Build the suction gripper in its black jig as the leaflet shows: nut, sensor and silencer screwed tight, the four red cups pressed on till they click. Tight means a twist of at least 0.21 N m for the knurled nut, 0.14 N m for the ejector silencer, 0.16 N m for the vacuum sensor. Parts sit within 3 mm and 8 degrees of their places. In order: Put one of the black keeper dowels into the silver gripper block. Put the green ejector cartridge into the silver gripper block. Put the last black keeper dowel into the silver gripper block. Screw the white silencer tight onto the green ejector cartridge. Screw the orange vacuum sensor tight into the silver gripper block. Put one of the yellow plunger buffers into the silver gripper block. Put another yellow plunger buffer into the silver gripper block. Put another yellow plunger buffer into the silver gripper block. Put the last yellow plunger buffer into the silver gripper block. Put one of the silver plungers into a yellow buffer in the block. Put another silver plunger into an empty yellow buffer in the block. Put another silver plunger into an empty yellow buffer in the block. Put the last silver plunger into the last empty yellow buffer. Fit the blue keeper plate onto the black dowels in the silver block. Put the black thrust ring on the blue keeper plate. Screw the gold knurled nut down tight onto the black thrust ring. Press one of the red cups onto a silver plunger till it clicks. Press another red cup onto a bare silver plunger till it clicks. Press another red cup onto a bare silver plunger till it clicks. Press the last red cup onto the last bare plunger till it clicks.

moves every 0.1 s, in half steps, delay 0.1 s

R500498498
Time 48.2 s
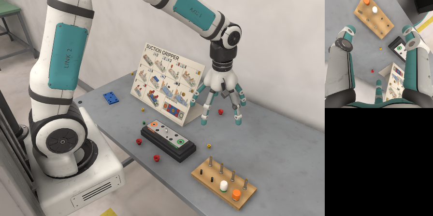C536 R539628421500600500447500585158t500410647i585472647m553573647r447573647l415472647e462512380

Ri502499499l498499499
Ri510497495l490497495
Ri519494489l481494489
Ri518494489l482494489
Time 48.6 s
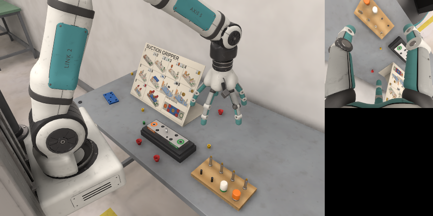C536 R539628421500600500447500585158t500410647i594469643m553573647r447573647l406469643e462512380

Ri516495489l484495489
Ri512496491l488496491
Ri507498494l493498494
Ri504499496l496499496
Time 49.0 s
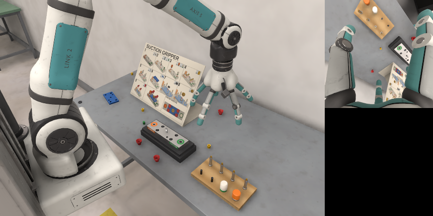C536 R539628421500600500447500585158t500410647i611464631m553573647r447573647l389464631e462512380

hold
R495504494t500504500m498497500r502497500
R493512491t500507500m496494500r504494500
R493516491t500510500m494492500r506492500
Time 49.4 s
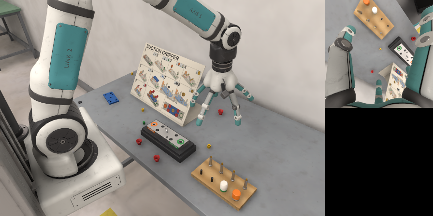C536 R539629420500600500447500585158t500412647i612464629m552571647r448571647l388464629e462512380

R493518491500498500500t500510500m494492500r506492500
R493518491t500509500m494491500r506491500
R493518491502498500500t500507500m494491500r506491500
R493518489t500505500m494491500r506491500
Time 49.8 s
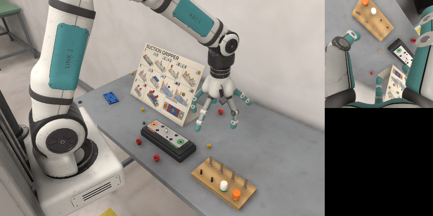C536 R537634419500600500446500584131t500426647i612464629m543559647r457559647l388464629e463513381

R493518489t500505500m493491500r507491500
R493518491500498500500t500506500m493491500r507491500
R493518491t500507500m493491500r507491500
R495518490t500508500m493491500r507491500
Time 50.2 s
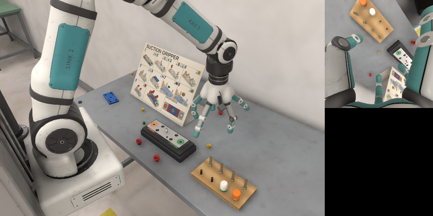C536 R536638417500600500445500584109t500433647i612464629m535549647r465549647l388464629e464513381

R493518491t500508500m493491500r507491500
R493518491500498500500t500509500m493491500r507491500
R493518491t500509500m493490500r507490500
R493518491t500509500m493490500r507490500
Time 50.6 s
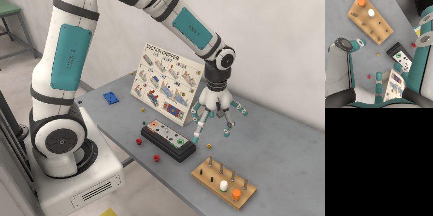C536 R535643415500600500445500583085t500443647i612464629m527538647r473538647l388464629e465514381

R493518491500498500500t500509500m493490500r507490500
R493518491t500510500m493490500r507490500
R493518491t500511500m493490500r507490500
R493518491t500511499m493490499r507490499
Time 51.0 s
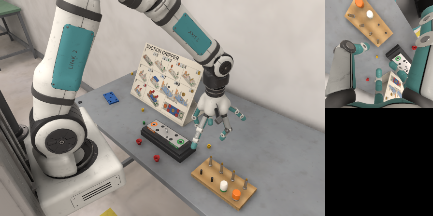C536 R534647414500600500444500583058t500455647i612464629m519527647r481527647l388464629e467514381

R493518491500498500500t500511499m493490499r507490499
R493518491t500511500m493490500r507490500
R493518491t500511500m497496500r503496500
R493518489t500511500m497496500r503496500
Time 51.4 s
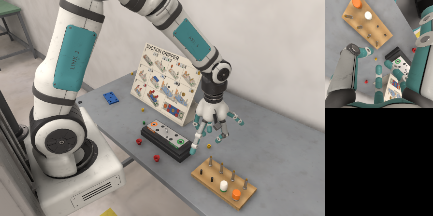C536 R532652412499600500443500582032t500469647i612464629m512516647r488516647l388464629e469515382

R493516491500498498500t500511500
R493516491t500509500m499499500r501499500
R493518491500498500500t500507496i500500501m495493496r505493496l500500501
R493518491t500501500m499499500r501499500
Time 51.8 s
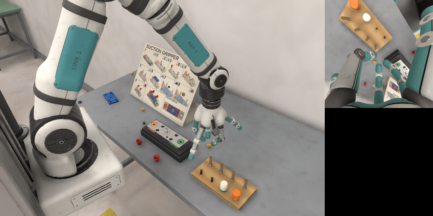C536 R531655411500600500442500582022t500480647i612464629m511515647r489515647l388464629e470516382

R493518491t500502500
R493518491t500505498i498501502m498497498r502497498l502501502
R493518491500498500500t500514492i496501504m493490493r507490493l504501504
R493518491t500500501i500500499m501501500r499501500l500500499
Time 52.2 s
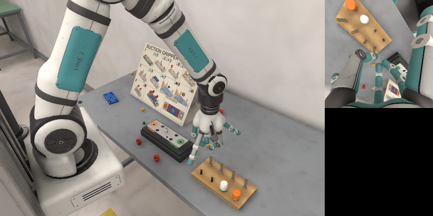C536 R530660409500600500441500581009t500487643i611464631m507509644r493509644l389464631e472517383

R493518491t500499501i500500499m499500500r501500500l500500499
R493518491t500501500i498500501m497498499r503498499l502500501
R493518491502498500500t500497502i503499497m502504502r498504502l497499497
R493518491i507498494l493498494
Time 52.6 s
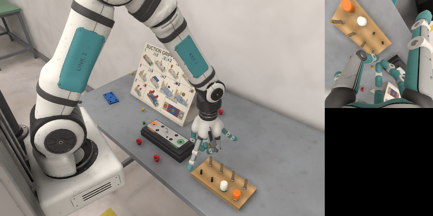C536 R528665408500600500441500580007t500488643i606465635m507508644r493508644l394465635e474519383

R493518491500498500500
R493518491i506498495l494498495
R493518491t500499501m501501501r499501501
R493518491i500500499l500500499
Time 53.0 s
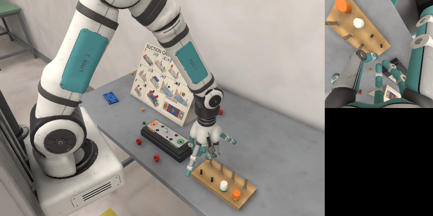C536 R527668406500600500440500580017t500483646i613463629m510513646r490513646l387463629e476520384

R493518491500498500500
R493518491
R493518491
R493518493i500500501l500500501
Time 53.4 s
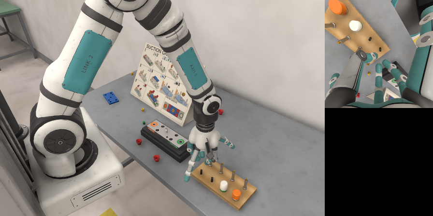C536 R526673404500600500439500579019t500483647i612464629m510514647r490514647l388464629e479522385

R495520494500498498500
R496514496i500500501l500500501
R498504498500500500500
hold
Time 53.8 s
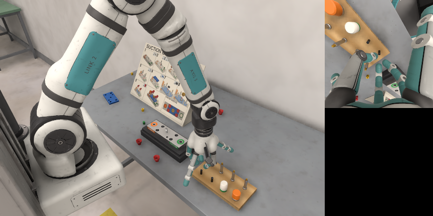C536 R525676404500600500438500579019t500483647i612464630m510514647r490514647l388464630e481524385

Rl499500499
Ri501500499
hold
hold
R498498496i502499498l498499498
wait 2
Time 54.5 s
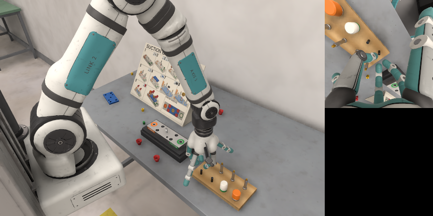C536 R525676404500600500439500579019t500483647i611464631m510514647r490514647l388464630e481523385

R500500498l500500499
R500512500
R498526500
R496534500l497499497
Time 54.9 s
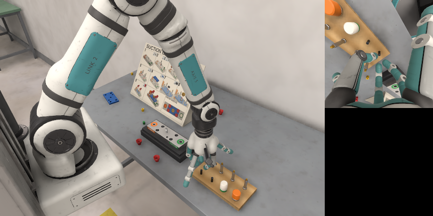C536 R525679404500600500439500579019t500483647i613463629m510514647r490514647l391465632e483525386

R498534498t500502500m499498500r501498500l497499497
R498528498t500505500m497496500r503496500
R498520498t500505500m497496500r503496500l497499497
R500508498t500506500m496496500r504496500
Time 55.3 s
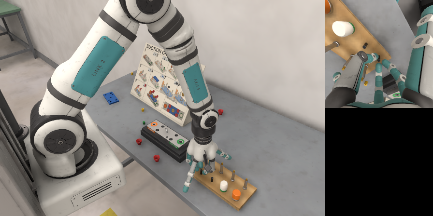C536 R525686404500600500439500579012t500487647i613463629m508511647r492511647l390464632e488530388

Rt500506500m496495500r504495500
Rt500506500m496495500r504495500
Rt500501499m497496500r503496500
Rt500507495i499500501m496495495r504495495l498499498
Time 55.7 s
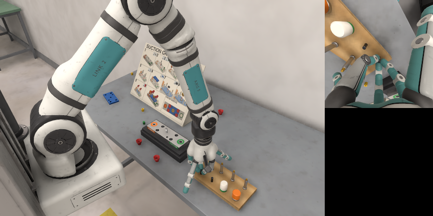C536 R525686404500600500439500579005t500490648i613463629m506508649r494508649l390464632e488530388

R498488498t500513491i496501504m493491492r507491492l501500501
R496472502t500517489i493502507m491489490r509489490l505501504
R488458519502498500500i493503506m492489491r508489491l507502506
R476450541502496500500i493503506l507502506
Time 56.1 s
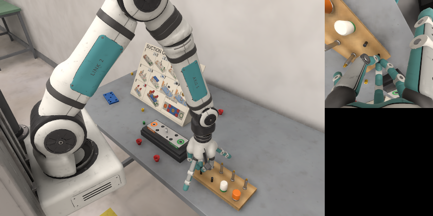C536 R524681406500600501438500579003t500491646i607465635m506508647r494508647l394465635e484526388

R462452562500494500500t500515491i494502505l506502505
R454458577500492500500
R448464584500494500500
R449466586500494500500
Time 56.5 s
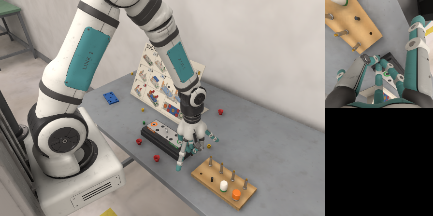C536 R516672420501600500435500576003t500491646i601467639m506508646r494508647l400467640e475521391

R449468586500494502500i499500501
R449470586502494502500
R449474586502492502500
R449480586502492502500
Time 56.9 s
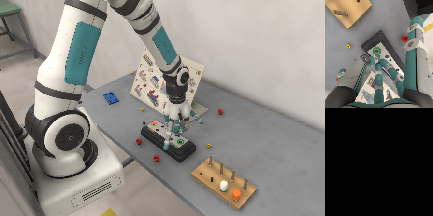C536 R504666440501600500431501573003t500491646i599468640m506508646r494508647l401467640e465519398

R450498584502494502500
R456518575500494500500
R471532547
R486536520502498502500
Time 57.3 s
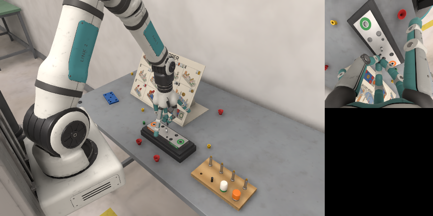C536 R494668458501600499428501569003t500491646i598468641m506508646r494508647l401467640e461523409

R496522502
R500506496
hold
hold
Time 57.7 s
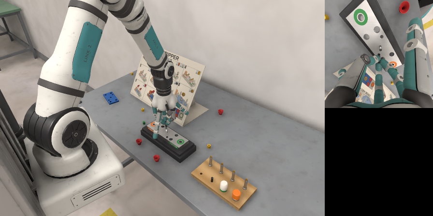C536 R493672459500600500428500569003t500491646i598468641m506508646r494508647l401467640e462524410

hold
R500502498
R500506498500498500500
R500508498500492498500
R500508498500486498500
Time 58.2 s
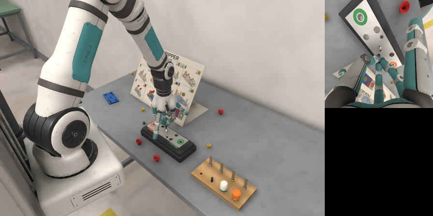C536 R493673459500600500427500569003t500491646i598468641m506508646r494508647l401467640e462525411

R500508496500484500500
R500508496500486500500
R500508498
R500508498
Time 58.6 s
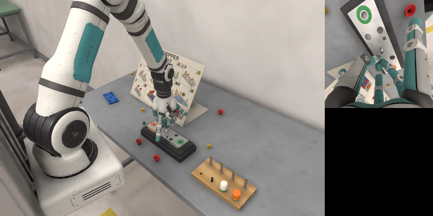C536 R493675459500600500420500560003t500491646i598468641m506508646r494508647l401467640e463527413

R500508496
R500508496t500511493m494492494r506491494
Rt500504498i501500500m498497498r502497498l499500500
R500502498t500499500m501500500r500501500
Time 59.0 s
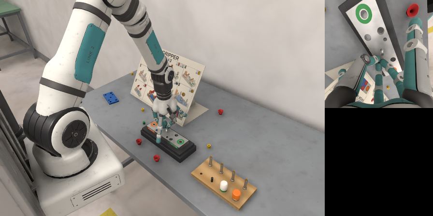C536 R493677459500600500420500560003t500491646i598468641m506508647r494508647l401467640e464528414

hold
Rt500499500m500500499r500500499
Ri499500501m500501499r499500499l501500501
Rt500497499i500500501m501503499r498502499
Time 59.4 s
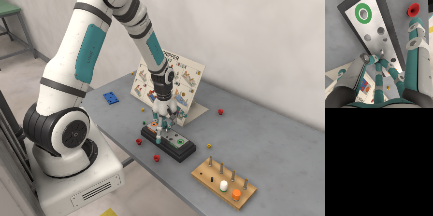C536 R493677459500600500420500560007t500489647i599468641m507509647r493510647l400467640e464528414

Rt500494499i504499497m503505500r496505500l496499497
Ri507498495l493498494
Ri509497493m502502501r498503501l494498496
R498494498t500498500m502502500r499502500l489497491
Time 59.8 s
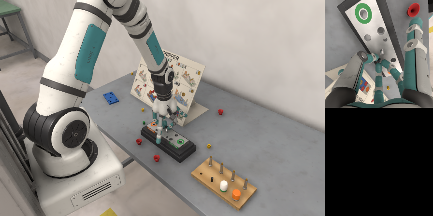C536 R494677459500600500420500560017t500484646i601467639m509513646r490513646l399467639e464528414

R496476498t500498501i509497492m502502500r499502500l491497492
R490462505500506500500l492498493
R469464527500514500500i507498494
R447478550500522500500t500499500i506498494
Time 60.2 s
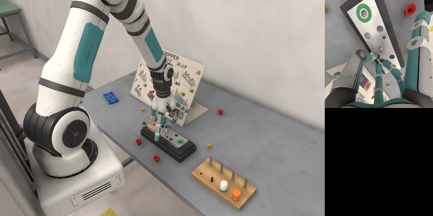C536 R492672460501600500422501563021t500482647i608465634m511515646r489515646l389464631e460525412

R436498561500524500500i504499496
R436514563502524502500i503499497
R436524561502526502500i502499498
R440530557500526500500
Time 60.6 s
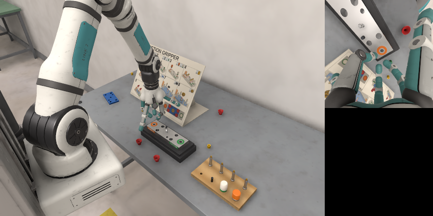C536 R478673474500600500435500576022t500481647i610464632m511515646r489516647l388464630e454528420

R445542550500524500500i503499497
R456550541502522502500
R474548523502516502500
R491536507502508500500
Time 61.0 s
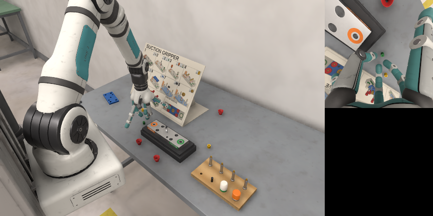C536 R467683485500600500449501586022t500481647i611464631m511515646r489516647l388464630e451537430

R498518498
hold
R500498498
hold
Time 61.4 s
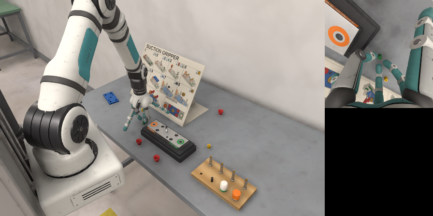C536 R467687485501600500451500587022t500481647i611464631m511515646r489516647l388464630e451539431

R500500498
R498510498
R496518500t500502500m499499500r501498500
R496518498t500505500m497496500r503496500
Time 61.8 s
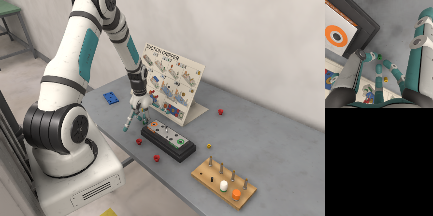C536 R466689486500600500451500587022t500481647i611464631m511515646r489516647l388464630e451540432

R498512498t500505500
R500506498t500505500m497496500r503496500
Rt500505500m497496500r503496500
Rt500502499i502499498m498498499r501498499
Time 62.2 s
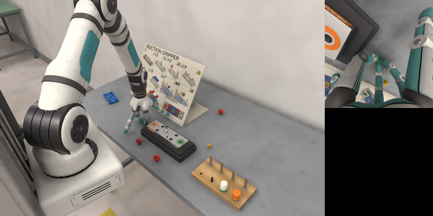C536 R466692486500600500451500587011t500487647i611464631m508511647r492511647l388464630e451542434

Rt500508496i500501500m495494496r504494496l503501502
R500492496t500512492i497501503m493491493r507491493l506502505
R501472494t500512493i493502506
R507452487t500512492i493502505m493490493r507491493l506502505
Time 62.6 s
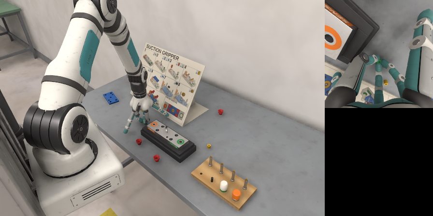C536 R466689486501600500451500587007t500490645i608465634m507510646r493509646l392465633e451540432

R521436472t500512492i493502505r508491493l506502505
R537430454500498500500l506502505
R552438436500496500500i494502504l506502504
R561454425t500512493i494502504m492490493l507502504
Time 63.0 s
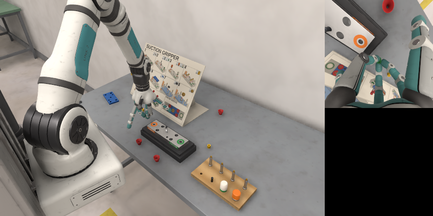C536 R472677479501600501450500587006t500490645i601467639m507509646r493509645l398467638e452532424

R564466423498498500500i493502504l506502504
R564472421498496500500l507502504
R566476419i496501502l506502503
R566480419500498500500i496501502l504501502
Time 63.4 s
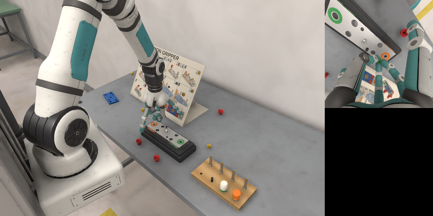C536 R487670462500600500448500585006t500490645i594469643m507509646r493509645l405470643e457524412

R566486419500498500500l503501501
R566494419500496498500i497501501l503501501
R563512425
R554530436498498498500
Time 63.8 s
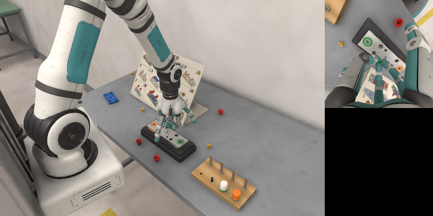C536 R503669442500600501446499584006t500490645i590470645m507509646r493509645l411471645e465520401

R532540458
R512538483
R501522494
hold
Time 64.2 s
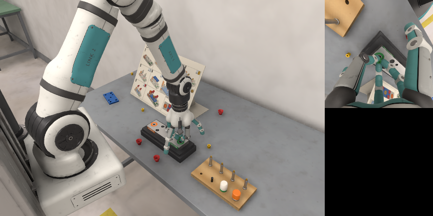C536 R508676437500600500446500584006t500490645i590471645m507509646r493509645l411472645e472524402

hold
hold
hold
R500500498500498500500
R500504498
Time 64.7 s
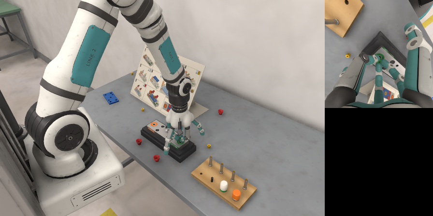C536 R508676437501600500446500584006t500490645i590471645m507509646r493509645l411472645e472525403

R502504498
R502502500
R498502498
hold
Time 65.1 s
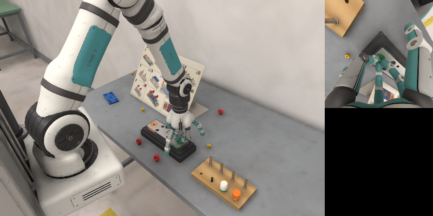C536 R508677437500600500445500584006t500490645i590471645m507509646r493509645l411472645e472525403

hold
R498498496
R499498494
R502498496
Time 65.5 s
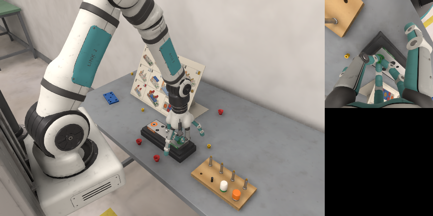C536 R507678437500600500445500584006t500490645i590471645m507509646r493509645l411472645e472525403

R502500498
R502500500
hold
R498498498
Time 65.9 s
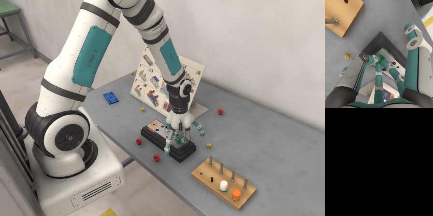C536 R508678437500600500445500584006t500490645i590471645m507509646r493509645l411472645e472525403

Ri499501501m491490492r507492494
R498500496
R500500496
hold
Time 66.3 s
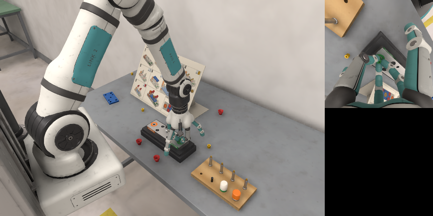C536 R508678437501600500445500584006t500490645i589471645m507510646r493509645l411472645e472525403

hold
Rt500511493
Rt500506497m496495497r504496498
Rt500499500m500500501r500500501
Rm500501500r500501500
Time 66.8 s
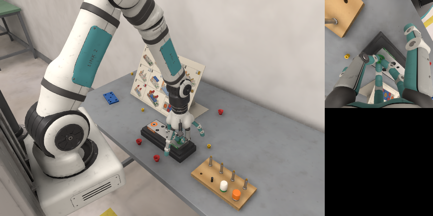C536 R508678437500600500445500584008t500489646i589471645m507510646r493510646l411472645e472525403

Rm500501499r500501499
Rt500500499m501501499r500501499
Rt500499499m501501499r499501499
Rt500496500m502503500r498503500
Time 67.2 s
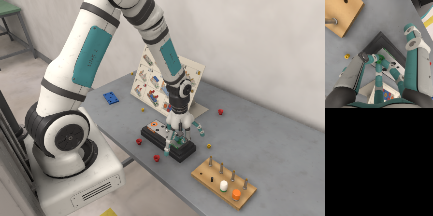C536 R508678437500600500445500584011t500488645i589471645m508511646r492511646l411472645e472526403

Rr498503500
Rt500497500i507498496l493498497
Rt500499501i513496492m500500501r500500501l487496493
R501488494500496500500i513496492r500500501l487495492
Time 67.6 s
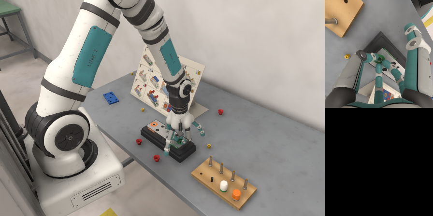C536 R508678437500600500445500584018t500484646i594470643m510514646r490514646l406470643e472526403

R505470487500492500500t500499501i513496492l487495491
R517464468500484500500i510496493l488496491
R530472445500472500500i509497493l490497492
R541486431500466500500i506498494m501500500
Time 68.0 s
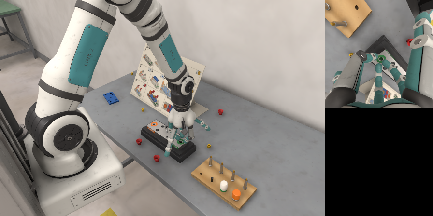C536 R510672432501600500437500578017t500483647i607465634m509513647r490514647l392465633e471522399

R545496427500466500500i505498496
R544502425500466500500l498499498
R542504425500466500500
R542508425500466500500
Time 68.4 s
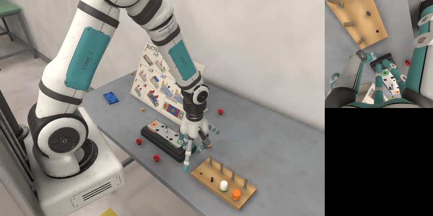C536 R520672416500600501419500558018t500483647i613463629m510513647r490514647l388464630e475521391

R543512427500464500500
R541520429498464498500
R539530432498466498500
R531536449500472498500
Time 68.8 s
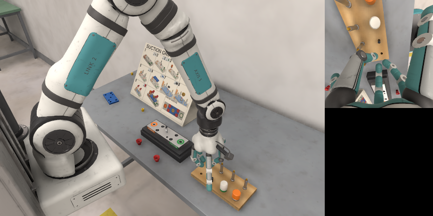C536 R531677399500600500405500532018t500483647i613463629m510513647r490514647l387463629e484525383

R517542470500482498500m499500500
R507538487t500504500m497497500r502497500
R499530494500498500500t500505500m496496500r503496500
R498518498t500505500m497496500r503496500
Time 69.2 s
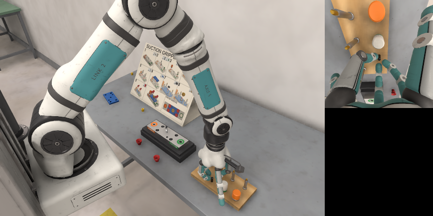C536 R533686395500600501403500523013t500486647i613463629m508512647r491512647l387463629e491531382

Rt500505500m497495500r503496500
Rt500505500m497495500r503495500
Rt500505500m496495501r504495500
Rt500502499m498498498
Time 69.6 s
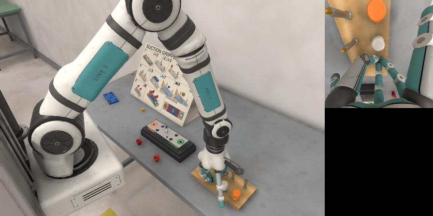C536 R533686395500600501403500524005t500490648i613463629m507508649r494508648l387463629e492531382

R500490498t500507495i498501502m495493494r504495495l502501502
R500478498t500513491i495502505m492489490r507491491l505502504
R491464507500498500500t500512492i494502505m493491493r506492493l506502505
R478452522500496500500i494502505l506502505
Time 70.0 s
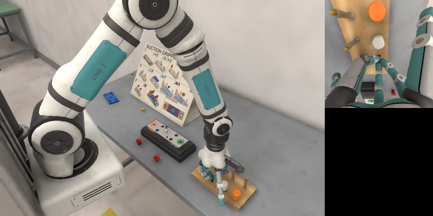C536 R533683395500600501403500523003t500491646i610464632m506507647r494507646l390464631e490530382

R462454544500494500500t500510494i494502505r506493495l506502505
R448462564500492500500i494502505l506502505
R439470575500492500500i494502505l506502504
R438478577500492500500t500512493i495502504m493490493r507491494l506502504
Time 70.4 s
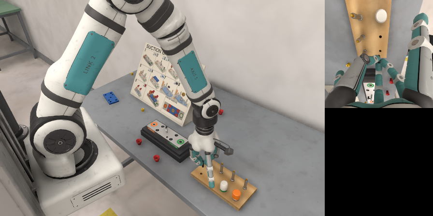C536 R522673409501600500402501518003t500491646i602467638m506508647r494508647l398467638e478522387

R436484577500492502500t500513492m492489492r507490493l506502504
R436486577500492502500t500515491m491488491r508489492l507502504
R436486579502492500500l507502504
R436488579502492500500l507502504
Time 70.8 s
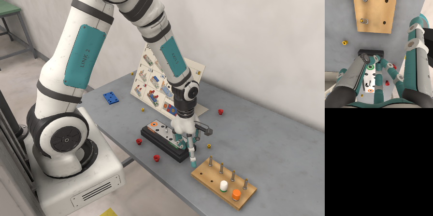C536 R508670427501600500401501511003t500491646i599468640m506508647r494507647l406469642e469519395

R438492577502492502500t500514491m492487491l505502503
R441496575502492502500
R454506557500494502500
R470518535500496502500
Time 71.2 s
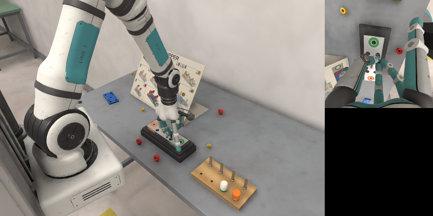C536 R497670442501600500400501506003t500491646i599468640m506507647r494507647l410471645e463519400

R486516516
R494506503
R500498498502500500500
R500498498
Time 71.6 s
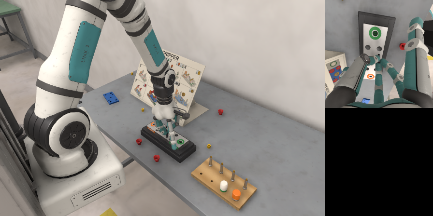C536 R494673445500600500400500505003t500491646i599468640m506507647r494507647l410471645e463521405

hold
R500500498
R500502498
R500504498502496500500
R498506498500490500500
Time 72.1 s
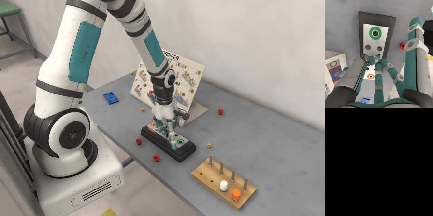C536 R494673445500600500400500505003t500491646i599468640m506507647r494507647l410471645e463522405

R498506496500486500500
R500508498500484500500
R502508498500488500500
R502508498
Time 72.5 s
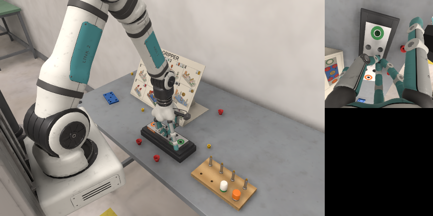C536 R494675445500600500400500494003t500491646i599468640m506507647r494507647l410471645e464523407

R500506498
R500508498t500513492m491488491r508490492
R500506498t500507496m496494496r504495496
R500504498t500499500m500499500r499500500
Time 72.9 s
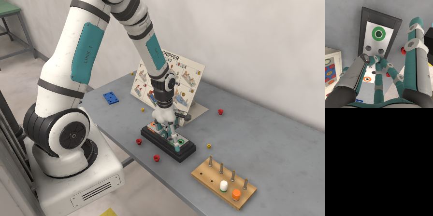C536 R494677445500600500400500493003t500491646i599468640m506507647r494507647l410471645e465524408

Rm500501500
Rm500501500r499500500
Rt500500499m500501499r500501499
Rt500499499m501501499r499501499
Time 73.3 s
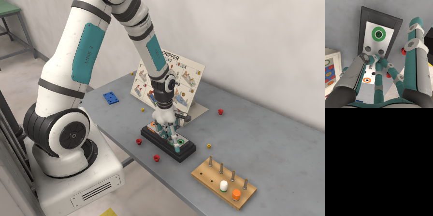C536 R494678445500600500400500493007t500489647i599468640m507509648r493509647l410471645e465524408

Rt500495499i502499499m504504499r497505499l497499499
Rt500494500i506498495m504505499r497506500l487496493
Rt500496501i505498496m502504500r498504501l487496492
R500494496i510497492l489496492
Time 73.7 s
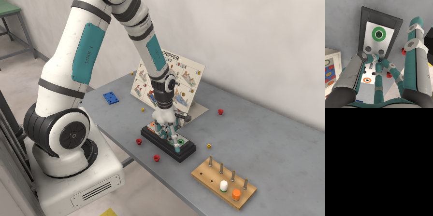C536 R494678445500600500400500493016t500484646i600468640m510513646r491513646l403469642e465524408

R501476492i510497491m499500500l492497494
R508460485i508497494l489496491
R521464472
R526476463i504499497
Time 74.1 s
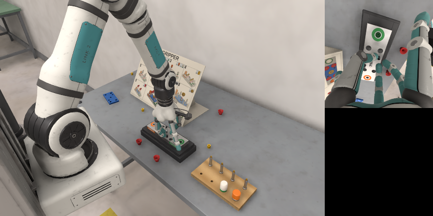C536 R496672443500600500400500493018t500484647i608465634m510514646r490514647l391464632e463521403

R518488476i505499496
R505494491
R500498498i502499498
hold
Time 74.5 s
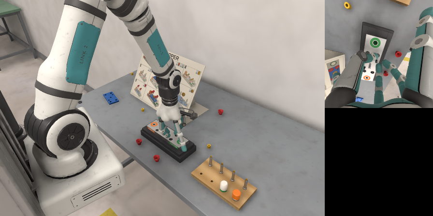C536 R499670439500600500400500493017t500484647i612464630m510513646r490514647l389464631e464520400

Rt500499500m500501500
Rt500487504i495501504m507510504r493510504l503501502
Rt500463508i487504511m522530508r478530507l511504509
Rt500440503i478507515m535548504r465548503l520507513
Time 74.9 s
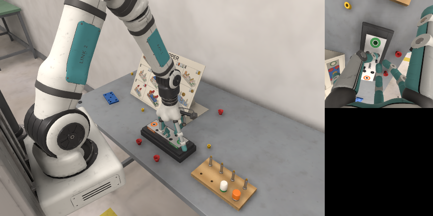C536 R499670439500600500400500493022t500481648i612464630m511515647r489515648l390464631e464520400

Rt500443497i477508514m536549497r464549496l520507512
Rt500460492m525534492r475535492l514504506
Rt500480493
Rt500492497i497501501r495507497
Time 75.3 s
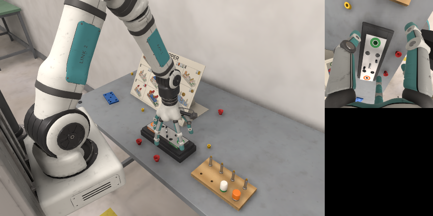C536 R499670440500600500400500493148t500417650i588471646m548566650r452566650l414472648e464520400

hold
Rt500501500
R503498492t500510500i497501500m498497500r502497500l502501500
R512498481t500513500i494502500m496494500r504494500l506502500
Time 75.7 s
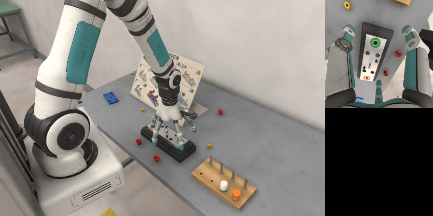C536 R499670439500600500400500493158t500410647i585472647m552572646r447573647l415472646e464520400

R519498474t500512500i491503500m494492500r506492500l509503500
R521498470500502500500t500508500i490503500m494492500r506491500l510503500
R521496470500504500500t500506500i490503500m494492500r506491500l510504500
R521496472500504500500t500504500i490503500m494491500r506491500l510504500
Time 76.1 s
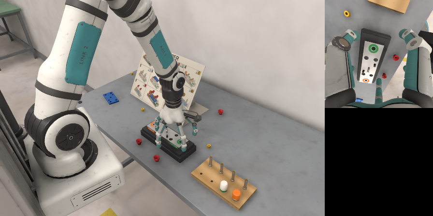C536 R503670434500600500400500494138t500425647i574476647m546563647r454563647l425476647e466519397

R521498472500504500500t500504500i490503500m493491500r506491500l511504500
R521498470t500505500i490503500m493491500r506491500l511503500
R521498470500502500500t500506500i490503500m493491500r507491500l511503500
R521498472500504500500t500507500i490503500m493490500r507491500l511503500
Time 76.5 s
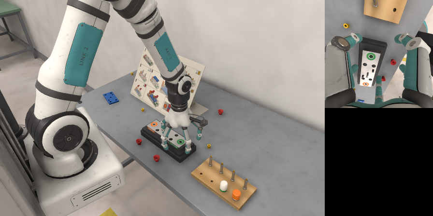C536 R508670428500600500400500497117t500430647i563480647m538552647r462552647l438480647e468519394

R521498472500504498500t500508500i490503500m493490500r507491500l511504500
R521498470500504498500t500508500i490504500m493490500r507491500l511504500
R521498470t500509500i489504500m493490500r507491500l511504500
R521498470500504500500t500508500i489504500m493490500r507490500l511504500
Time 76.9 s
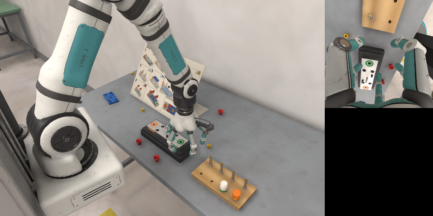C536 R512670423500600500400500499096t500439647i553483647m531542647r469543647l449483647e470519392

R521498472t500509500i488504500m493490500r507490500l512504500
R521496472500504500500t500510500i488504500m493490500r507490500l512504500
R521496470t500511500i488504500m493491500r507490500l512504500
R521498470500502500500t500511500i489503500m493490500r507490500l511503500
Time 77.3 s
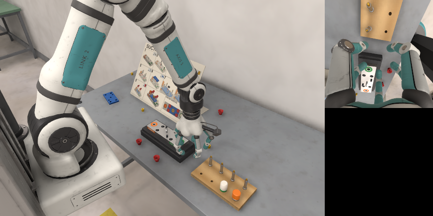C536 R518669416500600500400500502067t500451647i538488647m522530647r478531647l464488647e473519388

R521498472500504500500t500511500i489503500m497495500r504495500l510503500
R521498472t500511500i493502500m497495500r504495500l506502500
R521498472500502498500t500511499i494502499r503496499l504501499
R521498470500504498500t500511499
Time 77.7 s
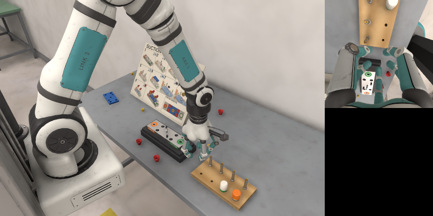C536 R522669410500600501400500504045t500465647i527491647m517522647r483523647l474492647e475520385

R521498472500504500500t500503499i493502498m496495498r504494498l506502498
R521498472500504500500t500500501i499500500m499499500r500499500l501500500
R521498472t500501500
R519498470500502500500i498501499m498498499r501498499l501501499
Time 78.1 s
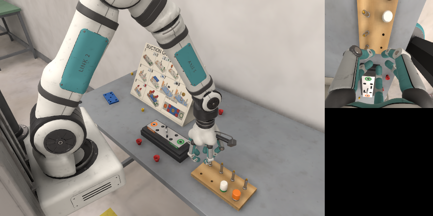C536 R527669405500600501400500507035t500471646i522493646m514519646r486519646l478493646e477520383

R519500470500504500500t500508497i490503495m494492495r506492495l510503496
R521500472t500502500i501500500m501501500r500501500l499500500
R521500472498504500500t500502500i499500500m499499500r501499500l501500500
R519502472t500499502i507498503m504505503r496505503l494498503
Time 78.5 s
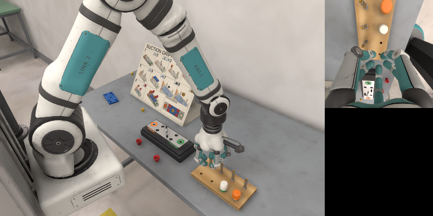C536 R532669398500600501400500510028t500475645i519494644m512516645r488516644l481494644e480521380

R521504472500504498500
R521504472m502503501
R519504472500504500500
R519508474
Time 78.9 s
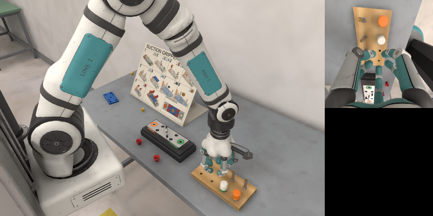C536 R537670392500600500401500512034t500475647i524492647m515520647r485520646l476492647e483523377

R519512474500504500500r500501500
R518516476
R512522481500502500500
R507526489500502498500
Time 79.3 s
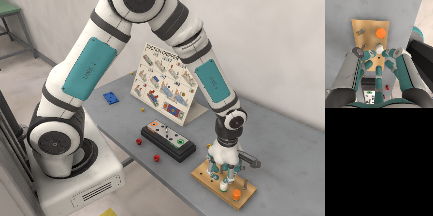C536 R541674387500600500401500515035t500475647i524492647m515520647r485521646l476492647e488526375

R501522494500502498500
hold
R498500498
hold
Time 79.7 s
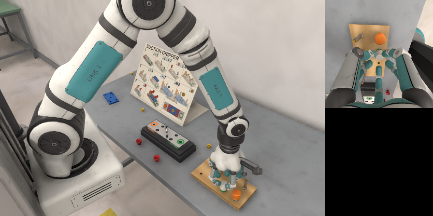C536 R542677386500600500401500516035t500475647i524492647m515520647r485521646l476492647e490528375

hold
R498508498
R498518498
R498522498
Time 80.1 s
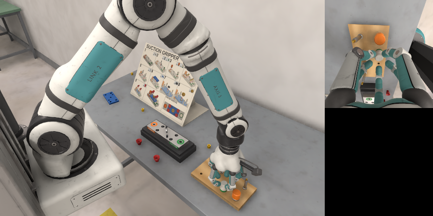C536 R542680386500600500401500516035t500475647i524492647m515520647r485521646l476492647e491529376

R500522498t500503500i498501500m499499500r501499500l502501500
R500518500t500506500i495502500m497496500r503496500l505502500
R500512500
Rt500506500i495502500m497496500r503496500l506502500
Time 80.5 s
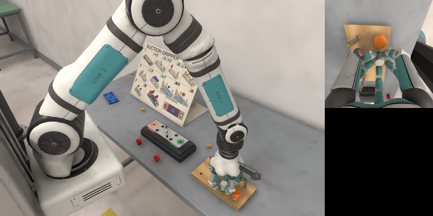C536 R542684386500600500401500516029t500479647i522493647m514519647r486519647l479493647e493531376

R498500498i495502500m497496500r503496500l505501500
Rt500504498i495501498m497496498r502496498l505501498
Rt500509495i488504493m492489493r507490494l512504493
R498496498t500511494i485504491m491487491r509488492l514505491
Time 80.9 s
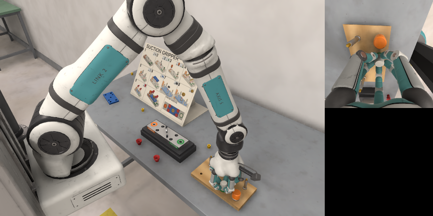C536 R542684386500600500401500516022t500482647i518494647m512516647r489516647l483494647e494532376

R498486498t500509495i488504493m492489493r507490493l512504493
R498472500
R489460513500494500500
R479454530500488500500t500507496i491503495m493491494r506492495l509503495
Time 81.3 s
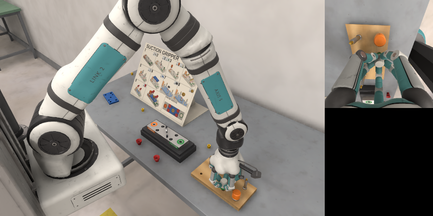C536 R541679387501600500401500514020t500483646i517495646m511515646r489515646l484495646e490528376

R463460552500482500500i490503494l510504494
R451470571500478502500t500508496m493490494r507492495
R444480580500474502500i489504494l511504494
R444486580500474500500t500510494i486505492m491488491r509489492l514505492
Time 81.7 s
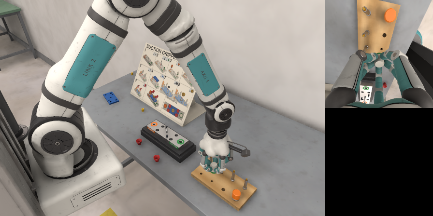C536 R531672402500600500400500498020t500483646i517494646m511515646r489515646l484495646e481523383

R444488580500474500500t500512494i484505491m489486490r510487491l516505491
R444490580502474502500t500513492i483506489m488484488r511485489l517506489
R444492580502474500500i482506489l518506489
R444494580502474500500r511485489
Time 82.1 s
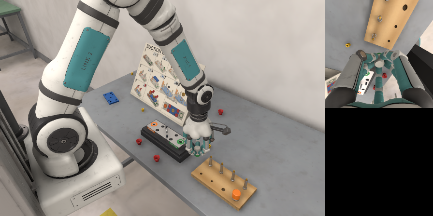C536 R519670420501600500402501478020t500484646i517495645m511515646r489515645l484495646e474521391

R446496578502476502500t500514492i481506488m487483487r512484488l519506488
R451498569502478502500i480507488m486482487r512483488
R465506550500482500500t500515492i480507487m486482486r513483487l520507487
R479512530500490500500
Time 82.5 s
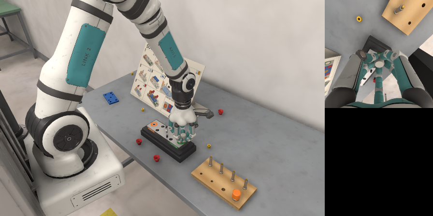C536 R509670435501600499408500462019t500484646i517495645m511515646r489515645l484495646e469521399

R491508513502496502500t500512494i483506490m488485489r511486490l517506490
Rt500509495i487504493m490488492r509489493l513504493
Rm491488492
Ri488504493
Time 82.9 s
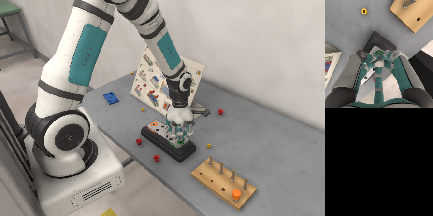C536 R508672437500600500408500460020t500483646i517495646m511515646r489515646l484495646e469522400

Rt500509495r508490493l512504493
R500500496m491489492
R500504496
R500506496
R500506498
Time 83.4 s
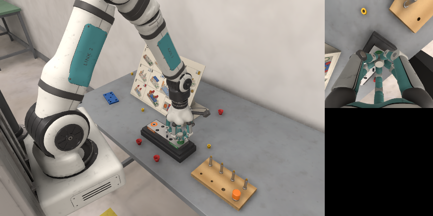C536 R508672437500600500408500460020t500483646i517495646m511515646r489515646l484495646e470522400

hold
Rt500510494i487505492m490487491r509488492l513505492
R500498498t500511494i485505491m489485490r510487491l515505491
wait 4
R500498496500514500500t500510495i486505492m490487491r509488492l514505492
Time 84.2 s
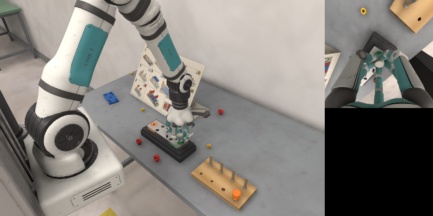C536 R508673437500600500408500460020t500484646i517495645m511515646r489515645l484495646e470523401

R498498496500532500500t500509495i487505493r509489493l513504493
R498496496500554500500
R498498496500572500500m490488492
R498498498500588500500t500511494i485506491m488486490r510487491l515505491
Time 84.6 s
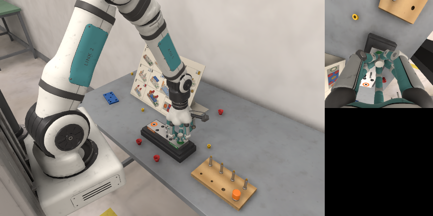C536 R508673437500600500400500490020t500483646i517494646m511515646r489515646l484495646e470523401

R498498498500600500500t500513493i483506490m487485489r511486490l517506490
R500498498500604500500t500514492i481507488m486483487r512484488l519507488
R500498498500604500500
R498498498500604500500l518506488
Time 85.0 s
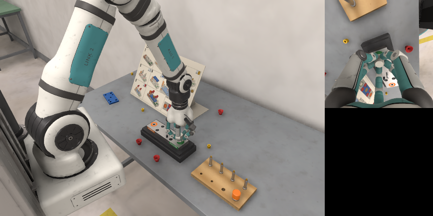C536 R508673437500600500427500569020t500483646i517494646m511515646r490515645l484495646e470523401

R498498498500604500500m486484487
R500498498500604500500
R500496498502606500500
R500496498502606500500
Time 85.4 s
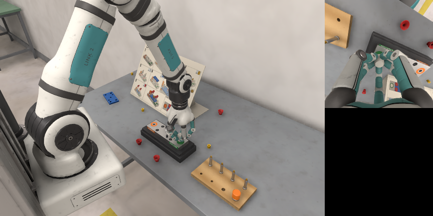C536 R508673437500600500499500600019t500483646i517494646m511515646r490515645l484495646e470523401

R500498498500604500500
R500498498500604500500
R500496498500604500500
R500496498502604500500
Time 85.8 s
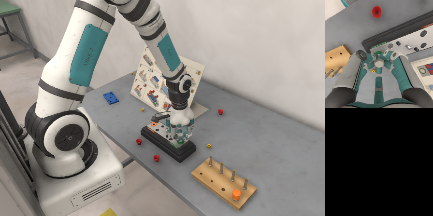C536 R508673437500600500571500571019t500483646i517494646m511515646r490515645l484495646e470523401

R500498498502604500500
R500498498500604500500
R500496498500604500500
R500496498500606500500
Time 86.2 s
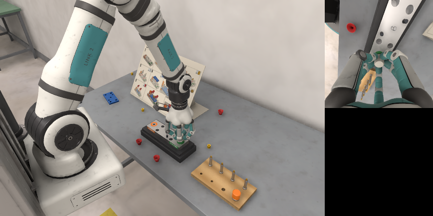C536 R507673437500600500600500509019t500483646i517494646m511515646r490515645l484495646e470523401

R502498498502606500500
R502498498502604500500
R502496498500604500500i482508488m485484487
R502496496500604500500
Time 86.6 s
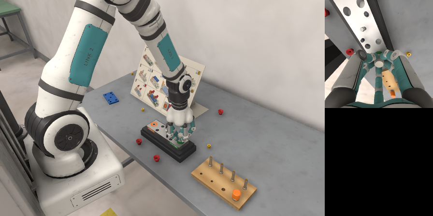C536 R508673437500600500569500427019t500483646i517494646m511515645r489514645l484495646e470523401

R500498496500604500500
R500498496500604500500
R500496496500602500500
R500496496500594500500
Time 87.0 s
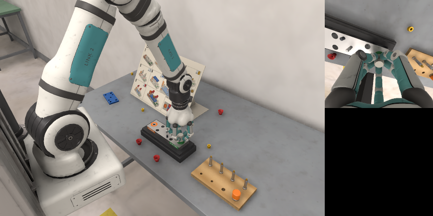C536 R508673437500600500506500400019t500483646i517495645m511515645r489514645l484495646e470523401

R500498496500582500500t500511494i486506492m489487491r510488492l515504492
R500496496500562500500t500504498i495502497m496496497r503496497l505502497
R498496496500542500500t500499500i501500500m500501500r500501500l499500500
R498498496500522500500
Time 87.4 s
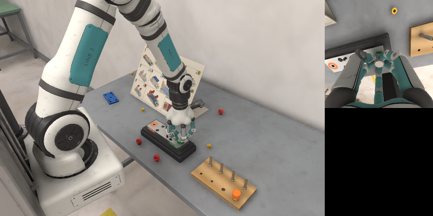C536 R508673437500600500450500413022t500482646i518494646m512515646r489515646l483494646e470523401

Rt500499500m500501500r499500500
Ri500500499r499500500l500500499
R500498498t500498499i502500499m501502499r498502499l498499499
Rt500493500i506499500m503505500r497505500l494498500
R500498498500492500500t500493500i507498501l493498501
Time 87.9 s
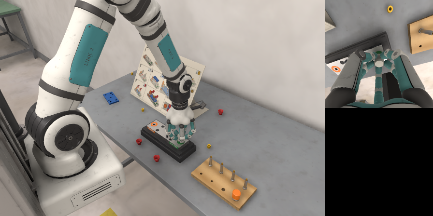C536 R508673437500600500447500415025t500481646i519493646m512517646r488516646l482494646e470523401

R500496498500472500500i505499501r498503501l495498501
R500496498500448498500i502499501m501501501
R500496498500424498500
R498498496500410500500
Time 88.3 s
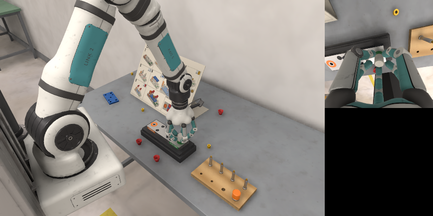C536 R508673437501600500474500403036t500474646i525492646m515521646r485520646l476492646e470523401

R500498496500402502500
R500498498500400500500r500501501
R500498498502400500500
R500498496500398500500
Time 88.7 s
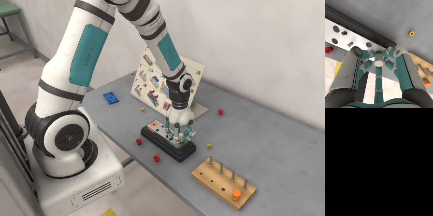C536 R508673437500600500547500412036t500474646i525492647m515521647r485521647l475492646e470522401

R500498496500398500500
R500498498500400500500
R500498498500400500500
R500498498500398500500
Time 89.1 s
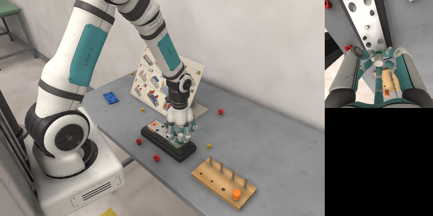C536 R508673437500600500592500461037t500474646i525492647m515521647r485521647l475492646e470522401

R498500498500398500500
R498500498500400500500
R500498496500400500500
R500498496500398500500
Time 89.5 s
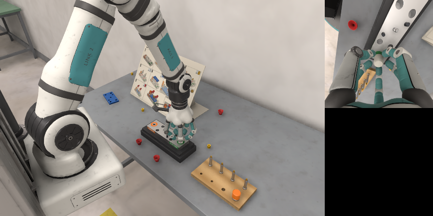C536 R508673437500600500589500545037t500474646i525492647m515521647r485521647l475492646e470523401

R500498498500398500500
R500498498500400500500
R500498498500400500500
R500498496500398500500
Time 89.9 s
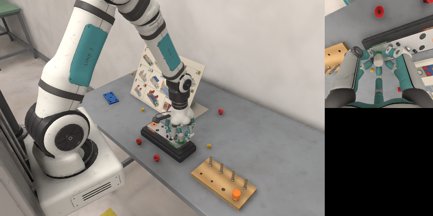C536 R508673437500600500541500591037t500474646i525492647m515521647r485521647l475492646e470523401

R500498496500398500500
R500498498500400500500
R500498498500404500500
R498498498500410500500
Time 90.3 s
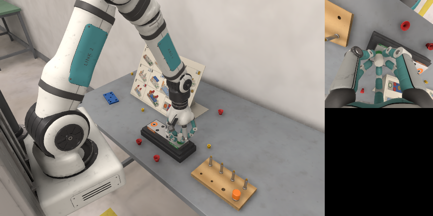C536 R508673437500600500466500594037t500474646i525492647m515521647r485521647l475492646e470523401

R500498498500424500500t500502500i497501500m498497500r502497500l502501500
R500500496500446500500t500506500i495502500m497496500r503495500l504502500
R500500496502468500500t500509501i495502500m497496500
R500498498502486500500t500504500i495502499m497495499r503495499l504502500
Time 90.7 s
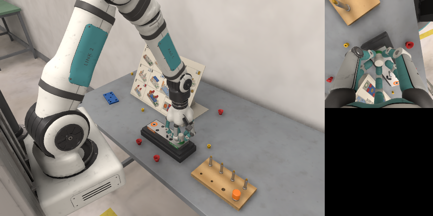C536 R508673437500600500419500558030t500477646i522493647m513518647r487519647l478493646e470523401

Rt500505500i495502500m497496500r503495500l504501500
Rt500501500i496501500l504501500
Rt500503499i497501499m498498499r502498499l503501499
R500500498500510498500t500509495i489503493m493491493r507491493l510503494
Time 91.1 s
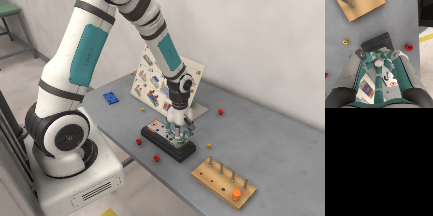C536 R508673437500600500417499556022t500480648i519494647m511515647r489515648l482494647e470523401

R500500498500530500500t500511493i486505491m491488491r509488491l513504492
R498500498500554500500t500509495i488504493m492490493r507490493l510503494
R500498496500578500500t500509495i488505493m492490493r507490493
R500498496500592500500t500512494i485506491m491487491r509488491l513504493
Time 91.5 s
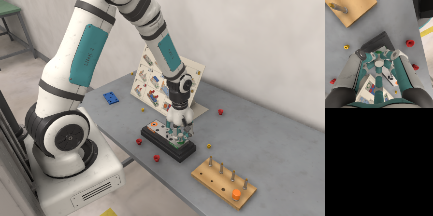C536 R508673437500600500437500578020t500482646i517494646m511514646r490514646l483495645e470523401

R498498498500598500500t500514492i482507488m489484488r511484488l516505490
R498498498500600500500t500517490i478508485m486481485r514481485l520506487
R500498498500602500500
R500498498502602500500t500518490i478509485m486480485r514481485l521506487
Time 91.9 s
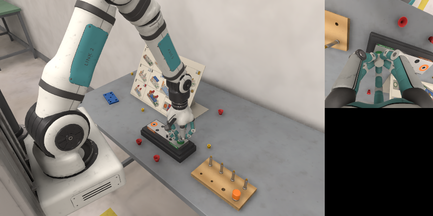C536 R508673437500600500507500600019t500482646i517494645m510514645r490514646l483495645e470523401

R500498498502600500500
R500498498500600500500
R500498498500602500500
R500498498500602500500t500517490l520505487
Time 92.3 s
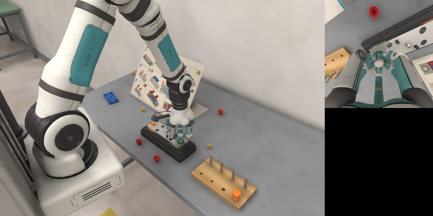C536 R508673437500600500575500566019t500482646i517494645m510514645r490514646l484495645e470523401

R500498498502602500500
R498498498502602500500m487481485l519505488
R498498498500602500500
R500498498500600500500
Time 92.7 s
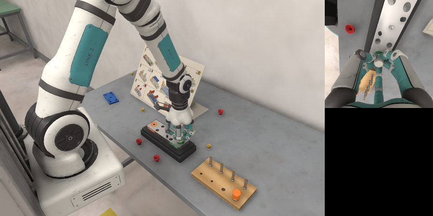C536 R508673437500600500600500504019t500483646i517494645m510514645r490514646l484495645e470523401

R500498498500600500500
R500498498502602500500
R500498498502602500500
R500498498500602500500
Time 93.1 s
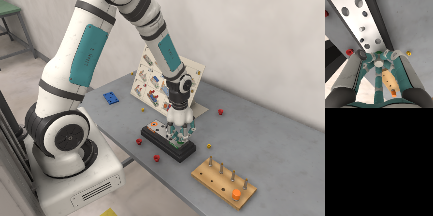C536 R508673437500600500567500426019t500483646i517494645m510514645r490514646l484495645e470523401

R500498498500600500500
R500498498500600500500
R500498498500598500500
R500498498500588500500
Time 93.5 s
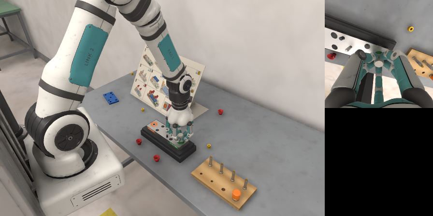C536 R508673437500600500506500400019t500483646i517494645m510514645r490514646l484495645e470523401

R500498498500572500500t500509496i489505494m494489494r507490494l510502495
R500498498500552500500t500499500i499500500m500499500r500499500l501500500
R500498498500532500500i501500500m500501500r500501500l499500500
hold
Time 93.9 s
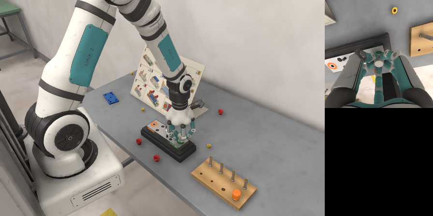C536 R508673437500600500450500413021t500481646i518494646m511515646r489515646l483495646e470523401

Rt500500499i500500499m500500499r500500499l500499499
R500498496t500499499i501500499m500500499r499500499l499499499
Rt500494500i505499500m503503500r497503500l495498500
Rt500493500i506498500m504505500r495505500l493497501
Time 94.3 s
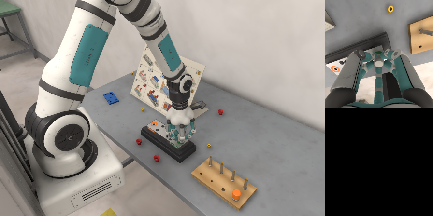C536 R508673437500600500448500415024t500480646i519493645m512516646r488516646l481494645e470523401

Rt500495501i505499501
Rm502503501r498503501l497499501
hold
R500498496
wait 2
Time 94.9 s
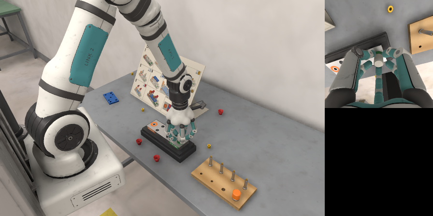C536 R508673437500600500448500415036t500474647i525492646m515521647r484521647l475492646e470523401

R498498498500480500500
R498496498500454498500
R500496496502430500500
R500496496502414500500
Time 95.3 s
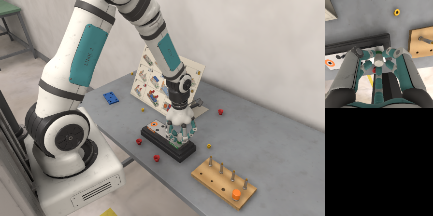C536 R508673437500600500478500402036t500474647i525492646m515521647r485521647l475492646e470523401

R500498498500404500500
R500498498500400500500
R500500498500400500500
R500498496500400500500
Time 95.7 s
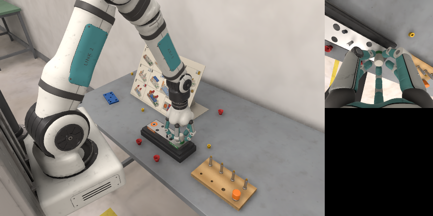C536 R508673437500600500550500413036t500474647i525492646m515521647r485521647l475492646e470523401

R500498496500398500500
R500498498500398500500
R500498498500398500500
R500498498500400500500
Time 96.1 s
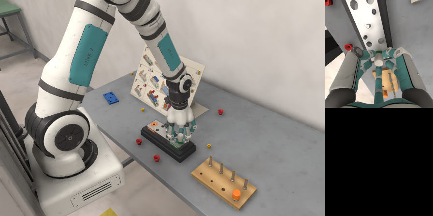C536 R508673437500600500597500474036t500474647i525492646m515521647r485521647l475492646e470523401

R500498496500400500500
R498498496500398500500
R498498498500398500500
R500498498500400500500
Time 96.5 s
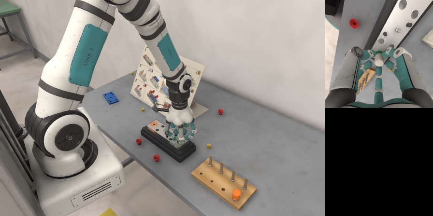C536 R508673437500600500587500549036t500474647i525492646m515521647r485521647l475492646e470522401

R500500498500400500500
R500500498500398500500
R500498498500398500500
R500498496500400500500
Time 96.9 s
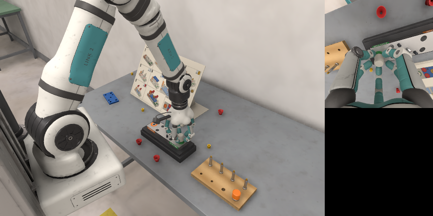C536 R508673437500600500528500596036t500474647i525492646m515521647r485521647l475492646e470523401

R500498496500400500500
R500498498500398500500
R500498498500400500500
R498498498500408500500
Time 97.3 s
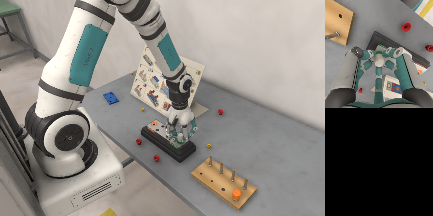C536 R508673437500600500454500589036t500474647i525492646m515521647r485521647l475492646e470523401

R498498496500420500500t500502500i499500501m499498500r502498500l501500501
R500498496500440500500t500505500i495501501m497496500r503496500l504501501
R500500498500460500500t500505500i495501500m497496500r503495500l508502500
R500500498502480500500t500505500i494502500m497496500r504495500l506502500
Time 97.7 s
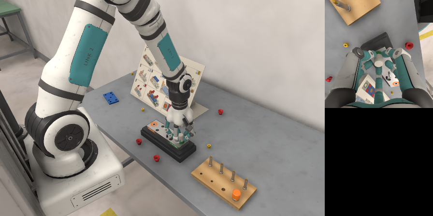C536 R508673437500600500418500557029t500478647i522493647m513518647r487518647l478493647e470523401

Rt500505500i494502500m497495500r504495500l506502500
Rt500503499i496502498m497496498r503496498l504501498
Rt500508495i488504493m492490493r508489492l512504493
R500498496500506500500t500510494i486505491m491488491r510487490l515505491
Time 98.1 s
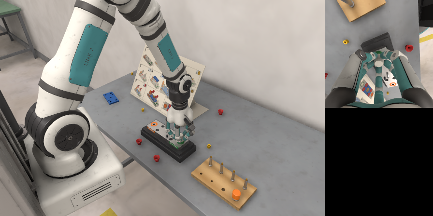C536 R508673437500600501417500555022t500481647i518494647m511515647r489515647l482494647e470523401

R500498496500524500500t500508495i488504493m493490493r508489492l513504492
R500498498500546500500t500510495i486505491m491488492r509487491l515505491
R500498498500570500500t500511494i484505490m490487491r510485490l516505490
R500496498500590500500i483505490m489487490r510485489l517505490
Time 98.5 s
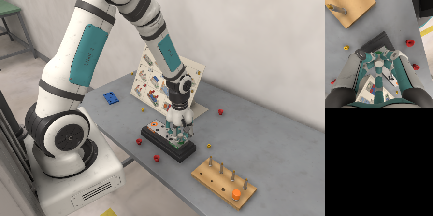C536 R508673437500600500440500580020t500482645i517494646m511514646r490515646l483495646e470523401

R500496498500598500500t500513493i482506489m488485489r511483488l519506489
R500498498500600500500t500515491i478507486m486482486r513480485l522507486
R500496496500600500500t500517489i476508483m485480483r515478482l525508483
R500496496500602500500
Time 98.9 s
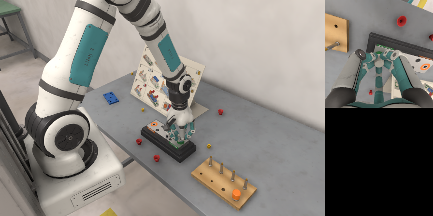C536 R508674437500600500511500599019t500483645i517494646m511514645r490514646l484495646e470523401

R500496498500602500500
R500496498502602500500t500518489i475508482m484479483r515477482l525507482
R500496498502602500500
R500496496500600500500i474509481m483479482r515477481l526508481
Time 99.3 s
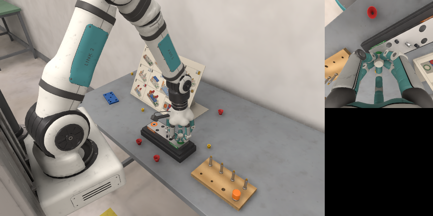C536 R508674437500600500578500563019t500483645i516494645m511514645r490514646l484495645e470523401

R500496498500600500500
R500496498500602500500
R500496498500602500500
R500496496502602500500
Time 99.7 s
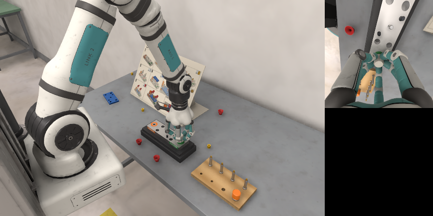C536 R508674437500600500600500491019t500483645i516495645m510514645r490514646l484495645e470523401

R500496496502602500500
R500496496500600500500
R500496498500600500500
R500496498500602500500
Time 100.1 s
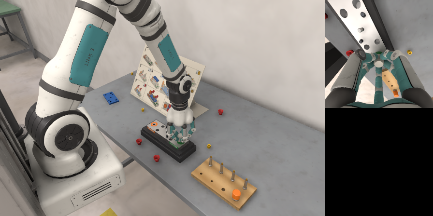C536 R508674437500600500565500424019t500483645i516495645m510514645r490514646l484495645e470523401

R500496496500602500500
R500496496500602500500
R500496496500598500500
R500496496500590500500
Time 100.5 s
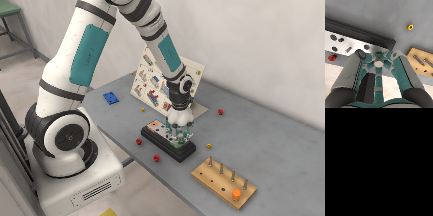C536 R508674437500600500493500400019t500483645i516495645m510514645r490514646l484495645e470523401

R500496498500578500500t500512493i482506489m489486489r511484489l518505489
R500496498500558500500t500503499i496501498m497496498r503496498l505501498
R500496496500538498500t500499500i501500500m500501500r500501500l499500500
R500496496500518498500
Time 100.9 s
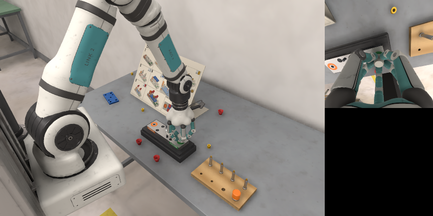C536 R508674437500600500452500412020t500482646i517494646m511514646r489515646l483494646e470523401

R498498498500506500500t500500499m500501499r500500499l500500499
Rt500500499i500500499m500500499r500500499l500500499
Rt500497499i503499499m502503499r498502499l497499499
Rt500496500i504499500m502503500r497503500l496498500
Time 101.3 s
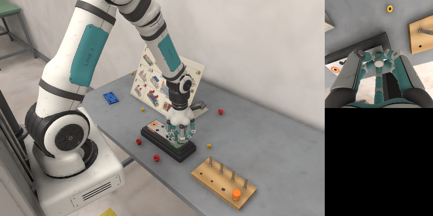C536 R508674437500600500447500415024t500480645i519494646m512516645r489516646l481494646e470523401

R500496496502486500500i504499500
R500496496502464500500m502502501r498503501l497499501
R500496498500440500500t500498501i502499501m502502501r498502501
R500498498500420500500t500498501i502499501l498500501
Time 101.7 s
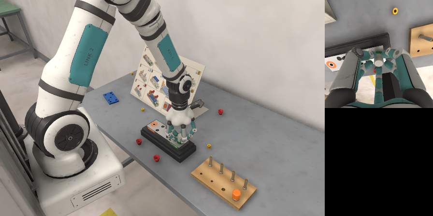C536 R508673437500600500464500407031t500477645i523493645m514519645r486519646l477492646e470523401

R500498498500406500500t500498501m501502501r499501500
R500498496500400500500
R500498498500400500500r500501500
R500498498500400500500
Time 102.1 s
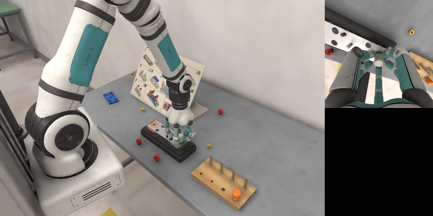C536 R508673437500600500543500410035t500475646i524492646m515521646r485520646l476493646e470523401

R500498498500398500500
R500498496500398500500
R498498496500400500500
R498498496500400500500
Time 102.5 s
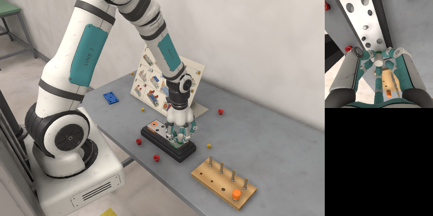C536 R508673437500600500594500466035t500475646i524492646m515521646r485521646l476493647e470523401

R500498498500398500500
R500498498500398500500
R500498498500400500500
R500498498500400500500
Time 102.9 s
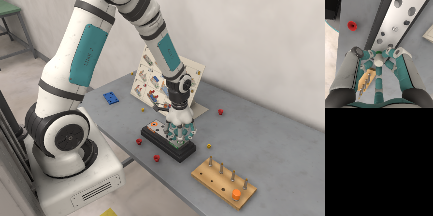C536 R508673437500600500594500533035t500475646i524492646m515521646r485521646l476493647e470523401

R500498498500398500500
R500498496500398500500
R500498496500400500500
R500498498500400500500
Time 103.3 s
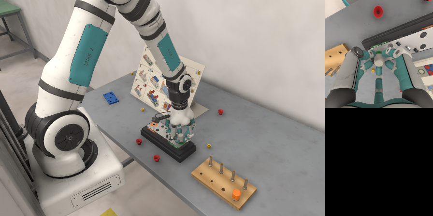C536 R508673437500600500545500590035t500475646i524492646m515521646r485521646l476493647e470523401

R500500498500398500500
R500500498500398500500
R500498498500400500500
R498498496500406500500
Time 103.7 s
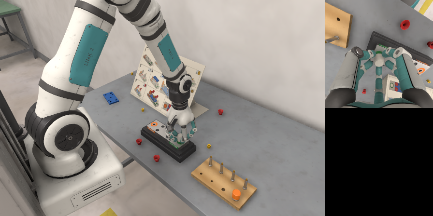C536 R508673437500600500469500595035t500475646i524492646m515521646r485521646l476493647e470523401

R498498496500414500500l501500500
R500498498500432500500t500504500i497501500m498497500r502497500l504501500
R500498498500452500500i496501500m497496500r502496500l505501500
R500500496500472500500t500505500i496502500r503496500l505501500
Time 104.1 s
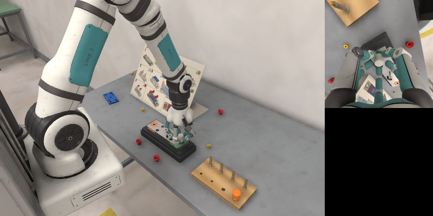C536 R508673437500600500419500559031t500477646i522493646m514519647r486519647l479493647e470523401

Rt500505500i496502500m497496500r503496500l505502500
R500498498t500505500i496502500m497496500r503496500l504502500
Ri495501500l501500500
Rt500504497i493502496m496494496r504494496l508502495
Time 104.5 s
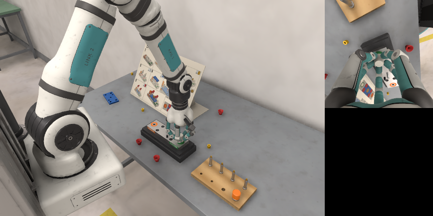C536 R508673437500600500417500556023t500481647i519494647m511516647r489516647l482494647e470523401

R498500498500514500500t500509494i487504492m492489491r508488491l515505491
R500500498500534500500t500510494m491488491r509488491l515505491
R500498496502558500500r508489493
R500498496502576500500t500512494i485506491m489487491r509486491l518506490
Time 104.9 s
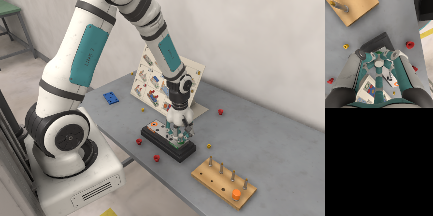C536 R508674437500600500428500570020t500482646i517494646m511514645r490515645l483495646e470523401

R500498496500588500500t500514492i482507488m488485488r510484488l520506487
R500498498500596500500t500516491i480507486m486483486r512481486l523507485
R498498498500598500500t500517490i477508485m484480484r513479484l525507483
R500496498500598500500t500517489i477508484r513479483
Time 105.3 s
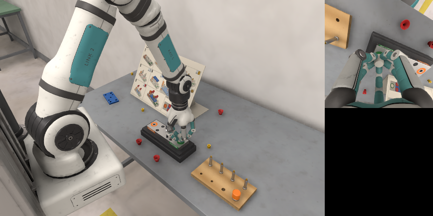C536 R508674437500600500498500600019t500483645i516495645m511514645r490514645l483495646e470523401

R500496498500598500500l526507483
R500496498500598500500
R500496498502600500500t500518489m484480483r514478483l526507482
R500496498502600500500
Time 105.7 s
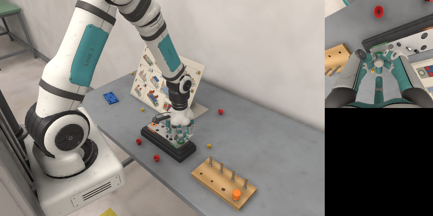C536 R508674437500600500560500580019t500483645i516495645m511514645r490514645l483495646e470523401

R500496496500598500500i476509483r514478482l527507481
R500496496500598500500
R500496498502598500500
R500496498502598500500
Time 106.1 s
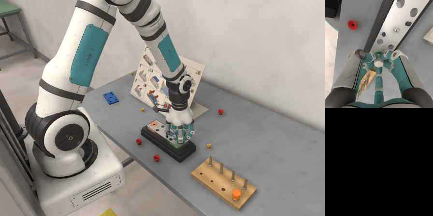C536 R508674437500600500600500508019t500483645i516495645m511514645r490514645l484495646e470523401

R500496498500598500500
R500496498500598500500
R500496496502592500500
R500496496502582500500
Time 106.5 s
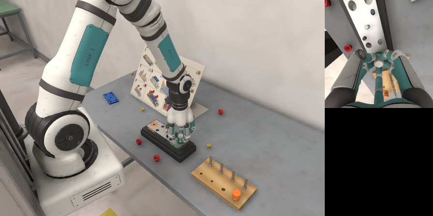C536 R508674437500600500584500446019t500483645i516495645m511514645r490514645l484495646e470523401

R500496496500564500500
R500496496500544500500
R500496496500534500500t500519488m483480482r513477482
R500496496500530500500t500515491i481507488m486484487r510481487l523505486
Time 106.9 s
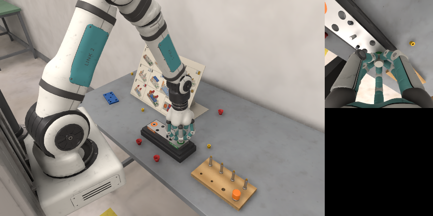C536 R508674437500600500550500414019t500483645i516495645m511514645r490514645l484495646e470523401

R498496498500528500500t500514492i482507489m486485488r509482488l522505487
R498496496500528500500t500516490i479508486m485483485r511479485l524506484
R500496496500528500500t500518488i477509483m483480482r513477482l527506481
R500496498500530500500t500519488i476509483
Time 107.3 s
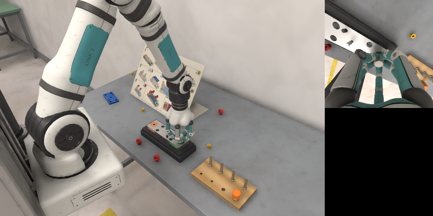C536 R508674437500600500531500405019t500483645i516494645m511513645r490514645l483495646e470523401

R500496498500530500500i476510483m482481483l528506481
R500496498500528500500t500519488m481480482r512476482
R500496498500522498500r512475482
R500496498500516498500
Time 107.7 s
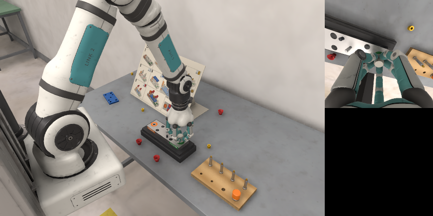C536 R508674437500600500513500401019t500483645i516494645m511513645r491515645l484495645e470523401

R500496498502512500500
R500496498502512500500
R500496498500512500500
R500496498500510500500i476512483m480482482r510475482l528505481
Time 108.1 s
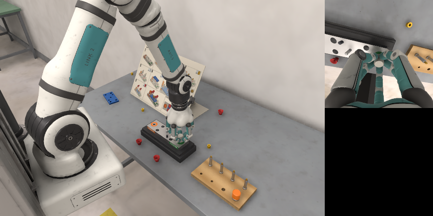C536 R508674437500600500503500400019t500483645i516493645m512513645r491515645l484495645e470523401

R500496498500510500500
R500496498500510500500
R500496498500512500500
R500496498500512500500i477512483m479482482r510474482l528504481
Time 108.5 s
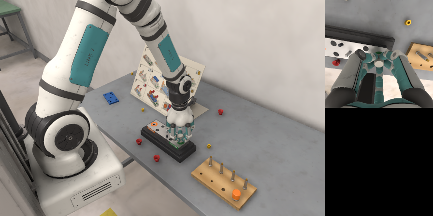C536 R508674437500600500496500400019t500483645i516493645m512513645r491515645l484495645e470523401

R500498498500498500500
Ri477513483r509473482l529502481
hold
hold
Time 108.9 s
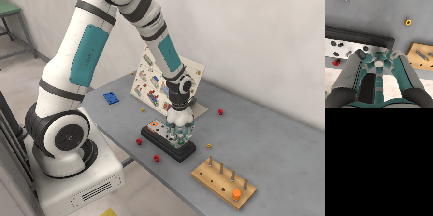C536 R508674437500600500498500400019t500483645i516494645m512513645r491515645l484495645e470523401

hold
Rt500516490i480512486m482484485r508477484l525504484
R500494498t500507496i491505495m492493495r504490495l511501494
R500474498t500499500i500500501m500500501r500500501l500500501
R501450494502498500500i501500500m500501500r499500500l499500500
R508430481502476500500r500500499l500500499
R520422464500450500500t500500499i501500499m501501499r499501499l500500498
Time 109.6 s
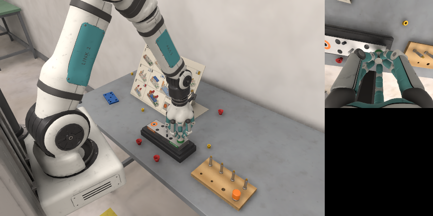C536 R508667437500600500501500400021t500481645i517493646m512513646r491515646l482495646e468521399

R534442444498436500500t500494500i506498500m503506500r496505500l494498500
R547466429498434500500t500493501i507498501m504507501r495506501l493497501
R554486422500434500500r495505501
R554498420500432500500t500497501i504500501m502504501
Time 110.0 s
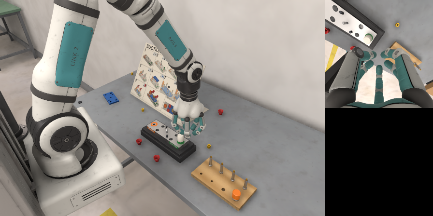C536 R516656424500600500547500412032t500476646i522492646m515519646r487520646l477493646e463515388

R554506418500432500500r498501501
R554510418500432498500l499500500
R554512418498432498500
R554512420498432498500
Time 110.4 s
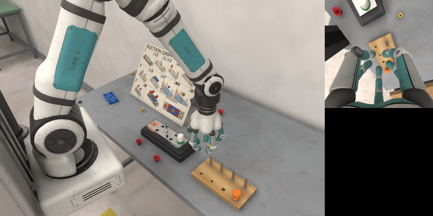C536 R529658406500600501584501446037t500474646i525492646m516521646r484521647l475492646e469515381

R554514420500432498500
R552518420500432498500
R550526422498432500500
R549534429498432498500
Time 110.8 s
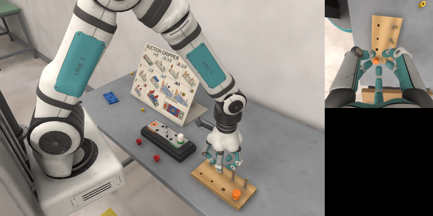C536 R542663387500600501600500502037t500474646i525492646m516521646r484521647l475492646e480520374

R542550439500434498500
R531560450500438498500
R517556472498454498500
R505544489498472498500
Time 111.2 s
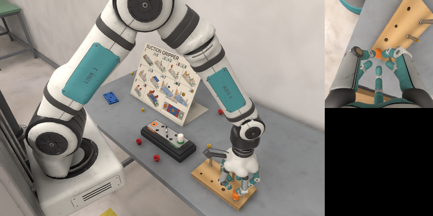C536 R549675376500600501590500544037t500474646i525492646m516521646r484521647l475492646e491529370

R500522498500486498500
R498506498500496500500
hold
R498498500
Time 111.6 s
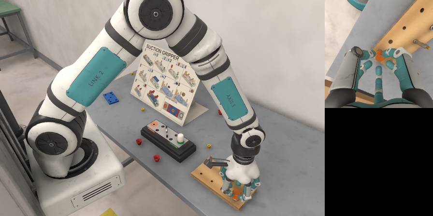C536 R550678376500600500587500550037t500474646i525492646m516521646r484521647l475492646e494531370

hold
hold
R496498500
R496498502
hold
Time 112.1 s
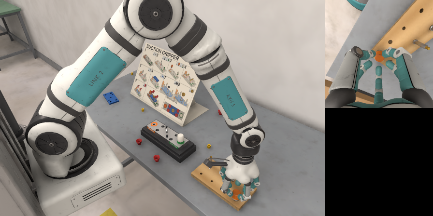C536 R549678376500600500587500550037t500474646i525492646m516521646r484521647l475492646e493531370

hold
hold
R502508498
R504516498500498500500
R502520500
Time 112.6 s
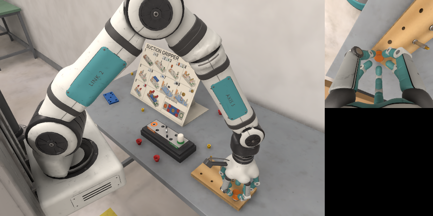C536 R550680376500600500587500550037t500474646i525492646m516521646r484521647l475492646e495532371

R500520500t500501500i499500500m499499500r501498500l501500500
R498516500t500504500i496501500m497497500r503496500l504501500
R498512498r503496500
Rt500504500i496501500m497497500r503496500l504501500
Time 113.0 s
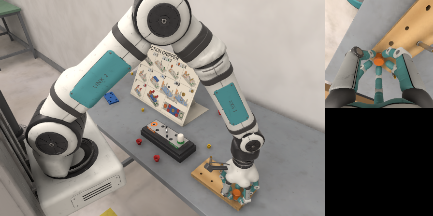C536 R550684376500600500586500551032t500476646i523493646m514520646r486519647l477492646e497535371

Rt500504500i496501500m497496500r503496500l505501500
Rt500504500i496501500l504501500
Rt500500499i499500500m500499500r501498499l501500500
R498496500t500507496i490504494m494491494r508490493l510504494
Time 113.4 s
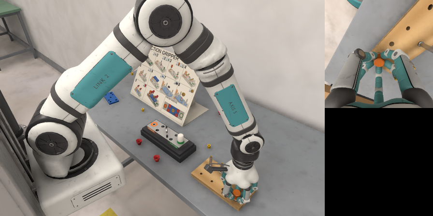C536 R550684376500600500586500551025t500480647i520493647m512517647r488516647l481493647e497535371

R498484500500498500500t500514492i480507487m488483487r513482486l519507487
R498466500500494500500t500517490i476508484m485480484r516479483l523508484
R491444507500476498500t500515491i479507486m487482486r514481485l520507487
R482428520500458500500t500511494i483506490m489486490r512485489l516505491
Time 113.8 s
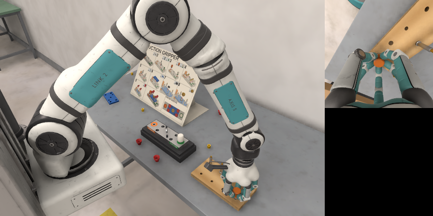C536 R550681376500600500585500552021t500482645i518494645m511515645r489514646l483494645e495532371

R466428540500446500500t500512494i481507489m489484489r513484488l517505490
R452438559500438500500t500514492i479508487m487482487r514481486l520506488
R443454572500436500500t500517490i476508484m486480484r516479483l522507485
R438470579500438502500i475509482m485479483r516478482l523508484
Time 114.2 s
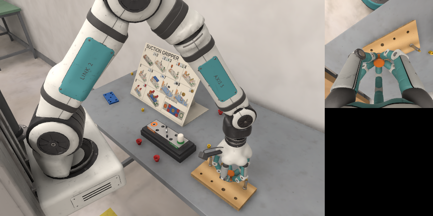C536 R542665387501600500553500585021t500482645i518494645m511515645r489514646l483494645e480520375

R436482581500438502500
R436488581500438500500
R434490581502438500500
R434492581502438502500
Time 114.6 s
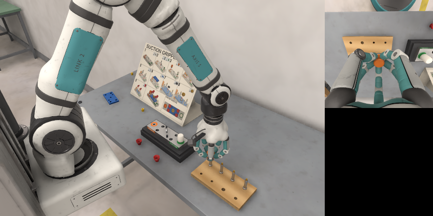C536 R528662405501600499508501600021t500482645i518494645m511515645r489514645l483494645e471516382

R434492581500438502500
R434492581500438500500
R436492581502438500500
R436492579502438502500
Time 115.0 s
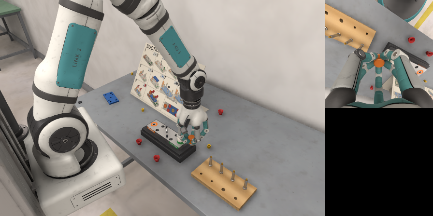C536 R513660424501600499461501592021t500482645i518494645m511515645r489514645l483494645e463515389

R434492579500438502500
R436492581502438502500
R436492581502438502500
R436494581502438502500
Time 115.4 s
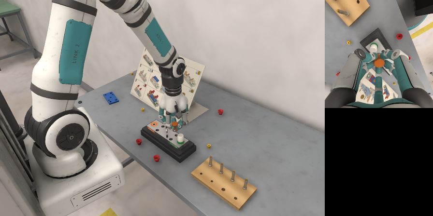C536 R499659443501600500423501563021t500482645i518494645m511515645r489514645l483494645e458515396

R436502579502438502500r517479483l523507485
R438512579502438500500
R445532570500440500500
R454548557500444502500
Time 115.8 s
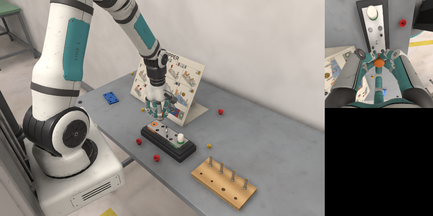C536 R485661461501600500402501520021t500482645i518494645m511515645r489514645l483494645e454519407

R473550533502458502500
R489542511502474500500
R498524500502488500500
Rt500515491i478508486m487482487r515482486l520506488
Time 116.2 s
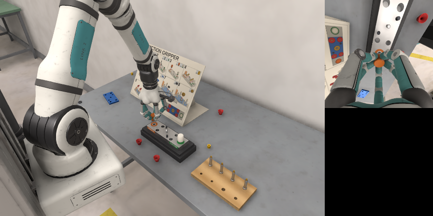C536 R480670468500600499400500493021t500482645i518494645m511515645r489514645l483494645e455524414

Rt500512493i483507489m490485490r512486489l515504491
hold
hold
Ri482507489m490485490
R502498496
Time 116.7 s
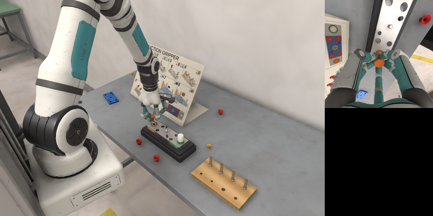C536 R480671468500600500400500492021t500482645i518494645m511515645r489514646l483494645e455525415

hold
hold
R500498496
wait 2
R498496496
hold
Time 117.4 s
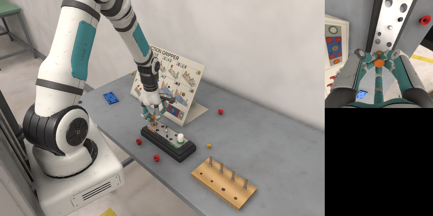C536 R480671467500600500400500492021t500482645i518494645m511515645r489514646l483494645e455525414

R498498496
R498500496
R498502496
R500504496
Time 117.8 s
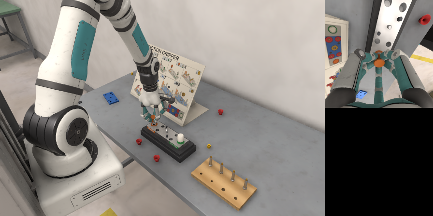C536 R480672467500600500400500492021t500482645i518494645m511515645r489514646l483494645e455525415

R500506496
R500506498
R500504498
Rr513486489
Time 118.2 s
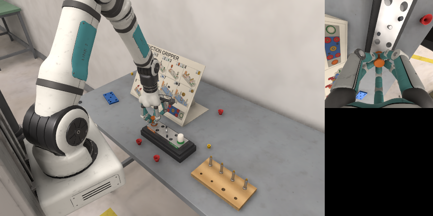C536 R480673467500600500400500492021t500482645i518494645m511516645r489515646l483494645e456526416

hold
Rt500514492i479508487m489483488r515483487l518505490
Rt500516490i477509484m487480485r516481484l521506487
R500496496500508500500t500519488i473510480m484477481r519477480l525507483
R500496496500522500500
R500496496502542500500t500519488i473510480
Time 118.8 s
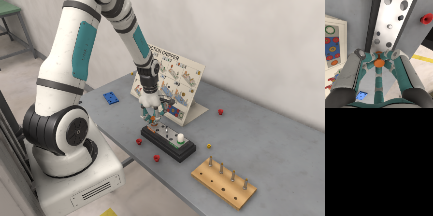C536 R480673467500600500400500497021t500482645i518494645m511515645r489515646l483494645e456526416

R500496496502564500500
R500496496500582500500
R500496498500594500500
R500496498500600500500
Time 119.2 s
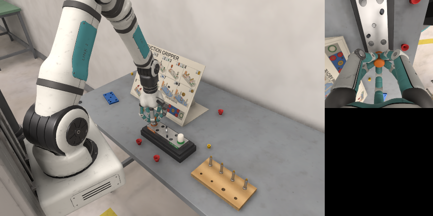C536 R480673467500600500412500547021t500482645i518494645m511515645r489515646l483494645e456526416

R500496498500602500500
R500496498500602500500
R500496498500602500500
R500496498502602500500
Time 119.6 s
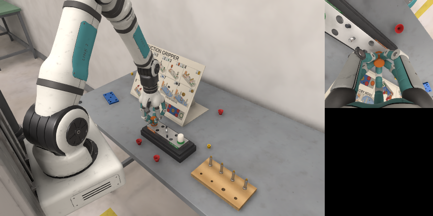C536 R480673467500600500461500592021t500482645i518494645m511515645r490514645l483494645e456526416

R500496498502600500500
R500496498500600500500
R500496498500602500500
R500496498500602500500
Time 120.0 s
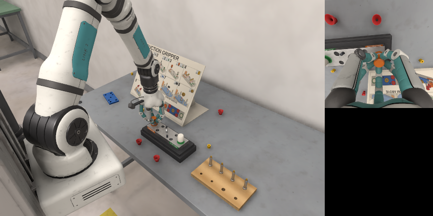C536 R480674467500600500537500593021t500482645i518494645m511515645r490514645l483494645e456526416

R500496498500602500500
R500496498500602500500
R500496498502602500500
R500496498502602500500
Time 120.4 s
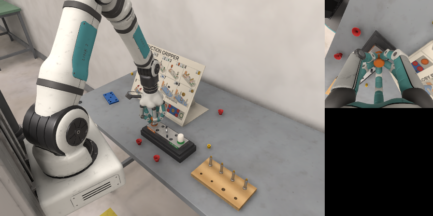C536 R480674467500600500592500540021t500482645i518494645m511515645r489514645l483494645e456526416

R500496498500602500500
R500496498500602500500
R500496498500600500500
R500496498500600500500
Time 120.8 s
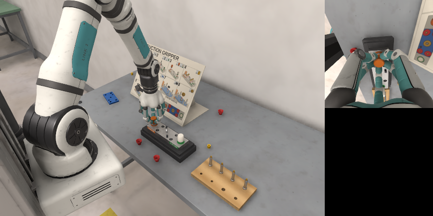C536 R480674467500600500589500455021t500482645i518494645m511515645r489514645l483494645e456526416

R500496498500602500500
R500496498500602500500
R500496498500596500500
R500496498500588500500
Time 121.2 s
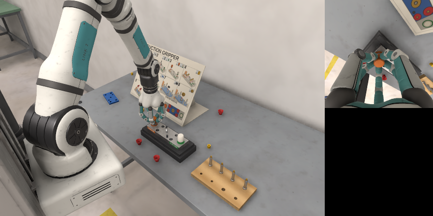C536 R480674467500600500542500409021t500482645i518494645m511515645r489514645l483494645e456526416

R502496498500574500500t500510495i485506491m492487492r510487491l513504493
R502496498500554500500t500499500i499500500m500499500r500499500l501500500
R500496496500532498500i501500500m500501500r500501500l499500500
hold
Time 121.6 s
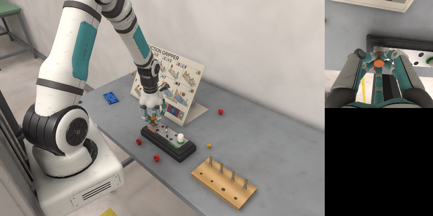C536 R480674467500600500487500401022t500481645i518494645m511516645r489515646l482494645e456526416

R500498498500502500500t500500499i501500499m500500499r500500499l500500499
Rt500499499m500500499r500500499
R500498496t500496499i503499499m502503499r498502499l497498499
Rt500496500i503499500r498502499
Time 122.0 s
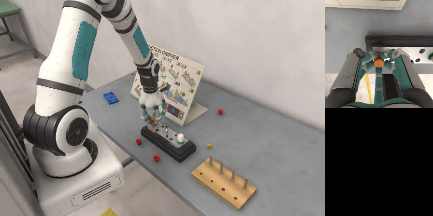C536 R480673467500600500481500402026t500480645i520493645m512517645r488517646l480494645e456526416

Rt500498500m502502500
Rt500499501i502500501m501501501r498503501l497499501
R498498496t500498501i503500501m501501501r498503501l497499501
Rt500497501i503500501m501502501
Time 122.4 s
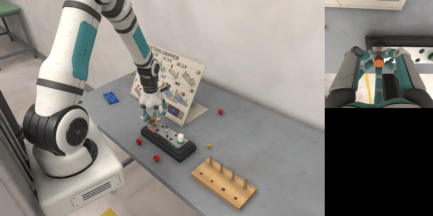C536 R480673467500600500482500402032t500476645i522492645m514520645r486519646l477492645e456526416

Rt500498501m501502501l498500501
Rt500498501i502499501
R500498496500496500500t500499501m501501501l499500501
R500498496500478500500
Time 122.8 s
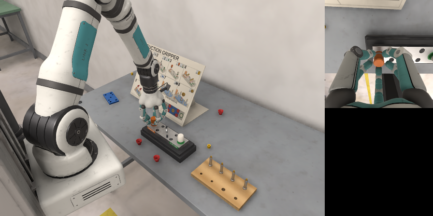C536 R480673467500600500483500401037t500473646i525492646m515522646r484521646l475492646e456526416

R500496498502458500500
R500496498502434500500
R500496496500416500500
R500498496500406500500
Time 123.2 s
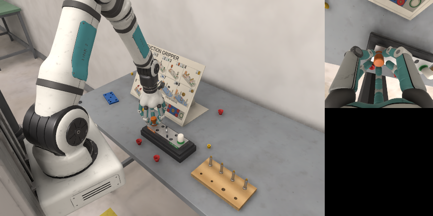C536 R480673467500600500521500402038t500473647i526491646m516522647r484521646l475492647e456525415

R500498498500400500500
R500498498500398500500
R500498498500398500500
R500498498500398500500
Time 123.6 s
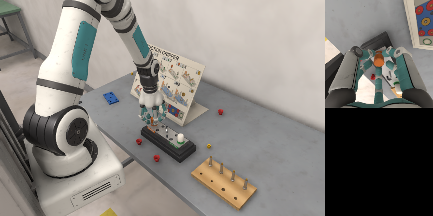C536 R480673467500600500583500444038t500473647i526491646m516522647r484521646l475492647e456525415

R500498498500396500500
R500498496500396500500
R500498496500398500500
R500498498500398500500
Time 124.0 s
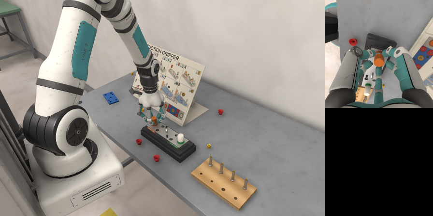C536 R480673467500600500596500529038t500473647i526491646m516522647r484521646l475492647e456525415

R500498498500398500500
R498498498500398500500
R498498496500398500500
R500498496500398500500
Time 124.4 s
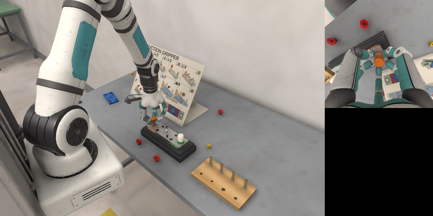C536 R480673467500600500556500583038t500473647i526491646m516522647r484521646l475492647e456525415

R500498498500398500500
R500498498500396500500
R500498498500396500500
R500498496500398500500
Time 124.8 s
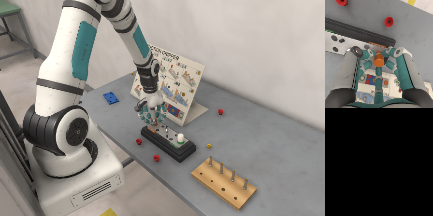C536 R480673467500600500480500598038t500473647i526491646m516522647r484521646l475492647e456525415

R500498496500398500500
R500498498500398500500
R500498498500400500500
R498498498500408500500
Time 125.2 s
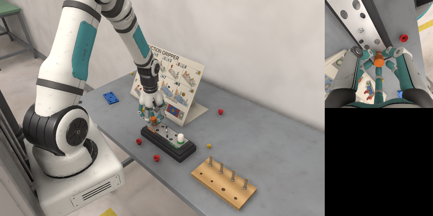C536 R480673467500600500417500556038t500473647i526491646m516522647r484521646l475492647e456526415

R498498498502420500500t500502500i499501500m499498500r501500500l501500500
R500498496502440500500t500505500i496502500m497496500r503497500l505501500
R500498496500460500500m497496500
R500498498500478500500t500505500i496501500m497496500r502497500l505502500
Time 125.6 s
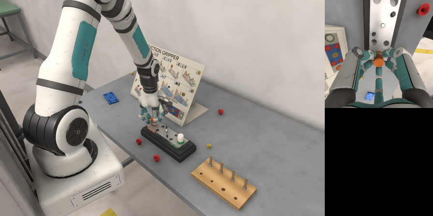C536 R480673467500600500400500505033t500476647i524492647m514520647r486520646l477492647e456525415

Rt500505500i495501500m497495500r502496500l505502500
Rt500505500r502496500l504502500
Rt500500499i496501500r502496500
R500500496500504500500t500505497i494502497m495494496r504495497l508502496
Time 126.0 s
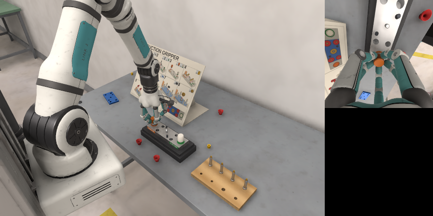C536 R480673467500600500400500499024t500480647i519494647m512516647r488517647l481494647e456525415

R500500496500522500500t500512493i485505491m489485490r509488491l517505490
R500500496500544500500t500517491i480507486m486481485r513483486l523507485
R500500496500566500500i481507488m487482486r512484488
R500498496500584500500t500513494i485505491m489485489r509486491l519505489
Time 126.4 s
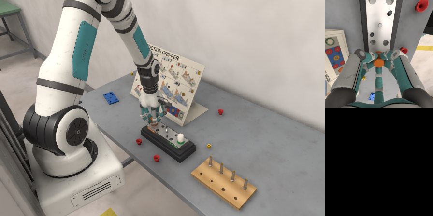C536 R480674467500600500405500530021t500482646i517494645m511514646r489515645l482495646e456526416

R500498496500596500500t500511494i487505492m490487490r508488492l517504490
R500498496500600500500t500513493i484505490m488485488r509486490l519505488
R500498496500602500500t500514492i483506489m487483487r510484489l521505487
R500498496500602500500i482506488m486482486r511483488l522506486
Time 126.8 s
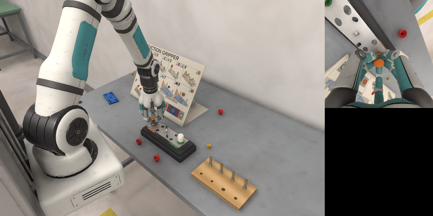C536 R480674467500600500442500582021t500482646i517494645m511515646r489516645l482495646e456526416

R500498498500602500500t500515492i481506488r511482488
R500498498500604500500m486481486l523506486
R500498496500604500500r511482487
R500498496500602500500
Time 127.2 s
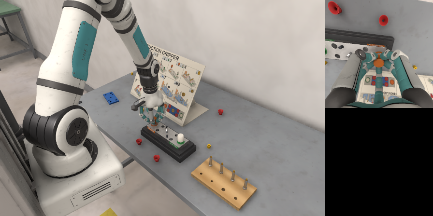C536 R480674467500600500527500596021t500482646i517494645m511515646r489516645l482495646e456526416

R500498496500602500500
R500498496502604500500
R500498496502604500500i482506489m486482486r510482488l522505486
R500498496500602500500
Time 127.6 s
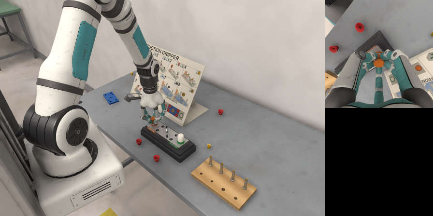C536 R480674467500600500587499549021t500482646i517494645m511515646r489516645l482495646e456526416

R500498496500602500500
R500498496500602500500
R500498496500602500500
R500498496502604500500
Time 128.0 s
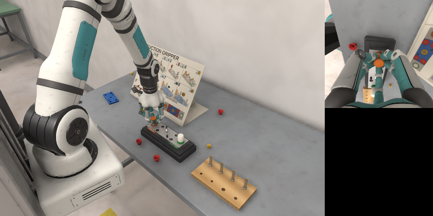C536 R480674467500600500596500474021t500482646i517494645m511515646r489515645l482494646e456526416

R500498496502604500500
R500498496500602500500
R500498496500602500500
R500498496500602500500
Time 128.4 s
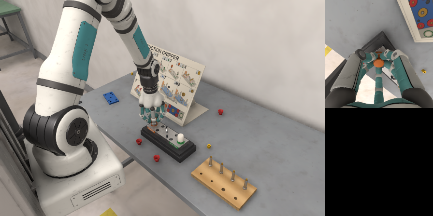C536 R480674467500600500549500413021t500482646i517494645m511515646r489515645l482494646e456526416

R500498496500592500500
R500498496500580500500t500511494i486505492m489487490r507487492l517504490
R500498496500560500500t500504498i495502498m496495497r503495498l506502497
R500498496500540500500t500499500i501500500m501500500r500501500l499500500
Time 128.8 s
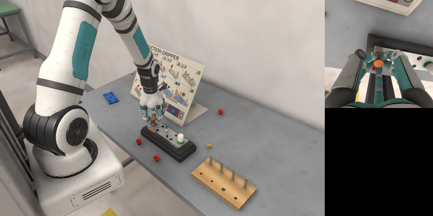C536 R480674467500600500495500400021t500482646i517494645m511515646r489515645l482494646e456526416

R498498496500522500500m501501500
Rr500501500
Rt500500499i500500499m500501500r499500500l500500499
Rt500497500i502500500m501503500r498502500l498499500
Rt500494500i506499500m503506500r495505500l494498500
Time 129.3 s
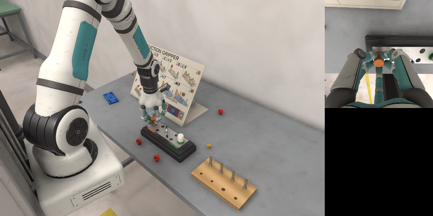C536 R480674467500600500481500402026t500479646i519493646m513516646r488517646l480494646e456526416

R500498498500494500500t500493500i508498500l494498500
R500496498500474500500t500496500i505499500
R500496498500452500500i502499501r499501501l498499500
R500496498500430500500
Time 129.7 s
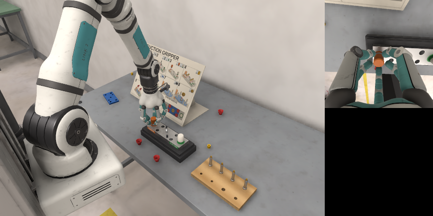C536 R480674467500600500490500400037t500473646i526492646m515521646r484521646l475492646e456526416

R500496498500414500500
R500498498502404500500
R500498498502398500500
R500498496500398500500
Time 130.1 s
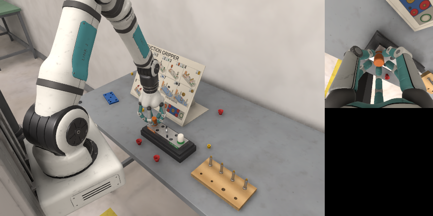C536 R480673467500600500550500414038t500473646i526491647m516522646r484522647l474492646e456526416

R500498498500398500500
R500498498500398500500
R500498498500398500500
R500498496500396500500
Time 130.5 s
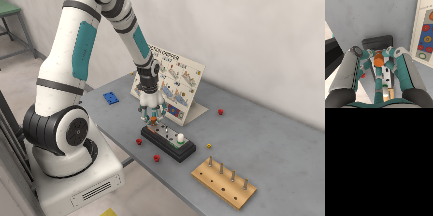C536 R480673467500600500599500484038t500473646i526491647m516522646r484522647l474492646e456526416

R500498496500396500500
R500498498500398500500
R500498498500398500500
R500498498500398500500
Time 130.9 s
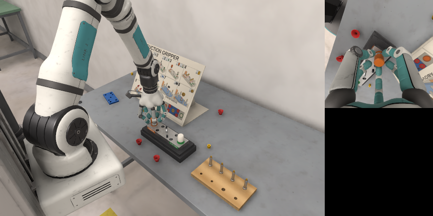C536 R480673467500600500581500559038t500473646i526491647m516522646r484522647l474492646e456526416

R500498498500398500500
R500498496500398500500
R498498496500398500500
R498498498500398500500
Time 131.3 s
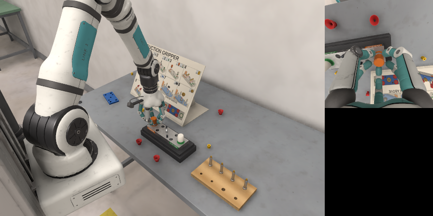C536 R480673467500600500516500599038t500473646i526491647m516522646r484522647l474492646e456526416

R500498498500398500500
R500498498500396500500
R500498496500396500500
R500498496500398500500
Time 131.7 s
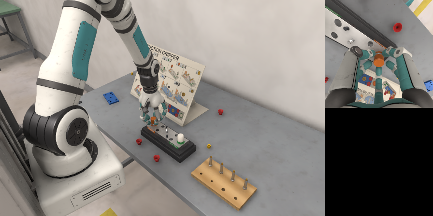C536 R480673467500600500441500581038t500473646i526491647m516522646r484522647l474492646e456526416

R500498498500402500500
R500498498500410500500
R500498498500424500500t500502500i498501500m499498500r502498500l501501500
R500498496502444500500t500505500i495502500m498496500r503496500l505502500
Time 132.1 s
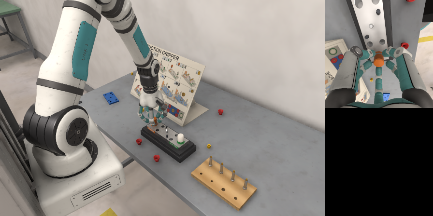C536 R480673467500600500404500529038t500473646i526491647m516522646r484522647l474492646e456526416

R500498496502464500500t500508500l508503500
R500498498500482500500t500504500i495502500m497496500r503496500l504501500
Rt500504500i495502500m497496500r503496500l504501500
Rt500503500i495501500m497496500r503496500l504501500
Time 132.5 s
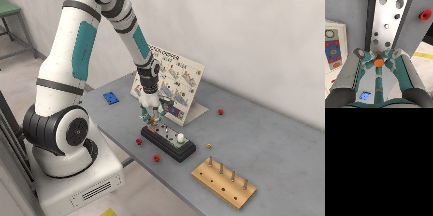C536 R480673467500600500400500499028t500479646i521493647m514518646r487518647l480494646e456526416

Rt500501500i497501499m498498499r502497499l503501499
R498500496500508500500t500509495i486504491m492489492r509488491l514504492
R498500496500526500500t500516490i477508484m486481485r514480484l522507485
R500500496500546500500t500515491i479507486m488483487r513482486l521507487
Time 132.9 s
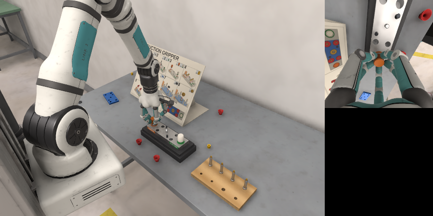C536 R480674467500600500400500504022t500481646i518494646m511515646r489515646l482494646e456526416

R500498496500570500500t500515491i479508486m488484487l521507486
R500498496500588500500t500516490i477508485m486482486r514480485l523507485
R500498496500596500500t500517490i477508484m486482485r514479484
R500498496500600500500i476508484m486481485l524506484
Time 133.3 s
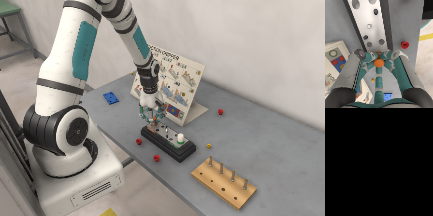C536 R480674467500600500413500549021t500482645i517494646m511515645r490515646l482495645e456526416

R500498498500604500500r514479483
R500498498500604500500
R500498496500602500500
R500498496500602500500
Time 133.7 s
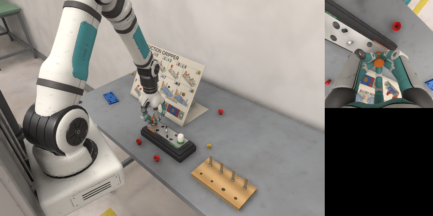C536 R480674467500600500482500598021t500482645i518494646m511515645r490515646l483495645e456526416

R500498496500602500500
R500498496500604500500
R500498496502604500500
R500498496502602500500
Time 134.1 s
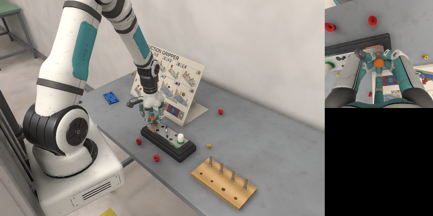C536 R480674467500600500557500582021t500482645i518494646m511515645r490515645l483495645e456526416

R500498498500602500500
R500498498500602500500
R500498498500602500500
R500498496500604500500t500518489i475508483m485481485l524506484
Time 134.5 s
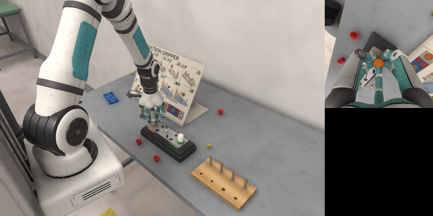C536 R480674467500600500596500528021t500482645i518494646m511515645r490515645l483494645e456526416

R500498496500604500500
R500498496500602500500
R500498496500602500500
R500498496500602500500
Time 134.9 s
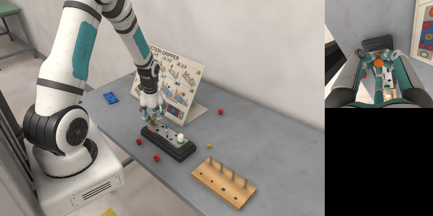C536 R480674467500600500582500443021t500482645i518494646m511515645r490515645l483494645e456526416

R500498496500602500500
R500498498500600500500
R500498498500590500500
R500496496500576498500t500512493i483506490m490487491r509485490l517504490
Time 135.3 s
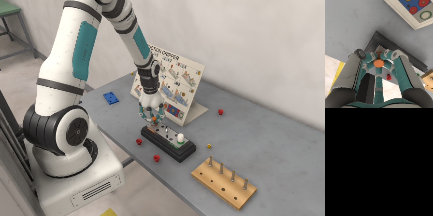C536 R480674467500600500528500404021t500482645i517494646m511515645r490515645l483494645e456526416

R500498496500558498500t500503498i496501498m498497498r502496498l504501498
R500498498500538500500t500499500i501500500m501500500r500501500l499500500
Rm500501500
R500498498500504500500m500501500r500501500
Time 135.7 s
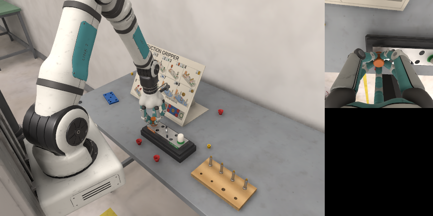C536 R480674467500600500483500401023t500480646i519494646m512515645r489516646l481494646e456526416

Rt500499500i501500500l500500499
Rt500497499i503499499m502503499r498502499l497499499
Rt500494500i506498500m503505500r496505500l495498500
R500498496500490500500m504505501r495505500l494497501
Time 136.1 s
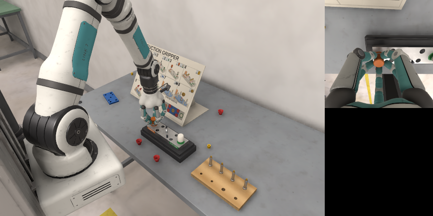C536 R480674467500600500482500402028t500478645i521493646m513517645r488518646l479494645e456526416

R500496496500470500500i504499501m502503501r497504501l496498501
R500496498500448500500t500499501m501502501l498499501
R500496498500426500500
R500498498500410500500
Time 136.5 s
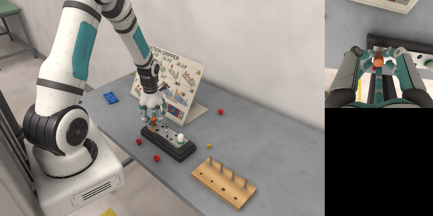C536 R480674467500600500504500400037t500473646i525492646m516521646r484522646l475492646e456526416

R500498496502402500500
R498498496500400500500
R500498498500398500500
R500498498500398500500
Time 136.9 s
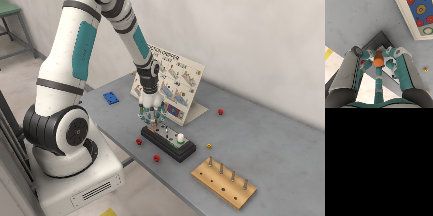C536 R480674467500600500576500435038t500473647i525492646m516522646r484522646l474491646e456526416

R500498498500398500500
R500498498500396500500
R500498496500396500500
R500498496500398500500
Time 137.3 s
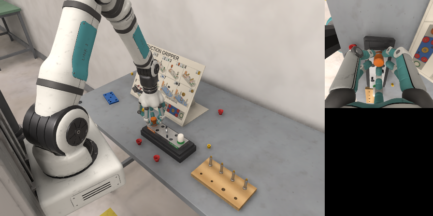C536 R480674467500600500600500508038t500473647i525492646m516522646r484522646l474491646e456526416

R500498498500398500500
R500498498500398500500
R498498498500398500500
R498498496500398500500
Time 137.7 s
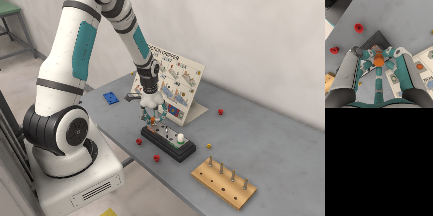C536 R480674467500600500565500576038t500473647i525492646m516522646r484522646l474491646e456526416

R500498496500398500500
R500498498500398500500
R500498498500398500500
R500498498500396500500
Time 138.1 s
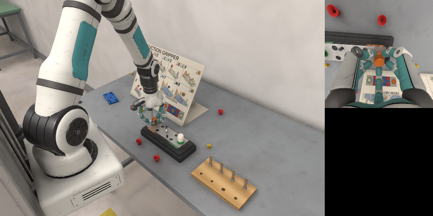C536 R480674467500600500492500600038t500473647i525492646m516522646r484522646l474491646e456526416

R500498498500396500500
R500498496500398500500
R500498496500398498500
R500498498500402498500
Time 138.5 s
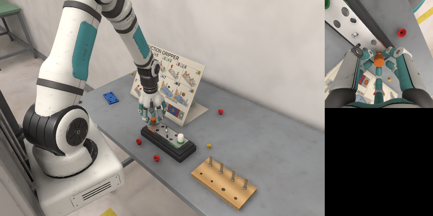C536 R480674467500600500431500572038t500473647i525492646m516522646r484522646l474491646e456526416

R498498498500412500500
R500498498500428500500t500503500i498501500m499498500r501498500l503501500
R500498496500448500500t500505500i496501500m498496500r504495500l504502500
R500498496500468500500t500505500r503496500l504502500
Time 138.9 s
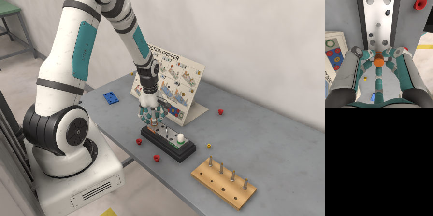C536 R480674467500600500400500509036t500475647i525492646m515521646r485521647l475492647e456526416

R500498498502486500500t500505500i496501500m497496500r503496500l505502500
Rt500505500i496501500m497497500r503496500l505501500
Ri496502500m497497500r503496500l505501500
Rt500503498i497501498m498497498r502497498l503501498
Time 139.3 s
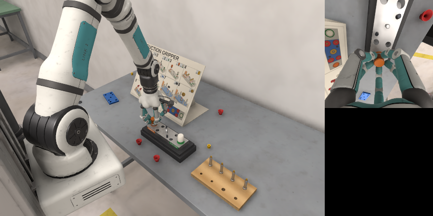C536 R480674467500600500400500499025t500480647i520493647m513517647r488517647l481494647e456526416

R498500496500510500500t500509495i489504494m492489493r508489493l512504493
R498500496500530500500t500514491i482506488m488483488r512483487l519506488
R500500496500554500500t500514492m488485489
R500498496500576500500t500515492i482507489m487484488r512483488l519506488
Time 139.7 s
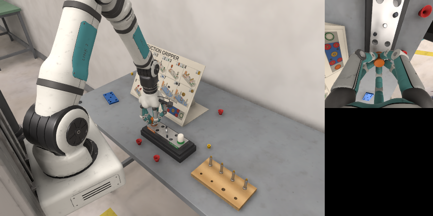C536 R480674467500600500400500509022t500482646i518494645m512515646r489515646l482494646e456526416

R500498496500592500500t500516491i480507488m486483486r513482486l521506487
R500498496500600502500i480507487m486482485r514481485l521507486
R500498498500604502500m486482486
R500498498500604500500
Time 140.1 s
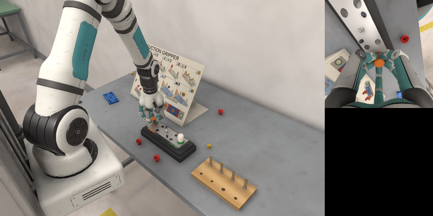C536 R480674467500600500435500576021t500482646i517494645m512515645r489515646l483495645e456526416

R500498498500604500500t500516490m485482486
R500498498500606500500
R500498498500606500500
R500498498500604500500
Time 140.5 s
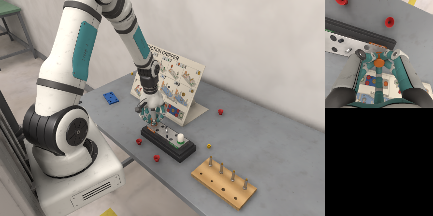C536 R480674467500600500509500600021t500482645i517494645m512515645r489515645l483495645e456526416

R500498498500604500500t500517490i479508487m484482485r514480485l522506486
R500498498502606500500
R500498498502606500500
R500498498500604500500
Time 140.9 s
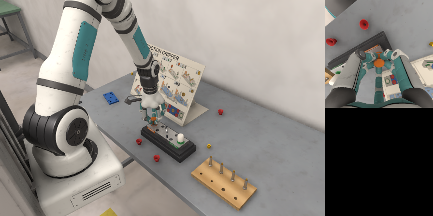C536 R480674467500600500571500570021t500482645i517494645m512515645r489515645l483494645e456526416

R500498498500604500500
R500498498500604500500
R500498498500600500500
R500498496500590500500
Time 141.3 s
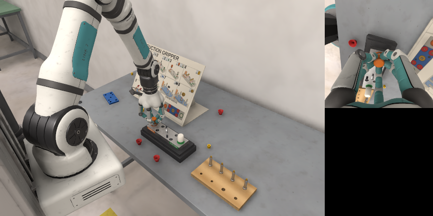C536 R480674467500600500599500488021t500482645i517494645m512515645r489515645l483494645e456526416

R500498496500574500500
R500498496500554500500
R500498496500540500500
R500498496500532500500
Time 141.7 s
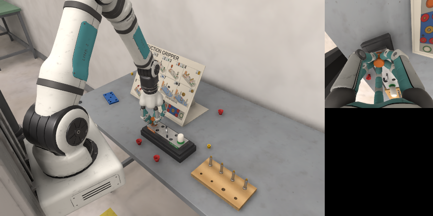C536 R480674467500600500581500441021t500482646i517494645m512515645r489515645l483494645e456526416

R500498496500528500500
R500498496500528498500
R500498496500528498500
R500498496500528500500
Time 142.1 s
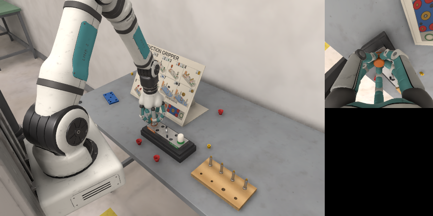C536 R480674467500600500568500427021t500482646i517493645m512514645r490515645l483495645e456526416

R502498496500526500500
R502498498500518500500i480510487m482483485r512479485l522504487
R500498498500512500500
R502498496502512500500
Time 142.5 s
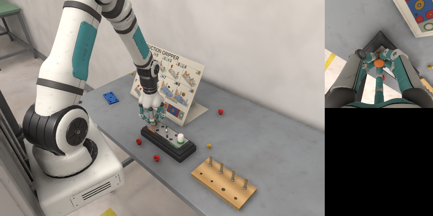C536 R480674467500600500554500416021t500482646i517492645m513514645r491516645l483496645e456526416

R502498496500510500500i480511486m481484485r511479485l521502487
R500498496500510500500
R500498496500510500500r510479485
R500498496500512500500i481512486
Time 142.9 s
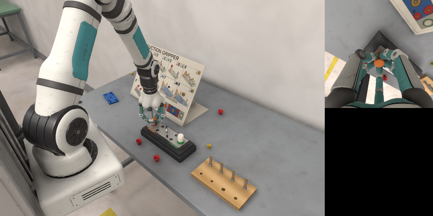C536 R480674467500600500547500412021t500482646i517492645m513514645r491516645l483495645e456526416

R500498496500512500500
R500498496500510500500i481513487l521501488
R500498496500510500500
R500498498500498500500
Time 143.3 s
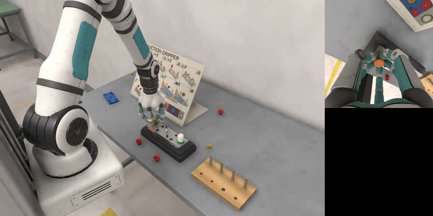C536 R480674467500600500541500409021t500482646i517493645m513514645r491516645l483495645e456526416

hold
R500498496500498500500m480484485r509478486
Rl522501487
hold
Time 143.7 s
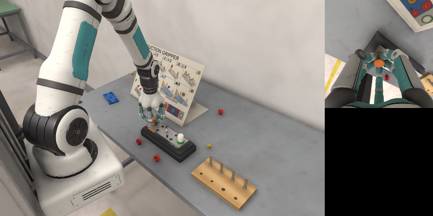C536 R480674467500600500543500410021t500482646i518493645m512515645r490515645l483495645e456526416

R500498496500504500500
R500498498500510500500
R500498498500514500500
R500498498500516500500
R500498498500516500500t501517490i481513487m481484485l521500487
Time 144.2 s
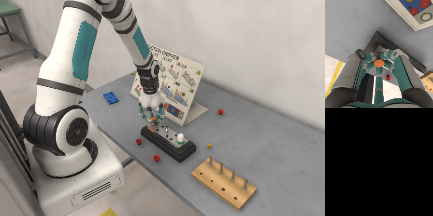C536 R480674467500600500537500407021t500482646i518493645m512515645r490515645l483495645e456526416

R500498498500516500500
R500498498500518500500
R500498498500518500500t501517490i482515487m479485485r508477486l521498488
R502498498500516500500
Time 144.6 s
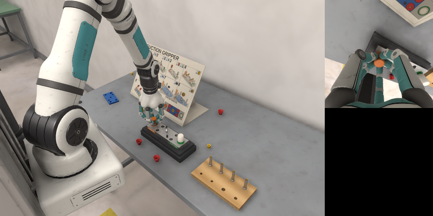C536 R480674467500600500528500404021t500482646i517492645m513514645r491516645l483496645e456526416

R502498496500512500500t501517490i482516486m478486484r506476485l522496488
R500498496500508500500
R500498496500508500500t501517490i483517487l523495488
R500498496500508500500
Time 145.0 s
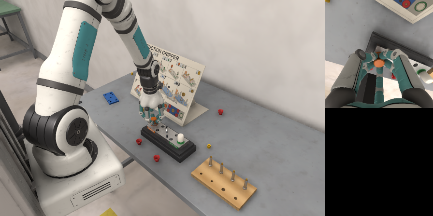C536 R480674467500600500521500402021t500482646i517492645m513514645r492516645l483497645e456526416

R500498496500508500500t501517490i483518487m478487485r505475485l524494487
R500498496500508500500
R500498498500508500500t501517490m477488485l524493487
R500498498500508500500
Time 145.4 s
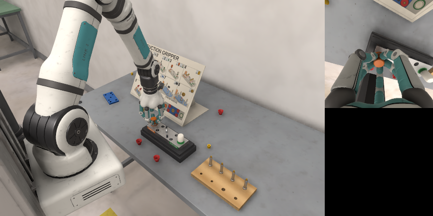C536 R480674467500600500518500402021t500482646i517493645m513513645r492516645l482496645e456526416

R500498498500510500500t501517490i483516487r504475485l524492487
hold
R500498498500500500500t501517490m477489485r503474485l524491487
Rt501518489l524490486
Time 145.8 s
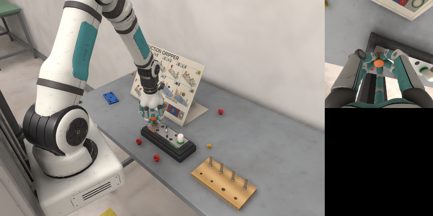C536 R480674467500600500515500401021t500482646i518494645m513513645r492516645l482496645e456526416

Rt501518489m477489485
Rt501518489r503474485l525490486
Rt501518489
Rt501518489i484512488m479487485r505472483l517510489
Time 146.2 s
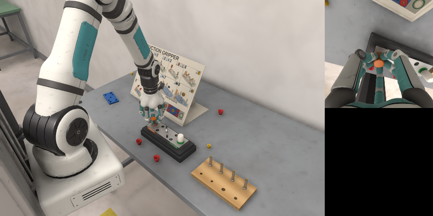C536 R480674467500600500517500401021t500482645i517497644m511514645r490516646l488485644e456526416

Rt501518489i486503492m481487486l516521487
R496498496500508500500t501519488i486501492r507472482
R495498494500514500500t501518489i486500492m482486486l517520486
R493498495500516498500t501518489i485499492
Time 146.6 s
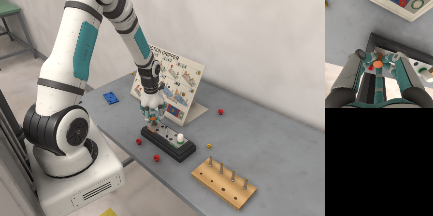C536 R480674467500600500513500401021t500482645i516502643m509515644r489517646l488484643e456526416

R493498495500516498500t501519489
R495498494500518500500t501519489i485499493
R495498494500518500500t501519488i485499492m481487486l518518485
R495498494500518500500t501518489i486498493m481488487
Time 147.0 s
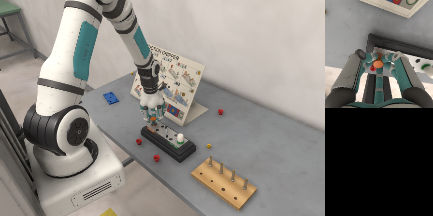C536 R480674467500600500503500400020t500483645i516501644m510514644r490517646l488485644e456526416

R493498495500516500500
R493498495500516500500t501518489i487498493m481490487r504470482l519517485
R493498495500518500500t501518489i487498494m481491488r503470483l520516485
R493498495500518502500t501517489i488498494
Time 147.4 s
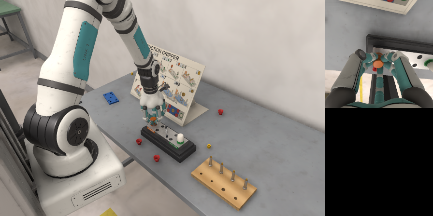C536 R480674467501600500493500400020t500483645i516499644m511513645r491518646l487486644e456526416

R495498494500516502500t501517489m480492489l520515485
R495498494500512500500t501517490m479493489l521514485
Rt501517489l522513484
Rt501518489
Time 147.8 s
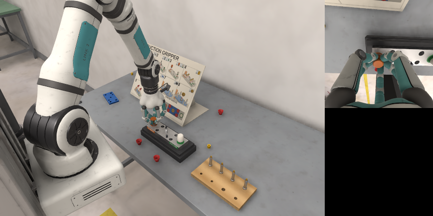C536 R480674467500600500484500401020t500483645i516498644m510514645r493518645l486486644e456526416

Rt501517490m482491489
R500498498500500500500
Rt501517490m483491489l523512483
Rt501518488
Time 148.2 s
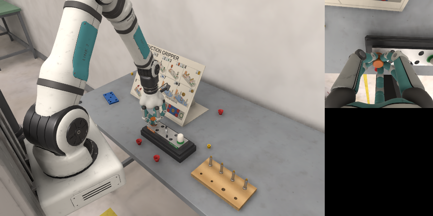C536 R480674467501600500485500401021t500483645i516497644m507516645r493518645l486486644e456526416

Rt501518488i488499494m485490489
R500498498500500500500t501518489m485490490l523512482
Rt501517490i488499495l524512482
hold
hold
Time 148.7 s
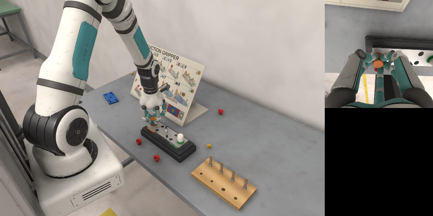C536 R480674467501600500486500401022t500482646i516497645m508516645r493519646l486485644e456526416

Rt501518489m486490490
Rt500510494i493499497m492494495r505484491l514507491
Rt500501500i499500500m499499500r500498500l502501500
Rt500499500i501500500m500501500r499500500l499500500
Rm500501500r499500500
Rt500499499i501499499r499500499l500500499
Rm500501499r499500499l500500499
Rt500495500i505498500m502504500r496502500l496499500
Rt500494500i507497501m506505500r493502500l492501501
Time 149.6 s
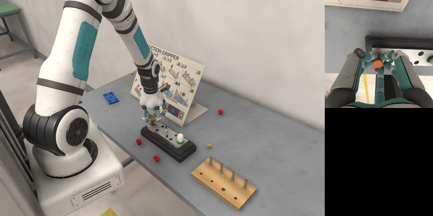C536 R480674467501600500485500401027t500479645i518497644m509518645r491521646l484485644e456526416

Rt500494501i507496502m506504501r492503501l490505502
Rr495501501l493506502
R498498496500494500500i503497502r498500501
R496496496500478500500m501500501l499503501
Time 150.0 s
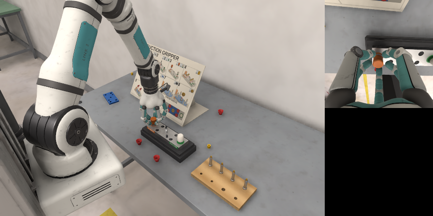C536 R480674467501600500487500401038t500474646i525493646m515522646r484523647l474490646e456526416

R496496496500456500500m501500501
R498496496500434500500
R498498496500418502500
R500498496500410502500
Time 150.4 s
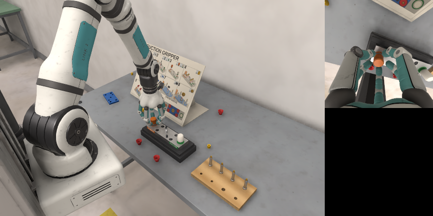C536 R480674467500600500525500403038t500473646i525492647m516522647r484522647l474492647e456526416

R500498498500408500500
R500498498500406500500
R500498498500406500500
R500498496500406500500
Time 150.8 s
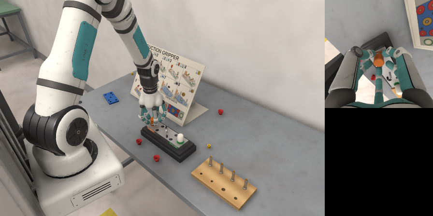C536 R480674467500600500582500443038t500473646i525492647m516522647r484522647l474492647e456526416

R500498496500410500500
R500498498500420500500
R500498498500434500500t500502500i497501500m498497500r502497500l503501500
R498500498500452500500t500504500i495502500m497496500r503495500l505502500
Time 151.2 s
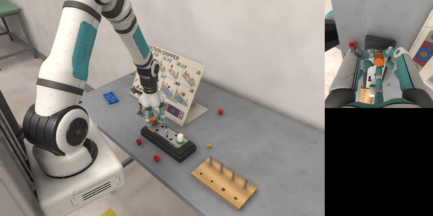C536 R480674467500600500600500504038t500473646i525492647m516522647r484522647l474492647e456526416

R500500498500470500500t500504500i495502500m497496500
R500498498t500504500i494502500m497496500r503495500l505502500
Rt500504501i495502500m497496500r503495500l505502500
Rt500504501m498496500
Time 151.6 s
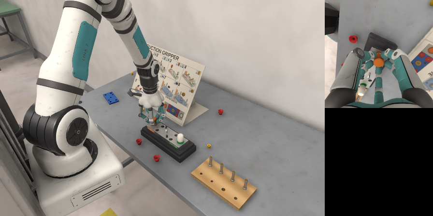C536 R480674467500600500597500523027t500478646i520494647m512518647r487517647l480494647e456526416

R500498496t500502499i495501498m498497498r503496498l504501498
R500498496500502500500t500507495i487504492m493490493r508490493l512504493
R500500496500508500500t500511492i481506488m490486489r511485488l517505489
R500500496500512500500t500510494i483505490m491488491r509487491l515504491
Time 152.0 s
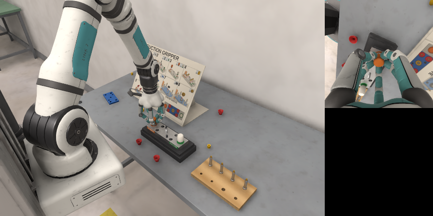C536 R480674467500600499598500520022t500480646i518494647m511515646r490515646l482495646e456526416

R500498496502514500500t500512494i480507488m489485490r511484489l518505489
R500496496502516500500t500517491i474509482m484481485r514479484l525506484
R500496498500516500500t500518489i473510480m483480483r514478482l526506482
R500498498500514500500t500517490i473511481r513477483l526505483
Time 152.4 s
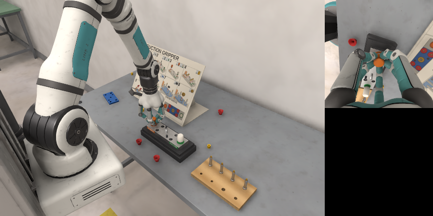C536 R480674467500600500600500509021t500481645i518493646m512514645r491515646l483496645e456526416

R500496498500514500500i474511482m482482484r512477483l525504484
R500496498500516500500i475512482r511477484
R498496498500516500500
R498496498500514500500
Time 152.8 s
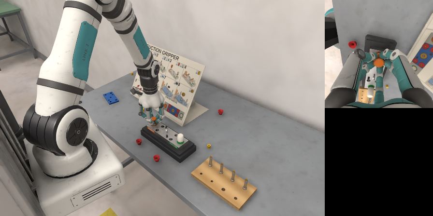C536 R480674467500600500600500499021t500481645i517492646m513513645r492516646l483497645e456526416

R500496498500510500500i476514482m480483484r510476484l525501485
R500496498500508500500
R500496498500506500500i476516482m479484484r509476484l525499485
R498496498500506500500
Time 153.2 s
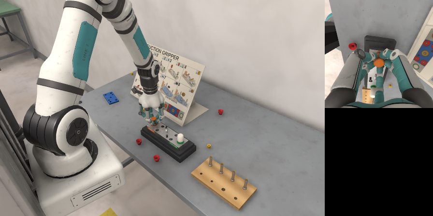C536 R480674467500600500600500494021t500481645i517491646m514513645r492516646l483497645e456526416

R500498498500500500500i476517482m478485484r508475484l525498485
hold
Ri477518482m477485484r507475484l526497485
hold
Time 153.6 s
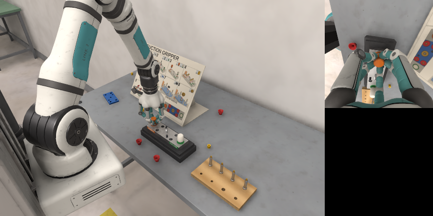C536 R480674467500600500600500495021t500481645i517491646m513513645r492516646l482497645e456526416

Ri477519482m477485484l526496485
Rt501515491i477515482m481484485r510478485l524499485
Rt500507497i489507494m491493495r504489495l511500495
Rt500499500i500500501m500500501r500499500l500500501
R500488496i501500500m500501500r499500500l499500500
R500474496r499500499
R505460493t500500499i500501499m499501499r499500499l500499499
R517452488t500499499i501500499m501501499r499501499l499499499
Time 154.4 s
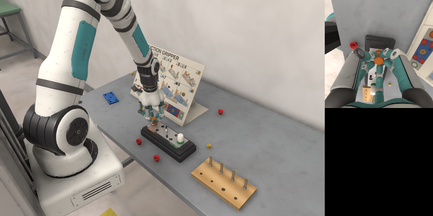C536 R480669467500600500600500494024t500480645i519491647m514514646r491517646l481497646e455524413

R526462483t500495500i506499499m503505500r496505500l494497500
R532478483t500495501i506500500m502506501r495505501l494497501
R525490485t500496501i506500500r495504501l495497501
Rt500498501i503501501m500504501l497497501
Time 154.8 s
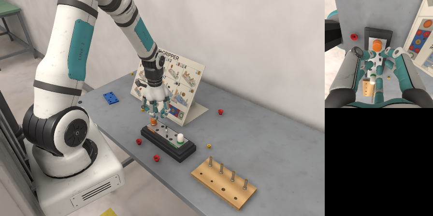C536 R486664464500600500600500494034t500475646i524491646m516520646r486521646l476494646e456521409

hold
hold
R500498498t500499500r499500500
Rt500494502i508498502m503505502r496504502l492497503
Rt500477506i522493505m514518506r486518506l467489506
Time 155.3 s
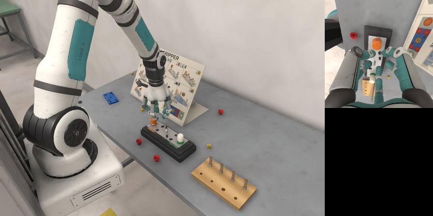C536 R486664464500600500600500494037t500474646i525491647m515521647r485522646l474492647e456521409

Rt500459505i561480499m527536504r474536504l442481500
Rt500449499i577475483m531542499r469542499l427476484
Rt500459495i563480479m526536495r474535495l442481478
Rt500475494m515521494
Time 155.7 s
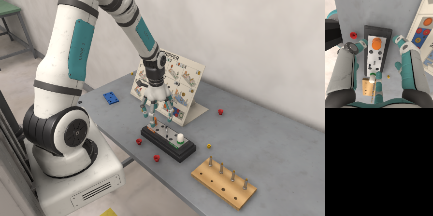C536 R486664464500600499600500494129t500427651i589471645m543558651r458558651l411471646e456521409

Rt500489497i514495489r493510497l486496489
hold
Rt500499500i503499497l497499497
R502496496t500506500m499499500r501499500
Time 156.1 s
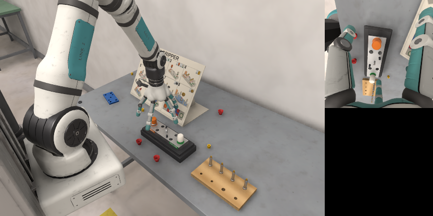C536 R486664464500600499600500494158t500409647i612463630m553572647r447573647l390464632e456521409

R507490493t500511500m497496500r503496500
R515486490502502500500t500512500m495493500r505493500
R523488488502504500500t500510500m494492500r506492500
R527494485t500507500m494492500r506492500
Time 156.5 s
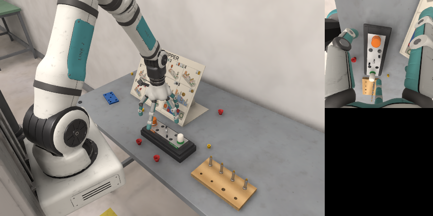C536 R489662463500600500600500493147t500421647i611464631m549567647r451567647l390464631e457520407

R527498485500502500500t500505500m494492500r506492500
R525500485500504500500t500504500m493491500r506492500
R526502483t500504500m493491500r506492500
R526504483500502498500t500505500m493491500r506492500
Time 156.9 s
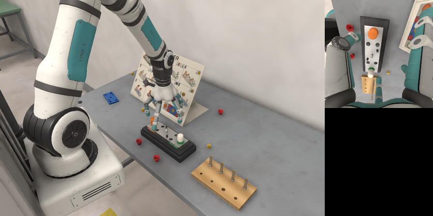C536 R495662460500600500600500490126t500428647i611464631m541557647r458557647l390464631e460521406

R527504485t500506500m494491500r506492500
R525502485500504500500t500507500m493491500r506492500
R527504485t500508500m493491500r506492500
R527504485500502500500t500508500m493490500r506491500
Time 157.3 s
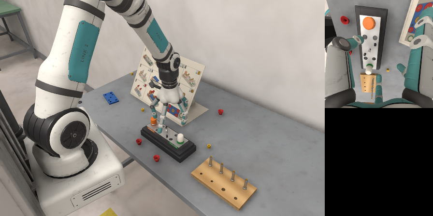C536 R500663457500600500599500489108t500434647i611464631m535548647r464549647l390464631e462521405

R525504485500502500500t500508500m493490500r507491500
R525506485500504500500t500508500m493490500r507490500
R527506485t500508499m493490499r507490499
R527504485500502498500t500509499m493490499r507490499
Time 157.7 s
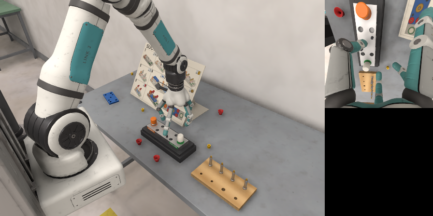C536 R507665454500600500599500486080t500446647i611464631m525535647r473538647l390464631e466523405

R525504485500502498500t500510500m493490500r507490500
R525506485500504500500t500511500m493491500r507490500
R527508485t500511500m493491500r507490500
R527508485500502500500t500511500m493491500r507490500
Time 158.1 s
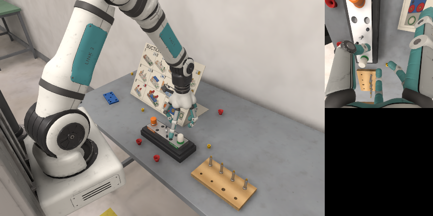C536 R512666452500600500599500484057t500456647i611464631m518525647r480528647l390464631e469524405

R525506485t500511500m497496500
R525506485500504498500t500512500m497496500r504495499
R525506485t500512500r503496499
R525508485502502500500t500504500r502498499
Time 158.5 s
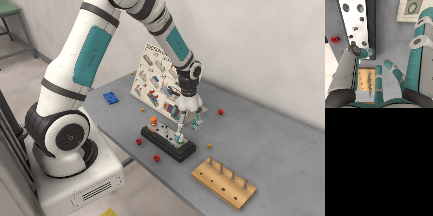C536 R518669449500600500598500482032t500472647i611464631m513518647r487518647l390464631e473527404

R525508485502502500500t500505497i501500499m496494497r505494497l499500499
R525508485500504500500t500501500i502499498m500499500r501499500l498499498
R523510486t500502500r499501500
R525512485500502500500t500505498i501500499m497496498r502497498l499500499
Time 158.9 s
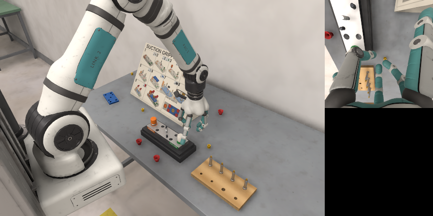C536 R523671446500600500598500480022t500477645i611464631m510514645r490514645l390464632e476528404

R525512487500504500500t500513493i497501503m493490493r507491494l502501502
R523512488t500501501i501500499m501502500r499501501l498500498
R523512486500502498500t500498502i502499498m501502501r499502502l497499497
R521514486500504498500t500501500i499500500m499500500r501499500l500500499
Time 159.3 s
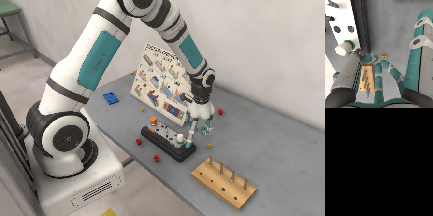C536 R530674444500600500598500478014t500484644i610464632m508511643r492512644l390465632e481532404

R519518488t500498502i502499498m503504502r498503502l497499497
R519518488502502500500i503499497
R519520488502502500500i504499496
R515522490500504500500i503499497
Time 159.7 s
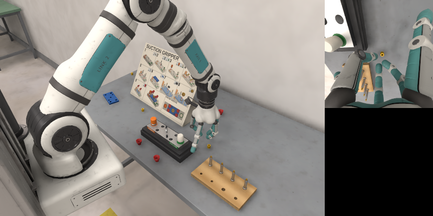C536 R534678441500600500597500476021t500481646i610464631m511515646r489515646l391465632e485535404

R511524493i503499497l496499496
R509526493i503499497
R505526493i504499497
R502524496l498499497
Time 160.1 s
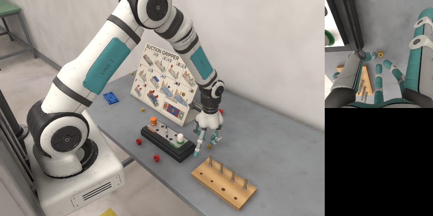C536 R536684440500600500597500475024t500480647i611464631m512516646r489516647l390464632e488538405

R500514498i502500498
hold
Rl498499498
Rl498499498
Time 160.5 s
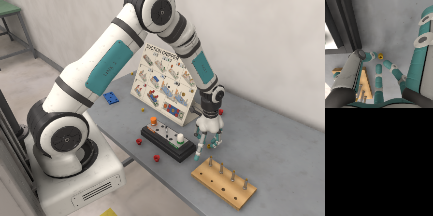C536 R537687440500600500597500475024t500480647i613464629m512516646r489516647l391465633e489541406

R500500498
R502506500
R504514504t500502500m500499501r501499500l495499496
R504516502t500505500m498497500r503496500
R500514498t500505500m497496500l496499496
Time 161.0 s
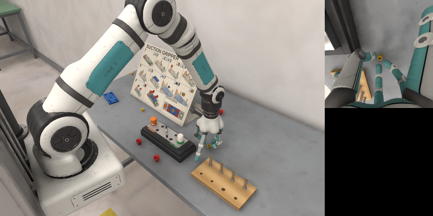C536 R537689441500600500597500475024t500480647i613464629m512516646r489516647l391465633e490542407

R500506498t500505500m496496500r503496500
Rt500505500m497496500r503496500
Rt500501500m499499500r500499500
Rt500506497i498500502m497495497r503495497l502500501
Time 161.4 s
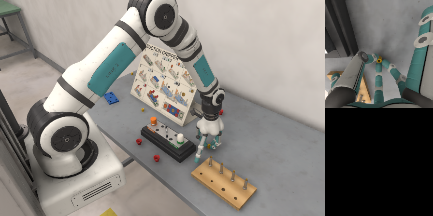C536 R538691441500600500597500475012t500487647i613464629m509512647r492511647l388464629e491544407

R498496498t500511493i494501505m494492494r506492494l505501505
R492478499l506502505
R482456502500498500500i494502505l506502505
R455444511t500511493i494502505m495491494r506492494l507502506
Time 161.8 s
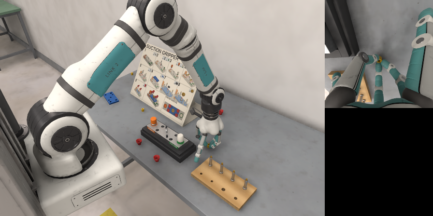C536 R536688441500600500597500475009t500488646i608465633m508511646r493510646l392465633e488540406

R428442520500496500500t500512493i494502505m494491494r507491494l505502504
R412446523500496500500i494502505m494490494
R408452526500496500500t500513492i494502504r507491494l502501501
R404458526i494502504
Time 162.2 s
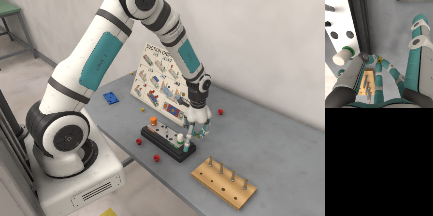C536 R520676446501600500597499477008t500488646i602467638m507511646r494509646l399467639e475529406

R402462526500496502500i496501502l501500501
R402466526500496502500t500512492i496502502r506491494l504501502
R402474526500496502500i496501502
R406498526500496502500t500512493i495502503l503501502
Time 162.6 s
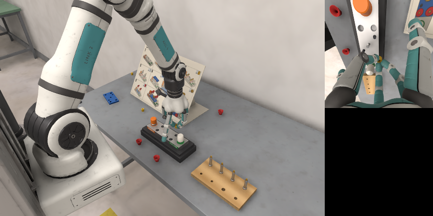C536 R502669452501600500598499480008t500489646i596468642m508511646r494509646l401468640e465523406

R416522523500496502500i495502502m494490493l503501502
R447536512
R478538502t500513492i497501501l502500501
R494524499
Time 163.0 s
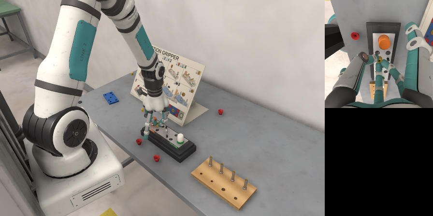C536 R484674457500600499598500482008t500488646i590471644m507511645r494509645l406469643e458524412

R498508498502498500500
hold
hold
hold
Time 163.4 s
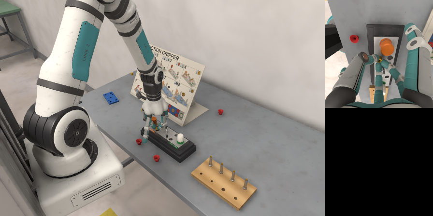C536 R483676457500600500599500483008t500488646i589471645m507511645r494509645l406469643e459525413

hold
R502498498
R502498500m495490494l500501500
hold
hold
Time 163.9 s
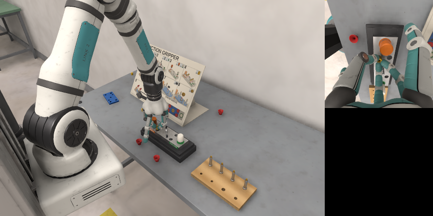C536 R484676458500600500599500483008t500488646i589471645m508511645r494509645l406470643e459525413

Rm495490494l501500500
hold
R498498496t500505497m495497497r504496497l502500500
R495498492t500501500i502499499m497501499r502499499
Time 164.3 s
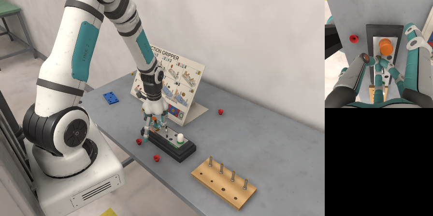C536 R484676457500600500599500483000t500494642i589471645m507506643r495506644l408470644e459525413

R495500492t500492504i523492484m501505503r498504503l479493485
Rt500495503r499503502l479493485
Rt500501500i515495490m497499500r502499499l486496490
R500500498t500509495i498501502m494494495r506494495l503501502
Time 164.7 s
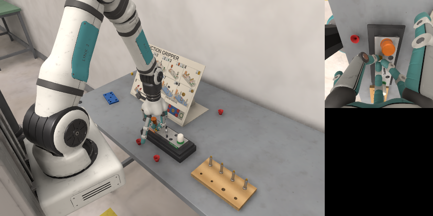C536 R483676457500600500599500483006t500490645i610464632m508509646r493508646l390464632e459525413

Rt500499502i503499498m499500501r500501501l497499497
Rt500498501m499501500r501501500l497499497
Rt500494503m500503502r499504502l494498495
R500482496t500497501m499501501r500502501l497499498
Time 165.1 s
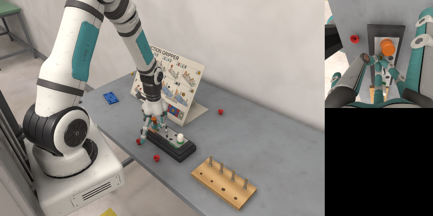C536 R483676457500600500599500483004t500491645i612464630m507509646r493507645l389464631e459525413

R500462496
R500446498
R498440498
R498456498
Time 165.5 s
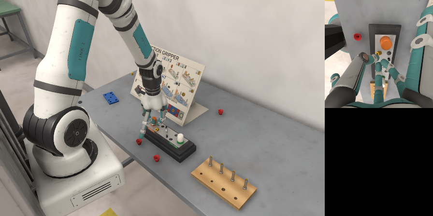C536 R483666457500600500599500483008t500488646i613463629m507510647r493509647l387463629e455519406

R500482496
hold
hold
R500498498
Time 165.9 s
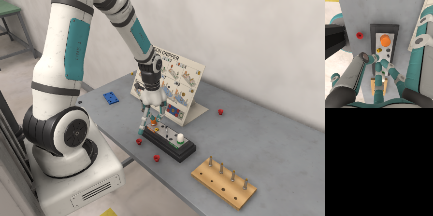C536 R483664457500600500599500483008t500488646i613463629m507510647r493509647l387463629e454518405

Rt500494503m503505502r497505502
Rt500472508m513519506r486520507
Rt500446507m531543506r469543507
Rt500438500m539553500r462553500
Rt500451494m531542496r470542496
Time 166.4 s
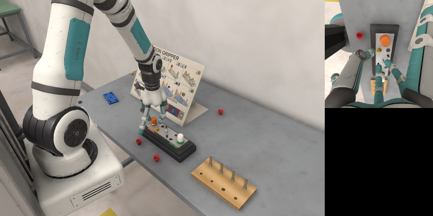C536 R483664457500600500599500483053t500462654i613463629m519526653r480526653l387463629e454518405

Rt500473493m518524494
Rt500485495m510514494r490514494
Rt500492497
hold
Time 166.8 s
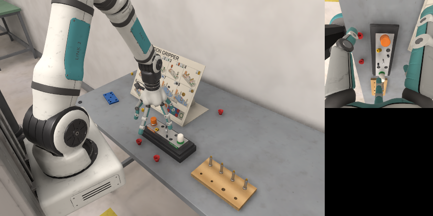C536 R483664457500600500599500483158t500412647i613463629m551570648r450569649l387463629e454518405

hold
R500500498500472500500t500506500m499499500r501499500
R500502498500442500500t500510500m497496500r503496500
R500504498500432500500t500512500m495493500r505493500
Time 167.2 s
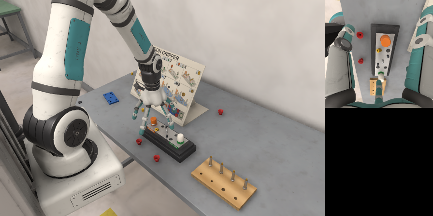C536 R483664457500600500600500498158t500412647i613463629m552572647r448572647l387463629e454518405

R500506498500432500500t500511500m494492500r506492500
R500506496500432500500t500508500m494492500r506492500
R500506496500432500500t500506500m494491500r506492500
R500506496500434500500t500504500m494491500r506491500
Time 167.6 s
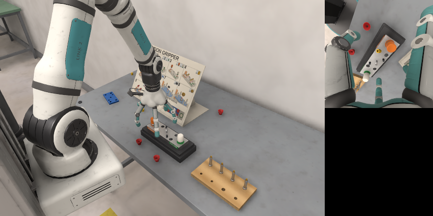C536 R483666457500600500587500549136t500425647i613463629m545562647r455562647l387463629e455519406

R500506498500434500500t500504500m494491500r506491500
R500506498500432500500t500506500m494491500r506491500
R500504498500432500500t500507500m493491500r507491500
R500504496500434500500t500508500m493491500r507491500
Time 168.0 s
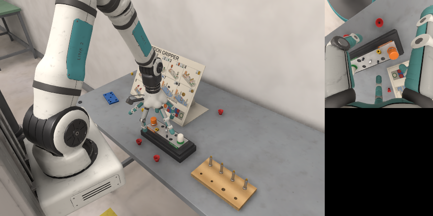C536 R483668457500600500551500586115t500431647i613463629m538552647r462551647l387463629e456520407

R500506496500434500500t500508500m493491500r507491500
R500506498500432500500t500508500m493491500r507491500
R500506498500432500500t500508500m493491500r507490500
R498506498500432500500t500508500m493490495r507490495
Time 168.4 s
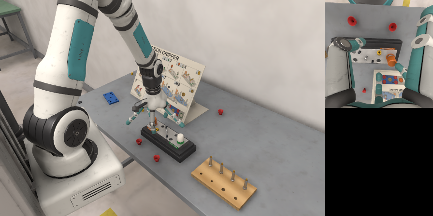C536 R483669457500600500502500600091t500441647i613463629m530541647r470541647l387463629e456521408

R498506498500438500500t500509500m496495496r507490491
R500504498500462500500t500510500m502502500r507491488
R500506496502486500500t500511497r506492490
R500506496t500511493r506492494
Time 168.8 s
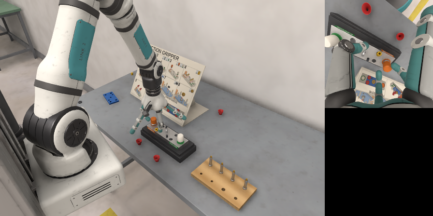C536 R483671457500600500466500594070t500451647i613463629m525535644r478530639l387463629e457522409

R500506496500500500500t500511489r506491497
R500506498t500511489r505492499
R500508498t500510492r503495499
R500506498t500509497
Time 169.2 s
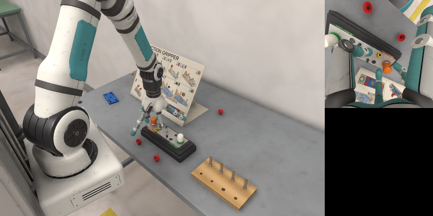C536 R483672457500600500465500594056t500465636i613463629m528539646r485520633l387463629e457523410

R500506498t500506499r501499500
R500506496
R500506496t500502499
R500506498t500502500
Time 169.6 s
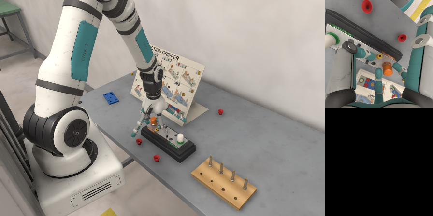C536 R483674457500600500465500594048t500474633i613463629m528539646r487518633l387463629e458524412

R500506498t500503500
Rt500503500
Rt500493501m498497500r502498499
Rt500491501m499500501r500501500
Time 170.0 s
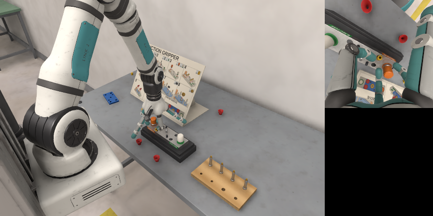C536 R483676457500600500465500594046t500477633i613463629m528539646r487518633l387463629e459524412

Rt500495500m498497500r500501500
Rt500503499m496495496r499501500
Rt500508499m494492491
Rm494491488
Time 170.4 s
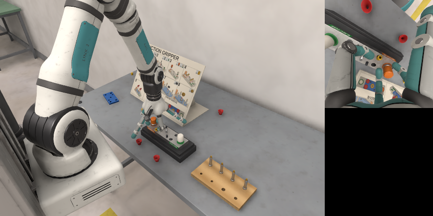C536 R483676457500600500465500594048t500471633i613463629m526536646r487518632l387463629e459524412

Rt500504500m494491490
Rm494492494
Rm494491497
R498500498t500503498m500500499r501498499
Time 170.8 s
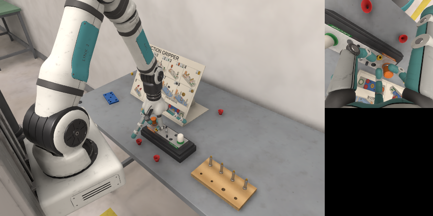C536 R483676457500600500465500594034t500477633i613463629m518525634r487518632l387463629e459524412

R498508498t500501500m499499500r500500501
R500516498m498498500
R500518498t500499500m499498499r501500500
R500520498t500503498i498501502m497497498r502497498l502501502
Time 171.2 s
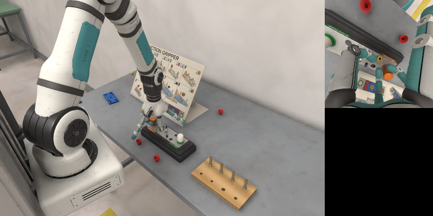C536 R483678457500600500465500594030t500479632i613463629m515521633r487518633l387463629e460526415

R500516498t500499500i500500499m498497500r500500499l500501500
R500512496r499501500l500500499
Ri502500498m499499501l499499499
Rl499499499
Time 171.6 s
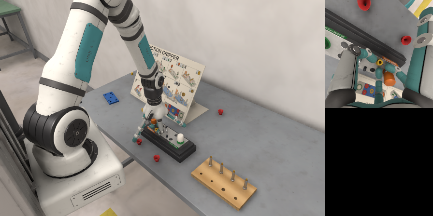C536 R483682457500600500465500594027t500478632i611464630m513518632r488517632l388464630e461528416

Ri501500500
Rt500503500m499498500r502498500
Rt500506500m497495500r504495500
Rt500509500m495492500r506492500
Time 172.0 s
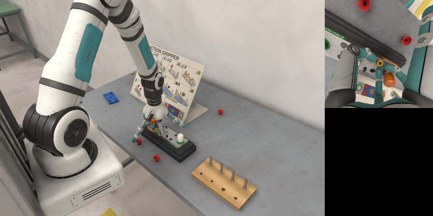C536 R483682457500600500465500594026t500479632i614463629m512517632r488517632l388464630e461528416

Rt500504500m497496500r502496500
Rt500504500m497496500r503496500
Rt500501499m499499499r500499499
Rt500503498i497501503m499498498r502498498l501501501
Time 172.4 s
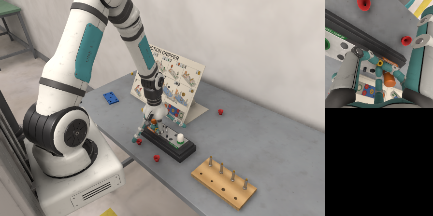C536 R483682457500600500465500594013t500486632i613464629m508512632r492512632l389464630e461528416

R498500498i494502505l505502504
Ri492502506m499498499r502498499l506502505
Ri493502505l505502504
Ri494502505l502501502
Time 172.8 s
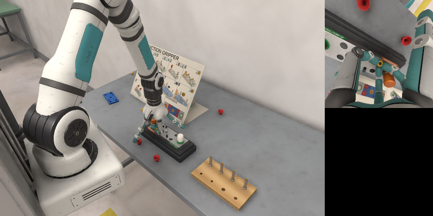C536 R483682457500600500465500594011t500487631i606466635m508511632r492511632l396466637e461528417

Ri494502504
Ri494502504l499499499
R500498496
R500496496i494502503r502498498
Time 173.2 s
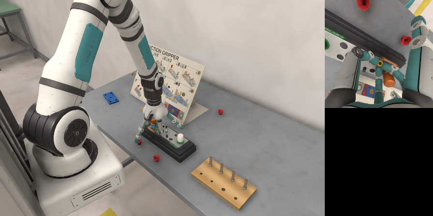C536 R483682457500600500465500594011t500487631i599468640m508511632r492511632l398467638e461528416

R500496498i495502503l501501501
R500494498
R500494498
R500494498
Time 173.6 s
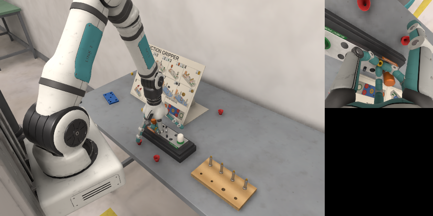C536 R483681457500600500465500594011t500487631i594470643m508511632r492511632l398467639e461528416

R500494498l500499500
hold
hold
hold
R498474498
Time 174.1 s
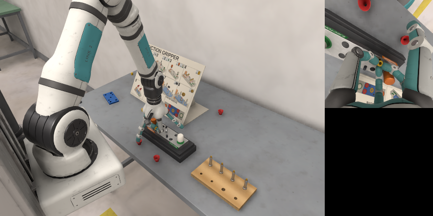C536 R483680457500600500465500594011t500487631i594470643m508511632r492511632l399467639e460527416

R492450501
R477446512500498500500
R462456524500494500500
R449476533500488500500
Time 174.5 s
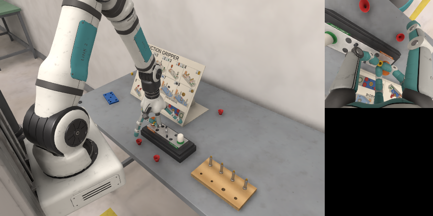C536 R481673458500600500465500594011t500487631i594470643m508511632r492511632l399467639e456523411

R442496538500484500500
R440512539500484502500
R441522536500482502500
R443528534502482500500
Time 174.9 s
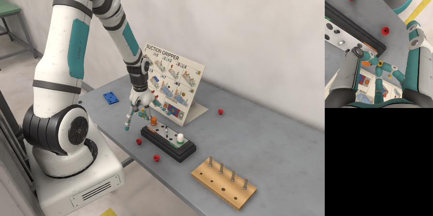C536 R467672468500600499453500589011t500487631i594470643m508511632r492511632l399467639e449524416

R443532530502482500500
R446540524500482502500
R452548517500484502500t500501500m498497498
R455554511502490500500
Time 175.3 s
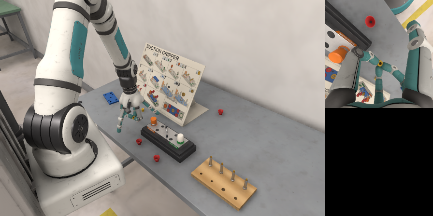C536 R455680475500600499442501581011t500487631i594470643m508511632r492511632l399467639e444531425

R458556506
R470550503
R480538502
R490524499
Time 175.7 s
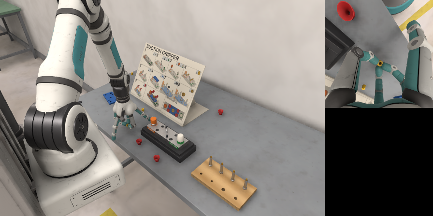C536 R448692477500600500439500579010t500486632i594470643m508511632r493510631l399467639e441538433

R496512498
hold
R500500496
R502500498
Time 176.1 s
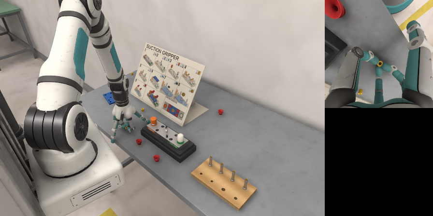C536 R447695477500600500439500579010t500486632i594470643m508510631r493510631l399467639e441540434

R504500500
R504502502
R504502502
R504500502
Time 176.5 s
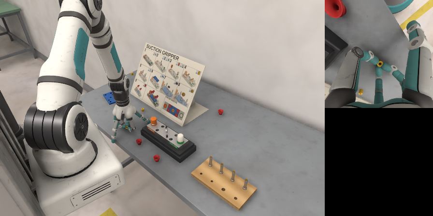C536 R447695478500600500439500579010t500486632i594470643m508511632r493509631l399466639e441540434

R502500502
R502502502t500503499m499498499
R502502500
R502502500500498502500
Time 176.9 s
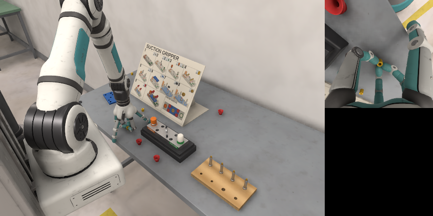C536 R448695478501600500439500580010t500486632i594470643m508511632r493509631l399466639e442540435

hold
hold
hold
R500498498500500500500
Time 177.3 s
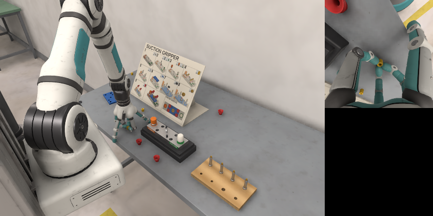C536 R448695479501600501439500579010t500487632i594470643m508511632r494509631l398466638e442541435

hold
hold
hold
R500498498500500500500
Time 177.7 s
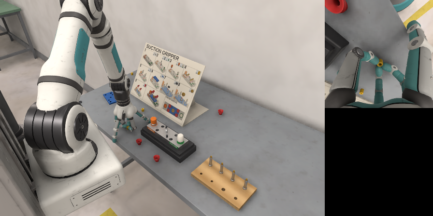C536 R448695479501600501439500579010t500487632i594470643m508511632r494509631l398466638e442540434

hold
hold
hold
Rt500502499
Rt500501500m500499500
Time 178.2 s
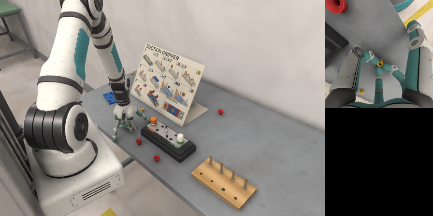C536 R448695479501600500439500579010t500487632i594470643m508511632r494509631l398466639e441540434

Rt500499500m500501500r500501500
Rm501501500r499501500
Rt500499500
Rt500498500m501501500r499502500
Rt500496500m502503500r498503500
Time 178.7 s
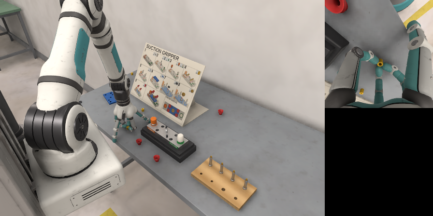C536 R448695479501600500439500579012t500486633i594470643m509512632r493510631l398466639e441540434

Rt500493500i505498497m504506500r495506501l496499497
Ri511496493m503505500r495506502l495499496
Rt500496500i514495490l490498492
Ri512496491m501501500r498503501l492498493
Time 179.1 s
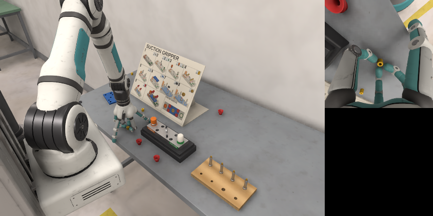C536 R448695479501600500439500579024t500480633i598468640m512517632r489515631l396466637e441540435

Ri509497493
R500494496i506498495
R500482496500500502500l496499496
R500470498
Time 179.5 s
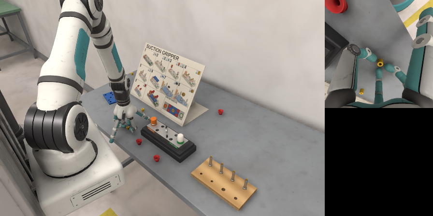C536 R448695479501600500439500579028t500478633i612464630m513518632r487518632l391464632e442539434

R500462498i501499498
R500460498
R500474496i503499497
Ri502499498
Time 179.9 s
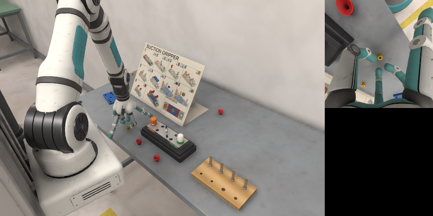C536 R448688479500600501439500579028t500478633i610464632m513518632r487518632l390465632e441535430

hold
Ri504499497
R500498498t500499501m501501501r499501501
Rt500490508m506508508r494508508
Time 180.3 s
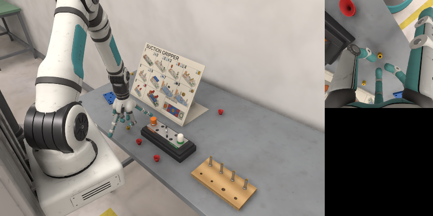C536 R448687478500600500439500579028t500478633i612463630m513518632r487518632l390465632e441534430

Rt500470515i501500499m519526516r481526516
Rt500450515m532544515r468544515
Rt500449507m533545507r467545507l497499498
Rt500461499m522530499r478530499
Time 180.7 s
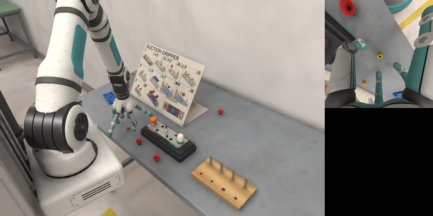C536 R448687478500600500439500579104t500440650i613463629m535549650r465549650l390464632e441534430

Rt500478496m512516496r488516496l497499497
Rl498499498
hold
Rt500499500
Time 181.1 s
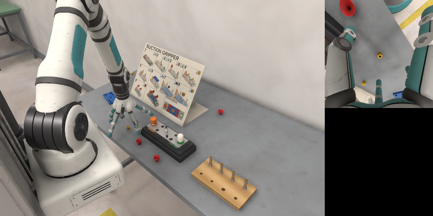C536 R448687478500600500439500579158t500410646i613463629m552572647r447572647l387463629e441534430

R500494498500498500500t500510500m498498500r502498500
R500488498500496500500t500514500m496495500r504495500
R500484498500494500500m494492500r506492500
R500482496500494500500t500508500m494491500r506492500
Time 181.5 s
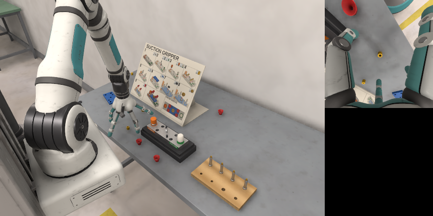C536 R448685479500600500437500578146t500422647i613463629m548567647r451567647l387463629e441533428

R498482496500496500500t500506500m494491499r506491499
R498482498500496500500t500505500m494491499r506491499
R500482498500494500500t500504500m494491500r506491500
R500484498500494500500t500505500m494492500r506492500
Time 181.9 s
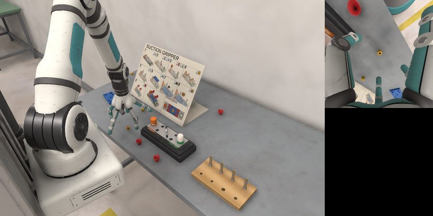C536 R448682479500600500435500576126t500429647i613463629m542557646r458557646l387463629e441531427

R498484498500494500500t500506500m493491500r507491500
R498482498500494500500t500507500m493491500r507491500
R498482496500496500500t500508500m493490500r507490500
R498482496500496500500t500508500m493490500r507490500
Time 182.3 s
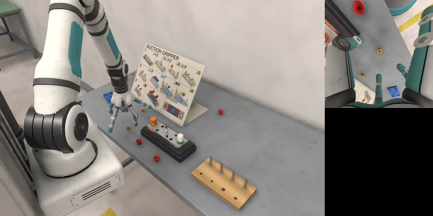C536 R448678478500600500431500572102t500437647i613463629m533546647r467546647l387463629e440529424

R498482496500494500500t500508500m493490500r507490500
R498482496500494500500t500508500m493490500r507491500
R496484496500494500500t500508500m493490500r507491500
R496484496500494500500t500510500m493490500r507490500
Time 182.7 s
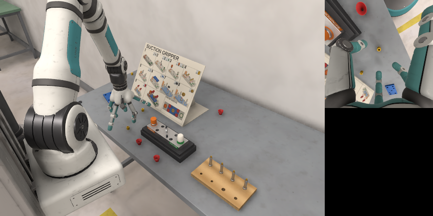C536 R447674478500600500428500569076t500447647i613463629m525534647r475535647l387463629e440527422

R494484497500496500500t500510500m493491500r507490500
R491484495500496500500t500511500m493491500r507490500
R489488495500494500500t500511500m493490500r507491500
R489492495500494500500t500512500m493490500r507490500
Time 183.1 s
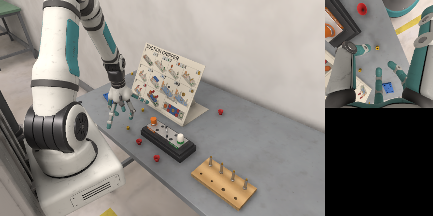C536 R446672478500600500426500567053t500458647i613463629m518525647r482525647l387463629e439525420

R487496495500494500500t500511500m497496500r503496500
R485500494500494500500t500511500m497496500r504495500
R487504493500496500500t500511500
R489508495502496500500t500502499m498498499r502498499
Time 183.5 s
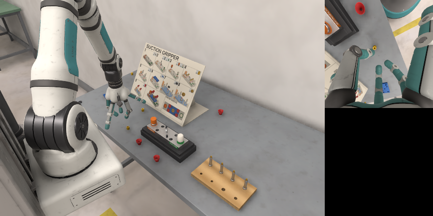C536 R443672477500600500423500563033t500472647i613463629m513518647r487518647l387463629e437525420

R494512497502494500500t500504498i497501503m496495498r504495498l503501503
R500514496500494500500t500503500i500500501m499499500r500499500l501500500
R504514498500494500500
R504512498500494500500t500503501l499500499
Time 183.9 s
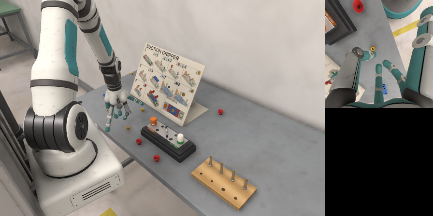C536 R442675477500600500420500560024t500478646i613463629m511515646r489515646l389464630e437526422

R506512499500496500500t500501499m499499499r501499499
R508512499500496500500t500502500i501500499m501501500r500501500
R508512499500494500500t500501500
R508510501500494500500
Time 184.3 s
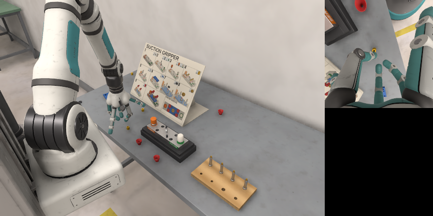C536 R443678477500600500418500557023t500480646i611464631m511515646r489515646l387463629e438528423

R508510501500494500500i502499498
R508510499502494500500
R508512499502496500500
R508512499500496500500
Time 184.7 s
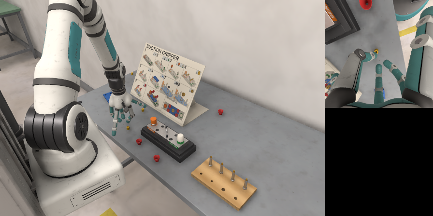C536 R445681478500600500415500553024t500480646i613463629m512516647r488516647l387464629e439530426

R508510499500494500500
R508510499500494500500
R508512499500496500500
R506512499500496500500
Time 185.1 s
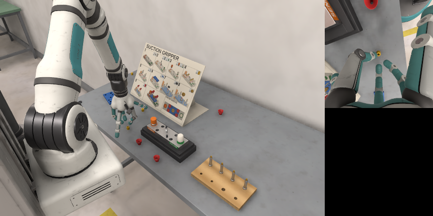C536 R447684478500600500413500550024t500480646i613463629m512516647r488516647l387464629e441533428

R504512500502494500500
R502514498
R500512496
hold
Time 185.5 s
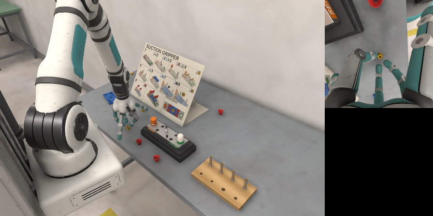C536 R448687478500600500412500547024t500480646i613463629m512516647r488516647l387464629e441534429

R500498498500500500500
hold
hold
R495508494
R493518495t500501500m499499500r501499500
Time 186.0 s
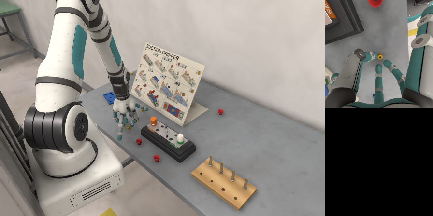C536 R448688478500600500412500547024t500480646i613463629m512516647r488516647l387464629e441535430

R496518496t500505500m497496500r503496500
R500512496
R500506496t500505500m497496500r503496500
Rt500505500m497496500r503496500
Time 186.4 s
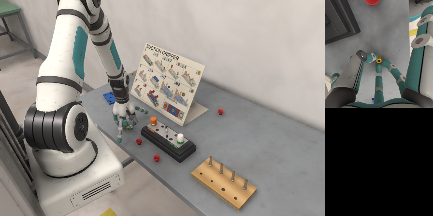C536 R447691478500600500412500547015t500485646i613463629m509513647r491513647l387464629e441537432

Rt500502499i499500500m498498499r502498499
Rt500507496i497501502m495494496r504494496l504501503
R500494498500498500500t500512493i495502505m493490493r507490493l506502505
R500476498500490500500t500513492i494502505l506502505
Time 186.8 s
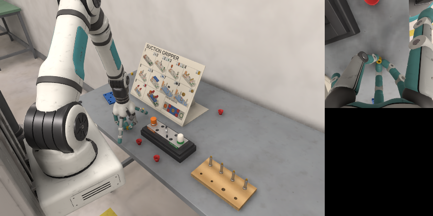C536 R447691478500600500412500547009t500488645i608465634m508510646r493510646l390464632e441537432

R502452496500480500500i495502504m493490493r507490493l506502505
R509426491500464500500i495502504l506502505
R519410486500448500500t500512493i494502504l506502504
R534410478500440500500i494502504l506502504
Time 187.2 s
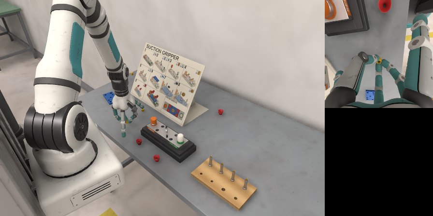C536 R449677476500600500402500521008t500489645i602467638m508510646r493510646l397467637e441527422

R553420468500440500500l506502504
R570444458500440500500i495501503r508491493l507502504
R581468451500438500500l507502504
R589490446498438498500i496501502m492491493l507502504
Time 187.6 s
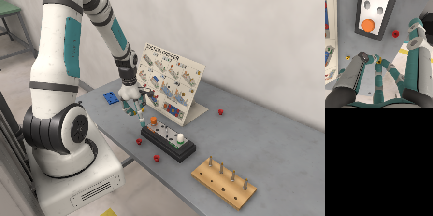C536 R464664468499600501403500475008t500488645i596469642m508510646r493510646l405469642e446519410

R589508446498438498500l506502503
R578530454500440500500
R564550461500446500500i497501501
R538552476500462498500
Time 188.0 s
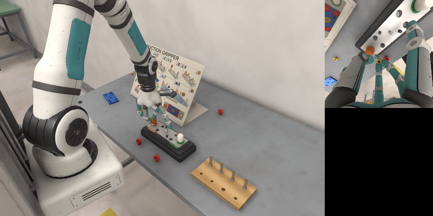C536 R480669459499600500420499439008t500488645i593469643m508510646r493510646l410471645e453520408

R515544488500480498500
R502524496500492498500i498501501
hold
hold
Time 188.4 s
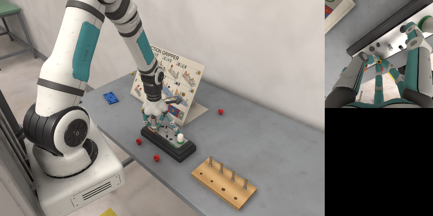C536 R483677457500600499430499429008t500488645i590471645m508510646r493510646l411471645e459525413

hold
hold
R500498498502500500500
R502500498
R502502498
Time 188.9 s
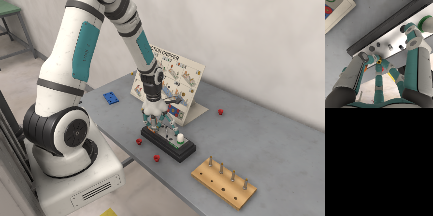C536 R483677457500600500430500429008t500488645i590471645m508510646r493510646l411471645e459525413

R500504498
hold
R498500498
R498500496
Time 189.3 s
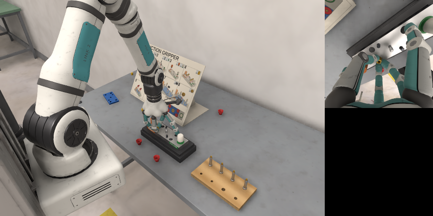C536 R483678457500600500430500429008t500488645i590471645m508510646r493510646l411471645e459526414

R497500494
R499498494
R502498496
R502498498
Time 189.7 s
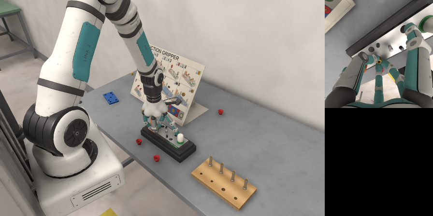C536 R483678457500600500430500429008t500488645i590471645m508510646r493510646l411471645e459526414

R500498500
hold
R498500498
hold
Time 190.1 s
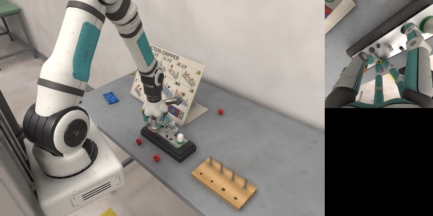C536 R483678457500600500430500429008t500488645i590471645m507510646r493510646l411471645e459526414

R500502496
hold
hold
hold
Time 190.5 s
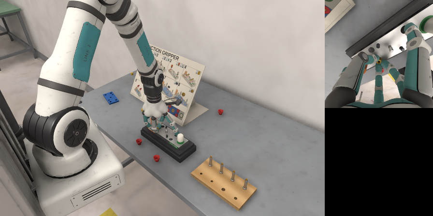C536 R483678457500600500430500429008t500488645i590471645m507510645r493510645l411471645e460526414

Rt500506497m496495497r504495497
Rt500500501m500499500r500499500
Rt500499500m500501500r500501500
Rm500501500r500501500
Rt500499499m500501499r500501499
R500500498t500499500m501501500r499501500
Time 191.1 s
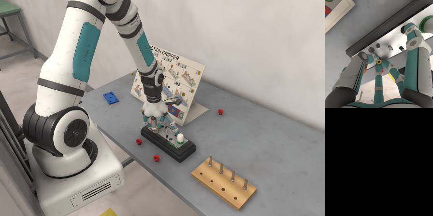C536 R483678457500600500430500429011t500487646i590471645m508511646r492511646l411471645e460526414

Rt500496500m502503500r498504500
Rt500495500m503504500r497504500
hold
Rt500497500m501502500r499501500
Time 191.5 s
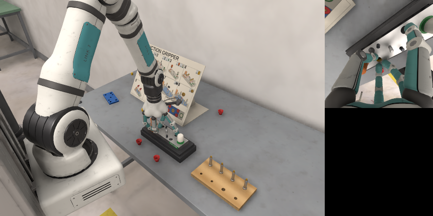C536 R483678457500600500430500429018t500483645i590471645m510513645r490514645l411471645e460526414

R498486498t500498500
R498464500t500498500
R493446513500502500500t500499501i510497494r499501501l490497494
R486436536500506500500i513496492m501501501l484495491
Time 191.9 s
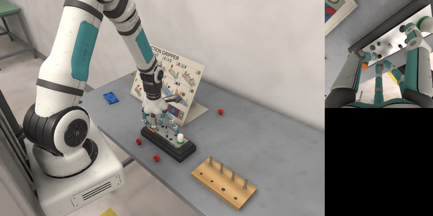C536 R483673458500600500430500429021t500481645i590471645m510515645r490514645l411471645e458524412

R476448561500506500500i513496492
R468476580500506500500i512496492m501501501r499501500l489496492
R467502588500506500500i509497493l491497493
R467518590500506500500i508497494l493498494
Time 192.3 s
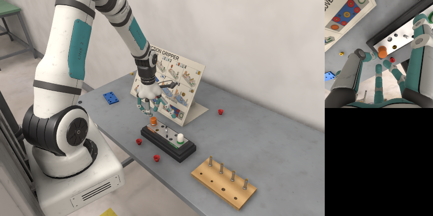C536 R477666475500600500426500433023t500480646i607466634m511516646r489515646l393465634e452524415

R467526588i506498495l495498495
R467530586502504500500
R467532584502506500500l497499497
R467536584502506502500i501500499
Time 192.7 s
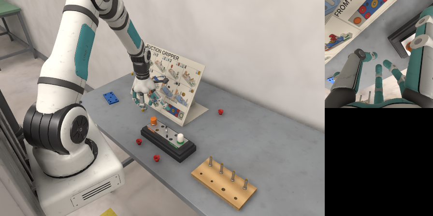C536 R469673495501600500424500436023t500480646i611464631m511516646r488516646l391464633e450535428

R468540580502506502500l496499496
R472546573502506500500l496499496
R477548553
R487544528l498499498
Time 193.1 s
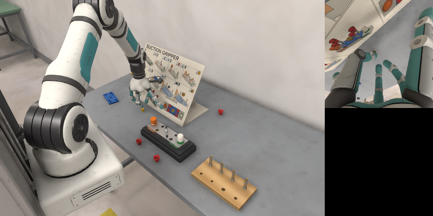C536 R463683511500600499421500438023t500480646i611464631m511516646r488516646l390464632e448549439

R497530508l498499498
R500512500
Rl497499497
hold
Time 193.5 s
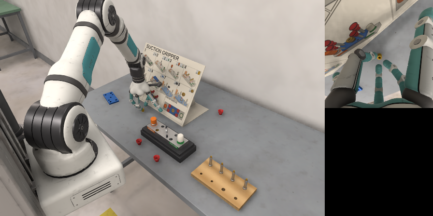C536 R463687513500600500421500438023t500480646i611464631m511516646r488516646l390464631e448553441

hold
R500508496
R499516494t500501500m499499500
R499518494t500504500m497496500r502497500
R500512496
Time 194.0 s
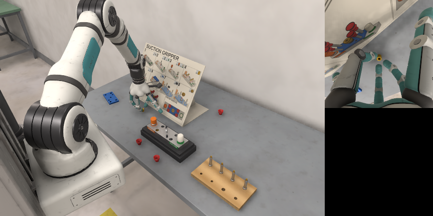C536 R463689512500600500421500438023t500481646i611464631m511516646r488516646l389464631e448554442

R500506498t500504500m497496500r503497500
Rt500504500m497496500r503497500
Rt500504500r503497500
Rt500502500m500499500r501498500
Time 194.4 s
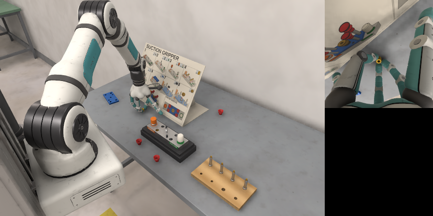C536 R463692512500600500421500438014t500485646i611464631m508511647r491513646l389464631e448555443

Rt500505497i501499499m497496497r502496497l499500499
Rt500510494i498500502m494492494r505493495l502501502
R500486496t500511493i494502505m493491493r506492494l505502505
R500466496t500511493i492503506m493491493r507492494l507502506
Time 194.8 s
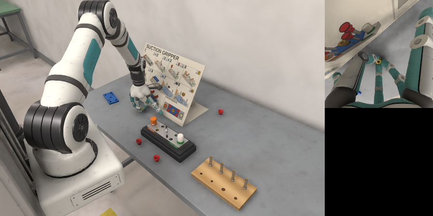C536 R463691512500600500421500438009t500488646i610464632m507509646r492511646l391464633e448554442

R505444487500502500500t500512493i494502505r507491494l507502506
R511426471i494502505l506502504
R521422454500502500500i494502504l504501503
R531432434l503501502
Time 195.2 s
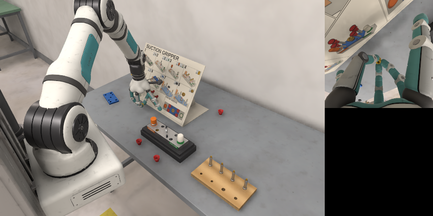C536 R465678508500600501421501439008t500489645i603467638m507509646r492511645l399467639e448542435

R538448422498502500500i498501502l505502503
R541464413498502500500i496501502m493491494r508491494l502501501
R543476409500502500500i495501503l502501501
R543482409500502500500i497501502l503501502
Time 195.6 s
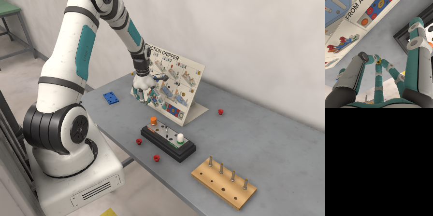C536 R472669494500600500420500440008t500489645i598468641m507509646r492511646l403468641e451533425

R543486407498502500500i497501502m492491493l504501502
R545488407498502500500
R545488409i499500500r508491493
R543490407500502500500l503501501
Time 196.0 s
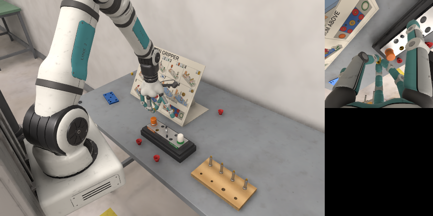C536 R483666471500600501419500442008t500489645i594469644m507509646r492511646l406469643e456523411

R543494407
R545502407498502498500i498501501l503501502
R541516413498502498500
R536536426
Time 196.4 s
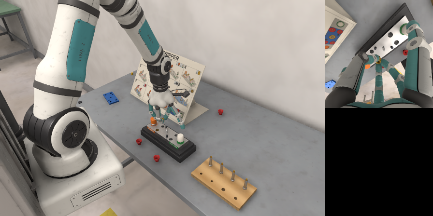C536 R493666451500600501418500443008t500488645i593470644m507509646r492511646l409470644e460519403

R524548445498502500500
R511546471i498501501l500500499
R503532490
R500512496
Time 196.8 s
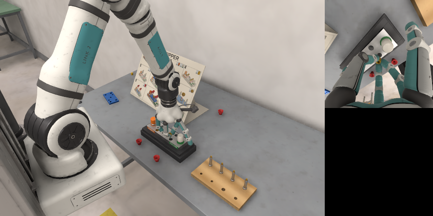C536 R497675442499600500417499444008t500488645i591470644m507509646r492511646l410471645e466523404

Rt500511493i499500500l501500500
hold
hold
hold
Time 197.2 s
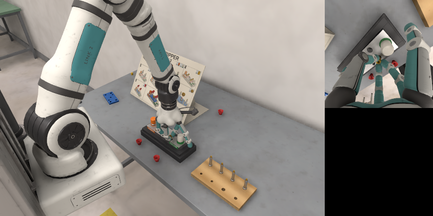C536 R497676441500600500417500444008t500488645i589471645m507509646r492511646l411471645e467523405

R502500498
R502502496
R502504498
R500504498
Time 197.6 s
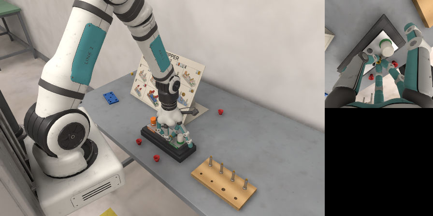C536 R498677441500600500417500444008t500488645i590471645m507509646r492511646l411471645e467524405

hold
R498498496
R498498496
hold
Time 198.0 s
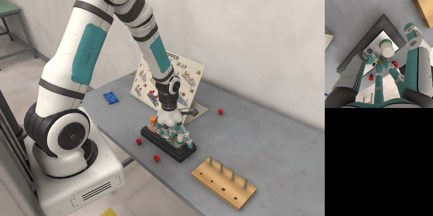C536 R498677441500600500417500444008t500488645i590471645m507509646r492511646l411471645e467524406

R502500496
hold
R502498498
R500498500
R498498498i499500500m491492493
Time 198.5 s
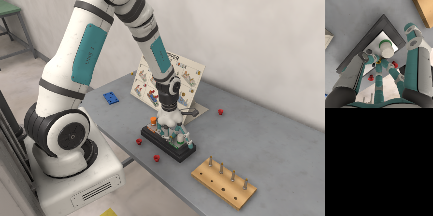C536 R498678441500600500417500444008t500488645i590471645m507509646r492511646l411471645e468524406

R498500496
R498502496
R500502498
R500500498
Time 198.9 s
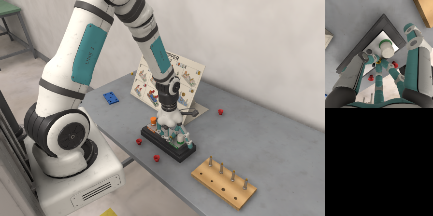C536 R498678441500600500417500444008t500488645i588471645m506509646r492511646l411471645e468525406

hold
Rr509491492
hold
hold
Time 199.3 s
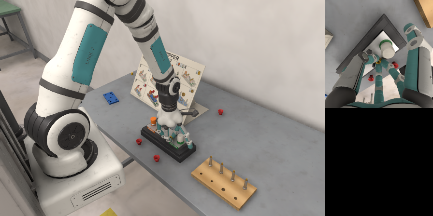C536 R498678441500600500417500444008t500488645i588471645m506509646r492511645l411471645e468525406

hold
R498500496
hold
hold
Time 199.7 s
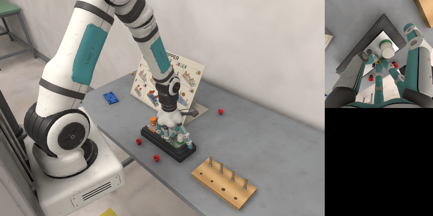C536 R498678441500600500417500444008t500488645i588471645m506509645r493511645l411471645e468525406

Rm493492494
hold
Rt500509495m494494496r507494495
Rt500503499m498498499r502498499
Rt500499500m500501500r499500500
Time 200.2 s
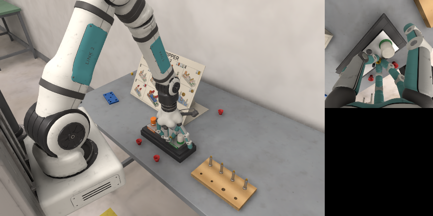C536 R498678441500600500417500444009t500488645i588471645m507509646r492511645l411471645e468525406

hold
Rt500499500m500501500r500501500
Rt500499500m501501500
Rt500496500i502500499m502503500r499503500l498500499
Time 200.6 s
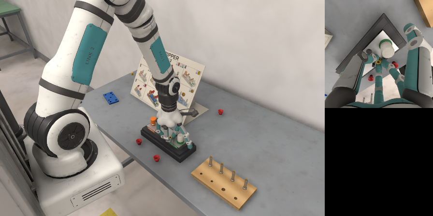C536 R498678441500600500417500444011t500487645i588471645m507510646r491512646l411471645e468525406

Rt500495500m503504500r498504500
Rm503504500
Rt500496500m502504500r498504500
R500496498502502500500m502503500r498503500
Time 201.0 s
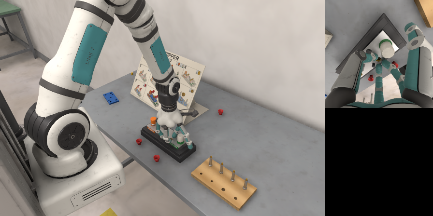C536 R498678441500600500417500444018t500483645i590471644m510513645r490514645l409471644e468525406

R496476498502514500500
R488454497500528500500t500499501i507497496m501501501r500500501l493497496
R466442500500546500500i512496493r500499501l489496493
R442440504500562500500t500500501i517494490l484494490
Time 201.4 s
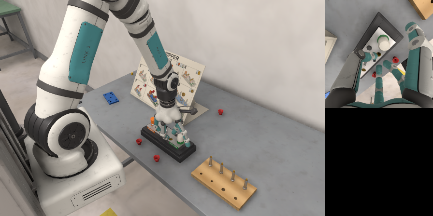C536 R496672441500600500410500457024t500481645i593470643m511516646r489517646l406470642e465521403

R428446506500570500500t500500501i512496492l488496492
R422456504500570500500i509497493l492498495
R428464506500562502500i506498495l493498495
R442472504500550502500i505498495
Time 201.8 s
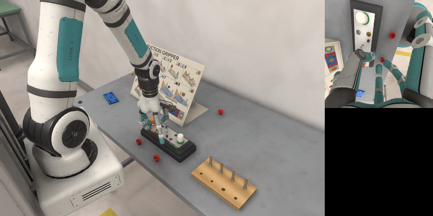C536 R478660443501600501401501513023t500480647i609464632m511516646r489516646l391465633e449512394

R468484499500528502500l496499497
R492494499500510502500i501500499
hold
Ri502500498
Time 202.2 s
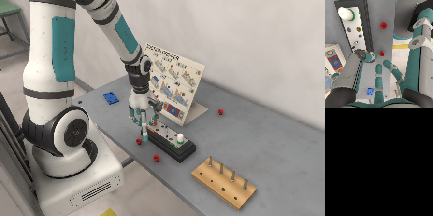C536 R474658444500600500403500526023t500480647i610464632m511516646r489516646l388464630e447511393

Ri504499496
hold
Ri504499496 B501502501
Ri504499496 B503509503
B507519506
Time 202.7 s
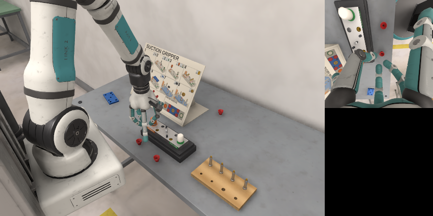C536 R474658444500600500403500526023t500480647i610464631m511516646r489516646l388464630e447511393

B511529510
B514539513
R498500502 B516546515
B518552517
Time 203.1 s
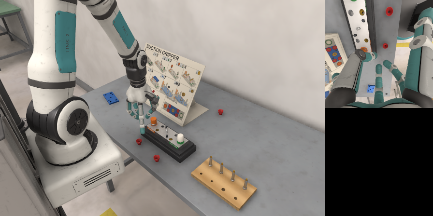C536 R469658458500600501403500523023t500480647i611464631m511516646r489516646l388464630e443511406

B520557520
B521560521
B522562521
B522562521
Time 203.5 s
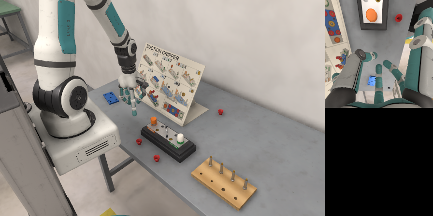C536 R455658490500600500401500516023t500480647i611464631m511516646r489516646l388464630e431511441

B521560520
B519556519
B518551517
B516545515
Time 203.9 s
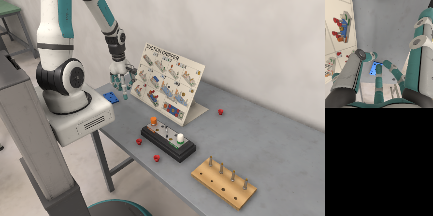C536 R442658516500600500401500511023t500480647i611464631m511516646r489516646l388464630e423511461

B513537513
B510528510
B507518506
B503508503
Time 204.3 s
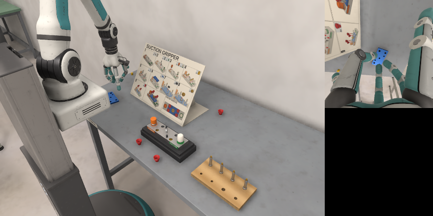C536 R432658534500600500400500507023t500480647i611464631m511516646r489516646l388464630e415511478

hold
hold
hold
hold
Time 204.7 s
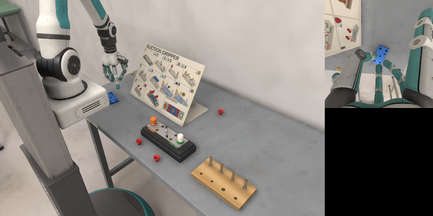C536 R431658536500600500400500506023t500480647i611464631m511516646r489516646l388464630e414511481

hold
hold
hold
hold
R500506498e500508500
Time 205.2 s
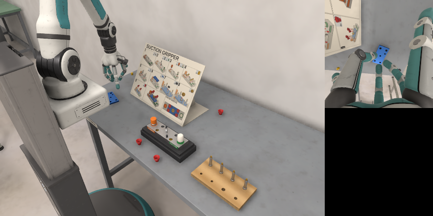C536 R430658536500600500400500506023t500480647i611464631m511516646r489516646l388464630e414511481

R500522498e500524500
R500536498e500538500
R500538498e500542498
R500532498e500534498
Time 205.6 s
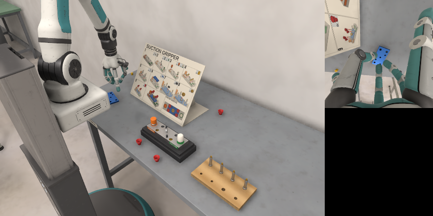C536 R430664536500600500400500506023t500480647i611464631m511516646r489516646l388464630e414518481

R502516496e500518500
Re500504500
R500498498
hold
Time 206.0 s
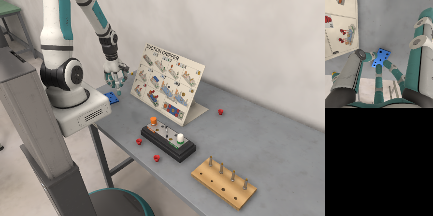C536 R431667536500600500400500506023t500480647i611464631m511516646r489516646l388464630e414521481

R500500498
hold
R503500514500510500500
R506502540500526500500
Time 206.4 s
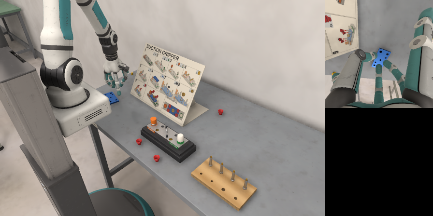C536 R431668536500600500400500507023t500480647i611464631m511516646r489516646l388464630e414521481

R509506567500544500500
R513508589500556500500
R516508599500562500500
R517508601500566500500
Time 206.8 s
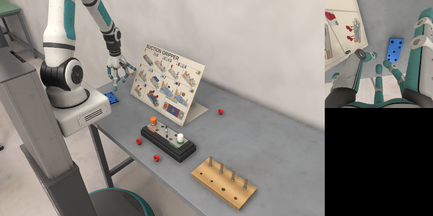C536 R433669553500600500409500542023t500480647i611464631m511516646r489516646l388464630e416525491

R515508601502566500500
R515508603502566500500
R515508603502566500500
R515508601502566500500
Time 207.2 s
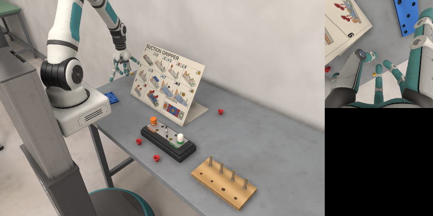C536 R437672579500600499446500584023t500480647i611464631m511516646r489516646l388464630e419538508

R514512599502566500500
R514520599502566500500
R514534591502564500500
R512548579502562500500
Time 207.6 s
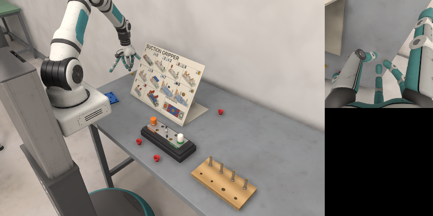C536 R440676599500600499488501599023t500480647i611464631m511516646r489516646l388464630e421549518

R510552553502550500500
R504548524502532500500
R500530504502516500500
R500510498502506500500
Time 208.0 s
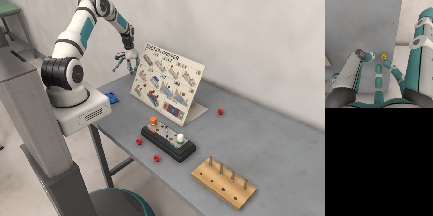C536 R441687609500600499521501598023t500480647i611464631m511516646r489516646l388464630e423565528

hold
hold
R496502504
R491506511
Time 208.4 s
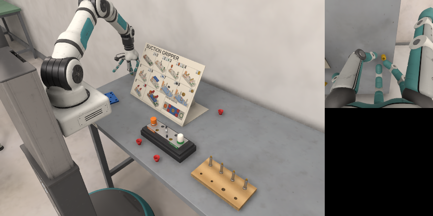C536 R441688610500600500522500598023t500480647i611464631m511516646r489516646l388464630e423566529

R491510511
R493512509t500502500i502499498
R496512502t500505500m498497501r502497501
R500508498t500505500
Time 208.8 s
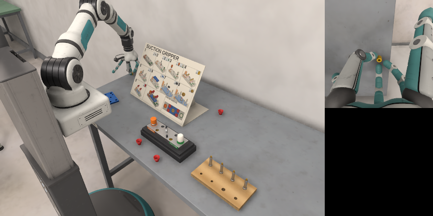C536 R440691612500600500522500598022t500481647i611464631m511516646r489516646l388464630e422569530

R500502498t500505500m497496500r503496500
Rt500504500m497495500r504495500
Rt500504498m498496498r503496498
Rt500501500m499499500r501499500
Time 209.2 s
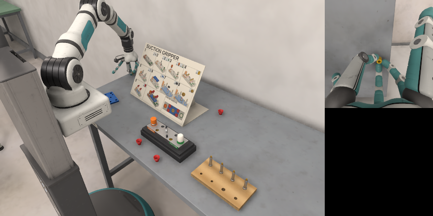C536 R440692613500600500522500598011t500487647i611464631m508511647r492511647l388464630e422570531

R499496494t500504498m497497498r502497498
R492480485t500508496i499500501m495494496r504494496l502500501
R481462474t500512493i495501504m493491494r506491494l505501504
R465444457502502498500t500510494i493502506m494492495r506492495l507502506
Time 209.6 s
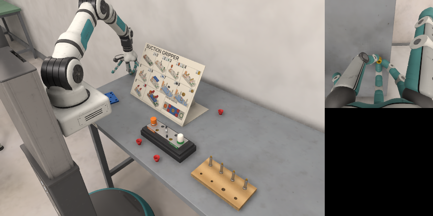C536 R438688610500600500522500598009t500489646i610464632m508510646r492511646l392465634e421565528

R454436441t500509495i493502506m495493496l506502505
R449430433500502500500i494502505l504501503
R452430429498504502500i495502504l503501502
R461436420t500508496r505493496
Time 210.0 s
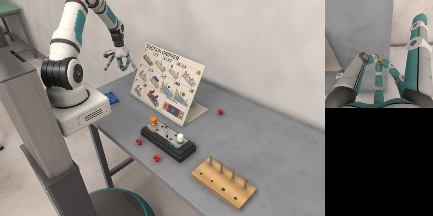C536 R427673596500600501524499597009t500489646i602467638m508510647r493510646l399467639e415546517

R476444408498502500500m494494496r504494496l501501501
R498454402498504500500l503501502
R515466398t500507496i499500501m495495496
R534480398498502500500r504495496l501500501
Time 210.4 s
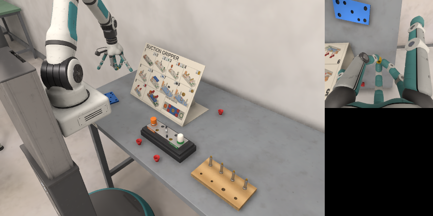C536 R426663575500600501526499597009t500488646i600467640m508510647r492510646l402468641e413531501

R544490399498502500500t500506497m495496497r504495497l501500501
R552498402498504500500
R556502404t500507496m495495496l499500500
R558502405500502500500
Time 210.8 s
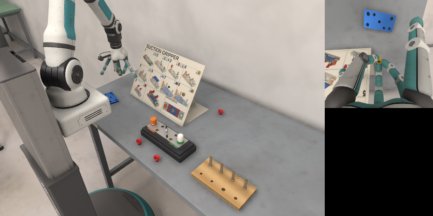C536 R437663554500600500528500596009t500488646i599468640m508511647r492511647l402468641e416524489

R558502405500502500500t500506496
R558502405498504498500m496495497l500500499
R558504405r505495496l502501501
R558504405500502498500t500508496m495494496r506494496l503501502
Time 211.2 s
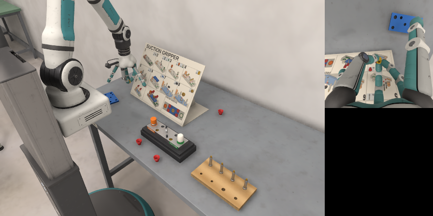C536 R450664533500600500530500595009t500488646i599468640m508511647r492511647l402468641e420521478

R558504405500502500500t500509495m494493495r506493495l505502503
R559502407498502500500
R558502405498504498500l502501501
R558504405l502500501
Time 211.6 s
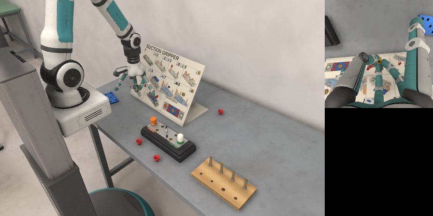C536 R462665513500600501532500595009t500489646i599468640m508510646r493511646l407470644e423519470

R558504405500502498500
R561502407498502498500
R560502405498504498500
R560504405
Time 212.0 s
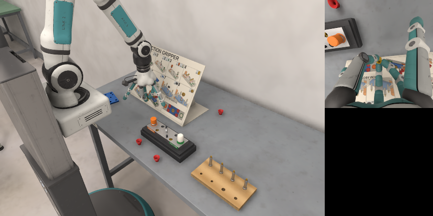C536 R473666495500600501533499594009t500489646i599468640m508510646r493511646l408470644e425518465

R560504405498502500500
R561504407498502500500
R561504407498504498500
R561504407
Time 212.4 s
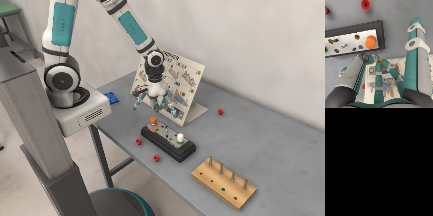C536 R488667472500600501536499593009t500489646i599468640m508510646r493511646l408470644e433520457

R558504405498502498500
R559506407
R555508414498502500500
R543514435
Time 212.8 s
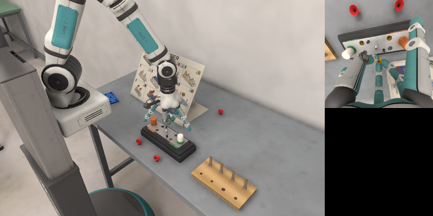C536 R500669452499600501537499593009t500489646i599468640m508510646r493511646l408470644e442523451

R528516461498502498500
R512510483
hold
hold
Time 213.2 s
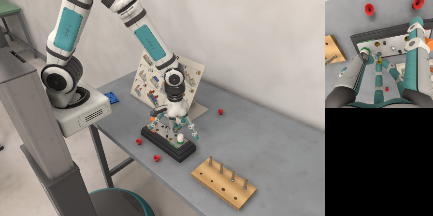C536 R504671447500600500538500593009t500489646i599468640m508510646r493511646l408470644e446525449

R500498500
hold
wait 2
R500500502
hold
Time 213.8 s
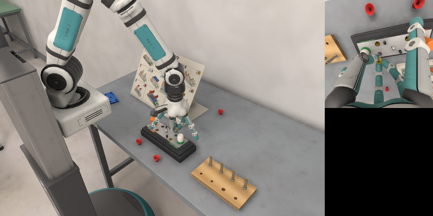C536 R504671447500600500538500593009t500489646i599468640m508510646r493511646l408470644e446525449

hold
hold
R496510498
R494522499
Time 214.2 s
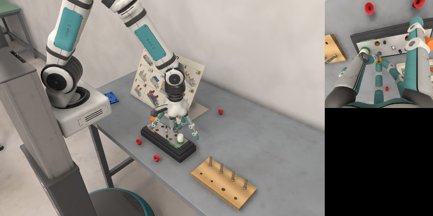C536 R504671447500600500538500593009t500489646i599468640m508510646r493511646l408470644e446525449

R496524500
R498518500t500508496m493494495l501501500
R498508500
hold
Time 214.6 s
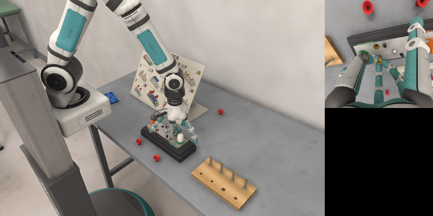C536 R504676447500600500538500593009t500489646i599468640m507510646r493510646l409470644e450527449

Rl502501501
hold
Rt500507496m494494496r505494496
R500502498m494495496
hold
R500504500
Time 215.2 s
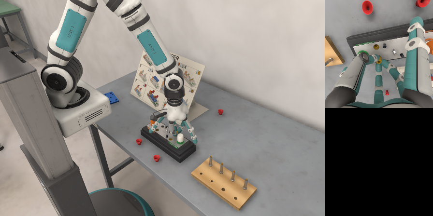C536 R504676447500600500538500593009t500488646i599468640m507511646r492510646l411471645e450527449

R500504500
hold
R498500500
R496498498
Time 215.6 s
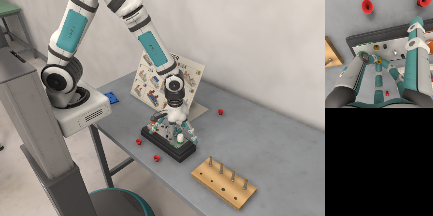C536 R504677447500600500538500593009t500489646i599468640m507511646r492510646l411471645e451528449

hold
R500498496
R502500498
hold
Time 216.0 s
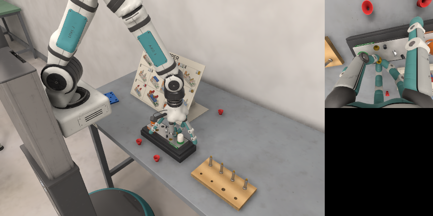C536 R504677447500600500538500593009t500489646i599468640m507511646r492510646l411471645e451528448

R500500502
hold
R498500500
R498502498
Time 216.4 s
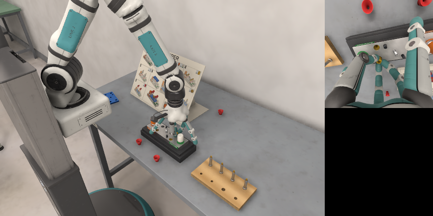C536 R504678447500600500538500593009t500488646i599468640m507511646r492510646l411471645e451528449

R498504498
hold
hold
R500498500
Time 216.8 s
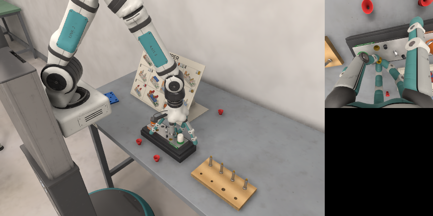C536 R504678447500600500538500593009t500488646i599468640m507511646r492510646l411471645e451528449

hold
hold
R498500498
Rt500504498m497496498r503497498
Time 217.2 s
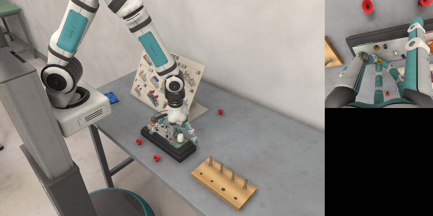C536 R504678447500600500538500593009t500488646i599468640m507511646r492510646l411471645e451528449

Rt500501500m499499500r501499500
Rt500499500m500501500r500501500
Rm500501500r499501500
Rt500499499m500501499
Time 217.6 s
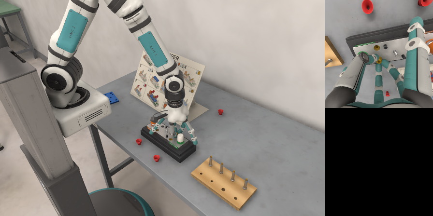C536 R504678447500600500538500593011t500487647i599468640m508511647r492511647l411471645e451528449

Rt500499500m501501500r499501500
Rt500496500m503504500r497504500
Rt500493500i506498496m504505500r496506500l489496494
Rt500492500i509497492m504505500l485495491
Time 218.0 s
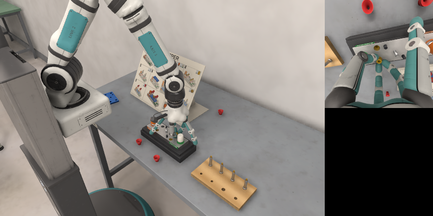C536 R504678447500600500538500593016t500485646i600467640m510513646r490513646l411471645e451528449

Rt500493500i509497493m502503500r499502500l482494488
R500490500i507498494l488496491
R500468502t500497500i508497492l489496491
R507446507t500501500i506498494m499499500
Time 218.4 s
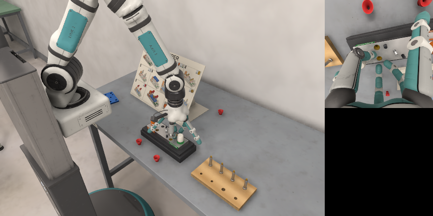C536 R504675447500600500538500593027t500477646i607465634m512517646r488516646l391465633e449527449

R524428516t500507498i504499497m497496498r503496498l499500499
R547430527t500501500i505499495m500499500r499500500l499500499
R569454541t500501500m500499500r500499500
R584480552t500503498i501500499m497496498r502497498l502500501
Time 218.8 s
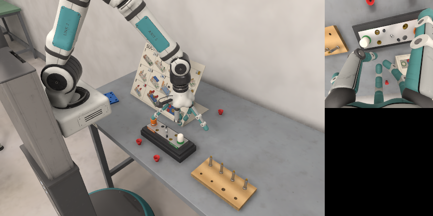C536 R514662453500600500538500593022t500480646i611464631m511515646r489515646l388464630e445524451

R588496555t500500501i502499498m501501501r499501501l499500499
R588504555t500502499i500500501m499499499r501499499l500500501
R588506553t500504498i495501504m498497498r502497498l503501503
R588506551t500499501i500500499m501502501r499502501l499500499
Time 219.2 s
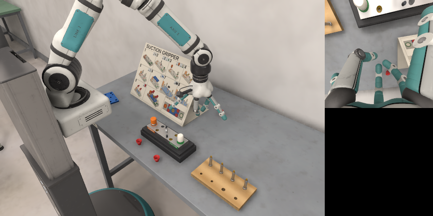C536 R534662465500600500538500593018t500482645i612464630m510513645r490513645l388464630e458533456

R588506551
R588506553i502499498l496499496
R588506553500498498500
R586508553i502499498
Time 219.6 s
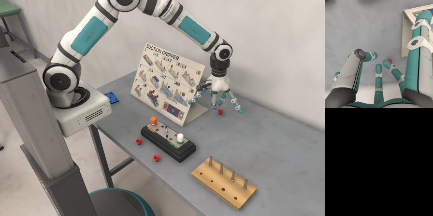C536 R554664477499600499537501593023t500480646i607465634m511515646r489516646l391465633e470545462

R584508557
R577508564
R562508576
R541510586
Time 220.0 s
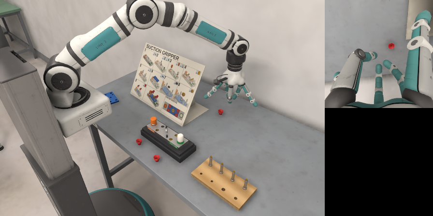C536 R571666492499600499537501593023t500480646i607465634m511516646r489516646l391465633e481562469

R510510593502498498500
R478510597
R455510591
R441510585
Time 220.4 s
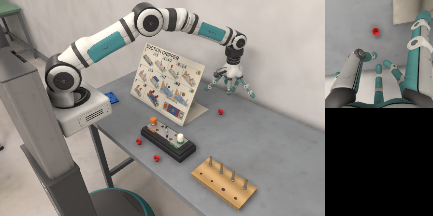C536 R569669513500600500536500593023t500480646i607465634m511516646r489516646l391465633e480568479

R434508581
R432506580
R430508578
R430508578
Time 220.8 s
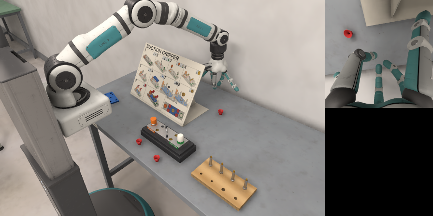C536 R556671529501600500536500593023t500480646i607465634m511516646r489516646l391465633e475563485

R432508578
R432508578
R432508578
R432508576500498502500
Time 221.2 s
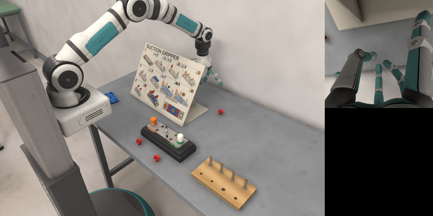C536 R539674549501600500536500593023t500480646i607465634m511516646r489516646l391465633e467561496

R432508576
R430510578
R432510578
R432510578
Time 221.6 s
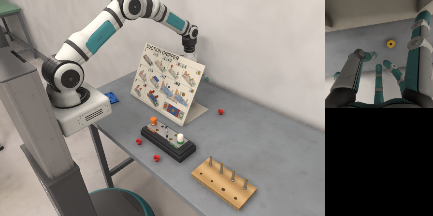C536 R524676566500600499536501593023t500480646i607465634m511516646r489516646l391465633e461562505

R434512577502500500500
R433516573
R437526569
R448532560
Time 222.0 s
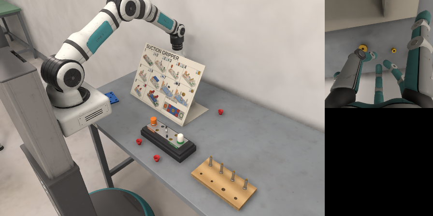C536 R511679582500600500536500593023t500480646i607465634m511516646r489516646l391465633e456565512

R470538535
R487534513
R496518500
hold
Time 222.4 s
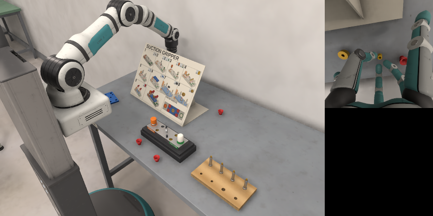C536 R505687589500600500536500593023t500480646i607465634m511516646r489516646l391465633e453572517

hold
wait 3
R500496496
hold
hold
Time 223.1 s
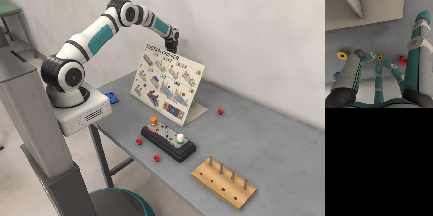C536 R505687589500600500536500593023t500480646i607465634m511516646r489516646l391465633e453572517

R500498496
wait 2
R500506500
R498516502t500501500i506499495r500499500
R498518502t500504500m498497500r502497500
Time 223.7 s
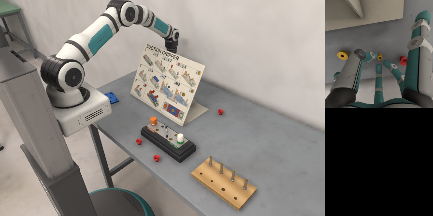C536 R505688589500600500536500593023t500480646i607465634m511516646r489516646l391465633e454574518

R500514500t500505500m497496500r503496500
R500506498t500505500r503496500
Rt500505500i501499499m497496500r503496500
R500498496t500501499m499499499r501499499
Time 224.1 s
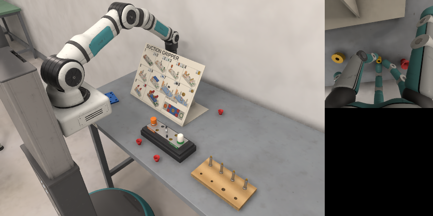C536 R505691589500600500536500593014t500485646i613464629m509512647r491512647l391465633e454575518

Rt500506497i499500501m497495497r504495497l497499498
Rt500511493i496501504m494492494r506492494l501500500
R504480496t500514492i492502507m492490493r508490493l504501503
R507456493i493502506l506502505
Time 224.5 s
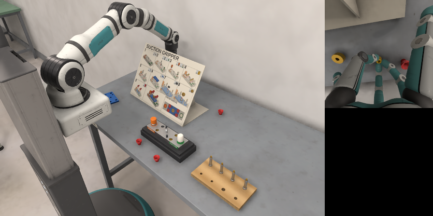C536 R505691589500600500536500593009t500488645i612464630m508510646r492510646l391465632e454575518

R513426491i493502506l506502505
R521406488500498500500i494502505r507490493l506502505
R525394485i495502504l506502504
R525394485l505502504
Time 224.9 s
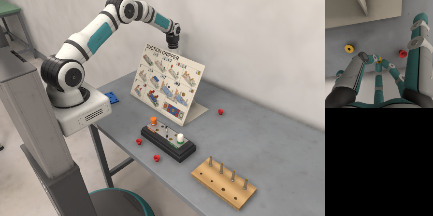C536 R508677588500600500535500594008t500489645i604466637m508510645r493510646l397467638e453567515

R524392483
R522392480500498500500l503501502
R519394472l499499499
R514396462498498500500
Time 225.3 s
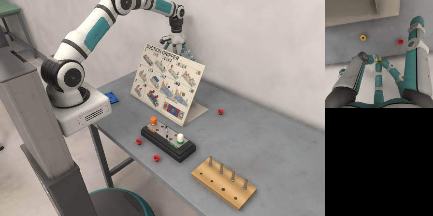C536 R514651584500600501534499594008t500489645i600467640m507510645r492510646l403469642e452555507

R507402451r508491493l500500499
R500408440
R490416427500498502500l503501502
R483426417l506502503
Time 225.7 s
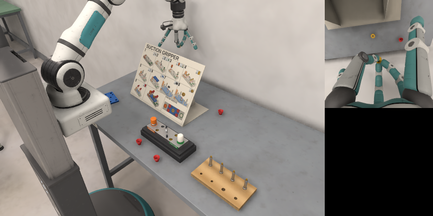C536 R515630573500600500533500594008t500489645i600467640m507510645r493510645l403469641e447541497

R478442410
R474456402l503501502
R473474396498498500500l503501501
R473490392
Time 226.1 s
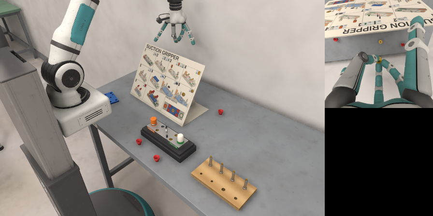C536 R510619556500600501533499595008t500489645i600467640m507510645r493510645l408470644e440530485

R475508394
R475524396
R477538400498498500500
R480548404
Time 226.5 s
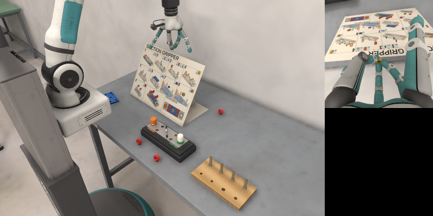C536 R505620533500600500532500595008t500489645i600467640m507510645r493510645l410471645e431522472

R480554406
R480558408500498500500
R480558408
R480558408
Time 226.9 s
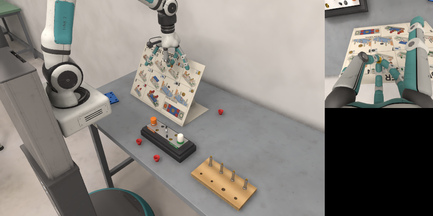C536 R500634510500600500530499595008t500489645i600467640m507510645r493510645l410471645e425518463

R480558410
R480558410
R480558410
R480558410
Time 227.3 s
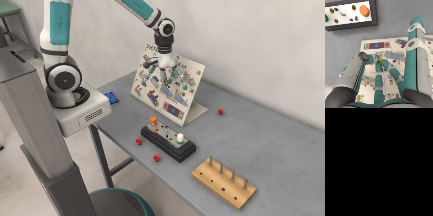C536 R495648490500600501530499595008t500489645i600467640m507510645r493510645l410471645e425518459

R481560412
R481564414
R484570421
R485576431
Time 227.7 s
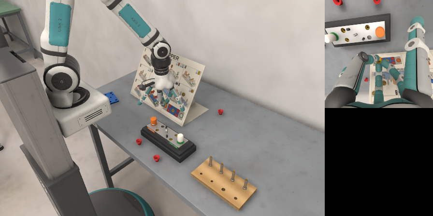C536 R492660473500600501530499595008t500489645i600467640m507510645r493510645l410471645e429518456

R489568455
R496554476
R497530492
R498510498
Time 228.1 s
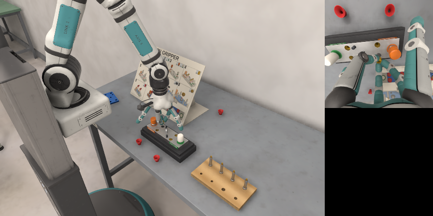C536 R490675462500600500530500595008t500489645i600467640m507510645r493510645l410471645e441523455

hold
Rt500511494i499500500m492491493l501500501
hold
hold
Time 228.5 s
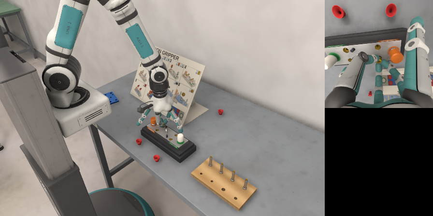C536 R489676462500600500530500595008t500489645i599468640m507510645r493510645l410471645e442523456

Ri496501502
Rt500511493i494502503
R500500500
Ri495502503
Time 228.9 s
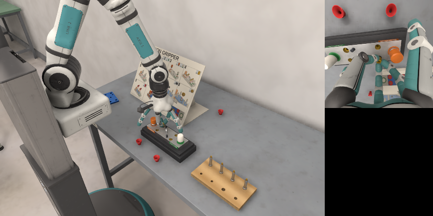C536 R489676462500600500530500595008t500489645i594469643m507510645r493510645l411471646e442523456

Ri495502503
R498498500
hold
hold
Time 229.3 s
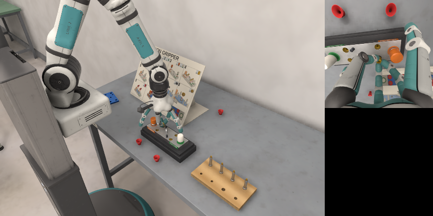C536 R489676462500600500530500595008t500489645i590471645m507510645r493510645l411471646e442523456

R500502498
R502504500
R500504500
R498502500
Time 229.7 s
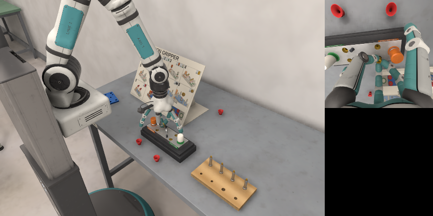C536 R490677463500600500530500595008t500489645i589471645m507510645r493510645l411471646e443524456

R496500498
hold
R498500496
R502500496
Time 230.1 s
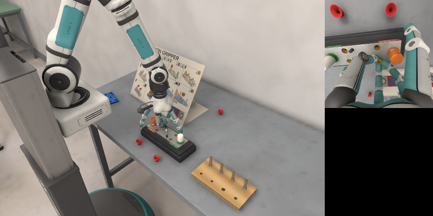C536 R489677462500600500530500595008t500489645i589471645m507510645r493510645l411471646e443524456

hold
R500500500
R500500502
hold
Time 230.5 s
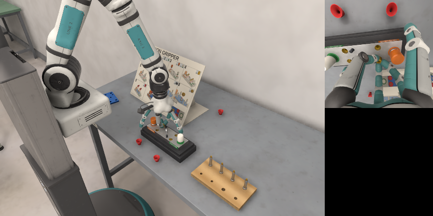C536 R490677462500600500530500595008t500489645i589471645m507510645r493510645l411471646e444524456

R498500498
R498502498
R498504498
hold
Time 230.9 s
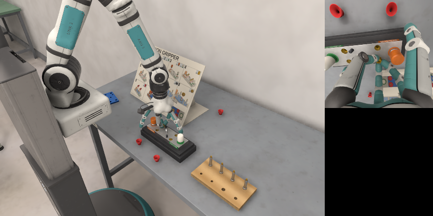C536 R489678462500600500530500595008t500489645i589471645m507510645r493510645l411471646e444524456

hold
Rt500509494m493492494r507492494
Rt500504498m497497498r503497498
Rt500499500m500501500r500501500
hold
Rm500501500r499501500
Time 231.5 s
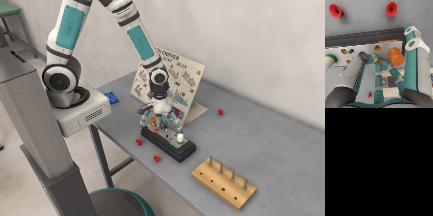C536 R489678462500600500530500595011t500487646i589471645m508511646r492511646l411471646e444524456

Rt500499500m501501500
Rt500498500m501502500r499502500
Rt500496500m502503500r498503500
Rr498503500
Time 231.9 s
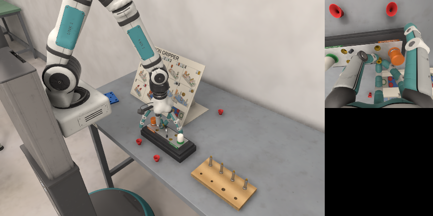C536 R489678462500600500530500595014t500486645i589471645m509512646r491512646l411471646e444524456

Rt500497500
R500498500t500499500m500499500r501499500
R502480498500502500500t500497501i511497494m501501501r499501501l489496494
R505458493500506500500t500499500i523493484m501500500r500500501l476492484
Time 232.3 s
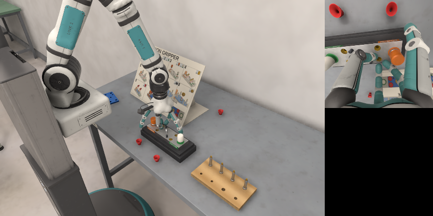C536 R490678462500600500530500595018t500483645i590471645m510514646r490514646l411471645e444524456

R520446476500512500500t500504499i518494487m498498499r502498499l481494487
R537444454500518500500t500499500i514495489m500501500r500501500l486496489
R554456438500522502500t500501500i505498495m499499500r501498499
R565472429500522502500t500498502i504499497m501501501r499501501l496499496
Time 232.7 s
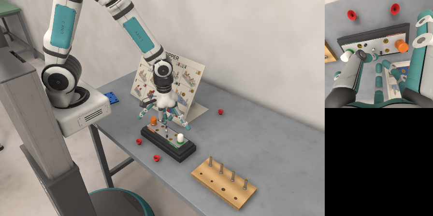C536 R497665454500600500542500591018t500483645i611464631m510514646r490514646l390464632e437521451

R568488424500522500500l497499497
R568496424498522498500l497499497
R567498427498522500500
R567500427500522500500
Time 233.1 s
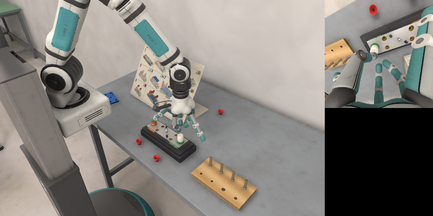C536 R513664437499600500557500582019t500482647i613464629m510514646r490514647l389464631e446525445

R566504425500522498500
R566508425498522498500
R565518427498522500500
R561528433498522500500
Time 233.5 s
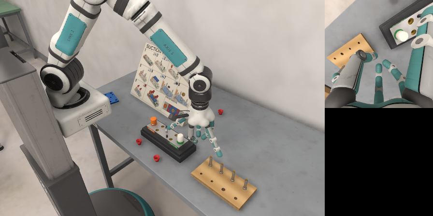C536 R526665422500600500569500573019t500482647i613464629m510514646r490514647l388464630e454530439

R545538451500518498500
R523546473500514498500
R507542489498508498500
R500532498t500502500r501499500l499500499
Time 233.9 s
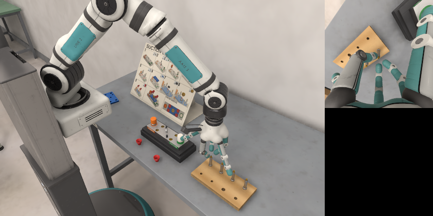C536 R535676413499600500578500563019t500482647i613464629m510514646r490514647l388464630e465541433

R498526500t500505500m498497501r503496500
R498522500t500506500
R498514500t500506500m497496500r503496500l498499498
Rt500506499m496495499r503495499
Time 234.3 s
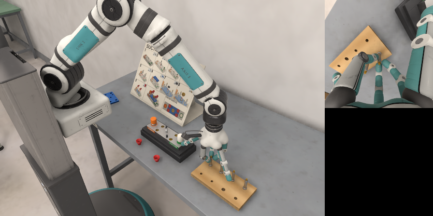C536 R535681413500600500578500563012t500487647i613464629m509512647r492511647l389464631e467544432

Rt500506499m496495499r503495499
Rt500501499m499499499r502497499
Rt500506496i499500501m497496496r503496497l501500500
Rt500512492i496501503m494492493r506493494l503501503
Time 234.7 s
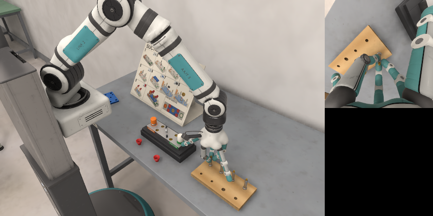C536 R535681413500600500577500563007t500489647i613464629m508510647r493509647l388464630e468544432

R496498500t500515491i493502506m492490493r507491493l506502505
Rt500511494m494492495r506493495l507502505
R496496502i494502505l507502505
Ri494502505l506502505
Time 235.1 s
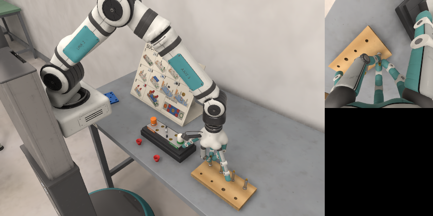C536 R535681413500600500577500563005t500491646i606466635m507510647r494508646l396466637e468544432

Ri494502505l506502504
Ri494502504l506502504
R498494500i497501502l504501502
R498480500l505502503
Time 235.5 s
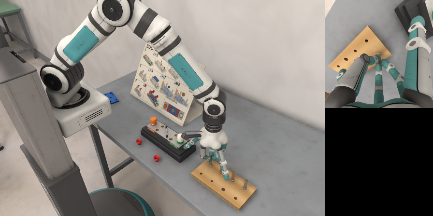C536 R535681413500600500577500563005t500491646i599468641m507510647r494508646l403468641e467544432

R494460501i497501502l505502503
R490438505500502500500
R481424514
R463418530500502500500
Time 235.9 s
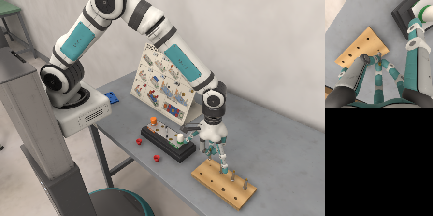C536 R533669415500600500578500562005t500491646i596469642m507510647r494508646l407470644e461536435

R445426546m494491494l501500500
R430446560500502500500
R422466564502504500500t500512492m493490493r507492493l501500500
R419480567t500514491m492489492r508491492l503501501
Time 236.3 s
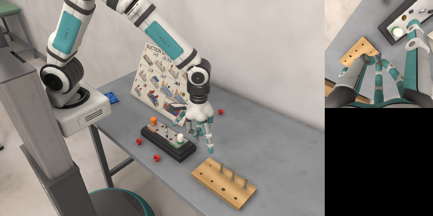C536 R519656427501600500579500561005t500491646i596469642m507510646r494508646l408470644e445525442

R417490569500502502500m492488492r508490492
R417494571500502502500t500512493m492489493r507492494
R417498571
R417504569502504502500
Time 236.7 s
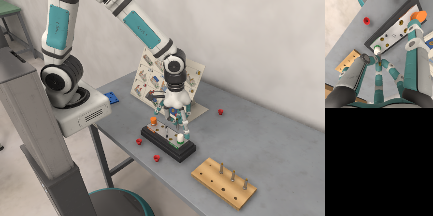C536 R500655442501600499580500560005t500491646i596469642m507510647r494508646l411471645e430519448

R420516565t500514491m492488492r508491493
R428532560
R443544548500502500500
R467548528
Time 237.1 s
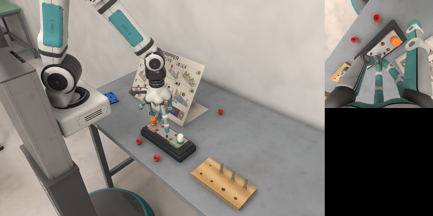C536 R485662456500600499582500558005t500491646i596469642m507510647r494508646l411471645e425517452

R487540509
hold
R500502500
hold
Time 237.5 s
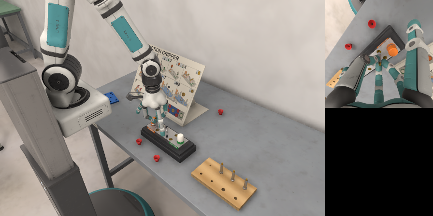C536 R483667457500600500582500558005t500491646i596469642m507510647r494508646l411471645e429518452

hold
R500500498
hold
hold
R500498498m491488491
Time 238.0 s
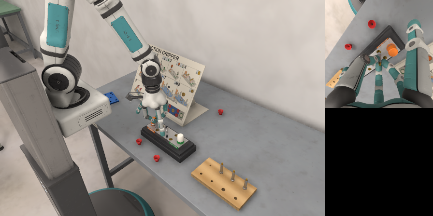C536 R483667457500600500582500558005t500491646i596469642m507510647r494508646l411471645e429518452

R500502498
R500506498
R500508498
R500506498
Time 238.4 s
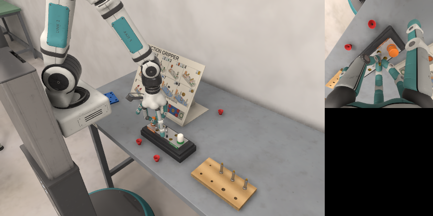C536 R483668457500600500582500558005t500491646i596469642m507510646r494508646l411471645e430519452

R500506500
R500508500500496500500
R500508498500490500500
R500508498500486500500
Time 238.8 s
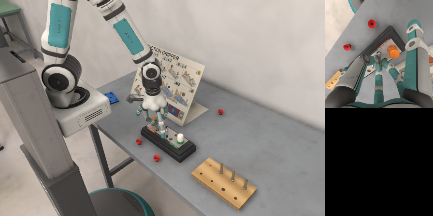C536 R483670457500600500580500560005t500491646i596469642m507510646r494508646l411471645e432519453

R500508498500488500500
R500508498500490500500t500512493m492489492r507493494
R500506498500494500500t500505497m497495497r503497498
R500504498t500499500m500501500r500501500
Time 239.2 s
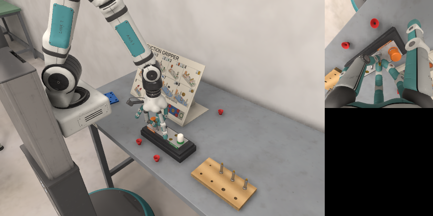C536 R483672457500600500575500566005t500491646i596469642m507510647r494508646l411471645e435520453

hold
Rm500501500r500501500
Rt500500499m500500499r500501499
Rt500498499m501501499r499502499
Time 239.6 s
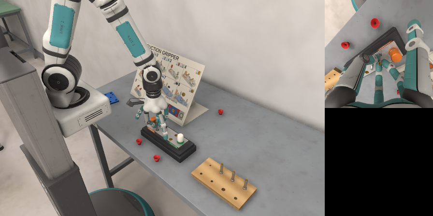C536 R483672456500600500575500566009t500489647i596469642m508512647r493510646l411471645e435520453

Rt500493499i504499497m503504499r497504499l494498497
Rt500493500i509497494r497504501l487496493
Rt500495501i513496490m502503501l487496492
R500500498t500499501i510497493m500500501l487496492
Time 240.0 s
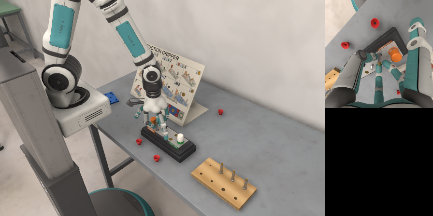C536 R483672456500600500575500566018t500483646i602467639m510514646r491513646l403468641e435520453

Rl489496491
Ri504498497l490497492
Ri505498495
hold
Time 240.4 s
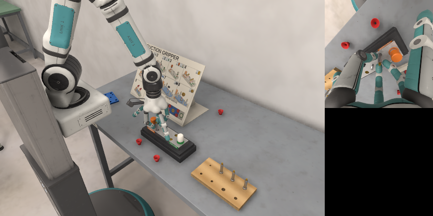C536 R483672456500600500575500566019t500483647i610464632m510514647r490514647l389464631e435520453

R500490498i504499496l498499498
R500468498i503499498
R507452491502498500500t500499500m500501500
R531452471i503499497
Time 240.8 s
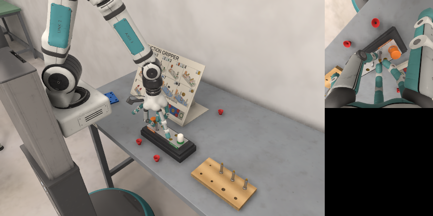C536 R484668456500600500575500567019t500483647i611464631m510514647r490514647l388463629e432519452

R555462450
R570482438498498500500
R575498434498496500500
R577506434
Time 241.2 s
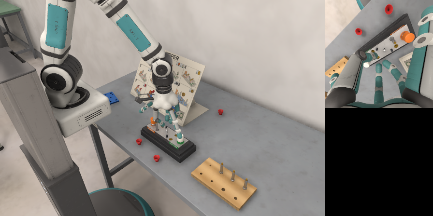C536 R496662445500600500573500568020t500482647i613463629m510515647r490514647l387463629e431519449

R577508434500498500500
R575510434500496500500
R575510432
R575510432498498498500
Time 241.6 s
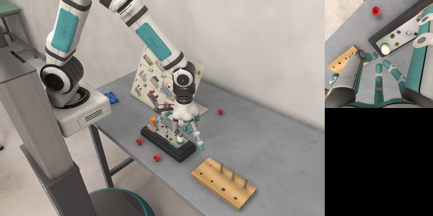C536 R516664428499600501572500570020t500482647i613463629m510515647r490514647l387463629e448527441

R575510434498496498500
R576512436
R574516436500498498500
R572520436500496498500
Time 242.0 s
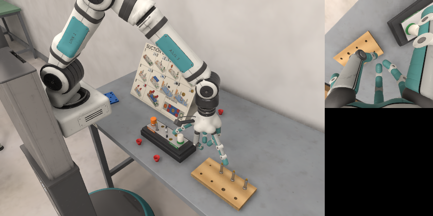C536 R531667415499600500570500571020t500482647i613463629m510515647r490514647l387463629e457534436

R562528443
R544536461
R524538477498498498500
R509532491
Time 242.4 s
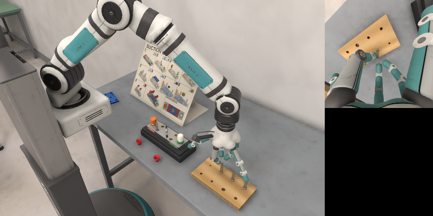C536 R543675404499600500568500573020t500482647i613463629m510515647r490514647l387463629e469547429

R500528500t500503500m498497500r501498500
R496524502t500505500m497495500r503496500
R496520500t500505500
Rt500505500m497495500r503496500
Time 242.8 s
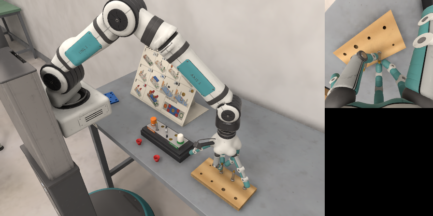C536 R544680404500600500568500573014t500485647i613463629m508512647r491512647l387463629e471549428

R498500500t500505500m497495500r503495500
Rt500505500m496495499r503495500
Rt500500499m499499499r504495500
Rt500504498m497496497r503497498
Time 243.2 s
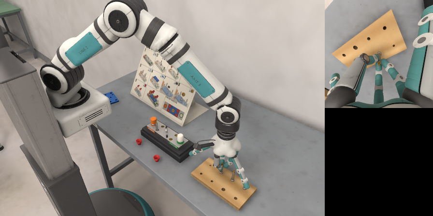C536 R544681404500600500568500573007t500488648i613463629m507509648r494508648l387463629e472550428

R498498500t500510494i496501503m494492494r505494494l503501503
R498486500t500516491i494502505m491488492r507491491l506502505
R498472500t500512493i494502505m492490494r506492494l506502505
R491450507500496500500i494502505m493490493r506492494l506502505
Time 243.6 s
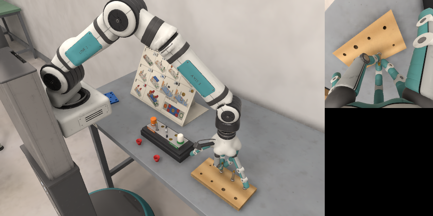C536 R544679404500600500568500573005t500490647i608465633m506509648r494508647l392465633e471549428

R482434516500490500500t500512493i494502505m493489493l506502505
R467428534500486500500i494502505r507491494l506502505
R449434552500484502500i494502504l506502504
R436448565500482500500t500513492i494502504m493488492r507491493l506502504
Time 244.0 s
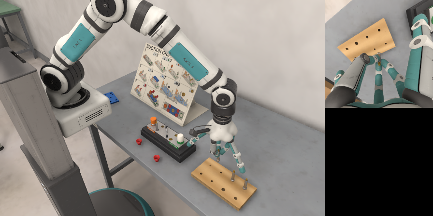C536 R539666409500600500562500578005t500490647i602467638m506509648r494508647l397466638e464541432

R431462574500482500500t500515491i493502504m492487491r508489492l506502504
R428474576502482502500i493502504m491486490l507502504
R428480576502482502500i493502504l507502504
R428482578500482502500i494502503r508489492
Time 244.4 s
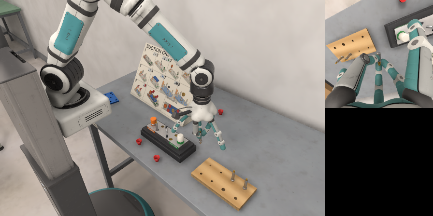C536 R522658428500600500549500587004t500490647i594469643m506509647r494507647l406469643e448526442

R426482578500482500500t500516490m492486491l504502502
R426484578502482500500
R428486576502482502500
R428494576500482502500
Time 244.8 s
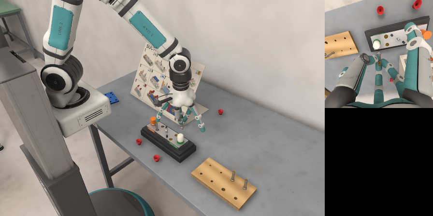C536 R506655445500600500537500593004t500490647i590471645m506509648r494507647l410471645e434520449

R428504576500482502500
R435526569502482502500
R446548558502484500500
R466554536502488500500
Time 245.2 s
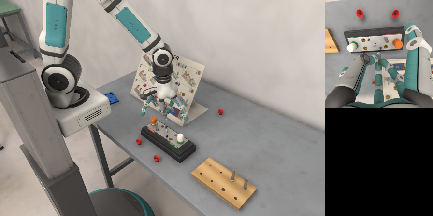C536 R491660460500600499524500597004t500490647i590471645m506509648r494507647l410471645e429518453

R485548514502492502500
R496530502
R500510498500498500500
hold
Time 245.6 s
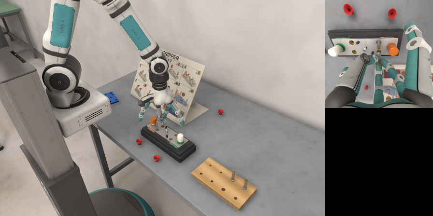C536 R490668462500600500520500598004t500490647i590471645m506509648r494507647l410471645e434520454

hold
hold
R500500500
R500500502
R498500502
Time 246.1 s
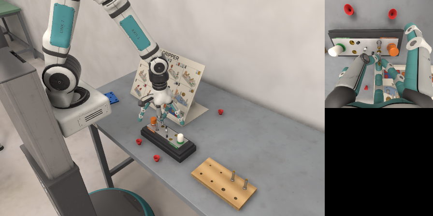C536 R490668462500600500520500598004t500490647i590471645m506509648r494507647l410471645e434520455

R498502500
R500504500
R500506500
R500508498500498500500
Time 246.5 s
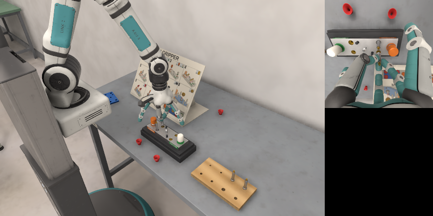C536 R490668463500600500520500598004t500490647i590471645m506509648r494507647l410471645e435520455

R500508498500494500500
R500508498500490500500
R498508498500486500500
R500508498502488500500
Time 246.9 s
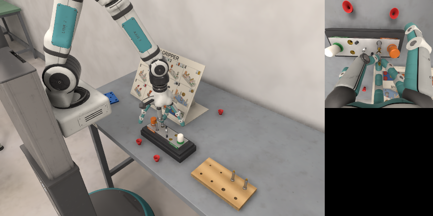C536 R490670463500600500516500599004t500490647i590471645m506509648r494507647l410471645e437521455

R500508498502490500500t500513492i499500500m493487492r507491493l501500500
R500506498t500506497m497495497r503496498
R500504498t500499500i501500500m500501500r499500500l499500500
Ri501500500l499500500
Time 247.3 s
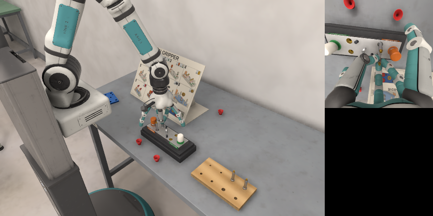C536 R490672463500600500508500600005t500489647i589471645m507509648r494508647l411471645e439522455

Rm500500499r500501499
Rt500500499m501500499r500501499
Rt500498499m502502499r499502499
Rt500494499i505498497m504505499r496506499l495498497
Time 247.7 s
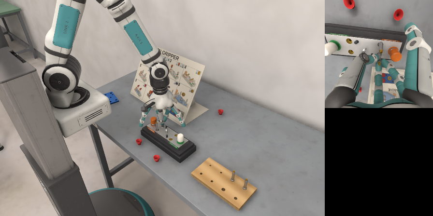C536 R490673463500600500508500600009t500488647i590471645m508510648r493509647l410471645e439522455

Rt500493500i513496492r496505500l487496492
R498494498t500496500i513496492m502503500r497504501l487496492
R498474498i513496491r499502501l487496491
R503454494i510497492l490496492
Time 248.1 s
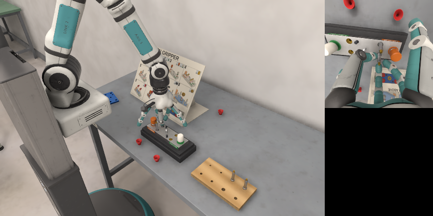C536 R490672462500600500508500600020t500481646i600468639m511514647r490513646l400468639e439522455

R525448473i508497494l491497493
R547456449500502500500i506498496
R561476433500504500500i504499497l496499497
R568494424
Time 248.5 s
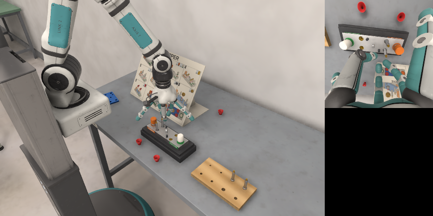C536 R497662455500600501510499600020t500482646i612464630m511515647r490514647l388464630e434520451

R570504422498502500500i501500499
R568506424498504500500i502499498
R568508424i503499497
R568508424500504498500
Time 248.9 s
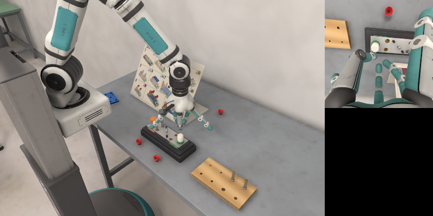C536 R510662440499600501512500599020t500482646i611464631m511515647r490514647l387464629e443524446

R568508424i501499499
R568508424498502498500i501499499
R566508425498504498500
R567508427i501500499
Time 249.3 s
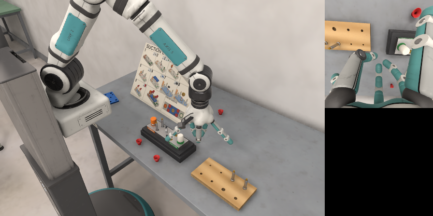C536 R528665421500600501514500599020t500482646i612463630m511515647r490514647l387464629e457533437

R569508426500504498500
R567512427
R565518427498502500500
R559524433498504500500
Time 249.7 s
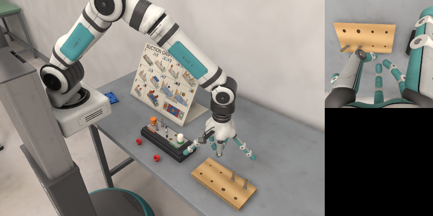C536 R543668404500600501516499599020t500482646i611464630m511515647r490514647l387464629e468545429

R543534451
R525540471
R511536489
R502528498t500502500m498498500r501498500
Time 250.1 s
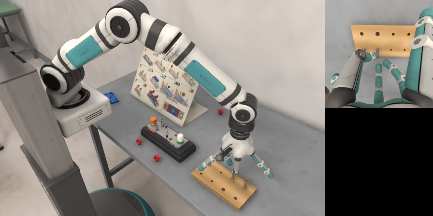C536 R552676395499600500518500598020t500482646i611464631m511515647r490514647l387464629e474555424

R496524500t500504500m497496500r503496500
R496522500t500504500m497496500
Rt500504501m496495500r503496500
R498500500t500504500m496495499r503496499
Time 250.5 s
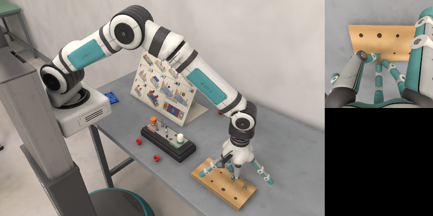C536 R552681395499600500518500598013t500485646i611464631m508511647r492511647l387464629e475558423

Rt500505500m496495500r503496500
Rt500506500m496494501r504496500
Rt500502499m498498498r501499499
Rt500507495i500501500m495493494r504494495l502500501
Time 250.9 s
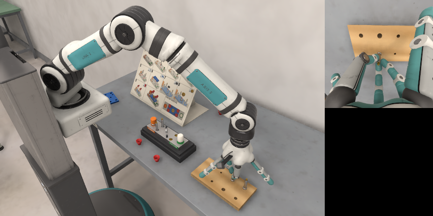C536 R552681395500600500518500598007t500488648i611464631m507509650r494509648l387464629e475558424

R498492500t500513490i497501503m492489489r507490491l505501504
R498476502t500516489i494502505m491487489r508489491l506502505
R487458511t500515491i493502505m491488491l506502505
R470446523i494502505l506502505
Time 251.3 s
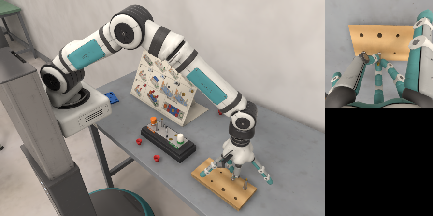C536 R552678395500600500518500598004t500489646i607466635m506508647r494508646l392465633e474554425

R452444539t500514492i494502504r508490493l506502505
R435450553i494502504l506502504
R424456562l506502504
R421462567i495501503l506502504
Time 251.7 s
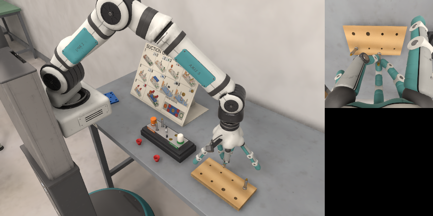C536 R541667405500600500518500598005t500489646i599468640m506508647r494508646l399467639e463539431

R421466567i495501503l507502504
R421466567
R419468567
R419470567i498501501l504501502
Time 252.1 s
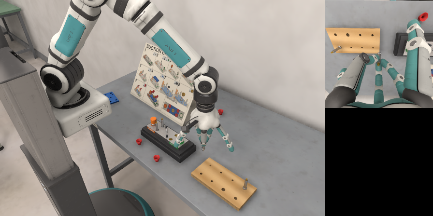C536 R523660420500600500518500598005t500489646i594469643m506508647r494508646l406469643e448527440

R419476567
R419486569
R426510564i499501500l503501501
R435538553
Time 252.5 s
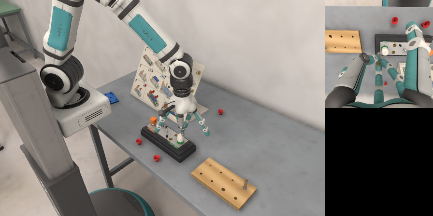C536 R508656433500600500518500598005t500489646i593470644m506508647r494508646l409470644e436521445

R457552535i498501501m491488490
R480550516
R494534505
R498514500
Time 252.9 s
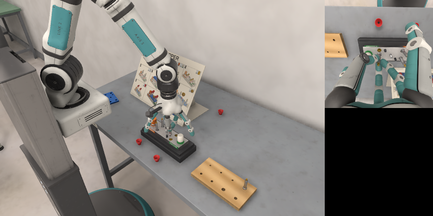C536 R498666441500600500518500598004t500489646i591471645m506508647r494508646l412471645e439522447

hold
hold
R500498498
R502498496
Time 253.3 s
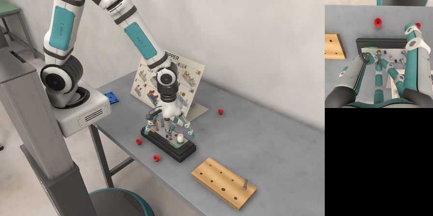C536 R498667441500600500518500598004t500489646i590471645m506508647r494508646l411471645e439522447

R502500496
hold
R500502500
R500506500
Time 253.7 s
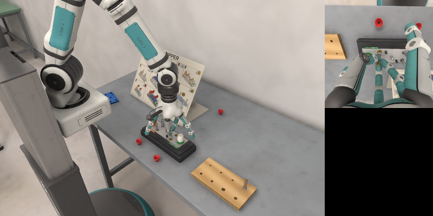C536 R498668441500600500518500598004t500489646i590471645m506508647r494508646l411471645e440522447

R498508500500498500500
R498508498500496498500
R500508498500494498500
R500508500500488500500
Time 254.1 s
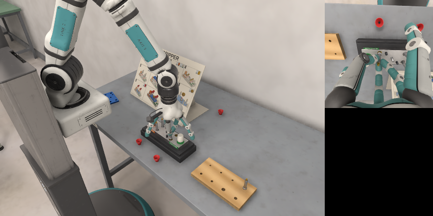C536 R498670441500600500516500599004t500489646i590471645m506508647r494508646l411471645e441523447

R498508502500486500500
R496508502500488500500
R496508502500492500500t500510494i499500500m494491494r505492495
R498506500500496500500t500503499m498497499r502498499
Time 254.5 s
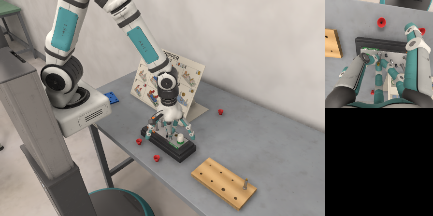C536 R498672441500600500507500600005t500489646i590471645m506508647r494508646l411471645e443523446

Rt500499500i501500500m500501500r500501500
R500500500i501500500
Rt500499499m500501499r499501499
Rm501501499
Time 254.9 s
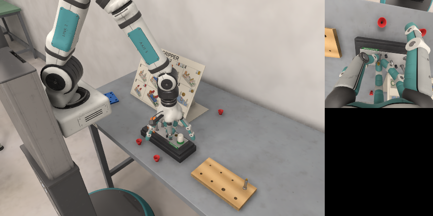C536 R498673441500600500506500600008t500487647i591471645m507510647r493509647l411471645e444524447

Rt500497499m502502499r498503499
Rt500495500i508497495m504505500r496505500l491497495
Ri513496492m503504500r497504500l484495491
R498490498t500498501i513495492r498503501l484495491
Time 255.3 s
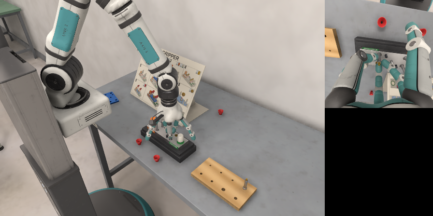C536 R498673441500600500506500600016t500484646i594470643m509512646r491512646l408470643e444524446

R498468498i512496491l487496491
R509450491i510496492l490497492
R533452468i508497493l493498494
R557464448500502500500t500499500
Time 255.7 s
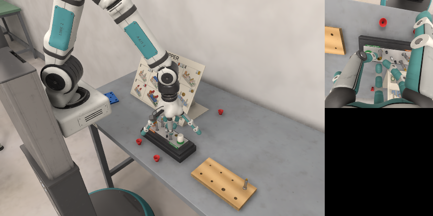C536 R501664438500600500506500600019t500483647i610464631m510514646r490514647l390464632e438522446

R574484434l498499498
R579498429500502500500i501500499
R579506429500502500500l499500499
R577508432500502500500
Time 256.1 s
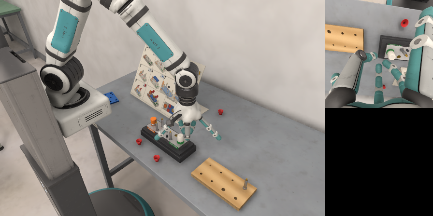C536 R518662423500600501508499600020t500482647i611464631m510514646r490514647l388463630e449527440

R577508432498504500500i502499498
R577508430
R577508430500502498500
R575508432500502498500i501500499
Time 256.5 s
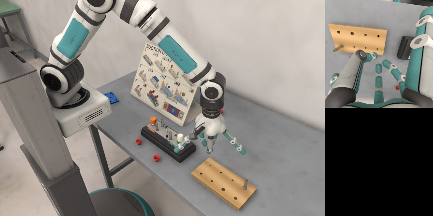C536 R536665408499600501510500600020t500482647i612463630m510514646r490514647l387464629e461538432

R575510432500504498500
R575514432
R575518432498502498500i502499498
R566526441498502498500
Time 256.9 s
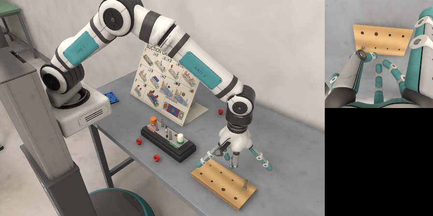C536 R553668392499600501512500599020t500482647i611464631m510514646r490514647l387464629e472553424

R548536457i502499498
R528540475500502498500
R511534489
R502528498t500503500m499498500r502498500
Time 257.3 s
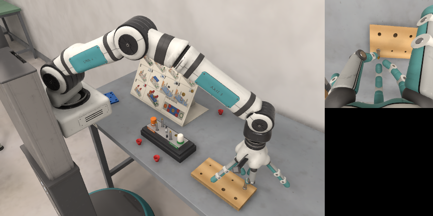C536 R560677386499600501513499599020t500482647i613463629m510514646r490514647l387464629e478565420

R498524500t500506500m497496500r503496500
R496520502r503496500
R498510500t500506500m497496500r503496500
R498500500t500506500m497496500r503495500
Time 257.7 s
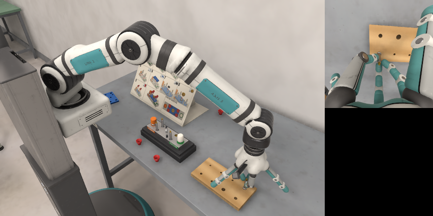C536 R560681386500600500513500599011t500487647i613463629m508511647r492511647l387464629e479567419

Rt500506500m497496500r503495500
Rt500502499m499499499r501498499
Rt500507495i499501501m496495496r504495496l501500501
Rt500512492i496502504m493491493r507491493l506502505
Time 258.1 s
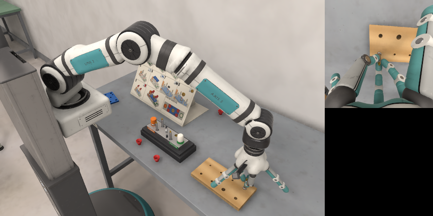C536 R560681386500600500513500599007t500489648i613463629m507510647r493509647l387464629e479567419

Rt500517489i493502506m491488491r509488491
Rt500516490l506502505
Rt500515490i494502505l506502505
R496498502i494502505l506502505
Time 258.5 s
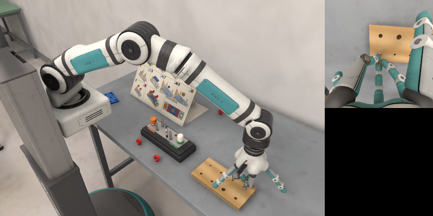C536 R560681386500600500513500599005t500491646i606465635m507509647r494509647l394466635e479567419

Ri494502505l506502504
R498496500t500514491i494502504l506502504
R498486500i497501502l507502504
R496472502l507502504
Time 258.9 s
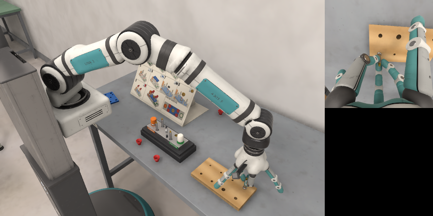C536 R560680386500600500513500599005t500491646i599468640m507509647r494509647l401468640e479566419

R484460516i497501502l507502504
R467454532r509489491l506502503
R451452551500502500500
R437456567l504501502
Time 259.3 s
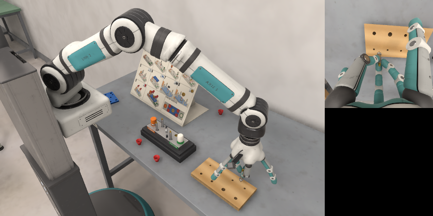C536 R556672391500600500513500599005t500491646i597468642m507509647r494508647l408470644e476559422

R429462572500502500500
R427468574500504500500
R427470574
R430472576500502502500
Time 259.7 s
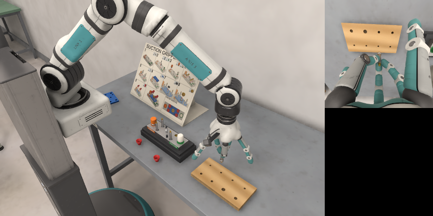C536 R539664409501600500516500599005t500491646i597469642m507509647r494508646l411471645e462538433

R430472576
R428472576502502502500
R427472574
R427472574500502502500
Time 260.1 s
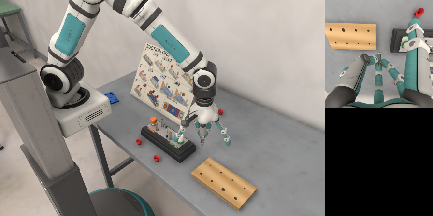C536 R523658426500600500517500599005t500491646i596469642m507509647r494508646l411471645e449527441

R428480576500504500500
R428492576
R435516569502502502500
R446542558
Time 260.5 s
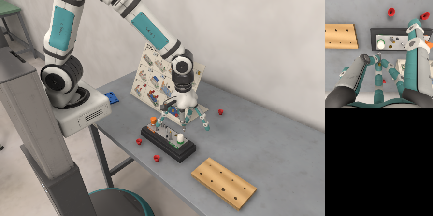C536 R508657442501600500519500598005t500491646i596469642m507509647r494508646l411471645e438521448

R468552536
R485548514500502500500
R496530502
hold
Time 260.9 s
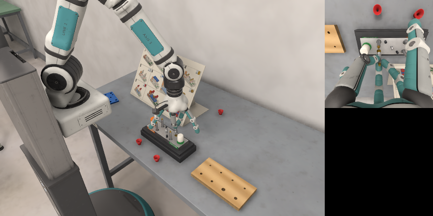C536 R504667447500600500520500598005t500491646i596469642m507509647r494508646l411471645e442523449

hold
R498498498m491488491r509490492
hold
hold
hold
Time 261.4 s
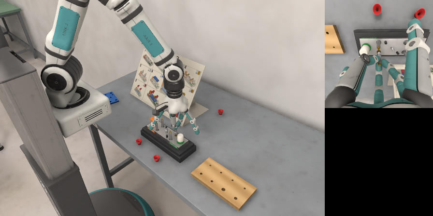C536 R504667447500600500520500598005t500491646i596469642m507509647r494509646l411471645e442523449

R500498498
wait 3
R500500502
hold
R500500500
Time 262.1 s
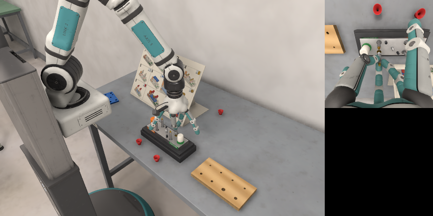C536 R504668447500600500520500598005t500491646i596469642m507509647r494509646l411471645e443523449

R500502500
R500506500
R500508500
R500508498500498500500
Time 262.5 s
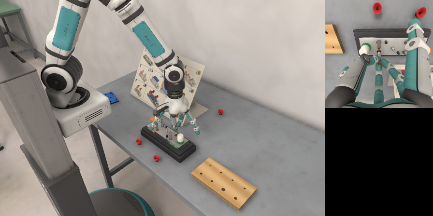C536 R504668447500600500520500598005t500491646i596469642m507509647r494509646l411471645e444524449

R498506498500494500500
R498506498500490500500t501513492
R498508500500486500500
R498508498500488500500
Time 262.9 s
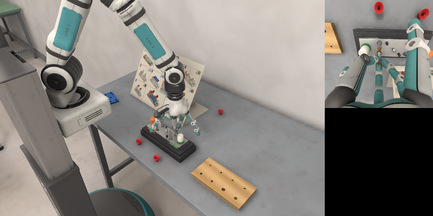C536 R504671447500600500515500599005t500491646i596469642m507509647r494509646l411471645e446525449

R498508498500490500500t500512493m492489492r508492493
R498506498t500505497m497495497r503496497
R500504498t500499500m500501500r499500500
hold
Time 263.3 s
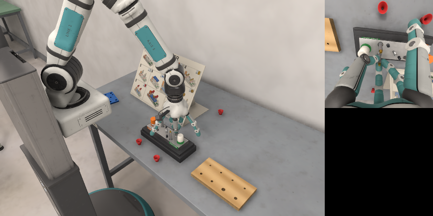C536 R504672447500600500509500600005t500490647i596469642m507509647r494509646l411471645e447525449

Rm500501500r500501500
Rt500500499m501501500r500501500
Rt500498499m501502499r499502499
Rt500493499i504499497m503505499r497505499l494498497
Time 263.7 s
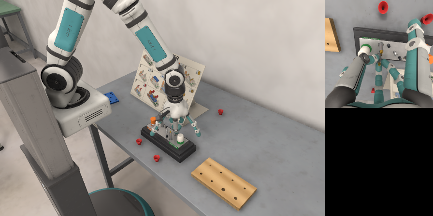C536 R504673447500600500509500600009t500489647i596469642m508511647r493510647l411471645e447526449

Ri509497494m503504500l487496492
Rt500496501i510497493m502502501r498503501l484495490
R498492500t500499501i510497492r499501501l485495490
R498470500i507498494l489497492
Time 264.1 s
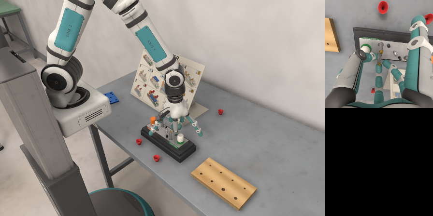C536 R504673447500600500509500600020t500482646i605466636m511515647r490514646l399467638e447525449

R493452507t500498500m501502500r498502500l492497493
R472452535500510500500t500494500i507498493m503505500r496505500l495498495
R448464564500518500500t500491500i506498495m505507500r494507500l496499497
R436482581500522500500t500489500m506509500r493509500
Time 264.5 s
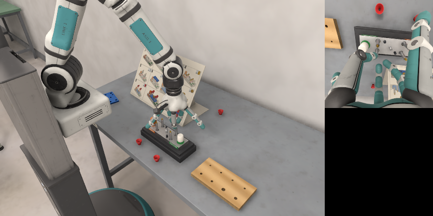C536 R502665450500600500512500599023t500480647i608465634m512516647r489516647l390464631e439522450

R435494585502522500500t500489500m507510500r493510500
R435502587502522502500t500489500m507510500r493510500
R433506586502524502500t500489500m507510500r493510500
R433508586502524500500t500488500m507510500r493510500
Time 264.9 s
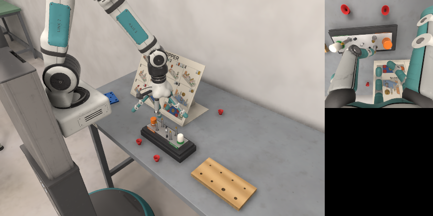C536 R486663471500600499531501595053t500465647i613464629m520528647r480528647l387464629e427518457

R432510584502522500500
R430514582502522502500
R430518582502522502500m502502500
R428522580502522502500
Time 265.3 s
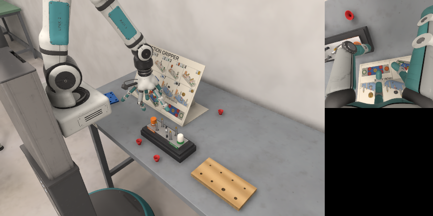C536 R470665490500600499547501588073t500455647i613464629m526536647r474536647l387464629e423517462

R428524578502522502500
R428526578502524502500
R428528576502524502500
R427530574502522500500
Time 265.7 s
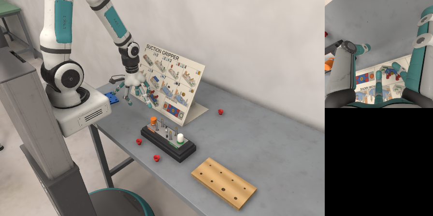C536 R454671508500600499562501579074t500455647i613464629m526536647r474536647l387464629e422519473

R427530574502522502500
R425532574504522502500
R427532574502522502500
R427532574502524502500
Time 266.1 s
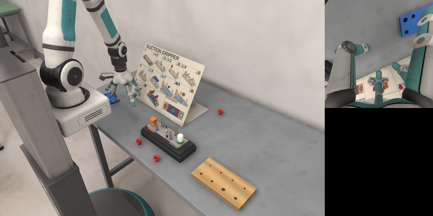C536 R440677522501600499573500569074t500455647i613464629m526536647r474536647l387464629e420523483

R427530574502524502500
R427530572502522502500
R432530565502520502500
R451528549502516502500
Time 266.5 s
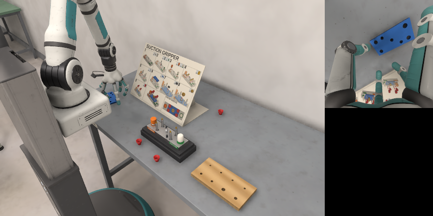C536 R424684539501600499584500555074t500455647i613464629m526536647r474536647l387464629e415529497

R471522529502510502500
R487512513
hold
hold
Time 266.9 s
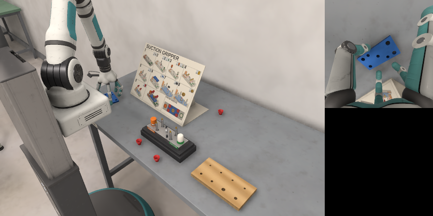C536 R417689547500600500588500548074t500455647i613464629m526536647r474536647l387464629e411533504

hold
hold
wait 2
R502498496
hold
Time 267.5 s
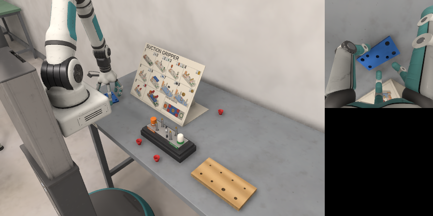C536 R417689547500600500588500548074t500455647i613464629m526536647r474536647l387464629e411533504

hold
R500500498
R498508498
R496516496t500502500m499498500r501499500
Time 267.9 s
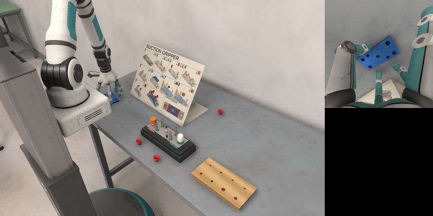C536 R417690547500600500588500548074t500455647i613464629m526536647r474536647l387464629e412534505

R498516496t500506500m496495500r503496500
R500512498t500509500m494493500r505493500
R500506498t500511500m493491500r506491500
R500502496t500503499m498498499r501498499
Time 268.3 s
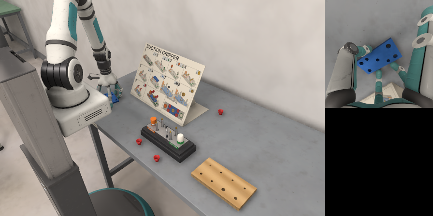C536 R416692547500600500588500548062t500461647i613464629m523532647r477532647l387464629e412536507

Rt500510496i498501502m494492497r505493497l502500502
Rt500520490i495502505m489484492r510486493l505501504
R501500494t500527487i494502505m486479490r514480490l507502506
R512488485t500525488i494502505r512481491l506502505
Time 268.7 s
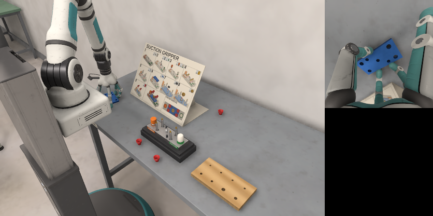C536 R416693547500600500588500548056t500464646i610465632m519530646r480530645l391464632e412536507

R525478471t500526488i494502505m492480492r508481492l506502505
R545470451500496500500t500520491i494502505m493483493r507485494l506502505
R562460437500494500500t500521489i494502505m493483492r507484493l506502504
R569458428500494500500
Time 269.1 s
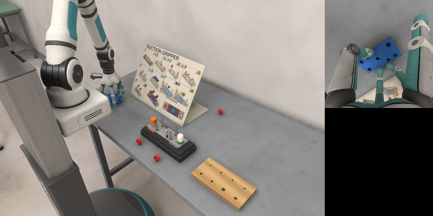C536 R424687539500600500587500549045t500469644i603467638m514526644r485526644l397466638e415532502

R571458426500492498500
R571458426500492498500t500523489m492483492l505502503
R571458426498494500500l506502504
R572460424498494500500
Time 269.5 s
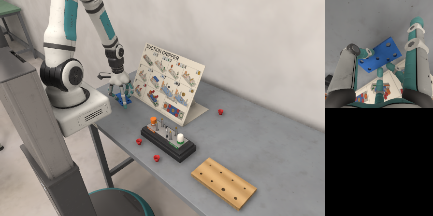C536 R439679523500600501584500554045t500469645i600468640m514527644r485526644l402468641e421524486

R572460424500492498500
R573460426500492498500
R571460426498494498500
R570462424498494498500
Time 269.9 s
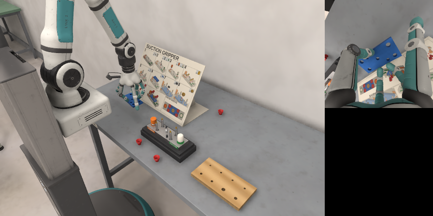C536 R457669505499600501581500559045t500469645i600468640m514527645r485526644l407470644e422518468

R570466420498492498500t500522489m493483492
R570470418498492498500
R570474416498494498500
R567480413498494498500
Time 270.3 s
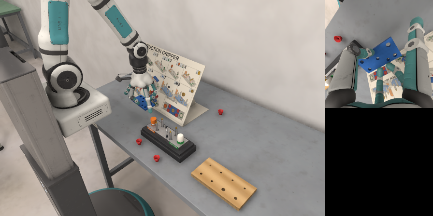C536 R472663488500600501577500563045t500469645i600468640m514527645r485526644l407470644e421517459

R563486411498492500500
R561492409498492500500
R561496407498494498500
R557502408
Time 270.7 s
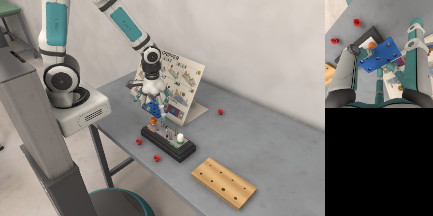C536 R486661468500600501574500568045t500469645i600468640m514527645r485526644l407470644e426517455

R551506412
R539510434
R524514459
R510510481
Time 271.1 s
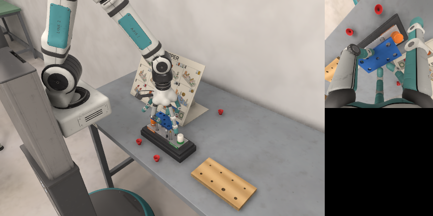C536 R494664453500600501574500568045t500469645i600468640m514527645r485526644l407470644e433520451

hold
R500498500
hold
hold
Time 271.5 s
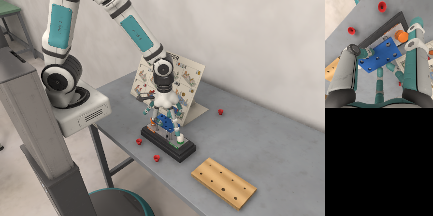C536 R495664453500600500574500568045t500469645i600468640m514527645r485526644l407470644e434520451

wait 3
R498500500
hold
R500498500
hold
hold
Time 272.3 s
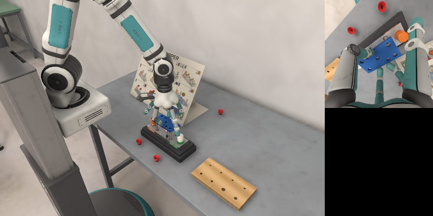C536 R495664453500600500574500568045t500469645i600468640m514527645r485526644l407470644e434520451

R498500498
R498502498
R500506498
R500508500
R498510500
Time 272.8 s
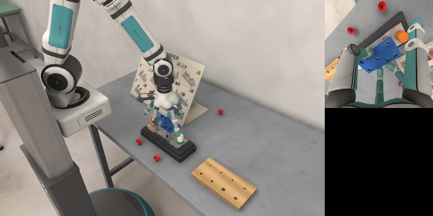C536 R495666453500600500574500568045t500469645i600468640m514527645r485526644l407470644e436520451

R498508500
R500508498
R500510498
R498510498
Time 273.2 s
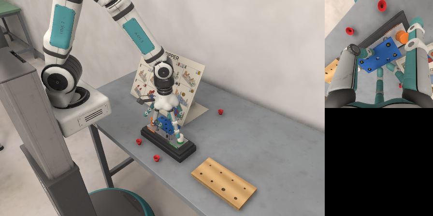C536 R495668453500600500574500568045t500469645i600468640m514527645r485526644l407470644e438521451

R498508500
R500508500
R500508500
R500510498
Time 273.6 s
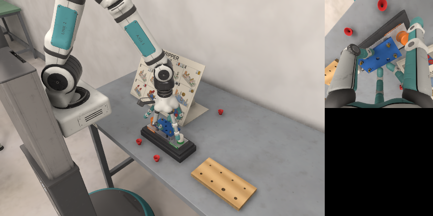C536 R495670453500600500574500568045t500469645i600468640m514527645r485526644l407470644e440522451

R498510498
R498508498
R498508500
R500510500
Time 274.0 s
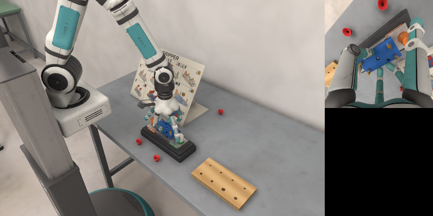C536 R494673453500600500574500568045t500469645i600468640m514527645r485526644l407470644e442523451

R500510500
R498508498
R498508498
R498508500
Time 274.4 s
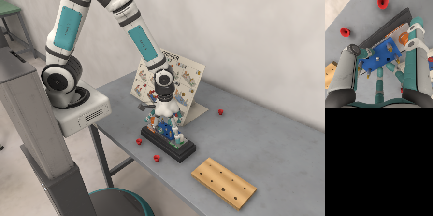C536 R495675453500600500574500568045t500469645i600468640m514527645r485526644l407470644e444524451

R500508500t500518491i501499499m494486493r505487494l498499499
R500506498t500508496i504498496m500494497r500495498l491497494
Rt500495501i508497494m507504501r493504502l486495490
R498498500t500490502i508497494m509507502r491507503
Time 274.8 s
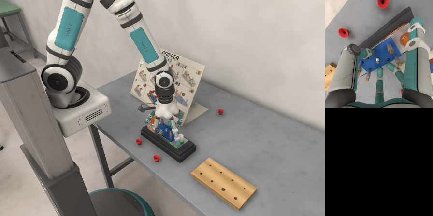C536 R495677453500600500574500568046t500469645i600467640m514527645r485526644l404469643e446525451

R498498500t500488502i510497492m511508502r489508502l490497492
Rt500488502i507498494m506505501r494505501l492498493
Rt500496500r498502500
Rt500501500
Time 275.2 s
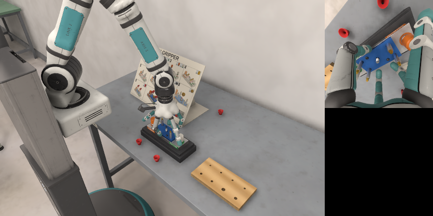C536 R495677453500600500574500568069t500456647i611464631m524534646r475534647l390464631e446525451

hold
R498492500
R498478500
R492462503
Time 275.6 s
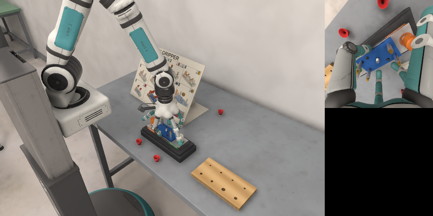C536 R494676453500600500574500568068t500458647i613463629m524534646r475534647l387464629e444524451

R481448510
R474444517
R474450519
R479464514
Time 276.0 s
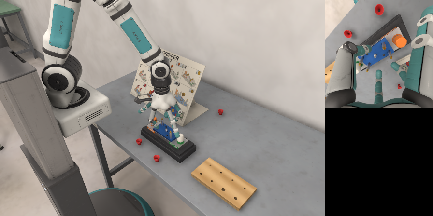C536 R490665456500600500574500568068t500459647i613463629m525534646r475534647l387464629e430518452

R488484505
hold
hold
hold
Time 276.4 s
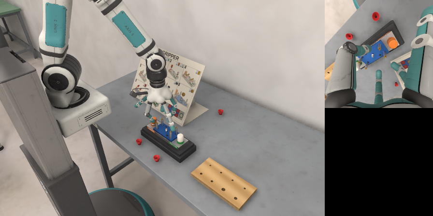C536 R488662457500600500574500568068t500459647i613463629m525534646r475534647l387464629e427518452

hold
Rt500495502m503503502r497504502
Rt500481504m511515504r489515504
Rt500465503m520527503r479529503
Rt500459499m521530500r477532499
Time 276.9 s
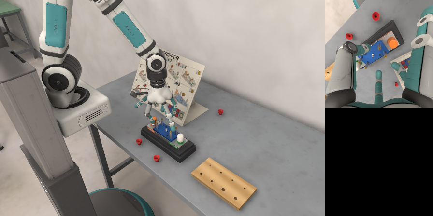C536 R488662457500600500574500568089t500447650i613463629m531542650r469542650l387464629e427518452

Rt500472497m519526496r482525496
Rt500483496r490514496
hold
hold
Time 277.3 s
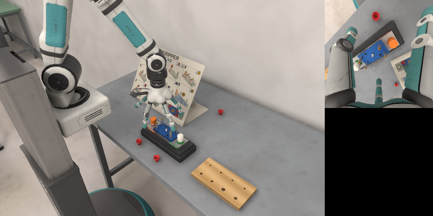C536 R488662457500600500574500568158t500411647i613463629m552571647r448571647l387464629e427518452

R488496519t500503500m500500499r500500499
R476496541t500510500m497497500r502497500
R467500554t500513500m495494500r504494500
R464504558t500511499m494492500r506492500
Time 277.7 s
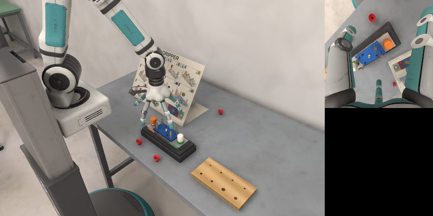C536 R485661463500600500574500568156t500416647i613463629m551570647r449570647l387464629e424517454

R464506560502498500500t500507500m494491500r506491500
R462506558t500505500m494491500r506492500
R462506558t500504500m494491500r506492500
R464508560t500505500m494491500r506491500
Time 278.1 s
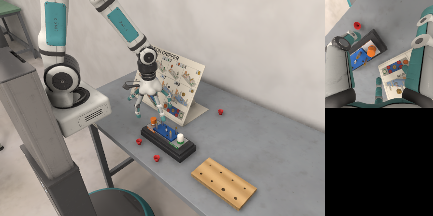C536 R477663477501600500573500568132t500426647i613463629m543560647r456560647l387464629e422517457

R464508560t500506500m493491500r506491500
R464508558t500507500m493491500r506491500
R462508558t500507500m493491500r507491500
R462510556t500507500m493491500r507491500
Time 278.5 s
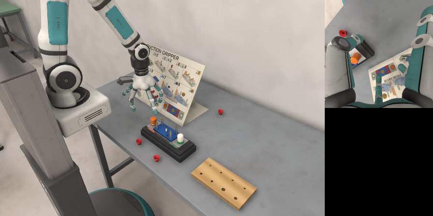C536 R469665490501600500573500568110t500434647i613463629m535549647r464549647l387464629e421517461

R459510555t500508500m493490500r507491500
R455510553t500508500m493490500r507491500
R453512551500498502500t500508500m493490496r507491497
R451512547t500509499m493490491r507490492
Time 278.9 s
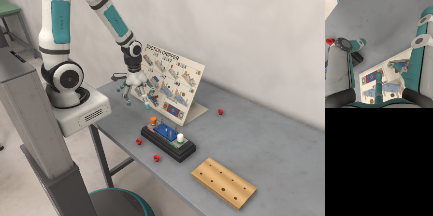C536 R459667503501600499573500568086t500443647i613463629m527538647r472539647l387464629e421518467

R448512544t500510500m493491488r507490489
R446514540t500511498m494491489r506491488
R444516538t500511495m494492494r506492493
R443514536t500511490m495492497r506492496
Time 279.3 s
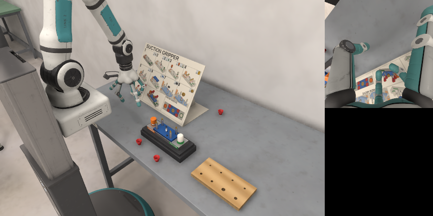C536 R449670512500600499573500569061t500453646i613463629m520527635r480528636l387464629e420519471

R441516530t500511488m498497499r502497499
R438516527t500510491m498497499r502497499
R436516523t500510495r502498500
R436518521502498502500t500508499m499498500
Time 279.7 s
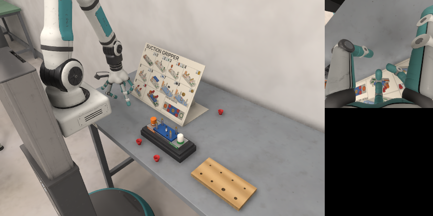C536 R434674520500600499573500569040t500469633i613463629m515521632r484522633l387464629e416520479

R436518521t500499501i499500501m497497498r503497498l501500501
R436516519t500494501i500500499m499500500r501499500l499500500
R436516519t500497499
R436518519t500504499m501501501
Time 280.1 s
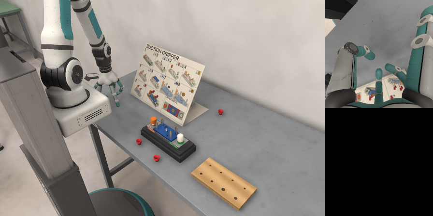C536 R420678525500600500572500569036t500469634i612464630m513519632r486519632l387463629e411522486

R436518519t500504498i502499498m500500499r500500499l501500501
R436518519t500511494i501500500m495493496r505493495l502500502
R436516521t500503500i503499497m500500501r499500500l499499499
R436516519t500503499i502499498m499498499r501498499l500500499
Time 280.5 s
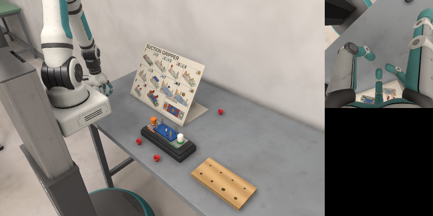C536 R405683530500600500572500569027t500477630i610464632m512517630r488517630l389464631e404526493

R436516519t500498503i503499497m503503502r497503502l498500498
R436518519r498502502
R436518519m502502502
R436516519
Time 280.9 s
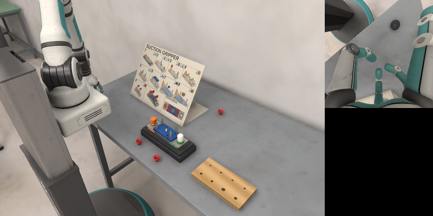C536 R391687534500600500572500569030t500477632i613463629m514518632r486519632l387464629e395530499

R436516519
R438518519
R449518515
R465518510
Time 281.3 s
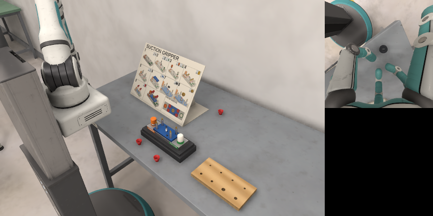C536 R377691539500600500572500569032t500476632i613463629m514519633r486519633l387464629e387534503

R482512502
hold
hold
hold
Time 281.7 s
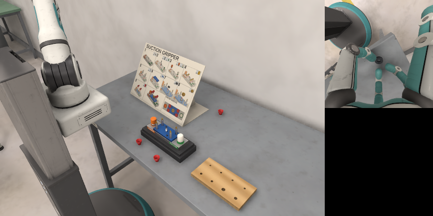C536 R373693540500600500572500569032t500476632i613463629m514519633r486519633l387464629e386536504

R502498500
hold
hold
R502498498
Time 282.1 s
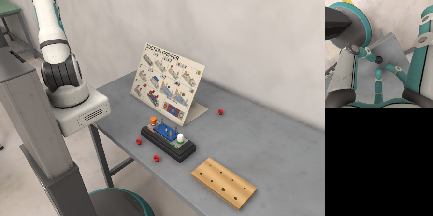C536 R373693540500600500572500569032t500476632i613463629m514519633r486519633l387464629e386536504

hold
R502498500
R502498500
R502498498
R500502496
R500510498
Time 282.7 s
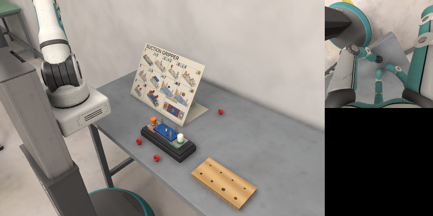C536 R373693540500600500572500569032t500476632i613463629m514519633r486519633l387464629e386536504

R500514498t500503500m498497500r503497500
R500514498t500507500m496494500r505494500
R500508498t500510501m494492500r506492500
R500502498t500501500m499499499r501499499
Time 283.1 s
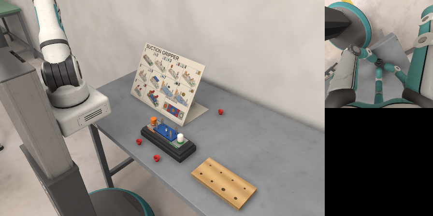C536 R373696540500600500572500569023t500481632i613463629m512516633r489516633l387464629e385538506

Rt500502498i498501502m498498498r502498498l503500502
Rt500502497i494502505m498498497r502498497l506501505
Rl506502505
Rt500502499i494502505m499498499r501498499l505502504
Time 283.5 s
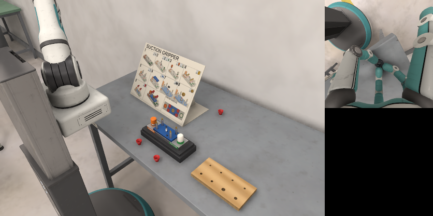C536 R373696540500600500572500569017t500483631i609465633m510513631r490514632l391464632e385538507

Ri495502504l505502504
Ri495502504l505502504
R500500498i495502504
Ri495501503l505501504
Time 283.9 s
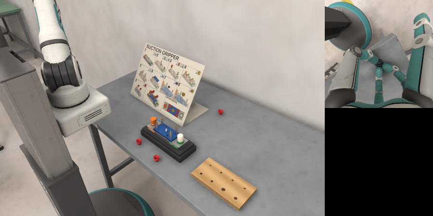C536 R373696540500600500572500569017t500484631i604466636m510513631r491513631l394466634e385538507

Rl505501504
hold
R500498498l506502504
R500490498502500500500
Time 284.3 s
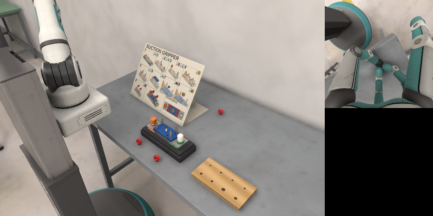C536 R373696540500600499572500569017t500484631i599467639m510513631r491513631l395466635e385538507

R504480498m498498499r501498499
R521464492t500502499i498501501l505501503
R543452485t500503498i497501502r502497498l505501503
R568452477t500504498i496502503m497497498l505502503
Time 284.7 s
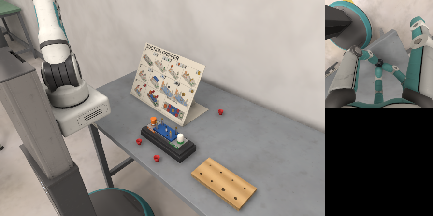C536 R378689538500600500572500569017t500484632i598468640m510513632r491513632l401468640e389532501

R587458471i496501503l505502503
R597464470i495502503l505502503
R599470467i494502503r503496498l505502503
R601474467t500504497l505501503
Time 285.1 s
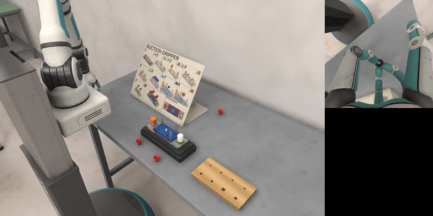C536 R398681532499600501572500569016t500484632i593470643m510513632r491513632l407470643e401525491

R601474467l504501502
R601474465500502498500
R601476465
R601476465
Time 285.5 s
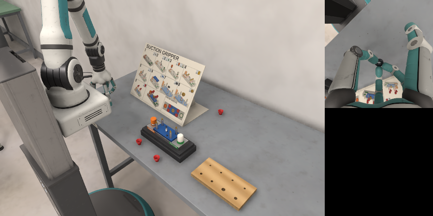C536 R417676526499600501572500569016t500484632i590471644m510513632r491513632l411471645e409521484

R601476465
R600476459
R598478454
R593478446
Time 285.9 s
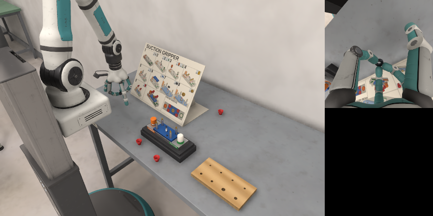C536 R439671517499600501572500569016t500484632i590471644m510513632r491513632l411471645e416519475

R588480438498502498500
R583482431
R578482423
R574484418
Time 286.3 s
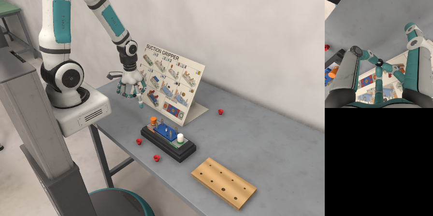C536 R460666501499600501573500568016t500484632i590471644m510513632r491513632l411471645e421517465

R567486413
R563486411
R561488409
R561490407
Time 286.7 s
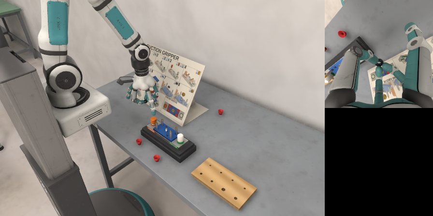C536 R474664482499600501573500568016t500484632i590471644m510513632r491513632l411471645e422517458

R561490407
R561496407
R561506409
R556524418
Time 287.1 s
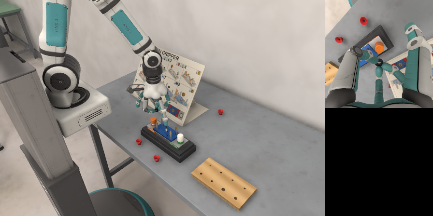C536 R487663462500600501573500568016t500484632i590471644m510513632r491513632l411471645e428518453

R547542429i499500501m497496497r501495497
R529550455
R512546481
R504526496
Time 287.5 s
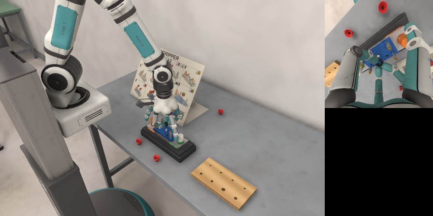C536 R494672452499600501573500568016t500484632i590471645m510513632r491512632l411471645e439522451

R500508500
hold
hold
hold
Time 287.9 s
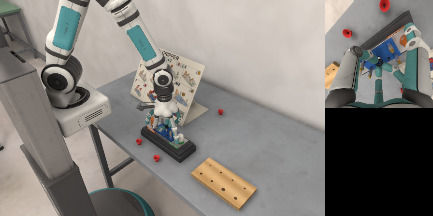C536 R494674452500600500573500568016t500484632i589471645m510513632r491512632l411471645e443523451

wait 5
R500502500
R500504500
R500506500
R498508500
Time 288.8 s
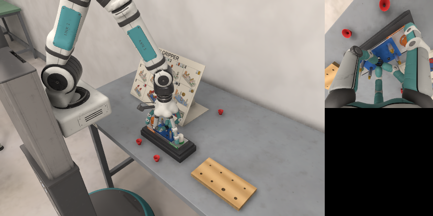C536 R494675452500600500573500568016t500484632i589471645m510513632r491512632l411471645e443524451

R498508498
R498508498m497497497r503496496
R500508500
R500506500t500502499m499498499r501498498
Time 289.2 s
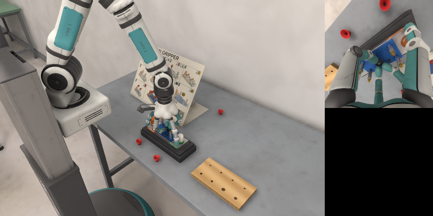C536 R494677452500600500573500568016t500484632i589471645m510512632r491512632l411471645e446525451

R498504498t500501500m499500500r500500501
R498502498t500499500m500501500r499500500
Rm501501500r499501500
Rt500498500m501501500r499501500
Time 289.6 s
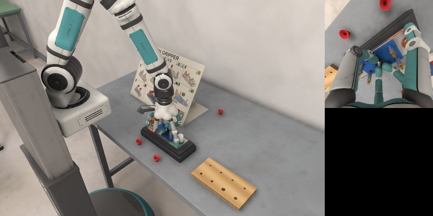C536 R494678452500600500573500568017t500483632i589471645m510513632r490512632l411471645e446525451

Rt500496500i510497495m503504500r497504500l490497495
Rt500496500i513496492m503504500r497505500l484495491
Ri516495489l482494488
R500496500t500498500i514496490
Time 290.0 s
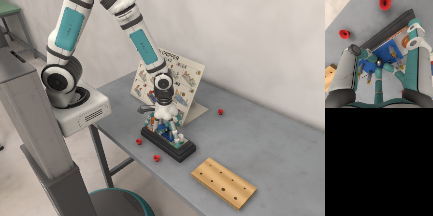C536 R494678452500600500573500568025t500479632i599468640m512516632r488516632l400467639e446525451

R500482500i511497491l491497493
R498464500i507498494l494498495
R499444508
R502432520
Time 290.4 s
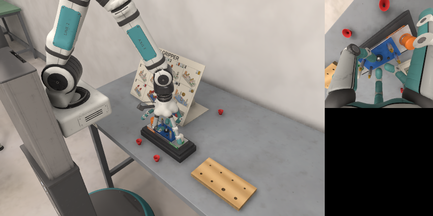C536 R494673452500600500573500568028t500478632i611464631m513517632r487518632l388464630e443523451

R505440532i501499499l499500499
R508456535
R504476524
hold
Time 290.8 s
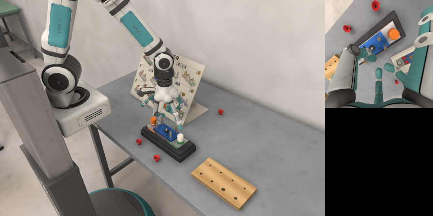C536 R495661459500600500573500568028t500478632i612463629m513517632r487518632l387464629e431519453

R500500498
hold
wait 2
Rt500498502i499501501m501502502r499502502l501500501
Rt500485511i494502506m509513511r491512511l507502506
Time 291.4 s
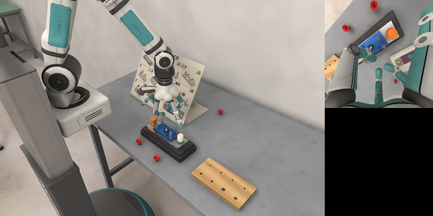C536 R495661459500600500573500568028t500478632i612463629m513517632r487518632l387463629e432519453

Rt500464517i484505512m523532518r477532518l516505512
Rt500442513i477508515m534547513r466547513l523508515
Rt500451504i477507513m531544503r468543503l521507512
Rt500467497
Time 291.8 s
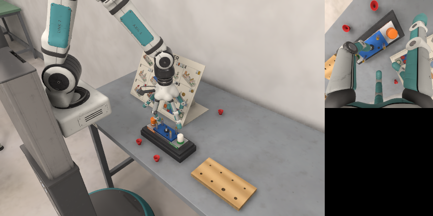C536 R495661459500600500573500568117t500433650i595469643m539553651r461553651l404469642e432519453

Rt500486497i495502502m509513497r491512497
Rr497505499
Rm501501500
R500498500t500501500i499500500m500499500r501500500l502500501
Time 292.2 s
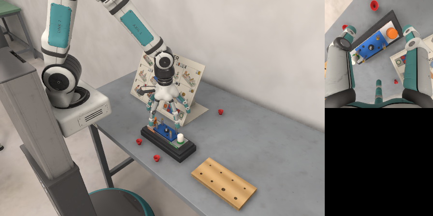C536 R495661459500600500573500568158t500410647i586472647m553573647r447573647l414472646e432519453

R516498500500498500500t500507500i496501500m498496500r503496500l505501501
R540498498500492500500t500511500i493502500m496494500r505494500l508502501
R566498497500486500500t500511500i491503500m494492500r505492500l510503500
R584498499500482500500t500508499i490503499m494492499r506492499l510503499
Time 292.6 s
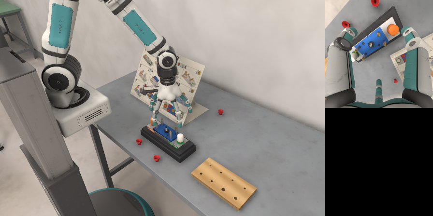C536 R501661459500600500570500571150t500419647i580474647m550568647r451568647l420474647e437521453

R591498501500482500500t500506499i490503499m494492499r506491499l509503499
R593500502500482498500t500505500i490503500m494492500r506492500l509503500
R591500509500480498500t500505500i490503500m494491500r506492500l510503500
R588500517500480500500t500505500i489504500m493491500r506491500l511504500
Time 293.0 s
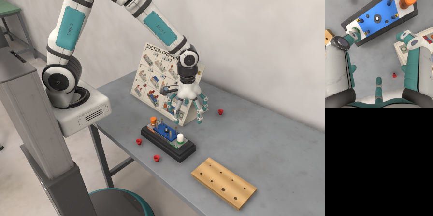C536 R522661460500600500559500581128t500427647i568478647m542558647r458558647l432477647e451528454

R584502531502480500500t500506500i489504500m493491500r507491500l511504500
R579504544502480498500t500507500i489504500m493491500r507491500l511504500
R572504553500480498500t500508500i489504500m493491500r507491500l511504500
R565504562500480498500t500508500i489504500m493490500r507490500l511504500
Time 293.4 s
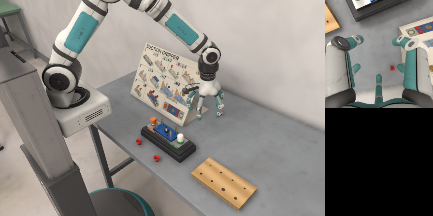C536 R541662468499600500546500589105t500435647i555482647m534547647r466547647l445482647e463537458

R557506568500480498500t500509500i489504500m493490500r507490500l511504500
R552508575500480498500t500509500i489503500m493490500r507490500l511504500
R546508578502482498500t500509500i488503500m493490500r507490500l511504500
R545506580502482498500t500510500i488503500m493490500r507490500l512503500
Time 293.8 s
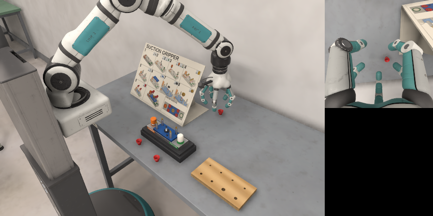C536 R554663483500600499532501595080t500446647i543486647m526536647r474536647l457486647e471547466

R543506580502480500500t500511500i489504500m493490500r507490500l512503500
R539508582500480500500t500511500i489504500m493490500r507490500l512503500
R531512583500480498500t500511500i495502500m497495500r503495500l505502500
R521512586502480498500t500511500i495502500m497496500r503496500l505502500
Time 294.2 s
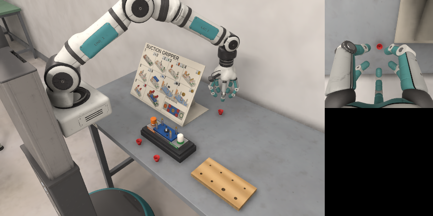C536 R563666502499600499517501599053t500459647i530490647m518525647r482525647l471490647e477559475

R505514588502480498500t500511500i497501500
R491516589502480500500t500501500i496501499m497497499r502497499l504501499
R473518585500480500500t500503499i491503497m495493497r505493497l508503497
R458520579500482498500t500502500i499500500m500499500r500499500l501500500
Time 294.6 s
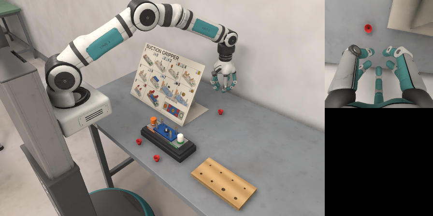C536 R564669519499600500504500600042t500469647i526492647m516522647r484522647l474491647e478566482

R447518572502482498500t500505500
R438518565502480500500t500504500m502503501r498503501
R432518559500480500500t500501500i503499500l497499500
R430520558500480500500t500501500i501500500l499500500
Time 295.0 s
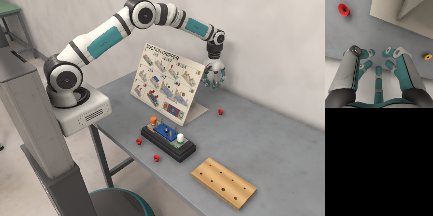C536 R552674537500600500487500599038t500472646i525492646m516521646r484521646l475492647e472564492

R429518556502480500500
R429520556502480500500
R429520556500480502500
R430520558500480502500
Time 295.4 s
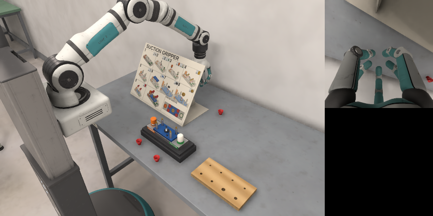C536 R538678549501600500473500596038t500473646i526492646m516522646r484522646l474492647e468562497

R429520556500480500500
R431520553500482500500
R446520544502488500500
R463522528502494500500
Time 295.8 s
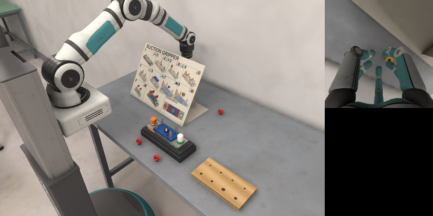C536 R521684563500600500458500591038t500473646i526492646m516522646r484522646l474492647e460563506

R481516512
hold
hold
hold
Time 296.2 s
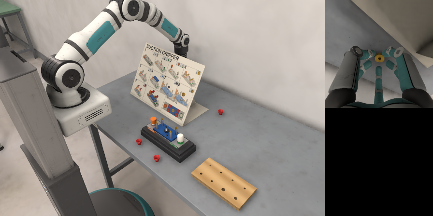C536 R518687566500600500457500590038t500473646i526492646m516522646r484522646l474492647e460564507

R500498498
R500500498
R498508502
R496516504t500502500i498501500m499498500r501499500l502501500
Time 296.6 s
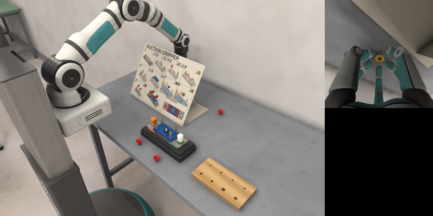C536 R518688566500600500457500590038t500473646i526492646m516522646r484522646l474492647e460564507

R496516502t500505500i496501500m497496500r503496500l505502500
R498512500i496501500
Rt500505500i495501500m497496500r503496500l505501500
Rt500505500i495501500m497496500r503496500l505501500
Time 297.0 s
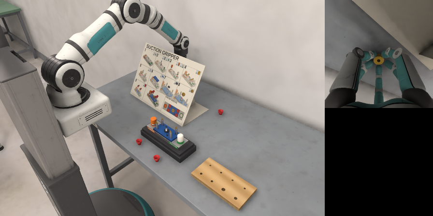C536 R517691567500600500457500590029t500478646i522493647m513518647r487518646l479493647e460566508

Ri495502500r503496500l504501500
Rt500505497i493502496m496494496r504494496l508503496
Rt500511493i484505490m490487490r509487490l517505489
Rt500514491i480506486m488483487r512484487l521506486
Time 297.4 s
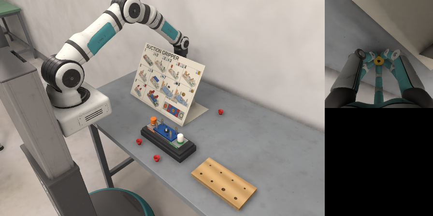C536 R517691567500600500457500590022t500481646i519494646m511515645r489515645l482494646e460566508

R502498496i481506488m489485489r511485489
R501496494t500516491i477506485m486482486r513483487l523506485
R500496496l524506485
hold
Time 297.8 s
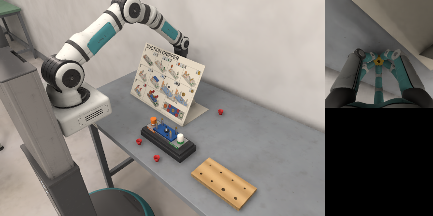C536 R517691567500600500457500590020t500481645i518495645m511514645r489514645l482495645e460566508

hold
Rt500514492i479505488m487484488r512485489l522505487
Rt500507497i490502495m494492495r506493496l510503495
Rt500499500i499500500m500500501r500500501l500500501
Ri501500500m500501500r500501500l499500500
Rm500500499r500500499
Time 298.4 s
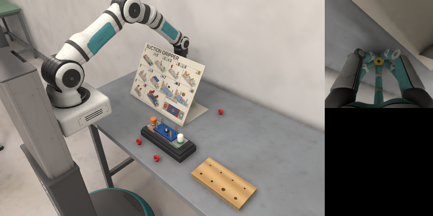C536 R517691567500600500457500590023t500480646i519494646m512515646r488515646l481494647e460566508

Rt500500499i500500499m500500499r500500499l500500499
Ri500500499m500500499r500500499
Rl500500499
R500500498t500498501i501499501m501502501r499502501l500499500
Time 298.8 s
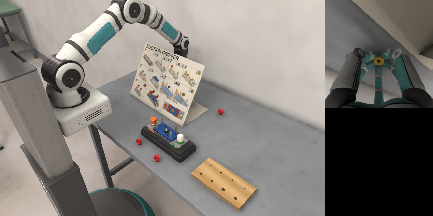C536 R517691567500600500457500590025t500479645i521494645m512516645r488516645l480494646e460566508

Rt500505498i491502496m494493496r505493496l510503495
Rt500512494i481505490m489485490r511485490l520506489
Rt500514492i479506488m487483488r512484488l521506487
Rt500513493r511486490l520506488
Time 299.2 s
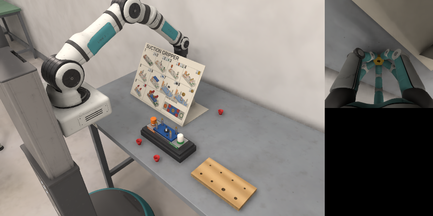C536 R517691567500600500457500590020t500480645i519494645m511514644r489514644l482495645e460566508

Rr511486490l520506488
Rt500513493i480506488l521505488
Rt500514492m488485488r512485489l521505487
Ri479506487m487484488l522505486
Rt500513493i481505488m488486489r511486490l520505488
Rt500506497i491502495m495493496r505494496l509502495
Rt500499500i500500501m500500501r500501500l500500501
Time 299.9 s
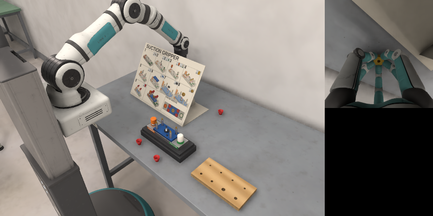C536 R517691567500600500457500590020t500480645i519495645m511514644r489514644l482495645e460566508

Ri501500500m500501500l499500500
Rt500499500m500501500r500501500
Ri500500499m500500499r500500499l500500499
Rt500498499i501499499m501501499r499501499l499499499
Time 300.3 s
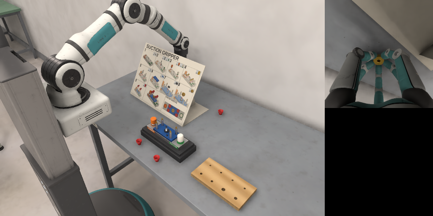C536 R517691567500600500457500590024t500479645i520494645m512516645r488515645l480495646e460566508

Ri501499499m501501499
Ri501499500l499499500
Rt500500501i501500500l499500500
Rt500500501i502500501m501502501r499502501l497499501
Rt500498501i503499501m502503501r498504502l497499501
Rt500497502i503499502m502504503r497505503
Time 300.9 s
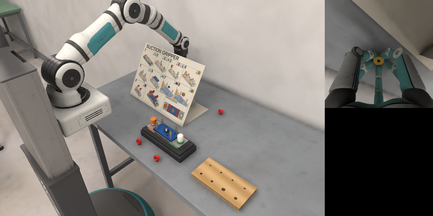C536 R517691567500600500457500590027t500477645i522493645m513517644r487516644l479494645e460566508

Rt500501501i499500501m499500502r500501502l502500501
Rt500503501i497500501r501498501
Rt500505500i495501500m497496500r503497500l504501500
Rt500505500i495501500m497496500r503496500l505501500
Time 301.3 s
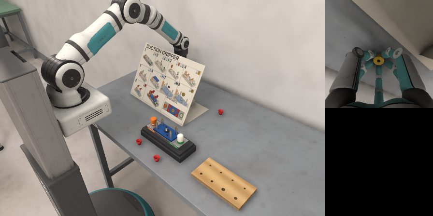C536 R517691567500600500457500590031t500477646i523493647m514519647r486519646l478493647e460566508

Rt500501500i499500500m499499500r501499500l501500500
Rt500506497i491503495m494492495r505493496l509503496
Rt500512493i482506489m489485489r510486490l518506489
Rt500515491i478507486m487482486r513483487l522507486
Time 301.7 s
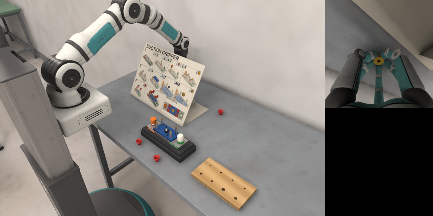C536 R517691567500600500457500590023t500480646i519494646m511515646r489515646l481494646e460566508

Rt500515491r512483487l522506485
Rt500516491i478506486m486482486r513483487l523506485
Ri477506486
Rr513483487
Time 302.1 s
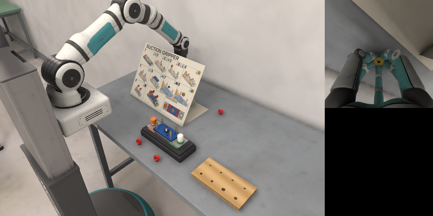C536 R517691567500600500457500590020t500481645i518495645m511514645r489514644l482495645e460566508

hold
R503484492
R508462485500498500500
R525450465500496500500
R544450441500496500500
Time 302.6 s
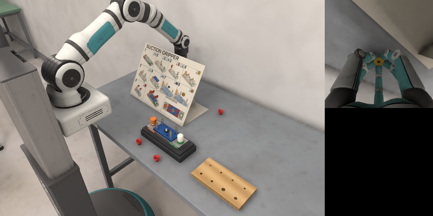C536 R519686565501600500456500590020t500481645i518495645m511514645r489514644l482495645e460562505

R557458426500496502500
R562468419500494502500i477505486l523505485
R564474417500494500500
R563478415498494500500
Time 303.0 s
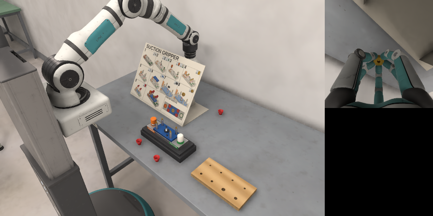C536 R530678551500600501453499588020t500481645i518495645m511514645r489514644l482495645e464558498

R563480415498494500500
R563480415500496498500
R563480415500496498500
R561478413500494500500
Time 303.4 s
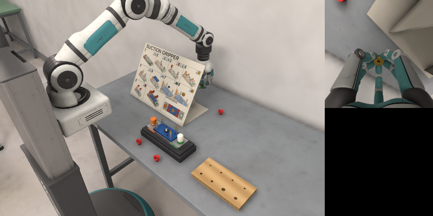C536 R546674530500600500449500586020t500481645i518495645m511514645r489514644l482495645e471557486

R555478412500494500500t500516490i477504485r514484487l524504485
R547480407500496500500
R532478402500496498500
R513478398500494498500
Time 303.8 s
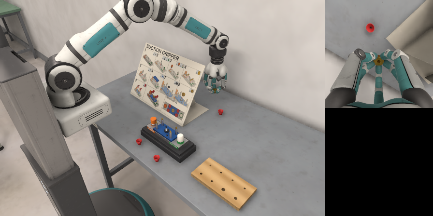C536 R556670513500600501446499584020t500481645i518495645m511514645r490514644l482495645e474557479

R489478399498494500500
R469480401498496500500
R450482409500494500500
R435484416500494500500
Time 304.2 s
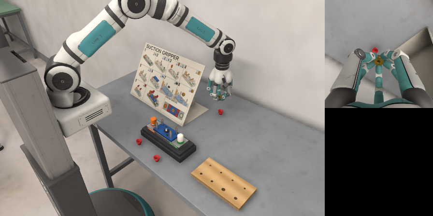C536 R554666488500600500442500582020t500481645i518495645m511514645r490514644l482495645e470545466

R426486423498496500500
R420486428498496500500
R415488435500494500500
R411490439500494500500
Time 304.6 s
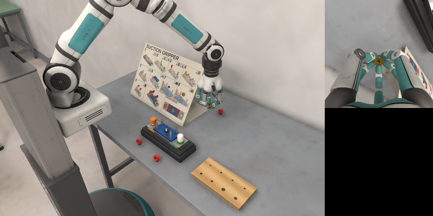C536 R537663472501600500439500579020t500481645i518495645m511514645r490514644l482495645e458533458

R408490445498496502500i476503485m485483486l524503484
R404490452498496502500
R401494458500494500500
R398498462500494500500
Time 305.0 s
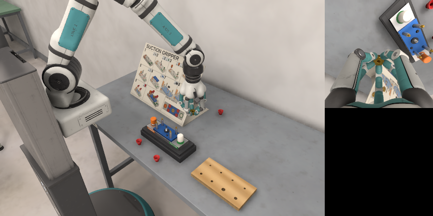C536 R520661461500600500437500577020t500481645i518494645m511514645r490514644l482494645e448526454

R402508464498494502500
R408522465498494502500
R435532475r513485488
R467538487
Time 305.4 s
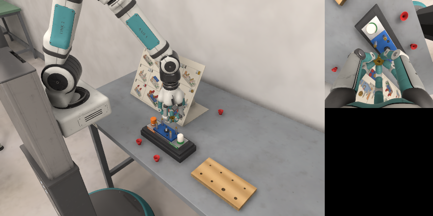C536 R498664453501600500433500574020t500481645i518494645m511514645r490514644l482494645e436520451

R487528495500498502500
R498512498
hold
hold
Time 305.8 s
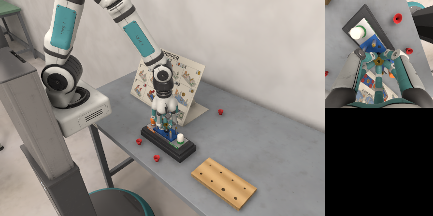C536 R494670452500600500432500573020t500481645i518494645m511514645r490514644l482494645e439522451

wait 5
R498498500
hold
R496500500
R498502500t500517490i476503485m485484487l525503484
R498504500
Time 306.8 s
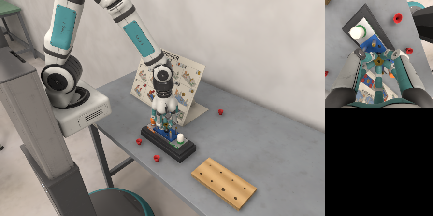C536 R493670452500600500432500573020t500481645i518494645m511514645r490514644l482494645e439522451

R500506500
R500508500
R498508498
R498508498
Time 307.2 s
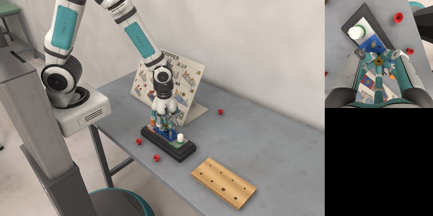C536 R494672452500600500432500573020t500481645i518494645m510514645r490514644l482494645e440522451

hold
Rr512486489l525502484
Rt500515491i478502487m487486489r512487490l523502486
hold
Rt500509495i487501493m492492494r507493495l514501492
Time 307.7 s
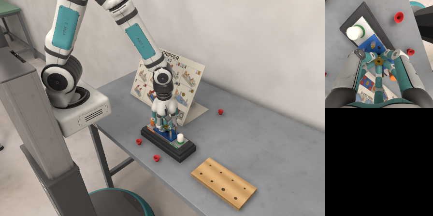C536 R493672452500600500432500573023t500480645i519494646m511515646r489515645l481494646e441523451

Rt500502499i497500499m498498499r502498499l504500499
Rt500499500i501500500m500501500r500500499l500499500
Rr500500499
Rm500500499r500500499l500500499
Rt500499500i500499500m500500499r500501500l500500499
Rt500497500i503498500m502502500r498502500l497499500
Rt500496500m502503500r498502500l497498500
Rt500498500
Rt500499500m502503500r499502500l498499500
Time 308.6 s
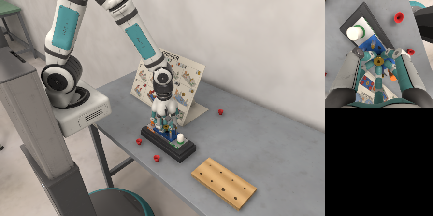C536 R493672452500600500432500573029t500476646i522493646m513518645r487518645l478493645e441523451

R500496500t500499501i502500501m502502501r499503502l498499501
R500492500t500498501m502502501
R500488500r499502501l498500501
Ri501499500r499501500
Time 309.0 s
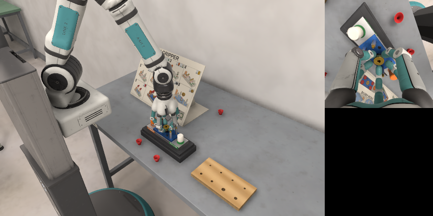C536 R494671452500600500432500573035t500475646i524493646m515520646r485520646l476492646e440522451

Rt500499500m500501500r499501500
Rt500501500i499500500r500500501
Rt500504500i496501500m498497500r502497500l504501500
Rt500508500i493503500m496494500r504494500l507502500
Rt500510500i491503500m494492500r503495499l510503500
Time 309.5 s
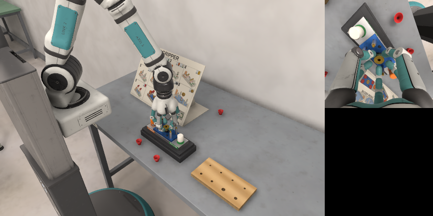C536 R494671452500600500432500573033t500476647i523492646m515520646r486520647l476493647e440522451

Rt500505500i495502500m497496500r503496500l505501500
Rt500499500i500500499m497496500r503496500l505501500
Rt500499499i501500499m500500499l500500499
Rt500508496i490503495m495492495r504494496l509503495
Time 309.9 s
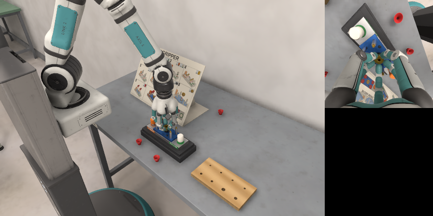C536 R494671452500600500432500573022t500480647i520494647m511515647r489515647l482494647e440522451

Rl509503495
R500500500500512500500t500507498r504495496
R500502500500526500500t500504499
R500502500500546500500t500503499i492502496m495495497r503496497l507501496
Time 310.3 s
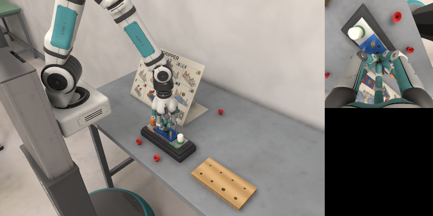C536 R494670452500600500439500579013t500487645i516495646m510512645r491512645l485496645e439522451

R500502500500566500500i490503495m494494496l509502495
R498502500500584500500t500504498i489503495m494493495r504494496l510502495
R498502500500596500500t500505497i488503494m493492494r505493495l511502494
R498502500500602500500t500506497i487504493m493491494r506492495l512503494
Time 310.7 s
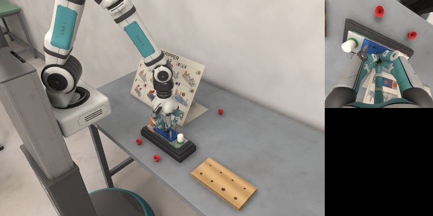C536 R494670452500600500495500600013t500487645i516495646m509512645r491512645l485496645e439522451

R500504500500602500500t500507496i486504492m492490493r507491494l513503493
R498502500502604500500t500508496i485505491m491489492r508490493l515504492
R498502500502604500500t500508495i484505491m491488492r508489492l516504491
R498504500500604500500t500509495i483505490m490487491r509489491l517505490
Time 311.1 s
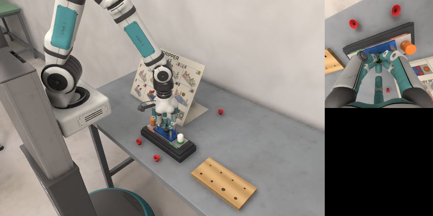C536 R494670452500600500567500574013t500487645i515495646m509512645r491512645l485496646e439522451

R498504500500604500500t500510494i482506489m489486489r510488490l518505489
R498504500500604500500t500511494i481506488m489485489r510487490l519505488
R498504500500604500500t500511493m489485488r510487489
R498504500500604500500
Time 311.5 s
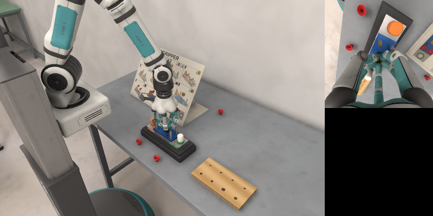C536 R494670452500600500599500515013t500487645i515495646m509512645r491512645l485496646e439522451

R498504500500602500500
R498504502500602500500t500510494m489486489r510487490l518505488
R498504502500604500500
R498504502500604500500
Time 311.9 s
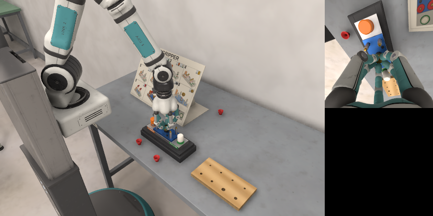C536 R494670452500600500575500434013t500487645i515496646m509512645r491512645l485496646e439522451

R500504502500604500500
R500504502500604500500
R500504502500604498500
R500504502500604498500
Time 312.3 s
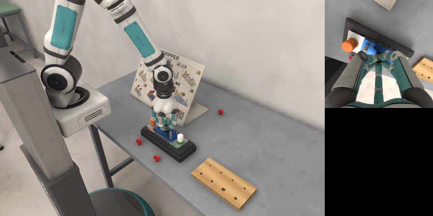C536 R494670452500600500516500401013t500487645i515496646m509512645r491512645l485496646e439522451

R500504502502604500500
R500504500502604500500
R500504502500604500500
R500504502500596500500
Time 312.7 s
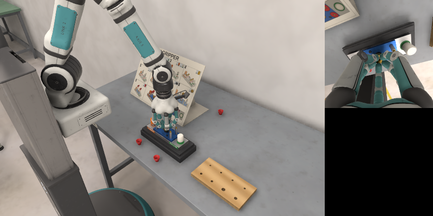C536 R493670452500600500433500425013t500487645i515496646m509512645r491512645l485496646e439522451

R500504500500584500500
R500504500500566500500
R500502500500548500500l518505489
R500500500500528500500t500508495i484505491m491488491r508489492l515504491
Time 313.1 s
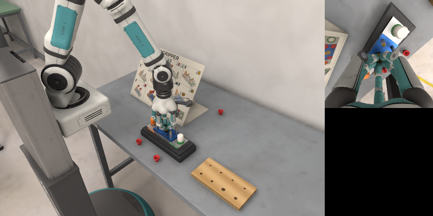C536 R493670452500600500407500464013t500487645i515495646m509512645r491512645l485496646e439522451

R500494500500512500500t500501498i493502496m496495496r504496497l507501496
Rt500495501i501499500m501502500r499502501l499499500
R500492500t500493502i503499501m502504501r498504502l496498501
Rt500493503i504498501r497504502
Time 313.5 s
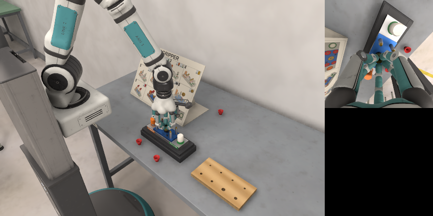C536 R494670452500600500404500472015t500485645i516495646m510513645r491512645l485496645e439522451

R500498500i503499501
Rt500499500r499501500
R500500500502484500500
R498500498502464500500
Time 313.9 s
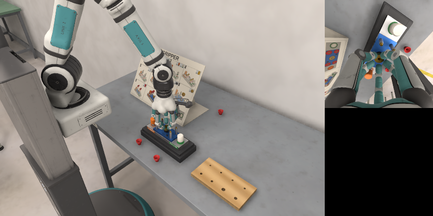C536 R494670452500600500405500468023t500480646i519494647m511516646r488516646l481494647e439522451

R498500498500440500500
R500498500500420500500
R500498500500408500500
R498498498500400500500
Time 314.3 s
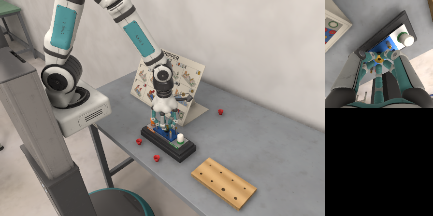C536 R494670452500600500431500428023t500480646i519494647m511516646r488516646l481494647e439522451

R498500498500398500500
R500500500500398500500
R500500500500396500500
R500498498502396500500
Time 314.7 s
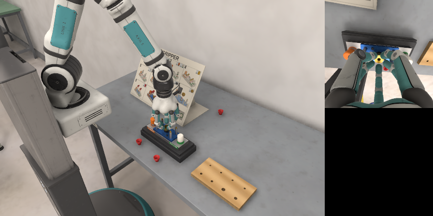C536 R494670452500600500512500401023t500480646i519494647m511516646r488516646l481494647e439522451

R498498498502398500500
R498498498500398500500
R500500500500398500500
R500500500500398500500
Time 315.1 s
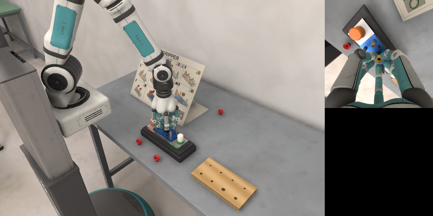C536 R494670452500600500578500438023t500480646i519494647m511516646r488516646l481494647e439522451

R500500500500396500500
R498498500500396500500
R498498498500398500500
R500498498500398500500
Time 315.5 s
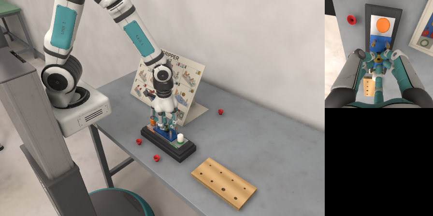C536 R494670452500600500599500512023t500480646i519494647m511516646r488516646l481494647e438521451

R500500500500398500500
R500500500500396500500
R498500498500396500500
R498498498500398500500
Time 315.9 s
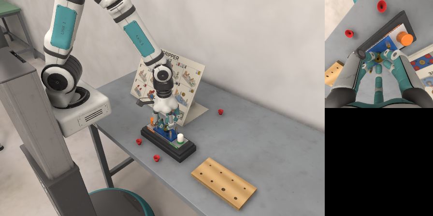C536 R494670452500600500569500573023t500480646i519494647m511516646r488516646l481494647e439522451

R500498500500398500500
R500498500500398500500
R500500498500398500500
R498500498500396500500
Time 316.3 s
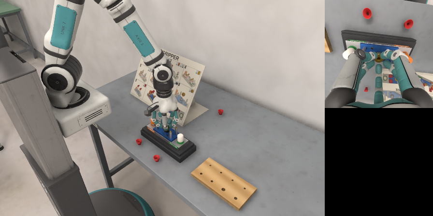C536 R494670452500600500488500599023t500480646i519494647m511516646r488516646l481494647e439522451

R498498500500396500500
R500498500500398500500
R500500500500406500500
R498500498500416500500
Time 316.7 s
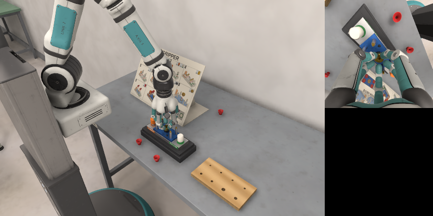C536 R494670452500600500428500569023t500480646i519494647m511516646r488516646l481494647e438522451

R498498498500434500500
R500498498502452500500i499500500l501500500
R500502500502472500500t500503500i496501500m498497500r502497500l504501500
R500508500t500504500r503497500l505501500
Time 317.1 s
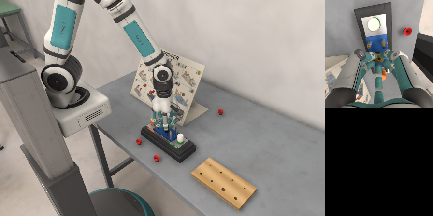C536 R494670452500600500405500531023t500480646i518494647m511516646r488516646l481494647e439522451

R498508500t500504500m498496500l504501500
Rt500503498i493502497m497495497r503495497l506502497
R498504500t500503498i492503496m496494496r504494496l507502496
Rt500505498i490503496m495493496r505493496l508503496
Rt500504499i489504495m495493496r505493496l508503496
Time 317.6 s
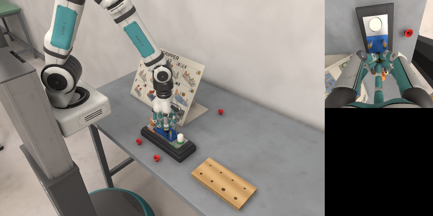C536 R494670452500600500404500529014t500486645i516494647m509512646r491512646l486495646e439522451

R500504500500516500500t500504498i488504494m494492495r506493495l509503495
R500504500500536500500t500505497i488504493m494491494r507491494l510503494
R500504500500560500500i487505493m493490494l512503494
R500506500500582500500t500506497i485506492m492489493r508489493l513504493
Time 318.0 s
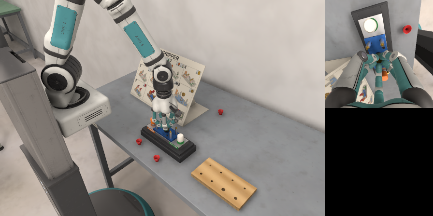C536 R494670452500600500411500546013t500487645i515494647m509512646r491512646l486496646e439522451

R498506500500596500500t500507496i484506491m491489492r509488492l514504492
R498506500500602500500i485506491m492489492r508489492
R500506500500604500500t500506497i486506492m492490493r508490493l513504493
R498506500500606500500m493491493r507490493l512504493
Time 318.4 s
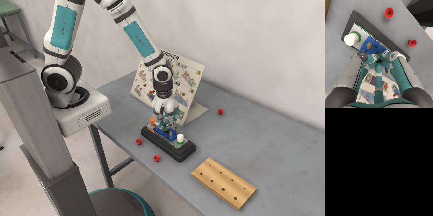C536 R494670452500600500463500593013t500487645i515494647m509512646r491512646l486496646e439522451

R498506500502606500500t500505497i487505493m493491494r507491494
R498506500502604500500m493492494l511503494
R498506500500604502500i488505493r506492494l510503494
R498506500500606502500m494492494
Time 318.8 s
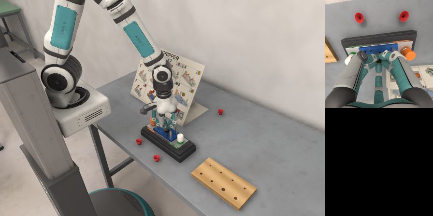C536 R494670452500600500549500587013t500487645i515494647m509512646r491512646l486496646e439522451

R498506500500606500500
R498506500500606500500i487505493m493491494r507491494l511504494
R498506500502604500500t500506497l512504493
R498506500502604500500i486506492r508490493
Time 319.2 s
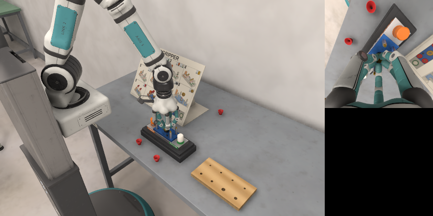C536 R494670452500600500596500527013t500487645i515494647m509512646r491512646l486496646e439522451

R498506502500606500500
R498506502500606500500
R500506502500606500500i487505493r507491494
R500506502500606500500
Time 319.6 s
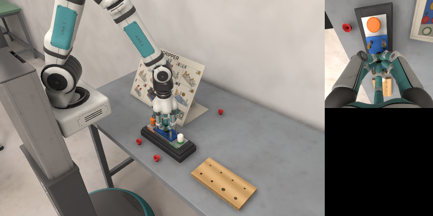C536 R494670452500600500591500459013t500487645i515494647m509512646r491512646l486496646e439522451

R500506500502604500500
R500506500502604500500t500505497i488505493m494492494l511503494
R500506502500606500500
R500506502500606500500
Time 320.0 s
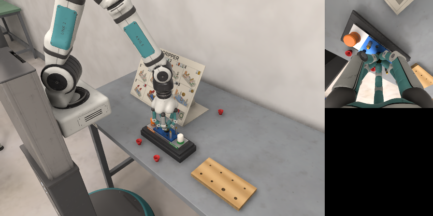C536 R494670452500600500526500404013t500487645i515494647m509512646r491512646l486496646e439522451

R500506502500604500500
R500506500500604500500r507491494
R500506500500606500500
R500506500500606498500
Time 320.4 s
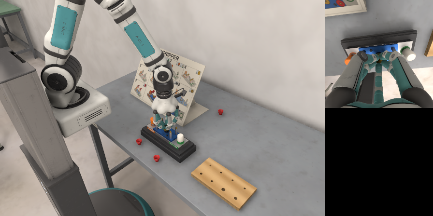C536 R494671452500600500450500413013t500487645i515494647m509512646r491512646l486496646e440522451

R500506500500598498500
R500506500500586500500
R500506500500568500500
R500504500500550500500
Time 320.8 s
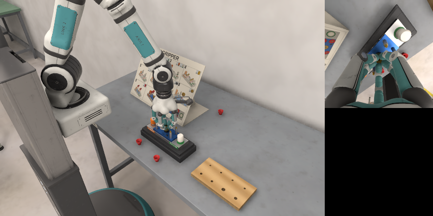C536 R494671452500600500409500460013t500487645i515494647m509512646r491512646l486496646e439522451

R500502500500530500500t500503498i490504494m495493495r506493495l509502495
R500496500t500499500i497502497m498498498r502498498l503500498
R500494500t500495501i502500499m502503500r499502500l497498500
Rt500494502i504500500m503504501r498504501l496498501
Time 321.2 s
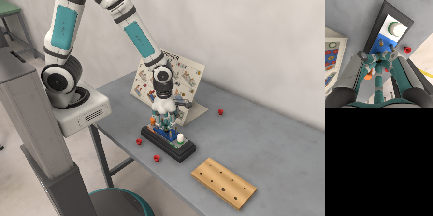C536 R494670452500600500404500472014t500486645i515494646m509512646r491513646l486496646e439522451

Ri504500501m503504501r497504501l495498501
Rr498502501l497499501
hold
R498500500500486500500
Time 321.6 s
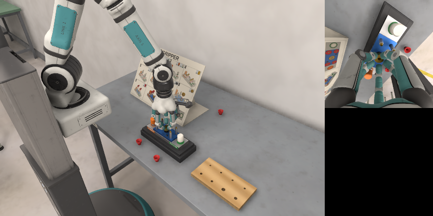C536 R494670452500600500404500472023t500481647i519494647m512516647r488516647l481494647e439522451

R498500500500464500500
R500500498500440500500
R500500498500420500500
R500498498502408500500
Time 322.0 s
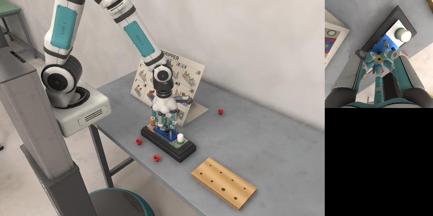C536 R494670452500600500425500434023t500481647i519494647m512516647r488516647l481494647e439522451

R498498500502400500500
R498500500500398500500
R498500500500398500500
R500498498500398500500
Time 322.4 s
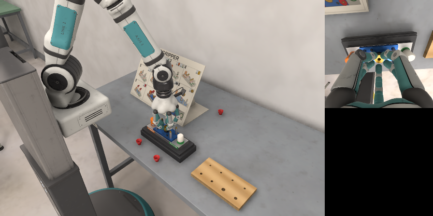C536 R494670452500600500492500400023t500481647i519494647m512516647r488516647l481494647e439522451

R500498498500396500500
R500500498500396500500
R500500500500398500500
R498498500500398500500
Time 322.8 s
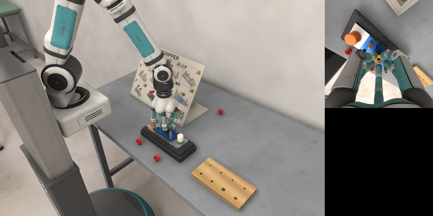C536 R494670452500600500565500424023t500481647i519494647m512516647r488516647l481494647e439522451

R498498500500398500500
R500500498500398500500
R500500498500396500500
R500498500500396500500
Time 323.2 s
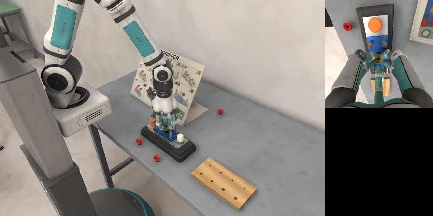C536 R494670452500600500600500492023t500481647i519494647m512516647r488516647l481494647e439522451

R498498500500398500500
R498500498500398500500
R500500498500396500500
R500500500500396500500
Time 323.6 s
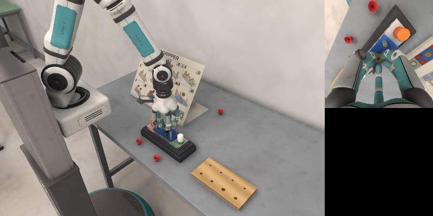C536 R494670452500600500576500565023t500481647i519494647m512516647r488516647l481494647e439522451

R498498500500398500500
R498498498500398500500
R500498498500398500500
R500500500500398500500
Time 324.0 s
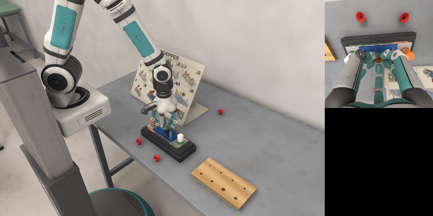C536 R494670452500600500517500599023t500481647i519494647m512516647r488516647l481494647e439522451

R500500500500396500500
R500498500500396500500
R498498498500398500500
R498500498500406498500
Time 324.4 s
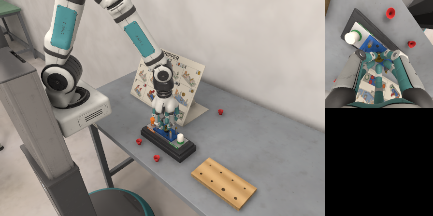C536 R494670452500600500442500581023t500481647i519494647m512516647r488516647l481494647e439522451

R500500498500416498500
R500498500500434500500
R498498500500452500500t500501500i499500500r501499500l501500500
R498502500500472500500t500504500i496501500m498497500r503496500l504501500
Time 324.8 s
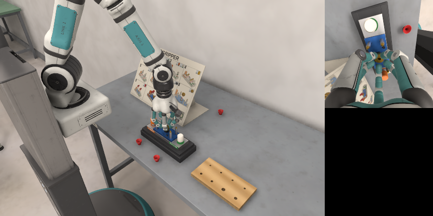C536 R494670452500600500407500537023t500481647i519494647m512516647r488516647l481494647e439522451

R498508498m497496500
R500508498t500501499i498500499m499499499r501498499l502501499
Rt500505497i492502496m496494496r505493496l508503496
Rm496494496r506493495
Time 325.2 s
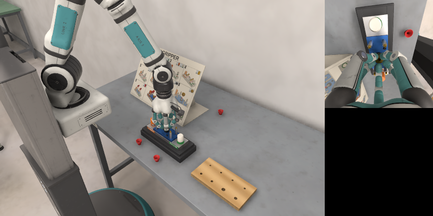C536 R494671452500600500404500529017t500484646i516495646m510514646r490513647l485495646e440522451

Rt500505498l507502496
Rt500504499i492503496m496494497r505493496l507502496
R500504500500516500500t500505498i490503495m495493496r506492495l508503495
R500504500500536500500t500505497i489503494m494492495r506491494l509503495
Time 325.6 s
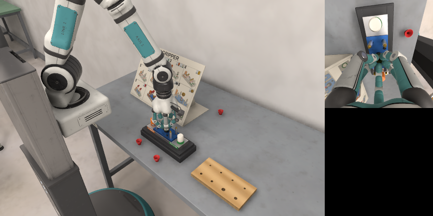C536 R494671452500600500405500530014t500487645i515495646m510513646r491512646l486496646e439522451

R500504500500560500500t500506496i488504493m493491494r507490493l510503494
R500504500500582500500t500507496i487504492m492490493r508489492l511504493
R500504498500596500500t500508496i486505492r508488492l512504493
R498504498500602500500m492489492l513504492
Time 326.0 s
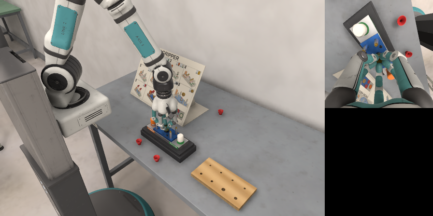C536 R494671452500600500438500578014t500487645i515495646m510513646r492512646l487496645e439522451

R498504500502604500500
R498504500502606500500
R498504500500606500500m492490493l512504493
R498504500500604500500t500507496r508489492
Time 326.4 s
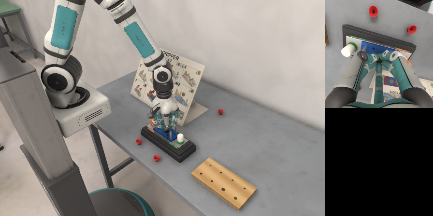C536 R494671452500600500502500600014t500487645i515495646m510512645r492512646l487496645e439522451

R498504500502604500500i487505492m492491493
R498504500502606500500i487505493
R498504500500606500500
R498504502500606500500l511504493
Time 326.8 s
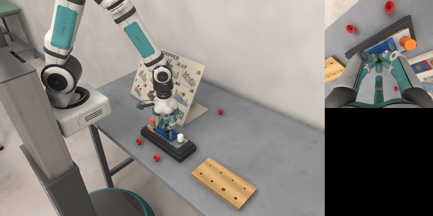C536 R494671452500600500579500562014t500487645i515495646m510512645r491512646l487495645e439522451

R498504502502606500500
R498504500502604500500
R498504502500604500500
R500504502500606500500
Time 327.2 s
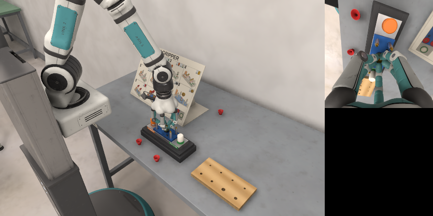C536 R494671452500600500599500488014t500487645i515495646m509513645r491512646l486495646e439522451

R500504502502606500500
R500504502502606500500
R500504502500606500500
R500504502500604500500
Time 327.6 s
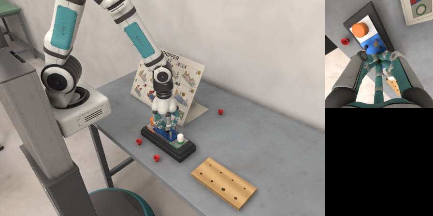C536 R494671452500600500569500427014t500487645i515495646m509513645r491512646l486496645e440522451

R500504502500604500500
R500504500500606500500
R500504500500606500500
R500504500500606498500
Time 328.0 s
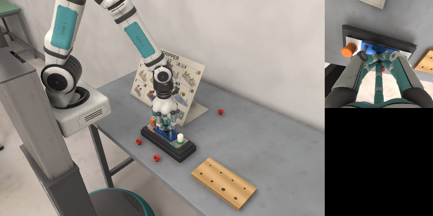C536 R493671452500600500487500401014t500487645i515495646m509513645r491512646l486496645e440522451

R500504500500604498500
R500504500500604500500
R500504500500598500500
R500504500500588500500
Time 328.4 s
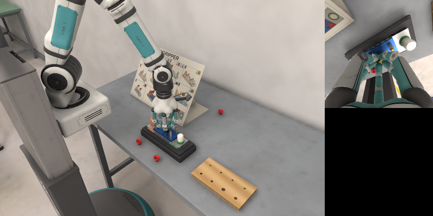C536 R493671452500600500428500431014t500487645i515495646m509513645r491512646l486496645e440522451

R500504500500568500500
R500504500500550500500
R500500500500530500500t500505497i490504494m494492495r506491494l509503495
R500496500t500500499i496502497m498497498r502496497l503501498
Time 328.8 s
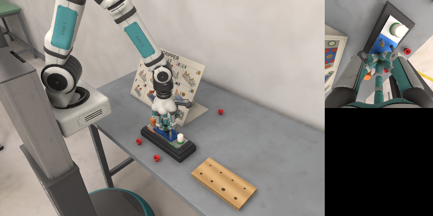C536 R494671452500600500404500471014t500487645i515495646m510513646r491512646l486496645e440522451

R500494500t500495501i502500500m501502501r498502500l497499501
Rt500494501i504499500m502503501r497503500l495498501
Rt500494502i504499501m502504501r497504501l494498501
Rm502503501r498503501l497499501
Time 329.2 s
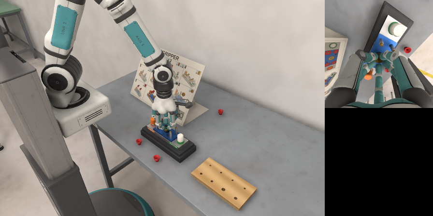C536 R494670452500600500404500472020t500482646i517495646m511514646r490514646l484495646e439522451

Rm501501500
R498500498500486500500
R498500498500464500500
R500498500500440500500
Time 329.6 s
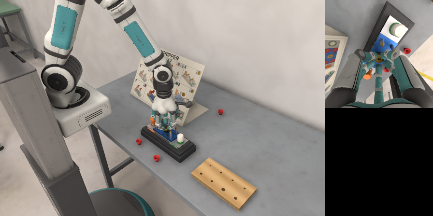C536 R494670452500600500408500460024t500480647i519494647m512516646r488516647l481494647e439522451

R500498500502420500500
R500498498502408500500
R498500498500400500500
R498500500500398500500
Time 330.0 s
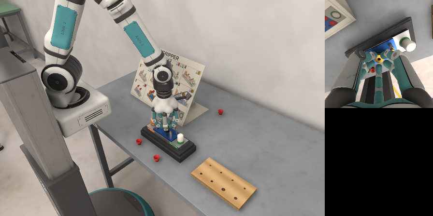C536 R494670452500600500445500416024t500480647i519494647m512516646r488516647l481494647e439522451

R500500500500398500500
R500498498500396500500
R498498498500396500500
R498500500500398500500
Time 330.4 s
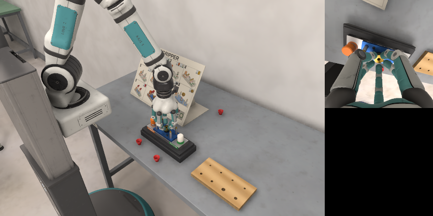C536 R494670452500600500521500402024t500480647i519494647m512516646r488516647l481494647e439522451

R500500500500398500500
R500498498500398500500
R500498498502398500500
R498500500502396500500
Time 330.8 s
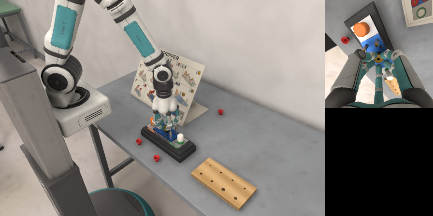C536 R494670452500600500584500446024t500480647i519494647m512516646r488516647l481494647e439522451

R498500500500396500500
R500498498498398500500
R500498498500398500500
R500500500500396500500
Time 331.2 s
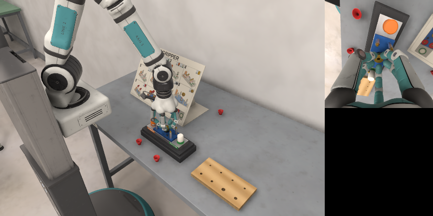C536 R494670452500600500598500522024t500480647i519494647m512516646r488516647l481494647e439522451

R498500500500396500500
R498498500500398500500
R500498498500398500500
R500500498500398500500
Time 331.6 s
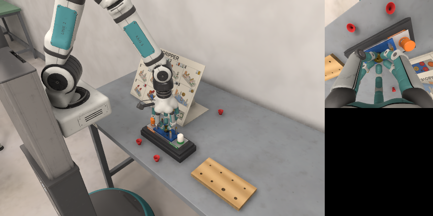C536 R494670452500600500545500589024t500480647i519494647m512516646r488516647l481494647e439522451

R500500500500398500500
R498498500500396500500
R498498498500396500500
R500500498500398500500
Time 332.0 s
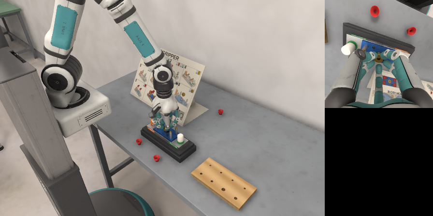C536 R494670452500600500477500597024t500480647i519494647m512516646r488516647l481494647e439522451

R500500500500398500500
R498498500500404500500
R498498500500416500500
R500498498502434500500
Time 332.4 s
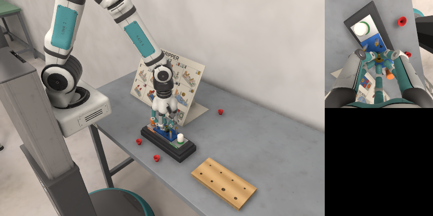C536 R494670452500600500417500556024t500480647i519494647m512516646r488516647l481494647e439522451

R500500498502452500500t500501500i499500500r500499500l501500500
R500504498500474498500t500505500i496501500m498497500r502497500l504501500
R498508500m497497500r503496500
R498506500500498500500t500502499i498501499m499499499r501498499l502501499
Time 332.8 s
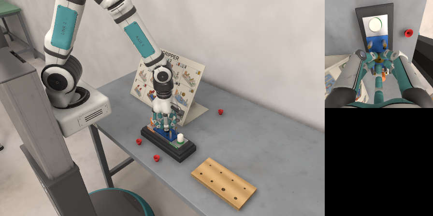C536 R494671452500600500404500529020t500483647i517494647m511515646r489515647l483494647e439522451

Rt500505497i492503496m495494496r505493496l508503496
hold
Rt500505498i492503496l508503496
R500504500500502500500t500503499i492503496m495494497r504494497l508503496
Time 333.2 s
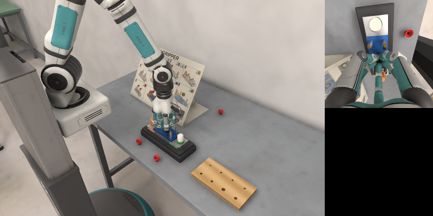C536 R494671452500600500404500528014t500487645i515495646m510513645r491512646l486495646e440522451

R500504500500516500500t500504498i491503495m494493496r505494496l509503495
R500504500500538500500t500505497i490503494m494492495r506492495l510504494
R500504500500562500500t500506497i489504494m493491494r506491494l511504494
R500504500500582500500t500507496i487504493m492490493r507490493l512504493
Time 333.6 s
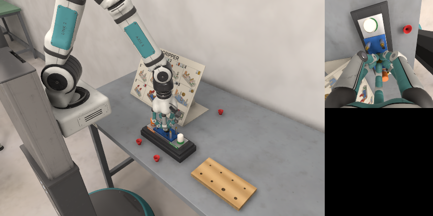C536 R494671452500600500415500553014t500487645i515495646m510513646r491512646l486495646e440522451

R498504500500594500500i486505492m491489493l513505492
R498504500500600500500t500508495i485505491m491488492r508489492l515505491
R498504500502604500500l514505491
R498504500502606500500m491489492
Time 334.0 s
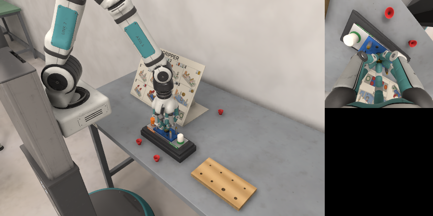C536 R494671452500600500472500596014t500486645i515494646m510512646r491512646l486495646e440522451

R498504500500606500500
R498504500500606500500
R498504500500604500500t500509495m490488491r509488491l515505490
R498504500500604500500
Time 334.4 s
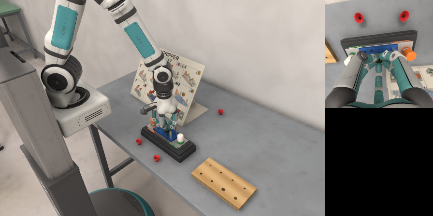C536 R494671452500600500540500592014t500486645i515494646m510512645r491512646l486495646e440522451

R498504500500606500500
R498504500502606500500
R498504500502606500500
R498504502500606500500
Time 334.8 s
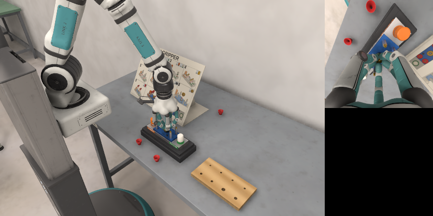C536 R494671452500600500593500536013t500486645i515495646m510512645r491512646l486495646e440522451

R498504502500604500500
R498504502500604500500
R498504502500606500500
R500504502500606500500
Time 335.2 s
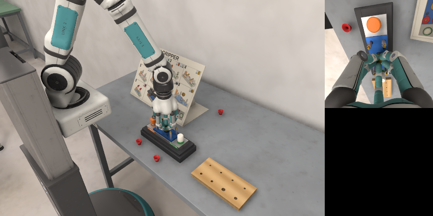C536 R494671452500600500587500451013t500487645i515495646m510513645r491512646l486495646e440522451

R500504502500604500500
R500504502500604500500
R500504502500606500500
R500504502500606500500
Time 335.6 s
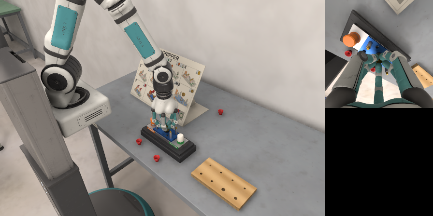C536 R493671452500600500526500404013t500487645i515495646m510513645r491512646l486495646e440522451

R500504502500606500500
R500504500500604500500
R500504500500604500500
R500504500500606500500
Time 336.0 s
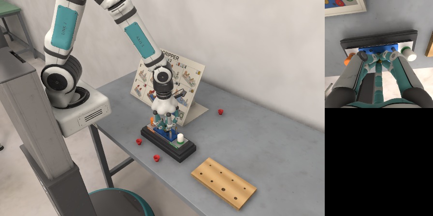C536 R493671452500600500459500409013t500487645i515495646m510513646r491512646l486495646e440522451

R500504500500598500500
R500504500500586500500
R500504500500568500500
R500504500500550500500l515505491
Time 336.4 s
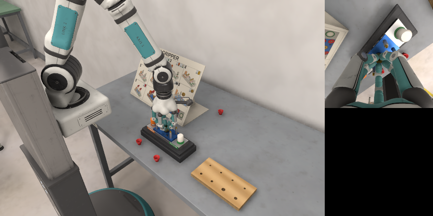C536 R493671452500600500409500460013t500487645i515495646m510513646r491512646l486495646e440522451

R500500500500530500500t500507496i487505492m492490493r507490493l513505492
R500496500t500501499i495502497m496496497r503497497l505502497
R500494500t500495501i502500500m501502500r498503500l497500500
Rt500494502i504499501m502503501r497504501l496499501
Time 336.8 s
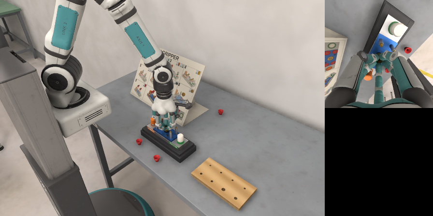C536 R494671452500600500404500472014t500486645i515495646m510513646r491512645l486495646e440522451

Rt500494502i505499501m502504501r497505502l495499501
Ri503499501m501502501r498503501
Rt500499500l498499500
R500498498500486500500
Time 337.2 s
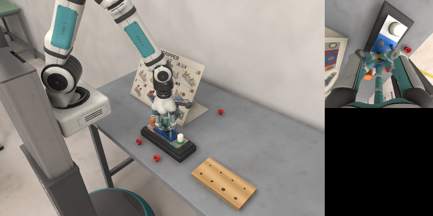C536 R494671452500600500404500472024t500480647i519494647m511516646r488516646l481494647e439522451

R500498498500464500500
R498500500502440500500
R498500500502420500500
R500500498500408500500
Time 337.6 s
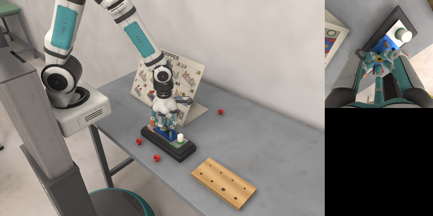C536 R494671452500600500425500434023t500480647i519494647m511516647r488516646l481494646e439522451

R500498498500400500500
R498498500500398500500
R498500500500398500500
R500500498500398500500
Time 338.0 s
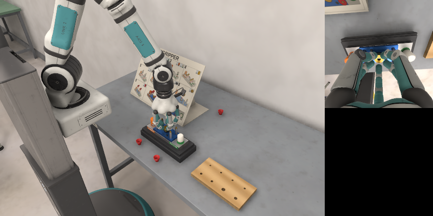C536 R494670452500600500482500402023t500480647i519494647m511516647r488516646l481494646e439522451

R500498498500398500500
R500498500502396500500
R498500500502396500500
R498500498500398500500
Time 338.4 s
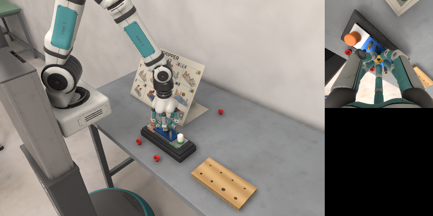C536 R494671452500600500565500424023t500480647i519494647m511516647r488516646l481494646e439522451

R500498498500398500500
R500498500500396500500
R500500500500396500500
R498500500500398500500
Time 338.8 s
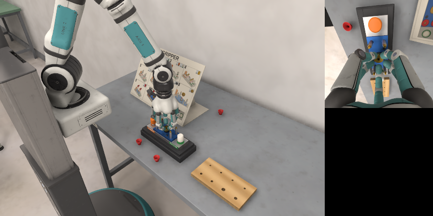C536 R494670452500600500599500483023t500480647i519494647m511516647r488516646l481494646e439522451

R498498498500398500500
R498498498500398500500
R500500500500398500500
R500500500500396500500
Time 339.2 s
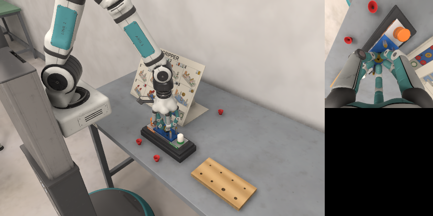C536 R494670452500600500582500557023t500480647i519494647m511516647r488516646l481494646e439522451

R500498498500396500500
R498498498500398500500
R498500500500398500500
R500500500500398500500
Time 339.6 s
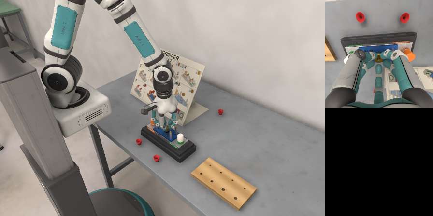C536 R494671452500600500507500600023t500480647i519494647m511516647r488516646l481494646e439522451

R500498500500398500500
R498498498500396500500
R498500498500396500500
R500500498500404500500
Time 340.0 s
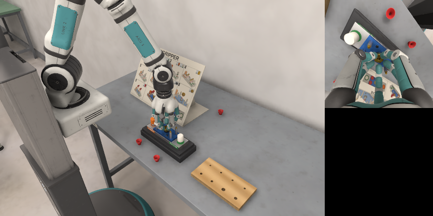C536 R494670452500600500442500581023t500480647i519494647m511516647r488516646l481494646e439522451

R500498500502416500500
R500498500502434500500
R498500498500454500500t500501500i499500500
R498504498500474500500t500504500i496502500m498497500r502497500l503501500
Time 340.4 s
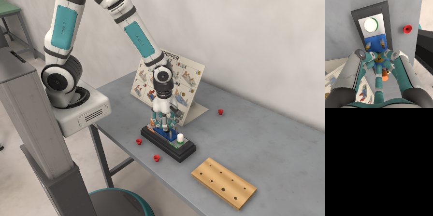C536 R494671452500600500406500533023t500481647i519494647m511516647r488516646l481494646e439522451

R500508500m497496500r503496500l504501500
R500506500
R498502500500500498500t500504498i493502496m496495496r503496497l505502497
Rt500504497i492502495m496494495r503495496l506502496
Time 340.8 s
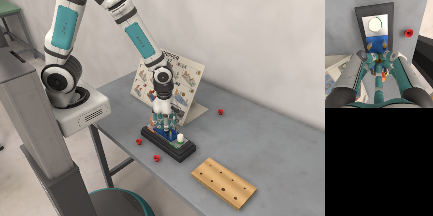C536 R494671452500600500404500529018t500484647i516495647m510514647r490514647l483494647e440522451

R500504500t500506497i490503495m495493495r504494496l508503496
Rt500505498m495493496r504494496
R500504500500516500500t500505498i489503495m494492496r505493496l509503496
R500504500500538500500i488503494m494491495r506492495l510503495
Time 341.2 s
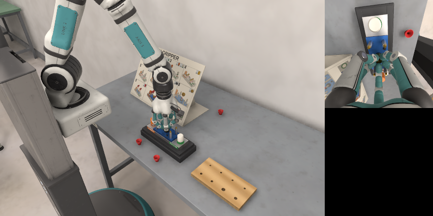C536 R494671452500600500406501533013t500487645i515496646m509513646r491512645l485495646e440522451

R500504500500562500500t500506497i487504493m493490494r506491494l511503494
R500506500500584500500t500507496i486504492m492489492r507490493l512504493
R500506500502596500500t500508496i485505492m492488492r508489493l513504493
R500506500502604500500t500509495i484505491m491487491r508489492l514505492
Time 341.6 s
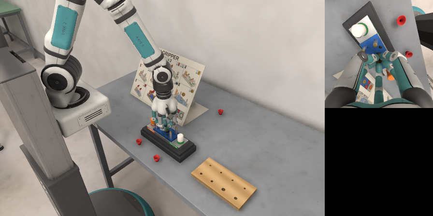C536 R494671452500600500432501573013t500487645i515495646m509512646r491512645l485495646e440522451

R500506500500608500500t500508495m492488492
R500506500500606502500t500507496i485504492r507490493l513504493
R500506500500606500500i486504492m492489493l512504493
R500506500500608500500
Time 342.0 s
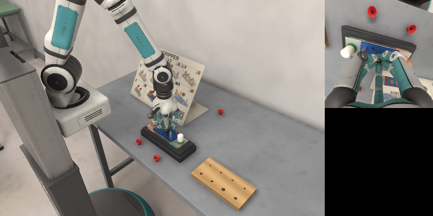C536 R494671452500600500514500599013t500487645i515495646m509512646r491512645l485495646e440522451

R500506500502608500500i487504493r507491494l511504494
R500506500502608500500t500506497m493490494
R500506500500608500500r506492494
R498506500500606500500
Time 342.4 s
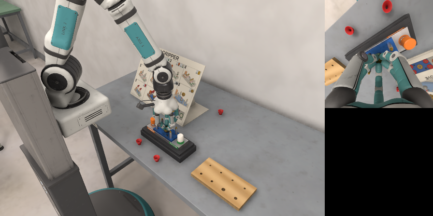C536 R494671452500600500575500566013t500487645i515495646m509512646r491512646l485495646e440522451

R498506500500598500500i488504494m494491494r506492495l510504495
R498506500500588500500t500505497r506493495
R498506500500570500500i489503494m494492494l509503495
R498508500500552500500m495492495r505493495
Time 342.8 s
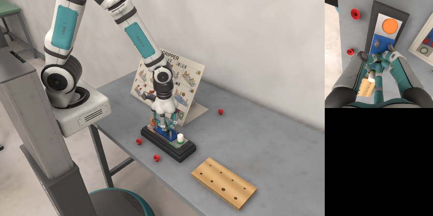C536 R494671452500600500600500503013t500487645i515495646m508512646r491512646l485495646e440522451

R498508500500546500500
R498506500502550500500
R498506500502552500500r506493495
R498506500500554500500
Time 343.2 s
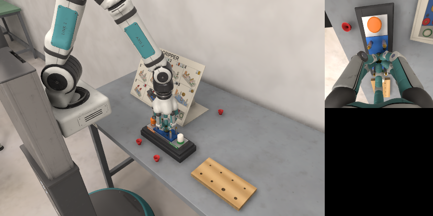C536 R494671452500600500594500467013t500487645i515495646m508512646r491512646l485495646e440522451

R498506500500554500500i488504494m494491494l510503495
R498506500500554500500
R498506500500554500500
R498506500500554500500
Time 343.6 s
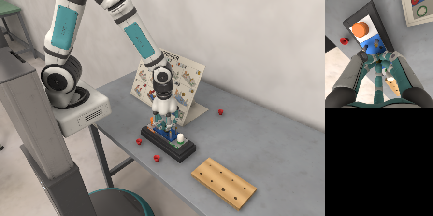C536 R494671452500600500574500433013t500487645i514495646m509512646r491512646l484496646e440522451

R498506500500554500500
R498506500500554500500
R498506500500554500500
R498506500500554500500
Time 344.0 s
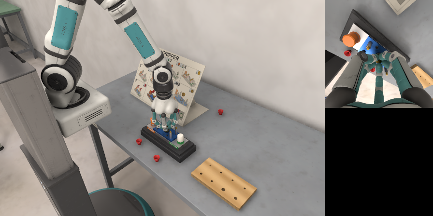C536 R494671452500600500538500407013t500487645i513494646m510511646r492513646l484497646e440522451

R498506500500554502500
R498506500500554502500
R498506500500556500500
R498506500500556500500
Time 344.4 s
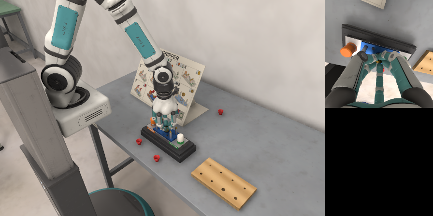C536 R494671452500600500499500400014t500487645i512492646m511510646r494514646l484499646e440522451

R498506500500554500500
R498506500500554500500i492507494m491494495l510499495
R498506500500556500500
R498506500500556500500
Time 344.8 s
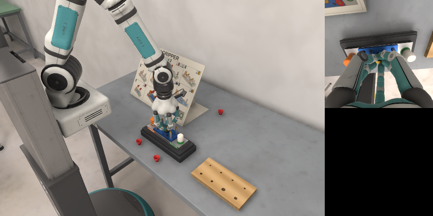C536 R494671452500600500460500408014t500487645i512490646m512508645r497516645l483501646e440522451

R498506502500556500500i491509494r500488495l512497495
R498506502502556500500t500506497i490508494m490495494
R498506502502556500500r499487495l513496494
R498506502500556500500
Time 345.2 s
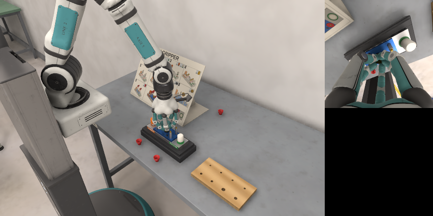C536 R494671452500600500431500428014t500487645i512491645m513507645r499517645l483503645e440522451

R498506502500556500500m489496495
R496506502500554502500
R498504502500540502500l513493495
Ri492508495
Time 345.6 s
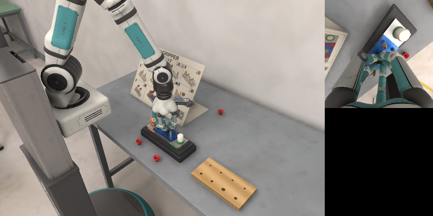C536 R494672452500600500409500458015t500487645i511491645m514506645r502518644l483505645e440522451

Rt500505497
Rr495487496
Ri492506495m492495495r499490496l511497495
R498502502t500504498i494506496m493497496r498491497l509497496
R498496502t500499500i500504499m497501499r495496500l504495499
R498494502500488500500t500495501i505502501m500506501r492500502l499494501
R498494502500466500500t500494502i506501502m501507502r491502503l497494502
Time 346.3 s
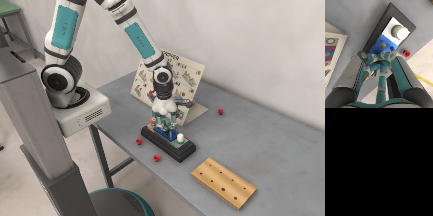C536 R494671452500600500408500461015t500487645i512492645m514506645r502517644l483505645e440522451

R500494502500442500500i506501501m500508502r487499503l497494502
R500498500500420500500m497506501r492499501l499492501
R498500498500412500500t500499500l500494500
R498500498500416502500
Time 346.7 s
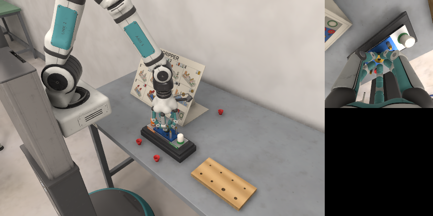C536 R494671452501600500439500421023t500481647i518494647m513515647r489516647l481496647e439522451

R500498498500434502500l500499500
R500498498502454500500t500501500i499500500m500499500
R498502500502472500500t500504500i496501500m498496500r503497500l504501500
R498508500
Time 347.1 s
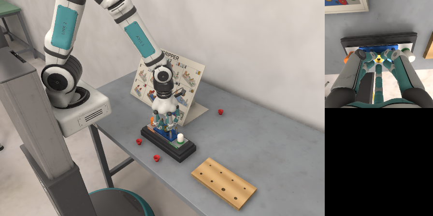C536 R494671452500600500477500403023t500481647i519494647m511516647r488516646l481494646e439522451

R500508500t500501499i498501499m499498499r501498499l502501499
Rt500506497i492503496m495493496r505493496l508503496
R498504500i492503496m495493496
Rt500506498m495492496l508503496
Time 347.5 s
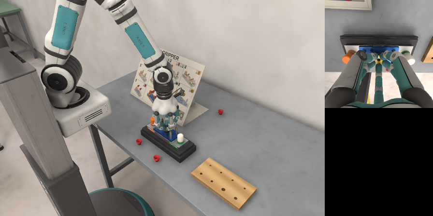C536 R494671452500600500482500402015t500486645i514495645m509513646r491512645l485495646e440522451

Rt500504498i492503496m494492496r505493496l509503496
R498504500500516500500t500505498i491503495m494491495r506492495l510504495
R498506500500538500500t500506497i490503494m493490494r507491494l511504494
R498506500500550500500t500507496i489504493m492490493r507490493l512504493
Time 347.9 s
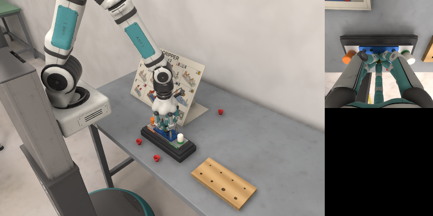C536 R494671452500600500473500404014t500486645i514495646m510512646r492513646l485496646e440522451

R500506500500554500500t500508495i488506492m490490492r507488492l513503492
R500506500500556500500i488507493r506488493l513502493
R500506500500556500500t500507496m489492493r505488493l512501493
R500506500500554500500
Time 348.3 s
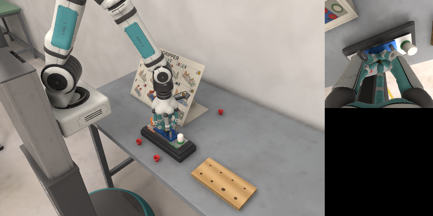C536 R494671452500600500438500421014t500487645i513490646m512509646r495516646l484500645e440522451

R498506500500554500500
R498506500500556500500i490510493
R498506500502556500500
R498506500502540500500
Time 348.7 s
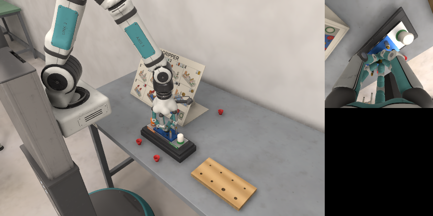C536 R494672452500600500413500451015t500487645i512490645m515507645r497516645l484505645e440522451

Rr501486494
Rl514493495
R498504500500504502500
hold
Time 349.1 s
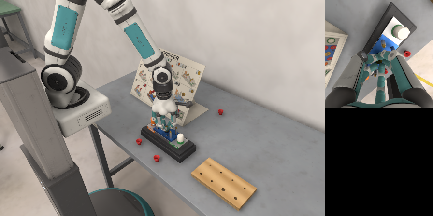C536 R494672452501600500408501461015t500487645i512490645m516505645r498516645l484506644e440522451

hold
R498506500500508500500i491509494m486497494l513493495
R498506500500516500500
R498508500500524500500t500506497m486497495r500487494l512492495
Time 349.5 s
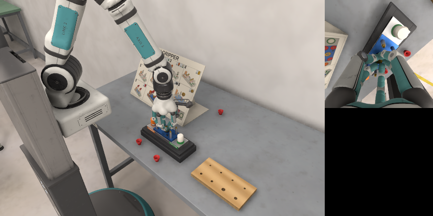C536 R494672452501600500407501464015t500487645i512490645m516505645r498516645l484506644e440522451

R500508500500530502500
R498508500500534502500
R498508498502534502500
R498508496504524502500
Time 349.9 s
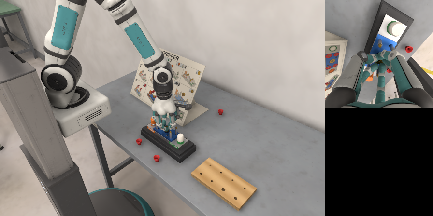C536 R494672452501600500401501483015t500487645i512489645m517503644r499517645l485508644e440522451

hold
hold
R500500500500500500500
hold
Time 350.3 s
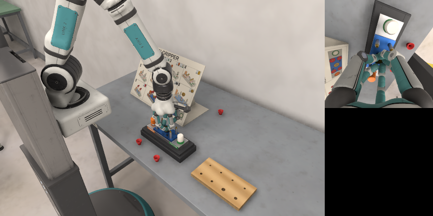C536 R494672452501600502401501489015t500487645i512490645m516502644r500517645l485509644e440522450

hold
hold
hold
R500500500500500500500
hold
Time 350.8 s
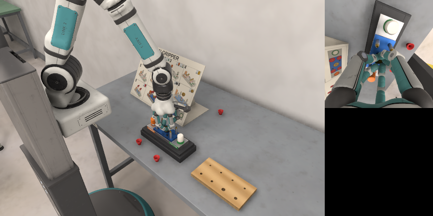C536 R494672452501600502401501488015t500487645i512490645m516502644r499517645l484508644e440522450

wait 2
Rt500505497i492507495m490498496r502490495l510494496
Rt500501499i497505497m493501498r499494498l506493498
Rt500496501i503503500m497507501r496499500l500492501
Rt500493502i507502502m499510503r493502502l496491503
Rt500492502m499510502r493502502l495490503
Rt500493502i505503501m498509502r493501502l497487503
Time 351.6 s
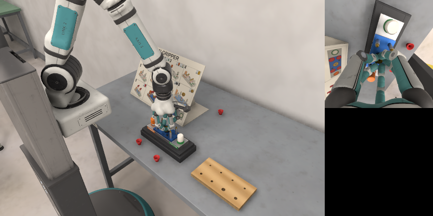C536 R494672452501600501401501488019t500483646i516492646m515509645r495517645l483502645e440522451

R500492498500502502500i504502500m497510501r493500501l498492501
R506472499500500502500t500495500i506500500m500509501r492503501l496495500
R523460510498492500500l495498500
R557462522496478500500m502503500r497503500
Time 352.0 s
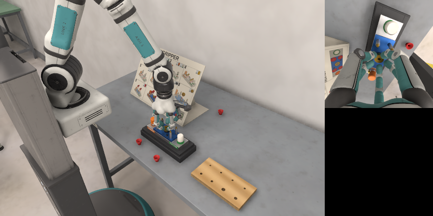C536 R494669452500600502401500488028t500478647i520494646m512518647r488518647l480493647e438521450

R586472531498468500500
R600490534500464500500m501500500
R600502536500464500500
R600510538500464500500
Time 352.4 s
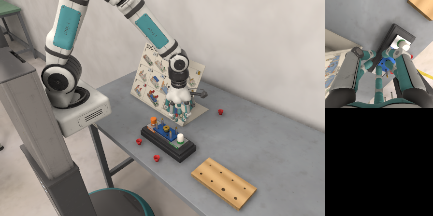C536 R514663459500600500407500464035t500475646i524493647m515521647r485521647l476492647e448526454

R597514542502464500500
R593516547502464498500
R588518553502468498500
R581524562500478498500
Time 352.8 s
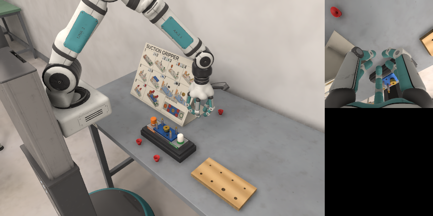C536 R536667469499600500420500440035t500475646i524493647m515521647r485521647l476492647e463537459

R574528571500488498500
R566530577
R558534578
R552542575
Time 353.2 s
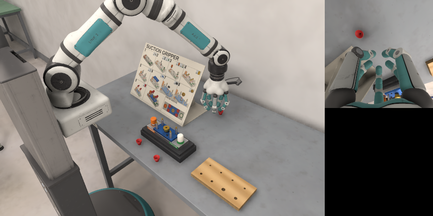C536 R552674485499600499425499433035t500475646i524493647m515521647r485521647l476492647e474552468

R543548562
R526548539
R510536517
R502516504
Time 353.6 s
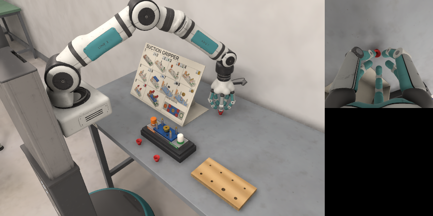C536 R560683497499600499425499434035t500475646i524493647m515521647r485521647l476492647e480562473

hold
R498498498
hold
R498502498
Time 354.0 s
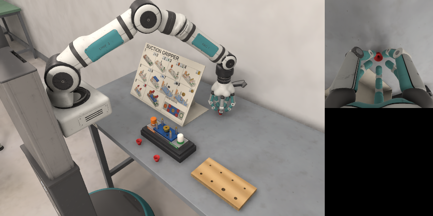C536 R561686497500600500425500434035t500475646i524493647m515521647r485521647l476492647e481564473

R498514500
R496522502t500503500i497501500m498497500r502497500l503501500
R496522502t500506500i493502500m496494500r504495500l507502500
R498516500t500509500m494492500r506492500l510503500
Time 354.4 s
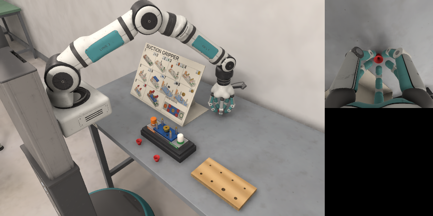C536 R560689498500600500425500434033t500476647i523493647m514520647r486520647l477492647e482567474

R498506498t500505500i494502500m496495500r503495500l506502500
Rt500505500i494502499m497495499r503495499l506502499
Rt500504498i494502497m496494496r504495496l506502496
Rt500509495i487504492m491488492r509488492l514505492
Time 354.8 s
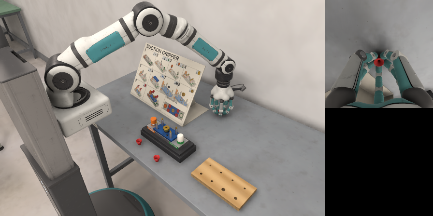C536 R560691498500600500425500434021t500482647i518495647m511515648r489515647l483494648e482567474

Rt500514491i481506487m487483487r512483487l520507487
Ri481506488
Rl519507487
Rm490485489r511484488
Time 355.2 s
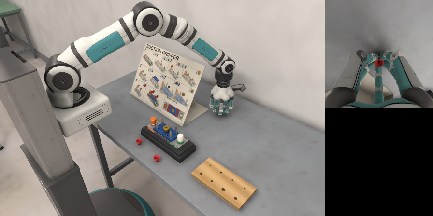C536 R560691497500600500425500434014t500485645i516495646m508512645r491513645l485495646e482567474

Ri481506488l518507488
Rt500510494m491487490
hold
R496496498
R491486491
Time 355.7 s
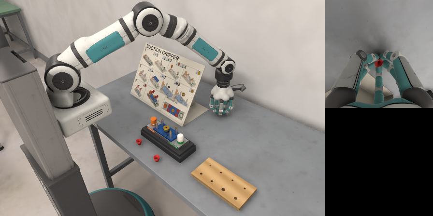C536 R560691497500600500425500434013t500486644i516495646m508511645r491513645l486495645e482567474

R484474478
R471462457
R458454440
R449450431500492500500
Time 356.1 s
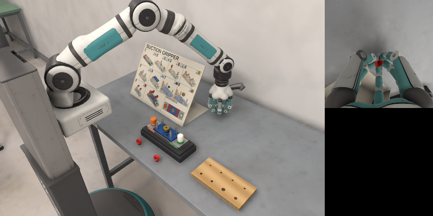C536 R557686492500600500425500434013t500486644i515495646m508511645r491513645l486495645e479560471

R446452427500484502500
R440454430500476502500
R433456435500468500500
R423458442498466500500
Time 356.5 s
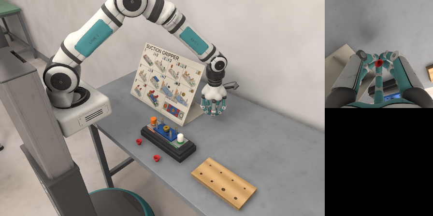C536 R543675475500600501435501424013t500486644i515495646m508511645r491513645l486495645e467541461

R416464448498466502500i480505487m491487491r510484489l517507489
R411470457500464502500
R408474465500464502500
R405478472498466500500
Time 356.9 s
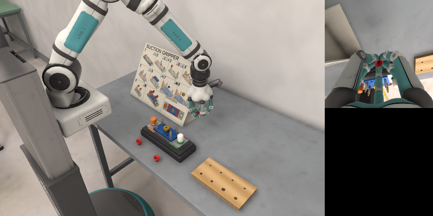C536 R525667465500600501458501409013t500486644i515495645m508511645r491513645l486495645e453529456

R401482476498466500500
R399484480500474502500
R400486482500486502500
R402490482
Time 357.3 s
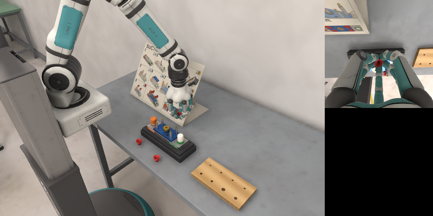C536 R506664460501600500478500402013t500486644i515495645m508511645r491513645l486495645e441523454

R406492484
R426500488
R453510493m492488491
R477510496
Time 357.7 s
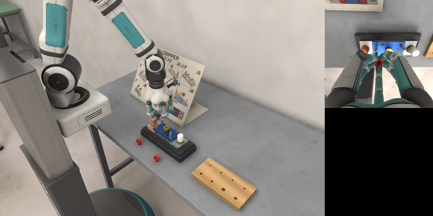C536 R485663457501600500480500402013t500485645i515495645m508511645r491513645l486495645e426517452

hold
hold
hold
hold
hold
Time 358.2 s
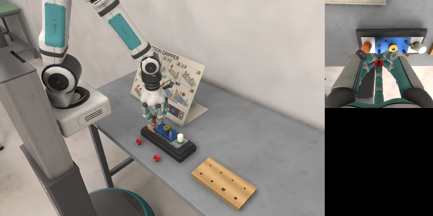C536 R483664457500600500480500402016t500484645i515495645m509512646r491513646l485494646e426517452

R502500498
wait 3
R500500500
R500502500
R500504500
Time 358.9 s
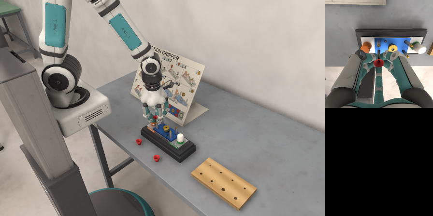C536 R483664457500600500480500402017t500484645i515495645m510513646r491513646l485494646e426517452

R500506500t500513493m489486490r510483488l519508488
R500508500
R500508500
R500506498
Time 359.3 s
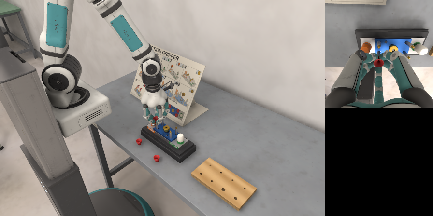C536 R483666457500600500480500402017t500483645i515495645m510513646r490513646l484494646e428518452

R500504498
hold
hold
hold
R498502500t500520488i473509480m483478482r516476480l528510480
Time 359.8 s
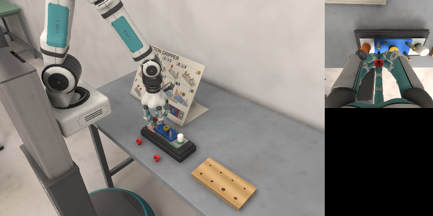C536 R484667457500600500480500402017t500483645i515495645m510513646r490513646l484494646e429518452

R500506500t500524484i468510474m480474476r519472474l533512474
R500508498r519471474l533512473
R500510498i468510474m480473476
R498514498r519471474
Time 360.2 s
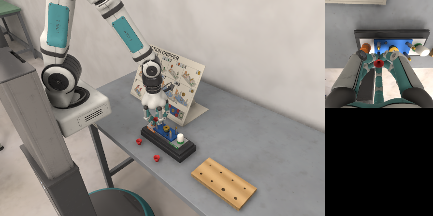C536 R484667457500600500480500402016t500485645i515495645m509513645r491513645l485495646e430518452

R498516500
R498516500m480472473r520472473
R500516498
hold
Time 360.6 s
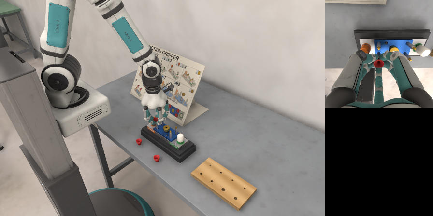C536 R484668457500600500480500402015t500485645i515495645m509512645r491513645l485495645e431519452

hold
hold
R498510500
R498504500
R498500498
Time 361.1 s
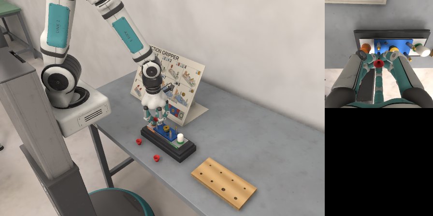C536 R484668457500600500480500402015t500484645i514495645m509512645r491513645l485494645e430519452

R500498498
R500494500
hold
hold
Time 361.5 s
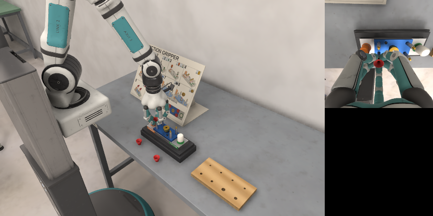C536 R484667457500600500480500402015t500484645i515495645m509512645r491513645l485494646e430519452

R500494498
hold
hold
R498498498
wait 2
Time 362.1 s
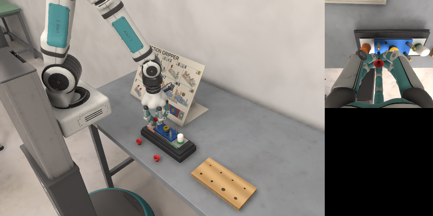C536 R483667457500600500480500402015t500484645i515495645m509512645r491513645l485494646e430518452

R500498500
hold
hold
R498498498
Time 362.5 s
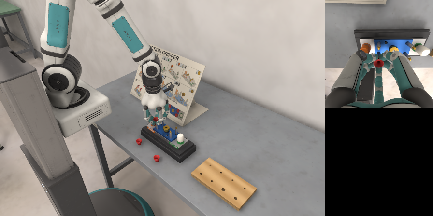C536 R484667457500600500480500402015t500484645i515495645m509512645r491513645l485494646e430518452

hold
hold
hold
Rt500514492i481506488m488483488r512483488l520507487
Rt500501499i498501499m499498499r501498499l502501499
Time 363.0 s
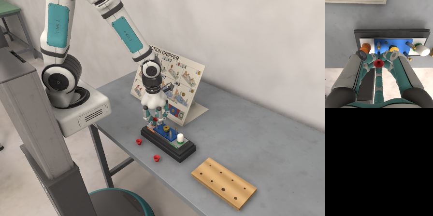C536 R483667457500600500480500402016t500484645i515495645m509512645r491513645l485494646e430518452

Rt500499500i501500500m500501500r500501500l499500500
hold
Rt500500499i500500499m500500499r500500499l500500499
Rt500499499i500500499m500500499r500500499l500500499
Rt500498499i502499499m501501499r499501499l498499499
hold
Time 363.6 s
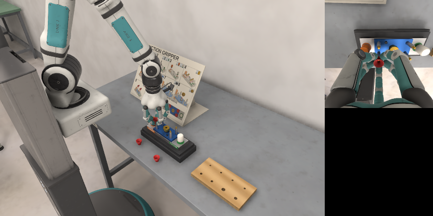C536 R483667457500600500480500402021t500481645i517494645m511515646r489515646l482493646e430518452

hold
Rm501501500
R500488500t500496501i504499501m503504501r497503501l496499501
R502462502i505499502m503504501r497504501l496499501
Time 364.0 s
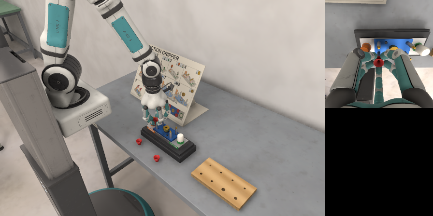C536 R483666457500600500480500402025t500479645i519493645m512516645r488517645l480493645e429518452

R505438514t500496502m503504501l496500501
R510426539r498502501
R519424562500496500500t500498501
R524430576500490500500t500499500l499500500
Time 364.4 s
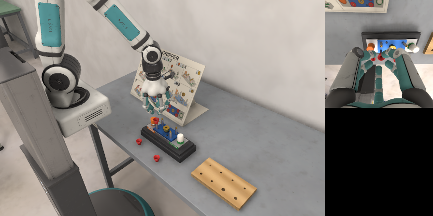C536 R485653463500600500480500402033t500475647i523493646m515520646r486520646l477493646e419516452

R527438582500484502500r500501500
R529444585502478502500
R529446587502476502500
R529446587500476500500
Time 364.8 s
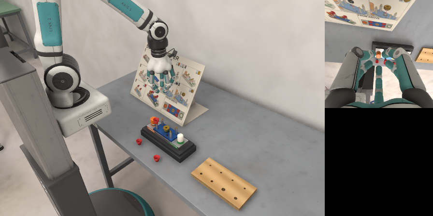C536 R491640482500600500494500400035t500475647i523493646m515520646r485521646l476492646e415515454

R529448587502474500500
R529450589502474500500
R529454589502476500500
R532458591502476502500
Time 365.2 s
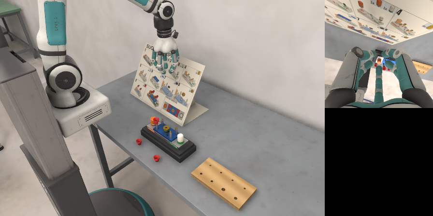C536 R498628502501600499513499401035t500475647i523493646m515520646r485521646l476492646e419516458

R532464593502476502500
R534470595500476500500
R534476597500476500500
R534482597502476500500
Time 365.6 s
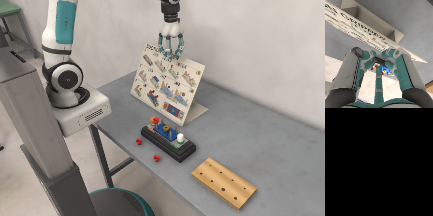C536 R505621523500600499532499405035t500475647i523493646m515520646r485521646l476492646e428519467

R532492597502476500500
R527506600502474500500
R518522599502474500500
R508538594502476498500
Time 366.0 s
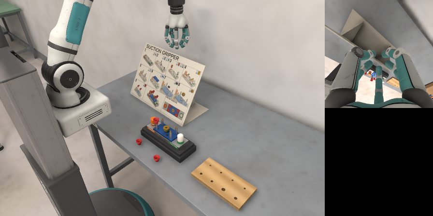C536 R512622549499600499552500414035t500475647i523493646m515520646r485521646l476492646e441529483

R499552587502476498500
R490564579502476500500
R483572572502478500500
R479578567502484500500
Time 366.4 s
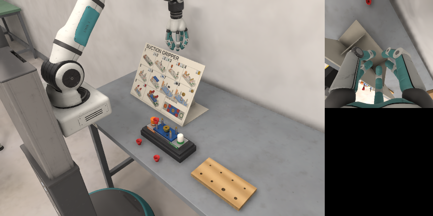C536 R511636567500600499566499425035t500475647i523493646m515520646r485521646l476492646e446540496

R476580563502490500500
R476580561
R476580561
R476580561
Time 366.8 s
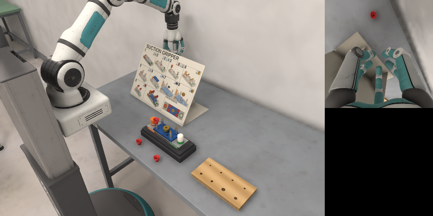C536 R506652580500600499569500428035t500475647i523493646m515520646r485521646l476492646e448549505

R474582559
R476580561
R476580561
R476578559
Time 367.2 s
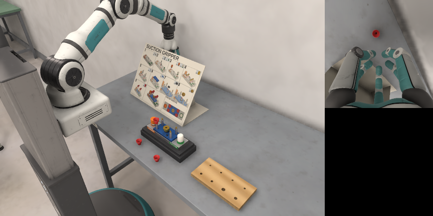C536 R500673596500600499569500428035t500475647i523493646m515520646r485521646l476492646e449569518

R479570550
R485554534
R492534517
hold
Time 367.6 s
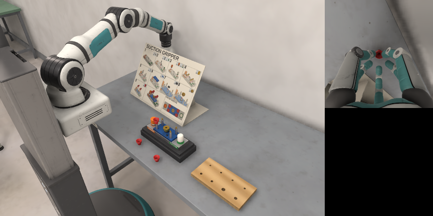C536 R497685605500600499569500428035t500475647i523493646m515520646r485521646l476492646e449583524

R500500498
hold
R500498498
R500502498
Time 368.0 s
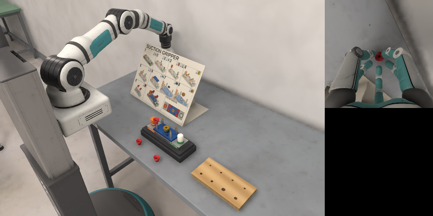C536 R497686605500600500569500428035t500475647i523493646m515520646r485521646l476492646e449583524

R502514498
R502522498t500503500i498501500m498498500r501498500l502501500
R502522498t500507500i494502500m496495500r503495500l506502500
R500512498t500510500i491503500m495493500r505492500l509503500
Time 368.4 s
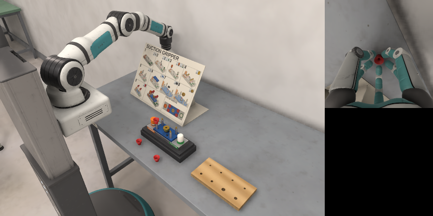C536 R497690605500600500569500428033t500476647i523493646m514520646r486520646l477493646e449586525

R500504496t500502499i497501499m498498499r502497499l503501499
Rt500506496i491503495m494492495r506492495l510503495
Rt500511494i485505491m490486491r510487491l516505491
Rt500514492i481506488m488483488r512483488l520506488
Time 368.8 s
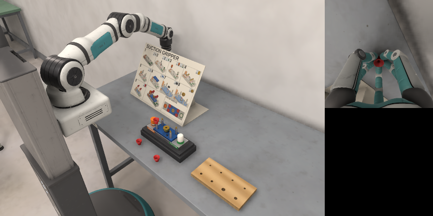C536 R497691605500600500569500428019t500483645i516495645m510514645r490514645l484495645e449587525

Rt500513493i482506489m489485489l518506489
Rm489486490r511485490l516506490
R500496496t500512494i483505490m490487491
Rl514505491
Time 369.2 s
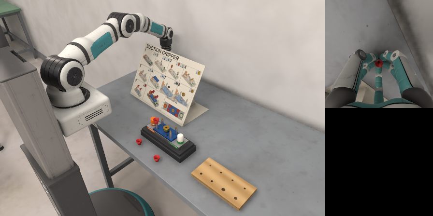C536 R497691605500600500569500428015t500485644i514496644m509511644r490513645l487495644e449587525

R500496496r512485489
hold
hold
R501478488
R505454475
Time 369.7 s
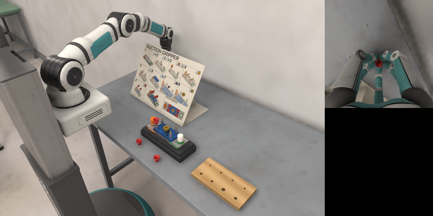C536 R497690605500600500569500428015t500485645i514496644m509511644r490513645l487495644e449587525

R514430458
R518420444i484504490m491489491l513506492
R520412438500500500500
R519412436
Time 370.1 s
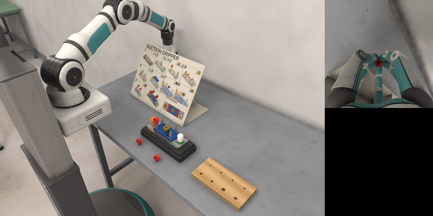C536 R500675595500600500569500428015t500485645i514496644m509511644r490513645l487496644e450571519

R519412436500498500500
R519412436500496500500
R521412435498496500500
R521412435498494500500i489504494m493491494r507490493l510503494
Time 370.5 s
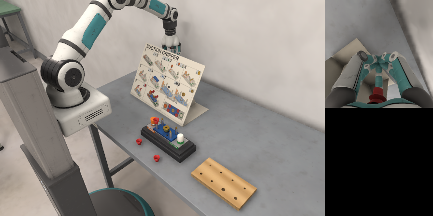C536 R505654580501600501571500430004t500489643i509497641m505508641r494508642l492497641e448549506

R521412435t500507496
R515428448498496502500l510503494
R507464475t500493504i508498505m506507505r495506505l491497505
Rt500496504i506499505m504504505r497503505l494498505
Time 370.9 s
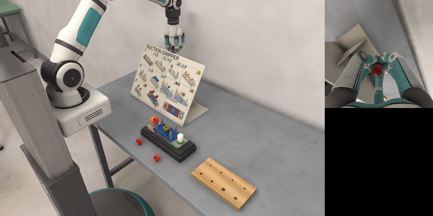C536 R509639570500600500573500432006t500488644i509497643m505508642r494509643l491497642e446541498

Rt500499501i500500501m501500501r500499500l499500501
Rt500499501i503499502m502503502r499501501l497499502
Rt500501500i500499500m501500500r501499500l499500500
R501496494t500499501i502499502m502502502r499502502l497499502
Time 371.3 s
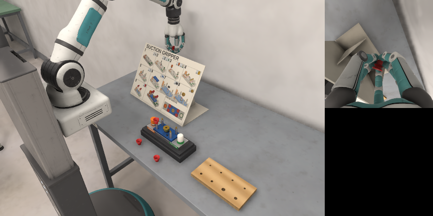C536 R509640570500600500573500432012t500485646i513496646m508511645r492511645l487495645e446541498

R503488488t500501499i498501499m499499499r501499499l501501499
R506480477t500506497i492503496m495494496r505494496l508503496
R509472467t500508496i488504494m493490494r507491494l512504494
R514468456500498500500i491503495m494492495
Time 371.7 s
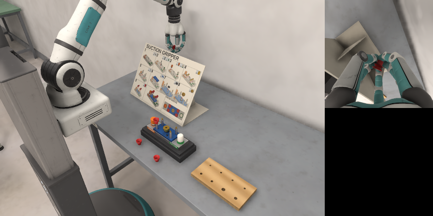C536 R510636566500600500573500432006t500489645i510497645m507509644r494508644l490496644e445539495

R518460444t500504498i494502496m496495497r503495497l506502497
R521454435500498500500t500502499i496501498m497496498r502497498l504502498
R523452427i498501499m498498499r501498499l502501499
R522454419500496500500t500501500i499500499m499499499r501499499l501501499
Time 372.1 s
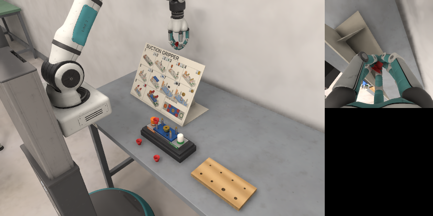C536 R514628555500600500574500433006t500489645i509497645m507509645r494508644l490496645e444534489

R521460415t500501500i500500499m499499500r500499500l501500500
R519466414t500500501i501500500m500499500r499500500l500501500
R517474410498498500500m500500501r499501500l500500501
R516480408t500499500
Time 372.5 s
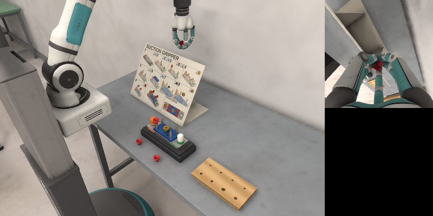C536 R518620537500600500575500434009t500488646i511496645m508510646r493509645l488496645e441528479

R514488406500498500500i500500501r500501501l499500500
R512496406500496500500i501500501
R512504406
R512512408498498500500
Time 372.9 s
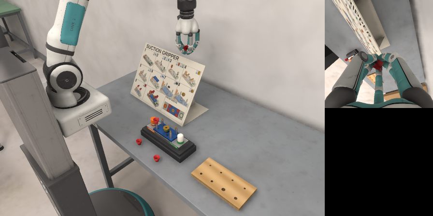C536 R521619516500600501577500436011t500486646i512496646m508511646r492511646l488496646e438523470

R515522410498498500500m500500499
R517530414
R519540418500498500500
R522546421500496500500
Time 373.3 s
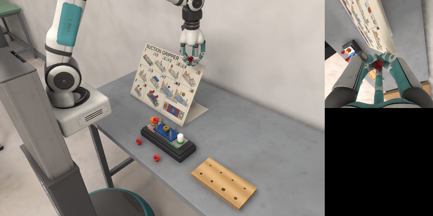C536 R526626495500600500578501438011t500487646i512496646m508511646r493511646l487496646e438522463

R522552425m500500501
R523556431
R521562435498498498500
R521564435498496498500
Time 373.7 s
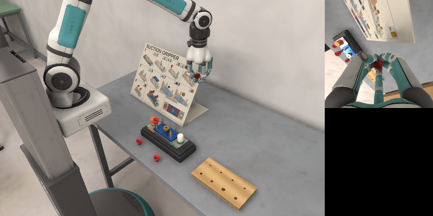C536 R531637481500600500579501439011t500487646i512496646m508511647r493511646l487496646e443524460

R524564437r499500500
R524564437500498500500
R522564439
R522566441500498498500
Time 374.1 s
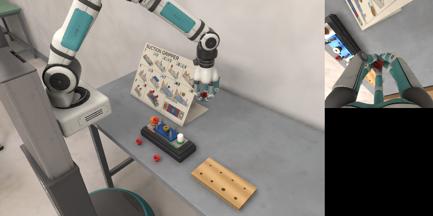C536 R537654466499600500580501440011t500487646i512496646m508511647r492511646l487496646e455531456

R520570444500498498500
R519572448
R517576454
R514578462
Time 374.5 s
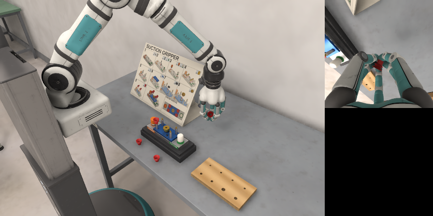C536 R541670454499600500581501441011t500487646i512496646m508511647r492511646l487496646e466539452

R509576471
R504570481
R503560490
R499548494
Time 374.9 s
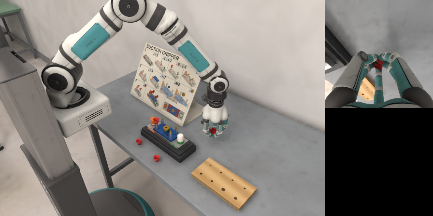C536 R543685450499600500581501441011t500487646i512496646m508511647r492511646l487496646e473547450

R498534498
R498522500
hold
hold
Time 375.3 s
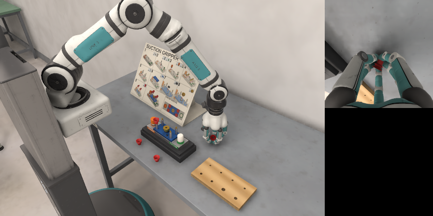C536 R543692450500600500581500441011t500487646i512496646m508511647r492511646l487496646e477552450

hold
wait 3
R498498502
R496498502
hold
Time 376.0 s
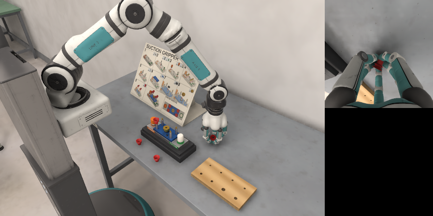C536 R543692450500600500581500441011t500487646i512496646m508511647r492511646l487496646e477552450

hold
hold
Rt500499501i501499500r500501500l499500501
Rt500497501i503499500m502502500r499502500l497499501
Rt500496500i505498500m503504500r498504500l496498501
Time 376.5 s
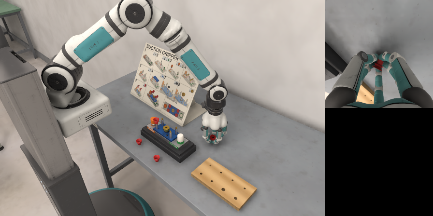C536 R543692450500600500581500441013t500486647i513496646m508511647r492512646l486496646e477552450

Rt500496500r497503500l496498500
Rl497499500
hold
hold
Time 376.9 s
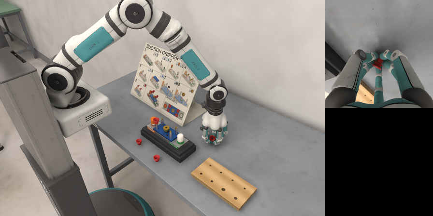C536 R543692450500600500581500441021t500482647i517494646m511515647r489514646l483494646e477552450

hold
hold
hold
hold
Rr500501500
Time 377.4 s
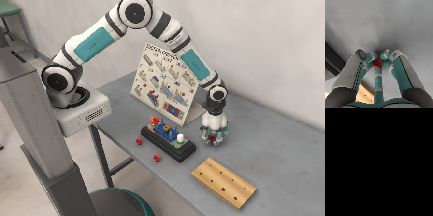C536 R543692450500600500581500441021t500482647i517494646m511515647r489515646l482494647e477552450

Rt500497500i503499500m501502500r499502500l498499500
hold
Rr499502500
Rm501501500
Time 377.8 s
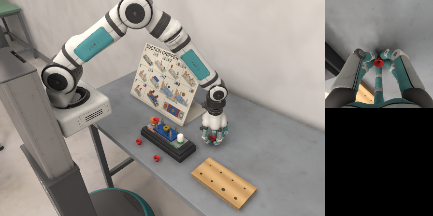C536 R543692450500600500581500441025t500479647i520494646m512516647r488516646l481494647e477552450

hold
hold
hold
Rt500497500i502499500m502503500r498502500l497499500
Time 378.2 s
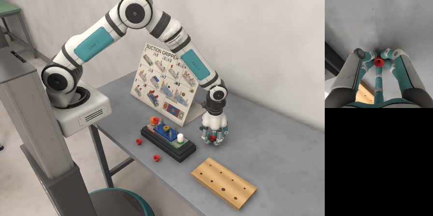C536 R543692450500600500581500441026t500479647i520493646m512517647r488517646l480493647e477552450

Ri503499500r498503500l496499500
hold
hold
hold
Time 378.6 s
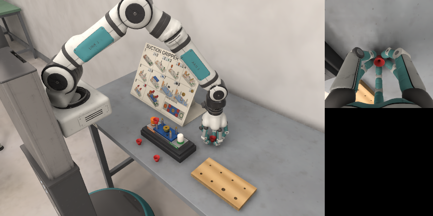C536 R543692450500600500581500441032t500476647i523492646m514520647r486520646l477492647e477552450

R498494502
R498492502
hold
hold
R496498500t500503500i498501500m498498500r501498500l503501500
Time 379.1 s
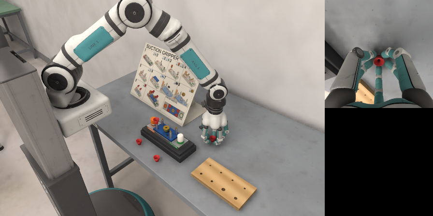C536 R543691450500600500581500441033t500476647i523492646m514520647r486520646l477492647e476551450

Rt500505500i495502500m497496500r503495500l506502500
Rt500505500i491503500m497496500r504495500l505502500
Rt500505500i496501500m497495500l505502500
Rt500505500i495501500m497495500r503496500l505502500
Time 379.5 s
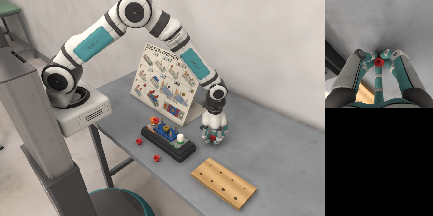C536 R543691450500600500581500441023t500481647i517494647m511516647r489516647l481494647e476551450

Rt500501499i497501499m498498499r502498499l503501499
Rt500506496i489503494m494492494r506491494l510503494
Rt500511493i482506489m490486489r510485489l517505489
Rt500514492i480507487m489484488r511484488l519506488
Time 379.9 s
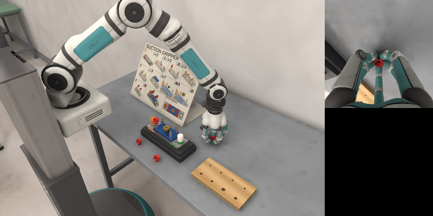C536 R543691450500600500581500441017t500483646i515495646m510513646r490513645l484495646e476551450

Rm489486489
Ri483506489m490486490r510487490l517505489
hold
Ri485505490
R498490500
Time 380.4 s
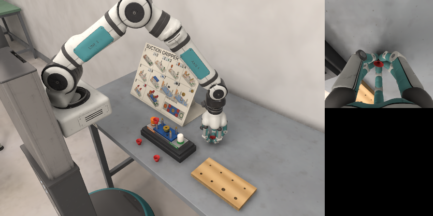C536 R543691450500600500581500441014t500484645i513496645m509513645r492511644l486496645e476551450

R498472500500498500500
R492448499
R481426496500496500500
R467416491500496500500
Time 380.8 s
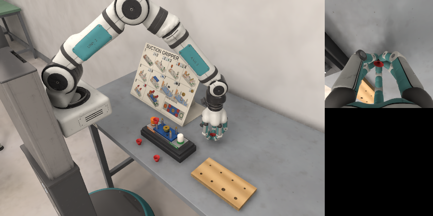C536 R543685450500600500581500442014t500485645i513496644m509513645r492511644l486496645e473548450

R447420490500494500500m490486489r509489492l516503490
R428434487500494500500
R416452483500494500500
R408466482500494502500
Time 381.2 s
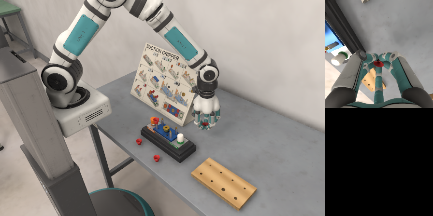C536 R529668448501600500584499446014t500484645i512496644m509512645r492511644l486496645e455531449

R403476480500496502500
R403484480500496502500
R406488482500494502500
R418494484
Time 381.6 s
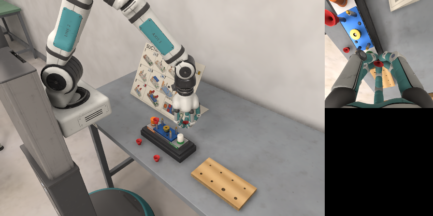C536 R508663444500600500586500449014t500484645i512496644m509512645r492511644l486496645e440522448

R442504488500498500500
R469512493500498500500
R488508497
hold
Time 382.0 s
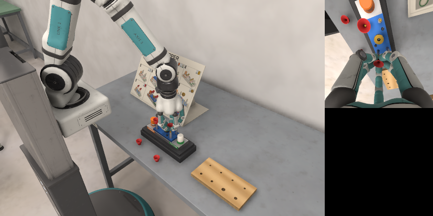C536 R498664442501600500587500451015t500484645i513496645m509513645r492512644l485495645e436521447

hold
hold
hold
R500500498
hold
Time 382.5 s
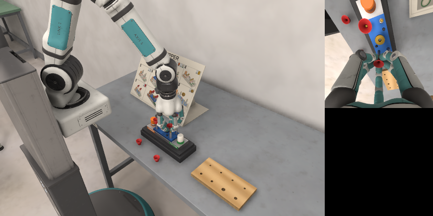C536 R498664442500600500587500451016t500484645i515495645m509513645r491513645l485495645e436521447

hold
R500500500i482506489m490486491r509487491l518503490
hold
hold
R498500500
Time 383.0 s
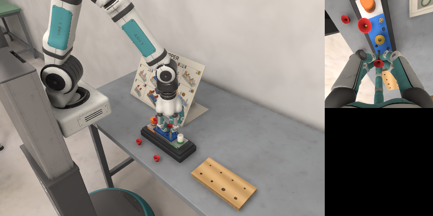C536 R498664441500600500587500451016t500484645i515495646m509513645r491513645l485495645e436521447

R498502502
R498504502
R498506500
R498508498t500513492i481505488l518504489
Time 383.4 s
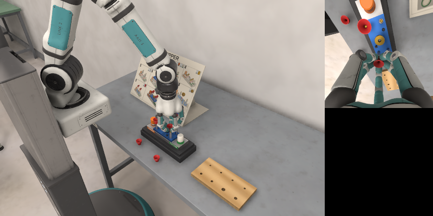C536 R498665442500600500587500451016t500484645i515495646m509513645r491513645l485495645e437521447

R500508498
R500506500
R498498500
hold
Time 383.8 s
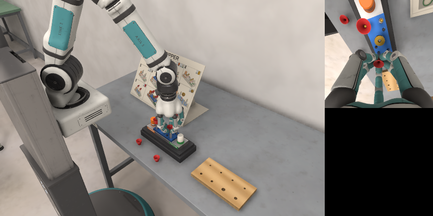C536 R498666442500600500587500451009t500488643i512496644m508510644r493511643l488495644e438521447

Rt500508496m491489491r509488491l514506491
hold
hold
hold
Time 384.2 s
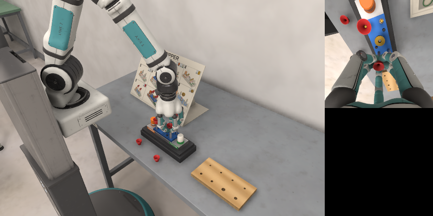C536 R498666442500600500587500451009t500487644i512496644m508509643r493510643l487496644e438521447

R500492500
R500488500
R500490498
R498496498
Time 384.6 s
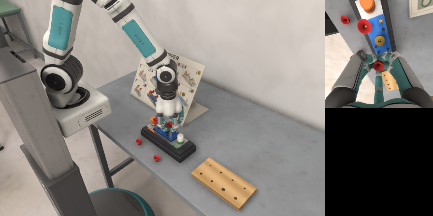C536 R498665442500600500587500451009t500487644i512496644m508509643r493510643l487496644e436521447

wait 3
R500500500m491490491l515504490
hold
R500504498
R500508498
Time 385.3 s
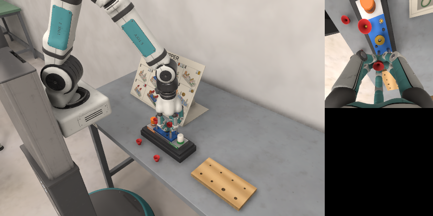C536 R498665442500600500587500451009t500487644i512496644m508509643r493510643l488495644e437521447

R500510500
R500508500
Rt500509494m491491492
hold
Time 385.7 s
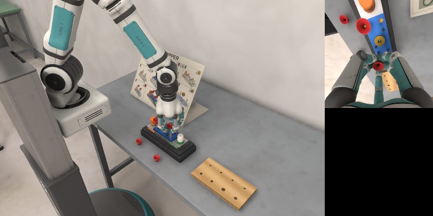C536 R498667442500600500587500451009t500487644i512496644m508509643r493510643l488495644e438522447

hold
R498500500t500515490i476506483m485483485r514481484l523508483
R498502500t500519487i472508477m482479479r517477479l528510478
R498506500t500519486i471508476r517477478l528510477
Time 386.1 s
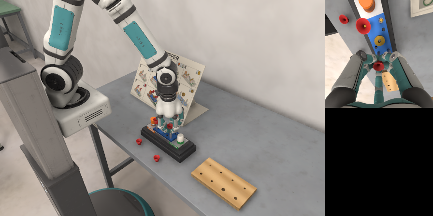C536 R498667442500600500587500451008t500488643i511497643m507509643r493510643l488495643e439522447

R500508498
R500508498l526512477
R500508500t500518487i472506477m482479478r518477477l524516478
R498506500
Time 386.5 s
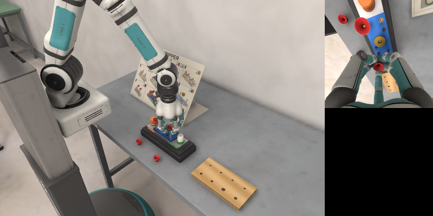C536 R498669441500600500587500451008t500489642i511498643m507509643r492510643l491492642e440522447

R498506500i472505477m483478478l523518479
hold
hold
hold
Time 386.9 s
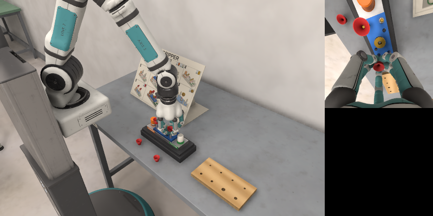C536 R498670442500600500587500451008t500489642i511498643m507509643r493510643l490494643e441523447

Rt500509494i484503489m490488490r510487489l513509490
Rt500499500i500501500m499500500r500499500l501500500
Ri501500500m500501500r499500500l500499500
Rl500499500
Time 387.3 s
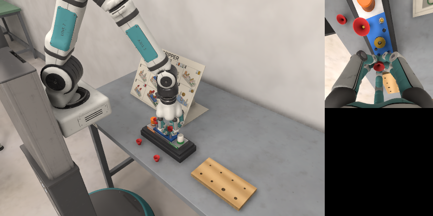C536 R498670442500600500587500451010t500488643i511497644m508510644r493512644l489494643e441523447

Rt500500499i500500499m500500499r499500499l499500499
Rt500499499i500500499m500500499
Rt500496499i503499499m502503499r497503499l496499499
Rt500497500l496499500
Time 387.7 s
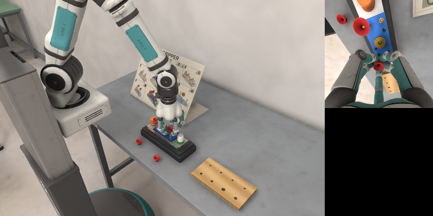C536 R498670442500600500587500451014t500486642i513497644m509511644r491513644l487492643e441523447

Rr498503500l498500500
Rt500496502i505498502m503504502r498504502l495500502
R500492498t500495503i506497503m503505503r497504503l494501503
R500480498t500494503i506497503m503505503l494500503
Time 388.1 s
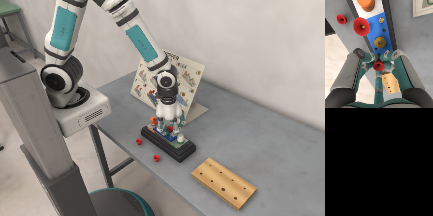C536 R498670442500600500587500451022t500482643i517495644m512515644r489516644l483492644e441523447

R498474500r498502502l495500502
R498478500t500497501i503499501m501502501
R500482500t500498501
R500486500r499501500
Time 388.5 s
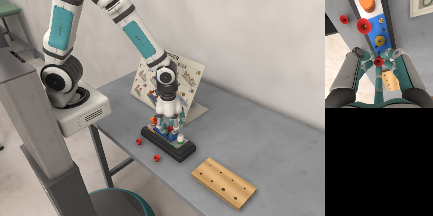C536 R498666442500600500587500451031t500477646i522493646m514519646r486519646l478492646e437521447

R500490500
hold
hold
Rt500501500i499500500m499499500r501499500l501501500
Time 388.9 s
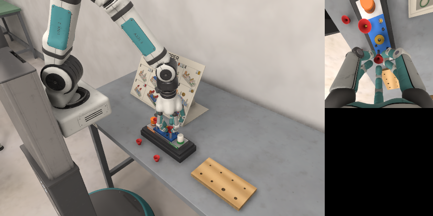C536 R498663442500600500587500451033t500476646i523493646m514519646r486520646l477492646e436520447

Rt500505500i496501500m497497500r503496500l504502500
R498498498t500508500i492502500m495494500r505493500l508503500
Rt500505500i493502500m497496500r503496500l504501500
Rt500505500m497496500r503496500l505501500
Rt500501500i499501500m500499500r501499500l501500500
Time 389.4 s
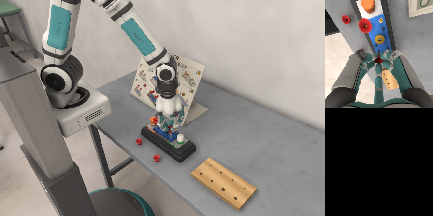C536 R498663442500600500587500451019t500483647i516495647m510514647r489514647l483494647e435520447

Rt500505497i493502496m496494496r505493496l508503496
hold
Rt500505497i493502496m495494496r505493496l508503496
Rt500504499i493503497m496495497r504494497l507503497
Rt500504499i492503496m495494497r505493496l508503496
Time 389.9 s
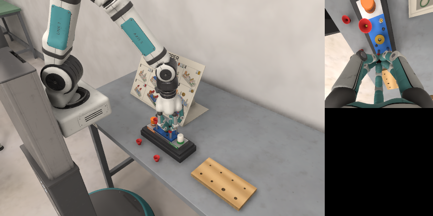C536 R498663442500600500587500451012t500487644i514495645m509511645r492511645l486495645e435520447

R500504500t500505498i491504495m494493496r505493495l509503495
R500506500t500505497i490504494m494492495r506492494l510504494
R498510500t500506496i489504493m493491493r507491493l511504493
R498512500t500507496i487505493m492490493r508490493l513504493
R498514500500500502500t500508496i486505492m492489492r508489492l514505492
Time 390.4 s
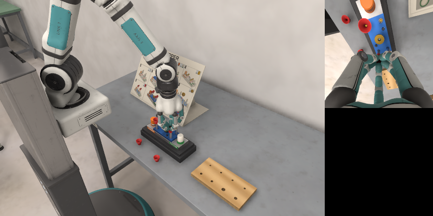C536 R498663442501600500587500451011t500487645i514495645m508511645r492511645l486495645e436520447

R498516500t500508495i485505491m491488491r509488491l515505491
Rt500509494i484506490m490487490r510487490l516506490
Rt500510494i483506489m489486489r510486489l517506489
R498510500t500511493i482506488r511485488l518506488
R498504500t500512493i481507488m488485488r512484488l519507488
R498500500i480507487m488484487r512483487l520507487
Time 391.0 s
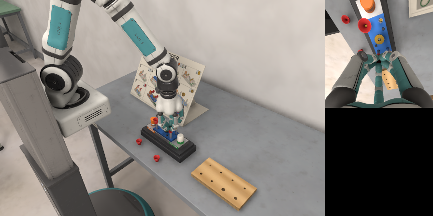C536 R498664442500600500587500451011t500487645i514495645m508511645r492511645l486495645e436521447

R498498500t500513492i479507486m487483486r513483486l521507486
R498496500
R498494500i480507487m488484487r512484487l520507487
Rt500512492i481507487l519507487
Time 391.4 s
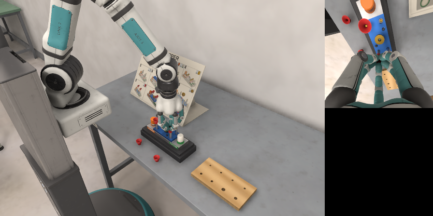C536 R498663442500600500587500451011t500487645i514495646m508511645r492511645l486495646e436520447

hold
Rt500512493m488485488r511485488
Rl519507488
hold
Rt500511493i482506488m489485488l518506488
R498498500
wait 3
Rm489486488
Rt500506495i488505492m492491492r507490492l512504492
Rt500497499i499501498m499500498r500500498l501501498
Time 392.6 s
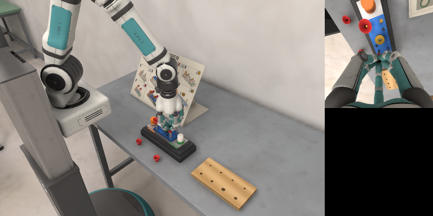C536 R498663442500600500587500451011t500487645i514495646m509511645r492511645l486495646e436520447

Rt500491501i507498500m504507501r495507501l493498500
Rt500490502i509498501m505508502r494508502l491498501
Ri509498502m505508502
Ri504499501m503504501
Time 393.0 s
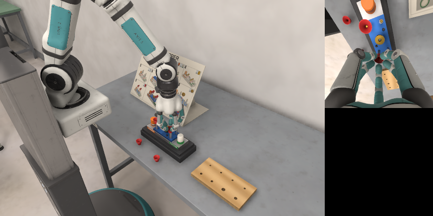C536 R498663442500600500587500451028t500478646i521493646m513517646r487518646l479493646e435520447

R500500498m501501500r499501500l499500500
R500496498t500498500i502499500m501502500r499502500l498499500
R500480500m501502500r499502500
R500464500
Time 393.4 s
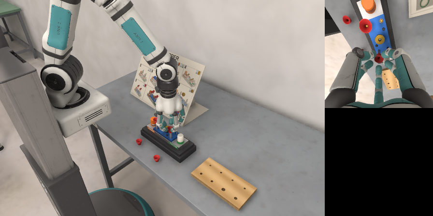C536 R498661442500600500587500451033t500475646i523492646m514520646r486520647l477493646e434520447

R498454498m501501500
R498454498
R500470500
hold
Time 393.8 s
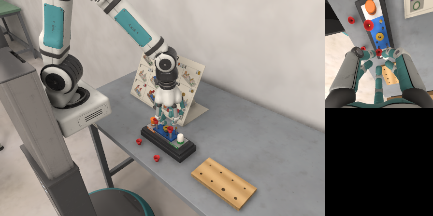C536 R498653442500600500587500451035t500475646i524492646m515521646r485521647l476492646e428518448

hold
hold
B499500500
B491502500
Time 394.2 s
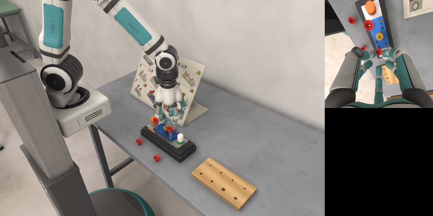C536 R498653442500600500587500451035t500475646i524492646m515521646r485521647l476492646e427518448

B477505500
B462508500
B452509500
B450510500
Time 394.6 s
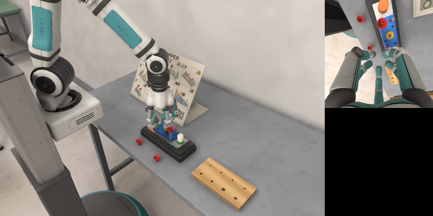C536 R485653433500600500587500451035t500475646i524492646m515521646r485521647l476492646e413517440

B456509500
B467507500
B483504500
hold
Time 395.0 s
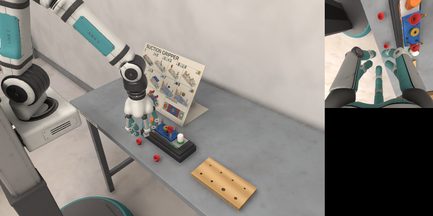C536 R471653425500600501587500451035t500475646i524492646m515521646r485521647l476492646e402518433

R506502503
hold
hold
hold
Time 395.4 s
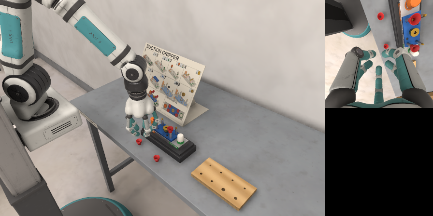C536 R472653426500600500587500451035t500475646i524492646m515521646r485521647l476492646e401518433

hold
hold
R502504500
R510522499500502500500
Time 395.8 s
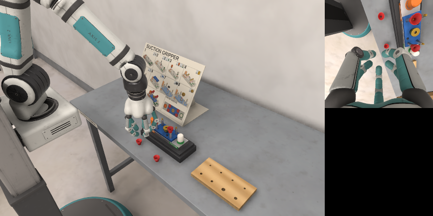C536 R472653426500600500587500451035t500475646i524492646m515521646r485521647l476492646e401518432

R520544500500504500500
R530570501500506500500
R536588500500508498500
R534596500500508498500
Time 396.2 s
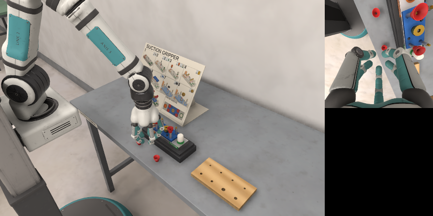C536 R477665426499600500585501448035t500475646i524492646m515521646r485521647l476492646e412521432

R530592501500508498500
R518574500500506498500
R508552499
R502526500
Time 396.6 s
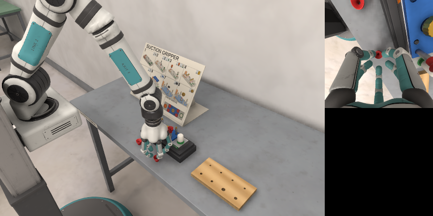C536 R483685426500600500583500444035t500475646i524492646m515521646r485521647l476492646e433533430

hold
hold
hold
hold
hold
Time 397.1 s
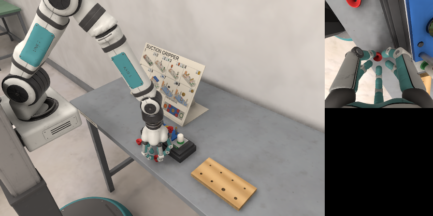C536 R483686426500600500583500444035t500475646i524492646m515521646r485521647l476492646e434534430

R496510498500502500500
R492522497t500501500i499500500m499499500r501498500l501500500
R494524497t500505500i495502500m497496500r503495500l504501500
R498518498t500508500i492503500m495493500r505493500l508503500
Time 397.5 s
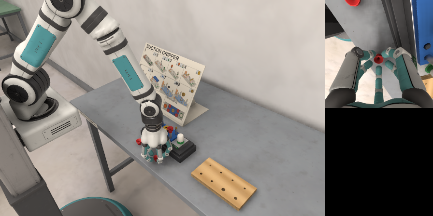C536 R482690426500600500582500443032t500476646i523492647m514520647r486519647l477492646e436536430

R498510498t500507500m494492500r503496500l509503500
Rm497496500r504495500l505502500
R498498500t500501500r502498500
Rt500505497i492502495m495493495r506492495l507502495
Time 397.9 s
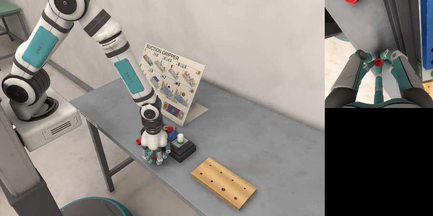C536 R482691426500600500582500443021t500482647i518494647m511515648r489515648l483494647e437537430

R498496500t500511494i485505491m491487490r510487490l514505491
R498480500
R498460502500504500500t500509495m492489492r508489492
R501436508500514500500r507490493
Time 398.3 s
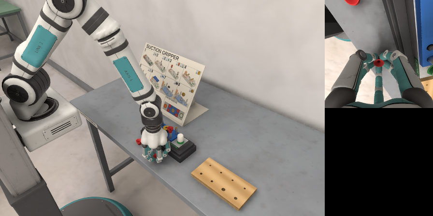C536 R482687426500600500581500442016t500484646i515495645m510513645r491512645l484495645e434534430

R502420516500520500500i488504493l513503493
R505416532500524500500t500509495m492488492
R507420548500526502500t500510494i487505492m491486491r508489492l515504491
R510432561500526502500t500512493i485505491m489485489r510488491l517505490
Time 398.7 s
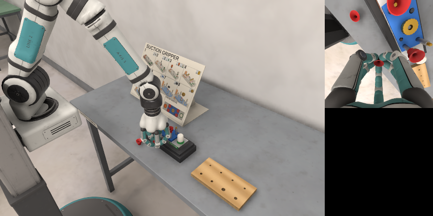C536 R484669433500600500570500428015t500484645i514495645m509513645r491511645l485495645e422526434

R514444573500526500500i484505490m489484488r510487490l518505489
R517456581500526500500
R517468585500526500500i485505491r509488491
R517482585502526500500
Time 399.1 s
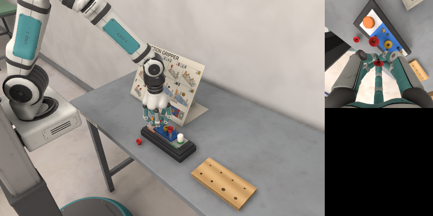C536 R487660448500600499556499417014t500485645i513495644m509513645r491511644l485495645e417524439

R514496577502524500500
R507514550502518502500
R502526522502510500500
R500520504
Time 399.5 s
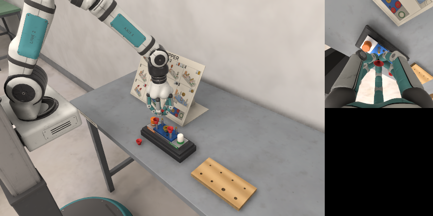C536 R489661462499600499542500409014t500485645i513495644m509513645r491511644l485495645e420525445

hold
R500498498
Rt500511494i488504493m491486491r508490493l515503491
Rt500509495i491503494m493489493r506493495l513502493
R498506498
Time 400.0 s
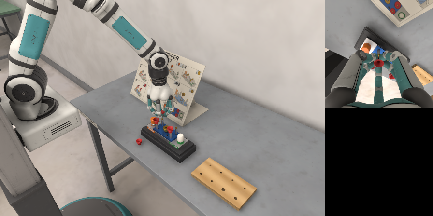C536 R490663462500600500542500409016t500484645i515495645m509513645r491512645l484495645e421526445

R498510498i489504494r506491495
hold
hold
R498500500
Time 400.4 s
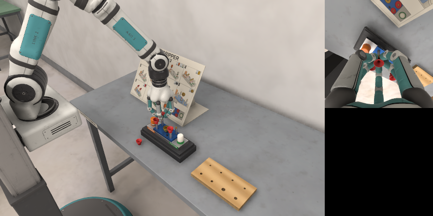C536 R490664463500600500542500409017t500483646i516495646m510513646r490513646l484494645e422527445

hold
hold
R498500498
R498504498
R498506498
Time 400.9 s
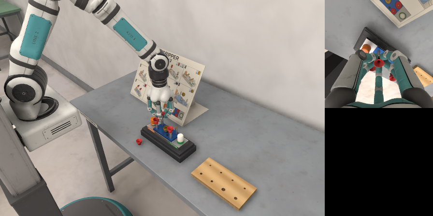C536 R490665463500600500542500409017t500483646i516495646m510513646r490513646l484494645e423527446

R498506498i487503493r507490493l513503493
R498506498
R500506498
R500504498
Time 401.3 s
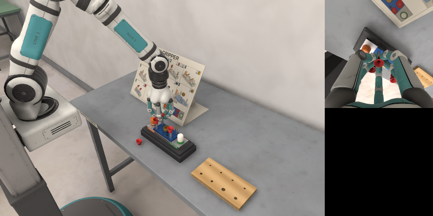C536 R490666463500600500542500409017t500483646i516495646m510513646r490513646l484494646e424528446

hold
hold
hold
hold
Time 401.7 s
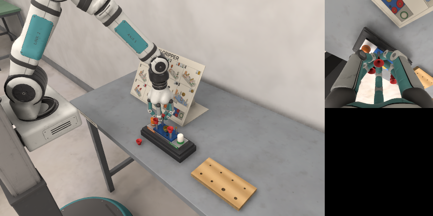C536 R490667463500600500542500409017t500483646i516495646m510513646r490513646l484494646e424528446

Rt500515491i481506488m488484488r511484489l519505488
R498502498t500518489i477507484m486480484r513481485l523507484
R498504498r514480485l524507484
R498506498i477507485
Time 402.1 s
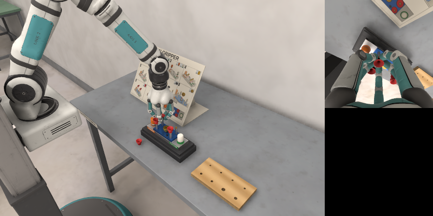C536 R490667463500600500542500409016t500484645i515495645m509513645r490513645l485495645e424528446

R498510498t500520487i474508482m484478482r515478482l527508481
R498512498t500522485i471509479m483475479r517475479l529509478
R498516498t500524483i469510475m481473475r519473475l532510474
R498516498i469510476r519473476l532509475
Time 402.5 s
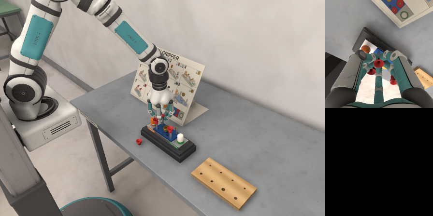C536 R490668463500600500542500409015t500484645i515495645m509513645r491513645l485495645e425528446

R498516498
Rt500523485i469510475m481473475r520473474l531511475
hold
hold
R498508498
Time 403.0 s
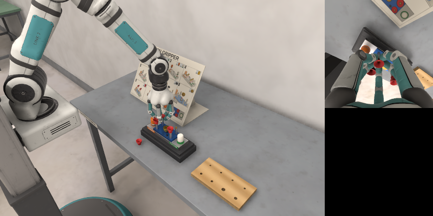C536 R490668463501600500542500409015t500485644i515495645m509513645r491513645l485495644e425529446

R498504498
R498500498
R498496498
R498494500
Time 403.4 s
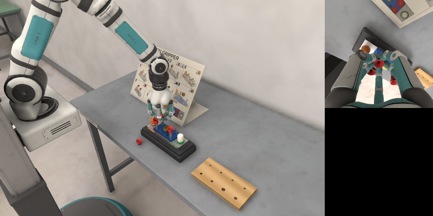C536 R490668463500600500542500409015t500484645i515495645m509513645r491513645l485496644e424528446

R498492500t500518488i474508481m484478481r516477481l526508482
Rt500516490i477508484m486480484r514480484l523507484
Rt500519488i474509481m484478481r516477481l526508481
Rt500521486i471510478m482475478r518475477l530509478
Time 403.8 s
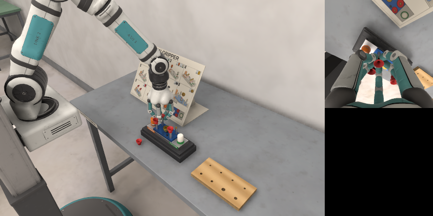C536 R490667463500600500542500409016t500484645i515495645m509513645r491513645l485495645e424528446

Rt500524484i468510474m480473474r520472474l532510474
R498498498
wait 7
Rt500522485i470510476m481474476r519473475l531510476
Rt500511493i484505490m490486490r510486490l516505490
Rt500499500i499500500m500499500r500499500l501500500
Ri501500500m500501500r500501500l499500500
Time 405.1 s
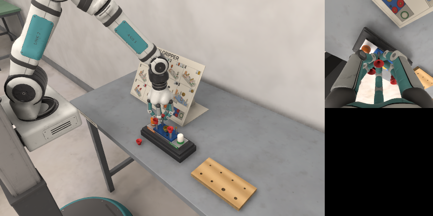C536 R490667463500600500542500409016t500484645i515495645m509513645r491513645l484495645e424528446

hold
Rt500500499i500500499m500500499r500500499l500500499
Rt500499499i500500499m500500499r500500499l500500499
Rt500498499i501499499m501501499r499501499l499500499
Rt500500499i500500499m500500499r500500499l500500499
R498484498500502500500t500497501i504499500m502503500r498503500l497499500
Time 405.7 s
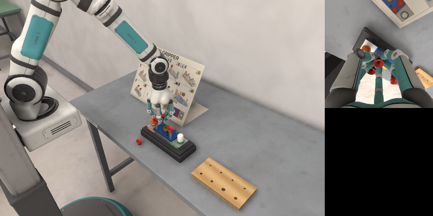C536 R489667463500600500542500409022t500481645i518494645m511515645r489515645l482494645e424528446

R496460496500504500500t500496501i505499501m503504501r497504501l496498501
R477450488500514500500t500495501i506498501m504505501r496505501l495498501
R451456477500526500500t500496501i504499501m503503501l496499501
R437474470500534500500t500498501i502499501
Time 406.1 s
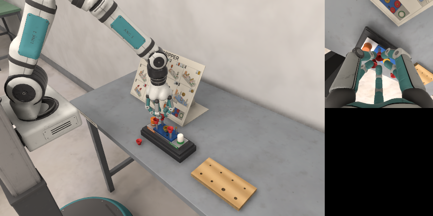C536 R487661462500600500537500407030t500477645i522493645m513519646r487519646l478493646e419525444

R432496467500536500500l499500501
R434518467500536502500
R438536468500536502500
R447550471500536500500
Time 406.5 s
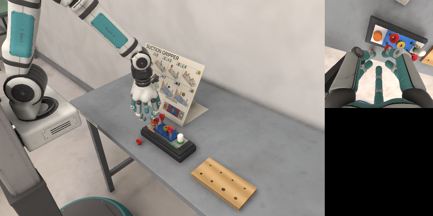C536 R473659455500600500511500401035t500475646i524492646m515520646r485521646l476492647e408520441

R453560477498536500500
R466568485498532500500
R482576498500526500500
R495570507500518500500
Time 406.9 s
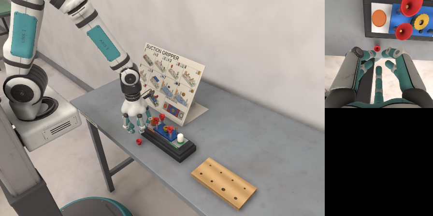C536 R463673450500600500484500401035t500475646i524492646m515520646r485521646l476492647e413522441

R501556508500508500500
R500534504
R498514500
hold
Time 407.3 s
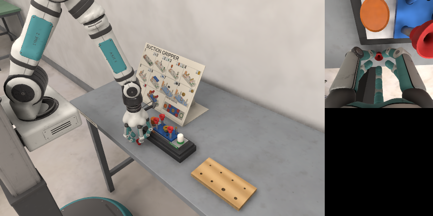C536 R463686452499600500476499403035t500475646i524492646m515520646r485521646l476492647e425529444

hold
hold
R500510498
R498522496t500501500i499501500m499500501l502500500
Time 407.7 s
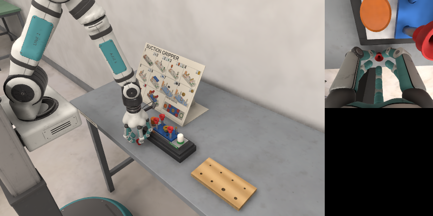C536 R463686452500600500476500403035t500475646i524492646m515520646r485521646l476492647e426529444

R498524496t500505500i495502500m497497501r502497501l505502500
R498518498t500508500i492503500m495494500r504494500l508503500
R498508500t500505500i493502500m497495500r506491500l505502500
R498502498t500505500m497495500r503496500l506502500
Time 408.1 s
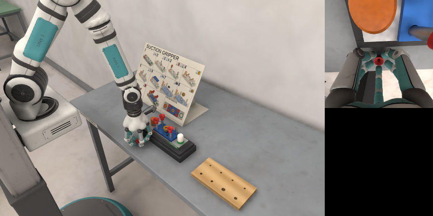C536 R462691451500600500476500403026t500481647i519494647m512517647r487518647l481494647e430532445

Rt500504500i496501500m497496500r503496500
Rt500503498i494502497m496496497r503496497l506502497
R500494500t500508495i487505492m492489492r508489492l513504492
R500476500500504500500t500513492i480507487m488484487r512484487l520506487
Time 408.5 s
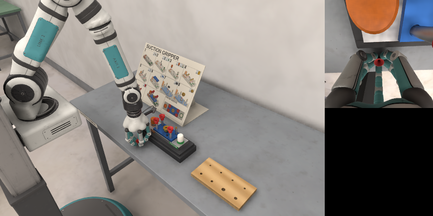C536 R462691451500600500476500403020t500483647i517495647m510515647r489514647l483495647e430532445

R500452498500510500500
R502426498500518500500t500513493l518506488
R506406497500526500500l517505489
R520400498500528500500i484505490
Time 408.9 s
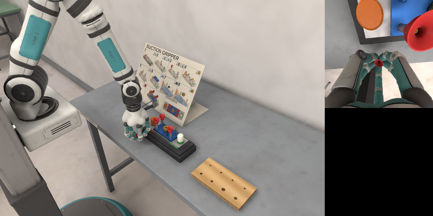C536 R463678451500600500466500406016t500484645i513496645m510513645r490512645l486496645e416523442

R536404496500528500500l516504490
R561424492500530500500
R585448489500530502500
R601478489500530502500
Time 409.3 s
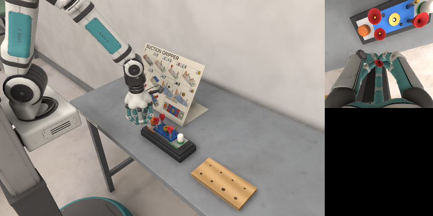C536 R473660450500600500446500416016t500484645i513496645m509513645r491512645l487496645e409520439

R605502489500528500500
R601514489500526500500
R593518488500524500500
R567524491500516498500
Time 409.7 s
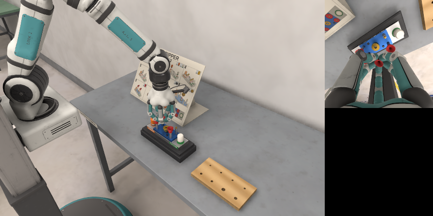C536 R496660448499600500430499429016t500484645i513496645m509513645r491512645l487496645e425528440

R538524496t500513492r510487490l516503490
R514514499
hold
R498498498
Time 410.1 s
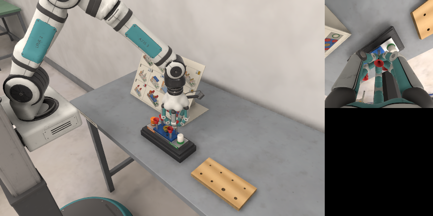C536 R504664447499600500426500432017t500484645i514495645m510513645r490513645l486496645e430532440

hold
hold
R498500500
R498502500
R498504498
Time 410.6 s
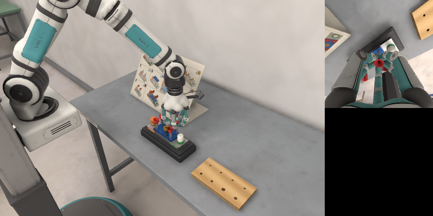C536 R504665447500600500426500432017t500484645i515495646m510513645r490513645l485495646e431532440

R498506498i482506488m488485489r512486490l518506489
R498508498
R498508500
hold
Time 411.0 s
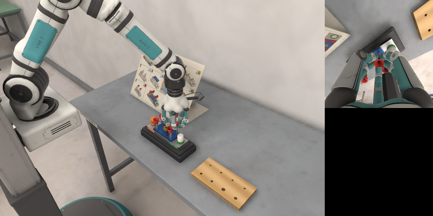C536 R504667447500600500426500432017t500484645i515495646m510514646r490514645l485495646e432533440

hold
R498498498
hold
Rt500516490i478507485m485482485r514483486l522506485
Rt500523484i469510475m480474475r520475477l531509475
R498502498t500523483i468511474m479473474r520474476l532510474
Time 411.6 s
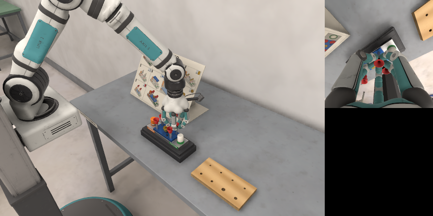C536 R504667447500600500426500432017t500485645i515495645m510514645r490513645l485495645e432533440

R498504498
R498506498t500523484l532510475
R498510500
R498512500
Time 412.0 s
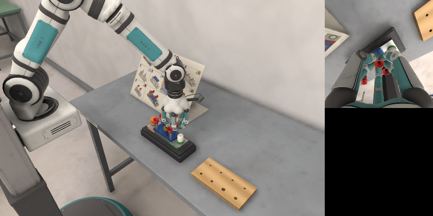C536 R504667447500600500426500432016t500485644i515496645m510514645r490513645l485496645e432533440

R496514498
R496516498
R498516498
Rt500522485m480472474r520473475l532510474
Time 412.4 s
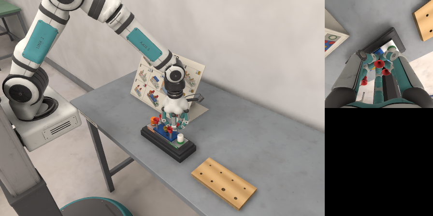C536 R504668447500600500426500432016t500485644i515496645m509514645r490513645l485496645e433533440

hold
hold
R496510500
R496504500
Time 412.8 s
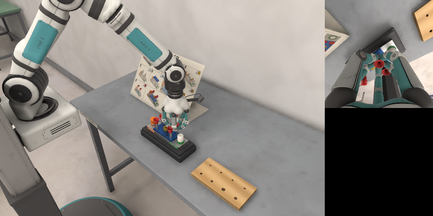C536 R504668447500600500426500432016t500485644i515496645m510513645r490513645l485496645e433533440

R496500498
R498496498
R498494498
hold
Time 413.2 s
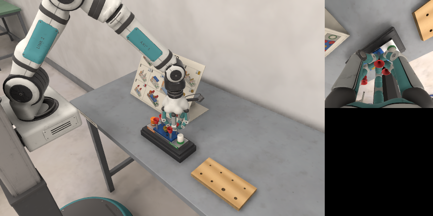C536 R504667447500600500426500432016t500485644i515496645m510513645r490513645l485496645e432533440

R498494498
hold
hold
R498498498
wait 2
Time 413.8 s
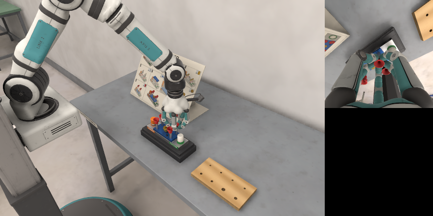C536 R504667447500600500426500432016t500485644i515496645m510513645r490513645l485496645e432533440

hold
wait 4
Rt500516490i476508483m485479483r515480484l524507483
Rt500505497i492502496m495493496r505494496l508502496
Rt500499500i500500501m500500501r500500501l500500501
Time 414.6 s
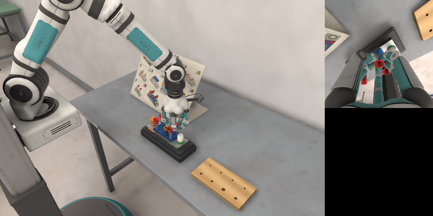C536 R504667447500600500426500432017t500485645i515495645m510514645r490513645l485496645e432533440

Ri501500500m500501500r500501500l499500500
Rt500500499m500500499r500500499
Rt500500499i500500499m500500499r500500499l500500499
Rt500499499i501500499m501501499r499501499l499500499
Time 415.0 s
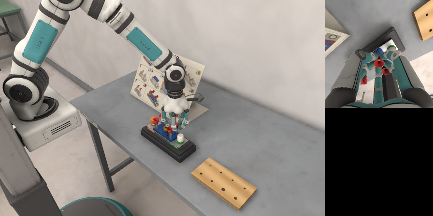C536 R504667447500600500426500432021t500483645i517495646m511515646r488515646l483495646e432533440

Rt500499500
R498494498t500499500i501500499
R498476500t500495501i505498500m503504500r497504500l494498500
R496454498t500490502i509497501m505507501r495508501l490496501
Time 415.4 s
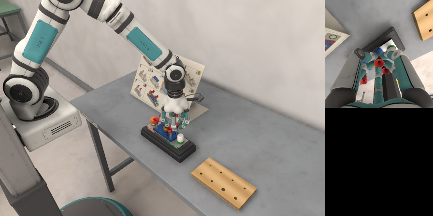C536 R504665447500600500426500432025t500480645i519494645m513517645r487517645l481495645e431532440

R489436491t500486502i513495501m507510501r493511501l487495501
R478428482t500486501i514495501m508511501r492511501l487495501
R471428477t500490501r494508501l490497501
R471434475t500494500m504505500
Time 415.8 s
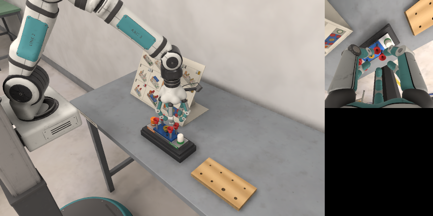C536 R500651444500600500426500432054t500465647i533489646m521528646r479528646l467489646e420525438

R476450478m502503500l497499500
R482468484
R491484491i501500500r500501500
hold
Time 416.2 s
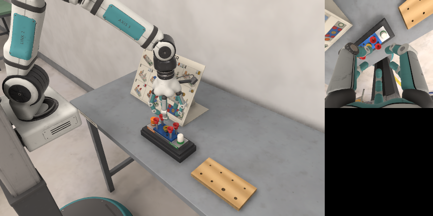C536 R496643440500600500426500432060t500462647i536488646m522531646r478530647l464489646e414522436

hold
hold
hold
hold
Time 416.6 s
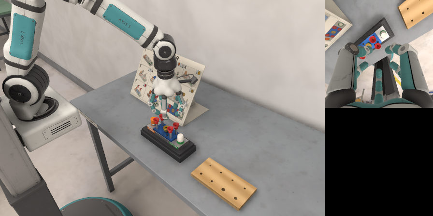C536 R497643440500600500426500432060t500462647i536488646m523531646r478531647l464488646e413522436

hold
hold
hold
hold
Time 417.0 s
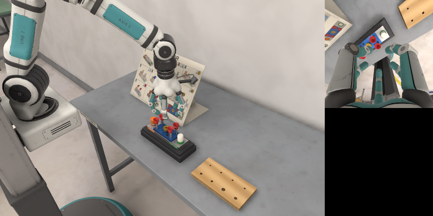C536 R497643440500600500426500432060t500462647i536488646m523531646r478531647l464488646e413522436

hold
hold
hold
hold
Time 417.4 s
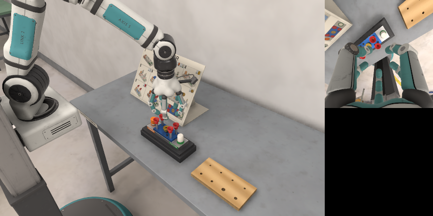C536 R497643440500600500426500432060t500462647i536488646m523531646r478531647l464488646e413522436

done
